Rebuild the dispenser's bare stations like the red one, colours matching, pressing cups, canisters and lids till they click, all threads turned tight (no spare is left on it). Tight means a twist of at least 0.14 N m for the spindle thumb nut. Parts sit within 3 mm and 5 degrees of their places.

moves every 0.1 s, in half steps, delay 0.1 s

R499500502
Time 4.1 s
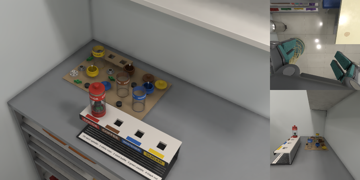C546 R531670235500600500564500423112e503629120

R497500501
R496500500500502500500
R491502496
R486506493502504501500e495516491
R481508489501508503500e494522486
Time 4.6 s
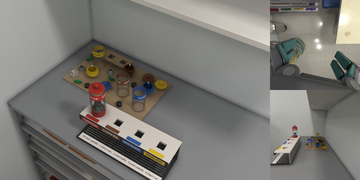C546 R531671235500600500563500422112e502630119

R478510485501510503500e493530483
R473512482501512503500e490532480
R470512479503514504500e484528474
R468512474503516504500e479530470
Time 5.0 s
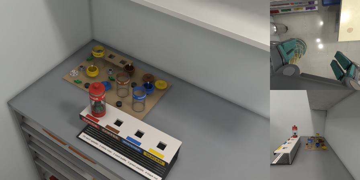C546 R526673232499600501557502418112e501636116

R466510470501516503500e479534470
R465510467499518502500e477532469
R466510466499518502500e473528465
R465508463499518502500
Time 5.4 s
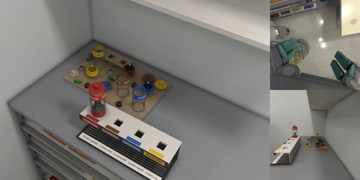C546 R520675226497600503548504412112e496642109

R466506461500520500500
R467506462498520499500
R468504465496518500500
R471502468496516500500
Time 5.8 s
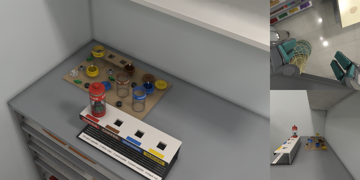C546 R512678217498600503533504406112e488647101

R476502471498516499500
R478502472498514499500
R481500475496512498500
R485500484496508498500
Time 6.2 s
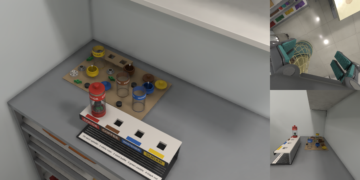C546 R506678210499600502521502402112e482651096

R491500491498506499500
Re494482495
hold
hold
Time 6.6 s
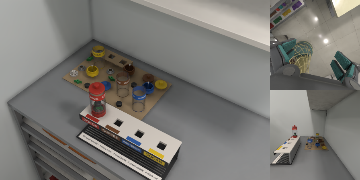C546 R504678208500600500516500401112e480652094

hold
hold
B501500500
B507500500
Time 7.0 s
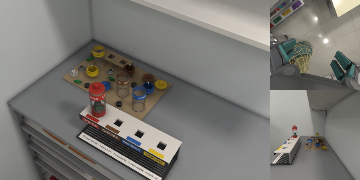C546 R504678208500600500516500401112e480650094

B517500500
B527500500
B536500500
R501500503 B545500500
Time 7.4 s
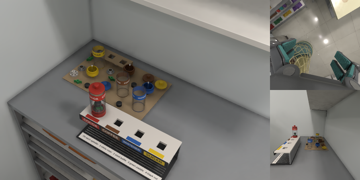C546 R509678212500600500517500401112e485650098

B552500500
B558500500
B563500501
B567500501
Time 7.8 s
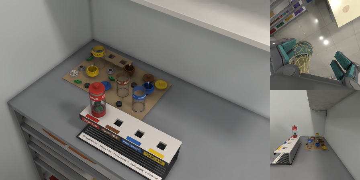C546 R526678226500600500517500401112e502650112

B568500500
B569500500
B568500500
B565500501
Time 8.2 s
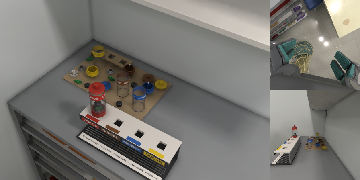C546 R549678245500600500517500401112e524650131

B560500501
B554500500
B548500500
B540500500
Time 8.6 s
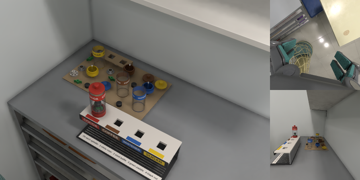C546 R569678262500600500517500401112e545650147

B531500500
B521500500
B510500500
B503500503
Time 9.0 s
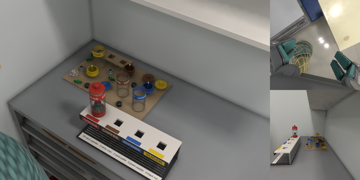C546 R580678271500600500517500401112e555650156

B500500509
B499500518
B499500528
R500500504 B500500537
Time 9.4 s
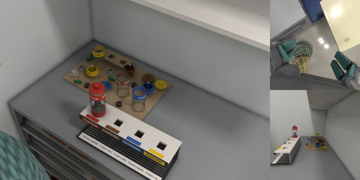C546 R581678275500600500519500402112e559650160

B500500544
R498500504 B500500552
R498500504 B500500559
B499500565
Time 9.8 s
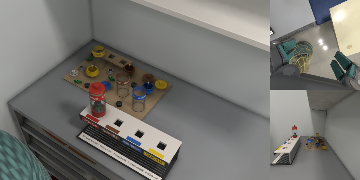C546 R581678292500600500530500405112e576650179

B499500570
R497498501 B500500575
B501500578
B500500581
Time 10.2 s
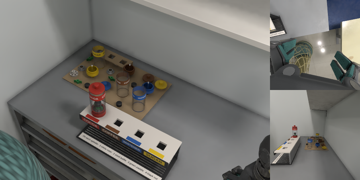C546 R577678328500600500551500414112e595650213

B500500582
B500500583
B500500581
B500500579
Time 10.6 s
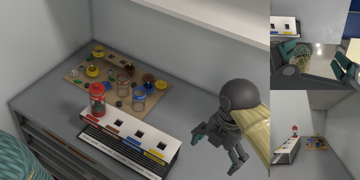C546 R563678364500600500570500429112e609650257

B500500577
B500500573
B500500568
B500500561
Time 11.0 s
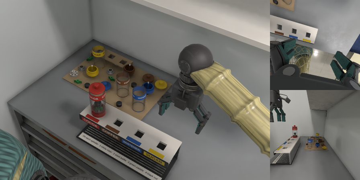C546 R542678393500600500585500447112e612650300

B500500555
B500500548
B500500540
R501498498 B500500531
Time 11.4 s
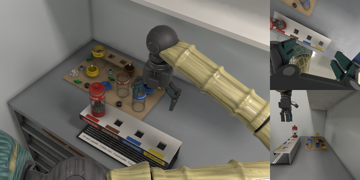C546 R523678412500600500593500462112e608650331

R502498496 B500500523
B500500513
R501500498
hold
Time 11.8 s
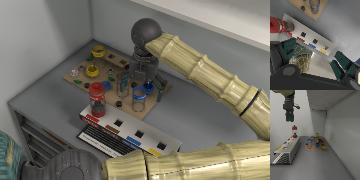C546 R514678418500600500595500469112e604650344

hold
hold
hold
R497500512
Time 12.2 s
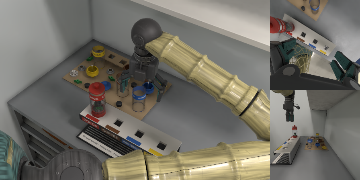C546 R515678418500600500595500469112e604650344

R497506525500502500500
R493528548500518500500
R491552565500536500494
R489570579500550500500
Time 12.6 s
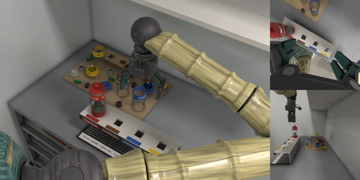C546 R514681424500600500593500464112e604649348

R489578586501560498491
R488578590501564498500
R487574591503566499496
R487568596503570499500
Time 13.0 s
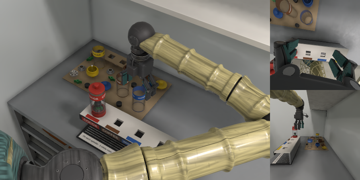C546 R512697442500600499571499429103e600648361

R489562601503574499495
R486554607503576499500e463506580
R486542611503578499496e459508580
R484530615503582499500e454506582
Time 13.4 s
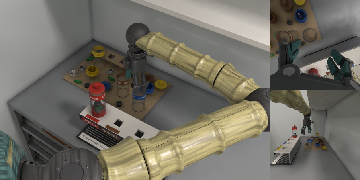C546 R510709460500600499531499405093e593648377

R484520616503584499495e449504582
R483512618503586499500
R485506619503586499496
R485504622503586499500
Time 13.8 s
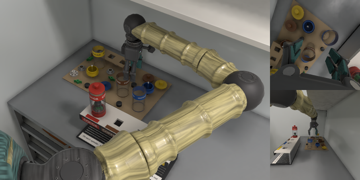C546 R507716485500600499471499404083e582649395

R485508619503582499500e434506577
R484516610503570499497e433510570
R486526598503554499500e434514563
R490538575503530499500
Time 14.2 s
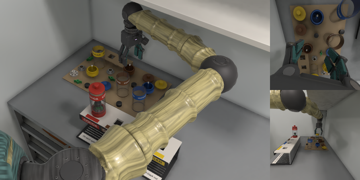C546 R504718514499600499418499443076e568650412

R493550552
R495548529
R497538510
R500522500
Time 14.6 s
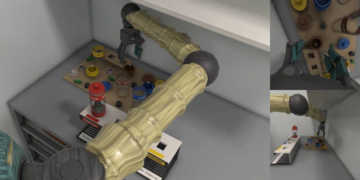C546 R503727526499600499411499455076e558654421

R500506500
hold
hold
hold
hold
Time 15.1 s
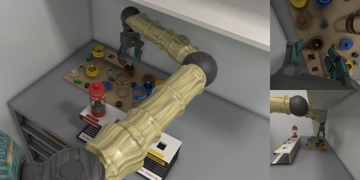C546 R503731526500600500411500454076e558655421

hold
hold
R496498498
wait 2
R498498499
hold
R499500497
R503512490506494505500
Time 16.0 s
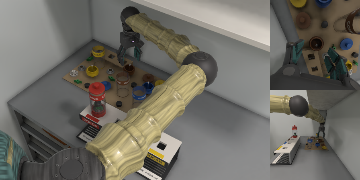C546 R503731526500600500411500454076e558655421

R505528485513488511500
R506540483514488513500
R502544487510492511500
R495540496505494507500
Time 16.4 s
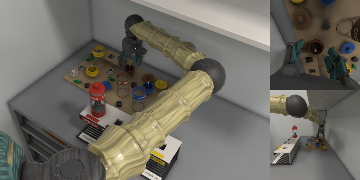C546 R504736524493600507414498449076e563657416

R496534498503498504500
R498518499
hold
hold
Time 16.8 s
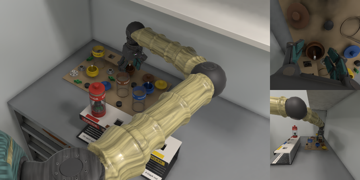C546 R503744523490599509415496447076e565660415

R498498499500500500478
hold
hold
hold
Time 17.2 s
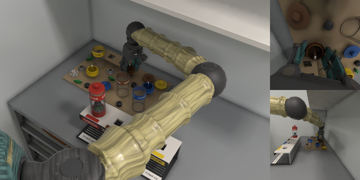C546 R503743523490599509415496447057e565660414

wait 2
R499470497498500495500
R501436494494500490500e499480502
R507404481492500489500
R511392463491496491500
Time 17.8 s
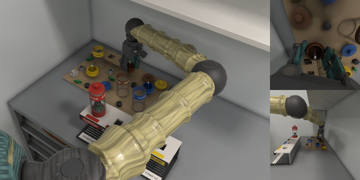C546 R504737523493599507415498447057e564658415

R513390446491488491500
R509404427491480491500
R499426406495472493500
R492448387497464496500
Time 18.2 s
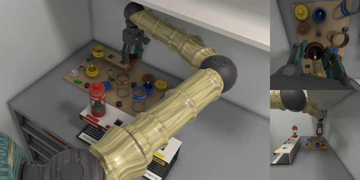C546 R506716512499600501420500440057e570649409

R489470377498460499500e556498434
R485484375497460501500e555506431
R481494373497460501500e547502436
R480498375497460501500e544506437
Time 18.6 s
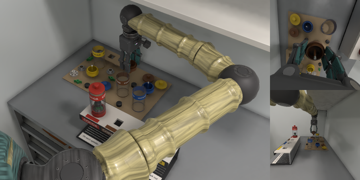C546 R504708490501600501436501423057e582647395

R480498375497460501500
R481500373497460501500
R480500372497460501500
R480500375497460501500
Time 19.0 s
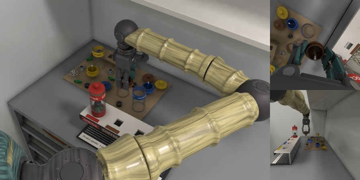C546 R500708464501600501462501408057e591648382

R481498382497462501500
R483500394497468501500
R485502413497480501500
R488508432
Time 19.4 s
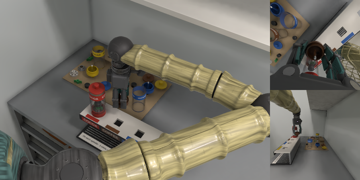C546 R496708436500600501491501400057e597648370

R493520459
R495528482
R498522495
hold
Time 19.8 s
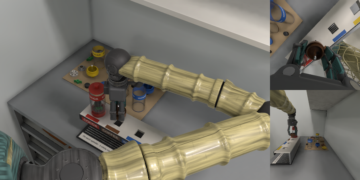C546 R494712426500600501495501400057e598649366

R498500499
hold
hold
hold
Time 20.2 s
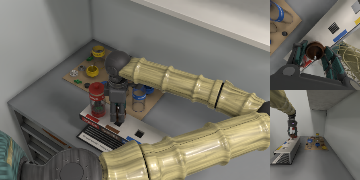C546 R494713426500600500495500400057e598649366

hold
hold
R499504497503500499500
R497508496504500500500
R497510496504500500500
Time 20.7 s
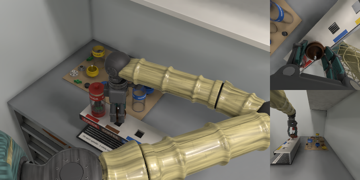C546 R494714426500600501495501400057e598650365

R499510497505500503500
R501510498505500503500
R500510496506500501500
R497510496504500500500
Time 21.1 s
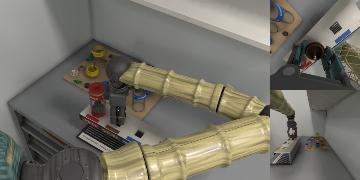C546 R494716425499600505495505400057e599650363

R498512499504500500500
R498512499504500502500
R501510498505500503500
R501508498
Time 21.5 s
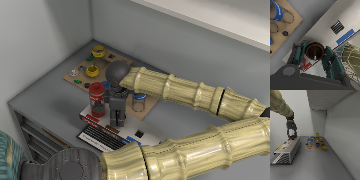C546 R494719425498600508495508400057e599651362

R499508497
R498506499502500501500
R499504497
R500502496
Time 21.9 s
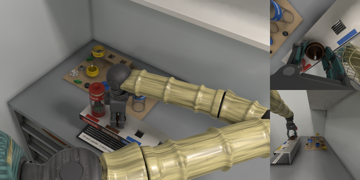C546 R494720425498599510495510401057e600651360

R500500496
R500500496
R500500496498500499500
R499502497496500498500
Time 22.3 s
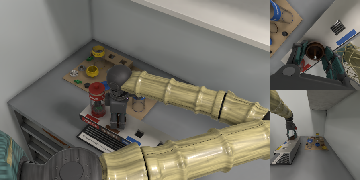C546 R495721424497599510494510401057e600651360

R496502500495500497500
R496504503490500497500
R496504505489500499500
R497504505490500497500
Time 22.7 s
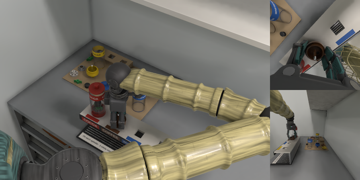C546 R494721425499600505495505400057e599651362

R498504504492500498500
R496504503494500499492
R497506501498500499500
R498508499
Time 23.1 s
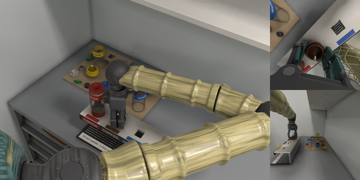C546 R494722426500600500495500400056e598651366

R498510499
R498510499
R498514499
R498518499
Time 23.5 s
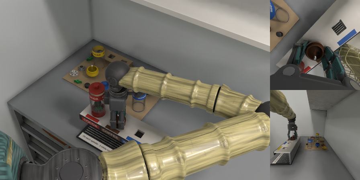C546 R494723426500600501495501400056e598651366

R498522499
R498524499
R498524499
hold
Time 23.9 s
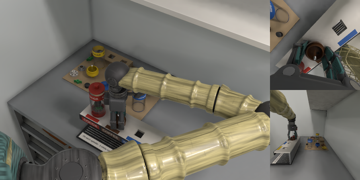C546 R494724426500600501495501400057e598651367

hold
R498518499
R498514499497502501514
R500510500
R498506499500500500500
R498494499
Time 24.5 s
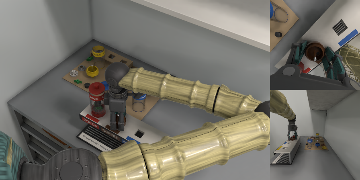C546 R494725426500600500494500400070e598651367

R498490499
hold
hold
hold
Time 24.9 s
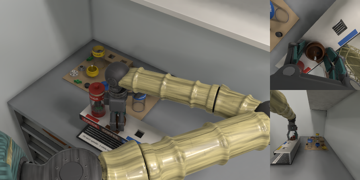C546 R494724426500600501495501400070e598651367

R498498499
R498494499
R498472499
R500446500
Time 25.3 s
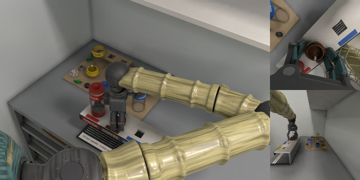C546 R494724426500600500495500400070e598651367

R504422506500498500500
R507416517
R518434542500498500500
R528464567498498499500
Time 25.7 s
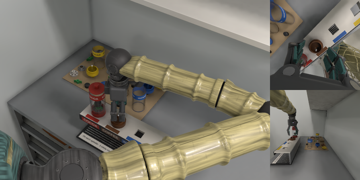C546 R495711427500600501496501400070e598649365

R538496587498496499500
R542518598500496500503
R544530601
R544532601501496498500
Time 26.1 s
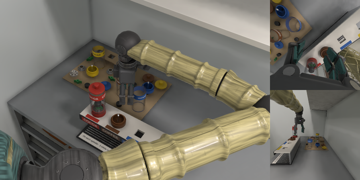C546 R502705442500600500498500400070e597647369

R543532603
R544532601503496499500
R546532602
R546530602503498499500
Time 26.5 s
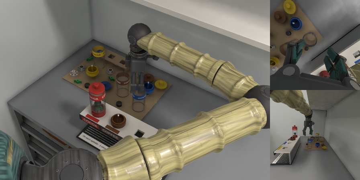C546 R513713466500600499501499400073e593647377

R543532599503496499503
R539534590
R530542568
R519552543
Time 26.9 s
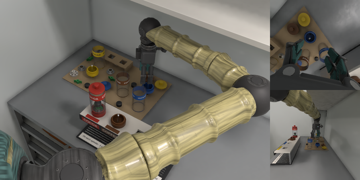C546 R523720487500600499503499400076e587647387

R508550520
R502540505
R498522499
R498508499
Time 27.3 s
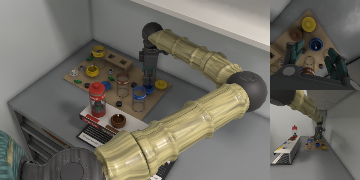C546 R526730493500600500503500400076e585648391

hold
hold
hold
R499508497500538500500
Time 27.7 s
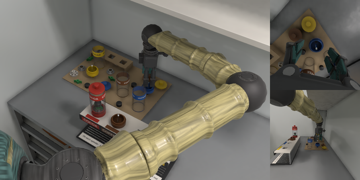C546 R525731493500600500503500400076e585649392

R502518496500578500500
R502522496500592500500
R501522498500586500500
R499530497501562498500
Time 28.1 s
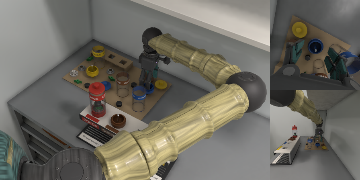C546 R526735493500600500451500413076e585649392

R499536497501536498500
R499536497500516500500
R500530500500506500477e496514503
R498518499
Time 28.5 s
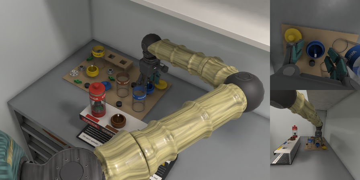C546 R526742493500600500432500427076e584650393

hold
R499498497
hold
hold
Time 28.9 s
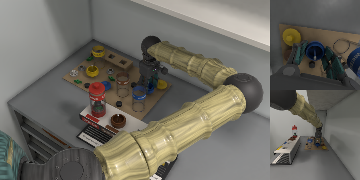C546 R526744493501600500431500427057e584652393

hold
R498472499500512500500
R498442499499528502500
R498412499500544500500
R497396496500558500500
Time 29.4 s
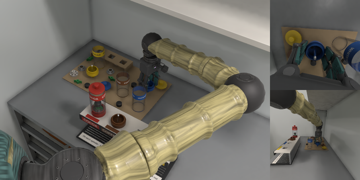C546 R526738493500600500424500434057e585650392

R495392482498568499500
R493400459498574499500
R490426429498580499500
R486454404498584499500
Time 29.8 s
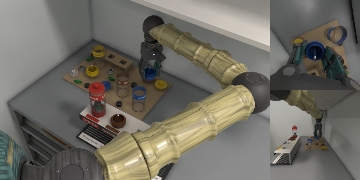C546 R525716489500600500403500478057e588645386

R483476392498586499500
R482486389499584502500
R485490388497584501500
R484492386497586501500
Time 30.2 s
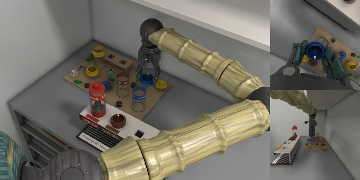C546 R522709467500600501408500540057e596646371

R483492388497586501500
R482492385497584501500
R483492383497580501500
R482490385498574499500e520516427
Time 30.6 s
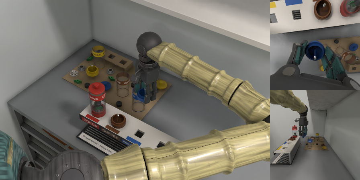C546 R519708446500600501444499583057e602650355

R483492392498564499500e516510434
R484498404497552501500
R487516425497536501500
R491532449497520501500
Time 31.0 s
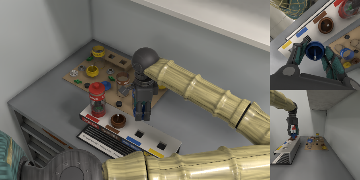C546 R516706423500600501492499600057e605653340

R495540473497510501500
R498536490
R499520497
R498508499
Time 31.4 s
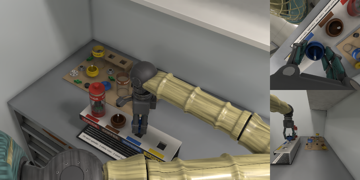C546 R515713413500600500507500600057e606655335

hold
hold
hold
R501500498
R501504498499498502500
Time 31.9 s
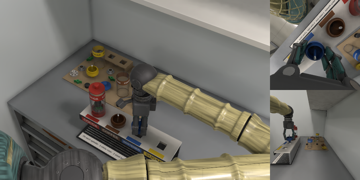C546 R515715413500600500507500600057e606655335

R501508498500498504500
R503510499499500506500
R503510499499500506500
R500510500499500506500
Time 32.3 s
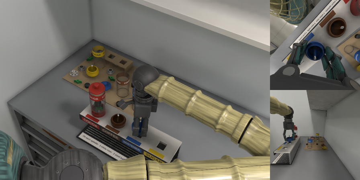C546 R515717413497600499506501600057e606655333

R500508500
R500510500498500504500
R500510500497500505500
R500510500499500506500
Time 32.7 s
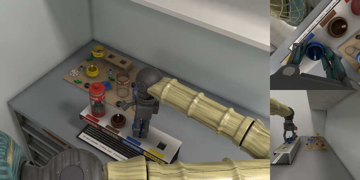C546 R515719413493600499506502600057e606656331

R500508500500500504500
R500506500
R500506500
R500504500
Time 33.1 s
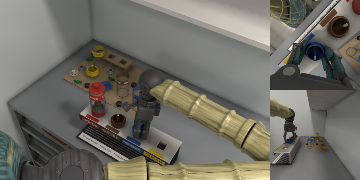C546 R516721413490599498506503600057e606656329

R503502499
R504500500
hold
R502502501
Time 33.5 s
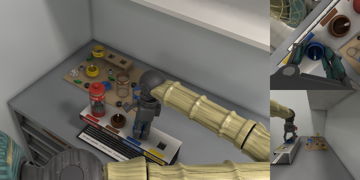C546 R516722413490599498505503600057e606656329

R502504501500500496500
R500504500502500492500
R497506501503500490500
R496506500503500490500
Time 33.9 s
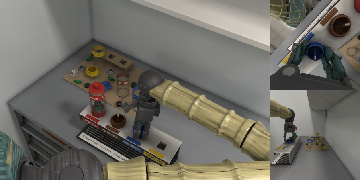C546 R516722413492600498506502600057e606656330

R496506500503500490500
R496504500502500492500
R496506500500500496492
R498508499
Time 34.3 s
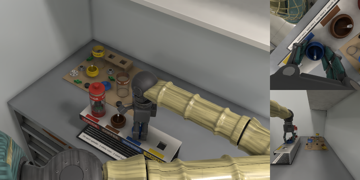C546 R515722413499600500506500600057e606655334

R498508499
R497508501
R497510501501500498500
R497514501
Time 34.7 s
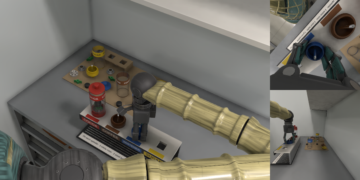C546 R515724413500600500506500600056e606655335

R498518499
R497522501
R497524501
hold
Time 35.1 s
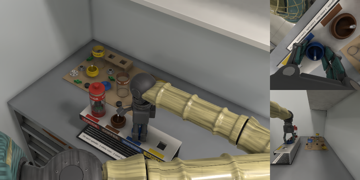C546 R515724413500600500506500600057e606655335

hold
R500518500
R500514500499500502514
R500510500
R500506500
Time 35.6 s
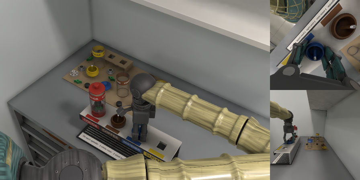C546 R515724413500600500506500600057e606655335

R500496500
R499490497
R498492499
hold
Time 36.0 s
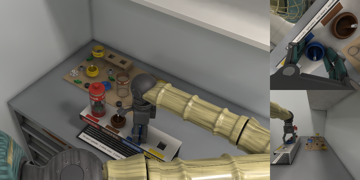C546 R515725413500600500506500600071e606655335

hold
hold
R498470499500494500500
R497442501500488500500
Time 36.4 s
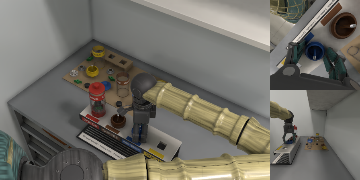C546 R515724413500600500506500600070e606655335

R494424508500484500500
R485424522500480500500
R471450550498476499500
R455482578498474499500
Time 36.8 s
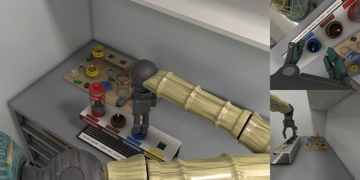C546 R514710415499600501494499600070e605655337

R445506596501470498500
R442514601500468500500
R441518603500466500500
R441520605502462501503e451484616
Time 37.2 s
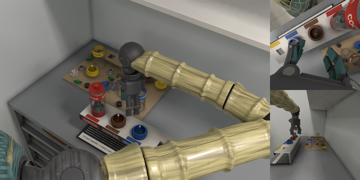C546 R504709434500600499473501596071e599648362

R441520605502462501500
R441520603502462501500
R439518604502462501500
R439520604504462502500
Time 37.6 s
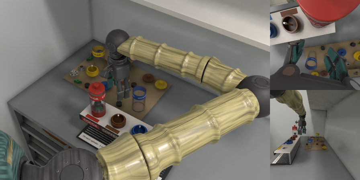C546 R492713457500600499447501585073e588644387

R441520605504462502500
R444520602503462499500e432502580
R444520602503464499500e426506580
R441520605502464501503e420504577
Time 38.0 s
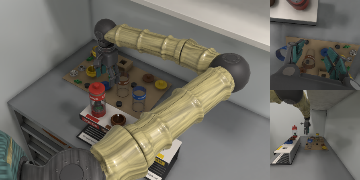C546 R479717479500600499425501566073e573643407

R441518605502466501500e418504574
R441518603502468501500e416508568
R446518598504472500500e417510562
R449520591504476500500e421512553
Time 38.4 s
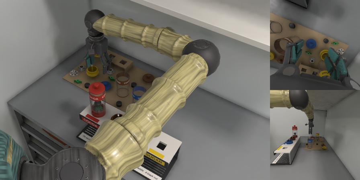C546 R467721502500600499411501545076e555644423

R457518575502482501500e430514544
R469522556502488501500
R482528533
R494534513503498499500
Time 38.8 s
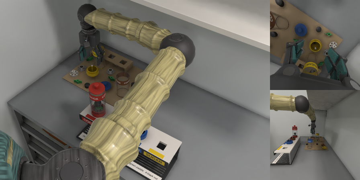C546 R458726518500600499405500532077e539647433

R501524503
R500510500
R501500498502500501500
hold
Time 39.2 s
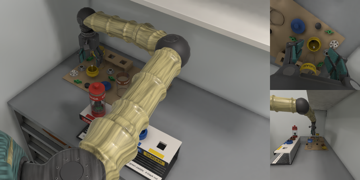C546 R457731520500600500405500531077e537649434

hold
hold
hold
R498500499
hold
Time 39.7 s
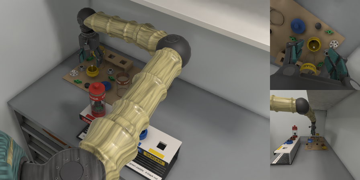C546 R457731520500600500405500531076e538649434

R498502499
hold
hold
hold
R502512496500542500500
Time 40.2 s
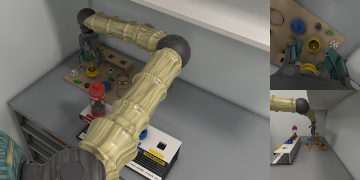C546 R457731520500600500405500531077e538649434

R504528495500584500500
R505540494500584500500
R503544495500564500500e500524500
R502544496500536500500
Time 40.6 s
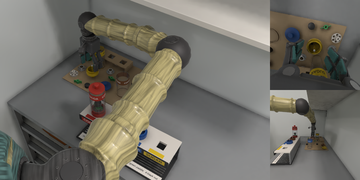C546 R458736519500600500428500569076e538650434

R501538498501512498477
R500522500
R498506499
hold
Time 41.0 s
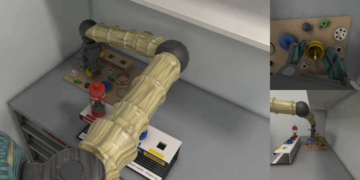C546 R458744519500600500441500580058e537654434

hold
R498498499
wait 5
R500496500
hold
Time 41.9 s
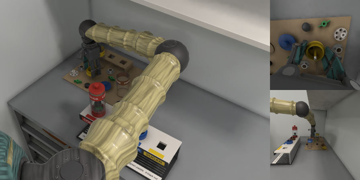C546 R458744519500600501440500580058e537654434

R498498499
hold
R499494497
R502470496
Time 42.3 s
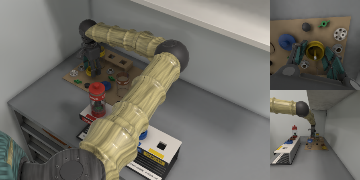C546 R458744519500600501440500580058e537654434

R505446489497500501500
R518434462497504501500
R535438432500508500500
R545436415500514500500
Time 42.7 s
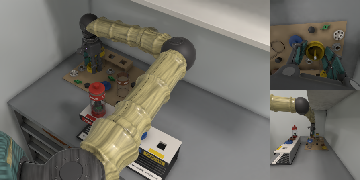C546 R461733514500600500442500581058e542650432

R548436405498518499500e584474441
R549438404498522499500e581480437
R551440405497522501500e579484434
R557444401496524500500e580484426
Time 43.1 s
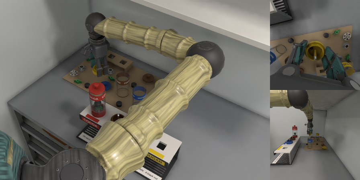C546 R471720494500600501454499589058e560643419

R561450401496524498500e578490422
R566456401498524499500e577498415
R568462402498524499500e575502410
R572470402497524501500
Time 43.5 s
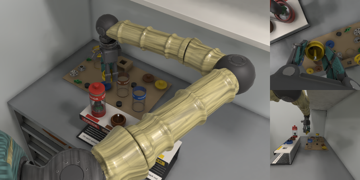C546 R483710475500600501468499595058e577641401

R574476402497524501500
R578482402496526498500
R580488403496526498500
R581492406498526499500
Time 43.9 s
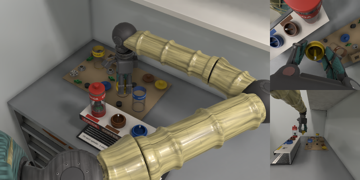C546 R501705452500600501488499599058e592644379

R581494406498526499500
R581494406498524499500
R581494406498524499500
R580494403498526499500e528536356
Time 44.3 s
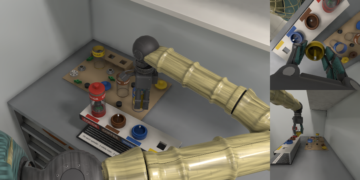C546 R518703432500600501506499600058e603651351

R577496404498524499500
R566508410498518499500
R551522418498512499500
R527534426
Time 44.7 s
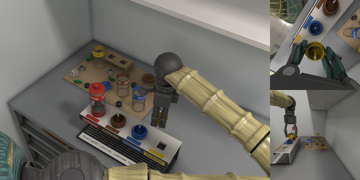C546 R533704412499600501522499598058e607659320

R506538436498502499500
R497538461498502499500
R497536483
R499524497
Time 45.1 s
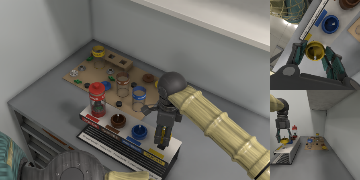C546 R535712400500600500524500597058e605662303

hold
R498500499
hold
hold
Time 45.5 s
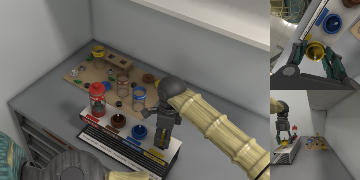C546 R535715400500600500524500597058e605662303

hold
hold
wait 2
R500500500
hold
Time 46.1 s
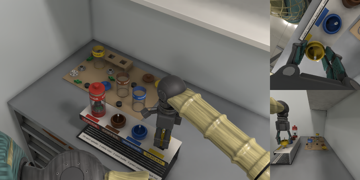C546 R535715400500600500524500597058e605662303

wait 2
R500500500
R503504499499502502500
R503508499500504504500
R501510498499502506500
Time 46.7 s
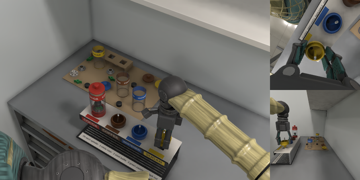C546 R536715400499600499525501597058e605662302

R500510500499500506500
R500510500499500506500
R500510500497500505500
R500510500498500504500
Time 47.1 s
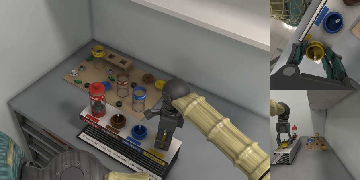C546 R536718400494600499525503597058e605663300

R500510500500500504500
R500510500499500506500
R500510500
R498508499499500502500
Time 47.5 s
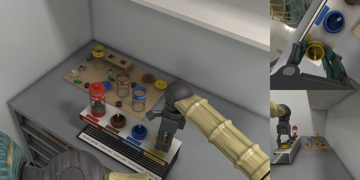C546 R536720400490599498525505597058e605664299

R498506499
R502502501
R504502500
hold
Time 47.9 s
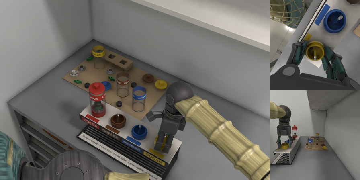C546 R537722400490599497525505597058e605664299

R504502502
R504502502501500498500
R504504502502500496500
R502504501502500492500
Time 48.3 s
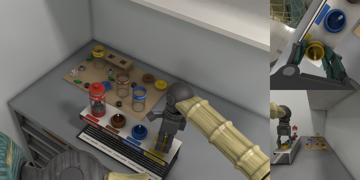C546 R537722400490599498525505597058e604664299

R499506502503500490500
R497506501503500488500
R496506500503500490500
R496506500502500492500
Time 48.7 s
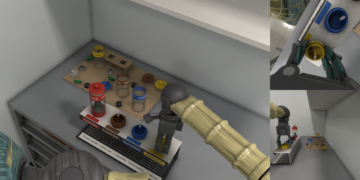C546 R536722400496600499525502597058e605663300

R497506501503500495490
R497508501
R500510500
R500510500
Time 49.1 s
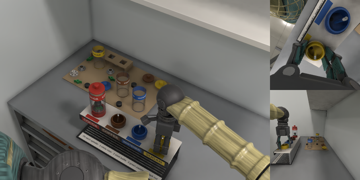C546 R536723400500600500526500597057e605662302

R500510500
R500512500
R500516500
R500520500498500499500
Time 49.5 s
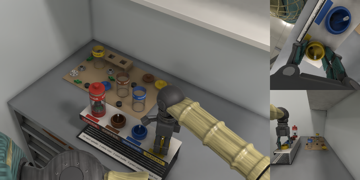C546 R536724400500600501526499597057e605662302

R499522502
hold
hold
R499518502
R500514500500500500513
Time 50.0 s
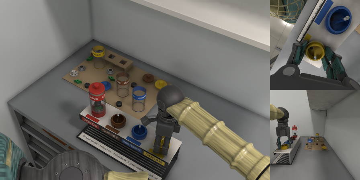C546 R536724400500600500526500597057e605662302

R500510500
R499506502
R500492500
R499490497
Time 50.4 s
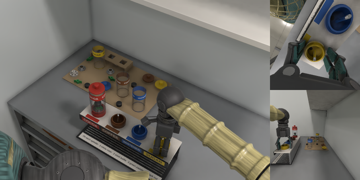C546 R536726400500600500526500597070e605662302

hold
hold
hold
hold
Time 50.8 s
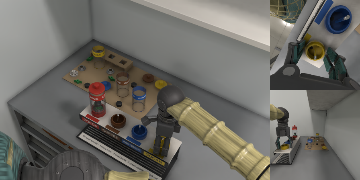C546 R536724400500600500526500597070e605662302

R498470499
R499438502
R499422511
R498422523
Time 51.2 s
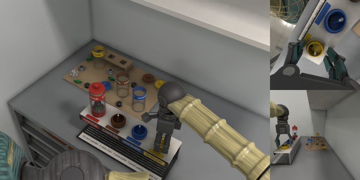C546 R536718400500600500526500597070e605663301

R488440548
R473466569498500499495
R449486587
R431496593500500500496
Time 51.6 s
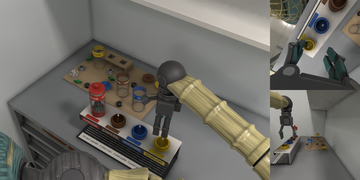C546 R533705409500600500526500597066e606661315

R423502594
R421506595500500500496
R423512596
R423514598503500499497
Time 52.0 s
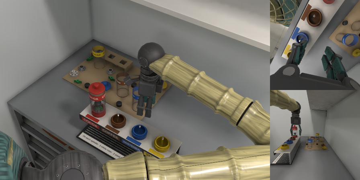C546 R518706430500600499526501597057e604653346

R424516597
R424514597502500501496
R423516598
R423516598502500501497e438482610
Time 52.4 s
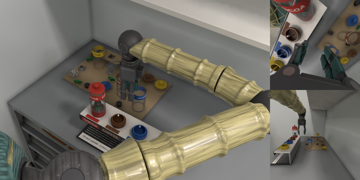C546 R502709451500600499525501597050e594645375

R427516596e435490602
R428518594502500501496e431492596
R423520596e426492593
R421522595503500499497e421500590
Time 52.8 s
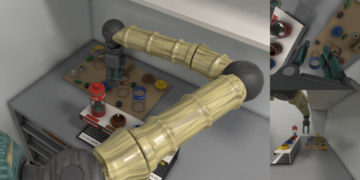C546 R487713472500600499525501597042e580642398

R420522592e416500586
R418526587504500502496e415504579
R417532584
R414534581503500499497
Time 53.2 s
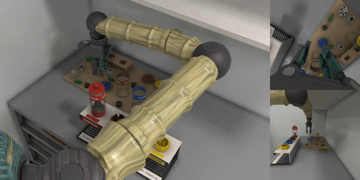C546 R469718492500600499525501597035e561642418

R412538577503500499500
R409540574
R411542568e400530556
R417540562
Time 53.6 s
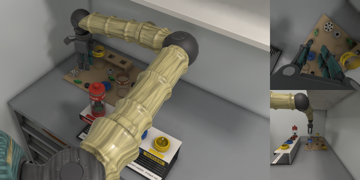C546 R453725507500600499525501597032e540644433

R430540553
R444536542502500501497
R468536525502500501497
R489534510
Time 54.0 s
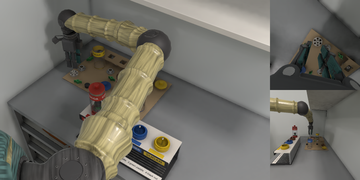C546 R435735521500600499525501597032e521650441

R499524502
R500510500
hold
R503498499
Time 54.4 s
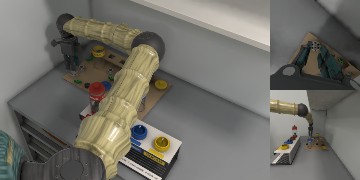C546 R433740522500600499525501597029e518653442

hold
hold
R500518500
R500534500
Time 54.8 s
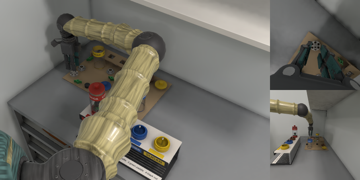C546 R434740522500600500525500597029e518653442

R500538500
R500528500
R500516500
hold
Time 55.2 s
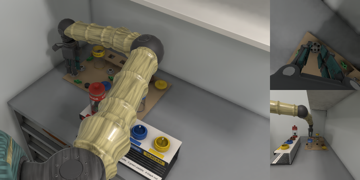C546 R434747522500600499525501597029e517656443

hold
R498498499503500499480
hold
R500500500500500500500
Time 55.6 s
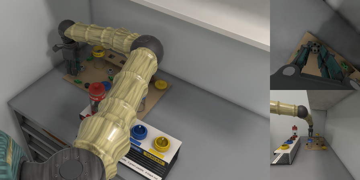C546 R434748523500600500525500597026e517656443

hold
R498500499
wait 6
R498500499
hold
hold
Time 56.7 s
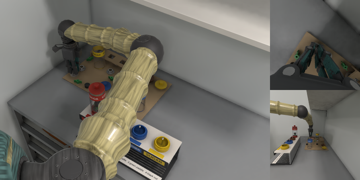C546 R434748523500600500525500597011e517656443

R502474496
R507450490
R528442469500498500500e547474485
R550452447500496500500
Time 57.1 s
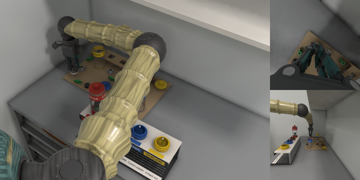C546 R435741521500600500525500597011e519653442

R567458430500492500500
R574460420498490499500
R576458417498488499500
R576456417497488501500e598482441
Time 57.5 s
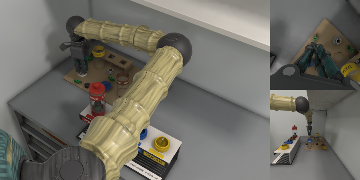C546 R449732506500600501519499598011e538647434

R579456416497488501500e599486433
R581458415498488499500e597488427
R580456417498488499500e589486425
R579458414498486499500
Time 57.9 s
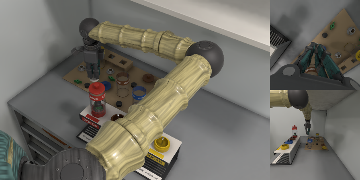C546 R466722488500600501510499599011e559643419

R577458415498486499500
R577456415498488499500
R576460412496488498500
R573462409496488498500
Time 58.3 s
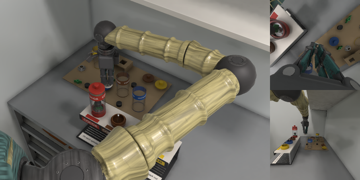C546 R483713469500600502501498600011e578641401

R569462407498488499500
R565464403497488501500
R560468398497486501500
R558472395498486499500
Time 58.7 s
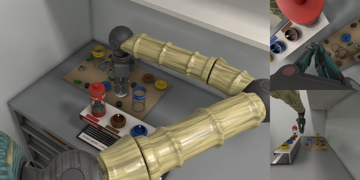C546 R497705449499600501492499600011e592643379

R552474392498488499500
R547478394498488499500
R540484404498490499500
R535492419496494498500e522524413
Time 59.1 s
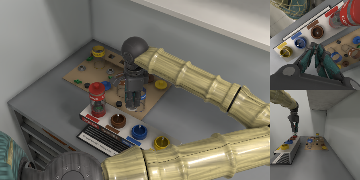C546 R508700426499600502483498598011e602650354

R530506437e515516427
R526520455
R518532473
R507532490
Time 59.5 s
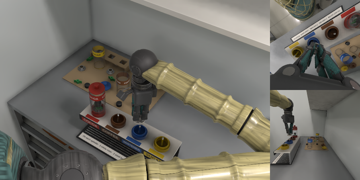C546 R514703414500600501481499598011e605655337

R499524497
hold
R498500499
hold
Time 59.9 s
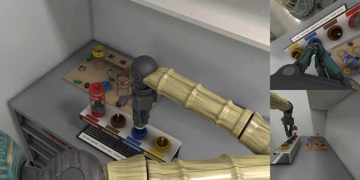C546 R515707413500600500481500598011e606656335

hold
hold
hold
R498500499500506500500
R498504499500516500500
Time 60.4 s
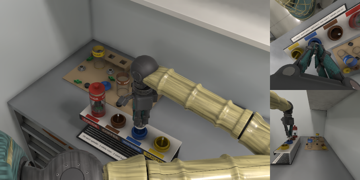C546 R515707413500600500481500598011e606656335

R500506500500524500500
R500508500500526500500
R498508499500520500500
R498508499
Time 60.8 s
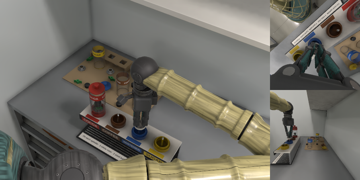C546 R515708413500600500498500600011e606656335

R498506499
R498506499
R500506500
R502504501
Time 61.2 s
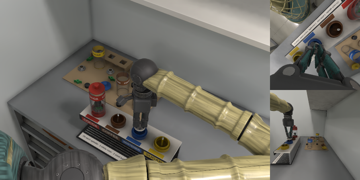C546 R515710413500600500500500600011e606656334

R499502502
hold
R497500501
R496500498
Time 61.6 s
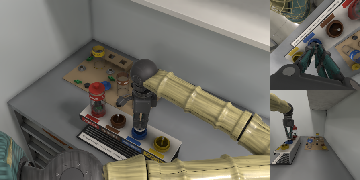C546 R515711413500600500500500600011e606656335

hold
R499500497
hold
R503500499
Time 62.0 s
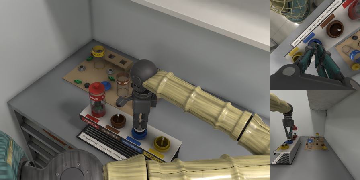C546 R515711413500600500500500600011e606656334

R502500501
R499500502
R499504502
R497508501
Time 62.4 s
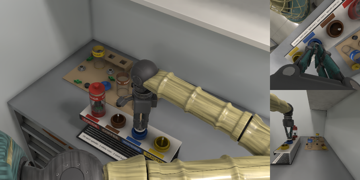C546 R515711413500600500500500600011e606656334

R498510499
R498510499
R498510499
R498510499
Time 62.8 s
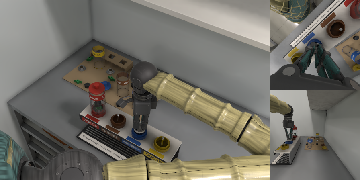C546 R515713413500600500500500600011e606656334

R498510499
R498510499
R498510499
R498510499
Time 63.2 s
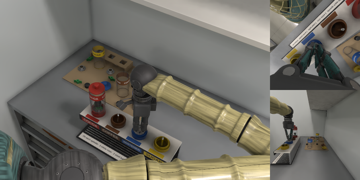C546 R515716413500600500500500600011e606656334

R498510499
R500512500
R500508500500502500515
R498504499
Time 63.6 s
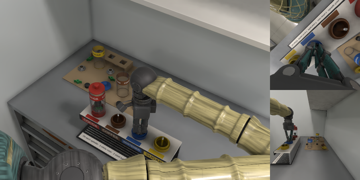C546 R515718413500600500500500600011e606656335

R498500499
hold
hold
hold
R497470501
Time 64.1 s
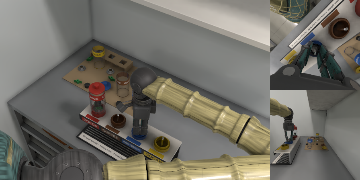C546 R515719413500600500501500600026e606656334

R496440503
R488426516501498498500
R476430535500496500500
R460462565500492500500
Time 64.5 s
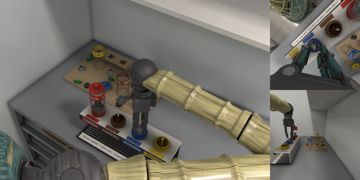C546 R514708414500600500501500600026e605655337

R446496589500486500503
R436518600500482500500
R434526604500480500500
R435530602500480500500e450474622
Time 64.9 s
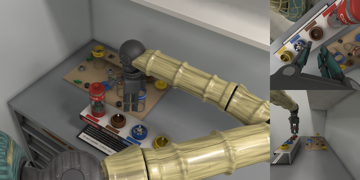C546 R504705432500600500491500600029e600648360

R435530602502478501500e445482613
R435530602502476501500e438486610
R437526598502476501500
R459518562
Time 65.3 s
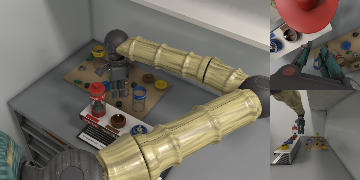C546 R490711454500600499475501597029e588643385

R486506520504496500500
R501500498
hold
R497502501
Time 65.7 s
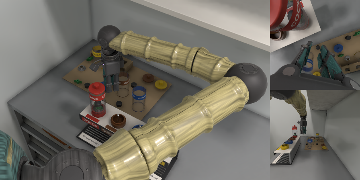C546 R485713461500600500469500595029e583642393

hold
R501500498
R502498496e501510498
Re504522497
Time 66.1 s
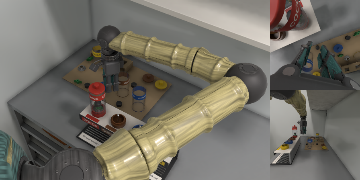C546 R485714462500600501469499595029e583642393

Re503526499
Re500520500
Re499522502
Re502526501
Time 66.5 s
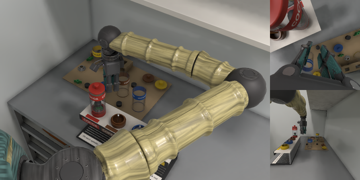C546 R486714462500600501469499595029e584647393

hold
Re497516501
hold
hold
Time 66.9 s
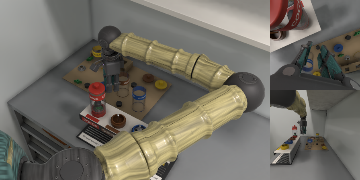C546 R486713462500600501469499595029e584650393

hold
R490492511500496500500
R482486527498494499503e482502524
R466498552498490499500e464510547
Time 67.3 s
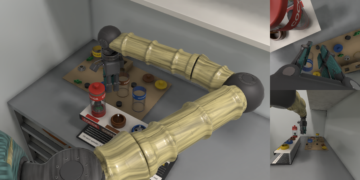C546 R485713462500600501469499595029e583650393

R454518573500486500500
R443530590500482500500
R440534597500478500500
R435532602502476501500
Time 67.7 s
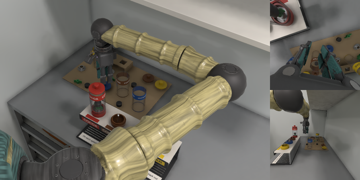C546 R476716477500600499459501591032e573652407

R435532602502476501503e419516572
R436532600503474499500e413518569
R436532600504474500504e411520564
R436532600504476500500
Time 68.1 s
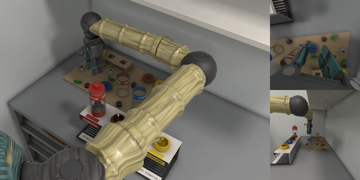C546 R463723499500600498443501582035e555655423

R436534600502476501500
R436532600502478501500
R442530592503482499500
R453528575504486500500e414518536
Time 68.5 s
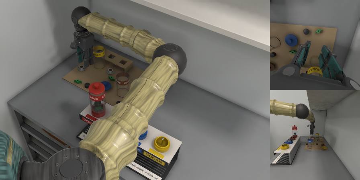C546 R450730521500600498429501571037e533659436

R465528559504490500500e434524521
R481534535
R491534514
R496524503
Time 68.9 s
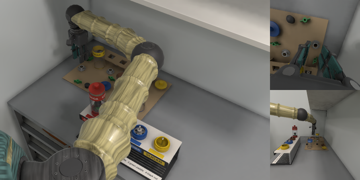C546 R442736534500600499424501565037e518663442

R498508499502498501500
hold
R501500498
hold
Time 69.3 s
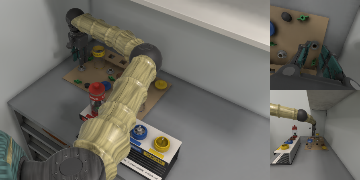C546 R441740534500600500423500564037e517664442

hold
R501522498500482500500
R501544498501466498500
R501550498501474498500
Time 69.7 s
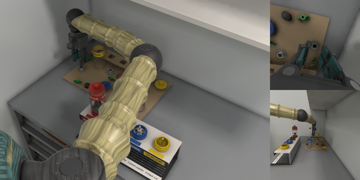C546 R442741534500600500420500560037e517665442

R498538499500490500481
R499522497
hold
hold
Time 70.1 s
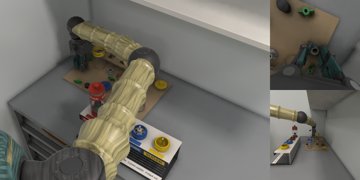C546 R442750534500600500414500550023e516669442

hold
hold
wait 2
R500496500
hold
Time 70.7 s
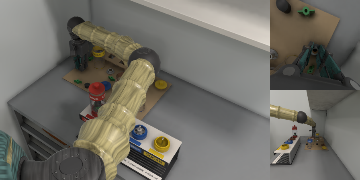C546 R442750534500600500414500551021e516669442

hold
hold
R499472497500496500500
R504444491500490500500
R517428470500486500500
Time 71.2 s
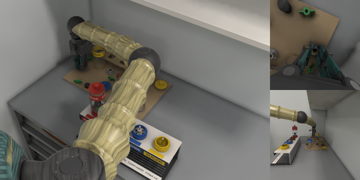C546 R442748534500600500413500550021e516667442

R531432446500482500500
R548444423500478500500e595474464
R555460409497476501500e602484454
R559466402497474501500e600484450
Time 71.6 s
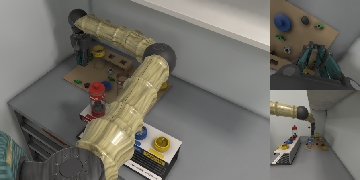C546 R448734523500600501407500538021e531660437

R559466402497474501500e598480445
R562466399497472501500e593486441
R561464401498470499500
R561466401498470499500
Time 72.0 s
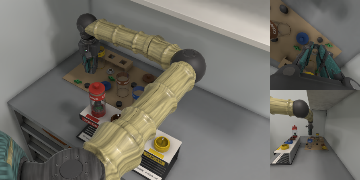C546 R459728505500600501402499522021e553657425

R560468400496470500500
R559466402496470500500e577488428
R559466402498468499500e575494423
R559464402498468499500
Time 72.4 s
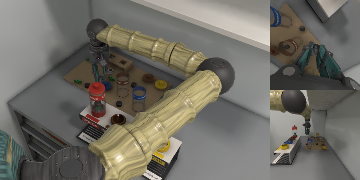C546 R474720481500600501400500497021e570653409

R560464400498470499500
R560466400498470499500
R559466402497470501500
R559466402496470500500
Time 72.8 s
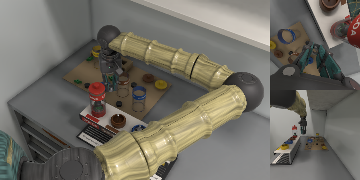C546 R487712460500600502403500474021e585650390

R561466401496472498500
R559466402498474499500
R559466402498474499500
R558466404498476499500
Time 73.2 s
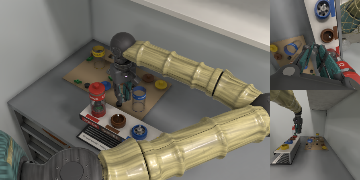C546 R499705439500600501411500454021e597649368

R556470407497480501500
R549492417497484501500
R539516432498488499500e519506409
R525544457e511500441
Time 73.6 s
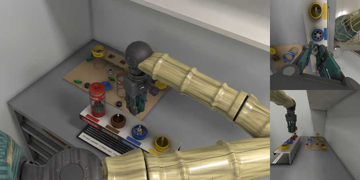C546 R511700419499600501419500441021e605650343

R512560479498498499500e504498469
R503556493
R501540498
R498520499
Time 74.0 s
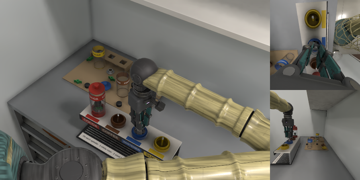C546 R515711413500600500421500439021e606650335

R498508499
hold
hold
hold
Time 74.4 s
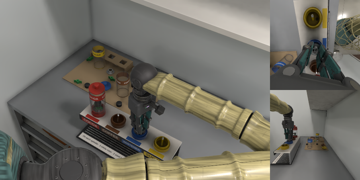C546 R515714413500600500421500439021e606650334

R498498499
hold
R497502501500502500500
R500504500500504500500
R500506500500506500500
R498504499500506500500
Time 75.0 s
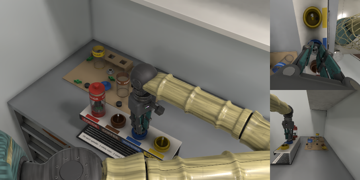C546 R515714413500600500420500441021e606651335

R498504499
R498504499
R500504500
R500504500
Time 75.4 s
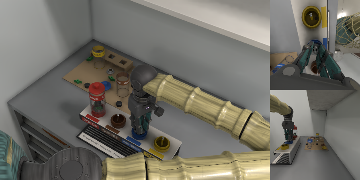C546 R515716413500600500418500442021e606651335

hold
R496500500
hold
R496500498
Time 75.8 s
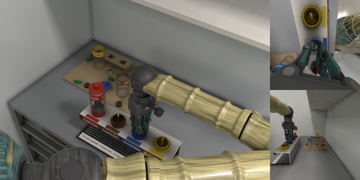C546 R515716413500600500418500442021e606651335

R500502496
hold
R501500498
R502500501
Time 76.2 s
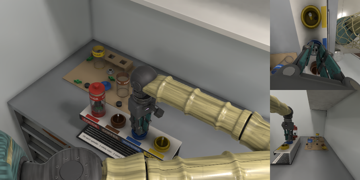C546 R515716413500600500418500442021e606651334

R501500503
R498500504
hold
R496502500
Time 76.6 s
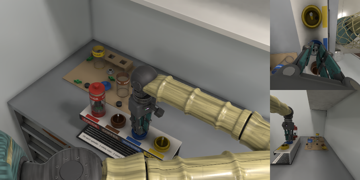C546 R515717413500600500418500442021e606651335

R496506498
R499510497500500500515
hold
hold
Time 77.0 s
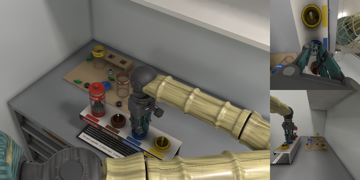C546 R515718413500600500418500442027e606651335

hold
hold
hold
R498472499
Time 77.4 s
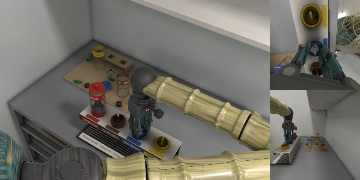C546 R515718413500600500418500442036e606651335

R496444503
R489440513
R479450530
R466468557501492498500
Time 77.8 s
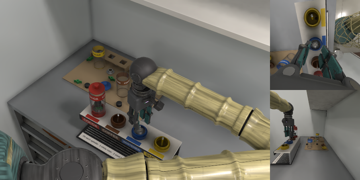C546 R514708415500600500418500442036e606651336

R459484580500484500500
R453494597500478500500
R449498606500474500497
R441504607500474500500
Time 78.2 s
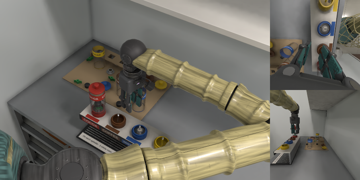C546 R505704433500600500426500432036e601649356

R439510604502474501500e451502614
R434518599503474499500e448510608
R431526593503474499500e441510605
R422530591502474501500
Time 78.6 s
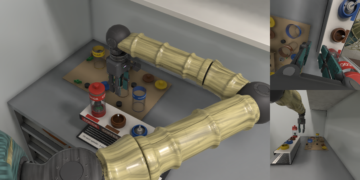C546 R492707455500600499441500419033e591649382

R421534586502476501500
R419540581502476501500
R420544579504474502500e427516582
R420544577504474502500e425520577
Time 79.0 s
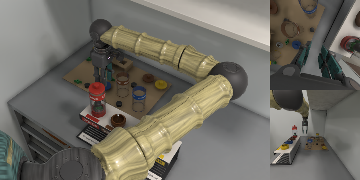C546 R475715474500600499457499410033e575650404

R418544578502476501497
R419544576503476499500
R419546576503476499500e412522566
R422544573502478501500e414530558
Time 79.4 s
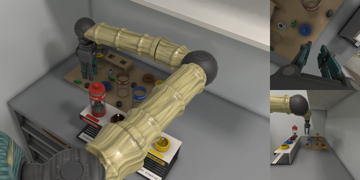C546 R458725491500600499475499403030e558654421

R427542569502482501500
R438540559504490502500
R451536545
R474536525
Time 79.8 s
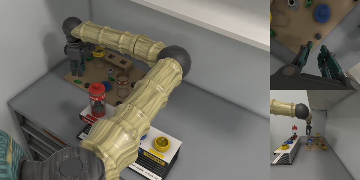C546 R443733505500600499485499401030e540659433

R491534509
R499524502
R500510500
hold
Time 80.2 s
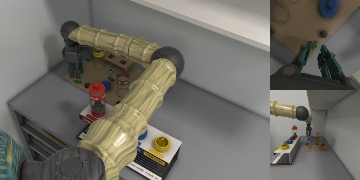C546 R441740508500600500485500401030e535662435

hold
R501524498500502500500
R503550499500506500500
R500558500
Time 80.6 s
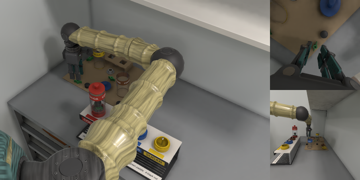C546 R441743507500600500484500401030e534662435

R500544500e493526501
R500524500501500498500
hold
hold
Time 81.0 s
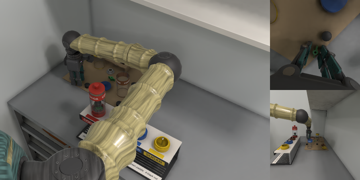C546 R441751508500600500482500402030e533667435

R499498497500500500479
hold
hold
hold
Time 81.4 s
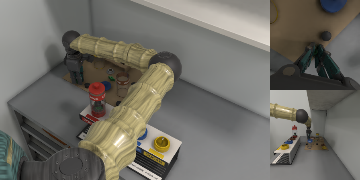C546 R441751507500600500482500402011e533667435

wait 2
R501474498
R506448492
R526438473500502500500
R548444452500504500500
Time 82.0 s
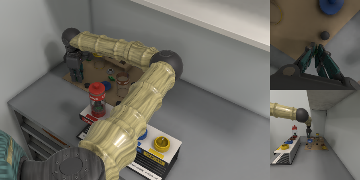C546 R441746507500600500482501402011e535664435

R565446438499506502500
R572448430497508501500e585480448
R575446427498512499500e586480442
R574446425498512499500e587478435
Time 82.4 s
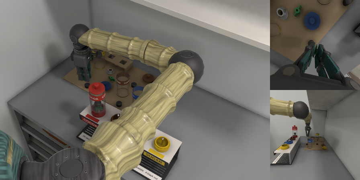C546 R454734495500600501478501402011e551658425

R576444426498512499500e581478433
R578446427498512499500
R578446427498510499500
R575448423498510499500
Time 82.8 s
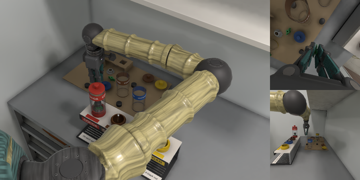C546 R470722479500600501469501405011e569653411

R573448422498512499500
R573454418498512499500e567492412
R570458414497512501500
R570464410496512500500
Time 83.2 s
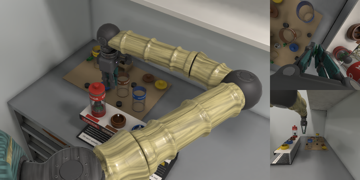C546 R486711462500600501462501408011e585650392

R568470406498512499500
R561480401498512499500
R558488395498512499500
R555494396498512499500
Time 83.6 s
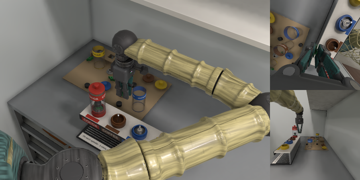C546 R501705442500600501454501411011e597649369

R550498402498510499500
R543500412498508499500
R533502427e519502414
R524506445e513496435
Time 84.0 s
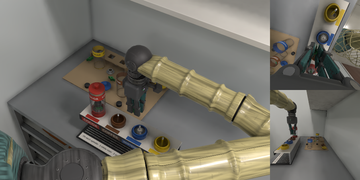C546 R511705421500600501447501415011e604651344

R515518469
R506528487
R500520496
R498508499
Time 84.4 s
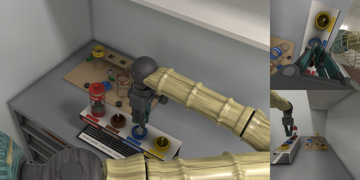C546 R515708413500600501447501415011e606650334

hold
hold
R500500500
R500502500
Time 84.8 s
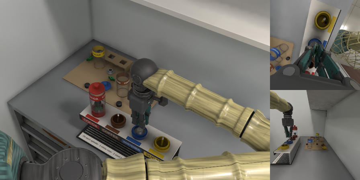C546 R515709413500600500447500415011e606650334

R498506499
R498506499
R498508499
R500508500
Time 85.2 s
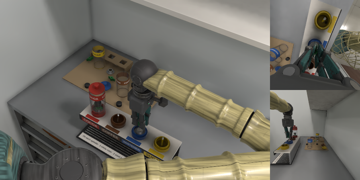C546 R515710413500600500447500415011e606650334

R498508499
R498508499
R498508499
R500504500
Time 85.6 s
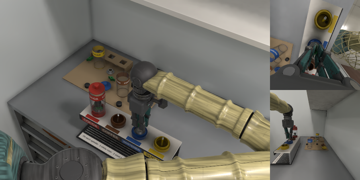C546 R515712413500600500447500415011e606650334

R502502501
R499502502
hold
R496500498
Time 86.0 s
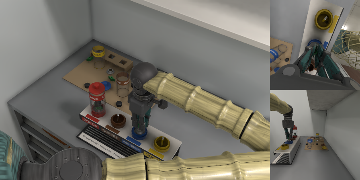C546 R515713413500600500447500415011e606650334

hold
R499500497
hold
R501500498
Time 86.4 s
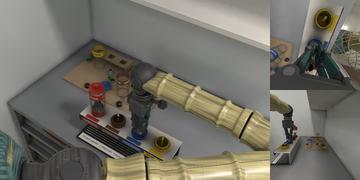C546 R515713413500600500447500415011e606650334

R503500499
R502502501
R501502503498502499500
R499504502
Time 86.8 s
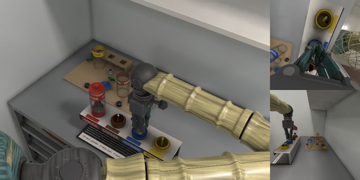C546 R515714413500600500447500415011e606650334

R498508499500500500500
R499510497
R499510497
R498510499
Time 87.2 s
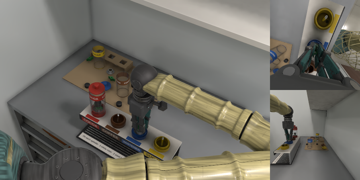C546 R515715413500600500446500416011e606651334

R500508500500500500515
R500504500
hold
hold
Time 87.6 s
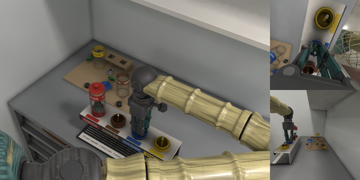C546 R515717413500600500446500416026e606651334

hold
hold
R497472501
R497450507500500500504
R491456531
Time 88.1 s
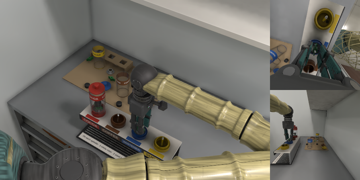C546 R515713413500600500446500416026e606651334

R484476561498500499510
R475492592
R472502613500500500510
R469506618
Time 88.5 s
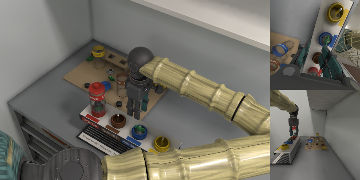C546 R511709428500600499446499416041e604650348

R469504618503500499510
R468504620e458500606
R468506622503500499509e455502603
R468506622e449502600
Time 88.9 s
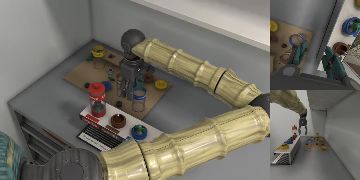C546 R505710454500600499446499416061e596649371

R468506622502500501506e446500594
R468506616e445502587
R474508609e446502579
R480522588503500499503e452508561
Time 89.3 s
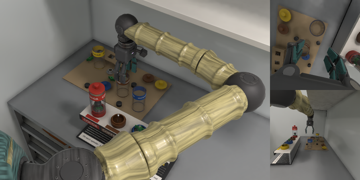C546 R499711480500600499446499416073e584650392

R486540562
R491546531
R497538510
R500524500
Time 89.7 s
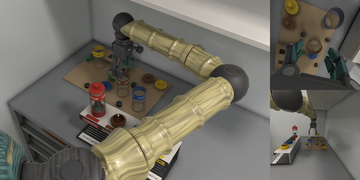C546 R496719492500600499446499416076e576652403

R499510497
R501502498
hold
hold
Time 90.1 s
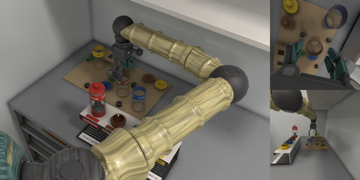C546 R497721492500600500446500416076e576652403

hold
R499520502
R501538503
R501542503
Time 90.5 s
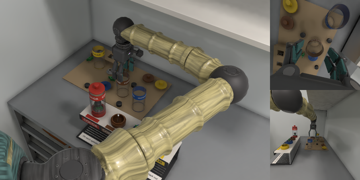C546 R497724492500600500446500416076e576653403

R499532502
R498518499
hold
hold
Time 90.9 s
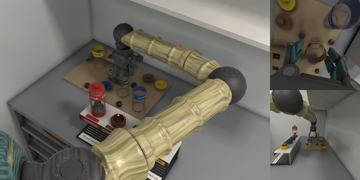C546 R497730492500600500446500416076e576655403

R499498497500500500477
hold
hold
R500500500
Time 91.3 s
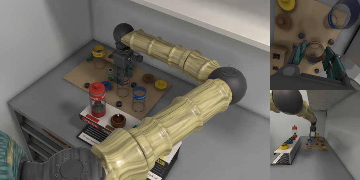C546 R497730492500600500446500416058e576655403

hold
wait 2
R504474500
R516450503
R540432504e521486475
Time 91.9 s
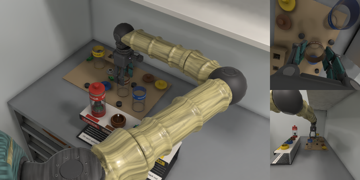C546 R498729492500600500446500416058e576654403

R565430503
R588446493500500500500
R599466484
R602484469
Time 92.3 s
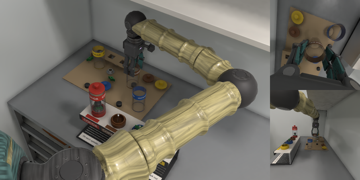C546 R511715492500600500446500416058e582651395

R598494454
R583498434
R562502414
R531514399
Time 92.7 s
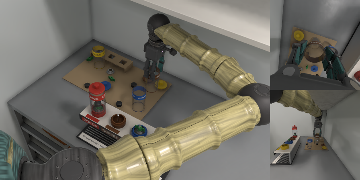C546 R532714483500600500446500416058e592650379

R504528395
R485540402
R477546409
R477540424
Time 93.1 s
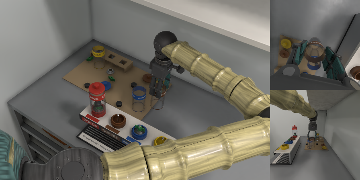C546 R535719461500600501447501415058e600651360

R480534439
R486532460
R493530477
R499518493
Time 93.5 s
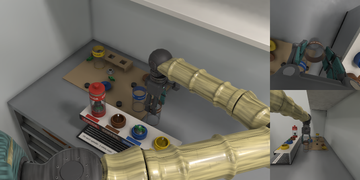C546 R531728448500600500447500415058e602651353

R500508500
R498500499
hold
hold
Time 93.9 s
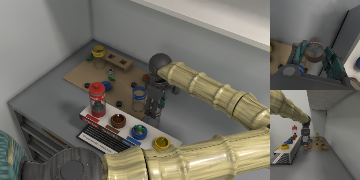C546 R531731447500600500446500416058e602652352

hold
hold
hold
R500500500
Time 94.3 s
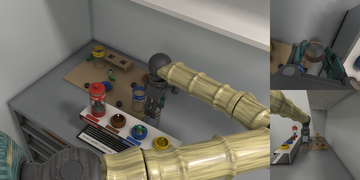C546 R531730447500600500446500416058e602652352

hold
hold
hold
R498500499
R500504500
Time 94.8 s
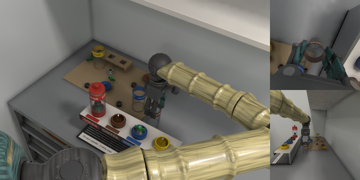C546 R531731447500600500446500416058e602652353

R499506502
R497506501
R498504499500500500514
hold
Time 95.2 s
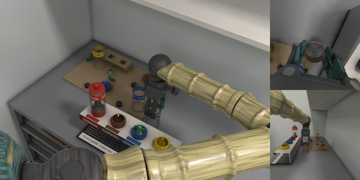C546 R531732447500600500447500416058e602652353

hold
hold
hold
hold
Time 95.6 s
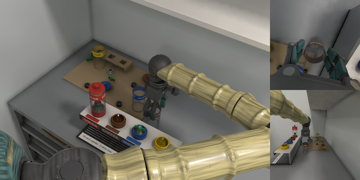C546 R531732447500600500447500415072e602652353

hold
R498474499500482500500
R496446500503464499500
R484430510503446499500
R466432519500430500492
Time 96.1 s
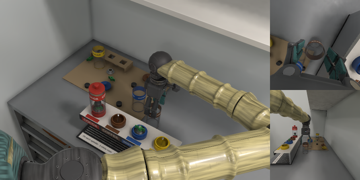C546 R531727447500600501458500409072e603651352

R449454533498420499500
R435476542498416499484
R429490546500416500500
R428492547500416500492
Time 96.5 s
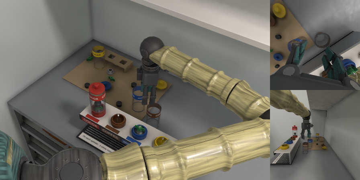C546 R521717454500600500514500401056e599650363

R426494547500416500500
R424496548500418500493
R423510549502422501500
R425528548502432501500
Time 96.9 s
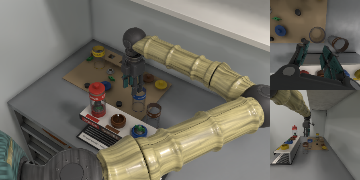C546 R505715464500600500569500428040e591648381

R442556537500458500500
R465578523
R484580510
R496572500
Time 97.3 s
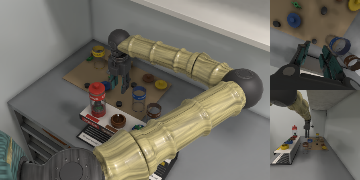C546 R493726473501600499589499455040e582649395

R498556499e501556494
R499540497e503554493
R501526498
R503510499
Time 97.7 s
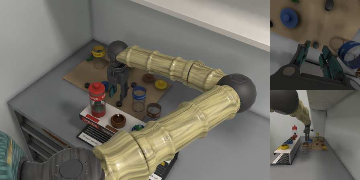C546 R492739473500600500589500454040e581656396

R501498498502500501500
R499498497
hold
hold
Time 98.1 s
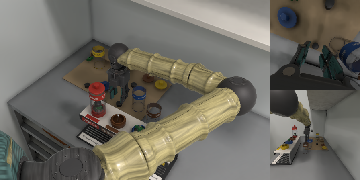C546 R493740473500600500589500454040e582657396

R500524500
R501546498
R499550497
R498540499
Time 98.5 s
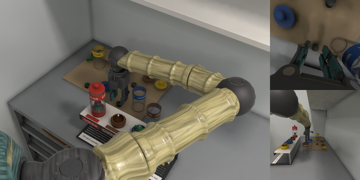C546 R493744473500600500589500454040e581658396

R500522500500500500500
hold
hold
R498498499500500500479
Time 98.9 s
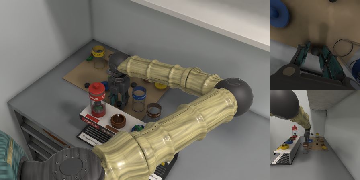C546 R493751473500600500589500454040e580660397

hold
hold
hold
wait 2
R498472499500494500500
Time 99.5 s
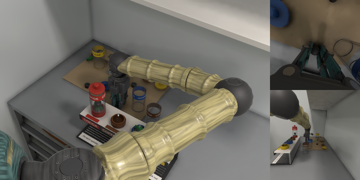C546 R493751473500600500589500454024e580660397

R499440497500484500500
R503408490500474500500e516476481
R506396478500466500500e523476471
R516400454500460500500e533476454
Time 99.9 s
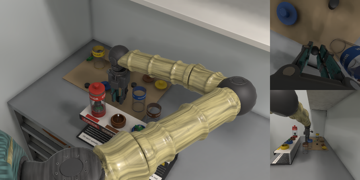C546 R493742472500600500592500461024e582656395

R526416428498456499500
R535436406498454499500
R537452396498452499500
R539458392498450499500
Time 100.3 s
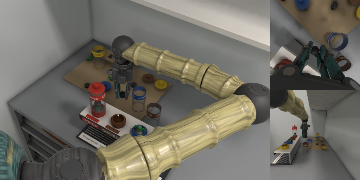C546 R498721458500600501600500495024e591652382

R541458393498452499500
R541460393498454499500
R538462394497458501500
R534464403497464501500
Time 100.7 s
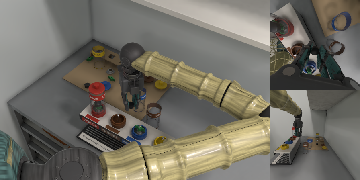C546 R507712435500600501595500530024e600650359

R529468416498470499500
R525480434498478499500
R517492451498486499500
R509510471498492499500e506494470
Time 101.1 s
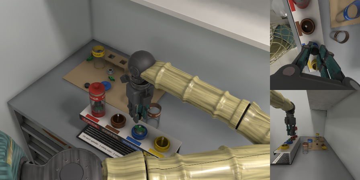C546 R513706417500600501586500551024e605651339

R504524487
R500520496
R498508499
hold
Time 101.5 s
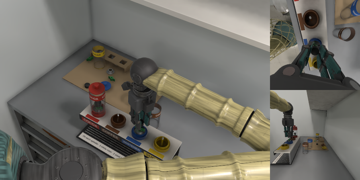C546 R515709413500600500584500554024e606651334

hold
hold
R500502500
R500506500
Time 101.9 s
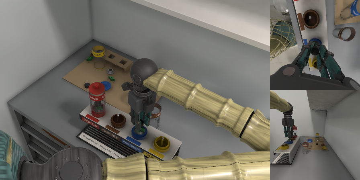C546 R515709413500600500584500554024e606651334

R498508499
R497506501
R497506501
R498508499
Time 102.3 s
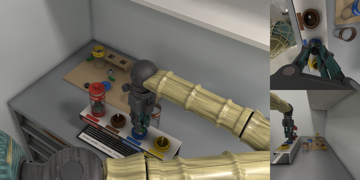C546 R515711413500600500584500554024e606651335

R498508499
R500506500
hold
hold
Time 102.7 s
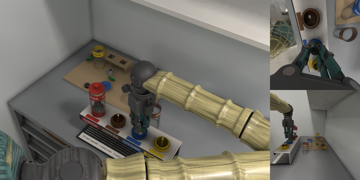C546 R515712413500600500584500554024e606651335

R500506500500544500500
R500506500500586500500
R500506500500602500500
R500506500500604500500
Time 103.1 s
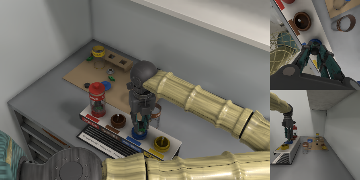C546 R515712413500600500599500517024e606651334

R500506500500604500500
R500506500500604500500e501496503
R500506500500604500500
R500506500500604500500
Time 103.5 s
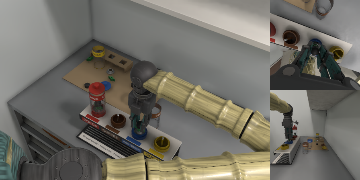C546 R515712413500600500582500443024e606651334

R500506500500606500500
R500506500498604499500
R500506500498604499500
R500506500500606500500
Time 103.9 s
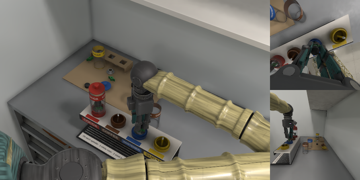C546 R515712413500600500520500402024e606651334

R500506500498604499500e503494504
R500506500498604499500
R500506500498604499500
R500506500498604499500
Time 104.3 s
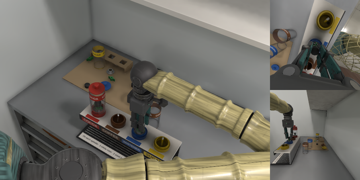C546 R515712413500600500446500416024e606651334

R500506500498606499500
R500506500498604499500
R500506500500604500500
R500506500500604500500
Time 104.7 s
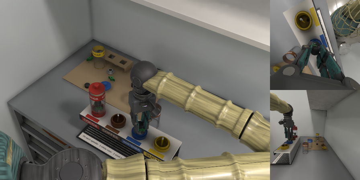C546 R515712413500600500403500478024e606651334

R500506500498604499500e503494504
R500506500498604499500
R500506500498606499500
R500506500500606500500
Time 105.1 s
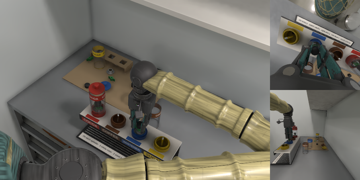C546 R515712413500600500415500552024e606651334

R500506500500604500500
R500506500498604499500
R500506500498604499500
R500506500498604499500e501496503
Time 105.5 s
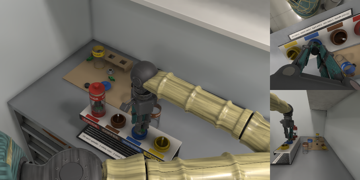C546 R515712413500600500466500594024e606652334

R500506500498604499500
R498506499498578499500
R498504499500536500500
R500504500500510500500
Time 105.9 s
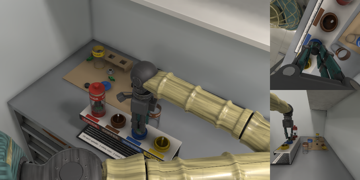C546 R515712413500600500534500594024e606651334

hold
R498500499
hold
hold
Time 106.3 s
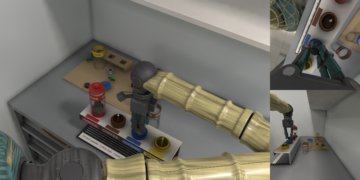C546 R515712413500600500538500592024e606651334

hold
hold
R498500499500500500510
R497504501500500500508
hold
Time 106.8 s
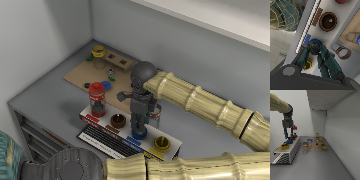C546 R515712413500600500538500592035e606651334

R500502500498500499500
R500500500498480499500
R498500499500442500500
R498498499502412501500
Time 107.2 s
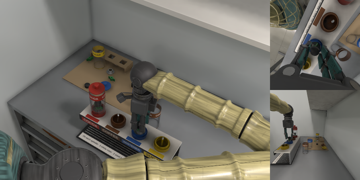C546 R515713413500600499527501596032e606651335

R498498499502402501500
R498500499500400500500
R498500499500398500500
R499500502500398500500
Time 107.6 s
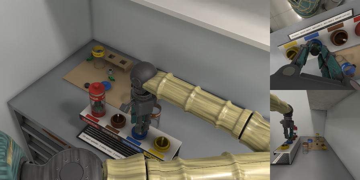C546 R515713413500600500456500590032e606652335

R500500500500400500500e501494503
R498500499500400500500
R498500499500400500500
R498498499500400500500
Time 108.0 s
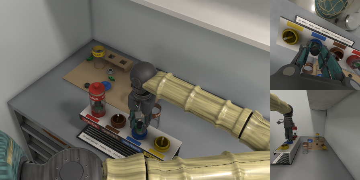C546 R515713413500600500410500544032e606651335

R500498500499400502500
R498498499499400502500
R498500499502400501500
R498500499502398501500
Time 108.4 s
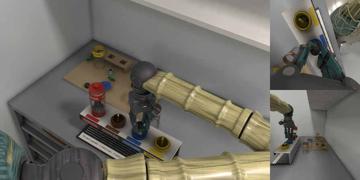C546 R515713413500600500408500462032e606652335

R500500500500400500500e501494503
R500500500500400500500
R498500499500400500500
R498498499500400500500
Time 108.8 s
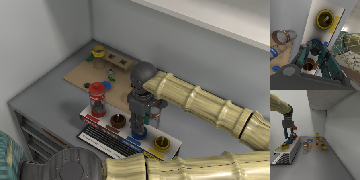C546 R515713413500600500450500413032e606651335

R498498499500400500500
R499500502500400500500
R500500500500400500500
R498500499500400500500e502496501
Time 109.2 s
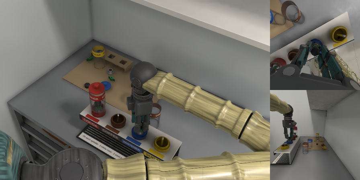C546 R515713413500600500532500405032e606652335

R498498499499400502500
R498498499499400502500
R498500499500400500500
R498500499500400500500
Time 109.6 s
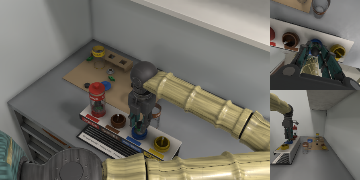C546 R515713413500600500588500452032e606651335

R498498499502400501500
R500498500502400501500e501494498
R500500500500398500500
R498500499500400500500
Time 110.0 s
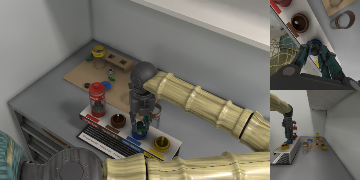C546 R515713413500600500597500525032e606651334

R498500499500426500500
R498500499500466500500
hold
R498498499500500500489
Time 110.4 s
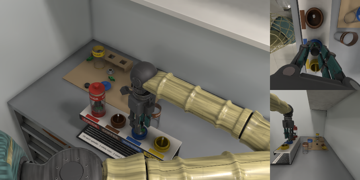C546 R515713413500600500577500564032e606651335

R500498500
hold
hold
hold
R498500499500526500500
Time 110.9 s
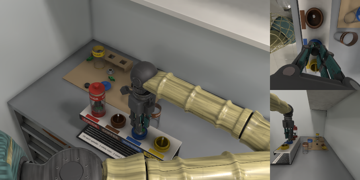C546 R515713413500600500577500564024e606651335

R498500499501566498500
R498500499501592498500
R498500499500600500500
R498500499500600500500
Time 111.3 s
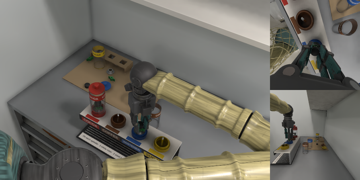C546 R515713413500600500596500527024e606651335

R498500499500600500500e502494501
R498500499500600500500
R498500499498600499500
R498500499498602499500
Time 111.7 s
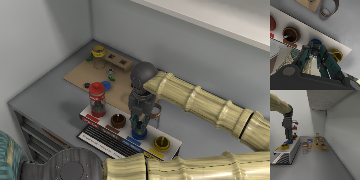C546 R515713413500600500589500454024e606651334

R498500499500602500500
R498500499500600500500
R497500501500600500500
R497498501498600499500
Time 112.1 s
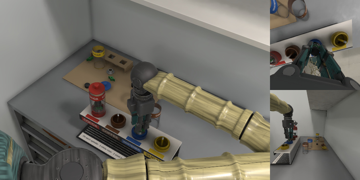C546 R515713413500600500533500406024e606652334

R497498501500600500500e500494504
R497498501501600498500
R497498501500602500500
R497498501500602500500
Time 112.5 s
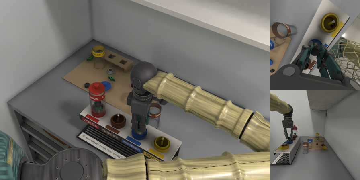C546 R515713413500600500460500408024e606651335

R497498501500600500500
R497498501500600500500
R497498501500600500500
R497498501501600498500
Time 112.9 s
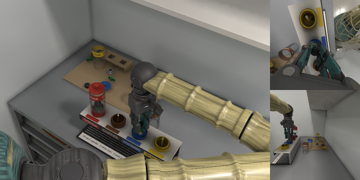C546 R515713413500600500412500452024e606652334

R497498501501600498500e503492504
R497498501500600500500
R499498502500600500500
R499498502500602500500
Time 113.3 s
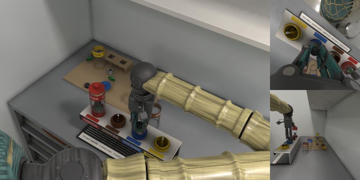C546 R515713413500600500406500534024e606651335

R499498502500602500500
R499498502501600498500
R499498502499600497500
R499498502500602500500
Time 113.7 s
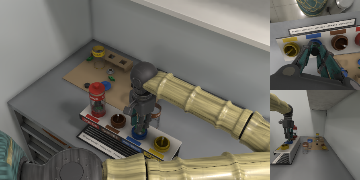C546 R515713413500600500454500589024e606652335

R497498501500602500500
R498498499500598500500
R498498499500566500500e499494502
R498498499500528500500
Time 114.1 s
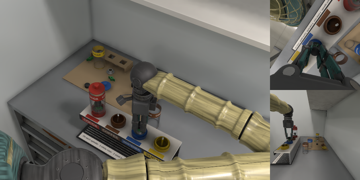C546 R515713413500600500527500596024e606652334

hold
hold
R497498501500498500508
R500498500
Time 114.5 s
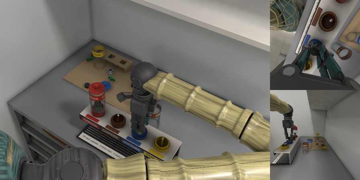C546 R515713413500600500539500592024e606651334

hold
hold
R498500499500498500500
R498500499500468500500
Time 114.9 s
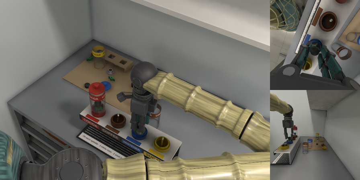C546 R515713413500600500538500592032e606651334

R498498499500426500500
R500498500500404500500
R500500500500400500500
R498500499500400500500
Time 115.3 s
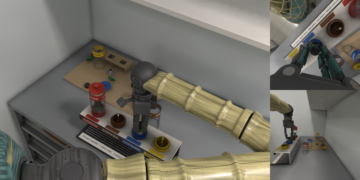C546 R515713413500600500494500600032e606652334

R498500499500400500500
R498498499500400500500
R497498501502398501500e503494499
R497500501502400501500
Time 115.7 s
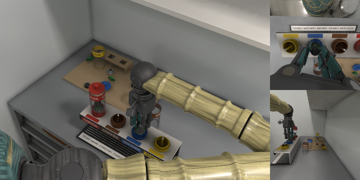C546 R515713413500600500427500569032e606652335

R498500499500400500500
R500498500500400500500
R500498500500400500500
R498500499500400500500
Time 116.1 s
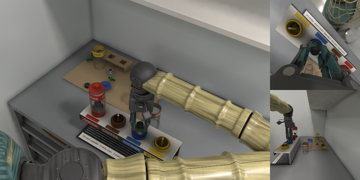C546 R515713413500600500400500501032e606652335

R498500499500400500500
R498500499500398500500
R500500500499400502500e504494497
R500498500499400502500
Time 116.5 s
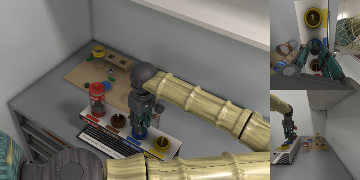C546 R515713413500600500427500432032e606652335

R498498499500400500500
R498500499502400501500
R498500499500400500500
R498498499500400500500
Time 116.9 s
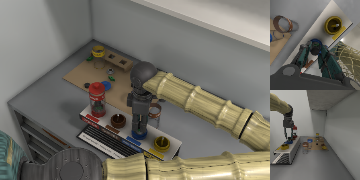C546 R515713413500600500493500400032e606651334

R498498499500398500500
R500500500500400500500e503496499
R500500500500400500500
R498500499500400500500
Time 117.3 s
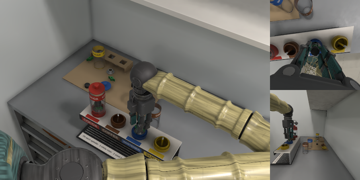C546 R515713413500600500563500422032e606651334

R498500499500400500500
R498498499500398500500
R500498500500400500500
R498500499499400502500e501494503
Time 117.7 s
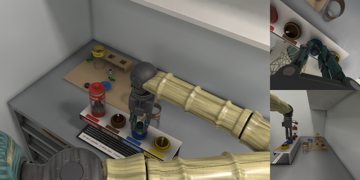C546 R515713413500600500599500487032e606652335

R498500499499398502500
R498500499502406501500
R500498500502442501500
R500498500500480500500
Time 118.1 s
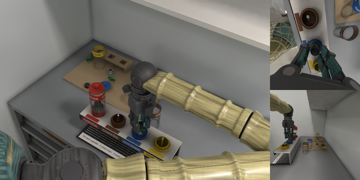C546 R515713413500600500582500557032e606651334

hold
R498500499500500500490
R498500499
hold
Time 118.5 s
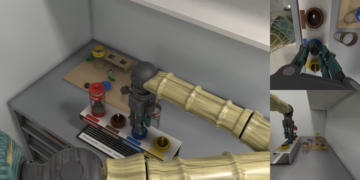C546 R515713413500600500577500564031e606651334

hold
R500500500500508500500
R500500500500542500500
R498500499498578499500
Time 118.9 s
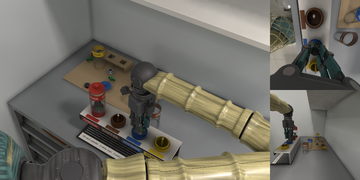C546 R515713413500600500577500564024e606651334

R498500499498596499500
R498498499501600498500
R498498499501600498500
R500498500500602500500e499496502
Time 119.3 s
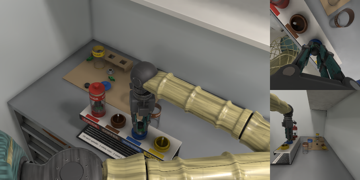C546 R515713413500600500600500502024e606652334

R498498499500602500500
R498498499500600500500
R498498499500600500500
R498498499498600499500
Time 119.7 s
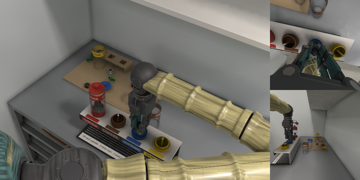C546 R515713413500600500574500433024e606651334

R498498499498600499500
R498498499500600500500e503494499
R498498499500602500500
R497498501500602500500
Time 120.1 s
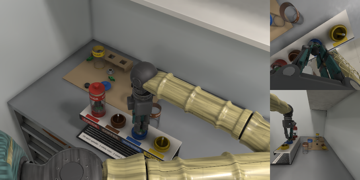C546 R515713413500600500509500400024e606651334

R497498501500600500500
R500498500500600500500
R500498500498600499500
R497498501498600499500
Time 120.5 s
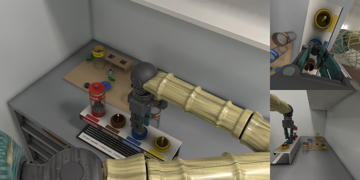C546 R515713413500600500438500422024e606652334

R497498501501600498500
R499498502501602498500e502496501
R500498500500600500500
R500498500500600500500
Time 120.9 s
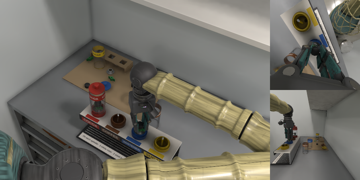C546 R515713413500600500403500476024e606652335

R500498500501600498500
R499498502501600498500
R499498502500602500500
R499498502500600500500e501494503
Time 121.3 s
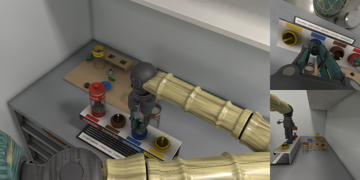C546 R515713413500600500418500557024e606652334

R500498500498600499500
R500498500499600497500
R500498500501600498500
R500498500500602500500
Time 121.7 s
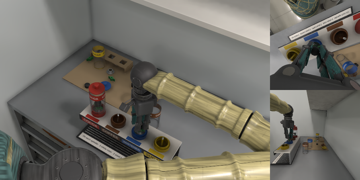C546 R515713413500600500478500598024e606651335

R500498500500588500500
R498498499501550498500
R498498499501516498500
hold
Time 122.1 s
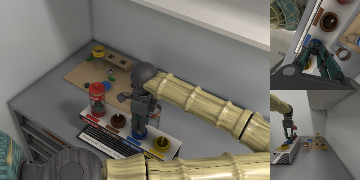C546 R515713413500600500537500593024e606652334

hold
R500498500500500500500
R500498500500500500508
hold
hold
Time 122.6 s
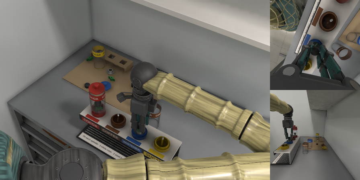C546 R515713413500600500538500593030e606652334

hold
R497500501500498500500
R497498501500470500500
R498498499500430500500
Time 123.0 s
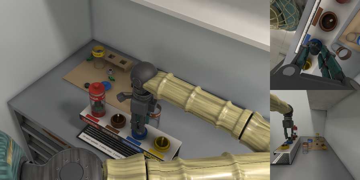C546 R515713413500600500535500594032e606652334

R498500499500406500500
R498500499500400500500e500494504
R498500499500400500500
R498500499500400500500
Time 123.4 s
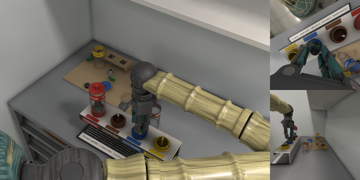C546 R515713413500600500468500595032e606652335

R500498500500400500500
R500498500500400500500
R498500499500400500500
R498500499500400500500
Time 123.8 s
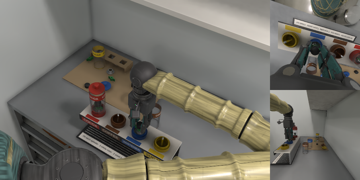C546 R515713413500600500417500555032e606652335

R498498499499400502500e503494499
R498498499499400502500
R498500499500398500500
R500500500502398501500
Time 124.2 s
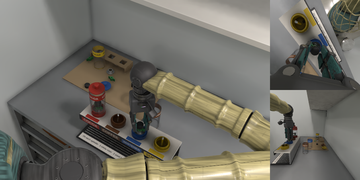C546 R515713413500600500403500474032e606651335

R500498500502400501500
R498498499500400500500
R498500499500400500500
R499500502500400500500
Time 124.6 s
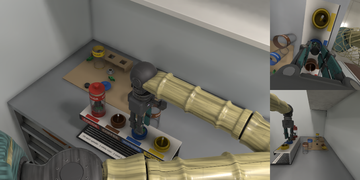C546 R515713413500600500447500415032e606652335

R500500500500400500500e501494503
R498498499500400500500
R498498499500400500500
R498500499500400500500
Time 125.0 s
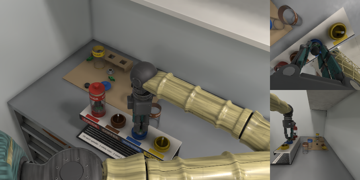C546 R515713413500600500519500402032e606651335

R498500499500400500500
R498500499500400500500
R500498500500398500500
R500498500500400500500
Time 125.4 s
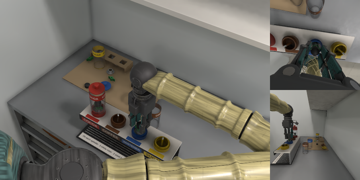C546 R515713413500600500575500434032e606652335

R498500499499400502500e502494501
R498500499499400502500
R498500499500400500500
R498498499500400500500
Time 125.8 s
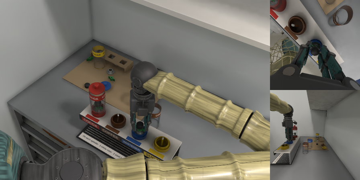C546 R515713413499600500600501504032e606651335

R498498499500404500500
R500500500502438501500
R500500500502476501500
hold
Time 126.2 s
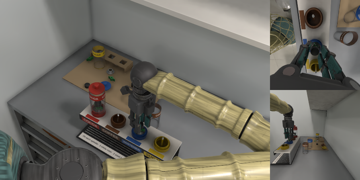C546 R515713413500600500577500564032e606651334

R498498499500500500490
hold
hold
hold
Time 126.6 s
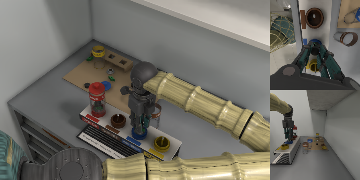C546 R515713413500600500577500564024e606651334

R500500500500506500500
R500500500498538499500
R500500500498576499500
R498500499501596498500e501496503
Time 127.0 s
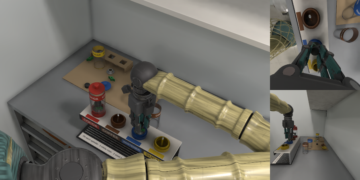C546 R515713413500600500588500548024e606652334

R498500499501600498500
R500500500500602500500
R500500500500602500500
R498500499498600499500
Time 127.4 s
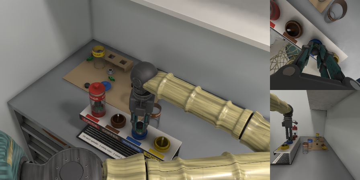C546 R515713413500600500597500475024e606651334

R498498499498600499500
R498498499500600500500e499496502
R498498499501600498500
R498498499501600498500
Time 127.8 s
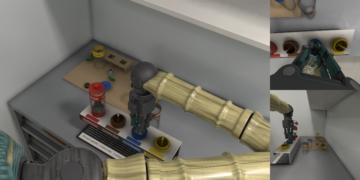C546 R515713413500600500554500416024e606651334

R497498501500600500500
R497498501500602500500
R497498501500602500500
R497498501500600500500
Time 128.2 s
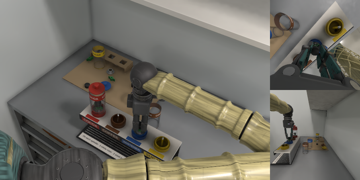C546 R515713413500600500482500402024e606652334

R498498499500600500500e503494499
R498498499500600500500
R499498502500600500500
R499498502500600500500
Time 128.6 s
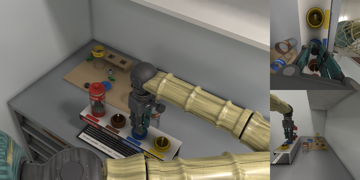C546 R515713413500600500420500441024e606651334

R497498501500600500500
R499498502500602500500
R499498502500602500500
R499498502500602500500
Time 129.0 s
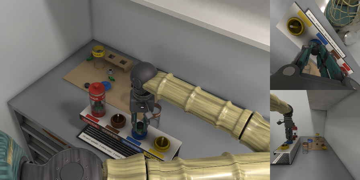C546 R515713413500600500401500512024e606652334

R499498502500600500500e502494501
R499498502500600500500
R499498502498600499500
R499498502498600499500
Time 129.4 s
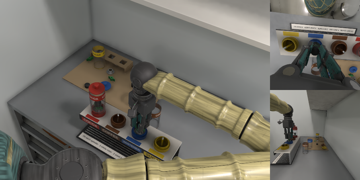C546 R515713413500600500435500576024e606651334

R500498500501602498500
R500498500501590498500
R500498500500564500500
R499498502500544500500
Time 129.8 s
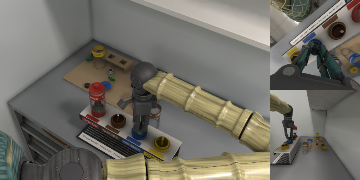C546 R515713413500600500498500600024e606652334

R497498501501536498500
R497498501501534498500
R500498500500532500500
R500498500500532500500
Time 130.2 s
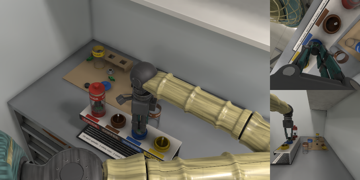C546 R515713413500600500526500597024e606652335

R500498500500522500500
hold
hold
R497498501500500500508
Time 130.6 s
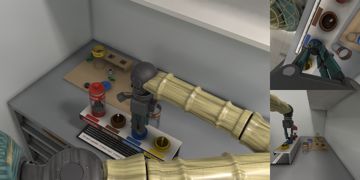C546 R515713413500600500538500592024e606652334

hold
hold
hold
R499498497500496500500
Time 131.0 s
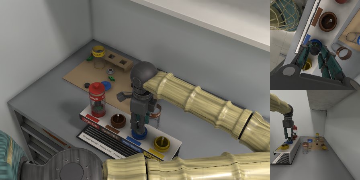C546 R515713413500600500538500592032e606652335

R499498497500466500500e498494504
R498500499500426500500
R498500499500404500500
R500498500500402500500
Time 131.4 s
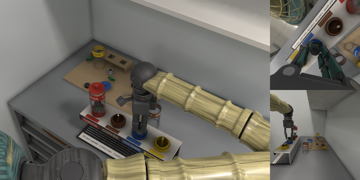C546 R515713413500600500503500600032e606652335

R500500500500400500500
R498500499502400501500
R498500499502400501500
R498498499500400500500e500494504
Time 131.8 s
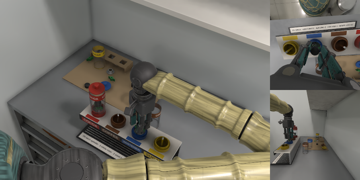C546 R515713413500600500434500575032e606652335

R498498499500398500500
R497500501500400500500
R500500500500400500500
R500500500500400500500
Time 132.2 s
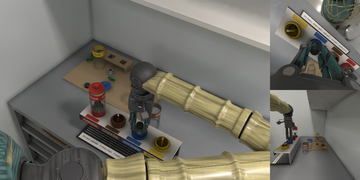C546 R515713413500600500400500510032e606651335

R498498499500400500500
R498498499500400500500
R498500499499400502500e503494499
R500500500499400502500
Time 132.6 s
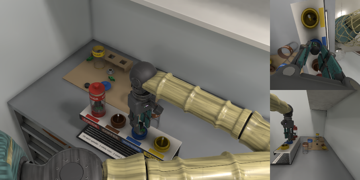C546 R515713413500600500421500439032e606652335

R500500500500398500500
R498498499502400501500
R498498499500400500500
R498498499500400500500
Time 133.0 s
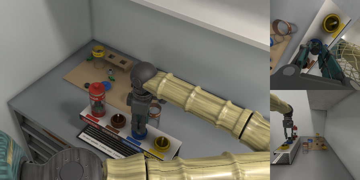C546 R515713413500600500483500401032e606651334

R497500501500400500500
R500500500500400500500
R500500500500400500500e503496499
R498500499499400502500
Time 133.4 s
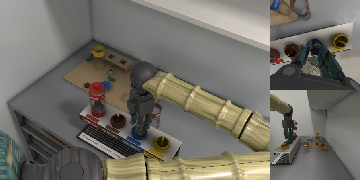C546 R515713413500600500555500417032e606652335

R498500499500400500500
R498498499502400501500
R498498499500398500500
R500498500500398500500
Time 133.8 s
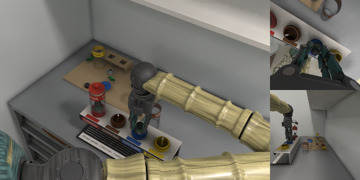C546 R515713413500600500597500477032e606652334

R500500500500400500500e502494501
R498500499500400500500
R498500499500406500500
R498498499500440500500
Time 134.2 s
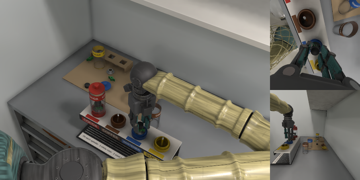C546 R515713413500600500587500550032e606651335

hold
hold
R498500499500500500487
hold
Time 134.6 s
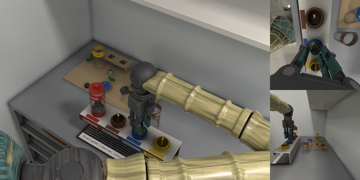C546 R515713413500600500577500564032e606651335

hold
hold
R498500499500508500500
R498500499500542500500
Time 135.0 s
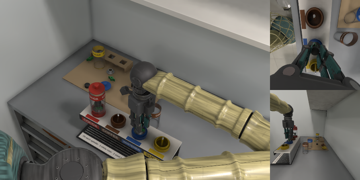C546 R515713413500600500577500564024e606651335

R498500499500580500500
R498500499500598500500
R498500499500600500500
R498500499500600500500e501492503
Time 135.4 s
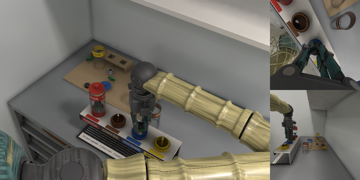C546 R515713413500600500599500510024e606652334

R498500499500600500500
R498498499498600499500
R498498499498600499500
R498498499498600499500
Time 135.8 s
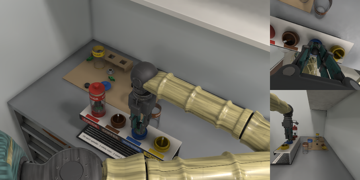C546 R515713413499600500580500440024e606651334

R498498499499600497500
R498498499499602497500
R498498499498602499500
R498500499500492500500
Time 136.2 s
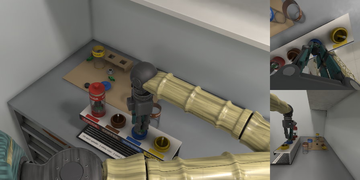C546 R515713413500600500518500402024e606651334

hold
hold
hold
hold
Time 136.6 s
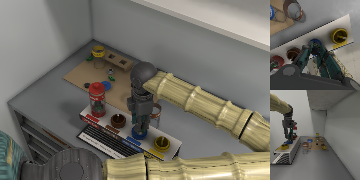C546 R515713413500600500530500404024e606652334

R498500499500520500500
R498500499500542500500
R498500499500554500500
R498500499500552500500
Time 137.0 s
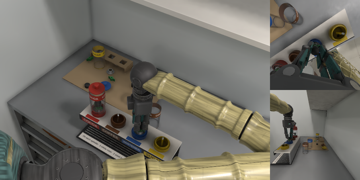C546 R515713413500600500511500401024e606652334

R498500499500532500500
hold
R500498500500504500500
hold
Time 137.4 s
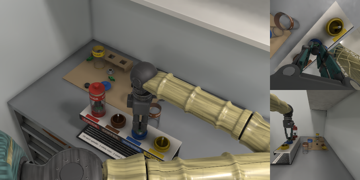C546 R515713413500600500492500400024e606652334

R498500499500502500514
R498500499501500498500
R500498500501498498500
R500498500500498500500
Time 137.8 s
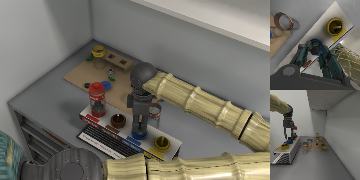C546 R515713413500600500492500400038e606652334

hold
R498500499
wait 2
R498472504
R498448513500500500504
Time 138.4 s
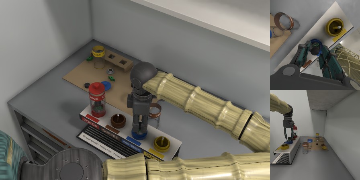C546 R515713413500600500492500400038e606652334

R498454537
R498478568500500500511
R499506598
R497522616500500500511
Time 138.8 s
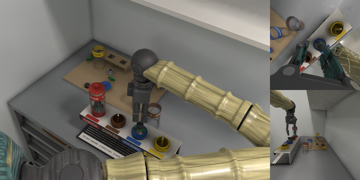C546 R515704421500600500492500400052e605651341

R496528623
R498530623501500498509
R498528619
R498526610503500499504
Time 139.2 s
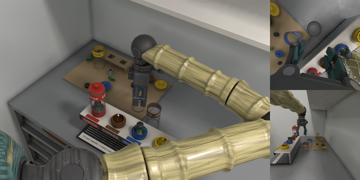C546 R515710447500600499492499400072e600649362

R499526593e472506567
R498528572e477512551
R498534541
R498534517
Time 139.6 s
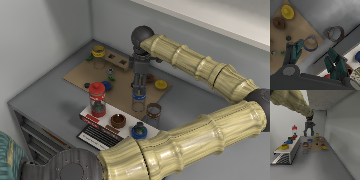C546 R515716467500600499492499400076e593650377

R499524502
hold
hold
R498500499
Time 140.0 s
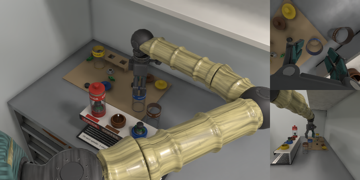C546 R515721470500600500492500400076e592650379

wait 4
R499498497
hold
hold
hold
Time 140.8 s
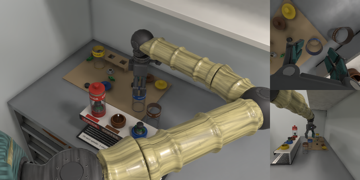C546 R515721469500600500492500400076e593650378

R500518500
R501538503
R501542503
R501534503
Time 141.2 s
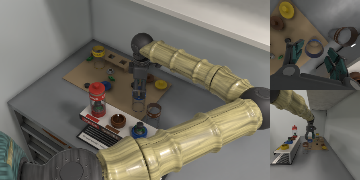C546 R515727470500600500492500400076e592651379

R500518500
hold
hold
R498498499499500502478
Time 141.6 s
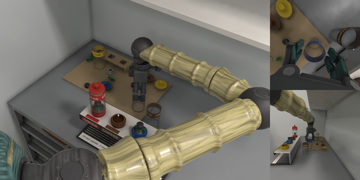C546 R515730470500600500492500400076e592652379

hold
hold
hold
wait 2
R499472497
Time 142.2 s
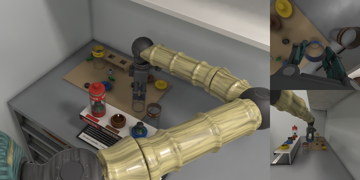C546 R515730470499600500492500400058e592652379

R495442491501500498500
R489420468
R480412441
R478410425
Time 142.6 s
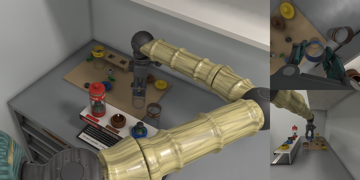C546 R515720467500600500492500400058e593650377

R480414417
R486418413
R491420409
R499428402
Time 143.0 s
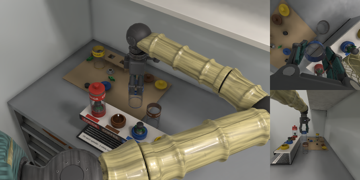C546 R511701450500600501492501400058e598648367

R505436398
R511448399
R517458401e520510425
R517472415
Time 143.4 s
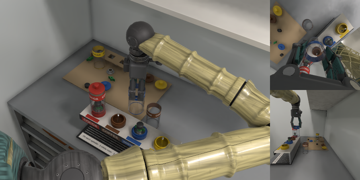C546 R511689431500600501492501400058e603649352

R513488431
R509516453e508508455
R505538476e508500466
R503546490
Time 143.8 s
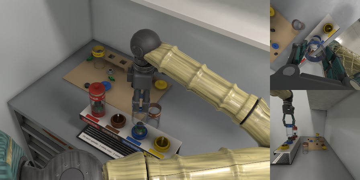C546 R515686414500600501492501400058e605652339

R499538497
R498522499
hold
R498500499
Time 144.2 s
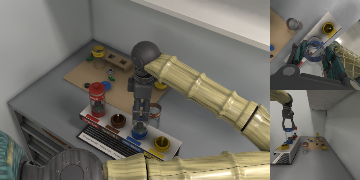C546 R515694413500600500492500400058e606652336

hold
hold
hold
R499500502497500501500
R503502504495500502500
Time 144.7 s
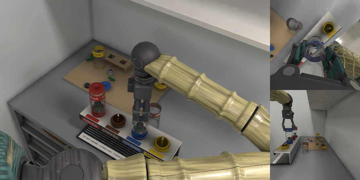C546 R515694413500600500492500400058e606652335

R504504506494500504500
R504506506494500504500
R504506506494500504500
R504506506494500504500
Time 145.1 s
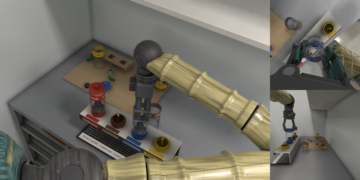C546 R516695414498600496492496400058e606652336

R503504508494500504500
R504504506496500505500
R501506503
R498506499500500500500
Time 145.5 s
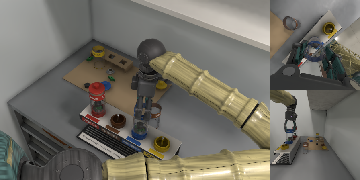C546 R517696416495599491493491401058e606652337

R497504496
R495502496
R495502493
R495502493
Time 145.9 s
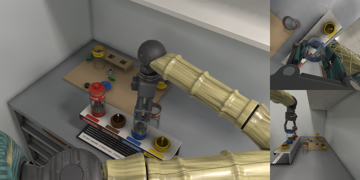C546 R517697415495600492492491401058e606652336

R495500493
R495500493501500498500
R494500490504500497500
R494500490504500497500
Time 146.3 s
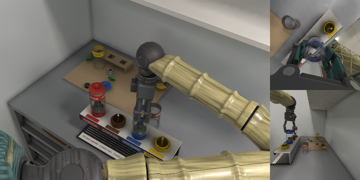C546 R516698414495600493492493401058e606652336

R495502493504500495500
R496502494504500495500
R497502496504500497500
R499502497504500497490
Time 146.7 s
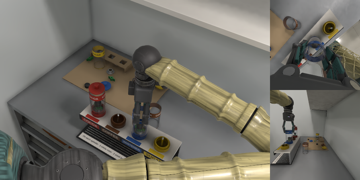C546 R515698413499600498492498400058e606652335

R498506499
R500510500
R500514500
R500518500
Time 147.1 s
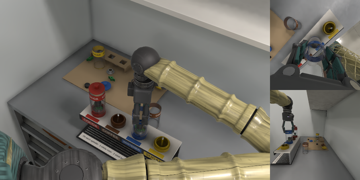C546 R515699413500600500492500400058e606652335

R500522500
R501524498
hold
hold
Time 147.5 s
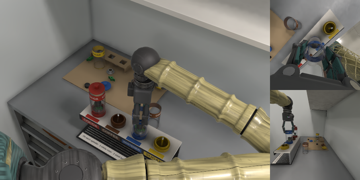C546 R515699413500600500492500400058e606652335

R500520500
R500516500498498499513
R500512500
R500504500
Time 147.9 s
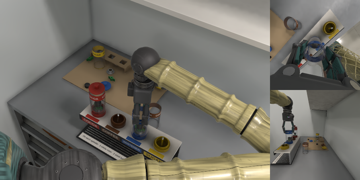C546 R515699413500600500492500400061e606652335

R498488499
R496488498
hold
R500498500
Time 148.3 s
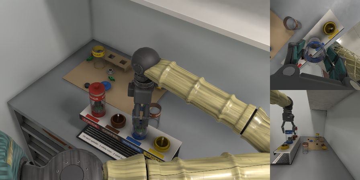C546 R515699413500600499493499400071e606652335

hold
hold
R497472501
R496446505
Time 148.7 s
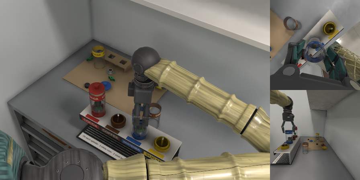C546 R515699413500600499493499400071e606652335

R486438524
R476446549500500500493
R464464574
R456484590500498500488
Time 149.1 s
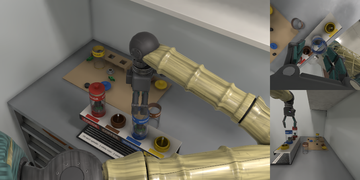C546 R513687418500600500493500400070e604651343

R452510595501496498500
R453532593501496498495
R456548590
R456558590502498501496e465500581
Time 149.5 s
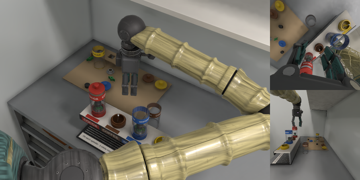C546 R503688438501600499495499400053e598646366

R457562588504496502500e459508580
R458566586502496501495
R458566586
R456566586503498499496
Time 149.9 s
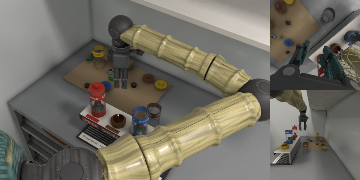C546 R495701457500600499497499400043e589646384

R456566586
R458566586504496502495
R460566587e445522567
R459566585502498501497e443526563
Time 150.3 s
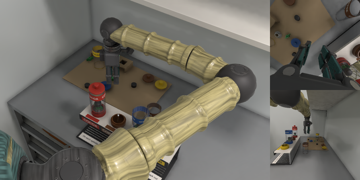C546 R487713474501600499498499400036e578648401

R460564583503498499500e438526563
R462560579503498499500
R468556567
R476550549
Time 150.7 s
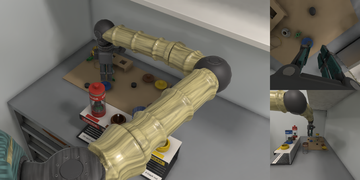C546 R477729495500600499501499400030e565653415

R487544527
R497536510
R500522500
R501508498
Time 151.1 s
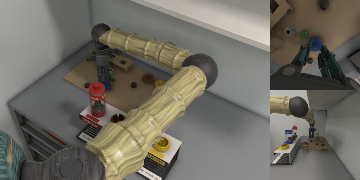C546 R474739502500600499501499400030e558657420

hold
hold
hold
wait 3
R501518498
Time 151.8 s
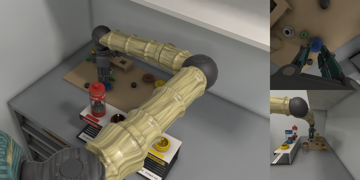C546 R474740501500600500501500400030e558657420

R504538497
R503542499
R501534498502500501500e502522496
R499518497e501516498
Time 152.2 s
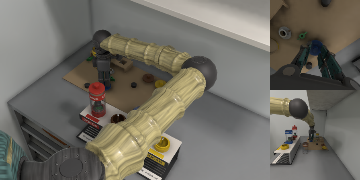C546 R475745501500600500501500400030e558659420

hold
hold
R498500499500500500479
hold
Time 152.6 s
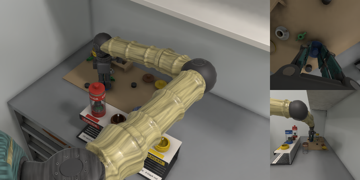C546 R475748501500600500501500400030e558661420

hold
hold
hold
hold
R501470498500498500500
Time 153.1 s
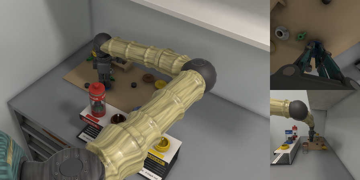C546 R475748501500600500501500400013e558661420

R503440493
R512418470500498500500
R523412444498496499500
R535416424498494499500
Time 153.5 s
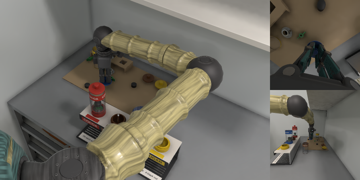C546 R477736497500600501502501400013e562656417

R541428411e568482433
R543434406497496501500
R543434407497494501500
R543434407498494499500
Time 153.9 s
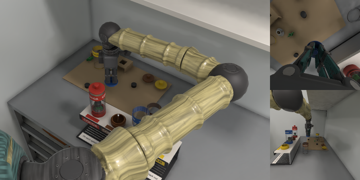C546 R485720478499600501506501400013e576651403

R542434405496494498500
R542434405498494499500
R543434407498494499500
R543434407498494499500
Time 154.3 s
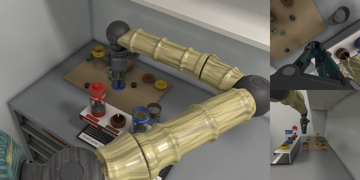C546 R494706458500600501510501401013e588647386

R543432407496494500500
R543432407496494500500
R543434407498494499500
R543436407498494499500
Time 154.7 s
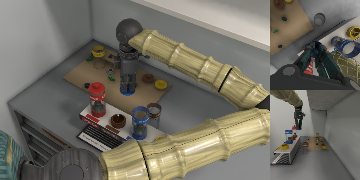C546 R504691438500600501515501401013e597646367

R541438411
R535448419498496499500
R530462430
R523494447
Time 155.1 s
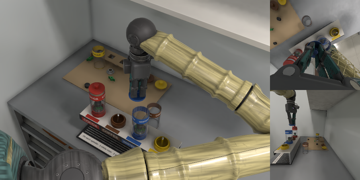C546 R512679420500600501518502402013e603649349

R518526462
R510540480
R502538492
R498522499
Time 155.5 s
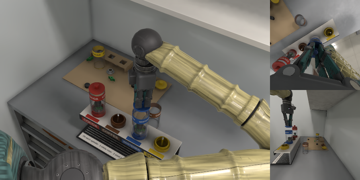C546 R515684413500600500518500402013e605652338

R497508501
hold
hold
hold
R498502499
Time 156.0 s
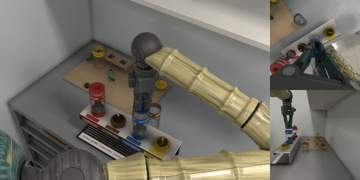C546 R515686413500600500518500402013e605652337

R498504499
R499506497
R500506500
R500506500e501492498
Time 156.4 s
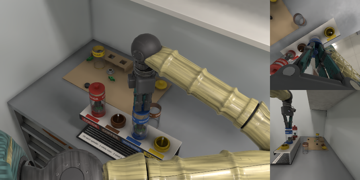C546 R515687413500600500518500402013e606653337

R498506499
R498506499
hold
hold
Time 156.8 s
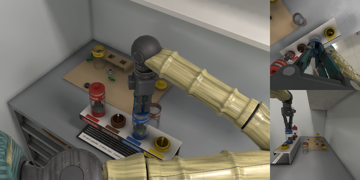C546 R515689413500600500518500402013e606652336

hold
hold
R498504499
R498506499500500500511
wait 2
R498500499
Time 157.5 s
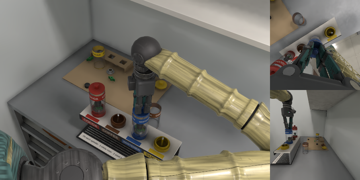C546 R515690413500600500518500402025e606652336

hold
hold
hold
R498504499
R498506499
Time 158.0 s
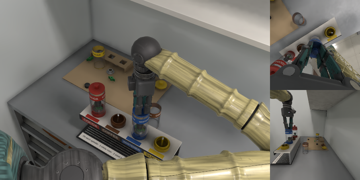C546 R515690413500600500518500402024e606652336

R498508499
R500510500
R500514500
R500516500
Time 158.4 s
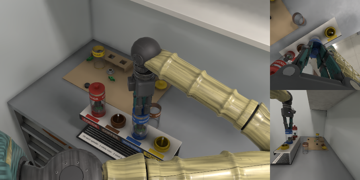C546 R515690413500600501518501402024e606652336

R500518500
R500520500
hold
hold
R500518500
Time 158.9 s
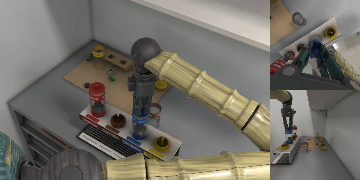C546 R515690413500600501518501402024e606652336

R498514499
R498512499
R500508500
R500506500
R498502499
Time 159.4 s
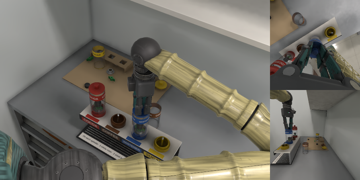C546 R515690413500600500518500402024e606652336

R498500499
R498496499
R498494499
R500492500
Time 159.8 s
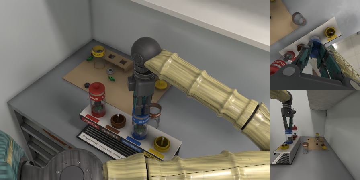C546 R515690413500600500518500402024e606652336

hold
hold
hold
hold
R498474504
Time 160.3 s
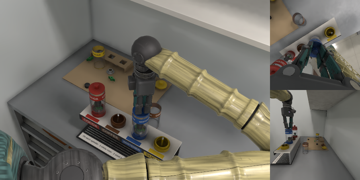C546 R515689413500600500518500402024e606652336

R501452512
R507456532498502499500
R511476554498504499500
R500496564500506500500
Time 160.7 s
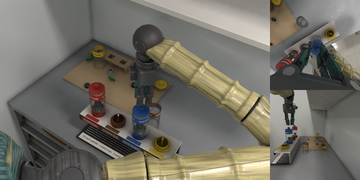C546 R516681418500600500517500401024e605651340

R488510561500506500500
R486522547500504500500
R492532536500504500500
R504546538503506499500
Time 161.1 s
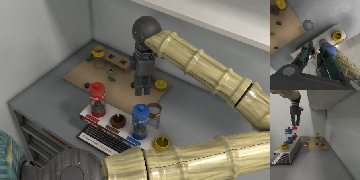C546 R515684430500600499513499401024e603649350

R512558548503506499500
R520564565500508500500
R524562578502510501503
R530562590502510501500
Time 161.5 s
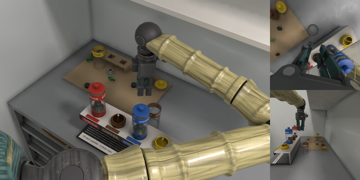C546 R518697442500600499508499400024e602649355

R534562594503512499500
R536560600503512499500
R535558602503512499500e480506555
R535556602503512499500e478508558
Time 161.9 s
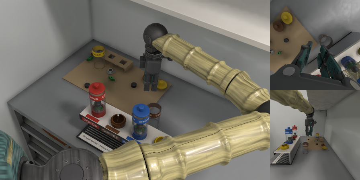C546 R526710463499600499499499400027e598648365

R536556600503514499500e476508559
R535556602503514499503e470506561
R535556602503512499500e465510563
R534554599503512499500e463512562
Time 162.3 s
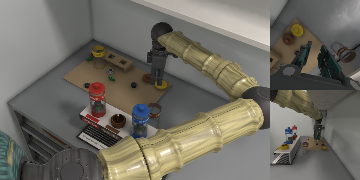C546 R534723484500600499490499401031e592650378

R533552594503510499500e461516561
R526544579503506499500e465512554
R520538561
R509534536
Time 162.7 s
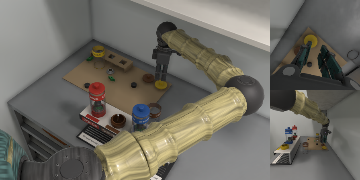C546 R541733501499600498484498401030e584653392

R503532512
R499520502
R498506499
hold
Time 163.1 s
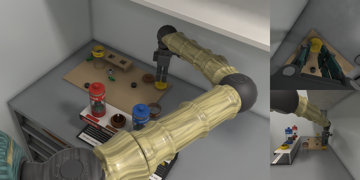C546 R542740506500600499484499401030e581654396

hold
hold
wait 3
R501518498
R503534499
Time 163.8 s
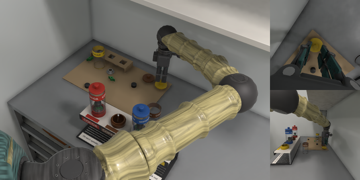C546 R542740506500600500484500401030e582654396

R503540499
R501530498
R501516498
hold
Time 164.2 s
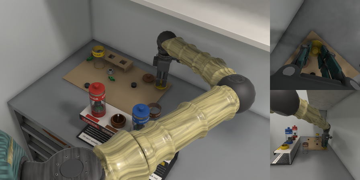C546 R543747506500600499484499401030e581656397

R498498499
R498498499500500500479
hold
hold
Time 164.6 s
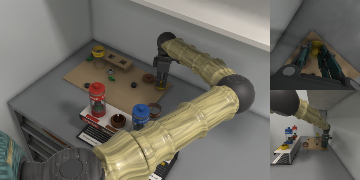C546 R543748506500600500484500401030e581657397

R498498499
hold
hold
R499480488501500498500
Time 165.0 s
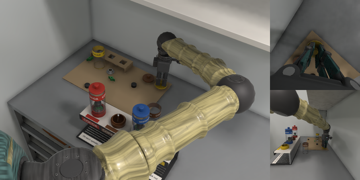C546 R543748506500600500484500401013e581657397

R500464473
R501472443
R503490411
R507504390
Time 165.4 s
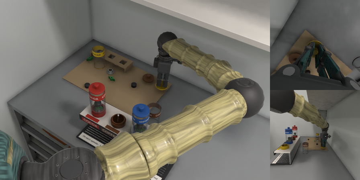C546 R543743500501600500484500401013e585654391

R507506385
R506504396
R503504415
R501514443
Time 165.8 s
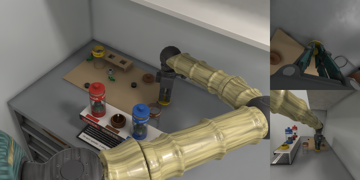C546 R545744475501600501484501401013e595653373

R500522469
R497518488
hold
R498500499
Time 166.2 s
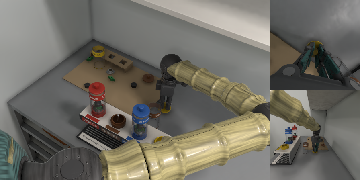C546 R545748469500600500484500401013e598653367

hold
hold
hold
hold
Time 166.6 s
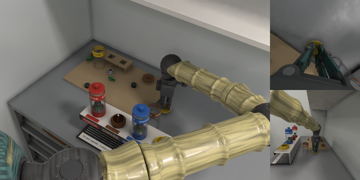C546 R545748469500600500484500401013e598653367

hold
R497502501
R497504501
R498506499
R499506497500500500515
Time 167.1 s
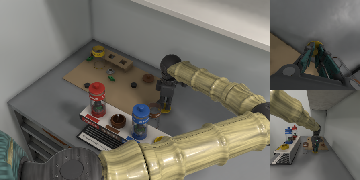C546 R545749469500600500484500401013e597653368

hold
hold
hold
hold
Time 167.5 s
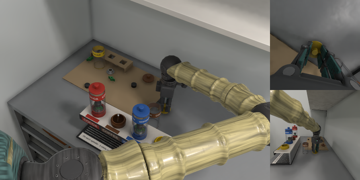C546 R545750469500600500484500401029e597654368

hold
R499470502
R496444509
R487436531
R475446557e479500543
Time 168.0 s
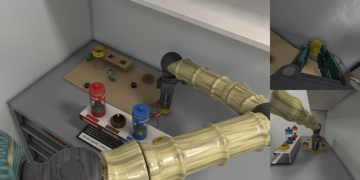C546 R545744470500600500484500401029e598653367

R464464587500500500500e464508574
R458484606
R455490612
R455490612
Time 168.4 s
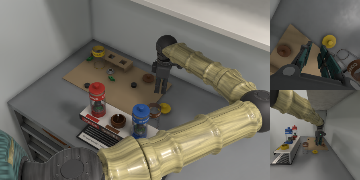C546 R540736484500600500484500401029e591653381

R460490605
R466494593
R472500575
R479506557
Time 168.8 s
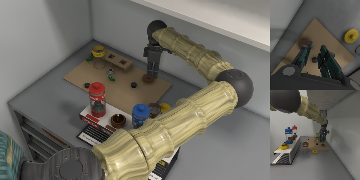C546 R531734507500600499484499401029e578653401

R487518531e478516523
R495528511e489518508
R500522500
R500508500
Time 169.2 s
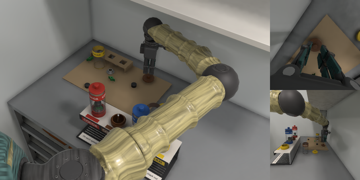C546 R528738517500600499484499401029e572656408

hold
R496498498
hold
hold
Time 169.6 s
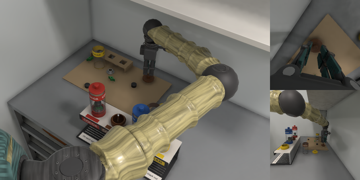C546 R527740517500600500484500401028e571656408

hold
hold
R498518499
R501536498
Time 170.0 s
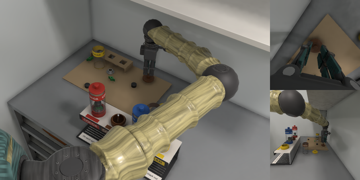C546 R528740517500600500484500401029e571656408

R503542499
R502532501
R499518497
hold
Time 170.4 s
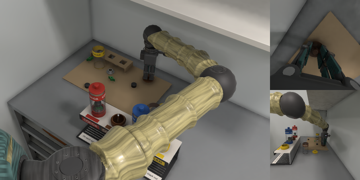C546 R528747517500600500484500401029e570659409

hold
R498498499500500500481
hold
hold
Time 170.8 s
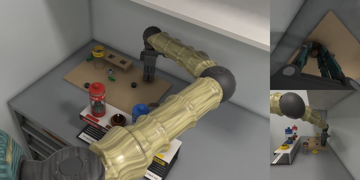C546 R528748517500600500484500401028e570659409

hold
hold
hold
R504480495
R513464486
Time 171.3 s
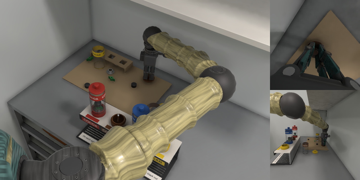C546 R528749517500600500484500401014e570659409

R534472466
R554490444
R572500428
R580502421
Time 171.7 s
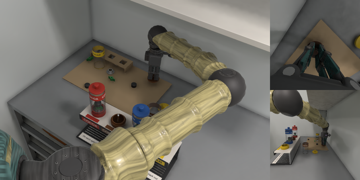C546 R535744510500600501484501401014e577656401

R580502421
R573500427
R561500438
R549502450
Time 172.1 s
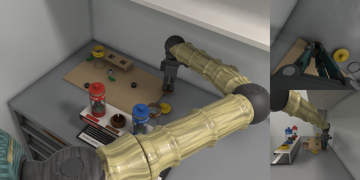C546 R552744494500600501484501401014e590654384

R529512467
R515520483
R503514495
R496504498
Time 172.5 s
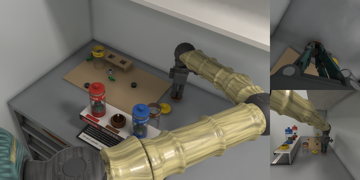C546 R560747486500600500484500401014e594653376

R495498497
R495498497
hold
hold
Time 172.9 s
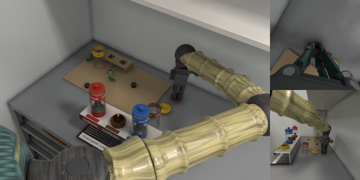C546 R561748486500600500484500401014e594653376

hold
hold
R494498499
hold
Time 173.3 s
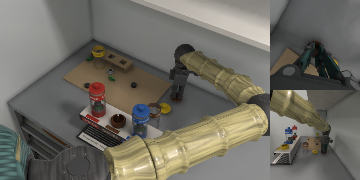C546 R560748486500600500484500401014e594653376

hold
hold
hold
R501506498
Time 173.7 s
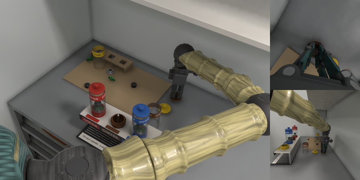C546 R560748486500600500484500401014e593653376

R501510498
R500510500
R500508500500500500514e499508502
Re499508502
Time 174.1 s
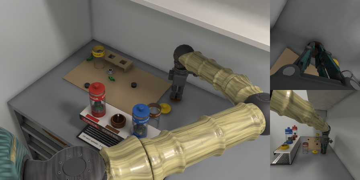C546 R560749486500600500484500401014e593654376

hold
hold
hold
R500500500
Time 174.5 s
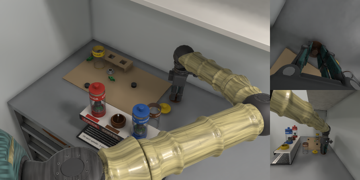C546 R560750486500600500484500401028e593655376

hold
hold
hold
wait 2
R500498500
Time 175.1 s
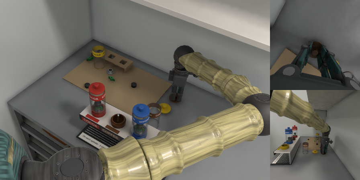C546 R560750486500600500484500401028e593655376

hold
hold
hold
R496472500500502500500
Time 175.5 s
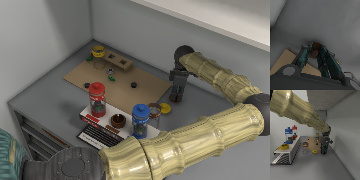C546 R560750486500600500484500401028e593655376

R488448503500506500500
R464452514501508498500
R438468528501508498500
R410482543498512499500e467506559
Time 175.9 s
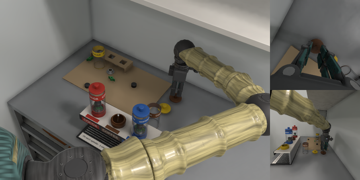C546 R559743487500600500481500402028e593653377

R394488553498514499500e456514572
R387490554500516500500e452508577
R387490554500518500500e446506576
R389488555501518498500
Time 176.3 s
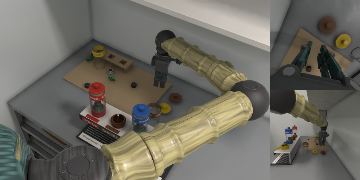C546 R537740498500600500470500404028e584654392

R389490555500518500500
R392494554500518500500
R395492556502516501500
R397492557502516501500
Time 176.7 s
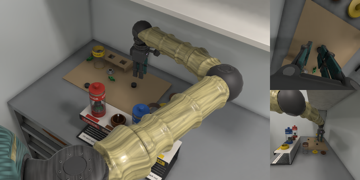C546 R513737511501600499457499410028e571655409

R404492556502516501500e427508563
R410494552502514501500e428512556
R414494545500512500503e427506554
R424494537500508500503e437500543
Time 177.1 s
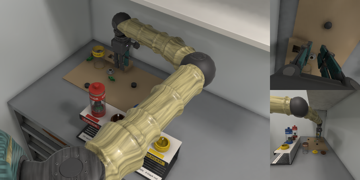C546 R492736523500600500447500415028e555656423

R441502525503506499500e451504532
R469518514e472510517
R490530506e488514506
R502524501
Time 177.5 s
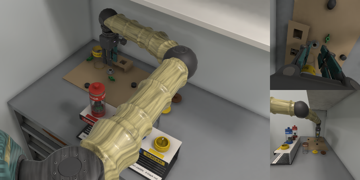C546 R479736529501600500443500418031e544657430

R498508499
hold
hold
hold
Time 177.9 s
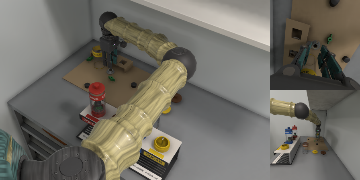C546 R479740529500600500443500418031e543659430

hold
hold
R499522497
R501544498
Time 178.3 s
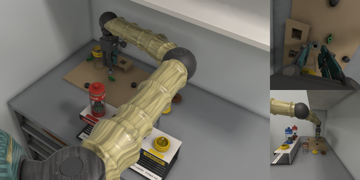C546 R479740530500600500443500418031e543659430

R500550500
R501538503
R501522498
hold
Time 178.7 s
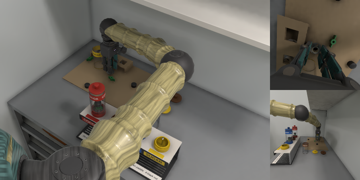C546 R479748530500600500443500418031e542662431

hold
R498498499500500500487
hold
hold
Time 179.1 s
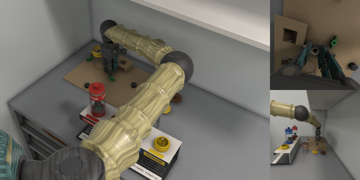C546 R480750529500600500443500418030e542663431

R500498500
hold
hold
hold
R494472495
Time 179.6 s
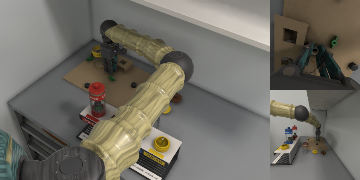C546 R480750529500600500443500418021e542663431

R486450487
R466450466
R444472442e512494494
R427488427
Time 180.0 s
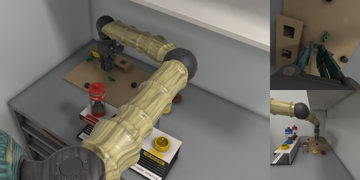C546 R474742524500600501443501418021e544659430

R418500418
R412502415
R411502413
R409502412e488504507
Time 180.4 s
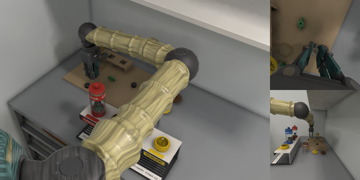C546 R457742507501600501443501418021e545658429

R411502413e485510508
R415502414
R418502421
R432512434
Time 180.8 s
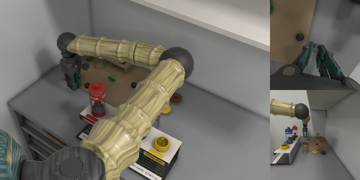C546 R438742489500600501443501418021e541659431

R447524448
R470534470
R488534488e493524501
R497522496
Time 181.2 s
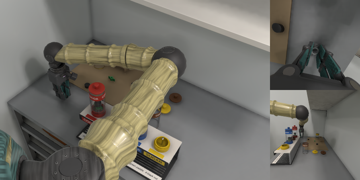C546 R428748480500600500443500418021e536661434

hold
R498500499
R498500499
hold
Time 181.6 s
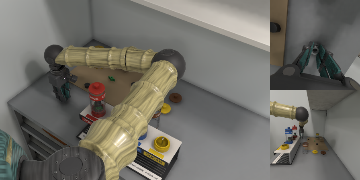C546 R428750479500600500443500418021e536663434

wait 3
R500500500
R500504500
R500506500
R498508499
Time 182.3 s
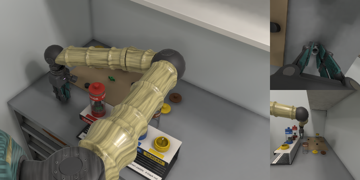C546 R428750480500600500443500418021e536664434

R498506499500500500515
hold
hold
hold
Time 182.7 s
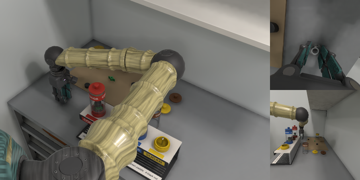C546 R428752480500600500443500418036e535664434

hold
hold
R502474501
R508450506
R524440523
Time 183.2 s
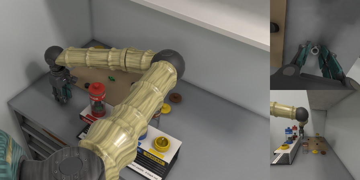C546 R428750480500600500443500418036e536663434

R544450541500500500503
R562460559e529484485
R571472565e530492484
R567478564
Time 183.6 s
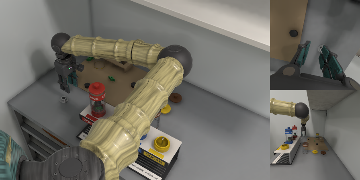C546 R437739488500600500443500418039e541658432

R556484554
R543492541
R533502529
R518518518
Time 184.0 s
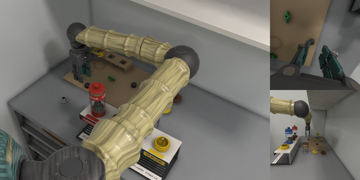C546 R450735499500600500443500418039e545656429

R505528507
R498520499
R498506499
R499500497500500500500
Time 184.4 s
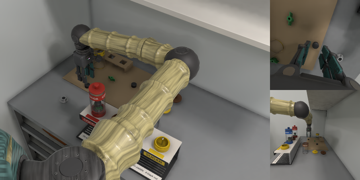C546 R453740502500600500443500418039e545657429

hold
hold
hold
R501522498
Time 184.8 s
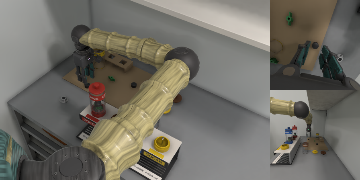C546 R453740502500600500443500418039e545657429

R503546495e498524499
R501554494e499530497
R501542498
R500522500
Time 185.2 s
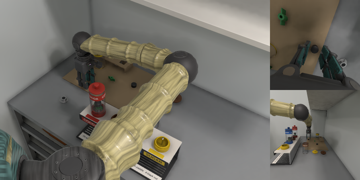C546 R453749501500600500443500418039e545661429

hold
hold
R500498500500500500481
hold
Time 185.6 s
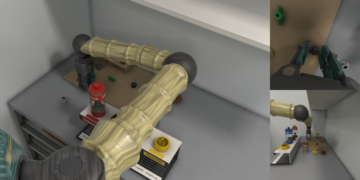C546 R453751501500600500443500418039e545663429

hold
hold
hold
hold
R492482498
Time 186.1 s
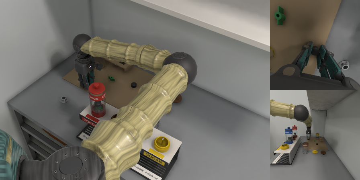C546 R453751501500600500443500418024e545663429

R482466496
R460472492
R436490485
R411500481
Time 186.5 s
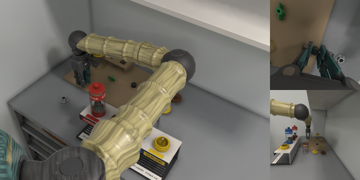C546 R447746500500600500443500418024e543661430

R400502481e439510530
R401504479e432514531
R408504480e436512527
R423502485
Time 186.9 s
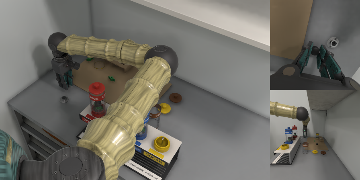C546 R426747496500600500443500418024e530662437

R440506486
R461514490
R480522495
R492516498
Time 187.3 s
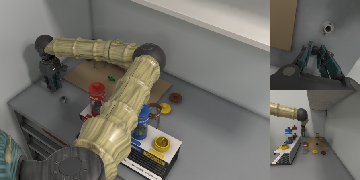C546 R415749494500600500443500418024e520663441

R500506500
hold
R501500498
hold
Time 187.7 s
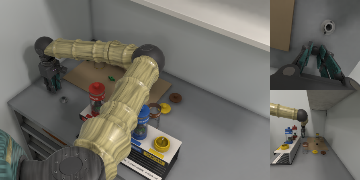C546 R415750494500600500443500418024e519665441

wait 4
R500500500
hold
hold
hold
R500500500
R500504500
R500506500
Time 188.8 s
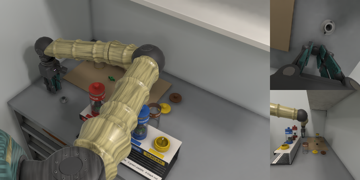C546 R415751494500600500443500418024e519665441

R500508500
R500506500500500500514
hold
hold
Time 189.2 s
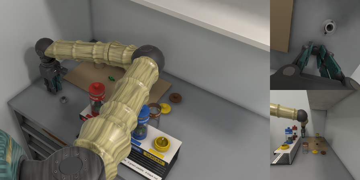C546 R415752494500600500443500418024e519665441

hold
hold
hold
R500472500
R505444504501500498504
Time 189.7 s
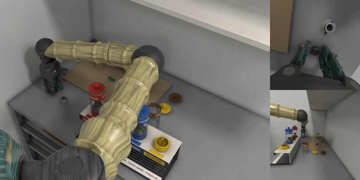C546 R415752494500600500443500418038e519665441

R523426522e520470496
R543428541500500500509
R561438563
R573450573500500500507
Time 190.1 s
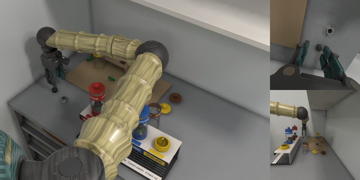C546 R418740497500600500443501418045e523659440

R575454574
R577452575500500500508
R575452574e517488493
R576452577501500498506
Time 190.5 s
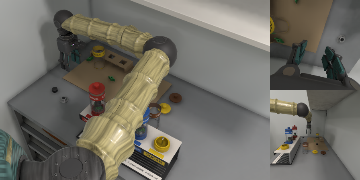C546 R436728514500600500443500418064e528654438

R575456574501500498500
R572456572501500498504
R566458565
R557468557
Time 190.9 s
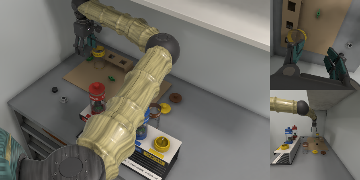C546 R453718530500600499444500417075e529650438

R542494542
R528520529
R515534516
R504532506
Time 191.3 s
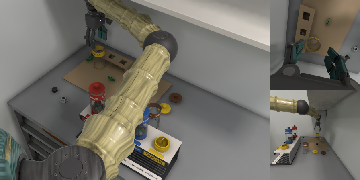C546 R463715539500600499443500418075e527649439

R498522499502500501500
hold
hold
hold
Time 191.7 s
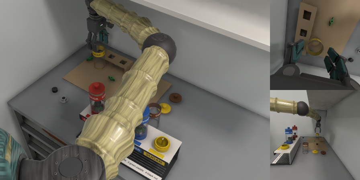C546 R464721541500600500443500418075e527651439

hold
hold
R498500499
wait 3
R498518499
R500538500
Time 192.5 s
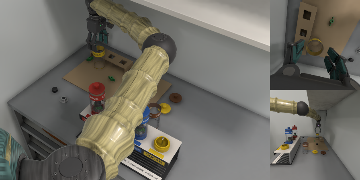C546 R464722541500600500443500418075e527651439

R500544500
R499532502
R500516500
hold
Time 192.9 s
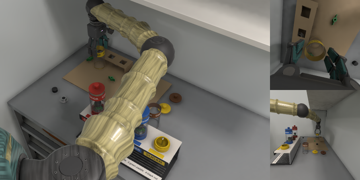C546 R464729541500600500443500418075e526655439

hold
R498500499500500500479
hold
hold
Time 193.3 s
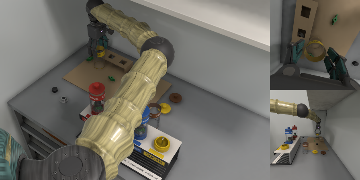C546 R464730541500600500443500418067e526655439

hold
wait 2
R498480490
R493464477
R487470449
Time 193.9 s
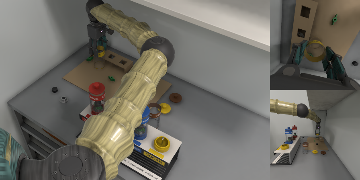C546 R464729541500600500443500418058e527654439

R479488419
R475498397e560498471
R473500385e562500468
R472500380e554500471
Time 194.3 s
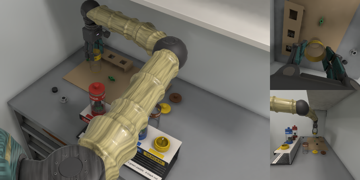C546 R460725525500600501443501418058e537652434

R469500381e550500471
R467500380e538498476
R468502378e535498477
R470500379e530500479
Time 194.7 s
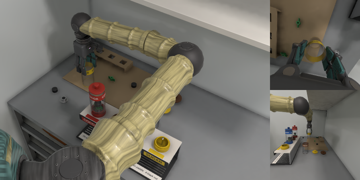C546 R453726500500600501444501417058e548652428

R472504380e524506483
R471500386e518500486
R471502390e514506489
R476500406
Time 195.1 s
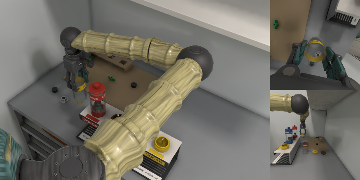C546 R447726474500600501443501418058e554652423

R483504425
R488512452
R492522476
R495518491
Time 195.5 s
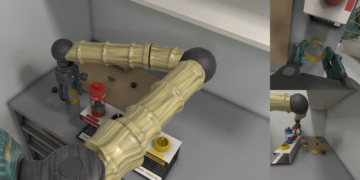C546 R443728458500600501443501418058e556652422

hold
R498500499
hold
hold
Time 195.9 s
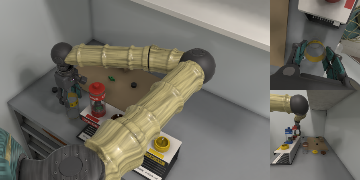C546 R442730457500600500443500418058e556653422

hold
R500500500
R500502500
R498506499
R498508499
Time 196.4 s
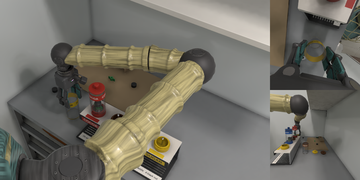C546 R442731457500600500443500418058e556653422

R501506498500500500514
R501502498
hold
hold
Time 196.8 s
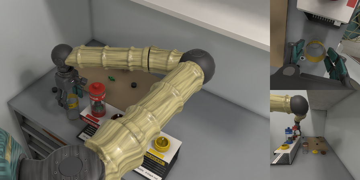C546 R443732457500600500443500418072e556654422

hold
hold
R500472500
R501444503
R511432514501500498500e510478494
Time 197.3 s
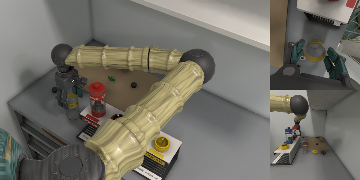C546 R443730457500600500443500418072e556653422

R524442529499500497503
R545470555498500499500
R562496574
R573512584
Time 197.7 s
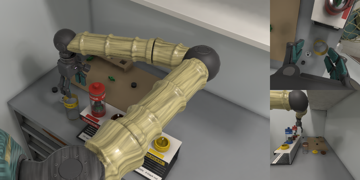C546 R448718464500600500444500417075e559648420

R575514589500500500503
R573516589e516510485
R573518589503500499500e511510490
R574518587503498499503e504510495
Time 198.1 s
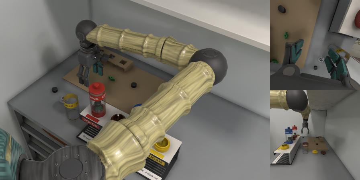C546 R464721483500600499444499417078e563649416

R575516589503498499505
R575516589
R575518589
R572516590
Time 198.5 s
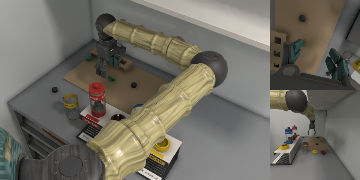C546 R481725502500600499444499417083e563650416

R572516590503500499504
R570516585e478514518
R565514578e474516521
R553514566
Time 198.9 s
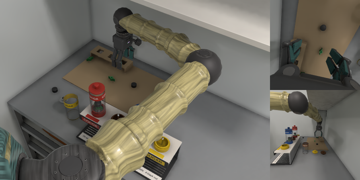C546 R498729521500600499444499417087e559652420

R543514554
R523522531
R507526512
R501520503
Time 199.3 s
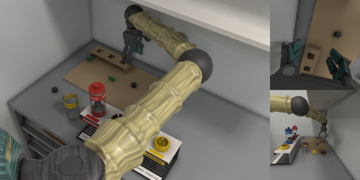C546 R507733532500600499444499417087e554654423

R497508501
hold
hold
hold
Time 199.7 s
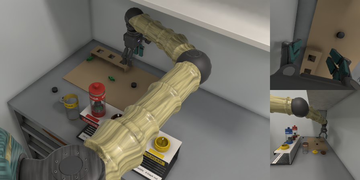C546 R507736533500600500444500417087e554655424

hold
R498518499
R496538500
R496550500
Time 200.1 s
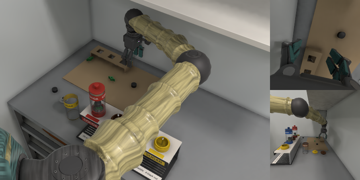C546 R507738533500600500444500417087e553656424

R496548498
R499536497
R499526497
R498512499
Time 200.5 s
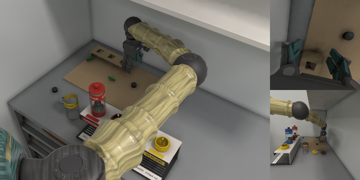C546 R507748533501600500444500417087e551660425

hold
hold
R500498500500500500473
hold
hold
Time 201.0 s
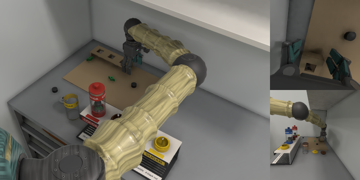C546 R507749533500600500444500417087e551660425

hold
hold
hold
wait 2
R497486496505500498500
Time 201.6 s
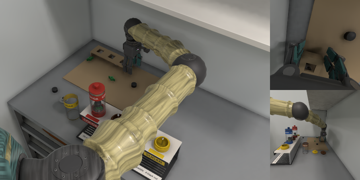C546 R507749533500600500444500417070e551660425

R496472494510500494500
R495458493515498492500e529482481
R494454490518498491500
R490452489519498489500
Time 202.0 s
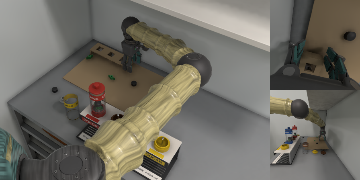C546 R506743532505600507444509417070e554658423

R491452487519498489500
R489454486519498489500
R490456484516498490500
R489462486515498492500
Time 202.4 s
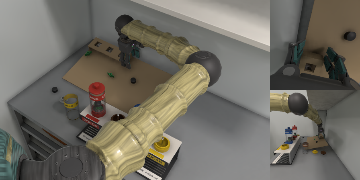C546 R505735529513597519446523419070e560653419

R491466487512498494500
R495478493506498496500
hold
hold
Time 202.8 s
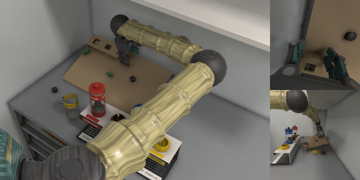C546 R503729527518594527448533421070e563650417

R498496499
R501506503494500504500
R503518508489500508500
R506526512487500509500
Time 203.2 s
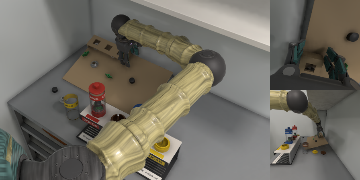C546 R504731528517596524447530420070e562650417

R506524510487500509500
R503512504
hold
hold
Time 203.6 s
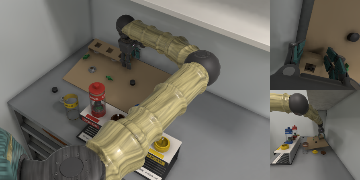C546 R505736530512598517447521418070e559653420

R495478493507502499500e511502492
R492466489511502496500
R492462485513502495500
R490464484511500496500
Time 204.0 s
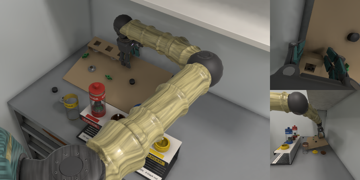C546 R504732529516596523447528420070e561652418

R494476490505500498500
hold
R498494499
R496492498498500504500
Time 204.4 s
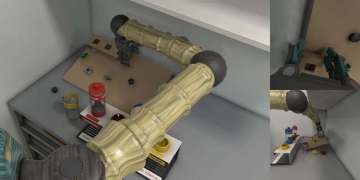C546 R503729527518594527448533421070e563650416

R495488496501500503500
R495484493502500501500
R494480490503500499500
R494478490505500498500
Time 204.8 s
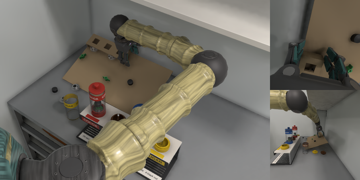C546 R503728527519594529448535422070e563650416

R494480490504500500500
R495484491502500501500
R496488494
hold
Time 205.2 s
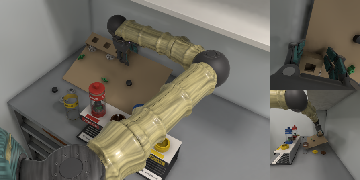C546 R502725525522592533449539423070e564649415

hold
hold
hold
hold
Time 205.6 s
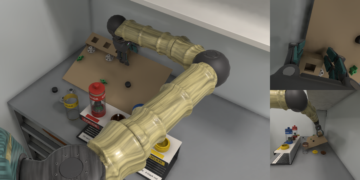C546 R502725525522592533449539423070e564649415

hold
hold
hold
R498494499496500505500
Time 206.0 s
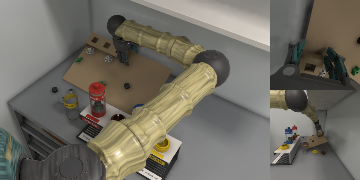C546 R502725525522592533449539423070e564649415

R501504503492500507500
R505516509489500510500
R509528513485502513500
R508530515482502514500
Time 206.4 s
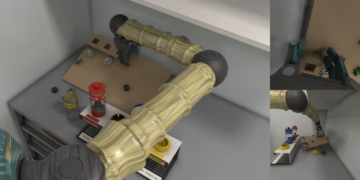C546 R503729527518594527448533421070e563649416

R506528512483500512500
R505522509487500509500
R503510504492500507500
hold
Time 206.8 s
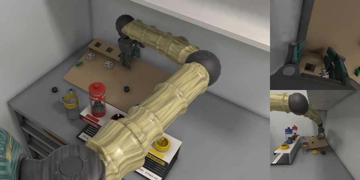C546 R505736530512598517446521418070e560652419

hold
hold
hold
hold
hold
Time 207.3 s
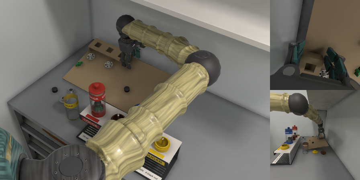C546 R505736530512598518446521418070e559653419

hold
R498492495
R498490495
hold
R496492498
hold
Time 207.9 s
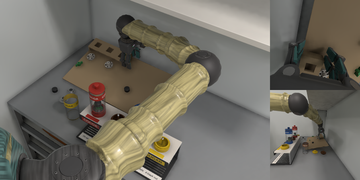C546 R505736530512598518446521418070e560653419

R497494496496500505500
R501500498492500507500
R501508503491500509500
R502518505489502510500
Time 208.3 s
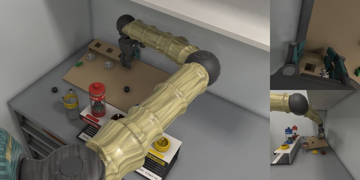C546 R505736530510598516446519418070e559653420

R504524506486502511500
R504524506486500511500
R502522505489500510500e484524510
R502518501489500508500
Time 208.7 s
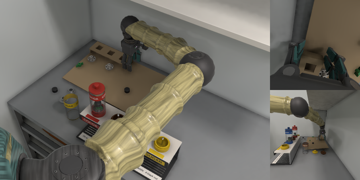C546 R506743532505600508445509417070e555656422

R503514499489500508500
R499506502491500509500
R498504499492502507500
R498502499
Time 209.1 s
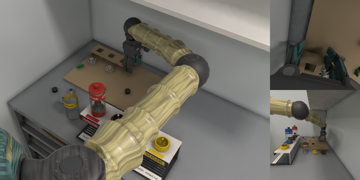C546 R507747532501600502445502417070e553660424

R499502497498500499516
hold
hold
hold
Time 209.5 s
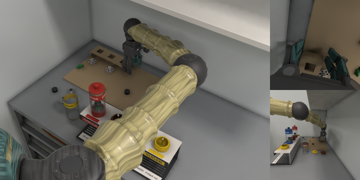C546 R507749533501600501444501417077e552660425

R500496500
R498472499
R498444499
R499440497
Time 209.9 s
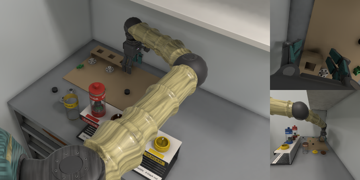C546 R507746533500600500444500417086e552659425

R498450499
R498474499
R497488501
hold
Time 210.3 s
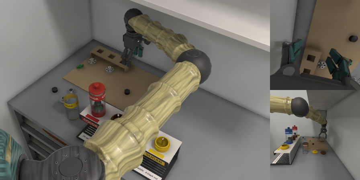C546 R507736532500600500444501417086e554655424

hold
hold
hold
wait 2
R500500500
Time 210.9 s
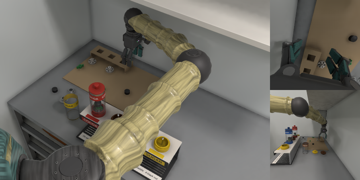C546 R507736532500600500444500417086e553655424

hold
hold
hold
R487476498499470502500
R474458499499440502486
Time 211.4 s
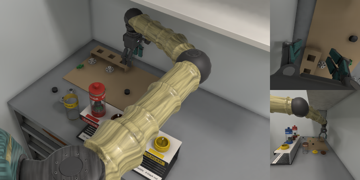C546 R507736532500600500447500415086e553655424

R456466499500420500500
R444490497500412500471e481506511
R440504500500408500500
R445510500500408500486
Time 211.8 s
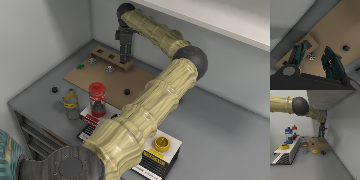C546 R498730532500600500496500400056e551653426

R442510496500408500500
R440508495500410500485
R437512496500418500500
R441520498500430500500
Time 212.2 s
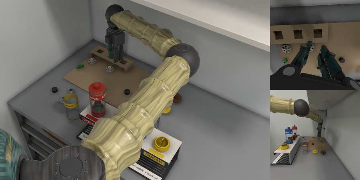C546 R485733532500600500567500425030e545654430

R462530500500458500500
R485532499
R498522499
hold
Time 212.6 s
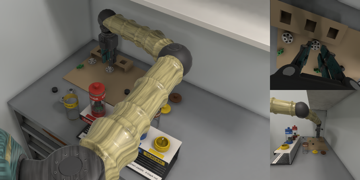C546 R478739532501600499584499445030e540656432

R498500499
hold
hold
R500498500
hold
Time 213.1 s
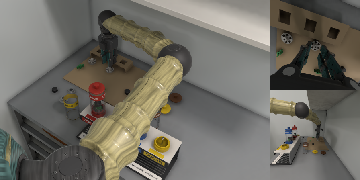C546 R478740532500600500583499445030e540657433

hold
R501516498e502516496
R501534498502500501500
R501542498
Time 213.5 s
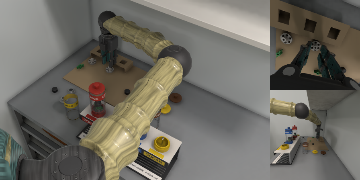C546 R478741532500600500583500445030e540658432

R500530500
R499516497
R499504497
hold
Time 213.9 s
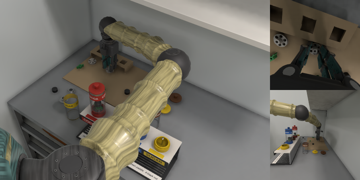C546 R478748532500600500583500445030e539661432

R498498499500500500479
R498500499
hold
hold
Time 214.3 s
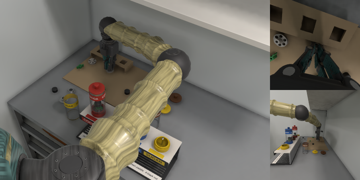C546 R478748532500600500583500445010e539661432

hold
hold
R499472497
R501448489
R508438461500498500500
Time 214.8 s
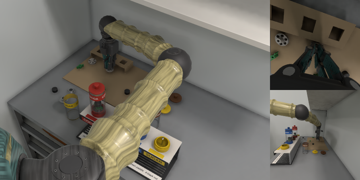C546 R478744532500600500583500445010e540660432

R515446432498496499500
R520448412499494502500
R521448401499490502500e584478441
R524448396498488499500e577480442
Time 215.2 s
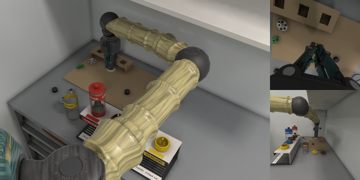C546 R482733517500600501585501448010e552654425

R522448395498488499500e571480441
R522448395497490501500e571480436
R523448393497490501500e564482436
R525450394497490501500e563488435
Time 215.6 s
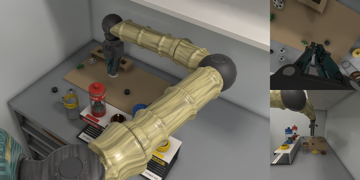C546 R486722494500600501589501455010e569649411

R524446396498488499500e556486434
R522448395498488499500
R521448397497490501500
R522450395496490500500
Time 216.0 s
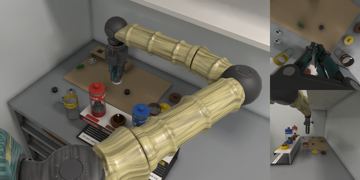C546 R491712475500600501592501462010e582646396

R523452393496488498500
R522456391498488499500
R520462390497490501500
R517476391497490501500
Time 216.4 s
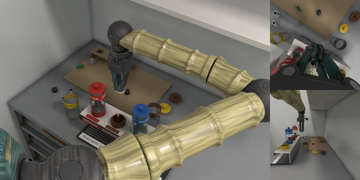C546 R495702452500600501595500469010e592644380

R510494396498490499500
R494512415
R481526438
R481534466
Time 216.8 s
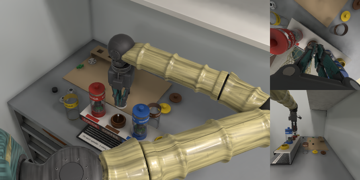C546 R496701429500600501597500475010e598645365

R490534489497500501500
R497522496
hold
R498500499
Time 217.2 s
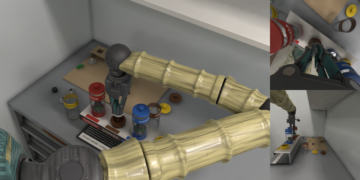C546 R495707426500600500597500475010e598646365

hold
hold
R500500500
hold
hold
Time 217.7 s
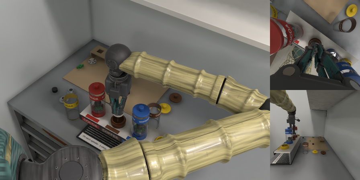C546 R495707426500600500597500475010e598646365

R498500499500498500500
R498504499500494500500
R498506499500492500500
R500506500501492498500
R500508500501494498500
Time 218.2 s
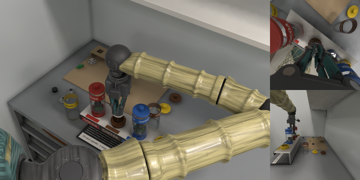C546 R494707426500600500598500478010e598646365

R498508499
R498508499
R498512499
R498514499
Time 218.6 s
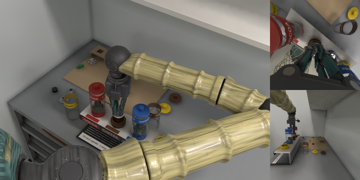C546 R495708426500600500598500481010e598646366

R500500500
hold
hold
hold
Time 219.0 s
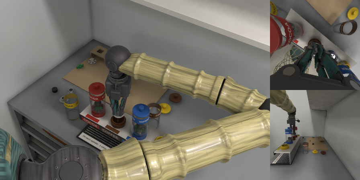C546 R495708426500600500598500481010e598646365

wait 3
R499502502
hold
R497502501
R496502500
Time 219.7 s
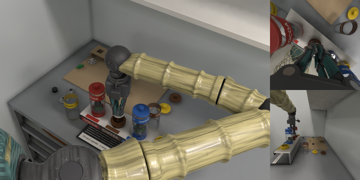C546 R495708426500600500598500481010e598646366

R495502497
R495502496
R498502495
R502502496
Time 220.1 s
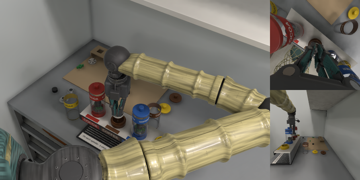C546 R494709426500600500598500481010e598646366

R503500499
R501500503
R500498504
R498500504
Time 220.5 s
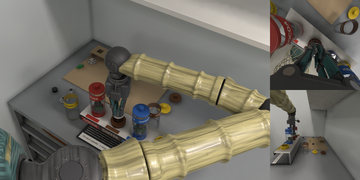C546 R495709426500600500598500481010e598646365

R499502502
R498506499
R498506499
R498506499
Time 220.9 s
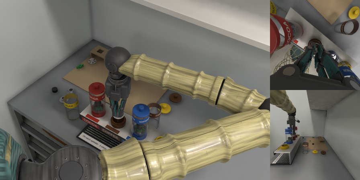C546 R494710426500600500598500481010e598646366

R500502500
R499502502
hold
R497500501
R496500500
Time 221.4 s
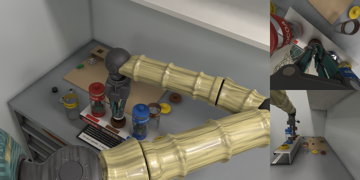C546 R494710426500600500598500481010e598647366

R496500498
R499500497
R501500498
R503500499
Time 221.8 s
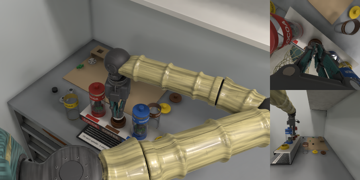C546 R494711426500600500598500481010e598647366

R502500501
R501500503
R498502504
R497506501
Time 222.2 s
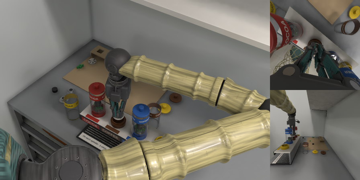C546 R495711426500600500598500481010e598647365

R498510499
R498512499
R498512499
R500510500
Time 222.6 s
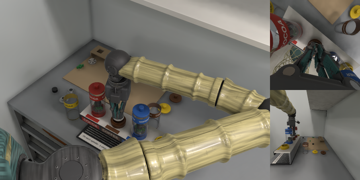C546 R494713426500600500598500481010e598647366

R500510500
R499510502
R499512502
R499512502
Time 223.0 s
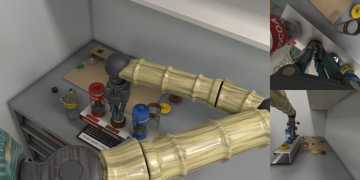C546 R494715426500600500598500481010e598647366

R499512502
R499512502
R499510502502500501516
R499506502
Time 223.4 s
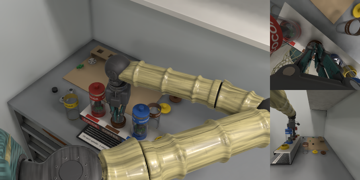C546 R494717426500600500598500481010e598647366

R499502502500500500500
R498500499
hold
hold
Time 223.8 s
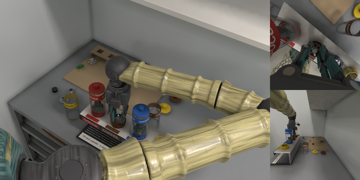C546 R494718426500600500598500481026e598648366

hold
R499470502
R499442506
R504434529
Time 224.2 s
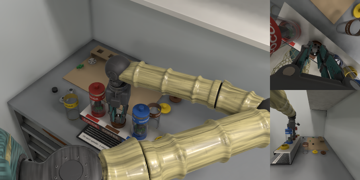C546 R494716426500600500598500481026e598647366

R510442558500502500503
R507452588
R496466605500502500504
R472484609501502498500e456486587
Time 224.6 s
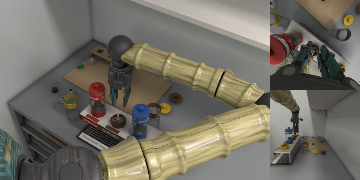C546 R496704435500600500598500480029e596644371

R445502604501504498500e444492602
R427518596e437492603
R418526587502504501503e429494601
R413534578e424500597
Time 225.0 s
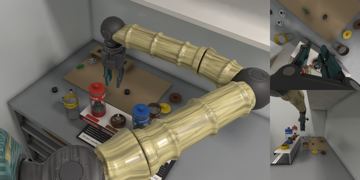C546 R487703460500600499598500478030e585642391

R409540569503502499500e422504591
R403548558503504499500e418512587
R399552549502504501503e420516579
R396560536e415520574
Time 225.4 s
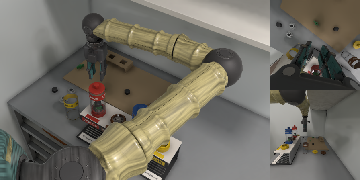C546 R468711476500600499597499476033e568642411

R397564524502502501500e419524565
R399566511e420526559
R403562504502502501500e425528550
R416558499503504499500
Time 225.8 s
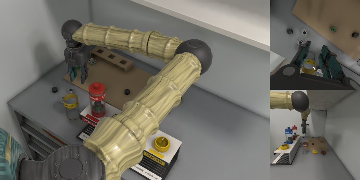C546 R446724482500600499597500474036e550647426

R431546496
R447538485
R465532481
R481534484
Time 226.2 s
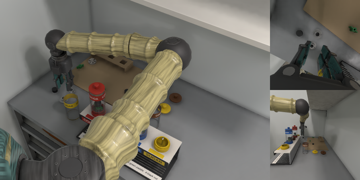C546 R432734482501600500596499472036e538651434

R491534491
R497524496
hold
hold
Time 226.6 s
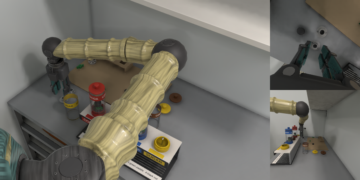C546 R428741480501600500596500472036e536654435

R498500499
hold
hold
hold
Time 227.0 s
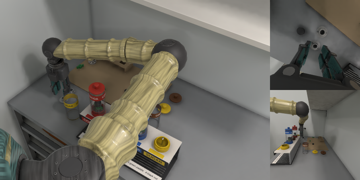C546 R428741480500600500596500473036e535654435

R501498498
hold
R501498498
hold
hold
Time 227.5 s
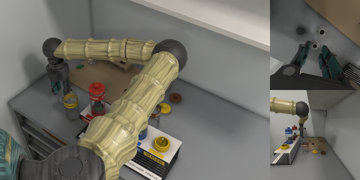C546 R428741479500600500596500473036e536654435

R500500500
hold
R500512500e501516498
R498534499499500502500e498524499
R498548499e496526500
R499544502
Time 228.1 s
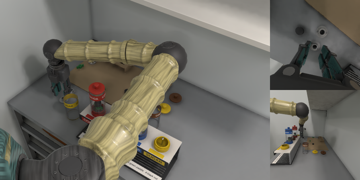C546 R428745479500600500596500473036e536657435

R500530500
hold
hold
R498498499500500500481
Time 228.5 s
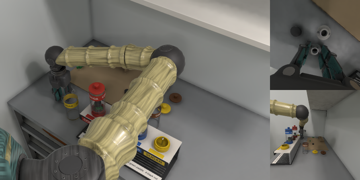C546 R428751480500600500596500473036e535660435

hold
hold
hold
hold
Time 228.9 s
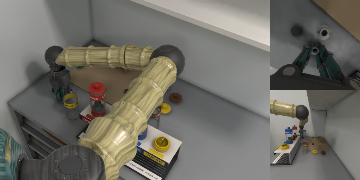C546 R428751480500600500596500473021e535660435

hold
R500500500
hold
R500502500
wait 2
R502476501
R510450503500502500500
R538438505500512500500
R568444506501524498500
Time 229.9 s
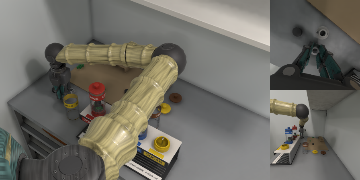C546 R429746480499600500596501472021e536657434

R591446509500536500500e574478458
R600446509498542499500e583482449
R603442503498544499500
R601438493498542499500
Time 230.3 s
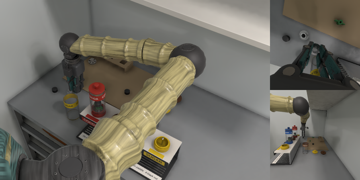C546 R447734482499600500586501449021e551652426

R596436480501540498500
R592434467501540498500
R587432453498538499500
R581432443498538499500e570490425
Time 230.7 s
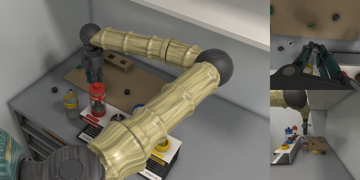C546 R466722479500600501570501428021e568646412

R575438432498540499500
R571446421498542499500
R564464409498544499500
R556478398498544499500
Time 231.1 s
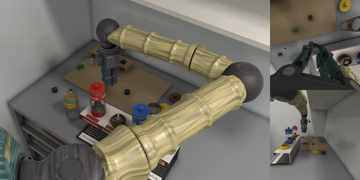C546 R485707463499600501542501409021e584643393

R542492391498546499500
R525498388498548499500
R508500395496538498500e531512435
R497502410496526498500e523512453
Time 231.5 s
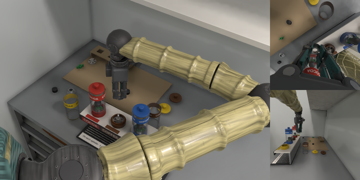C546 R495705441500600501508501400021e595644373

R494518439498514499500e511510472
R494536462e506506483
R495542482e504506495
R498536495e502506501
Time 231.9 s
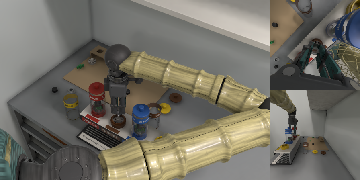C546 R494709426500600501496501400021e598646366

R498522499e502504501
R498508499e502502501
Re500500500
hold
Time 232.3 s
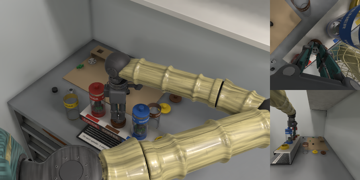C546 R494714426500600500496500400021e598647366

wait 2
R498500499
R498502499500502500500
R498504499499506502500
R500506500500506500500
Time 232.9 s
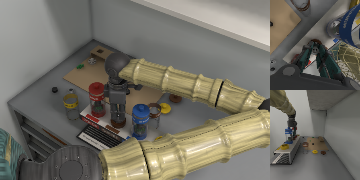C546 R494714426500600500495500400021e598647366

R500506500500506500500
R498506499
R498504499
R500504500
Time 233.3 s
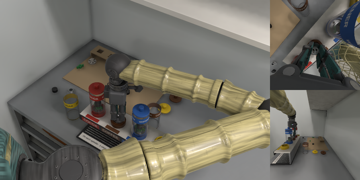C546 R494716426500600500491500400021e598647366

hold
R497502501
hold
R496500498
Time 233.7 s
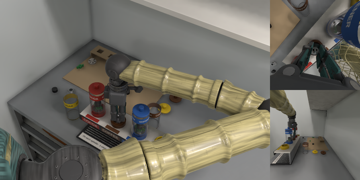C546 R494717426500600500491500400021e598647366

R497500496
hold
R501500498
R503502499
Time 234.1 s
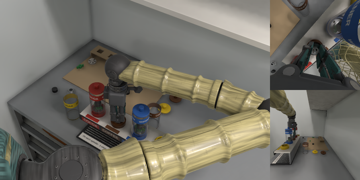C546 R494717426500600500491500400021e598647366

hold
R502502501
R501504503
R498504504
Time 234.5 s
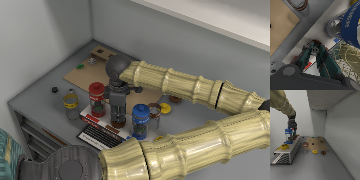C546 R495717426499600500491500400021e598647365

R495502502
R496504498
R499506497500500500515
hold
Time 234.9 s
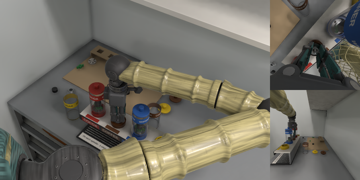C546 R494718426500600500491500400022e598647366

hold
R498500499
hold
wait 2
R500472500
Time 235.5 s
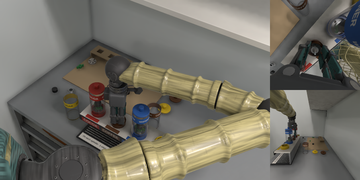C546 R494718426500600500491500400036e598648366

R502444505
R507442528501498498500
R511456556501494498500
R507476588500484500500
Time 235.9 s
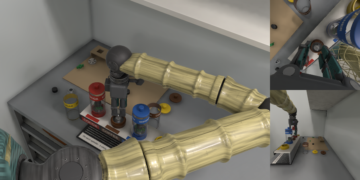C546 R496708430500600500492500400036e598646366

R498490610500474500500e470492566
R481502617500470500500e460496583
R463512618500468500497
R453518615501468498500
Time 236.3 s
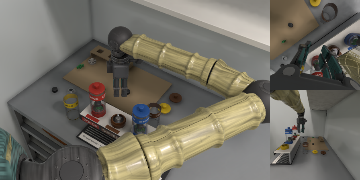C546 R494707453499600499511499401036e592644379

R448520612503468499500
R447524610503468499500e435500589
R450528609502468501500e433508583
R450530609502468501500e428508581
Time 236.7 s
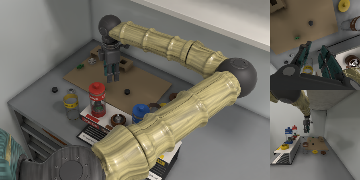C546 R484712477500600499534499406033e579643400

R450532609504470500500e425510577
R450536609504470500500
R450536609502468501497
R450538607503468499500
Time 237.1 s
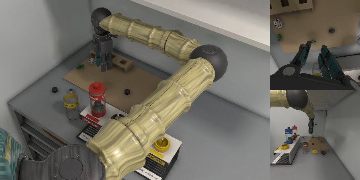C546 R475717498500600499552499415033e562645417

R452538608503468499500
R452538608504468500500
R451538610504468502500
R454536604503472499500e392534552
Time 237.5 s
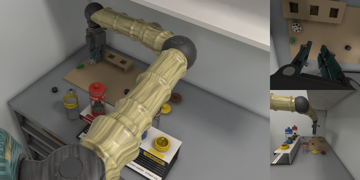C546 R464726525500600499573499432030e542648432

R456534596503478499500
R463532582504488500500
R471530564504496500500
R483534536
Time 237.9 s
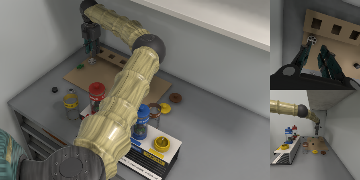C546 R456734544500600499582500442030e519655442

R493536514
R499526502
R502510501
hold
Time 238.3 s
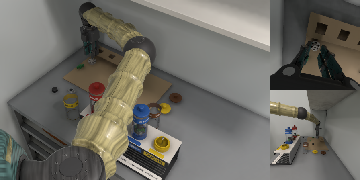C546 R454740547500600500582500442030e511659444

R498500499
hold
hold
R499518497
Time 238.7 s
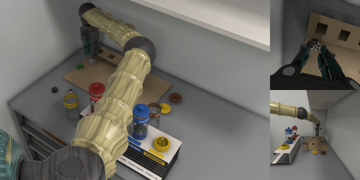C546 R454740548500600500582500442030e511659444

R495534496
R495540496
R498532499
R500516500
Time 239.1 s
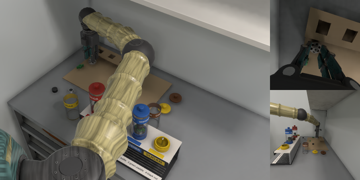C546 R454747547500600500582500442030e510662444

R498502499
hold
R498498499500500500479
hold
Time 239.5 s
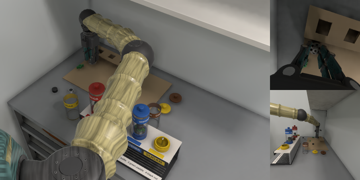C546 R454748547500600500582500442030e510663444

hold
hold
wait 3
R502474496
R506450487
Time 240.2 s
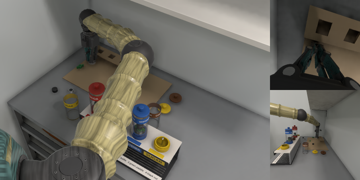C546 R454748547500600500582500442011e510663444

R522446464
R542460436498502499500
R558466417498506499500
R564470404500508500500
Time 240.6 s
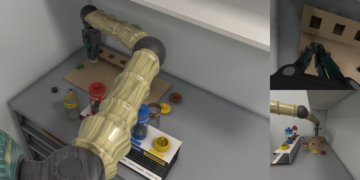C546 R458738540500600500581500442011e522656441

R567470399499510502500e624480438
R566468396497510501500e615484433
R566468396497510501500e603482434
R567468399497510501500e599482428
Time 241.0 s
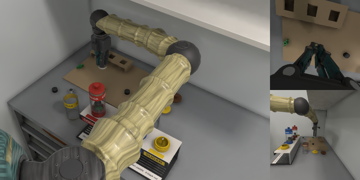C546 R472732519500600501577501437011e548651428

R568470397496510500500e594490425
R568468397496510498500
R566468396498510499500
R565470398497508501500
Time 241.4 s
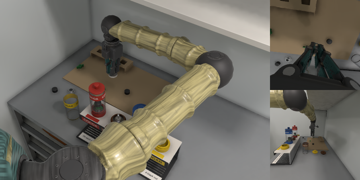C546 R486725497500600501572500431011e569648411

R567470399497508501500
R567468399498510499500
R567468399498510499500
R566468396496510500500
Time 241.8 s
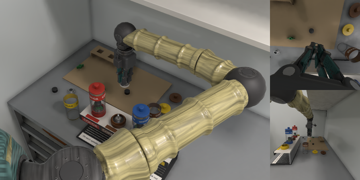C546 R500718475500600501568501426011e585646390

R566468396496510500500
R567470399498510499500
R567470399498510499500
R568470397498510499500
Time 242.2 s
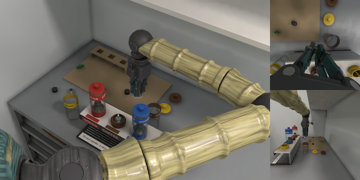C546 R513712456500600501563501422011e598647366

R567470399498508499500
R565472398498508499500e528518369
R565474398498510499500e521514366
R560478398498508499500
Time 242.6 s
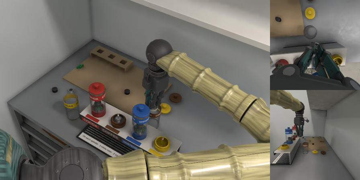C546 R529705431500600501557501418011e605652338

R540486399497506501500
R516492403
R497500419498502499500
R488504437
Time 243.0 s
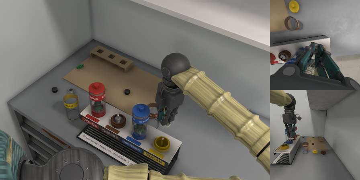C546 R537702409499600501553501415011e606656311

R490516462
R495528482
R498522495
R498508499
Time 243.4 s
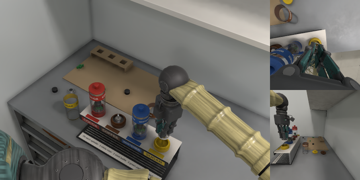C546 R536706400500600501552501415011e605657302

hold
hold
hold
R499500502
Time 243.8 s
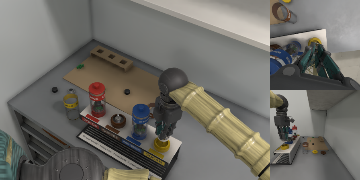C546 R535707400500600500552500415011e606657302

R499502502498502499500
R498506499
R498508499500504500500
R498510499
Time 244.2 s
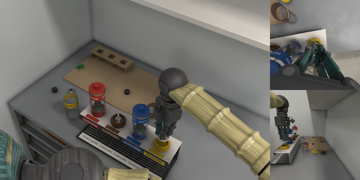C546 R536707400500600499552499414011e606657303

R498510499
R500510500
R499506502
R501502503
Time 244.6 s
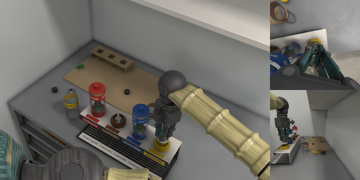C546 R535710400500600500550500414011e606657303

R499502502
R497502501
hold
R496502498
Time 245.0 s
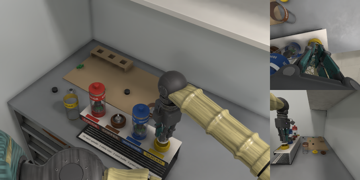C546 R535710400500600500550500414011e606656303

R497502496
hold
R503500499
hold
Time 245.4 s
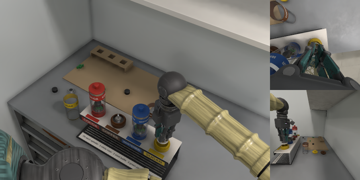C546 R535711400500600500550500414011e606657303

R501500503
hold
R499504502
R498508499
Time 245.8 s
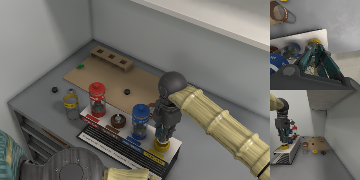C546 R536711400500600500550500414011e606657303

R498512499
R498512499
R498510499
R498508499
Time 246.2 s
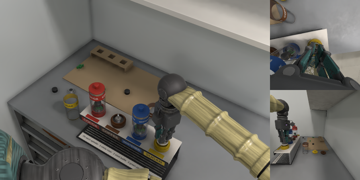C546 R535713400500600500550500414011e606656303

R500510500
R500510500
R498510499
R500512500
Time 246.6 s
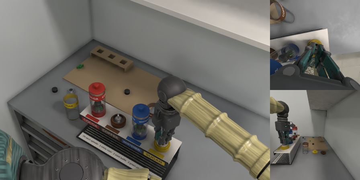C546 R535715400500600500550500414011e606656303

R500512500
R500510500500500500515
hold
hold
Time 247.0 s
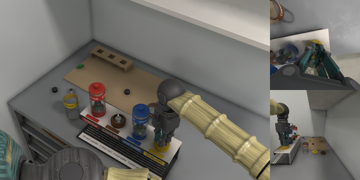C546 R535718400500600500550500414013e606656303

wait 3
R498500499
hold
R496500498
hold
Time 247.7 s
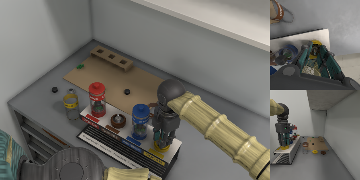C546 R535718400500600500550500414026e606656303

hold
hold
R500470500
R501444503
R509438509
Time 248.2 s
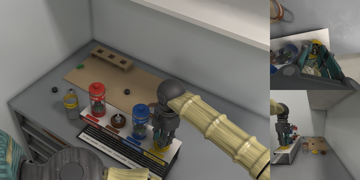C546 R535716400500600500550500414026e606656302

R518448522
R517466553
R507484581e507480581
R485500599501502498500
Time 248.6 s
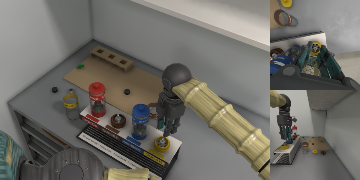C546 R538705406500600500550500414026e606657307

R463508604
R444510602
R434516599500502500500
R427518596
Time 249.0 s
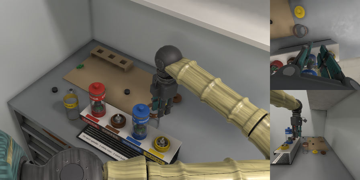C546 R532706427500600500550499413026e606652333

R423520594
R422518593
R422520591503502499500
R421520590
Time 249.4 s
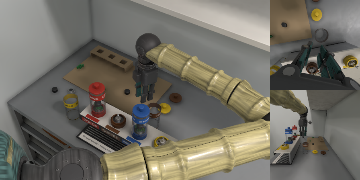C546 R517710448500600499549499413026e600649362

R421520590
R421522590502502501500
R422522589502502501503
R420522588
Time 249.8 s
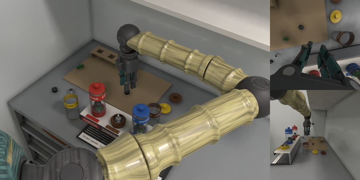C546 R502714466501600499548499412026e588646387

R420522588e425500595
R418524587502502501500e424508588
R418526587e419512585
R421526586503502499500
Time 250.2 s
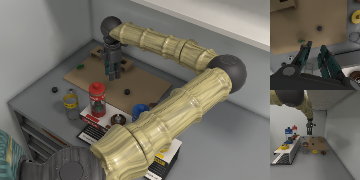C546 R483720488500600499547499412029e571645408

R419526585
R418526587
R418526587
R419526585503502499500
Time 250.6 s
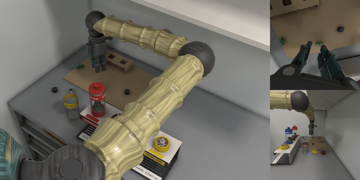C546 R466726507500600499546499411029e552647425

R419524585e395520556
R422524582e397524548
R430524575e399526542
R443522563e414522532
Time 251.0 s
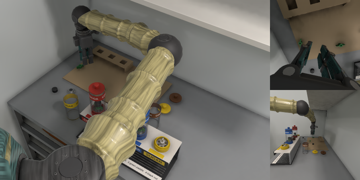C546 R449731525500600499545499411029e529651438

R457522548e431518522
R475526528e459516511
R489532510e480514504
R499522502
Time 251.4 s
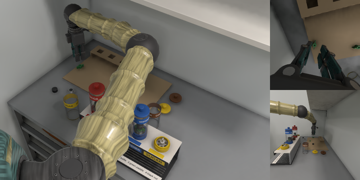C546 R440737536501600499545499411029e513656444

hold
hold
R500498500
hold
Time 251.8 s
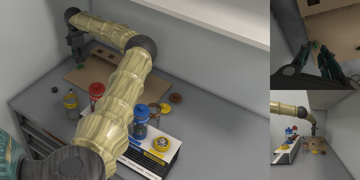C546 R439740536501600500545499411029e512657444

hold
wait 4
R501522498499486502500
R502546496499476502500
R502554496500482500500
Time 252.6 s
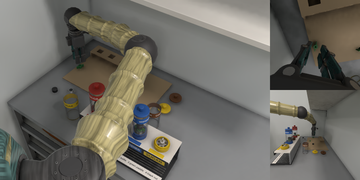C546 R440741536500600500549500413029e512658444

R499542497
R499522497
hold
R500498500
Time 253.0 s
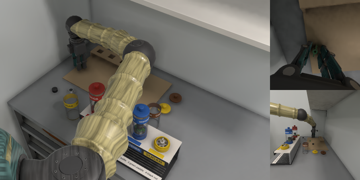C546 R440750535500600499556500417029e511662444

R500500500500500500480
hold
hold
hold
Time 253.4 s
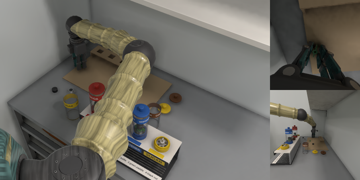C546 R440751536500600500556500417013e511662444

hold
hold
R502472496500500500497
R506446487
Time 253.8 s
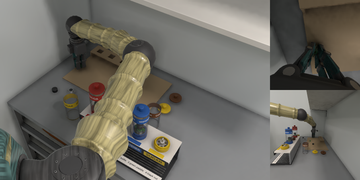C546 R440750536500600500556500417011e511662444

R525440463502506501500
R542454436500514500500
R560458418500524500500e609474459
R568458406498532499500e616476449
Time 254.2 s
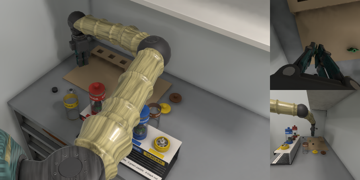C546 R446739526500600501550501413011e523655440

R569456402497536501500
R568454402497538501500
R568456402498538499500
R568458402498536499500
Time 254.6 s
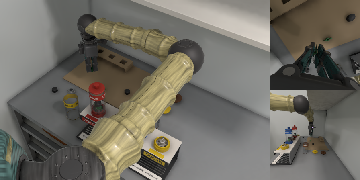C546 R461729505500600501525501403011e547649428

R568458402497536501500e590486428
R568458402496536500500e588490423
R568456402496536500500e583494420
R568454402498536499500
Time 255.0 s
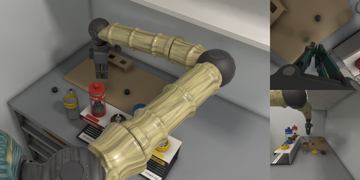C546 R475720484500600501499501400011e567646413

R568458402498534499500
R566458401498534499500
R564458400497534501500
R560462400496532500500
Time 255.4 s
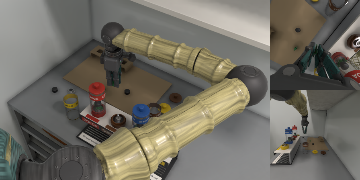C546 R488712466500600502476502403011e584644393

R547470407496530498500e547510416
R531478413498526499500e538514425
R509488409498524499500
R490494406498522499500
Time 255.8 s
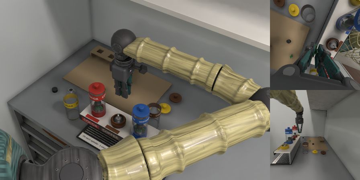C546 R499705443500600501454501411011e595645373

R480500417
R479506434497504501500
R485518462
R494528484
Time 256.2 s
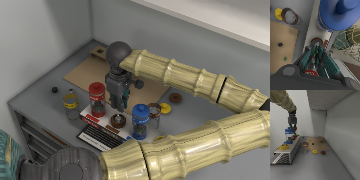C546 R495705428500600501447501415011e598646365

R498522495498500499500
hold
R498500499
R498500499
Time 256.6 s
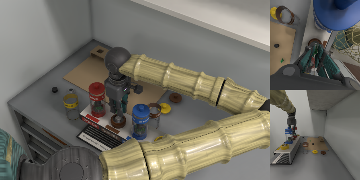C546 R495709426500600500447500415011e598647365

hold
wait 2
R498502499
R498504499
R498506499
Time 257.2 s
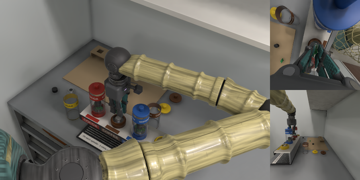C546 R494709426500600500447500415011e598647365

R498508499
R498508499
R500508500
R499508502
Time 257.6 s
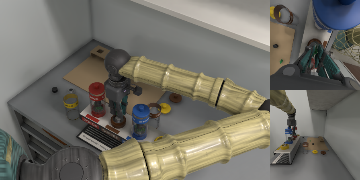C546 R494711425500600500447500415011e598647365

R497506501
R500504500
R500502500
hold
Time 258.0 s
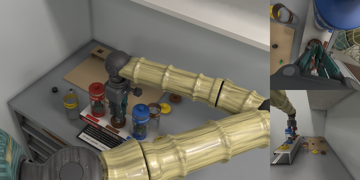C546 R494713426500600500447500415011e598647366

R496500500
R496502500
R496502498
R497502496
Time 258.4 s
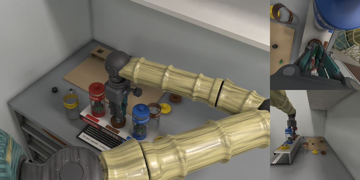C546 R494713426500600500447500415011e598647366

R500502496
R501502498
R503504499
R501502503
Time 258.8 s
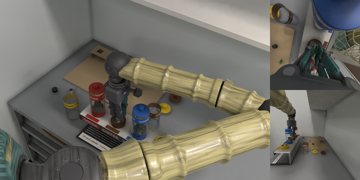C546 R494713425500600500447500415011e598647365

hold
R497504501
R498508499
R498510499
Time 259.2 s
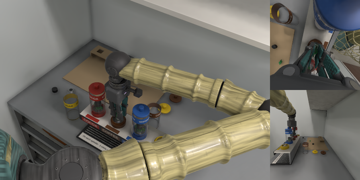C546 R495714426500600500447500415011e598647366

R498508499
R498508499
R498508499500500500515
R498506499
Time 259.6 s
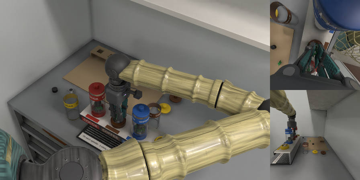C546 R494716426500600500447500415011e598648366

hold
hold
hold
hold
R500470500
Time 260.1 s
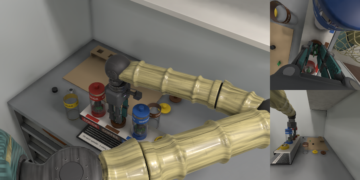C546 R494717426500600500447500415026e598648366

R503446504
R511448519
R519464538500500500503
R518480569
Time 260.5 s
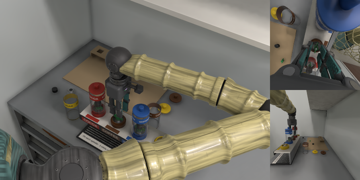C546 R496709427500600500447500415026e598647365

R507494595500498500500
R481510608500496500500e463494582
R454520609500496500500
R433526601501496498500
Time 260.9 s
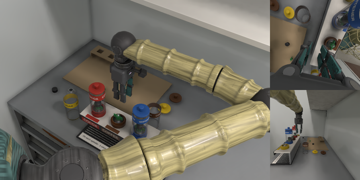C546 R497707446499600500448500415029e594645375

R421528595503496499504
R413534584
R410536581503498499505e421506599
R407538577503496499500e416514595
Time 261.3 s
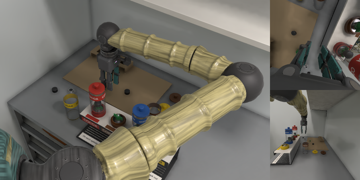C546 R482713466500600499450499413033e580643398

R403540573502496501500
R400544565502496501500
R398548555502496501503
R395552543
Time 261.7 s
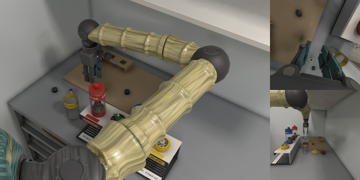C546 R462722483500600499452499412035e561645418

R397554530502498501500
R411554519
R428550512e439530535
R458544504e467530517
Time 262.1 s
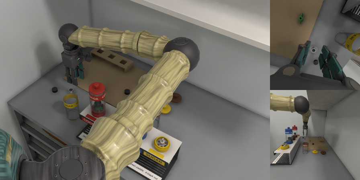C546 R441733490500600499454499411038e542649431

R482540500
R496524498
R499510497
hold
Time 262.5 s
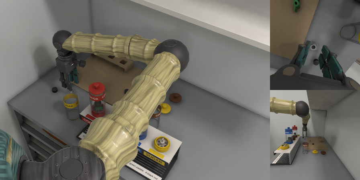C546 R436741491500600499454499411038e537654434

hold
hold
hold
R495522506
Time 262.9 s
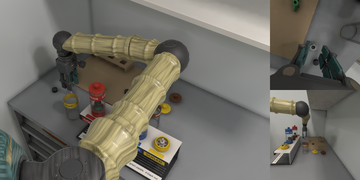C546 R435741491500600500454500411038e537654434

R492544512
R493550510
R496538505
R498520499
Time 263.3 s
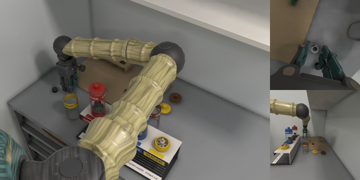C546 R434749493500600499454499411038e535657435

hold
hold
R500500500501500498480
hold
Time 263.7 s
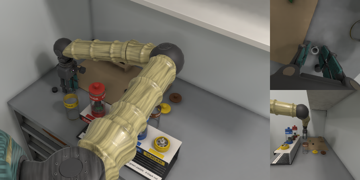C546 R434751493500600500454500411038e534658436

hold
R499498497
hold
hold
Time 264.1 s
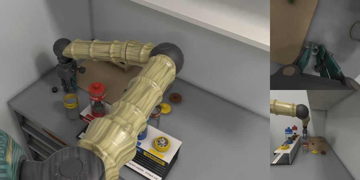C546 R434751493500600500454500411021e534658436

hold
R503474499
R509448495499498502500
R533438483499496502500e544476479
R558444468500492500500e566480465
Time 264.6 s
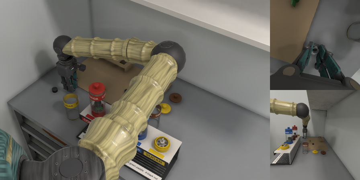C546 R435747493500600500454500411021e536655435

R579446461500484500500
R591448455498476499500
R594446452498472499500
R592446451498472499500
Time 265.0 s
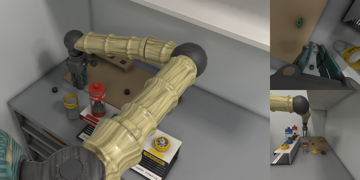C546 R451734485500600501465500406021e552650425

R594444452498472499500
R594446452498472499500e579488425
R594446452498472499500
R593450450498472499500
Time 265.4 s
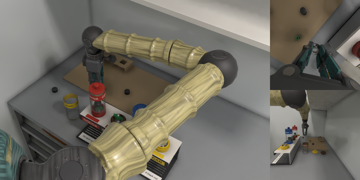C546 R471722474500600501485501401021e571645409

R594452448498472499500
R593456445498472499500
R593462441498472499500
R593468436498472499500
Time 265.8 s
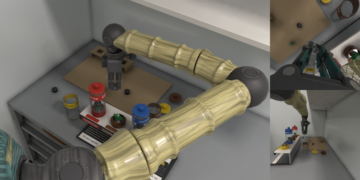C546 R489713464500600501503501400021e586644389

R593476432498472499500
R592482429500470500500
R592488425500470500500
R589492421498472499500
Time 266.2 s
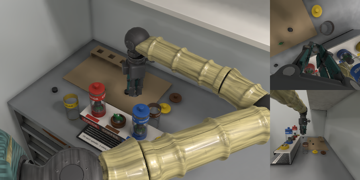C546 R512706448499600501527501404021e599647365

R586498419498474499500e532520378
R582500418498474499500
R578498413498474499500
R570496411499476497500
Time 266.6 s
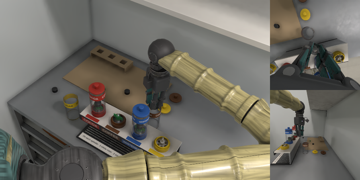C546 R530706431499600500546501411021e606652337

R548496410499480497500
R521496410498482499500
R491496418498488499500
R471498431
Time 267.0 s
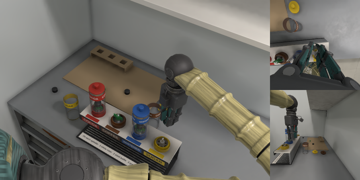C546 R541705411500600500559500419021e606657311

R468516451
R478534472e499492484
R488540488499500502500
R495536497
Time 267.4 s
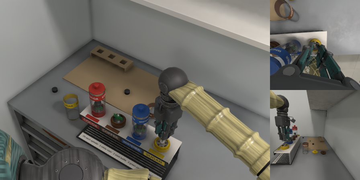C546 R536708400501600500561500421021e605658303

R498522499
R498508499
hold
hold
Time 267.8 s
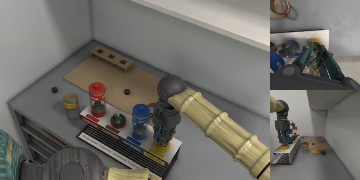C546 R535714400500600500561500420021e605657302

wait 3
R497500501
hold
hold
R500498500
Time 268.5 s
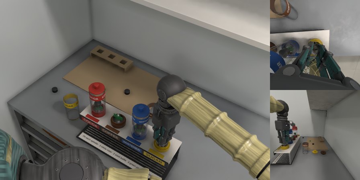C546 R535714400500600500561500421021e605657303

hold
R500500500
R500504500
R498506499
R498506499500502500500
R497504501
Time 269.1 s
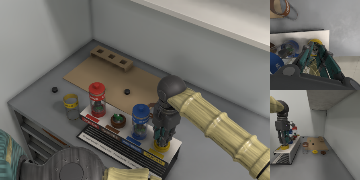C546 R535714400500600500561500420021e605657303

R499504502
R500504500
R500502500
R500500500
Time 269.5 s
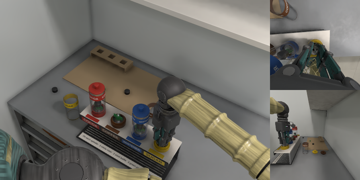C546 R535716400500600500560500420021e606657303

R497500501
R496502500
R495502497
R497500496
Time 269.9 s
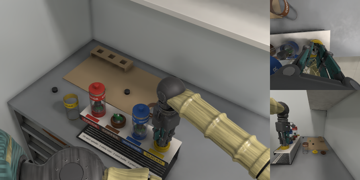C546 R535716400500600500560500420021e606657303

R500500496
R502502496
R503502499
R503502504
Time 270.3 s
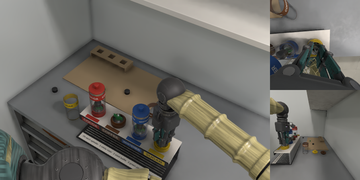C546 R535716400500600500560500420021e605657302

hold
R498504504
R495502502
R496502500
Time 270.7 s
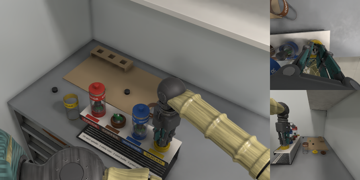C546 R535717401500600500560500420021e606657303

R499504497
R499506497
R499510497
R499510497500500500515
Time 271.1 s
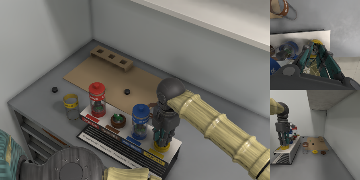C546 R535717400500600500560500420021e606657303

hold
hold
hold
hold
hold
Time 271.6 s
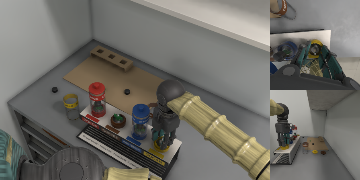C546 R535718400500600500560500420036e605657303

R499470502
R504444506
R514444522
R524458547
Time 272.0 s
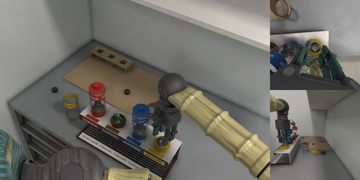C546 R536711401500600500560500420036e605657303

R514474580500498500500
R497490603498496499500
R471498610
R448502608501496498500
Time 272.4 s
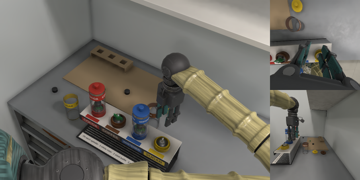C546 R538706419500600499561500421036e607656318

R430504599503496499500
R415504592503496499500
R408508584
R403510582502496501500
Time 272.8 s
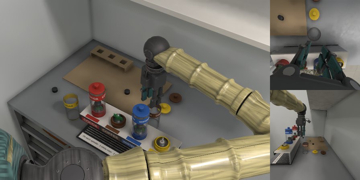C546 R523707441500600499563499423036e604650348

R401510576502494501500
R400510574502496501503e448484621
R400510574502496501500
R398512573502496501500
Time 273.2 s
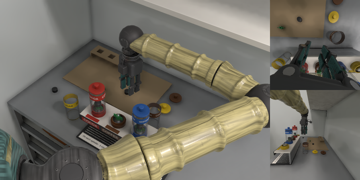C546 R502709458500600499566499425039e594645376

R398510573502496501500
R399510571502496501500
R396514568502496501500e420496597
R393520564502496501500e412504595
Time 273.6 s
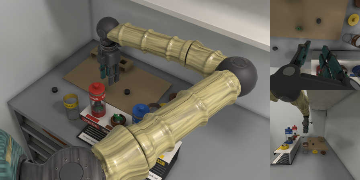C546 R481712474500600500568500427039e578642400

R393524557500496500500e411504588
R389528551502496501500e410506581
R387534541502496501500e409512574
R387540532502496501500e411518566
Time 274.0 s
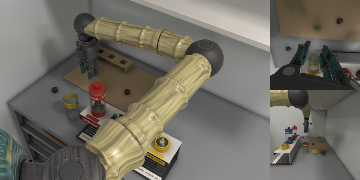C546 R457718487500600499570499429039e559643419

R386544525502496501500e409518560
R388550517502496501500e409524554
R390550511502496501500e407524550
R395550509
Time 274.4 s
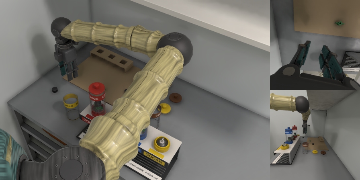C546 R433727492500600499572499431039e539647433

R408546507502498501500
R429540505
R460540501
R487538500e488528503
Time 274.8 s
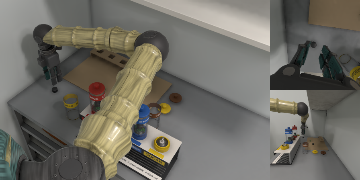C546 R415737494500600499573499432039e521651441

R498524499e501520498
R501510498
hold
hold
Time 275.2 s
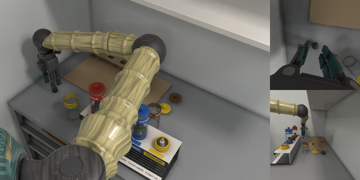C546 R415741494500600500573500432039e519655442

hold
hold
hold
hold
R500524500
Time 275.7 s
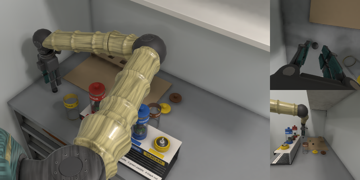C546 R415741494500600500573500432039e519655442

R502548501
R502556501
R500544500
R498522499
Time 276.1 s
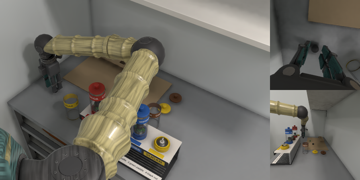C546 R415749494500600499573500432039e518658442

hold
hold
R501500498501500498480
hold
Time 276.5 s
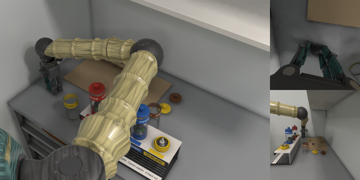C546 R415752494500600500573500432039e518659442

R498500499
hold
hold
hold
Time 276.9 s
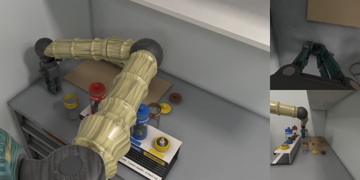C546 R415752494501600500573500432024e517659442

R503472499
R511446496
R536436486499494502500e550474484
R565440476499486502500
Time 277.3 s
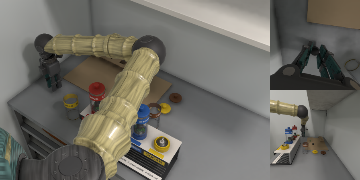C546 R417745493500600500574500432024e519656442

R587442471500476500500
R595440468500470500500
R596440467498468499500
R597438465498468499500e590474448
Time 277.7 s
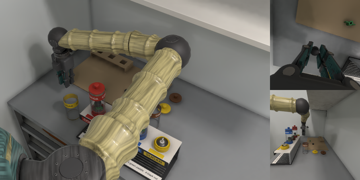C546 R435732487499600501585501447024e537649434

R599440466498468499500
R599442466498468499500
R597442465498468499500
R598442463498470499500e581484428
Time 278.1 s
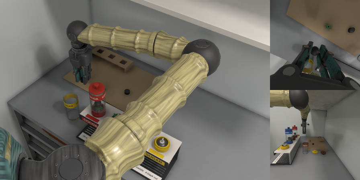C546 R456719479499600501595501468024e557643421

R600444459498470499500e582492422
R599450457498470499500e577492419
R599456452498472499500e575492414
R599468441499472497500e574506407
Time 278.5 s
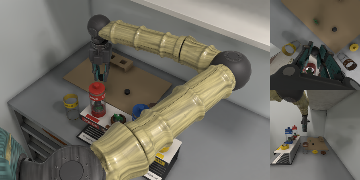C546 R478708470499600501599501490024e575640404

R592478429499472497500
R583492416498472499500
R563494402498470499500
R539492392498470499500
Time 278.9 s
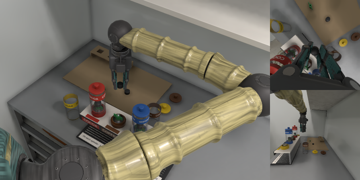C546 R496704454499600501599501510024e590642383

R515494392498474499500
R494498397498478499500
R477506418498486499500
R468514442
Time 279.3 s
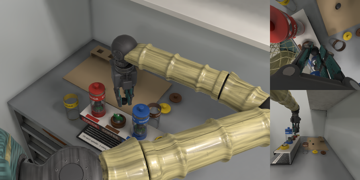C546 R498703432500600501596500528024e598645365

R475526468
R488532488
R495522496
R498508499
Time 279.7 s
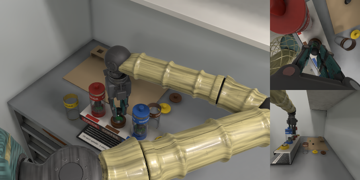C546 R494709426500600500596500529024e598645365

hold
hold
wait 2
R500500500
R498504499
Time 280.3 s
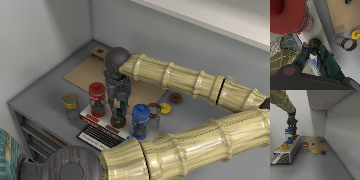C546 R494709426500600500596500529024e598646366

R498508499
R498510499
R498510499
R498510499
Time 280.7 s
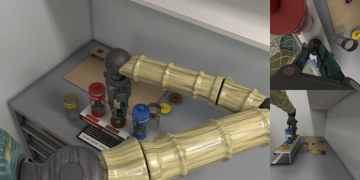C546 R494711426500600500596500529024e598646366

R500506500
hold
hold
R498504499500542500500
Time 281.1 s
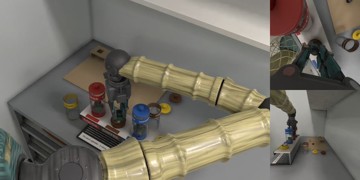C546 R494712426500600500596500529024e598646366

R498504499500584500500
R498504499500600500500
R498504499500604500500
R498504499500604500500
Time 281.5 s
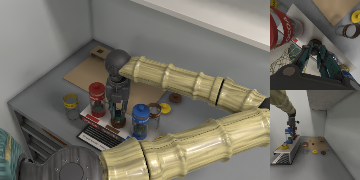C546 R494712426500600500598500481024e598646366

R498504499500602500500
R498504499500602500500e503506499
R498504499500604500500
R498504499500604500500
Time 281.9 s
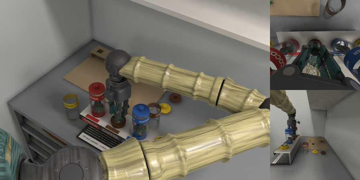C546 R495712426500600500565500424024e598646365

R498504499500604500500
R497504501500602500500
R497504501498602499500
R497504501498590499500
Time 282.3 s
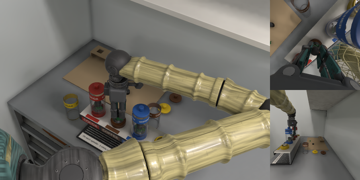C546 R495712426500600500485500401024e598646365

R497504501500566500500
R497504501500544500500
R497504501500536500500
R497504501500534500500
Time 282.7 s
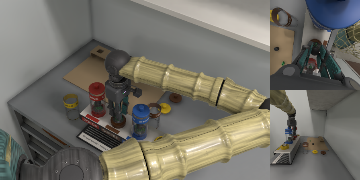C546 R495712426500600500438500421024e598646366

R497504501500534500500
R497504501500542500500
R497504501500566500500
R499504502500590500500
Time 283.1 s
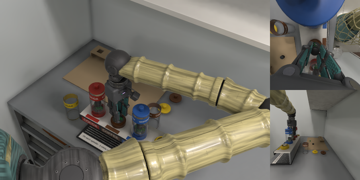C546 R494712425500600500422500437024e598646366

R499504502500600500500e501506503
R499504502500602500500
R499504502500604500500
R499504502499604497500
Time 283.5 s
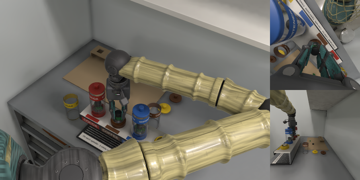C546 R494712425500600500400500497024e598646365

R499504502499604497500
R499504502500604500500
R499504502500604500500
R499504502500602500500
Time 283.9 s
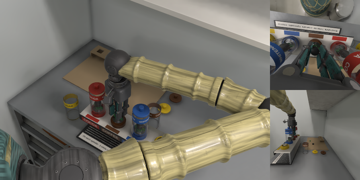C546 R494712426500600500433500574024e598646366

R499504502500602500500
R500504500500602500500
R500504500498582499500
R500504500498542499500
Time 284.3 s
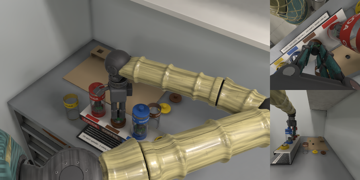C546 R494712426500600500502500600024e598646365

hold
hold
R500500500500500500500
hold
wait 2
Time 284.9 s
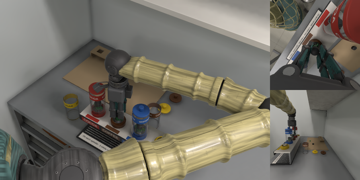C546 R494712426500600500520500598024e598646366

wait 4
R498500499500500500510
R500500500500500500508
R500502500
R500502500
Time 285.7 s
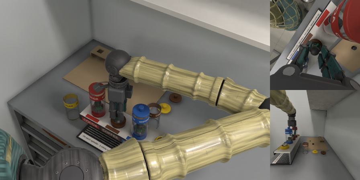C546 R494712426499600500520500598032e598646366

hold
R500500500500474500500
R498500499500434500500
R498500499500408500500
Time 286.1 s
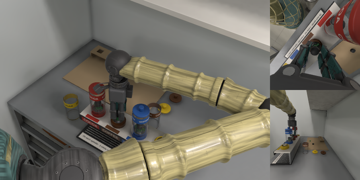C546 R495713426500600500506500600032e598646365

R498498499500400500500
R498498499500400500500
R498500499500400500500
R500500500500398500500
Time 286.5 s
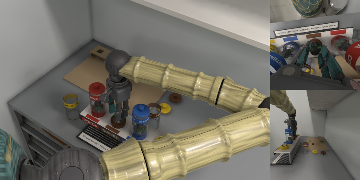C546 R494712426500600500445500583032e598645366

R500500500502400501500
R498498499502400501500
R498498499500398500500
R498500499500400500500
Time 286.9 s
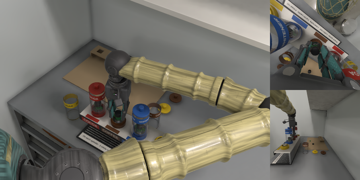C546 R494712426500600500403500523032e598645366

R498500499500400500500
R500500500500400500500
R500500500500400500500
R498498499499400502500
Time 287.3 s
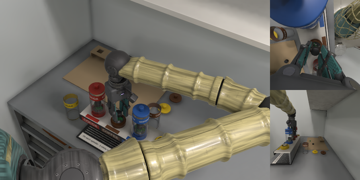C546 R495713426500600500418500442032e598645366

R498498499499400502500e502506501
R500500500500400500500
R500500500500398500500
R498498499500400500500
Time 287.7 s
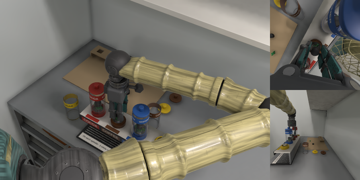C546 R495713426500600500480500402032e598646366

R498500499500400500500
R498500499500400500500
R498500499500400500500
R498498499500400500500
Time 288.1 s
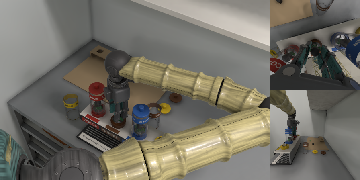C546 R494713426500600500552500415032e598645366

R498498499499398502500
R500500500499400502500
R500500500500400500500
R498500499502400501500
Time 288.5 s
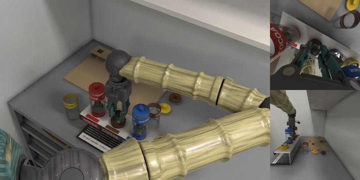C546 R495713426500600500596500473032e598645366

R498498499502400501500
R498498499500400500500e502504501
R498500499500400500500
R498500499500402500500
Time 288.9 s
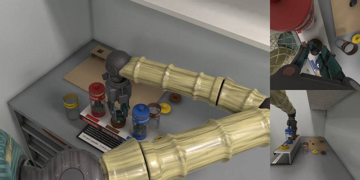C546 R494712426500600500589500546032e598645365

R500498500500432500500
R500500500500472500500
R498500499
R498500499500500500490
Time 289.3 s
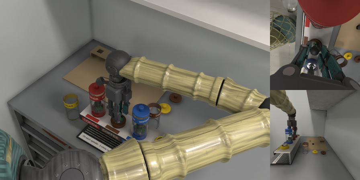C546 R495712426500600500564500577032e598645365

hold
hold
hold
R500498500500504500500
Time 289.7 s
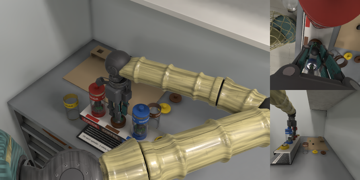C546 R494713426500600500564500577024e598645365

R500498500500534500500
R500498500500574500500
R500498500501596498500
R500498500499602497500
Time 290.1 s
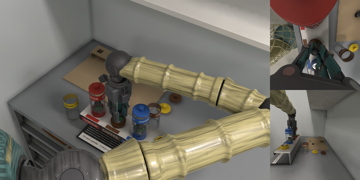C546 R494713426499600500587500550024e598645365

R499498502498602499500
R500498500500602500500
R500498500501600498500
R500498500501602498500
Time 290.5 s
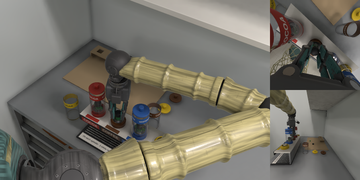C546 R494713426499600500597501477024e598645365

R500498500500602500500
R500498500500600500500e502506501
R500498500501600498500
R500498500501602498500
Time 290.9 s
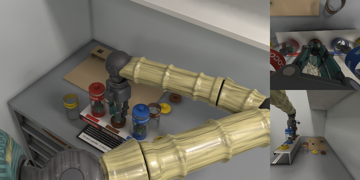C546 R494713426500600500556500417024e598645365

R500498500500602500500
R500498500498600499500
R500498500498600499500
R500498500501600498500
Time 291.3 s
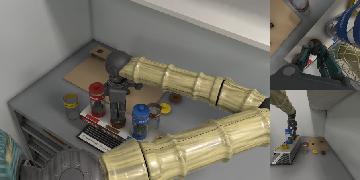C546 R494713426500600500493500400024e598645366

R500498500501600498500
R500498500500600500500
R500498500500600500500
R500498500499600497500
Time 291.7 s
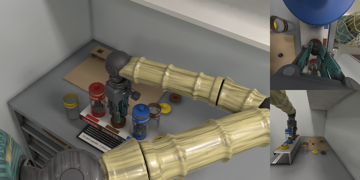C546 R494713426500600500420500439024e598645365

R500498500499600497500
R500498500500602500500e502506501
R500498500500602500500
R500498500501600498500
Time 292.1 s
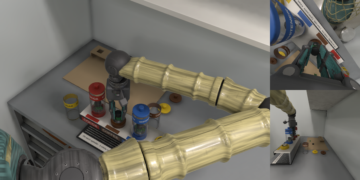C546 R494713426500600500401500511024e598645366

R500498500501600498500
R500498500501600498500
R500498500500600500500
R500498500498600499500
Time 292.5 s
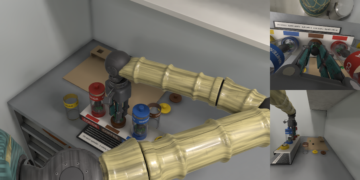C546 R494713426500600500434500576024e598645366

R500498500499600497500
R500498500499600497500
R500498500501594498500
R500498500500560500500
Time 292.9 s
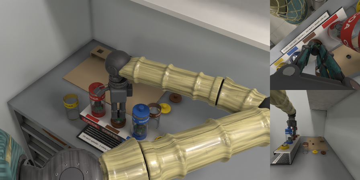C546 R494713426500600500494500600024e598645366

hold
hold
R500498500501500498500
hold
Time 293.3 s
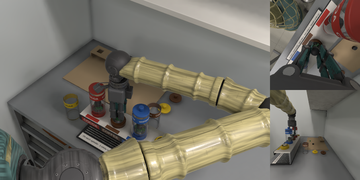C546 R494713426499600500521500598024e598645365

hold
R500498500500498500508
hold
R498498499
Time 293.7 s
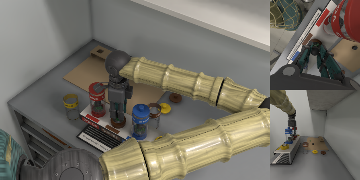C546 R494713426500600500521500598030e598645365

hold
R498498499500492500500
R498498499500458500500
R498500499500422500500
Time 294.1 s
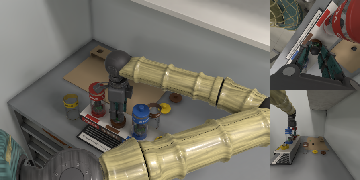C546 R494712426500600500515500599032e598645365

R498500499500402500500
R500498500500400500500e501506503
R498498499500400500500
R498500499500400500500
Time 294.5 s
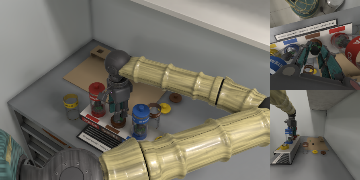C546 R494712426500600500446500584032e598645366

R500500500500398500500
R500500500500400500500
R498500499500400500500
R498498499499400502500
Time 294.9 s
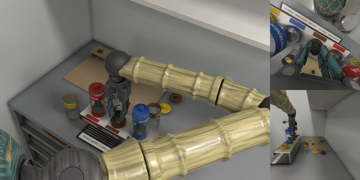C546 R494713426501600500403501524032e598645366

R498498499499400502500
R498500499502400501500
R498500499502400501500
R500498500500400500500
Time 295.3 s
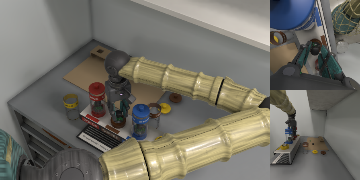C546 R494713426500600500412500452032e598645366

R500498500500398500500
R498500499500400500500
R498500499500400500500
R498500499500398500500
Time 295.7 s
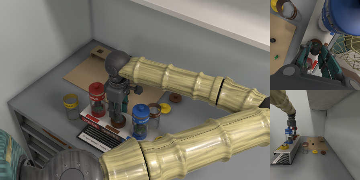C546 R494713426500600500469500405032e598645366

R500500500500400500500e502506501
R500498500500400500500
R498500499499400502500
R497498501500400500500
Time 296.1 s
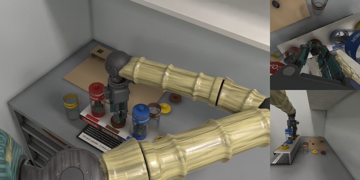C546 R494712426500600500543500410032e598646366

R498498499500400500500
R498500499500398500500
R500500500500398500500
R500500500500400500500
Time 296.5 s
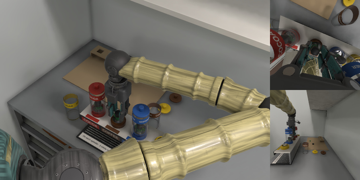C546 R494713426500600500589500455032e598645366

R498498499500400500500
R498498499500400500500
R498498499500400500500
R498500499499400502500
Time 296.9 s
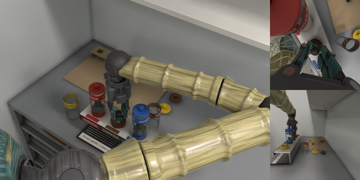C546 R494712426500600500593500537032e598645366

R498500499499412502500
R500500500500450500500
R498498499500484500500
R498498499
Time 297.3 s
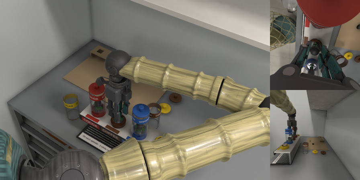C546 R494713426500600500564500577032e598645366

R498500499500500500490
hold
hold
hold
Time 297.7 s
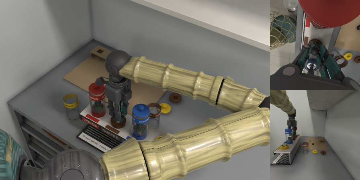C546 R494713426500600499563501577024e598645366

R498498499501512498500
R498498499501550498500e502506501
R500498500500584500500
R500498500500600500500
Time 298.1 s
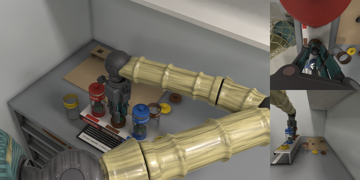C546 R494713426500600500580500560024e598645366

R498498499501602498500
R498498499501600498500
R498498499500600500500
R498498499500600500500
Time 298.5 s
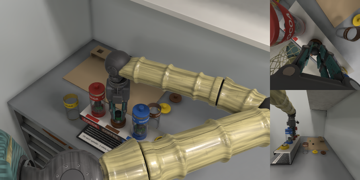C546 R494713426500600500599500489024e598645366

R498498499500600500500
R498498499500600500500
R498498499498600499500
R498498499498602499500
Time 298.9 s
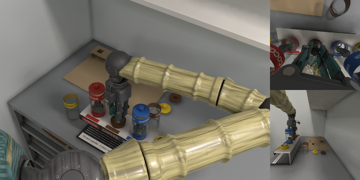C546 R494713426500600500565501424024e598645365

R498498499500602500500
R498498499501600498500
R498498499499600497500
R498498499500600500500e501506503
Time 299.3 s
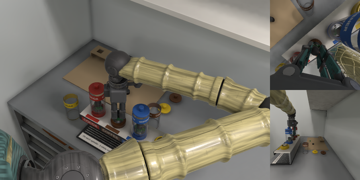C546 R494713426500600500495500400024e598645366

R498498499500600500500
R500498500500600500500
R498498499500602500500
R498498499500602500500
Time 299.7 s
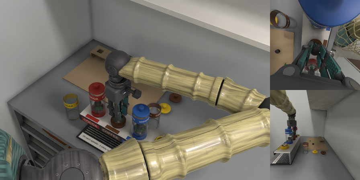C546 R494713426500600500428500430024e598645366

R498498499500600500500
R498498499501600498500
R498498499499600497500
R500498500500600500500
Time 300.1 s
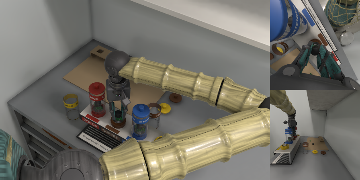C546 R494713426500600500400500498024e598645366

R500498500500600500500
R498498499500600500500
R498498499500600500500
R498498499501600498500
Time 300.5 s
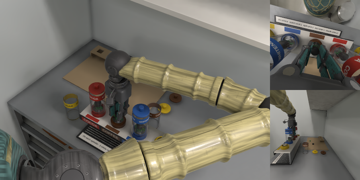C546 R494713426500600500426500567024e598645366

R498498499499602497500
R500498500498600499500e501506503
R500498500500600500500
R498498499500582500500
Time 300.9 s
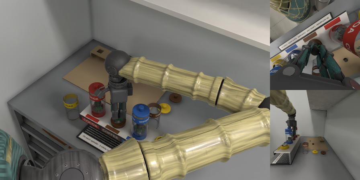C546 R494713426500600500491500600024e598645366

R498498499500544500500
hold
hold
R500498500500498500508
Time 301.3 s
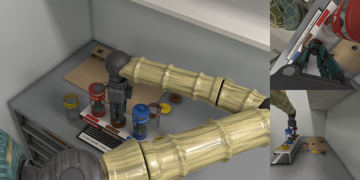C546 R494713426500600500520500598024e598646366

hold
R498498499500500500500
hold
R498500499500496500500
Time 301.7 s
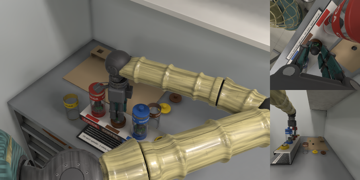C546 R494713426500600500520500598032e598646366

R500500500500462500500
R500498500500424500500
R498498499500404500500
R498500499500400500500
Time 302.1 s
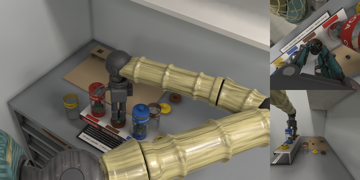C546 R494712426500600500482500598032e598646366

R498500499500400500500
R498498499500400500500
R498498499500398500500
R498500499500400500500
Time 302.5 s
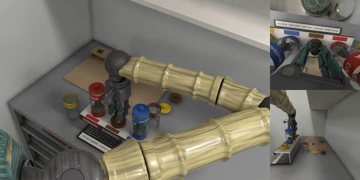C546 R494712426500600500420500560032e598645366

R500500500500400500500
R500500500499400502500
R498498499499400502500
R498498499502400501500
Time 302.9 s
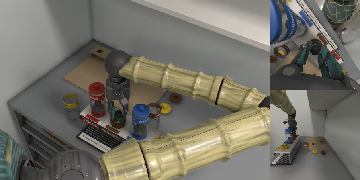C546 R494713426500600499401500489032e598645366

R498500499502400501500e503506499
R498500499500398500500
R500500500500398500500
R499498502500400500500
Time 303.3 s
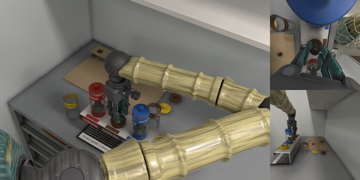C546 R494713426500600500428500430032e598645366

R498498499500400500500
R498500499500400500500
R500500500500400500500
R500500500499400502500
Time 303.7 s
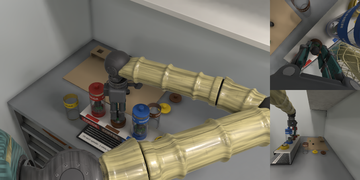C546 R494713426500600500505500400032e598645366

R498498499499400502500
R498498499500400500500
R498500499500400500500
R498500499500400500500
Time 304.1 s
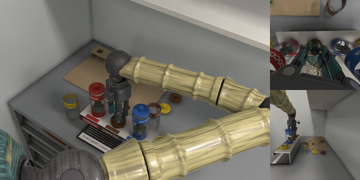C546 R494712426500600500572500430032e598645366

R498498499500400500500
R498498499500400500500
R498500499500398500500
R498500499500398500500
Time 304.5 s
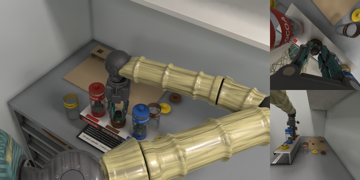C546 R494712426500600500599500488032e598645366

R500500500500400500500
R500498500499400502500e503510499
R498498499499410502500
R499500497500446500500
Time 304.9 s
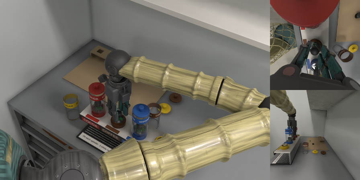C546 R494712426500600499575501566032e598645366

hold
hold
R498500499500500500490
hold
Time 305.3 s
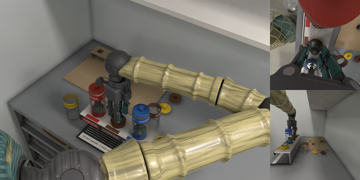C546 R494712426500600500564500577032e598646366

hold
hold
R500500500500510500500
R500500500500546500500
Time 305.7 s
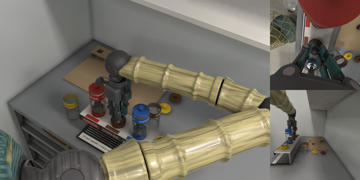C546 R494712426500600500564500577024e598646366

R498500499501582498500
R498500499501598498500
R500500500500600500500
R500500500500600500500
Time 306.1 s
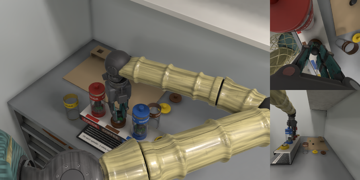C546 R494713426500600500596500528024e598645366

R498500499501600498500
R498500499501600498500
R500498500500600500500
R500498500500600500500
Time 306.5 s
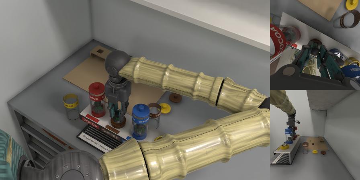C546 R494713426500600500589500455024e598645366

R500498500498602499500
R500498500498602499500
R498498499501600498500
R498498499501600498500
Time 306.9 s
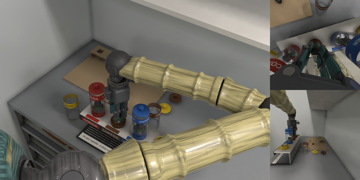C546 R494713426500600500534500406024e598645365

R500498500500600500500
R500498500500602500500e501506503
R500498500498602499500
R500498500498602499500
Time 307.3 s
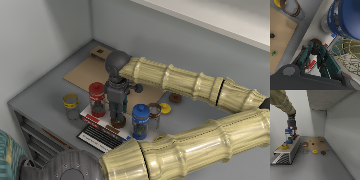C546 R494713426500600500461500408024e598645365

R498498499501600498500
R500498500501600498500
R500498500500602500500
R500498500500602500500
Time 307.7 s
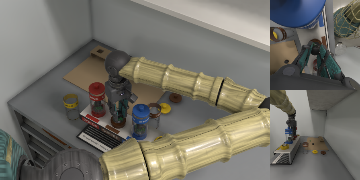C546 R494713426500600500408500460024e598645366

R500498500501600498500
R498498499499600497500
R500498500498600499500
R500498500500600500500
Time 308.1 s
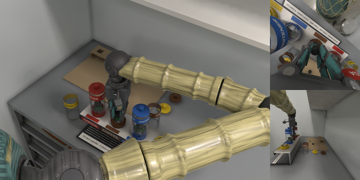C546 R494713426500600500406500533024e598645366

R498498499501602498500
R498498499501602498500
R500498500501600498500e501506503
R500498500500600500500
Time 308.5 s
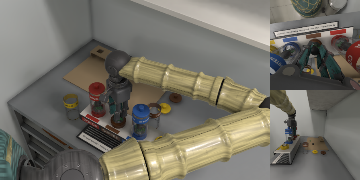C546 R494713426500600500454500589024e598645366

R500498500498600499500
R498498499498586499500
R498498499501546498500
R498498499500514500500
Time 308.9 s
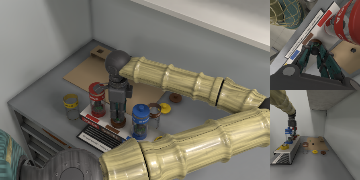C546 R494713426500600500518500598024e598646366

hold
hold
R498498499501500498508
hold
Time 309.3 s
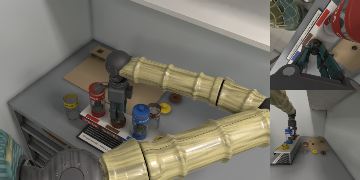C546 R494713426500600500520500598024e598646366

hold
hold
R500500500500484500500
R500500500499444502500
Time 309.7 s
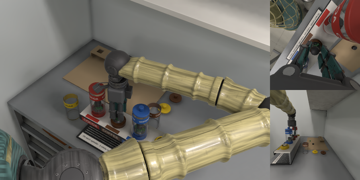C546 R494712426500600500519500598032e598645366

R498498499499412502500
R498498499500402500500
R498500499500400500500
R498500499500400500500
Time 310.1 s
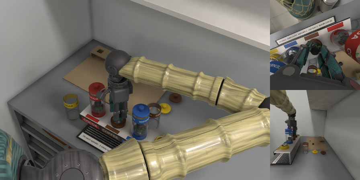C546 R494712426500600500458500591032e598645366

R498498499500398500500
R500498500500400500500
R500500500500400500500
R498500499501400503500
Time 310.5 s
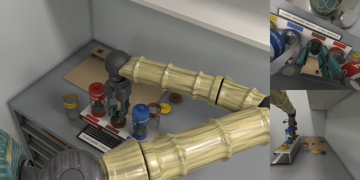C546 R494712426501600500407501537032e598645366

R498500499499400502500
R498498499500400500500
R498498499500400500500
R498500499500400500500
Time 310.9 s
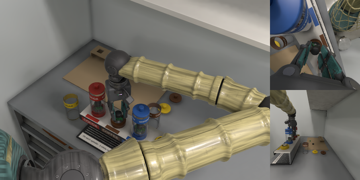C546 R494712426500600500407500463032e598645366

R500500500502400501500e503508499
R500500500502400501500
R500500500500400500500
R497498501500400500500
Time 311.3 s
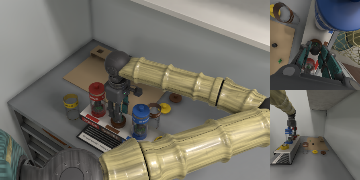C546 R494713426500600501457501410032e598646366

R498498499500400500500
R498500499500400500500
R500500500500400500500
R500500500500400500500
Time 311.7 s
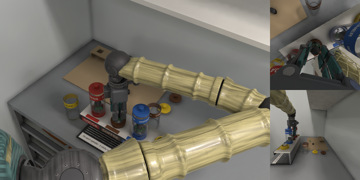C546 R494713426500600501531500405032e598645366

R498498499500400500500
R498498499500400500500
R498500499500400500500
R498500499500400500500
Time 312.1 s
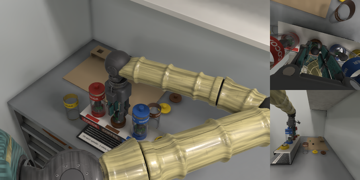C546 R494712426500600501587500451032e598645366

R498498499500400500500
R498498499500400500500e501506503
R500500500500400500500
R500500500500400500500
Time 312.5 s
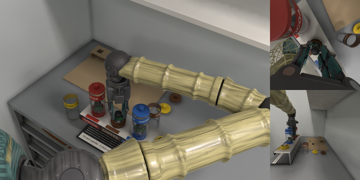C546 R494712426500600500597500524032e598645366

R498498499500400500500
R498500499500422500500
R498500499500462500500
hold
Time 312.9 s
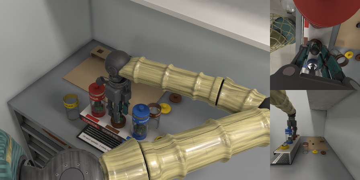C546 R494713426500600500565500576032e598645366

hold
R500498500500500500487
hold
R498500499
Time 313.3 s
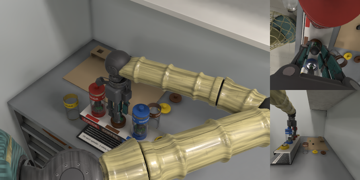C546 R494712426500600500563500577027e598645366

hold
R498500499500524500500
R498500499500564500500
R498500499500590500500
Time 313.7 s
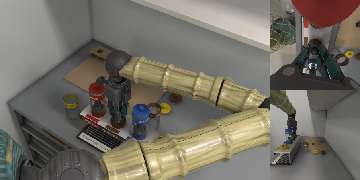C546 R494712426500600500573500568024e598645366

R498500499500598500500
R498500499498600499500
R498500499498600499500
R498500499500602500500
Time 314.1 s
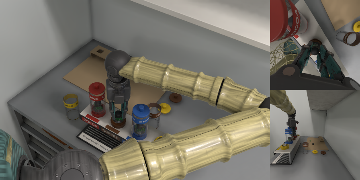C546 R494712426500600500600500502024e598645366

R498500499500602500500
R498500499500600500500
R498500499500600500500
R498500499500600500500
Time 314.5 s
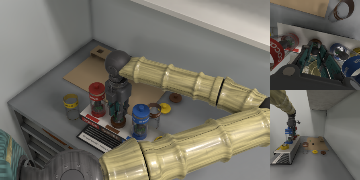C546 R494712426500600500580500440024e598645366

R498500499498600499500e500506504
R498500499498600499500
R498500499500600500500
R498500499501600498500
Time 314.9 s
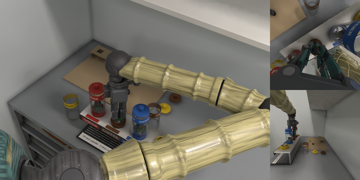C546 R494712426500600500508500400024e598646366

R498498499500500500500
hold
hold
hold
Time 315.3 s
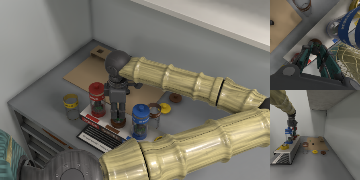C546 R494712426500600500499500400024e598646365

hold
R498498499500502500500
R498498499500520500500
R498498499500542500500
R498498499500554500500
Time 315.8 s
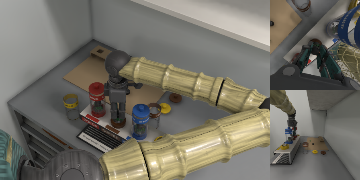C546 R494712426500600500493500400024e598645366

R498498499500552500500
R498498499500534500500
hold
hold
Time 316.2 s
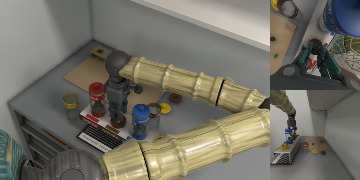C546 R494712426500600500462500408024e598645365

R498500499500500500514
R498498499500498500500
hold
hold
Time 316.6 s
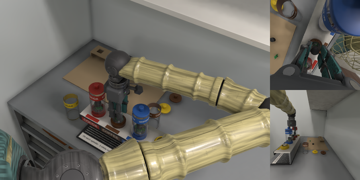C546 R494712426500600500461500408038e598645365

hold
R500478504
R502458514
R505460540498502499500
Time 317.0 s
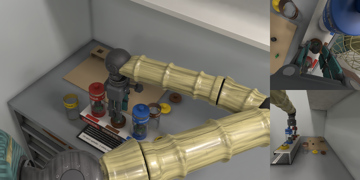C546 R494709426500600500461500408038e598645365

R509476564
R514490576500504500500
R515498574501504498497
R501504580501504498500e476488550
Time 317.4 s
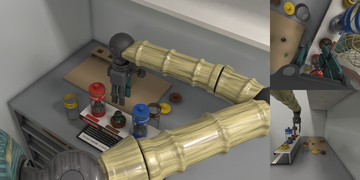C546 R497705440500600499459499409038e596642370

R486510589503504499500
R484510561
hold
hold
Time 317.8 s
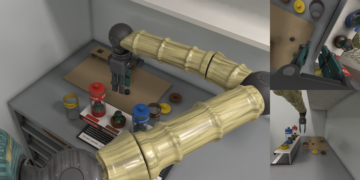C546 R496706454500600499457499409035e591639381

hold
R497500501500500500500
hold
hold
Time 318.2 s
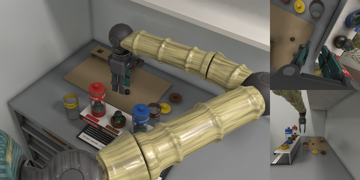C546 R496706454500600500458500409035e591639381

Re504510497
hold
Re503518499
hold
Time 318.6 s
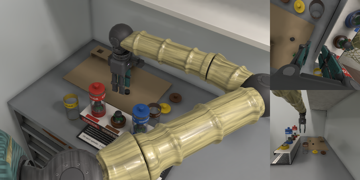C546 R496706454500600500458500409035e591640381

Re503520499
hold
Re502522501
hold
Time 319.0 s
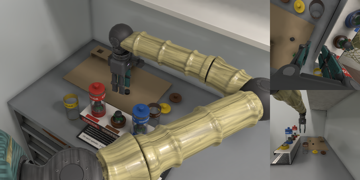C546 R496706454500600500458500409035e591644381

Re502518501
hold
hold
hold
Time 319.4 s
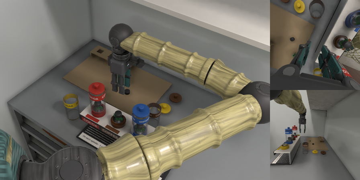C546 R496706454500600500457500409035e591648381

hold
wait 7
R493494510
R485494522500502500500
R475512543
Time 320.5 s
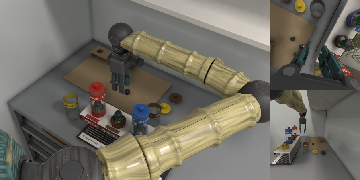C546 R495706456500600500457500410035e591647382

R465536563500502500497
R455552578500504500500
R450560585500506500500
R448562588502506501500e439524575
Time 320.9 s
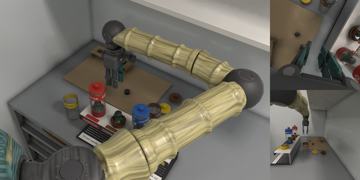C546 R488714470500600499455499411032e583648394

R448560590503504499500
R451560587503504499500
R453558584502504501500
R460554569504504502500
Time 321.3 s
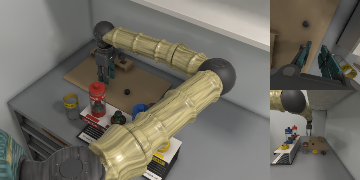C546 R477727489500600498452499412032e569652411

R468548551e456528536
R483542530e475524519
R495536511
R497522501
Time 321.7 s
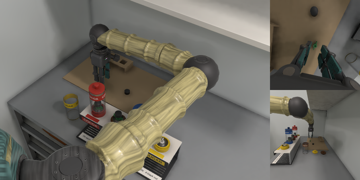C546 R472738499500600499451499413032e559657419

R498508499
hold
hold
hold
R498524499500510500500
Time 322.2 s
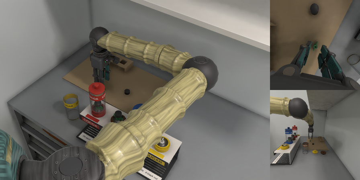C546 R472740499500600500451500413032e559658419

R495548497501516498500
R495554497501512498500
R496542498500504500500
R499522497
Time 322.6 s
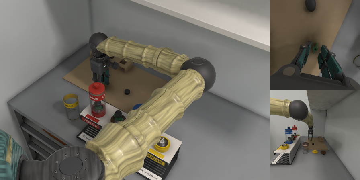C546 R471748499500600500444500417032e557661420

R499506497
hold
R498500499500500500477
hold
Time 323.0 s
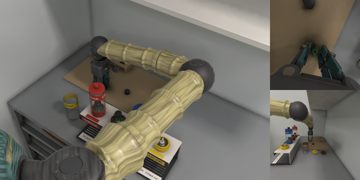C546 R471751498500600500444500417032e557662420

hold
hold
hold
hold
R502472496
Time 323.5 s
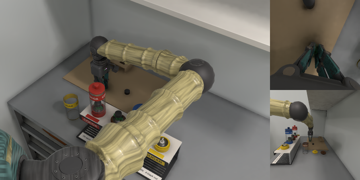C546 R471751499500600500444500417011e557662421

R509448491e517486488
R527440471
R548450447
R563454430
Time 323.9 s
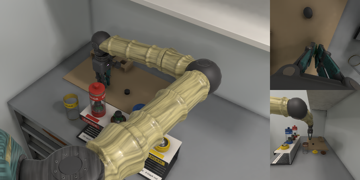C546 R474743496500600500444500417011e561659417

R572456419
R576452417e579480414
R577452415498498499500e575484410
R577454415e570486405
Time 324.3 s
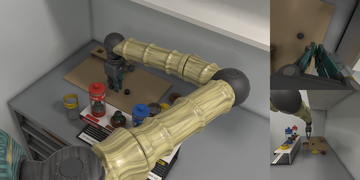C546 R490731477500600501444501417011e578654401

R576454417
R576456417
R576454417
R576452417498498499500
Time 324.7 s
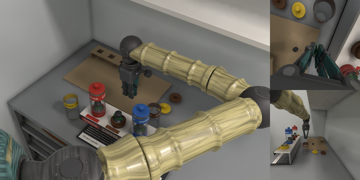C546 R507722459500600501445501417011e592651380

R577454415
R577454415
R576456417
R574458416
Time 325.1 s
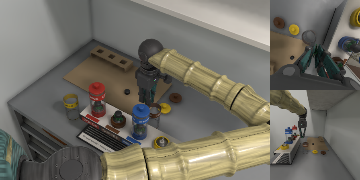C546 R523712441500600501445501416011e602649354

R570464414497498501500
R554476411e515500383
R536488406e509496389
R513494404
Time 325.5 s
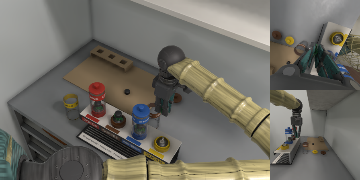C546 R537705422500600500446500416011e607650327

R493496403
R486498418
R487506436
R491518463
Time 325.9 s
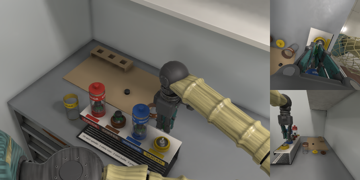C546 R536705404500600501446500416011e606650307

R496526485
R499520497
R498510499
hold
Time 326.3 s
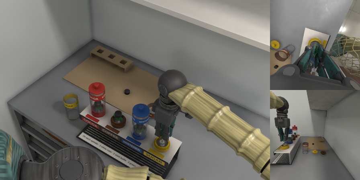C546 R535709400500600500446500416011e606650303

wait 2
R500500500
R500502500
R500506500
R498508499
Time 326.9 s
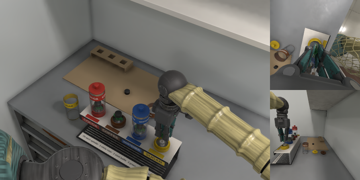C546 R535710400500600500446500416011e606650303

R498508499
R498508499
R498508499
R497508501
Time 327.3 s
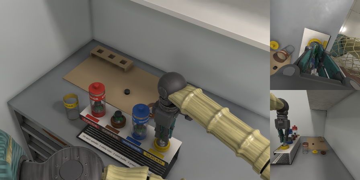C546 R535712400500600500446500416011e606650303

R499506502
R502504501
hold
R497500501
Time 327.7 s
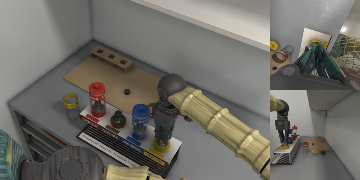C546 R535713400500600500446500416011e606650303

R496500500
R496500498
R497500496
R499500497
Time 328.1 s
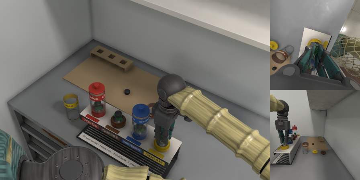C546 R535713400500600500446500416011e606650303

R501500498
R503500499
R502500501
R499500502
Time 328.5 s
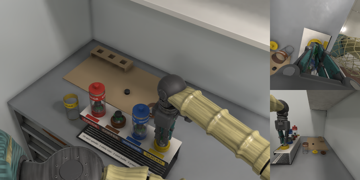C546 R535713400500600500446500416011e606650303

R499502502501500498500
R498506499
R498510499
R498510499
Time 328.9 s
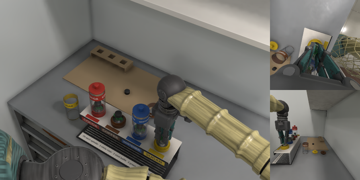C546 R535714400500600500446500416011e606650303

R498510499
R498510499
R498506499500500500515
hold
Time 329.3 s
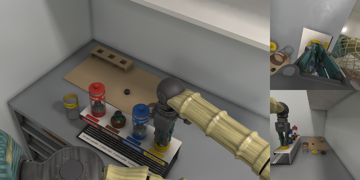C546 R535717400500600500446500416011e606650303

hold
hold
hold
hold
R499472502e502496496
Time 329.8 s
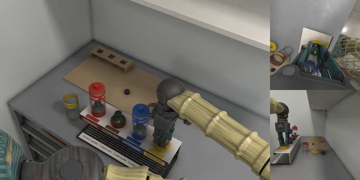C546 R535717400500600500446500416026e606650303

R503444508e502496501
R510442529500498500500
R515460556500496500503
R517484588500492500500
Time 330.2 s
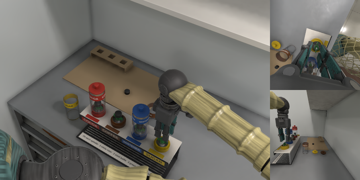C546 R536708403500600500447500415026e606650305

R512504608500488500504
R494516617500488500500
R476524617500488500500
R460526614501486498500
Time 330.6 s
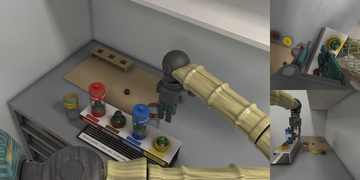C546 R539707421500600500452500412031e607650325

R449526611503486499504
R441526607503488499500
R438526605503488499500
R435528602503486499500
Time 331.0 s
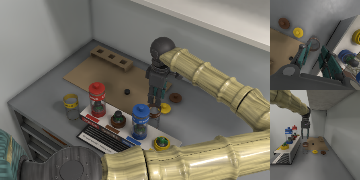C546 R530713448500600499461499408035e602649353

R435532602502486501504
R437536598502486501500
R437540598503486499500
R438548592503488499500
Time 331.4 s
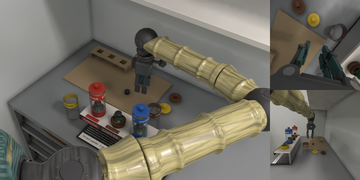C546 R516720471499600499471499404039e592649379

R439556584503490499500
R451556570e451538565
R461552552
R480548528502500501500
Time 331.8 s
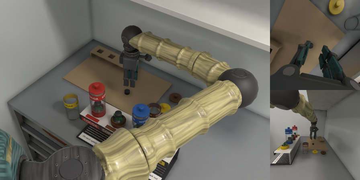C546 R504731489500600499478499402039e580652398

R490538511
R498524499
R499510497
hold
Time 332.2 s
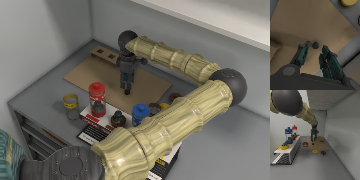C546 R502739493500600500478500402039e576656402

hold
hold
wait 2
R499498497
hold
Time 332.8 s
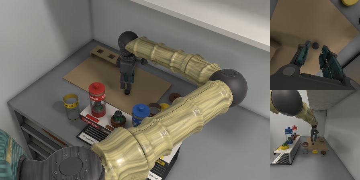C546 R502740493500600500478500402039e576656402

hold
hold
R499524497
R500548496
R500552496
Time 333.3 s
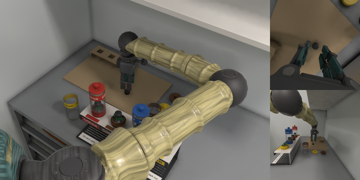C546 R502741493500600500478500402039e576656402

R498540499
R498522499
hold
hold
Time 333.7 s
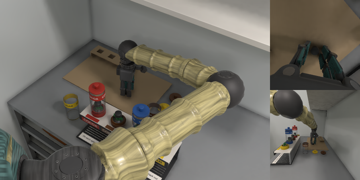C546 R502751492500600500478500402039e575659403

R501498498500500500481
hold
hold
hold
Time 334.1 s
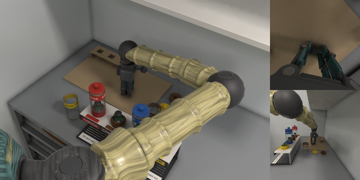C546 R502751492500600500478500402025e575659403

hold
hold
R502470496
R507440490500496500500e514488485
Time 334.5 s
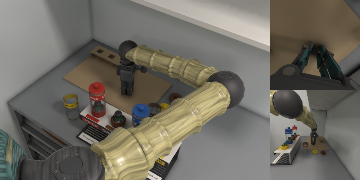C546 R502751492500600500478500402024e575659403

R525426467500482500500
R544428441500466500500
R557428428500448500500
R562426423498436499500
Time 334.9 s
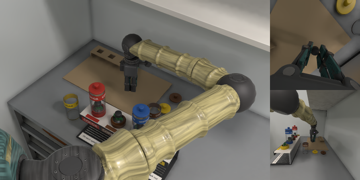C546 R507737485500600501491501400024e583654394

R562426419498430499500
R561428416498430499500
R559432411498428499500
R556440407497428501500
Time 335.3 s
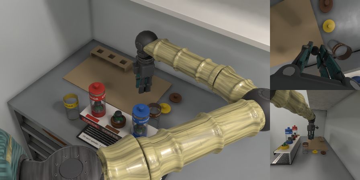C546 R519723471500600501533501406024e595649374

R553448399497424501500
R550454393498422499500
R541464387498422499500
R535474381498420499500e523504378
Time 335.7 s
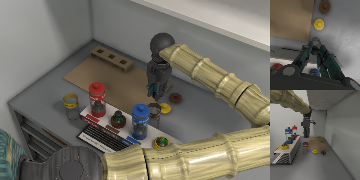C546 R532710447500600501582501443024e603649349

R530482379498418499500e519500374
R522486377498418499500
R510490383497424501500
R499492393497434501500
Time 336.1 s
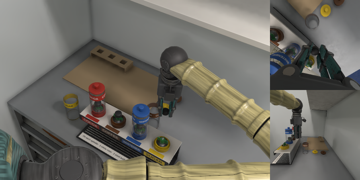C546 R539705421500600501600500499024e607650322

R485498413497460501500
R476504435
R483518463
R492528485
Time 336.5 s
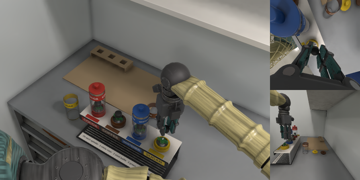C546 R536705402500600500596500529024e606651304

R495522496500498500500
R498508499
R498500499500500500500
R498500499
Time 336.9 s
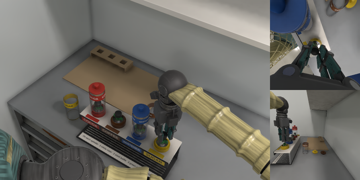C546 R535709400500600500595500530024e606651302

hold
hold
hold
hold
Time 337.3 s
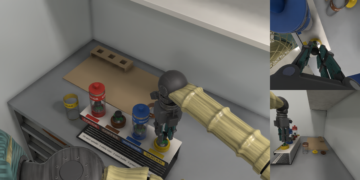C546 R535709400500600500595500530024e606651303

hold
R500504500
R500508500
R498508499
R498510499
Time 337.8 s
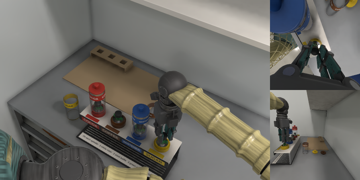C546 R535710400500600500595500530024e606651303

R498510499
R498508499
hold
hold
R500504500500542500500e499492502
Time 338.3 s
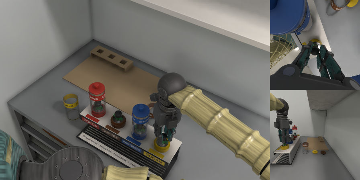C546 R535712400500600500595500530024e606651303

R500504500500586500500
R498504499500602500500
R498504499500604500500
R498504499498604499500
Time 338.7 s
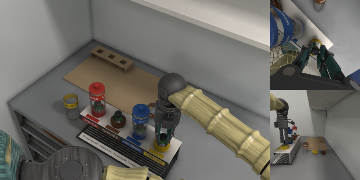C546 R535712400500600500598500481024e606651303

R498504499498602499500
R498504499500602500500e499494502
R498504499500604500500
R498504499498604499500
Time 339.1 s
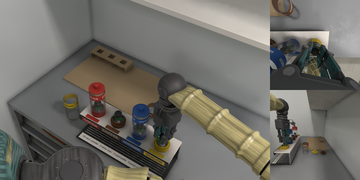C546 R535712400500600500558500418024e606651302

R498504499498604499500
R498504499500604500500
R498504499500604500500
R498504499498604499500
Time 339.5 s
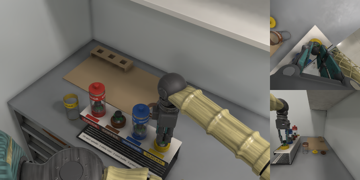C546 R535712400500600500485500401024e606652302

R498504499498604499500e500496504
R498504499500604500500
R498504499500604500500
R500504500498604499500
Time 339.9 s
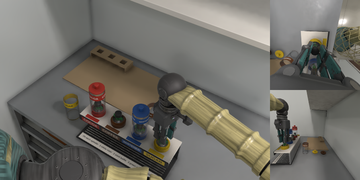C546 R535712400500600500421500439024e606652302

R499504502498604499500
R497504501500604500500e501500498
R500504500500604500500
R500504500500604500500
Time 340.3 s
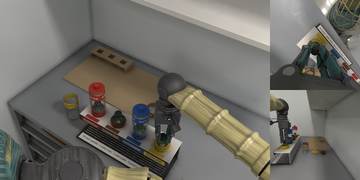C546 R535712400500600500401500512024e606653303

R500504500498604499500
R500504500500604500500e499500502
R500504500500604500500
R500504500500604500500
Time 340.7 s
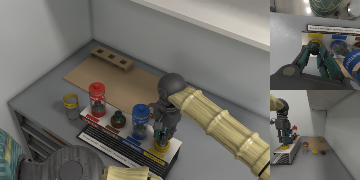C546 R535712400500600500437500577024e606654302

R500504500498604499500
R500504500498604499500e501496503
R500504500500604500500
R500504500500604500500
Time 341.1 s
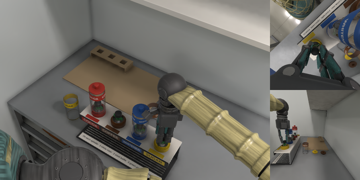C546 R535712400500600500499500600024e606654302

R500504500498576499500
R500504500498536499500
hold
hold
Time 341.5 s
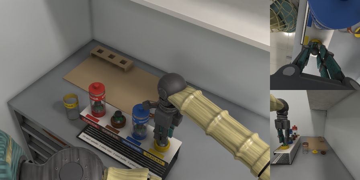C546 R535712400500600500558500582024e606655303

R500500500
hold
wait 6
R498500499500500500510
R500500500500500500508
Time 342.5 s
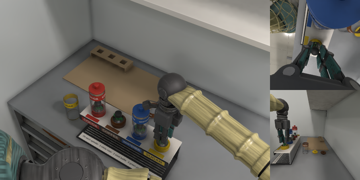C546 R535712400500600500558500581024e606655303

R500502500
hold
hold
R498500499500470500500
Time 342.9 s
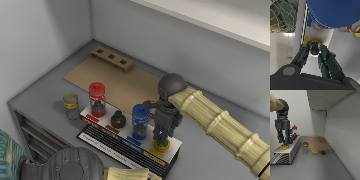C546 R535712400500600500558500581032e606655302

R498500499500430500500
R498500499500408500500
R498500499500400500500
R498498499500400500500e501496498
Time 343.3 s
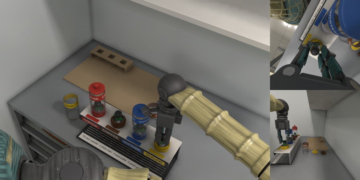C546 R535712400500600500528500596032e606655303

R499498502500400500500
R499500502500400500500
R498502499500398500500
R498498499501400503500e499496497
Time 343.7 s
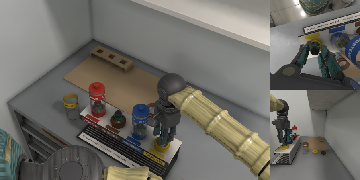C546 R535712400500600500447500585032e606655303

R498498499501400503500
R498500499500398500500
R500500500500400500500
R500500500500400500500e502490501
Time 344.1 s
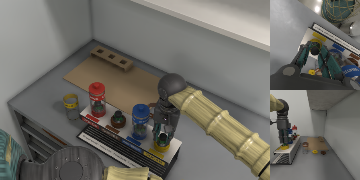C546 R535712400500600500406500534032e606654303

R498498499500400500500
R498498499500400500500
R500498500502400501500
R498500499500400500500
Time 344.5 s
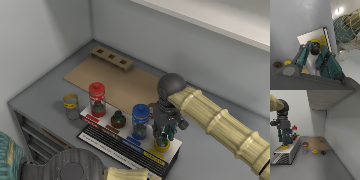C546 R535712400500600500408500461032e606653303

R498498499500400500500e500494500
R500500500500398500500
R500502500500400500500
R498502499500400500500
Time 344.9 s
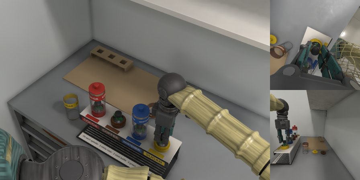C546 R535712400500600500468500405032e606652303

R497496501502400501500
R498498499500400500500
R498498499500400500500e502490501
R498500499500398500500
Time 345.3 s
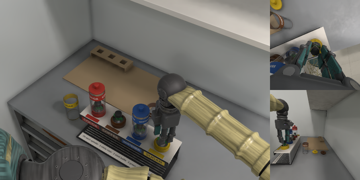C546 R535712400500600500541500409032e606653303

R498500499500398500500
R499498502500400500500
R500500500500400500500
R500500500500400500500e499492502
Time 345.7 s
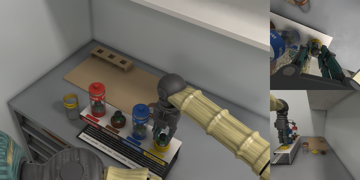C546 R535712400500600500592500462032e606652303

R498500499500400500500
R498498499500404500500
R498498499500438500500
R500500500500476500500
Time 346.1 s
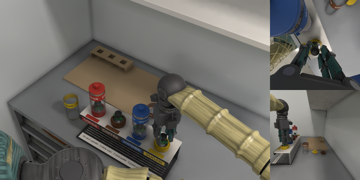C546 R535712400500600500594500534032e606651303

hold
R498498499500500500490
R498498499
hold
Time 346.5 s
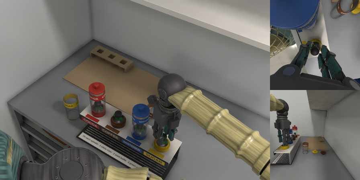C546 R535712400500600500590500544031e606651303

hold
R500500500500506500500
R500500500500538500500
R498500499500576500500
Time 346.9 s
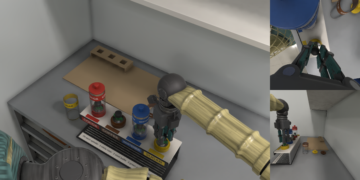C546 R535712400500600500590500543024e606651303

R498500499500596500500e498496504
R500500500500602500500
R500500500500602500500
R500500500498600499500
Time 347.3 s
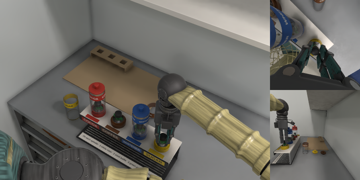C546 R535712400500600500599500489024e606651302

R500500500498600499500
R500500500500600500500
R500500500501602498500e500496500
R500500500499600497500
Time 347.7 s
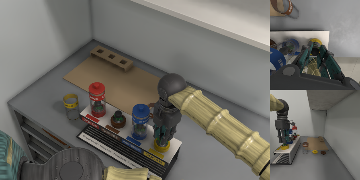C546 R535712400500600500557500418024e606653302

R500500500498600499500
R500500500500600500500
R500500500500600500500
R500500500500600500500
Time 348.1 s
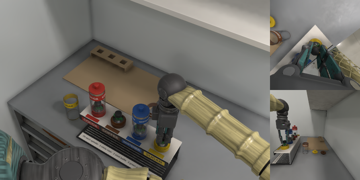C546 R535712400500600500486500401024e606653303

R500498500498600499500e501494503
R500498500498600499500
R498498499499602497500
R498498499501602498500
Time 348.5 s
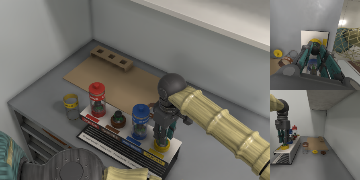C546 R535712400500600500429499430024e606653303

R500498500500600500500
R500498500500600500500
R498498499501600498500
R498498499499600497500e502496501
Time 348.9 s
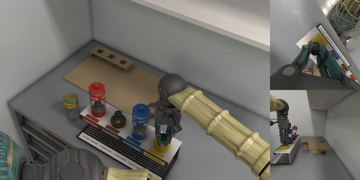C546 R535712400500600500400500507024e606654303

R500498500498600499500
R498498499500600500500
R498498499500582500500
R498498499500554500500
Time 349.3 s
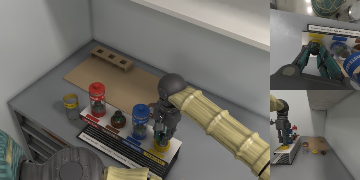C546 R535712400500600500432500573024e606654302

R498498499500538500500
R498498499500534500500
R498498499500534500500
R498498499500534500500
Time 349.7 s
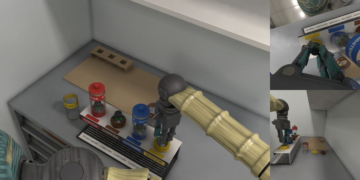C546 R535713400500600500461500592024e606655302

R498498499498540499500
R498498499498566499500e502496501
R498498499500590500500
R498498499500598500500
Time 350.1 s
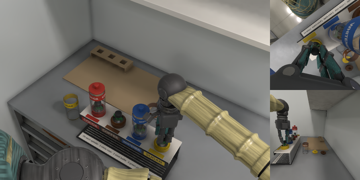C546 R535713400500600500496500600024e606655302

R500498500498598499500
R500498500498566499500
R498498499500526500500
hold
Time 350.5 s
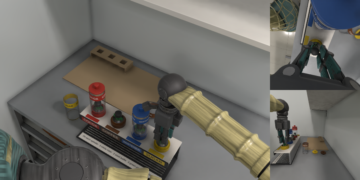C546 R535713400500600500554500584024e606656302

hold
R498498499500500500508
hold
R499498502
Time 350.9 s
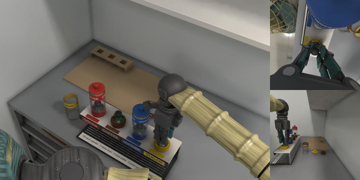C546 R535713400500600500559500581024e606656302

hold
R500500500500484500500
R498500499500446500500e500488504
R498498499500414500500
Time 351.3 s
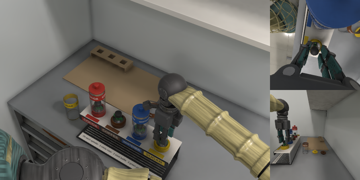C546 R535712400500600500555500583032e606656302

R498498499500402500500
R500498500502400501500
R498500499500398500500
R498500499500398500500
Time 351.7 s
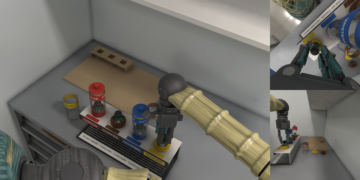C546 R535712400499600500490500599032e606655302

R497500501500400500500e502490501
R500500500502400501500
R500498500502400501500
R498498499500400500500
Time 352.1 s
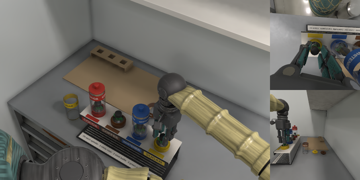C546 R535712400500600500424500565032e606654303

R498500499500400500500
R498500499500400500500
R498498499500398500500e502490501
R498498499500400500500
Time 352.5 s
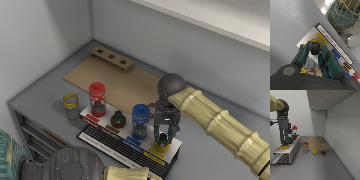C546 R535712400500600500400500496032e606654303

R500500500500400500500
R499500502502400501500
R500500500500400500500
R498498499500400500500e501496498
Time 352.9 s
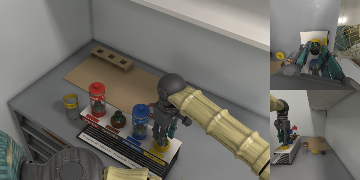C546 R535712400500600500430500429032e606653303

R498498499500400500500
R498500499500398500500
R498500499499398502500
R500498500499400502500e501496498
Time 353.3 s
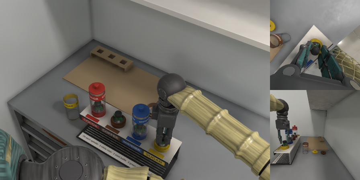C546 R535712400500600500498500400032e606653303

R500500500500402500500
R498500499500400500500
R497498501502400501500
R500498500502400501500e498496499
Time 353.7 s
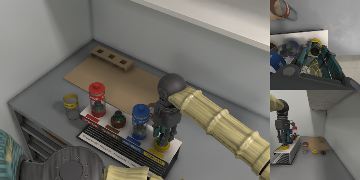C546 R535712400500600500566500425032e606652303

R498500499500398500500
R498500499500398500500
R497498501500400500500e503494499
R500498500500400500500
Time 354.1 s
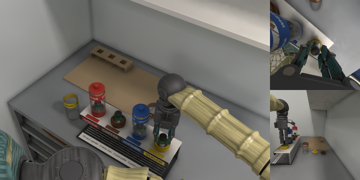C546 R535712400500600500598500482032e606652303

R498500499500422500500
R498500499500462500500
hold
hold
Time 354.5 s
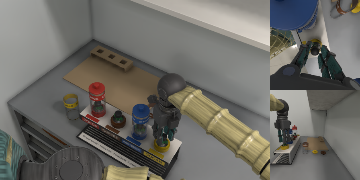C546 R535712400500600500590500544032e606651303

R500498500500500500490
hold
hold
hold
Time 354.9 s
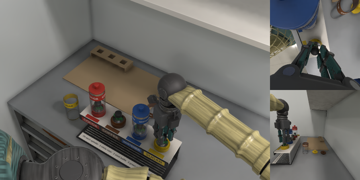C546 R535712400500600500590500544024e606651303

R500500500500524500500
R500500500500564500500
R500500500500590500500
R500500500501598498500e500496500
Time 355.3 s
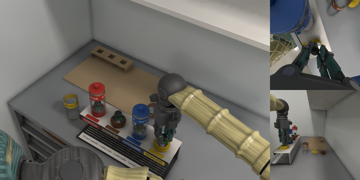C546 R535712400500600500595500532024e606652303

R499500502501602498500
R499500502500602500500
R500500500500600500500
R500500500500600500500
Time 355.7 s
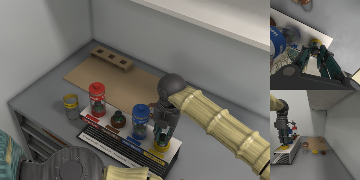C546 R535712400500600500587500451024e606652303

R500500500500602500500e499496502
R500500500498602499500
R499500502498600499500
R499500502500600500500
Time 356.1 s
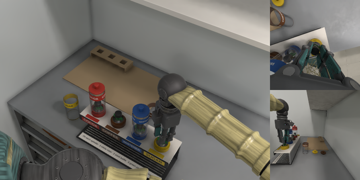C546 R535712400500600500539500408024e606652303

R500500500501600498500
R500500500499600497500
R500500500498600499500e499498502
R500500500500600500500
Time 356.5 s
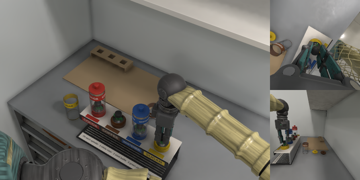C546 R535712400500600500457500410024e606653303

R498500499501602498500
R500500500500600500500
R500500500500600500500
R500500500501600498500e501498503
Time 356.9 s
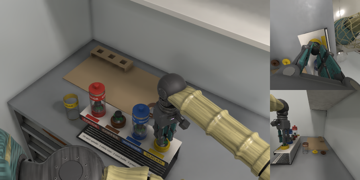C546 R535712400500600500407500463024e606654302

R499500502498602499500
R499498502498600499500
R500498500501600498500
R498500499501600498500
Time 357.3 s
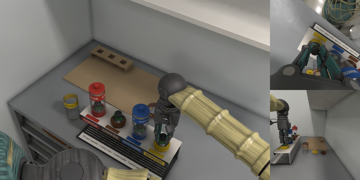C546 R535712400500600499404500528024e606654303

R498502499500600500500e499496497
R498500499500600500500
R498502499500602500500
R498500499498602499500
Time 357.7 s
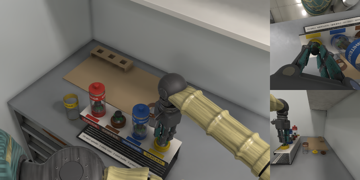C546 R535712400500600500457500590024e606654302

R500500500498600499500
R500500500500600500500
R498500499500600500500e499496502
R498500499500570500500
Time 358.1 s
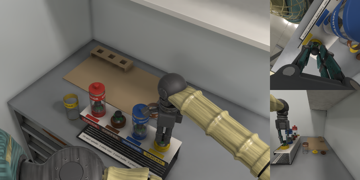C546 R535712400500600500530500595024e606656302

R497500501498530499500
hold
R500500500500500500500
R500500500502500501508
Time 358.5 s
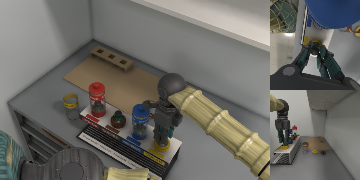C546 R535712400500600500559500581024e606655303

hold
hold
hold
hold
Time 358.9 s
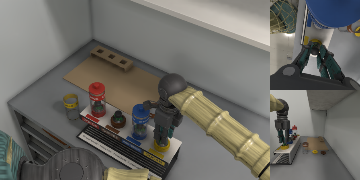C546 R535712400499600500559500581025e606655302

hold
hold
R498500499500470500500
R498500499500430500500
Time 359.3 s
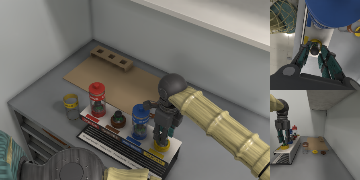C546 R535712400499600500559500581032e606655302

R498498499500406500500
R498498499500400500500
R498500499500398500500e501490503
R499500502500398500500
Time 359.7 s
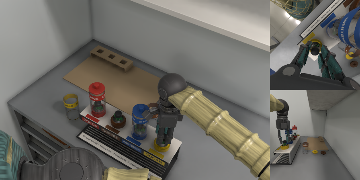C546 R535712400500600500491500600032e606655303

R500498500502400501500
R498498499502400501500
R498500499500400500500
R497500501500400500500
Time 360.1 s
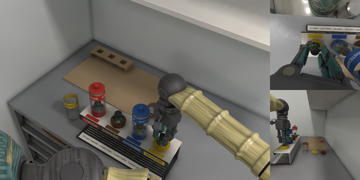C546 R535712400500600500425500566032e606654302

R499500502500400500500e502490501
R500498500502400501500
R499498497500400500500
R498498499500400500500
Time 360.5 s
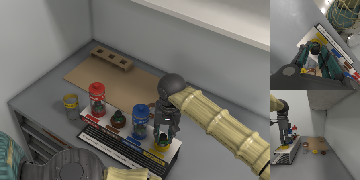C546 R535712400500600500400500497032e606653303

R498500499500400500500
R500500500500400500500e501492498
R500500500500400500500
R498500499500400500500
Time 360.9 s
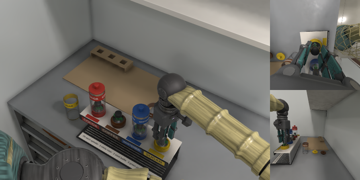C546 R535712400500600500429500430032e606653303

R498500499499400502500
R500498500499400502500
R500498500502400501500e498492499
R498500499502398501500
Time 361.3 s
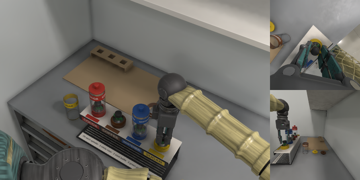C546 R536712400500600500496500400032e606653303

R498500499500398500500
R497498501500400500500
R499498502500400500500
R498500499500400500500
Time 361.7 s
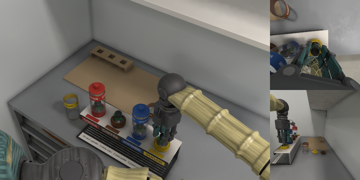C546 R535712400500600500566500425032e606652303

R498500499500400500500e503490499
R498498499502400501500
R498498499500400500500
R500498500500400500500
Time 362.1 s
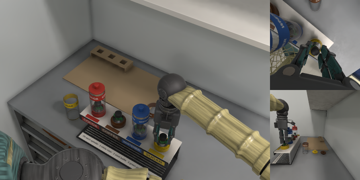C546 R535712400500600500599500490032e606651303

R500500500500404500500
R498500499500436500500
hold
hold
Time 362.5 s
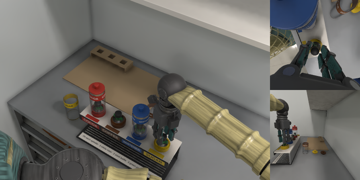C546 R535712400500600500590500544032e606652303

R499500502500500500490
hold
hold
hold
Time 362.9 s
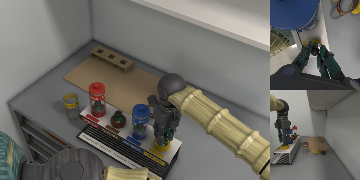C546 R535712400500600500589500545024e606652303

R498498499500506500500
R498498499500538500500e501492498
R498498499500576500500
R498498499500596500500
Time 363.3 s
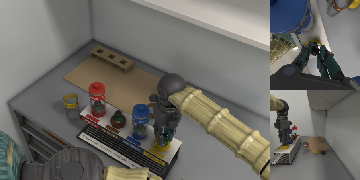C546 R535712400500600500597500526024e606651303

R498500499500600500500
R498500499500600500500
R498498499500600500500
R498498499500602500500e499496502
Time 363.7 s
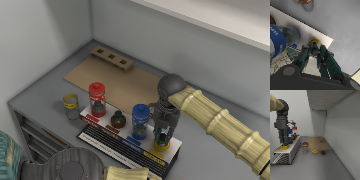C546 R535713400500600500593500462024e606652303

R498498499500600500500
R498498499500594500500
R500498500500570500500
R500498500500546500500
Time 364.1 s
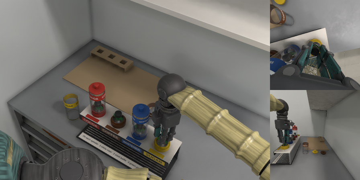C546 R535712400500600500537500407024e606652303

R497498501500536500500
R497498501500534500500
R498498499500534500500
R500500500500534500500
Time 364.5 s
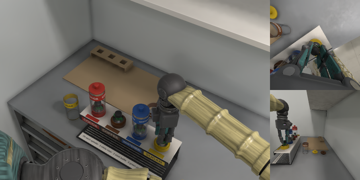C546 R535712400500600500514500401024e606653303

R500500500500550500500
R498498499500576500500e499494502
R498498499500594500500
R498498499500600500500
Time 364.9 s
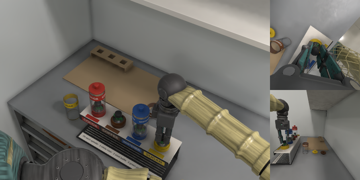C546 R535713400500600500465500406024e606652303

R498498499500602500500
R498498499500602500500
R497498501498600499500
R497498501498600499500
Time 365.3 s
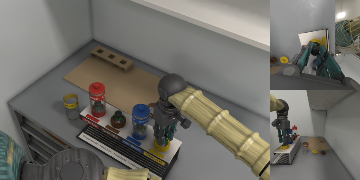C546 R535712400500600500410500456024e606653302

R498498499500600500500e497498501
R498498499501600498500
R498498499501602498500
R498500499500600500500
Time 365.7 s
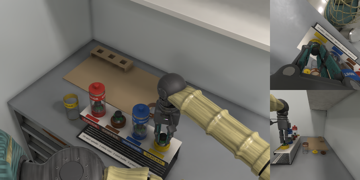C546 R535712400500600500404500529024e606653303

R500500500500600500500
R500498500500600500500e499496502
R498498499500600500500
R498498499500600500500
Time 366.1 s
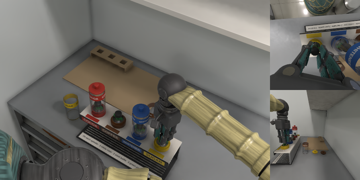C546 R535713400500600500450500587024e606654303

R498498499500602500500
R500498500500600500500
R500498500498600499500
R498500499498598499500
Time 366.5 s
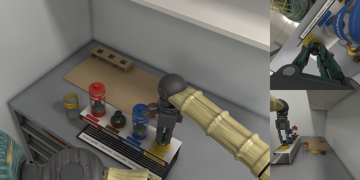C546 R535712400500600500522500598024e606655302

R498500499500568500500e497498501
R498498499500528500500
hold
hold
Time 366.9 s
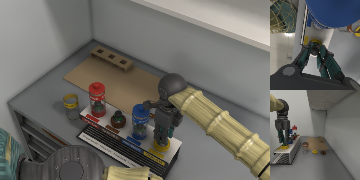C546 R535713400500600500559500581024e605655302

hold
hold
R498498499500500500508
hold
hold
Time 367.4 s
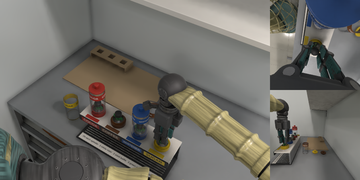C546 R535713400500600500559500581024e606655302

hold
R500500500500484500500
R499500502500446500500
R497498501500414500500
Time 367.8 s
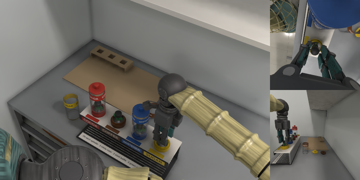C546 R535712400500600500555500584032e606655302

R498498499502400501500
R498498499502400501500
R498500499500400500500e502494501
R500500500500400500500
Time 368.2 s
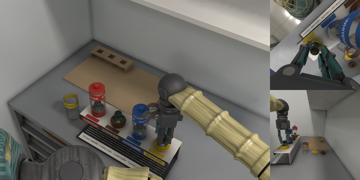C546 R535712400500600500489500599032e605655302

R500500500500400500500
R498498499500400500500e502492501
R498498499502400501500
R498500499502400501500
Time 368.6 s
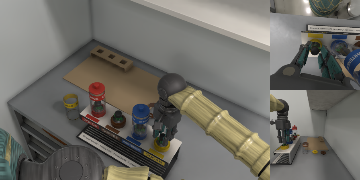C546 R535712400500600500424500565032e606654303

R498500499500400500500
R500500500500400500500
R500498500500400500500e500494500
R498498499500398500500
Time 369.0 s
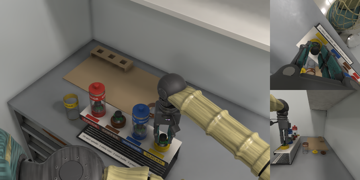C546 R535713400500600500400500496032e606654303

R498500499500400500500
R500500500500400500500
R500498500500400500500
R498498499500400500500e502490501
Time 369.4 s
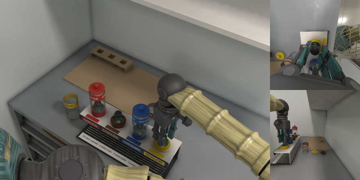C546 R535712400500600500430500428032e606653303

R498500499502400501500
R498500499500398500500
R499498502500400500500
R497500501499400502500
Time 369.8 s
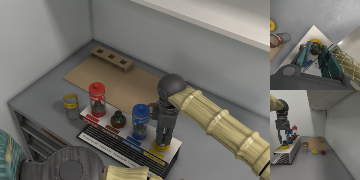C546 R535712400500600500498500400032e606652303

R498500499499400502500e500490500
R498498499500400500500
R498498499502400501500
R498500499502400501500
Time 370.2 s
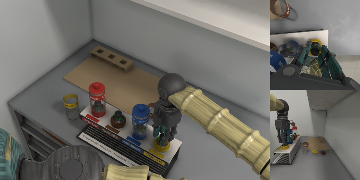C546 R535712400500600500567500425032e606651303

R500500500500400500500
R500500500500400500500
R498498499500400500500e501494498
R498498499500400500500
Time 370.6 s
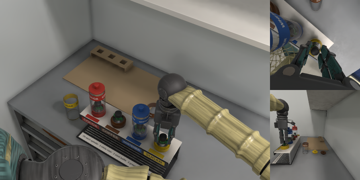C546 R535713400500600500600500491032e606651303

R498500499500422500500
R500500500500462500500
hold
hold
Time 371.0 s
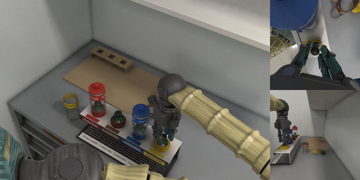C546 R535712400500600500590500544032e606650303

R497500501500500500487
R497500501
hold
hold
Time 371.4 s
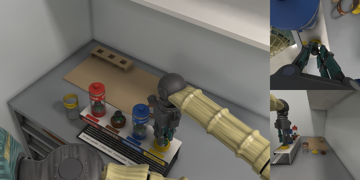C546 R535712400500600500590500545024e606650303

R498500499501524498500
R498500499501564498500
R500498500500590500500
R500500500500598500500e502500496
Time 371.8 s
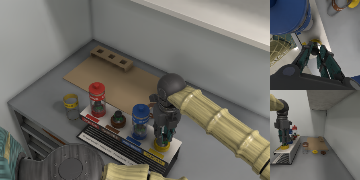C546 R535712400500600500597500524024e606651303

R500500500500600500500
R498498499498600499500
R498500499498600499500
R498500499500600500500e499496502
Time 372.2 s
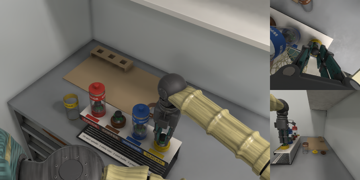C546 R535712400500600500588500452024e606651303

R498498499500602500500
R498498499500600500500
R498500499498600499500
R498500499498600499500
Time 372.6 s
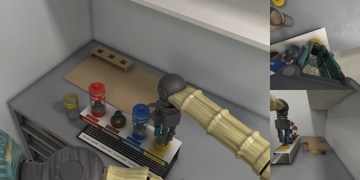C546 R535712400500600500531500405024e606652303

R498498499500602500500
R498498499500478500500
hold
hold
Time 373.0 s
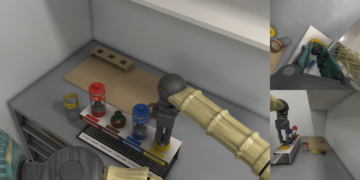C546 R535712400500600500484500401024e606653303

hold
R500500500500500500500
R500500500500506500500
R498500499500524500500
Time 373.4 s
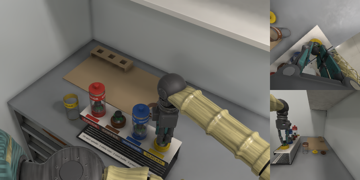C546 R535712400500600500504500400024e606653303

R498498499500542500500
R498498499500552500500e499492502
R498498499500550500500
R498498499498532499500
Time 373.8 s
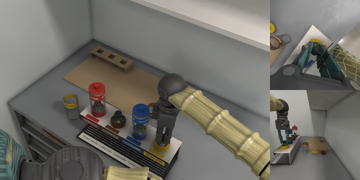C546 R535712400500600500478500402024e606652303

hold
hold
R500498500500502500512
hold
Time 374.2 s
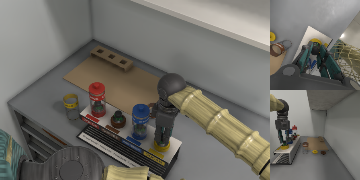C546 R535712400500600500465500406024e606652303

hold
hold
hold
R498498499500482500500
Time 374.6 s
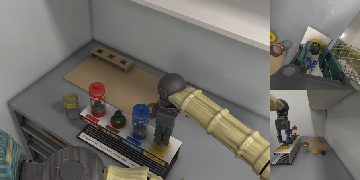C546 R535712400500600500464500407036e606652303

R498494499502454501534
R498494499502454501500
R498496499500476500500
hold
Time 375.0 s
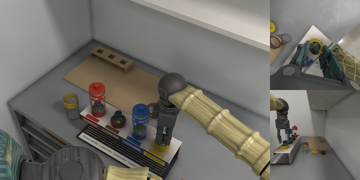C546 R535712400500600500487500401050e606652302

hold
R500510500
R500524500
R498534499
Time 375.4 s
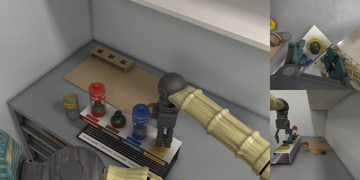C546 R535712400500600500490500400070e606652303

R498538499
R498534499
R498528499
R498518499
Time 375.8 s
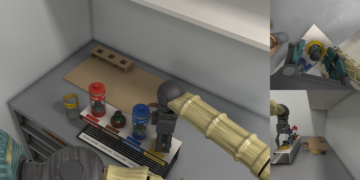C546 R535719400500600500490500400070e606652303

R498510499500500500479
hold
hold
hold
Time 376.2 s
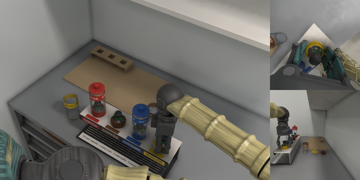C546 R535723400500600500490500400057e606652304

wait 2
R500502500
R500508500
R500512500501500498500
R500516500
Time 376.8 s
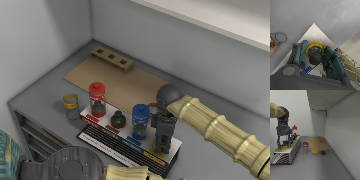C546 R535723400500600500490500400056e606652304

R500520500
R500522500
hold
hold
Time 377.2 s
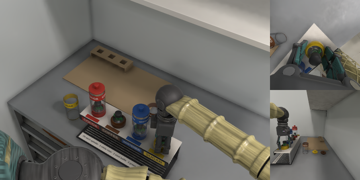C546 R535724400501600501491501400057e606652304

hold
R500516500
R500512500499502502514
R500508500
R500504500
R498494499500500500500
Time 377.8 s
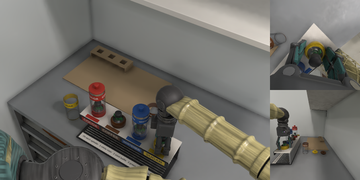C546 R535725400500600500490500401071e606652304

R496492498
R496494498
hold
hold
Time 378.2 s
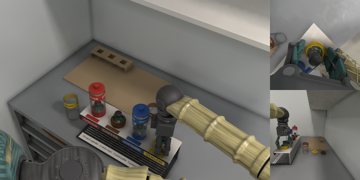C546 R535724400500600500490500401070e606652304

hold
hold
hold
R499500502
hold
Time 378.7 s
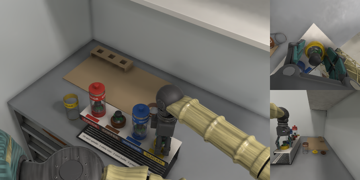C546 R535724400500600500490500401070e606652304

hold
hold
R498482499
R498466499
R498458499
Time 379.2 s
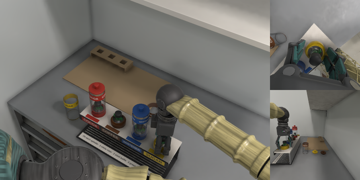C546 R535723400500600500490500401070e606652304

R497458501
R499462502
R498472499
R498484499
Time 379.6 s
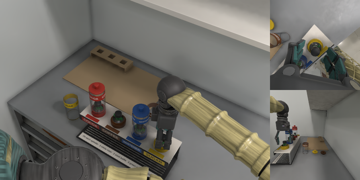C546 R535714400500600500490500401070e606653303

R498492499
hold
R499500502
R499500502500500500468
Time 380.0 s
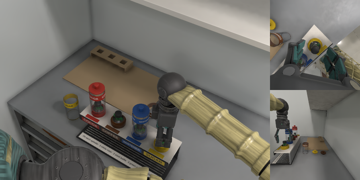C546 R535711400500600500490500401070e606653303

hold
hold
hold
hold
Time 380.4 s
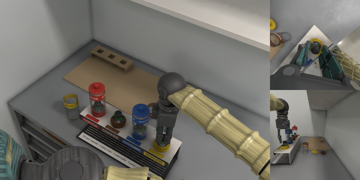C546 R535712400500600500490500401039e606653303

hold
R503478504e499496502
R507458512500500500507e502496505
R514460536e503492530
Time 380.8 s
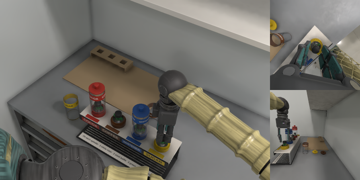C546 R536708401500600500490500401039e606653303

R517474562498500499514
R510488589
R498504606500500500510
R488524607
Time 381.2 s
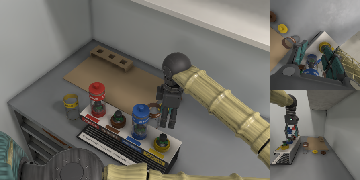C546 R539703413500600500490500401056e607652315

R483538603501500498508e492486605
R477546593
R471546584
R468546567
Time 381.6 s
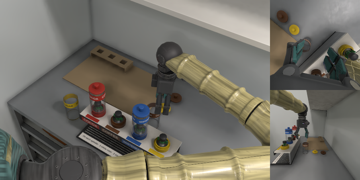C546 R536710435500600499490499401074e605650338

R472542549
R482540524
R492534507503500499503
R496520498
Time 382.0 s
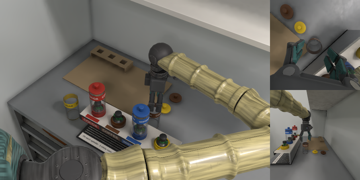C546 R531721447500600499490499401074e603650352

R499508497502500501500
hold
hold
hold
hold
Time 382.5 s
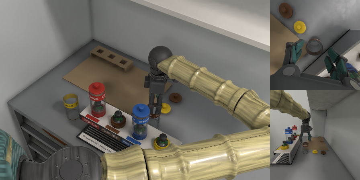C546 R531723447500600500490500401077e603650352

hold
R497520501
R497538505
R498542504
R499534502
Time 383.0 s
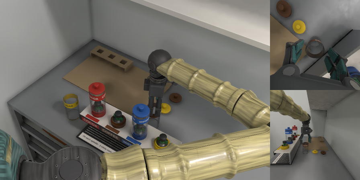C546 R530728447500600500490500401077e602650353

R498518499
hold
hold
R500498500500500500477
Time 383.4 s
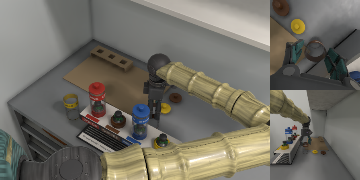C546 R530731447500600500490500401077e602650354

hold
hold
R498500499
hold
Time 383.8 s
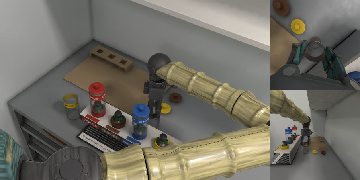C546 R530731448500600500490500401058e602650354

hold
R498472499
R498442499
R493410497
R485394490
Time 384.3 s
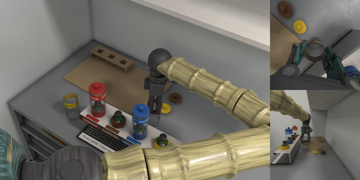C546 R530726448500600500490500401058e602650353

R468392480
R451398472
R434408461
R424418454
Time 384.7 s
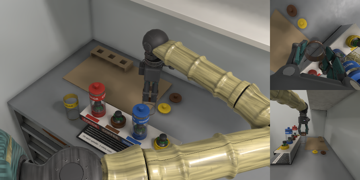C546 R523701443500600501490501401058e603649352

R419424452
R421428453
R426436455
R433448459
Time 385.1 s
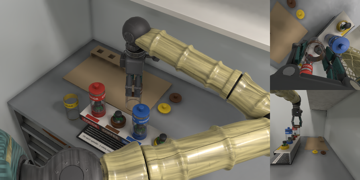C546 R506685433500600501490501401058e601646359

R443478466
R453508473
R470540483e495508515
R486558491e502516501
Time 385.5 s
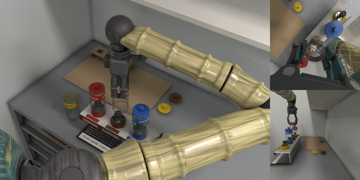C546 R496682427500600500490500401058e598643366

R495556496
R498540499
R498522499
hold
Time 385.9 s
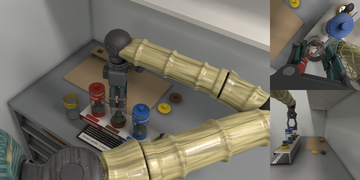C546 R494694426500600500490500401058e598645366

R498500499
hold
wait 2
R500500500497500501500
R501502503495500502500
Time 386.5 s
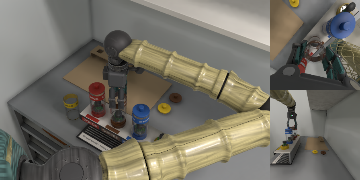C546 R494694426500600500490500401058e598646366

R504504506494500504500
R505504509494500504500
R504504506494500504500
R504504506494500504500
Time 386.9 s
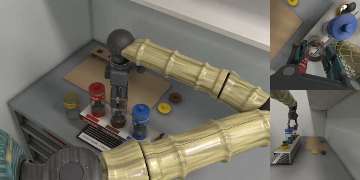C546 R495695427497600496490495401058e598646366

R503504508494500504500
R502506505
R499506502499500502500
R499504497
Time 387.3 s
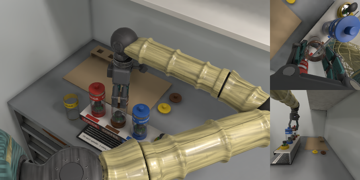C546 R496696429495600491490491401058e598646366

R496502494
R495500493
R495500493498500499500
R495500493
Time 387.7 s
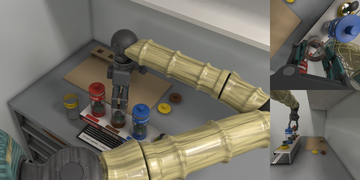C546 R496697428494599492490491401058e598646365

R493502492500500500500
R494502490501500498500
R495502491502500496500
R495502491504500495500
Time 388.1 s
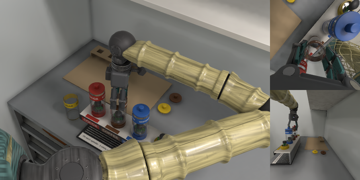C546 R495698427496600495490494401059e598646365

R495502491504500495500
R498502495504500495500
R499502497502500496490
R498504499502500496500
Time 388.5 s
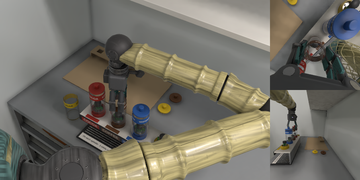C546 R494698426499600499490499401058e598646365

R498506499
R500512500
R500516500
R500518500
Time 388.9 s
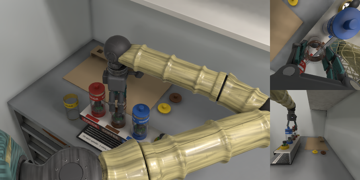C546 R494699426500600500490500401058e598646366

R500522500
R500524500
hold
hold
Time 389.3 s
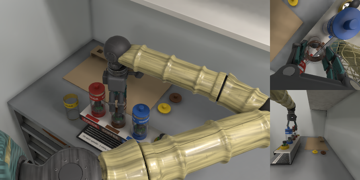C546 R494699426500600501490501401058e598646366

R500520500
R500516500497500501512
R500512500
R500508500
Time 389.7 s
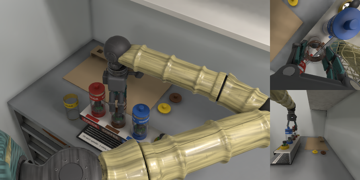C546 R494699426500600500490500401063e598646366

R500492500
R498488499
R496492498
hold
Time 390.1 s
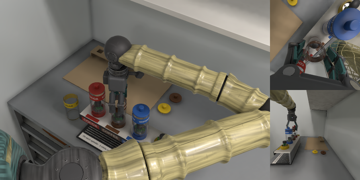C546 R494699426500600500490500401070e598646366

hold
R500470500
R494438504
R471422515
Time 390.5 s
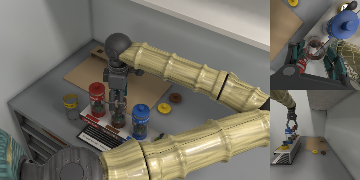C546 R494694426500600500490500401070e598646366

R445424531501500498503
R421444548e447474605
R409466554
R437486534
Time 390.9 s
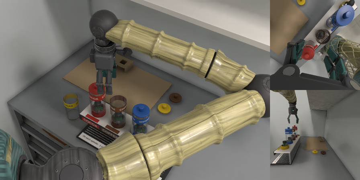C546 R482680434500600500490500401073e591640380

R477496511
hold
hold
hold
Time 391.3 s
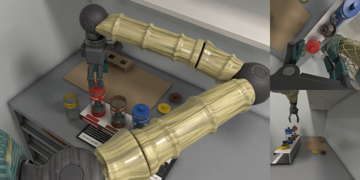C546 R477679436500600500489500401073e585638390

hold
hold
Re499510502
Re501520503
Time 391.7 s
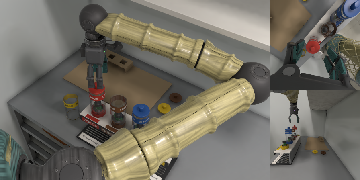C546 R476679437500600500490500401073e585639390

Re497522505
Re497522505
Re497522505
Re497524505
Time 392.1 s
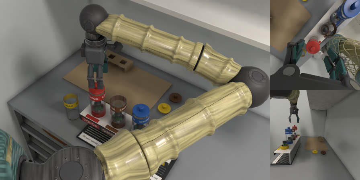C546 R476680437500600500489500401073e585643391

Re497522505
Re497524507
hold
hold
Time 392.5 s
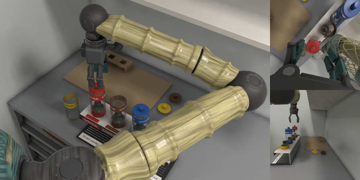C546 R477679437500600500489500401073e585648392

hold
Re494546508
Re489558513
Re491546509
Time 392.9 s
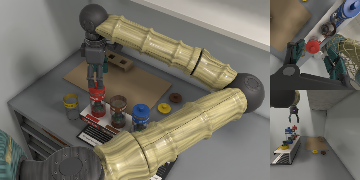C546 R476679436500600500490500401073e584651392

hold
hold
hold
hold
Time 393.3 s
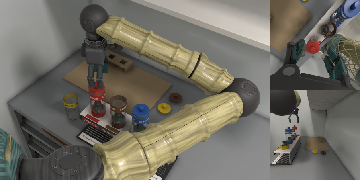C546 R477680436500600500489500401073e583656393

hold
R488494507
R473492514e486484524
R449510527e471472542
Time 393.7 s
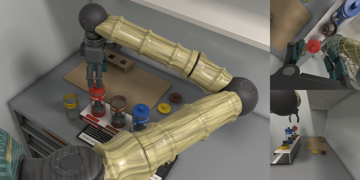C546 R475679437500600500490500401073e582656395

R432532540
R416548550
R409558554500500500503
R409564551
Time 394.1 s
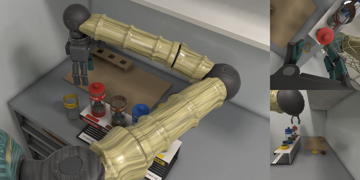C546 R460686447501600499489499401074e572655407

R415574548e432540558
R433590537e448546539
R457602526e469552518
R481598511
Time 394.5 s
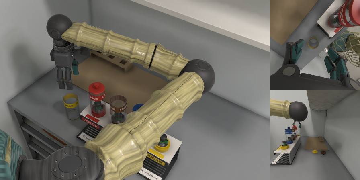C546 R444704456501600499489499401076e558662420

R493586501
R498564499
R498544499501500503500
R501524498
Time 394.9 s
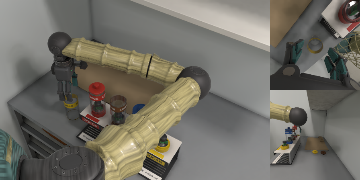C546 R442720457501600499490500401076e556670420

R501510498
hold
R498500499
hold
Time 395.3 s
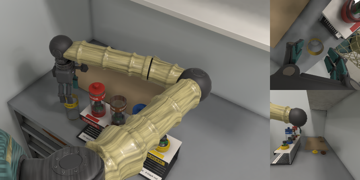C546 R442722457500600500489500401076e556671420

hold
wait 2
R498520499e499516497
R501540498e501524494
R501544498
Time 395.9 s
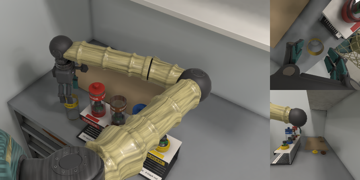C546 R442724457500600500489500401076e556672419

R500534500
R498518499
hold
hold
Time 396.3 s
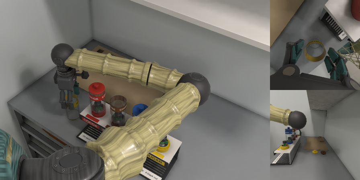C546 R442732457500600499490499401076e556675419

R500500500501500498477
hold
hold
hold
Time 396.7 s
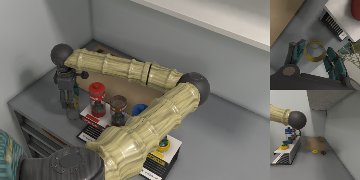C546 R443732457501600500490500401069e556675419

hold
hold
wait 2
R500470496
R497444488501500503500
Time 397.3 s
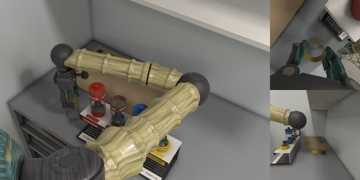C546 R443732457501600500490500401058e556675419

R495432460e511480496
R494434426e509484495
R496436407e509480495
R499438406e509478495
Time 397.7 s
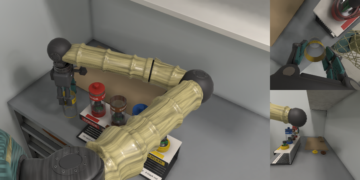C546 R442719449499600501489501401058e558671418

R500460440
R500486478
R499500497496500498500
hold
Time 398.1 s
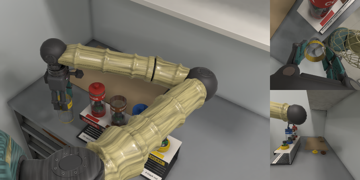C546 R442710436499600501490501401058e560667417

hold
hold
R503480484
R510460465
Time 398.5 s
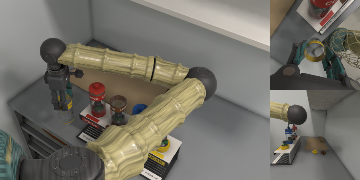C546 R442710436500600500490500401058e560667418

R519448438
R525450421e525478481
R518468444
R505490480
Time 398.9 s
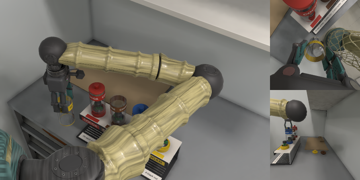C546 R445701424500600501489501401058e564662415

R498500499498500499500
hold
hold
hold
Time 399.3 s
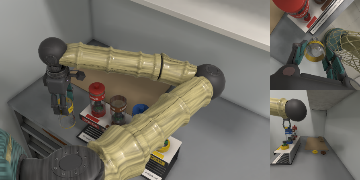C546 R446699421500600500490500401058e564662414

R499472502
R499438502
R504408497e496462509
R514394494e504456502
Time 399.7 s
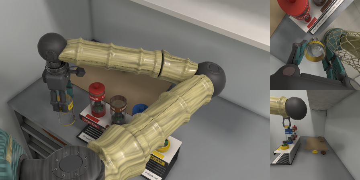C546 R446695422500600500490500401058e564658415

R543400490e527456477
R572414484e557458447
R598440476e580472417
R612462474e593482391
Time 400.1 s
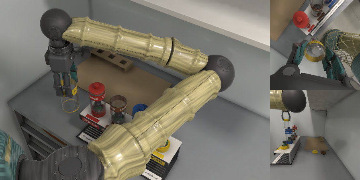C546 R455672419500600500490500401058e570649410

R618474473e596490375
R616478472
R615478473
R616476472
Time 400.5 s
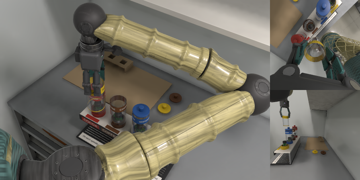C546 R476666414499600500490500401058e590646384

R617476470
R616476472
R615476473
R615478473
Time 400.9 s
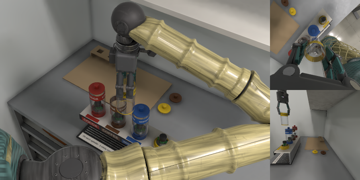C546 R505660407499600500490500401058e603644351

R611488474e518500362
R603506476e510498369
R578542482e502494385
R547576490
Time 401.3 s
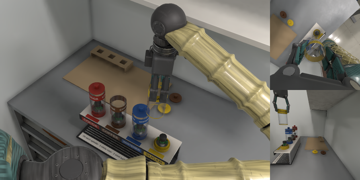C546 R529659402499600500490500401058e607643320

R522602495
R507608499
R500600500
R496582498e498490481
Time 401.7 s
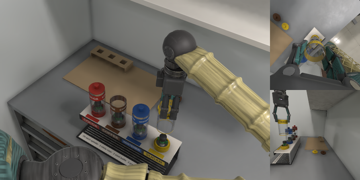C546 R535675400500600500490500401058e606643306

R496562498502500501500e497486483
R496544498e498492490
R498524499
hold
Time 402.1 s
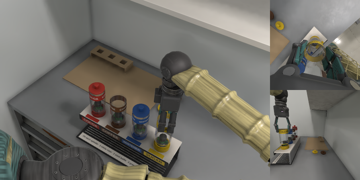C546 R535693400500600500490500401058e606641302

hold
hold
hold
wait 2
R499502502497500501500
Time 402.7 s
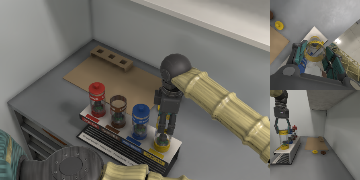C546 R535694400500600500490500401058e606641302

R502504505495500502500
R504504506494500504500
R504504506494500504500
R504504506494500504500
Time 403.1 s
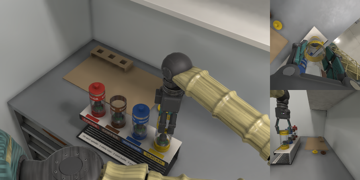C546 R536695401498600497490497401058e606641304

R503504508494500504500
R503506508494500504500
R504506506495500502500
R501506503497500501500
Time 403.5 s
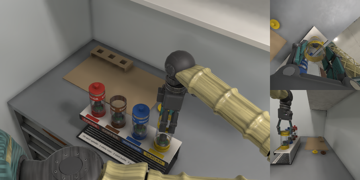C546 R537696403495600492490492401058e606641307

R496504498
R495502496
R495500493
R495500493
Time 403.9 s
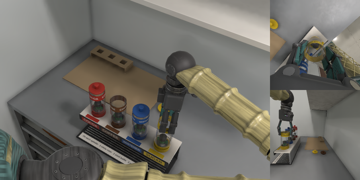C546 R537697403495599491490491401058e606641307

R495500493
R495500493500500500500
R495500491501500498500
R495500491504500497500
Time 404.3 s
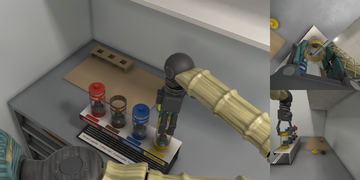C546 R536698402495600493490493401058e606641306

R495502491504500495500
R495502491504500495500
R496502494504500495500
R499502497502500496490
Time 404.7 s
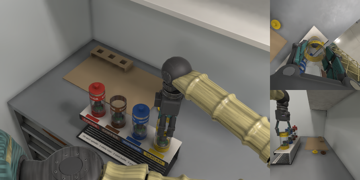C546 R536698400498600498490498401058e606641303

R500504500501500498500
R500506500
R498510499
R500514500
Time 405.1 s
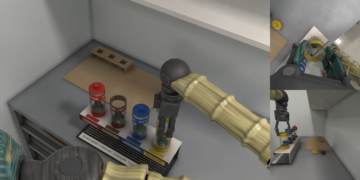C546 R535698400499600500490500401058e606641302

R500520500
R500524500
R500524500
hold
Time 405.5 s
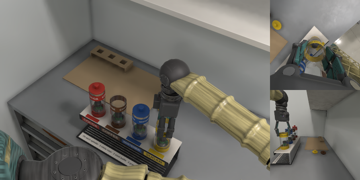C546 R535699400500600500490500400058e606641302

R501522498
hold
hold
R500518500
R500516500498502499513
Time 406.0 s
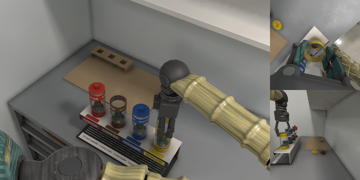C546 R535699400500600501490501400058e605641302

R500512500
R500508500
R500494500
R498490499
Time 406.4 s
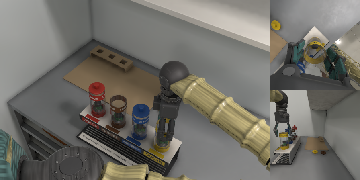C546 R536701400500600500490500401071e606641303

R498492499
hold
hold
hold
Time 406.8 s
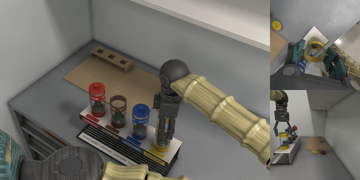C546 R536699400500600500489500401071e606641302

R498496499
R498472499
R503446499e499496497
R518440495
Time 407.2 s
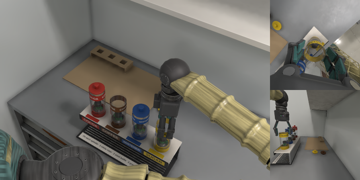C546 R536697400500600500489500401071e606642302

R537448489500498500495
R561468485
R578492486500498500495
R571514505
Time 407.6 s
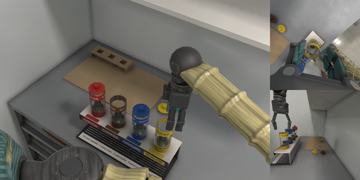C546 R541687399500600500490500400065e604641295

R550532529e500494500
R531550560e509494542
R519564580500498500494e513498571
R509572591e513504588
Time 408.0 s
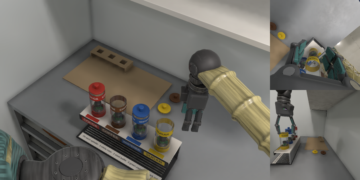C546 R556692404500600500491500400064e604641294

R505572596501498498496e511508596
R502566601501496498500e508508604
R500562605501496498494
R499556608
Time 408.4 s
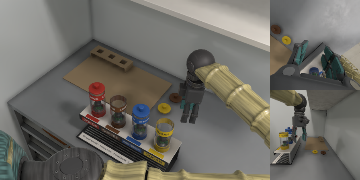C546 R558708424499600499493499400053e607642314

R497554607503498499495
R498550610503496499500
R497548612503496499494
R496546614503496499500
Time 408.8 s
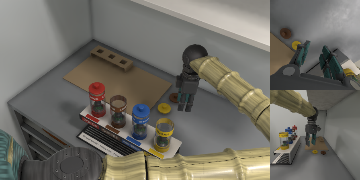C546 R560719447499600499495499400042e605647337

R497546612503496499495
R497544607
R495542602504498497500
R493538588
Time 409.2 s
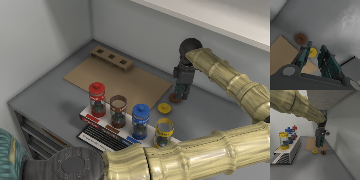C546 R561730471499600499497499400030e600651359

R492534567
R492534539
R493532514
R493520501
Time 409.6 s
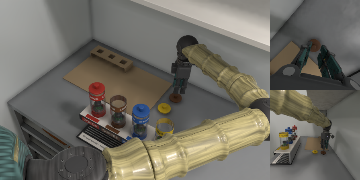C546 R561738486500600500498500400030e595654373

R492508498
R494502499500498500500
hold
hold
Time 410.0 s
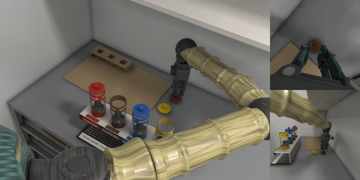C546 R561741486500600500498500400030e595655374

hold
R496500498
hold
hold
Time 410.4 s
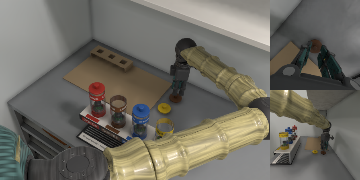C546 R560741486500600500499500400030e594655374

R499504497
hold
hold
hold
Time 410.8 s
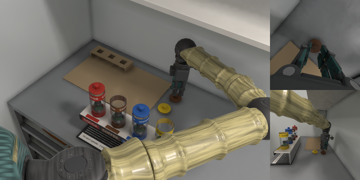C546 R560741486500600500499500400030e595655374

R498522499
R496540498
R496546498
R500536500
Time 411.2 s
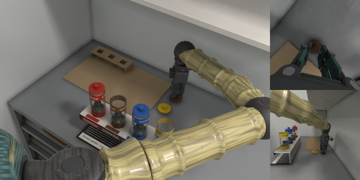C546 R559745485500600500499500400030e594656375

R501520498
R501506498
R500502500500500500480
R500502500
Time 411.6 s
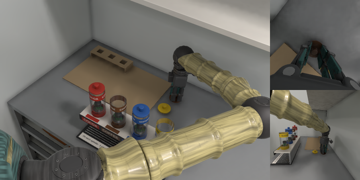C546 R559750485500600500499500400030e594657376

hold
hold
hold
R499502497500502500496
hold
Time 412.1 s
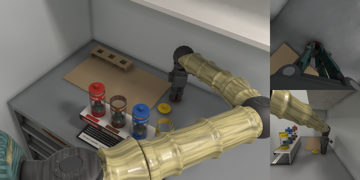C546 R559750486500600500499500400014e593657376

hold
R496474498
R488446497
R466426488500498500500
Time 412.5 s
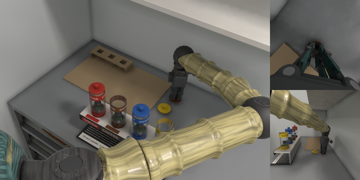C546 R559750485500600500498500400014e594656375

R438422477500496500500
R419424465498496499500
R411428455498494499500
R408430447498494499500
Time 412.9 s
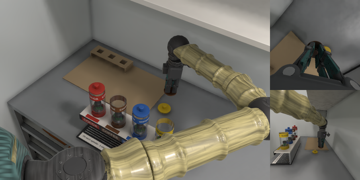C546 R549733481500600500500500400014e595653372

R408430442500494500500
R408434442500492500500
R410436443497492501500
R412438444497494501500
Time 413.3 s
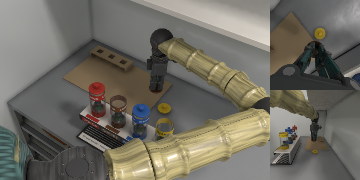C546 R530719470500600501505501400014e596651370

R412438442497494501500
R417438442497494501500
R422438445497494501500
R429440450499494502500
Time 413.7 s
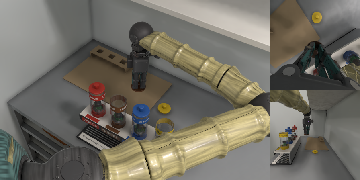C546 R511705458501600501509501400014e595648372

R439444455
R449448464497498501500
R458448471498498499500
R475448470e497508512
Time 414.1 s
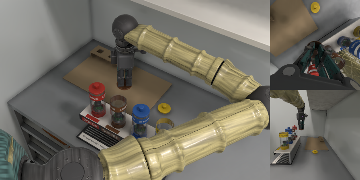C546 R498693448500600500512500401014e594646376

R490448462500496500500
R499464437
R499480420499496502500
R496492420
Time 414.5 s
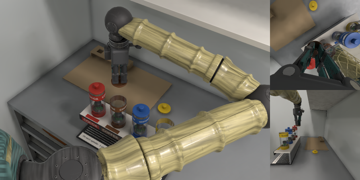C546 R495683439500600501514501401013e594646375

R496502436498498499500
R498518463
R501528485
R500520496
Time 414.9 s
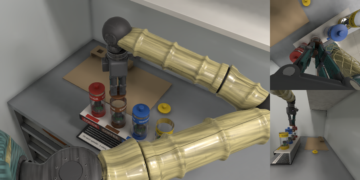C546 R494684426500600501516501401013e597646368

R498508499
hold
hold
hold
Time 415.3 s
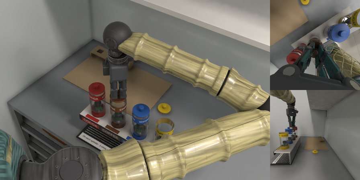C546 R494686426500600500516500401013e598646367

hold
hold
R498498499
hold
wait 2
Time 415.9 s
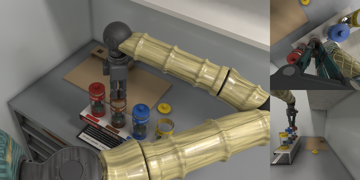C546 R494686426500600500516500401013e598646367

hold
R498502499
R498504499
R498506499
R500506500
R500506500
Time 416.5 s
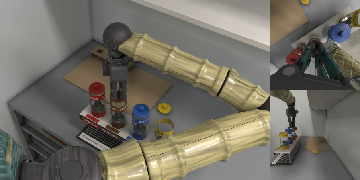C546 R494687426500600500516500401013e598646367

R498504499
R498504499
hold
hold
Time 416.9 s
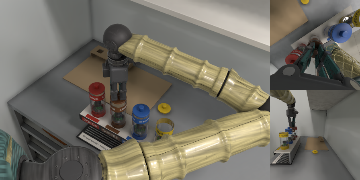C546 R494688426500600500516500401013e598646367

hold
R498502499
R498504499500500500510
hold
hold
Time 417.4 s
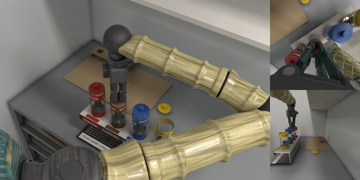C546 R494689426500600500516500401015e598647367

R498500499
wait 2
R498500499
R498504499
R498506499
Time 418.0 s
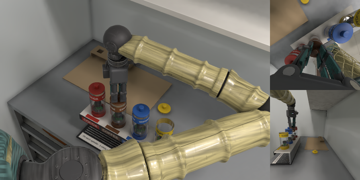C546 R494690426500600500516500401024e598647366

R500506500
R500506500
R500510500
R500512500
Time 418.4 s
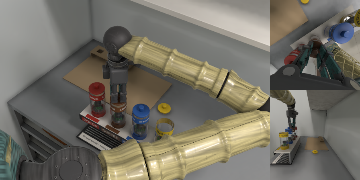C546 R494690426500600500516500401024e598647366

R500514500
R500516500
hold
hold
R500514500
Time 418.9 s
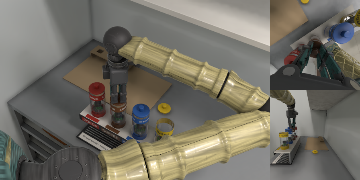C546 R494690426500600501516501401024e598647366

R498510499
R498508499
R500506500
R498502499
R498500499
R498496499
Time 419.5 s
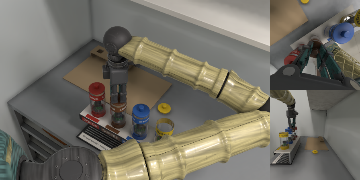C546 R494690426500600500516500401024e598647366

R500494500
R500492500
R498492499
hold
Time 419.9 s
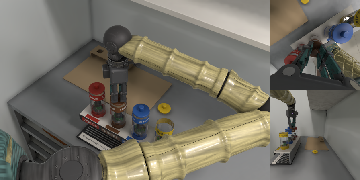C546 R494689426500600500516500401024e598647366

hold
hold
R503474504
R509452509
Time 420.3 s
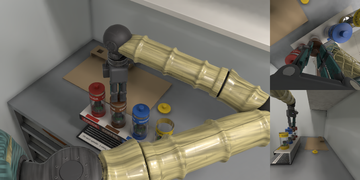C546 R494688426500600500516500401024e598646367

R528452525
R547466536
R559490529
R557514514
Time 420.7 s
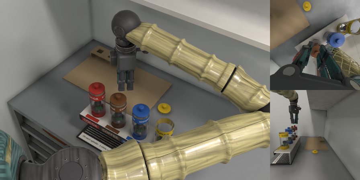C546 R502679431500600500516500401024e598645365

R544528510
R532536516500500500503
R533556527
R543576539
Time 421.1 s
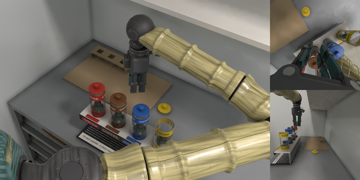C546 R512686434499600499516500401027e601647357

R550584549
R553586555
R553586561
R552584563
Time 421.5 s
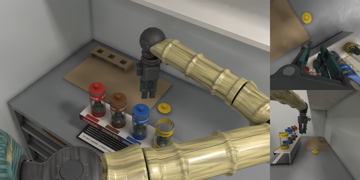C546 R523705445499600499516499401027e602648355

R554582564503500499503
R554580564
R553578566
R549576564
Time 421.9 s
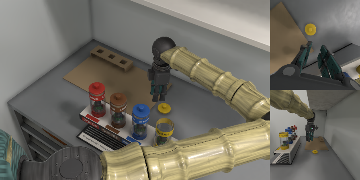C546 R535723459500600499516499401030e601650359

R541568553
R532558540
R517546524
R505534509
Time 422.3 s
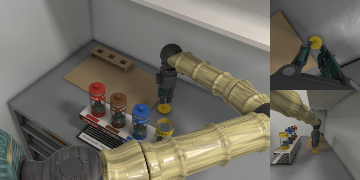C546 R544737469500600499516499401030e598651365

R497520501
R496506500
hold
hold
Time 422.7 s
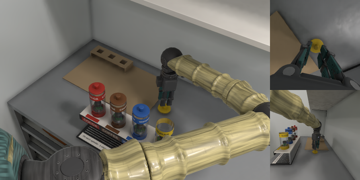C546 R544741470500600500516500401030e598652367

hold
R498500499
R501510498
R503528495
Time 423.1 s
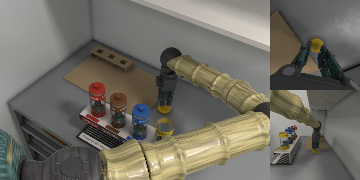C546 R544741470500600500516500401030e598652367

R503540495
R502538496
R501524498
R498508499
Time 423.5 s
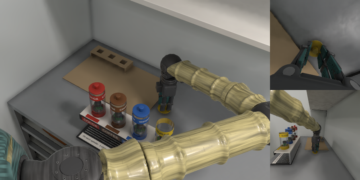C546 R545749469500600500516500401030e597653368

hold
R496498498500500500480
hold
hold
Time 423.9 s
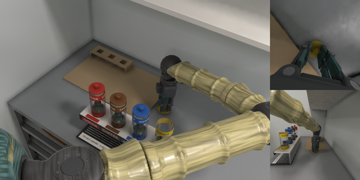C546 R545750469500600500516500401029e597653368

hold
hold
hold
R499470497
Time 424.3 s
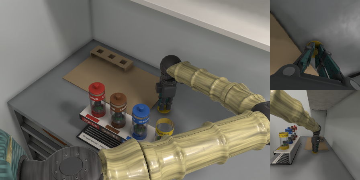C546 R545750469500600500516500401013e597653368

R498440490
R491420464
R482416436
R478412421
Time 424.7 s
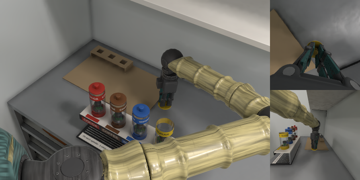C546 R544737464500600500516500401013e599651363

R478412416
R477412414
R477412414
R477412415
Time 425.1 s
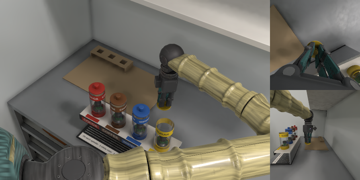C546 R540721448500600501516501401013e604650347

R478412416e511496441
R481414420e509494444
R484418428
R487426440
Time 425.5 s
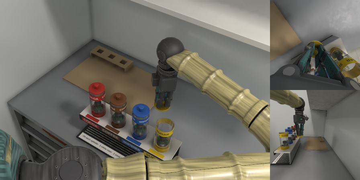C546 R535699428500600501516501401013e606649333

R493434454
R502440463
R512444466498500499500
R513462446
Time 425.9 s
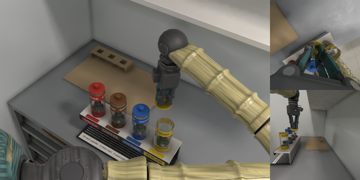C546 R535685419500600500516500401013e607651326

R510480425
R503494421
R494502435e499506437
R491516463
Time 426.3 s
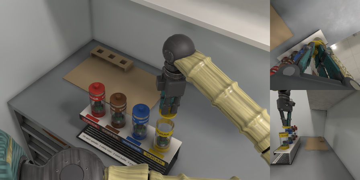C546 R536682404500600501516501401013e607654313

R494528484
R500522496
hold
R498500499
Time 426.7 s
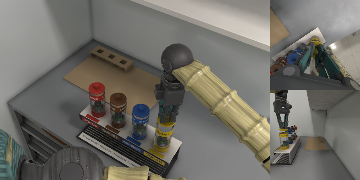C546 R536686400500600500516500401013e606654307

hold
hold
hold
R498502499
R497506501
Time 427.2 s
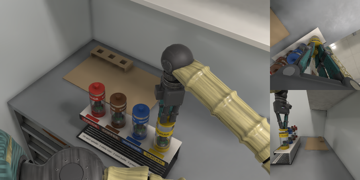C546 R536686400500600500516500401013e606654306

R497506501
R498506499
R498506499
R498506499
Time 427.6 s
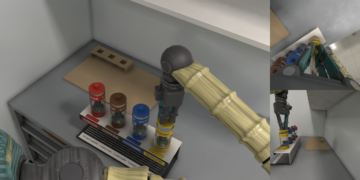C546 R535688400500600500516500401013e606654306

R500504500
R500504500
hold
hold
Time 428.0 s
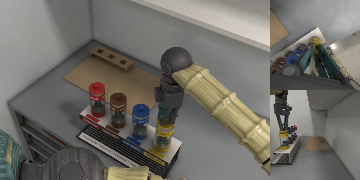C546 R535689400500600500516500401013e606654306

hold
R500496500
R500494500
R498494499
R496494498
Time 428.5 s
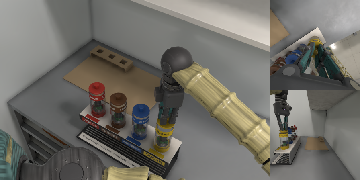C546 R536688400500600500516500401013e606654306

hold
R498500499
R498504499
R498504499
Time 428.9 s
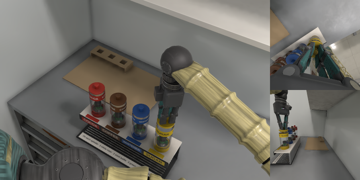C546 R535688400500600500516500401013e606654306

R498504499
R498504499
hold
hold
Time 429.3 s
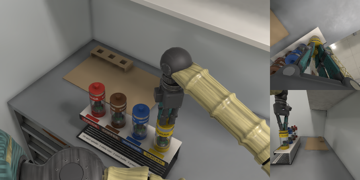C546 R535689400500600500516500401013e606654306

hold
R498502499
R500504500500500500510
hold
R498500499
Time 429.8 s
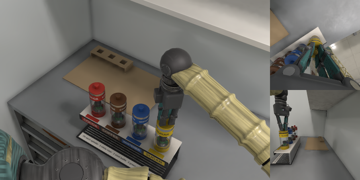C546 R535690400500600500516500401014e606654306

hold
hold
hold
R500500500
R500504500
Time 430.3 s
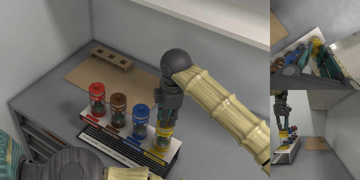C546 R535690400500600500516500401024e606654305

R498506499
R498506499
R498510499
R498512499
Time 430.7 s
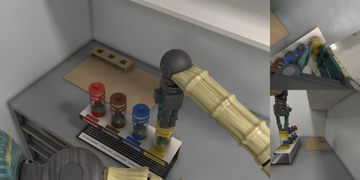C546 R535690400500600500516500401024e606654305

R500514500
R499518502
R498518499
hold
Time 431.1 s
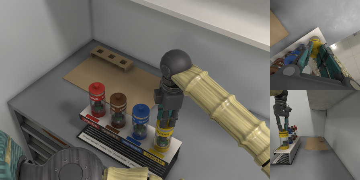C546 R535690400500600500516500401024e606654305

hold
R498516499
R498514499
R498510499
R498508499
R498504499
R498502499
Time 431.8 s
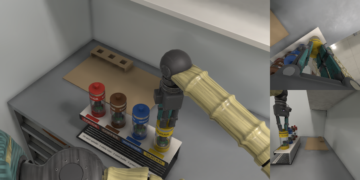C546 R535690400500600500516500401024e606654305

R498500499
R498496499
R498494499
R498492499
hold
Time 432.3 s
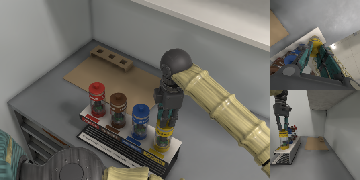C546 R535690400500600500516500401024e606654305

hold
R499500502
hold
hold
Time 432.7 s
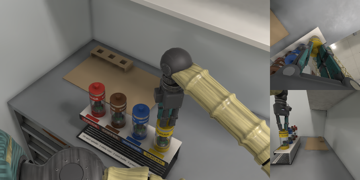C546 R535689400500600500516500401024e606654306

hold
R499476497500500500508
R501454494500500500520
R509450482e499502488
R517456464500500500521e495502464
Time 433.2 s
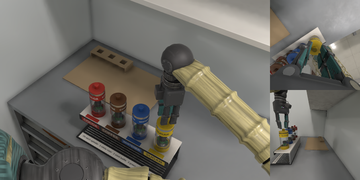C546 R536684400500600500516500401037e606655306

R526464446e493490428
R531474435500500500512e485472402
R531480440e481462402
R524484450
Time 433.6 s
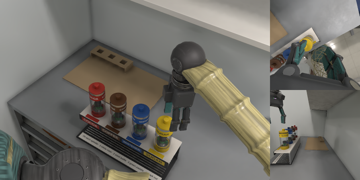C546 R541677389500600500516500401067e604652292

R517490464498500499503
R513494477
R507496490
R500496496
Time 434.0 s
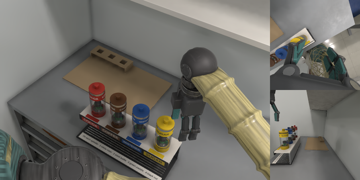C546 R545674381500600500516500401070e601651280

R498498499
Re494454479
Re493454479
Re493460481
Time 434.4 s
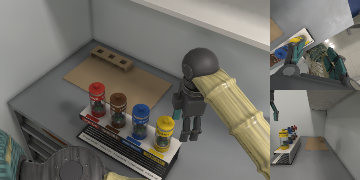C546 R546674380500600500516500401070e600650279

Re495466487
hold
hold
hold
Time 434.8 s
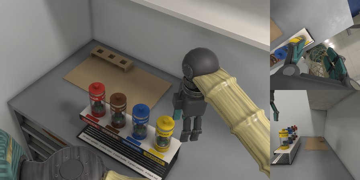C546 R546674380500600500516499401070e600645277

hold
hold
hold
hold
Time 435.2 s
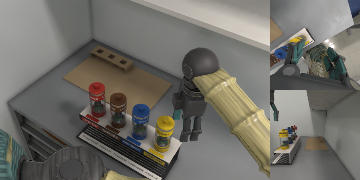C546 R546674380500600500516500401070e600645277

hold
hold
hold
hold
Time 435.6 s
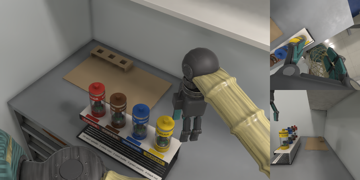C546 R546674380500600500516500401070e600645277

hold
hold
hold
hold
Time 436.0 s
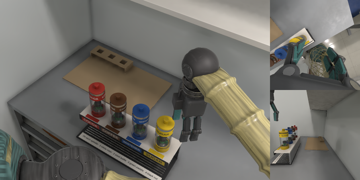C546 R546674380500600500516500401070e600645277

done
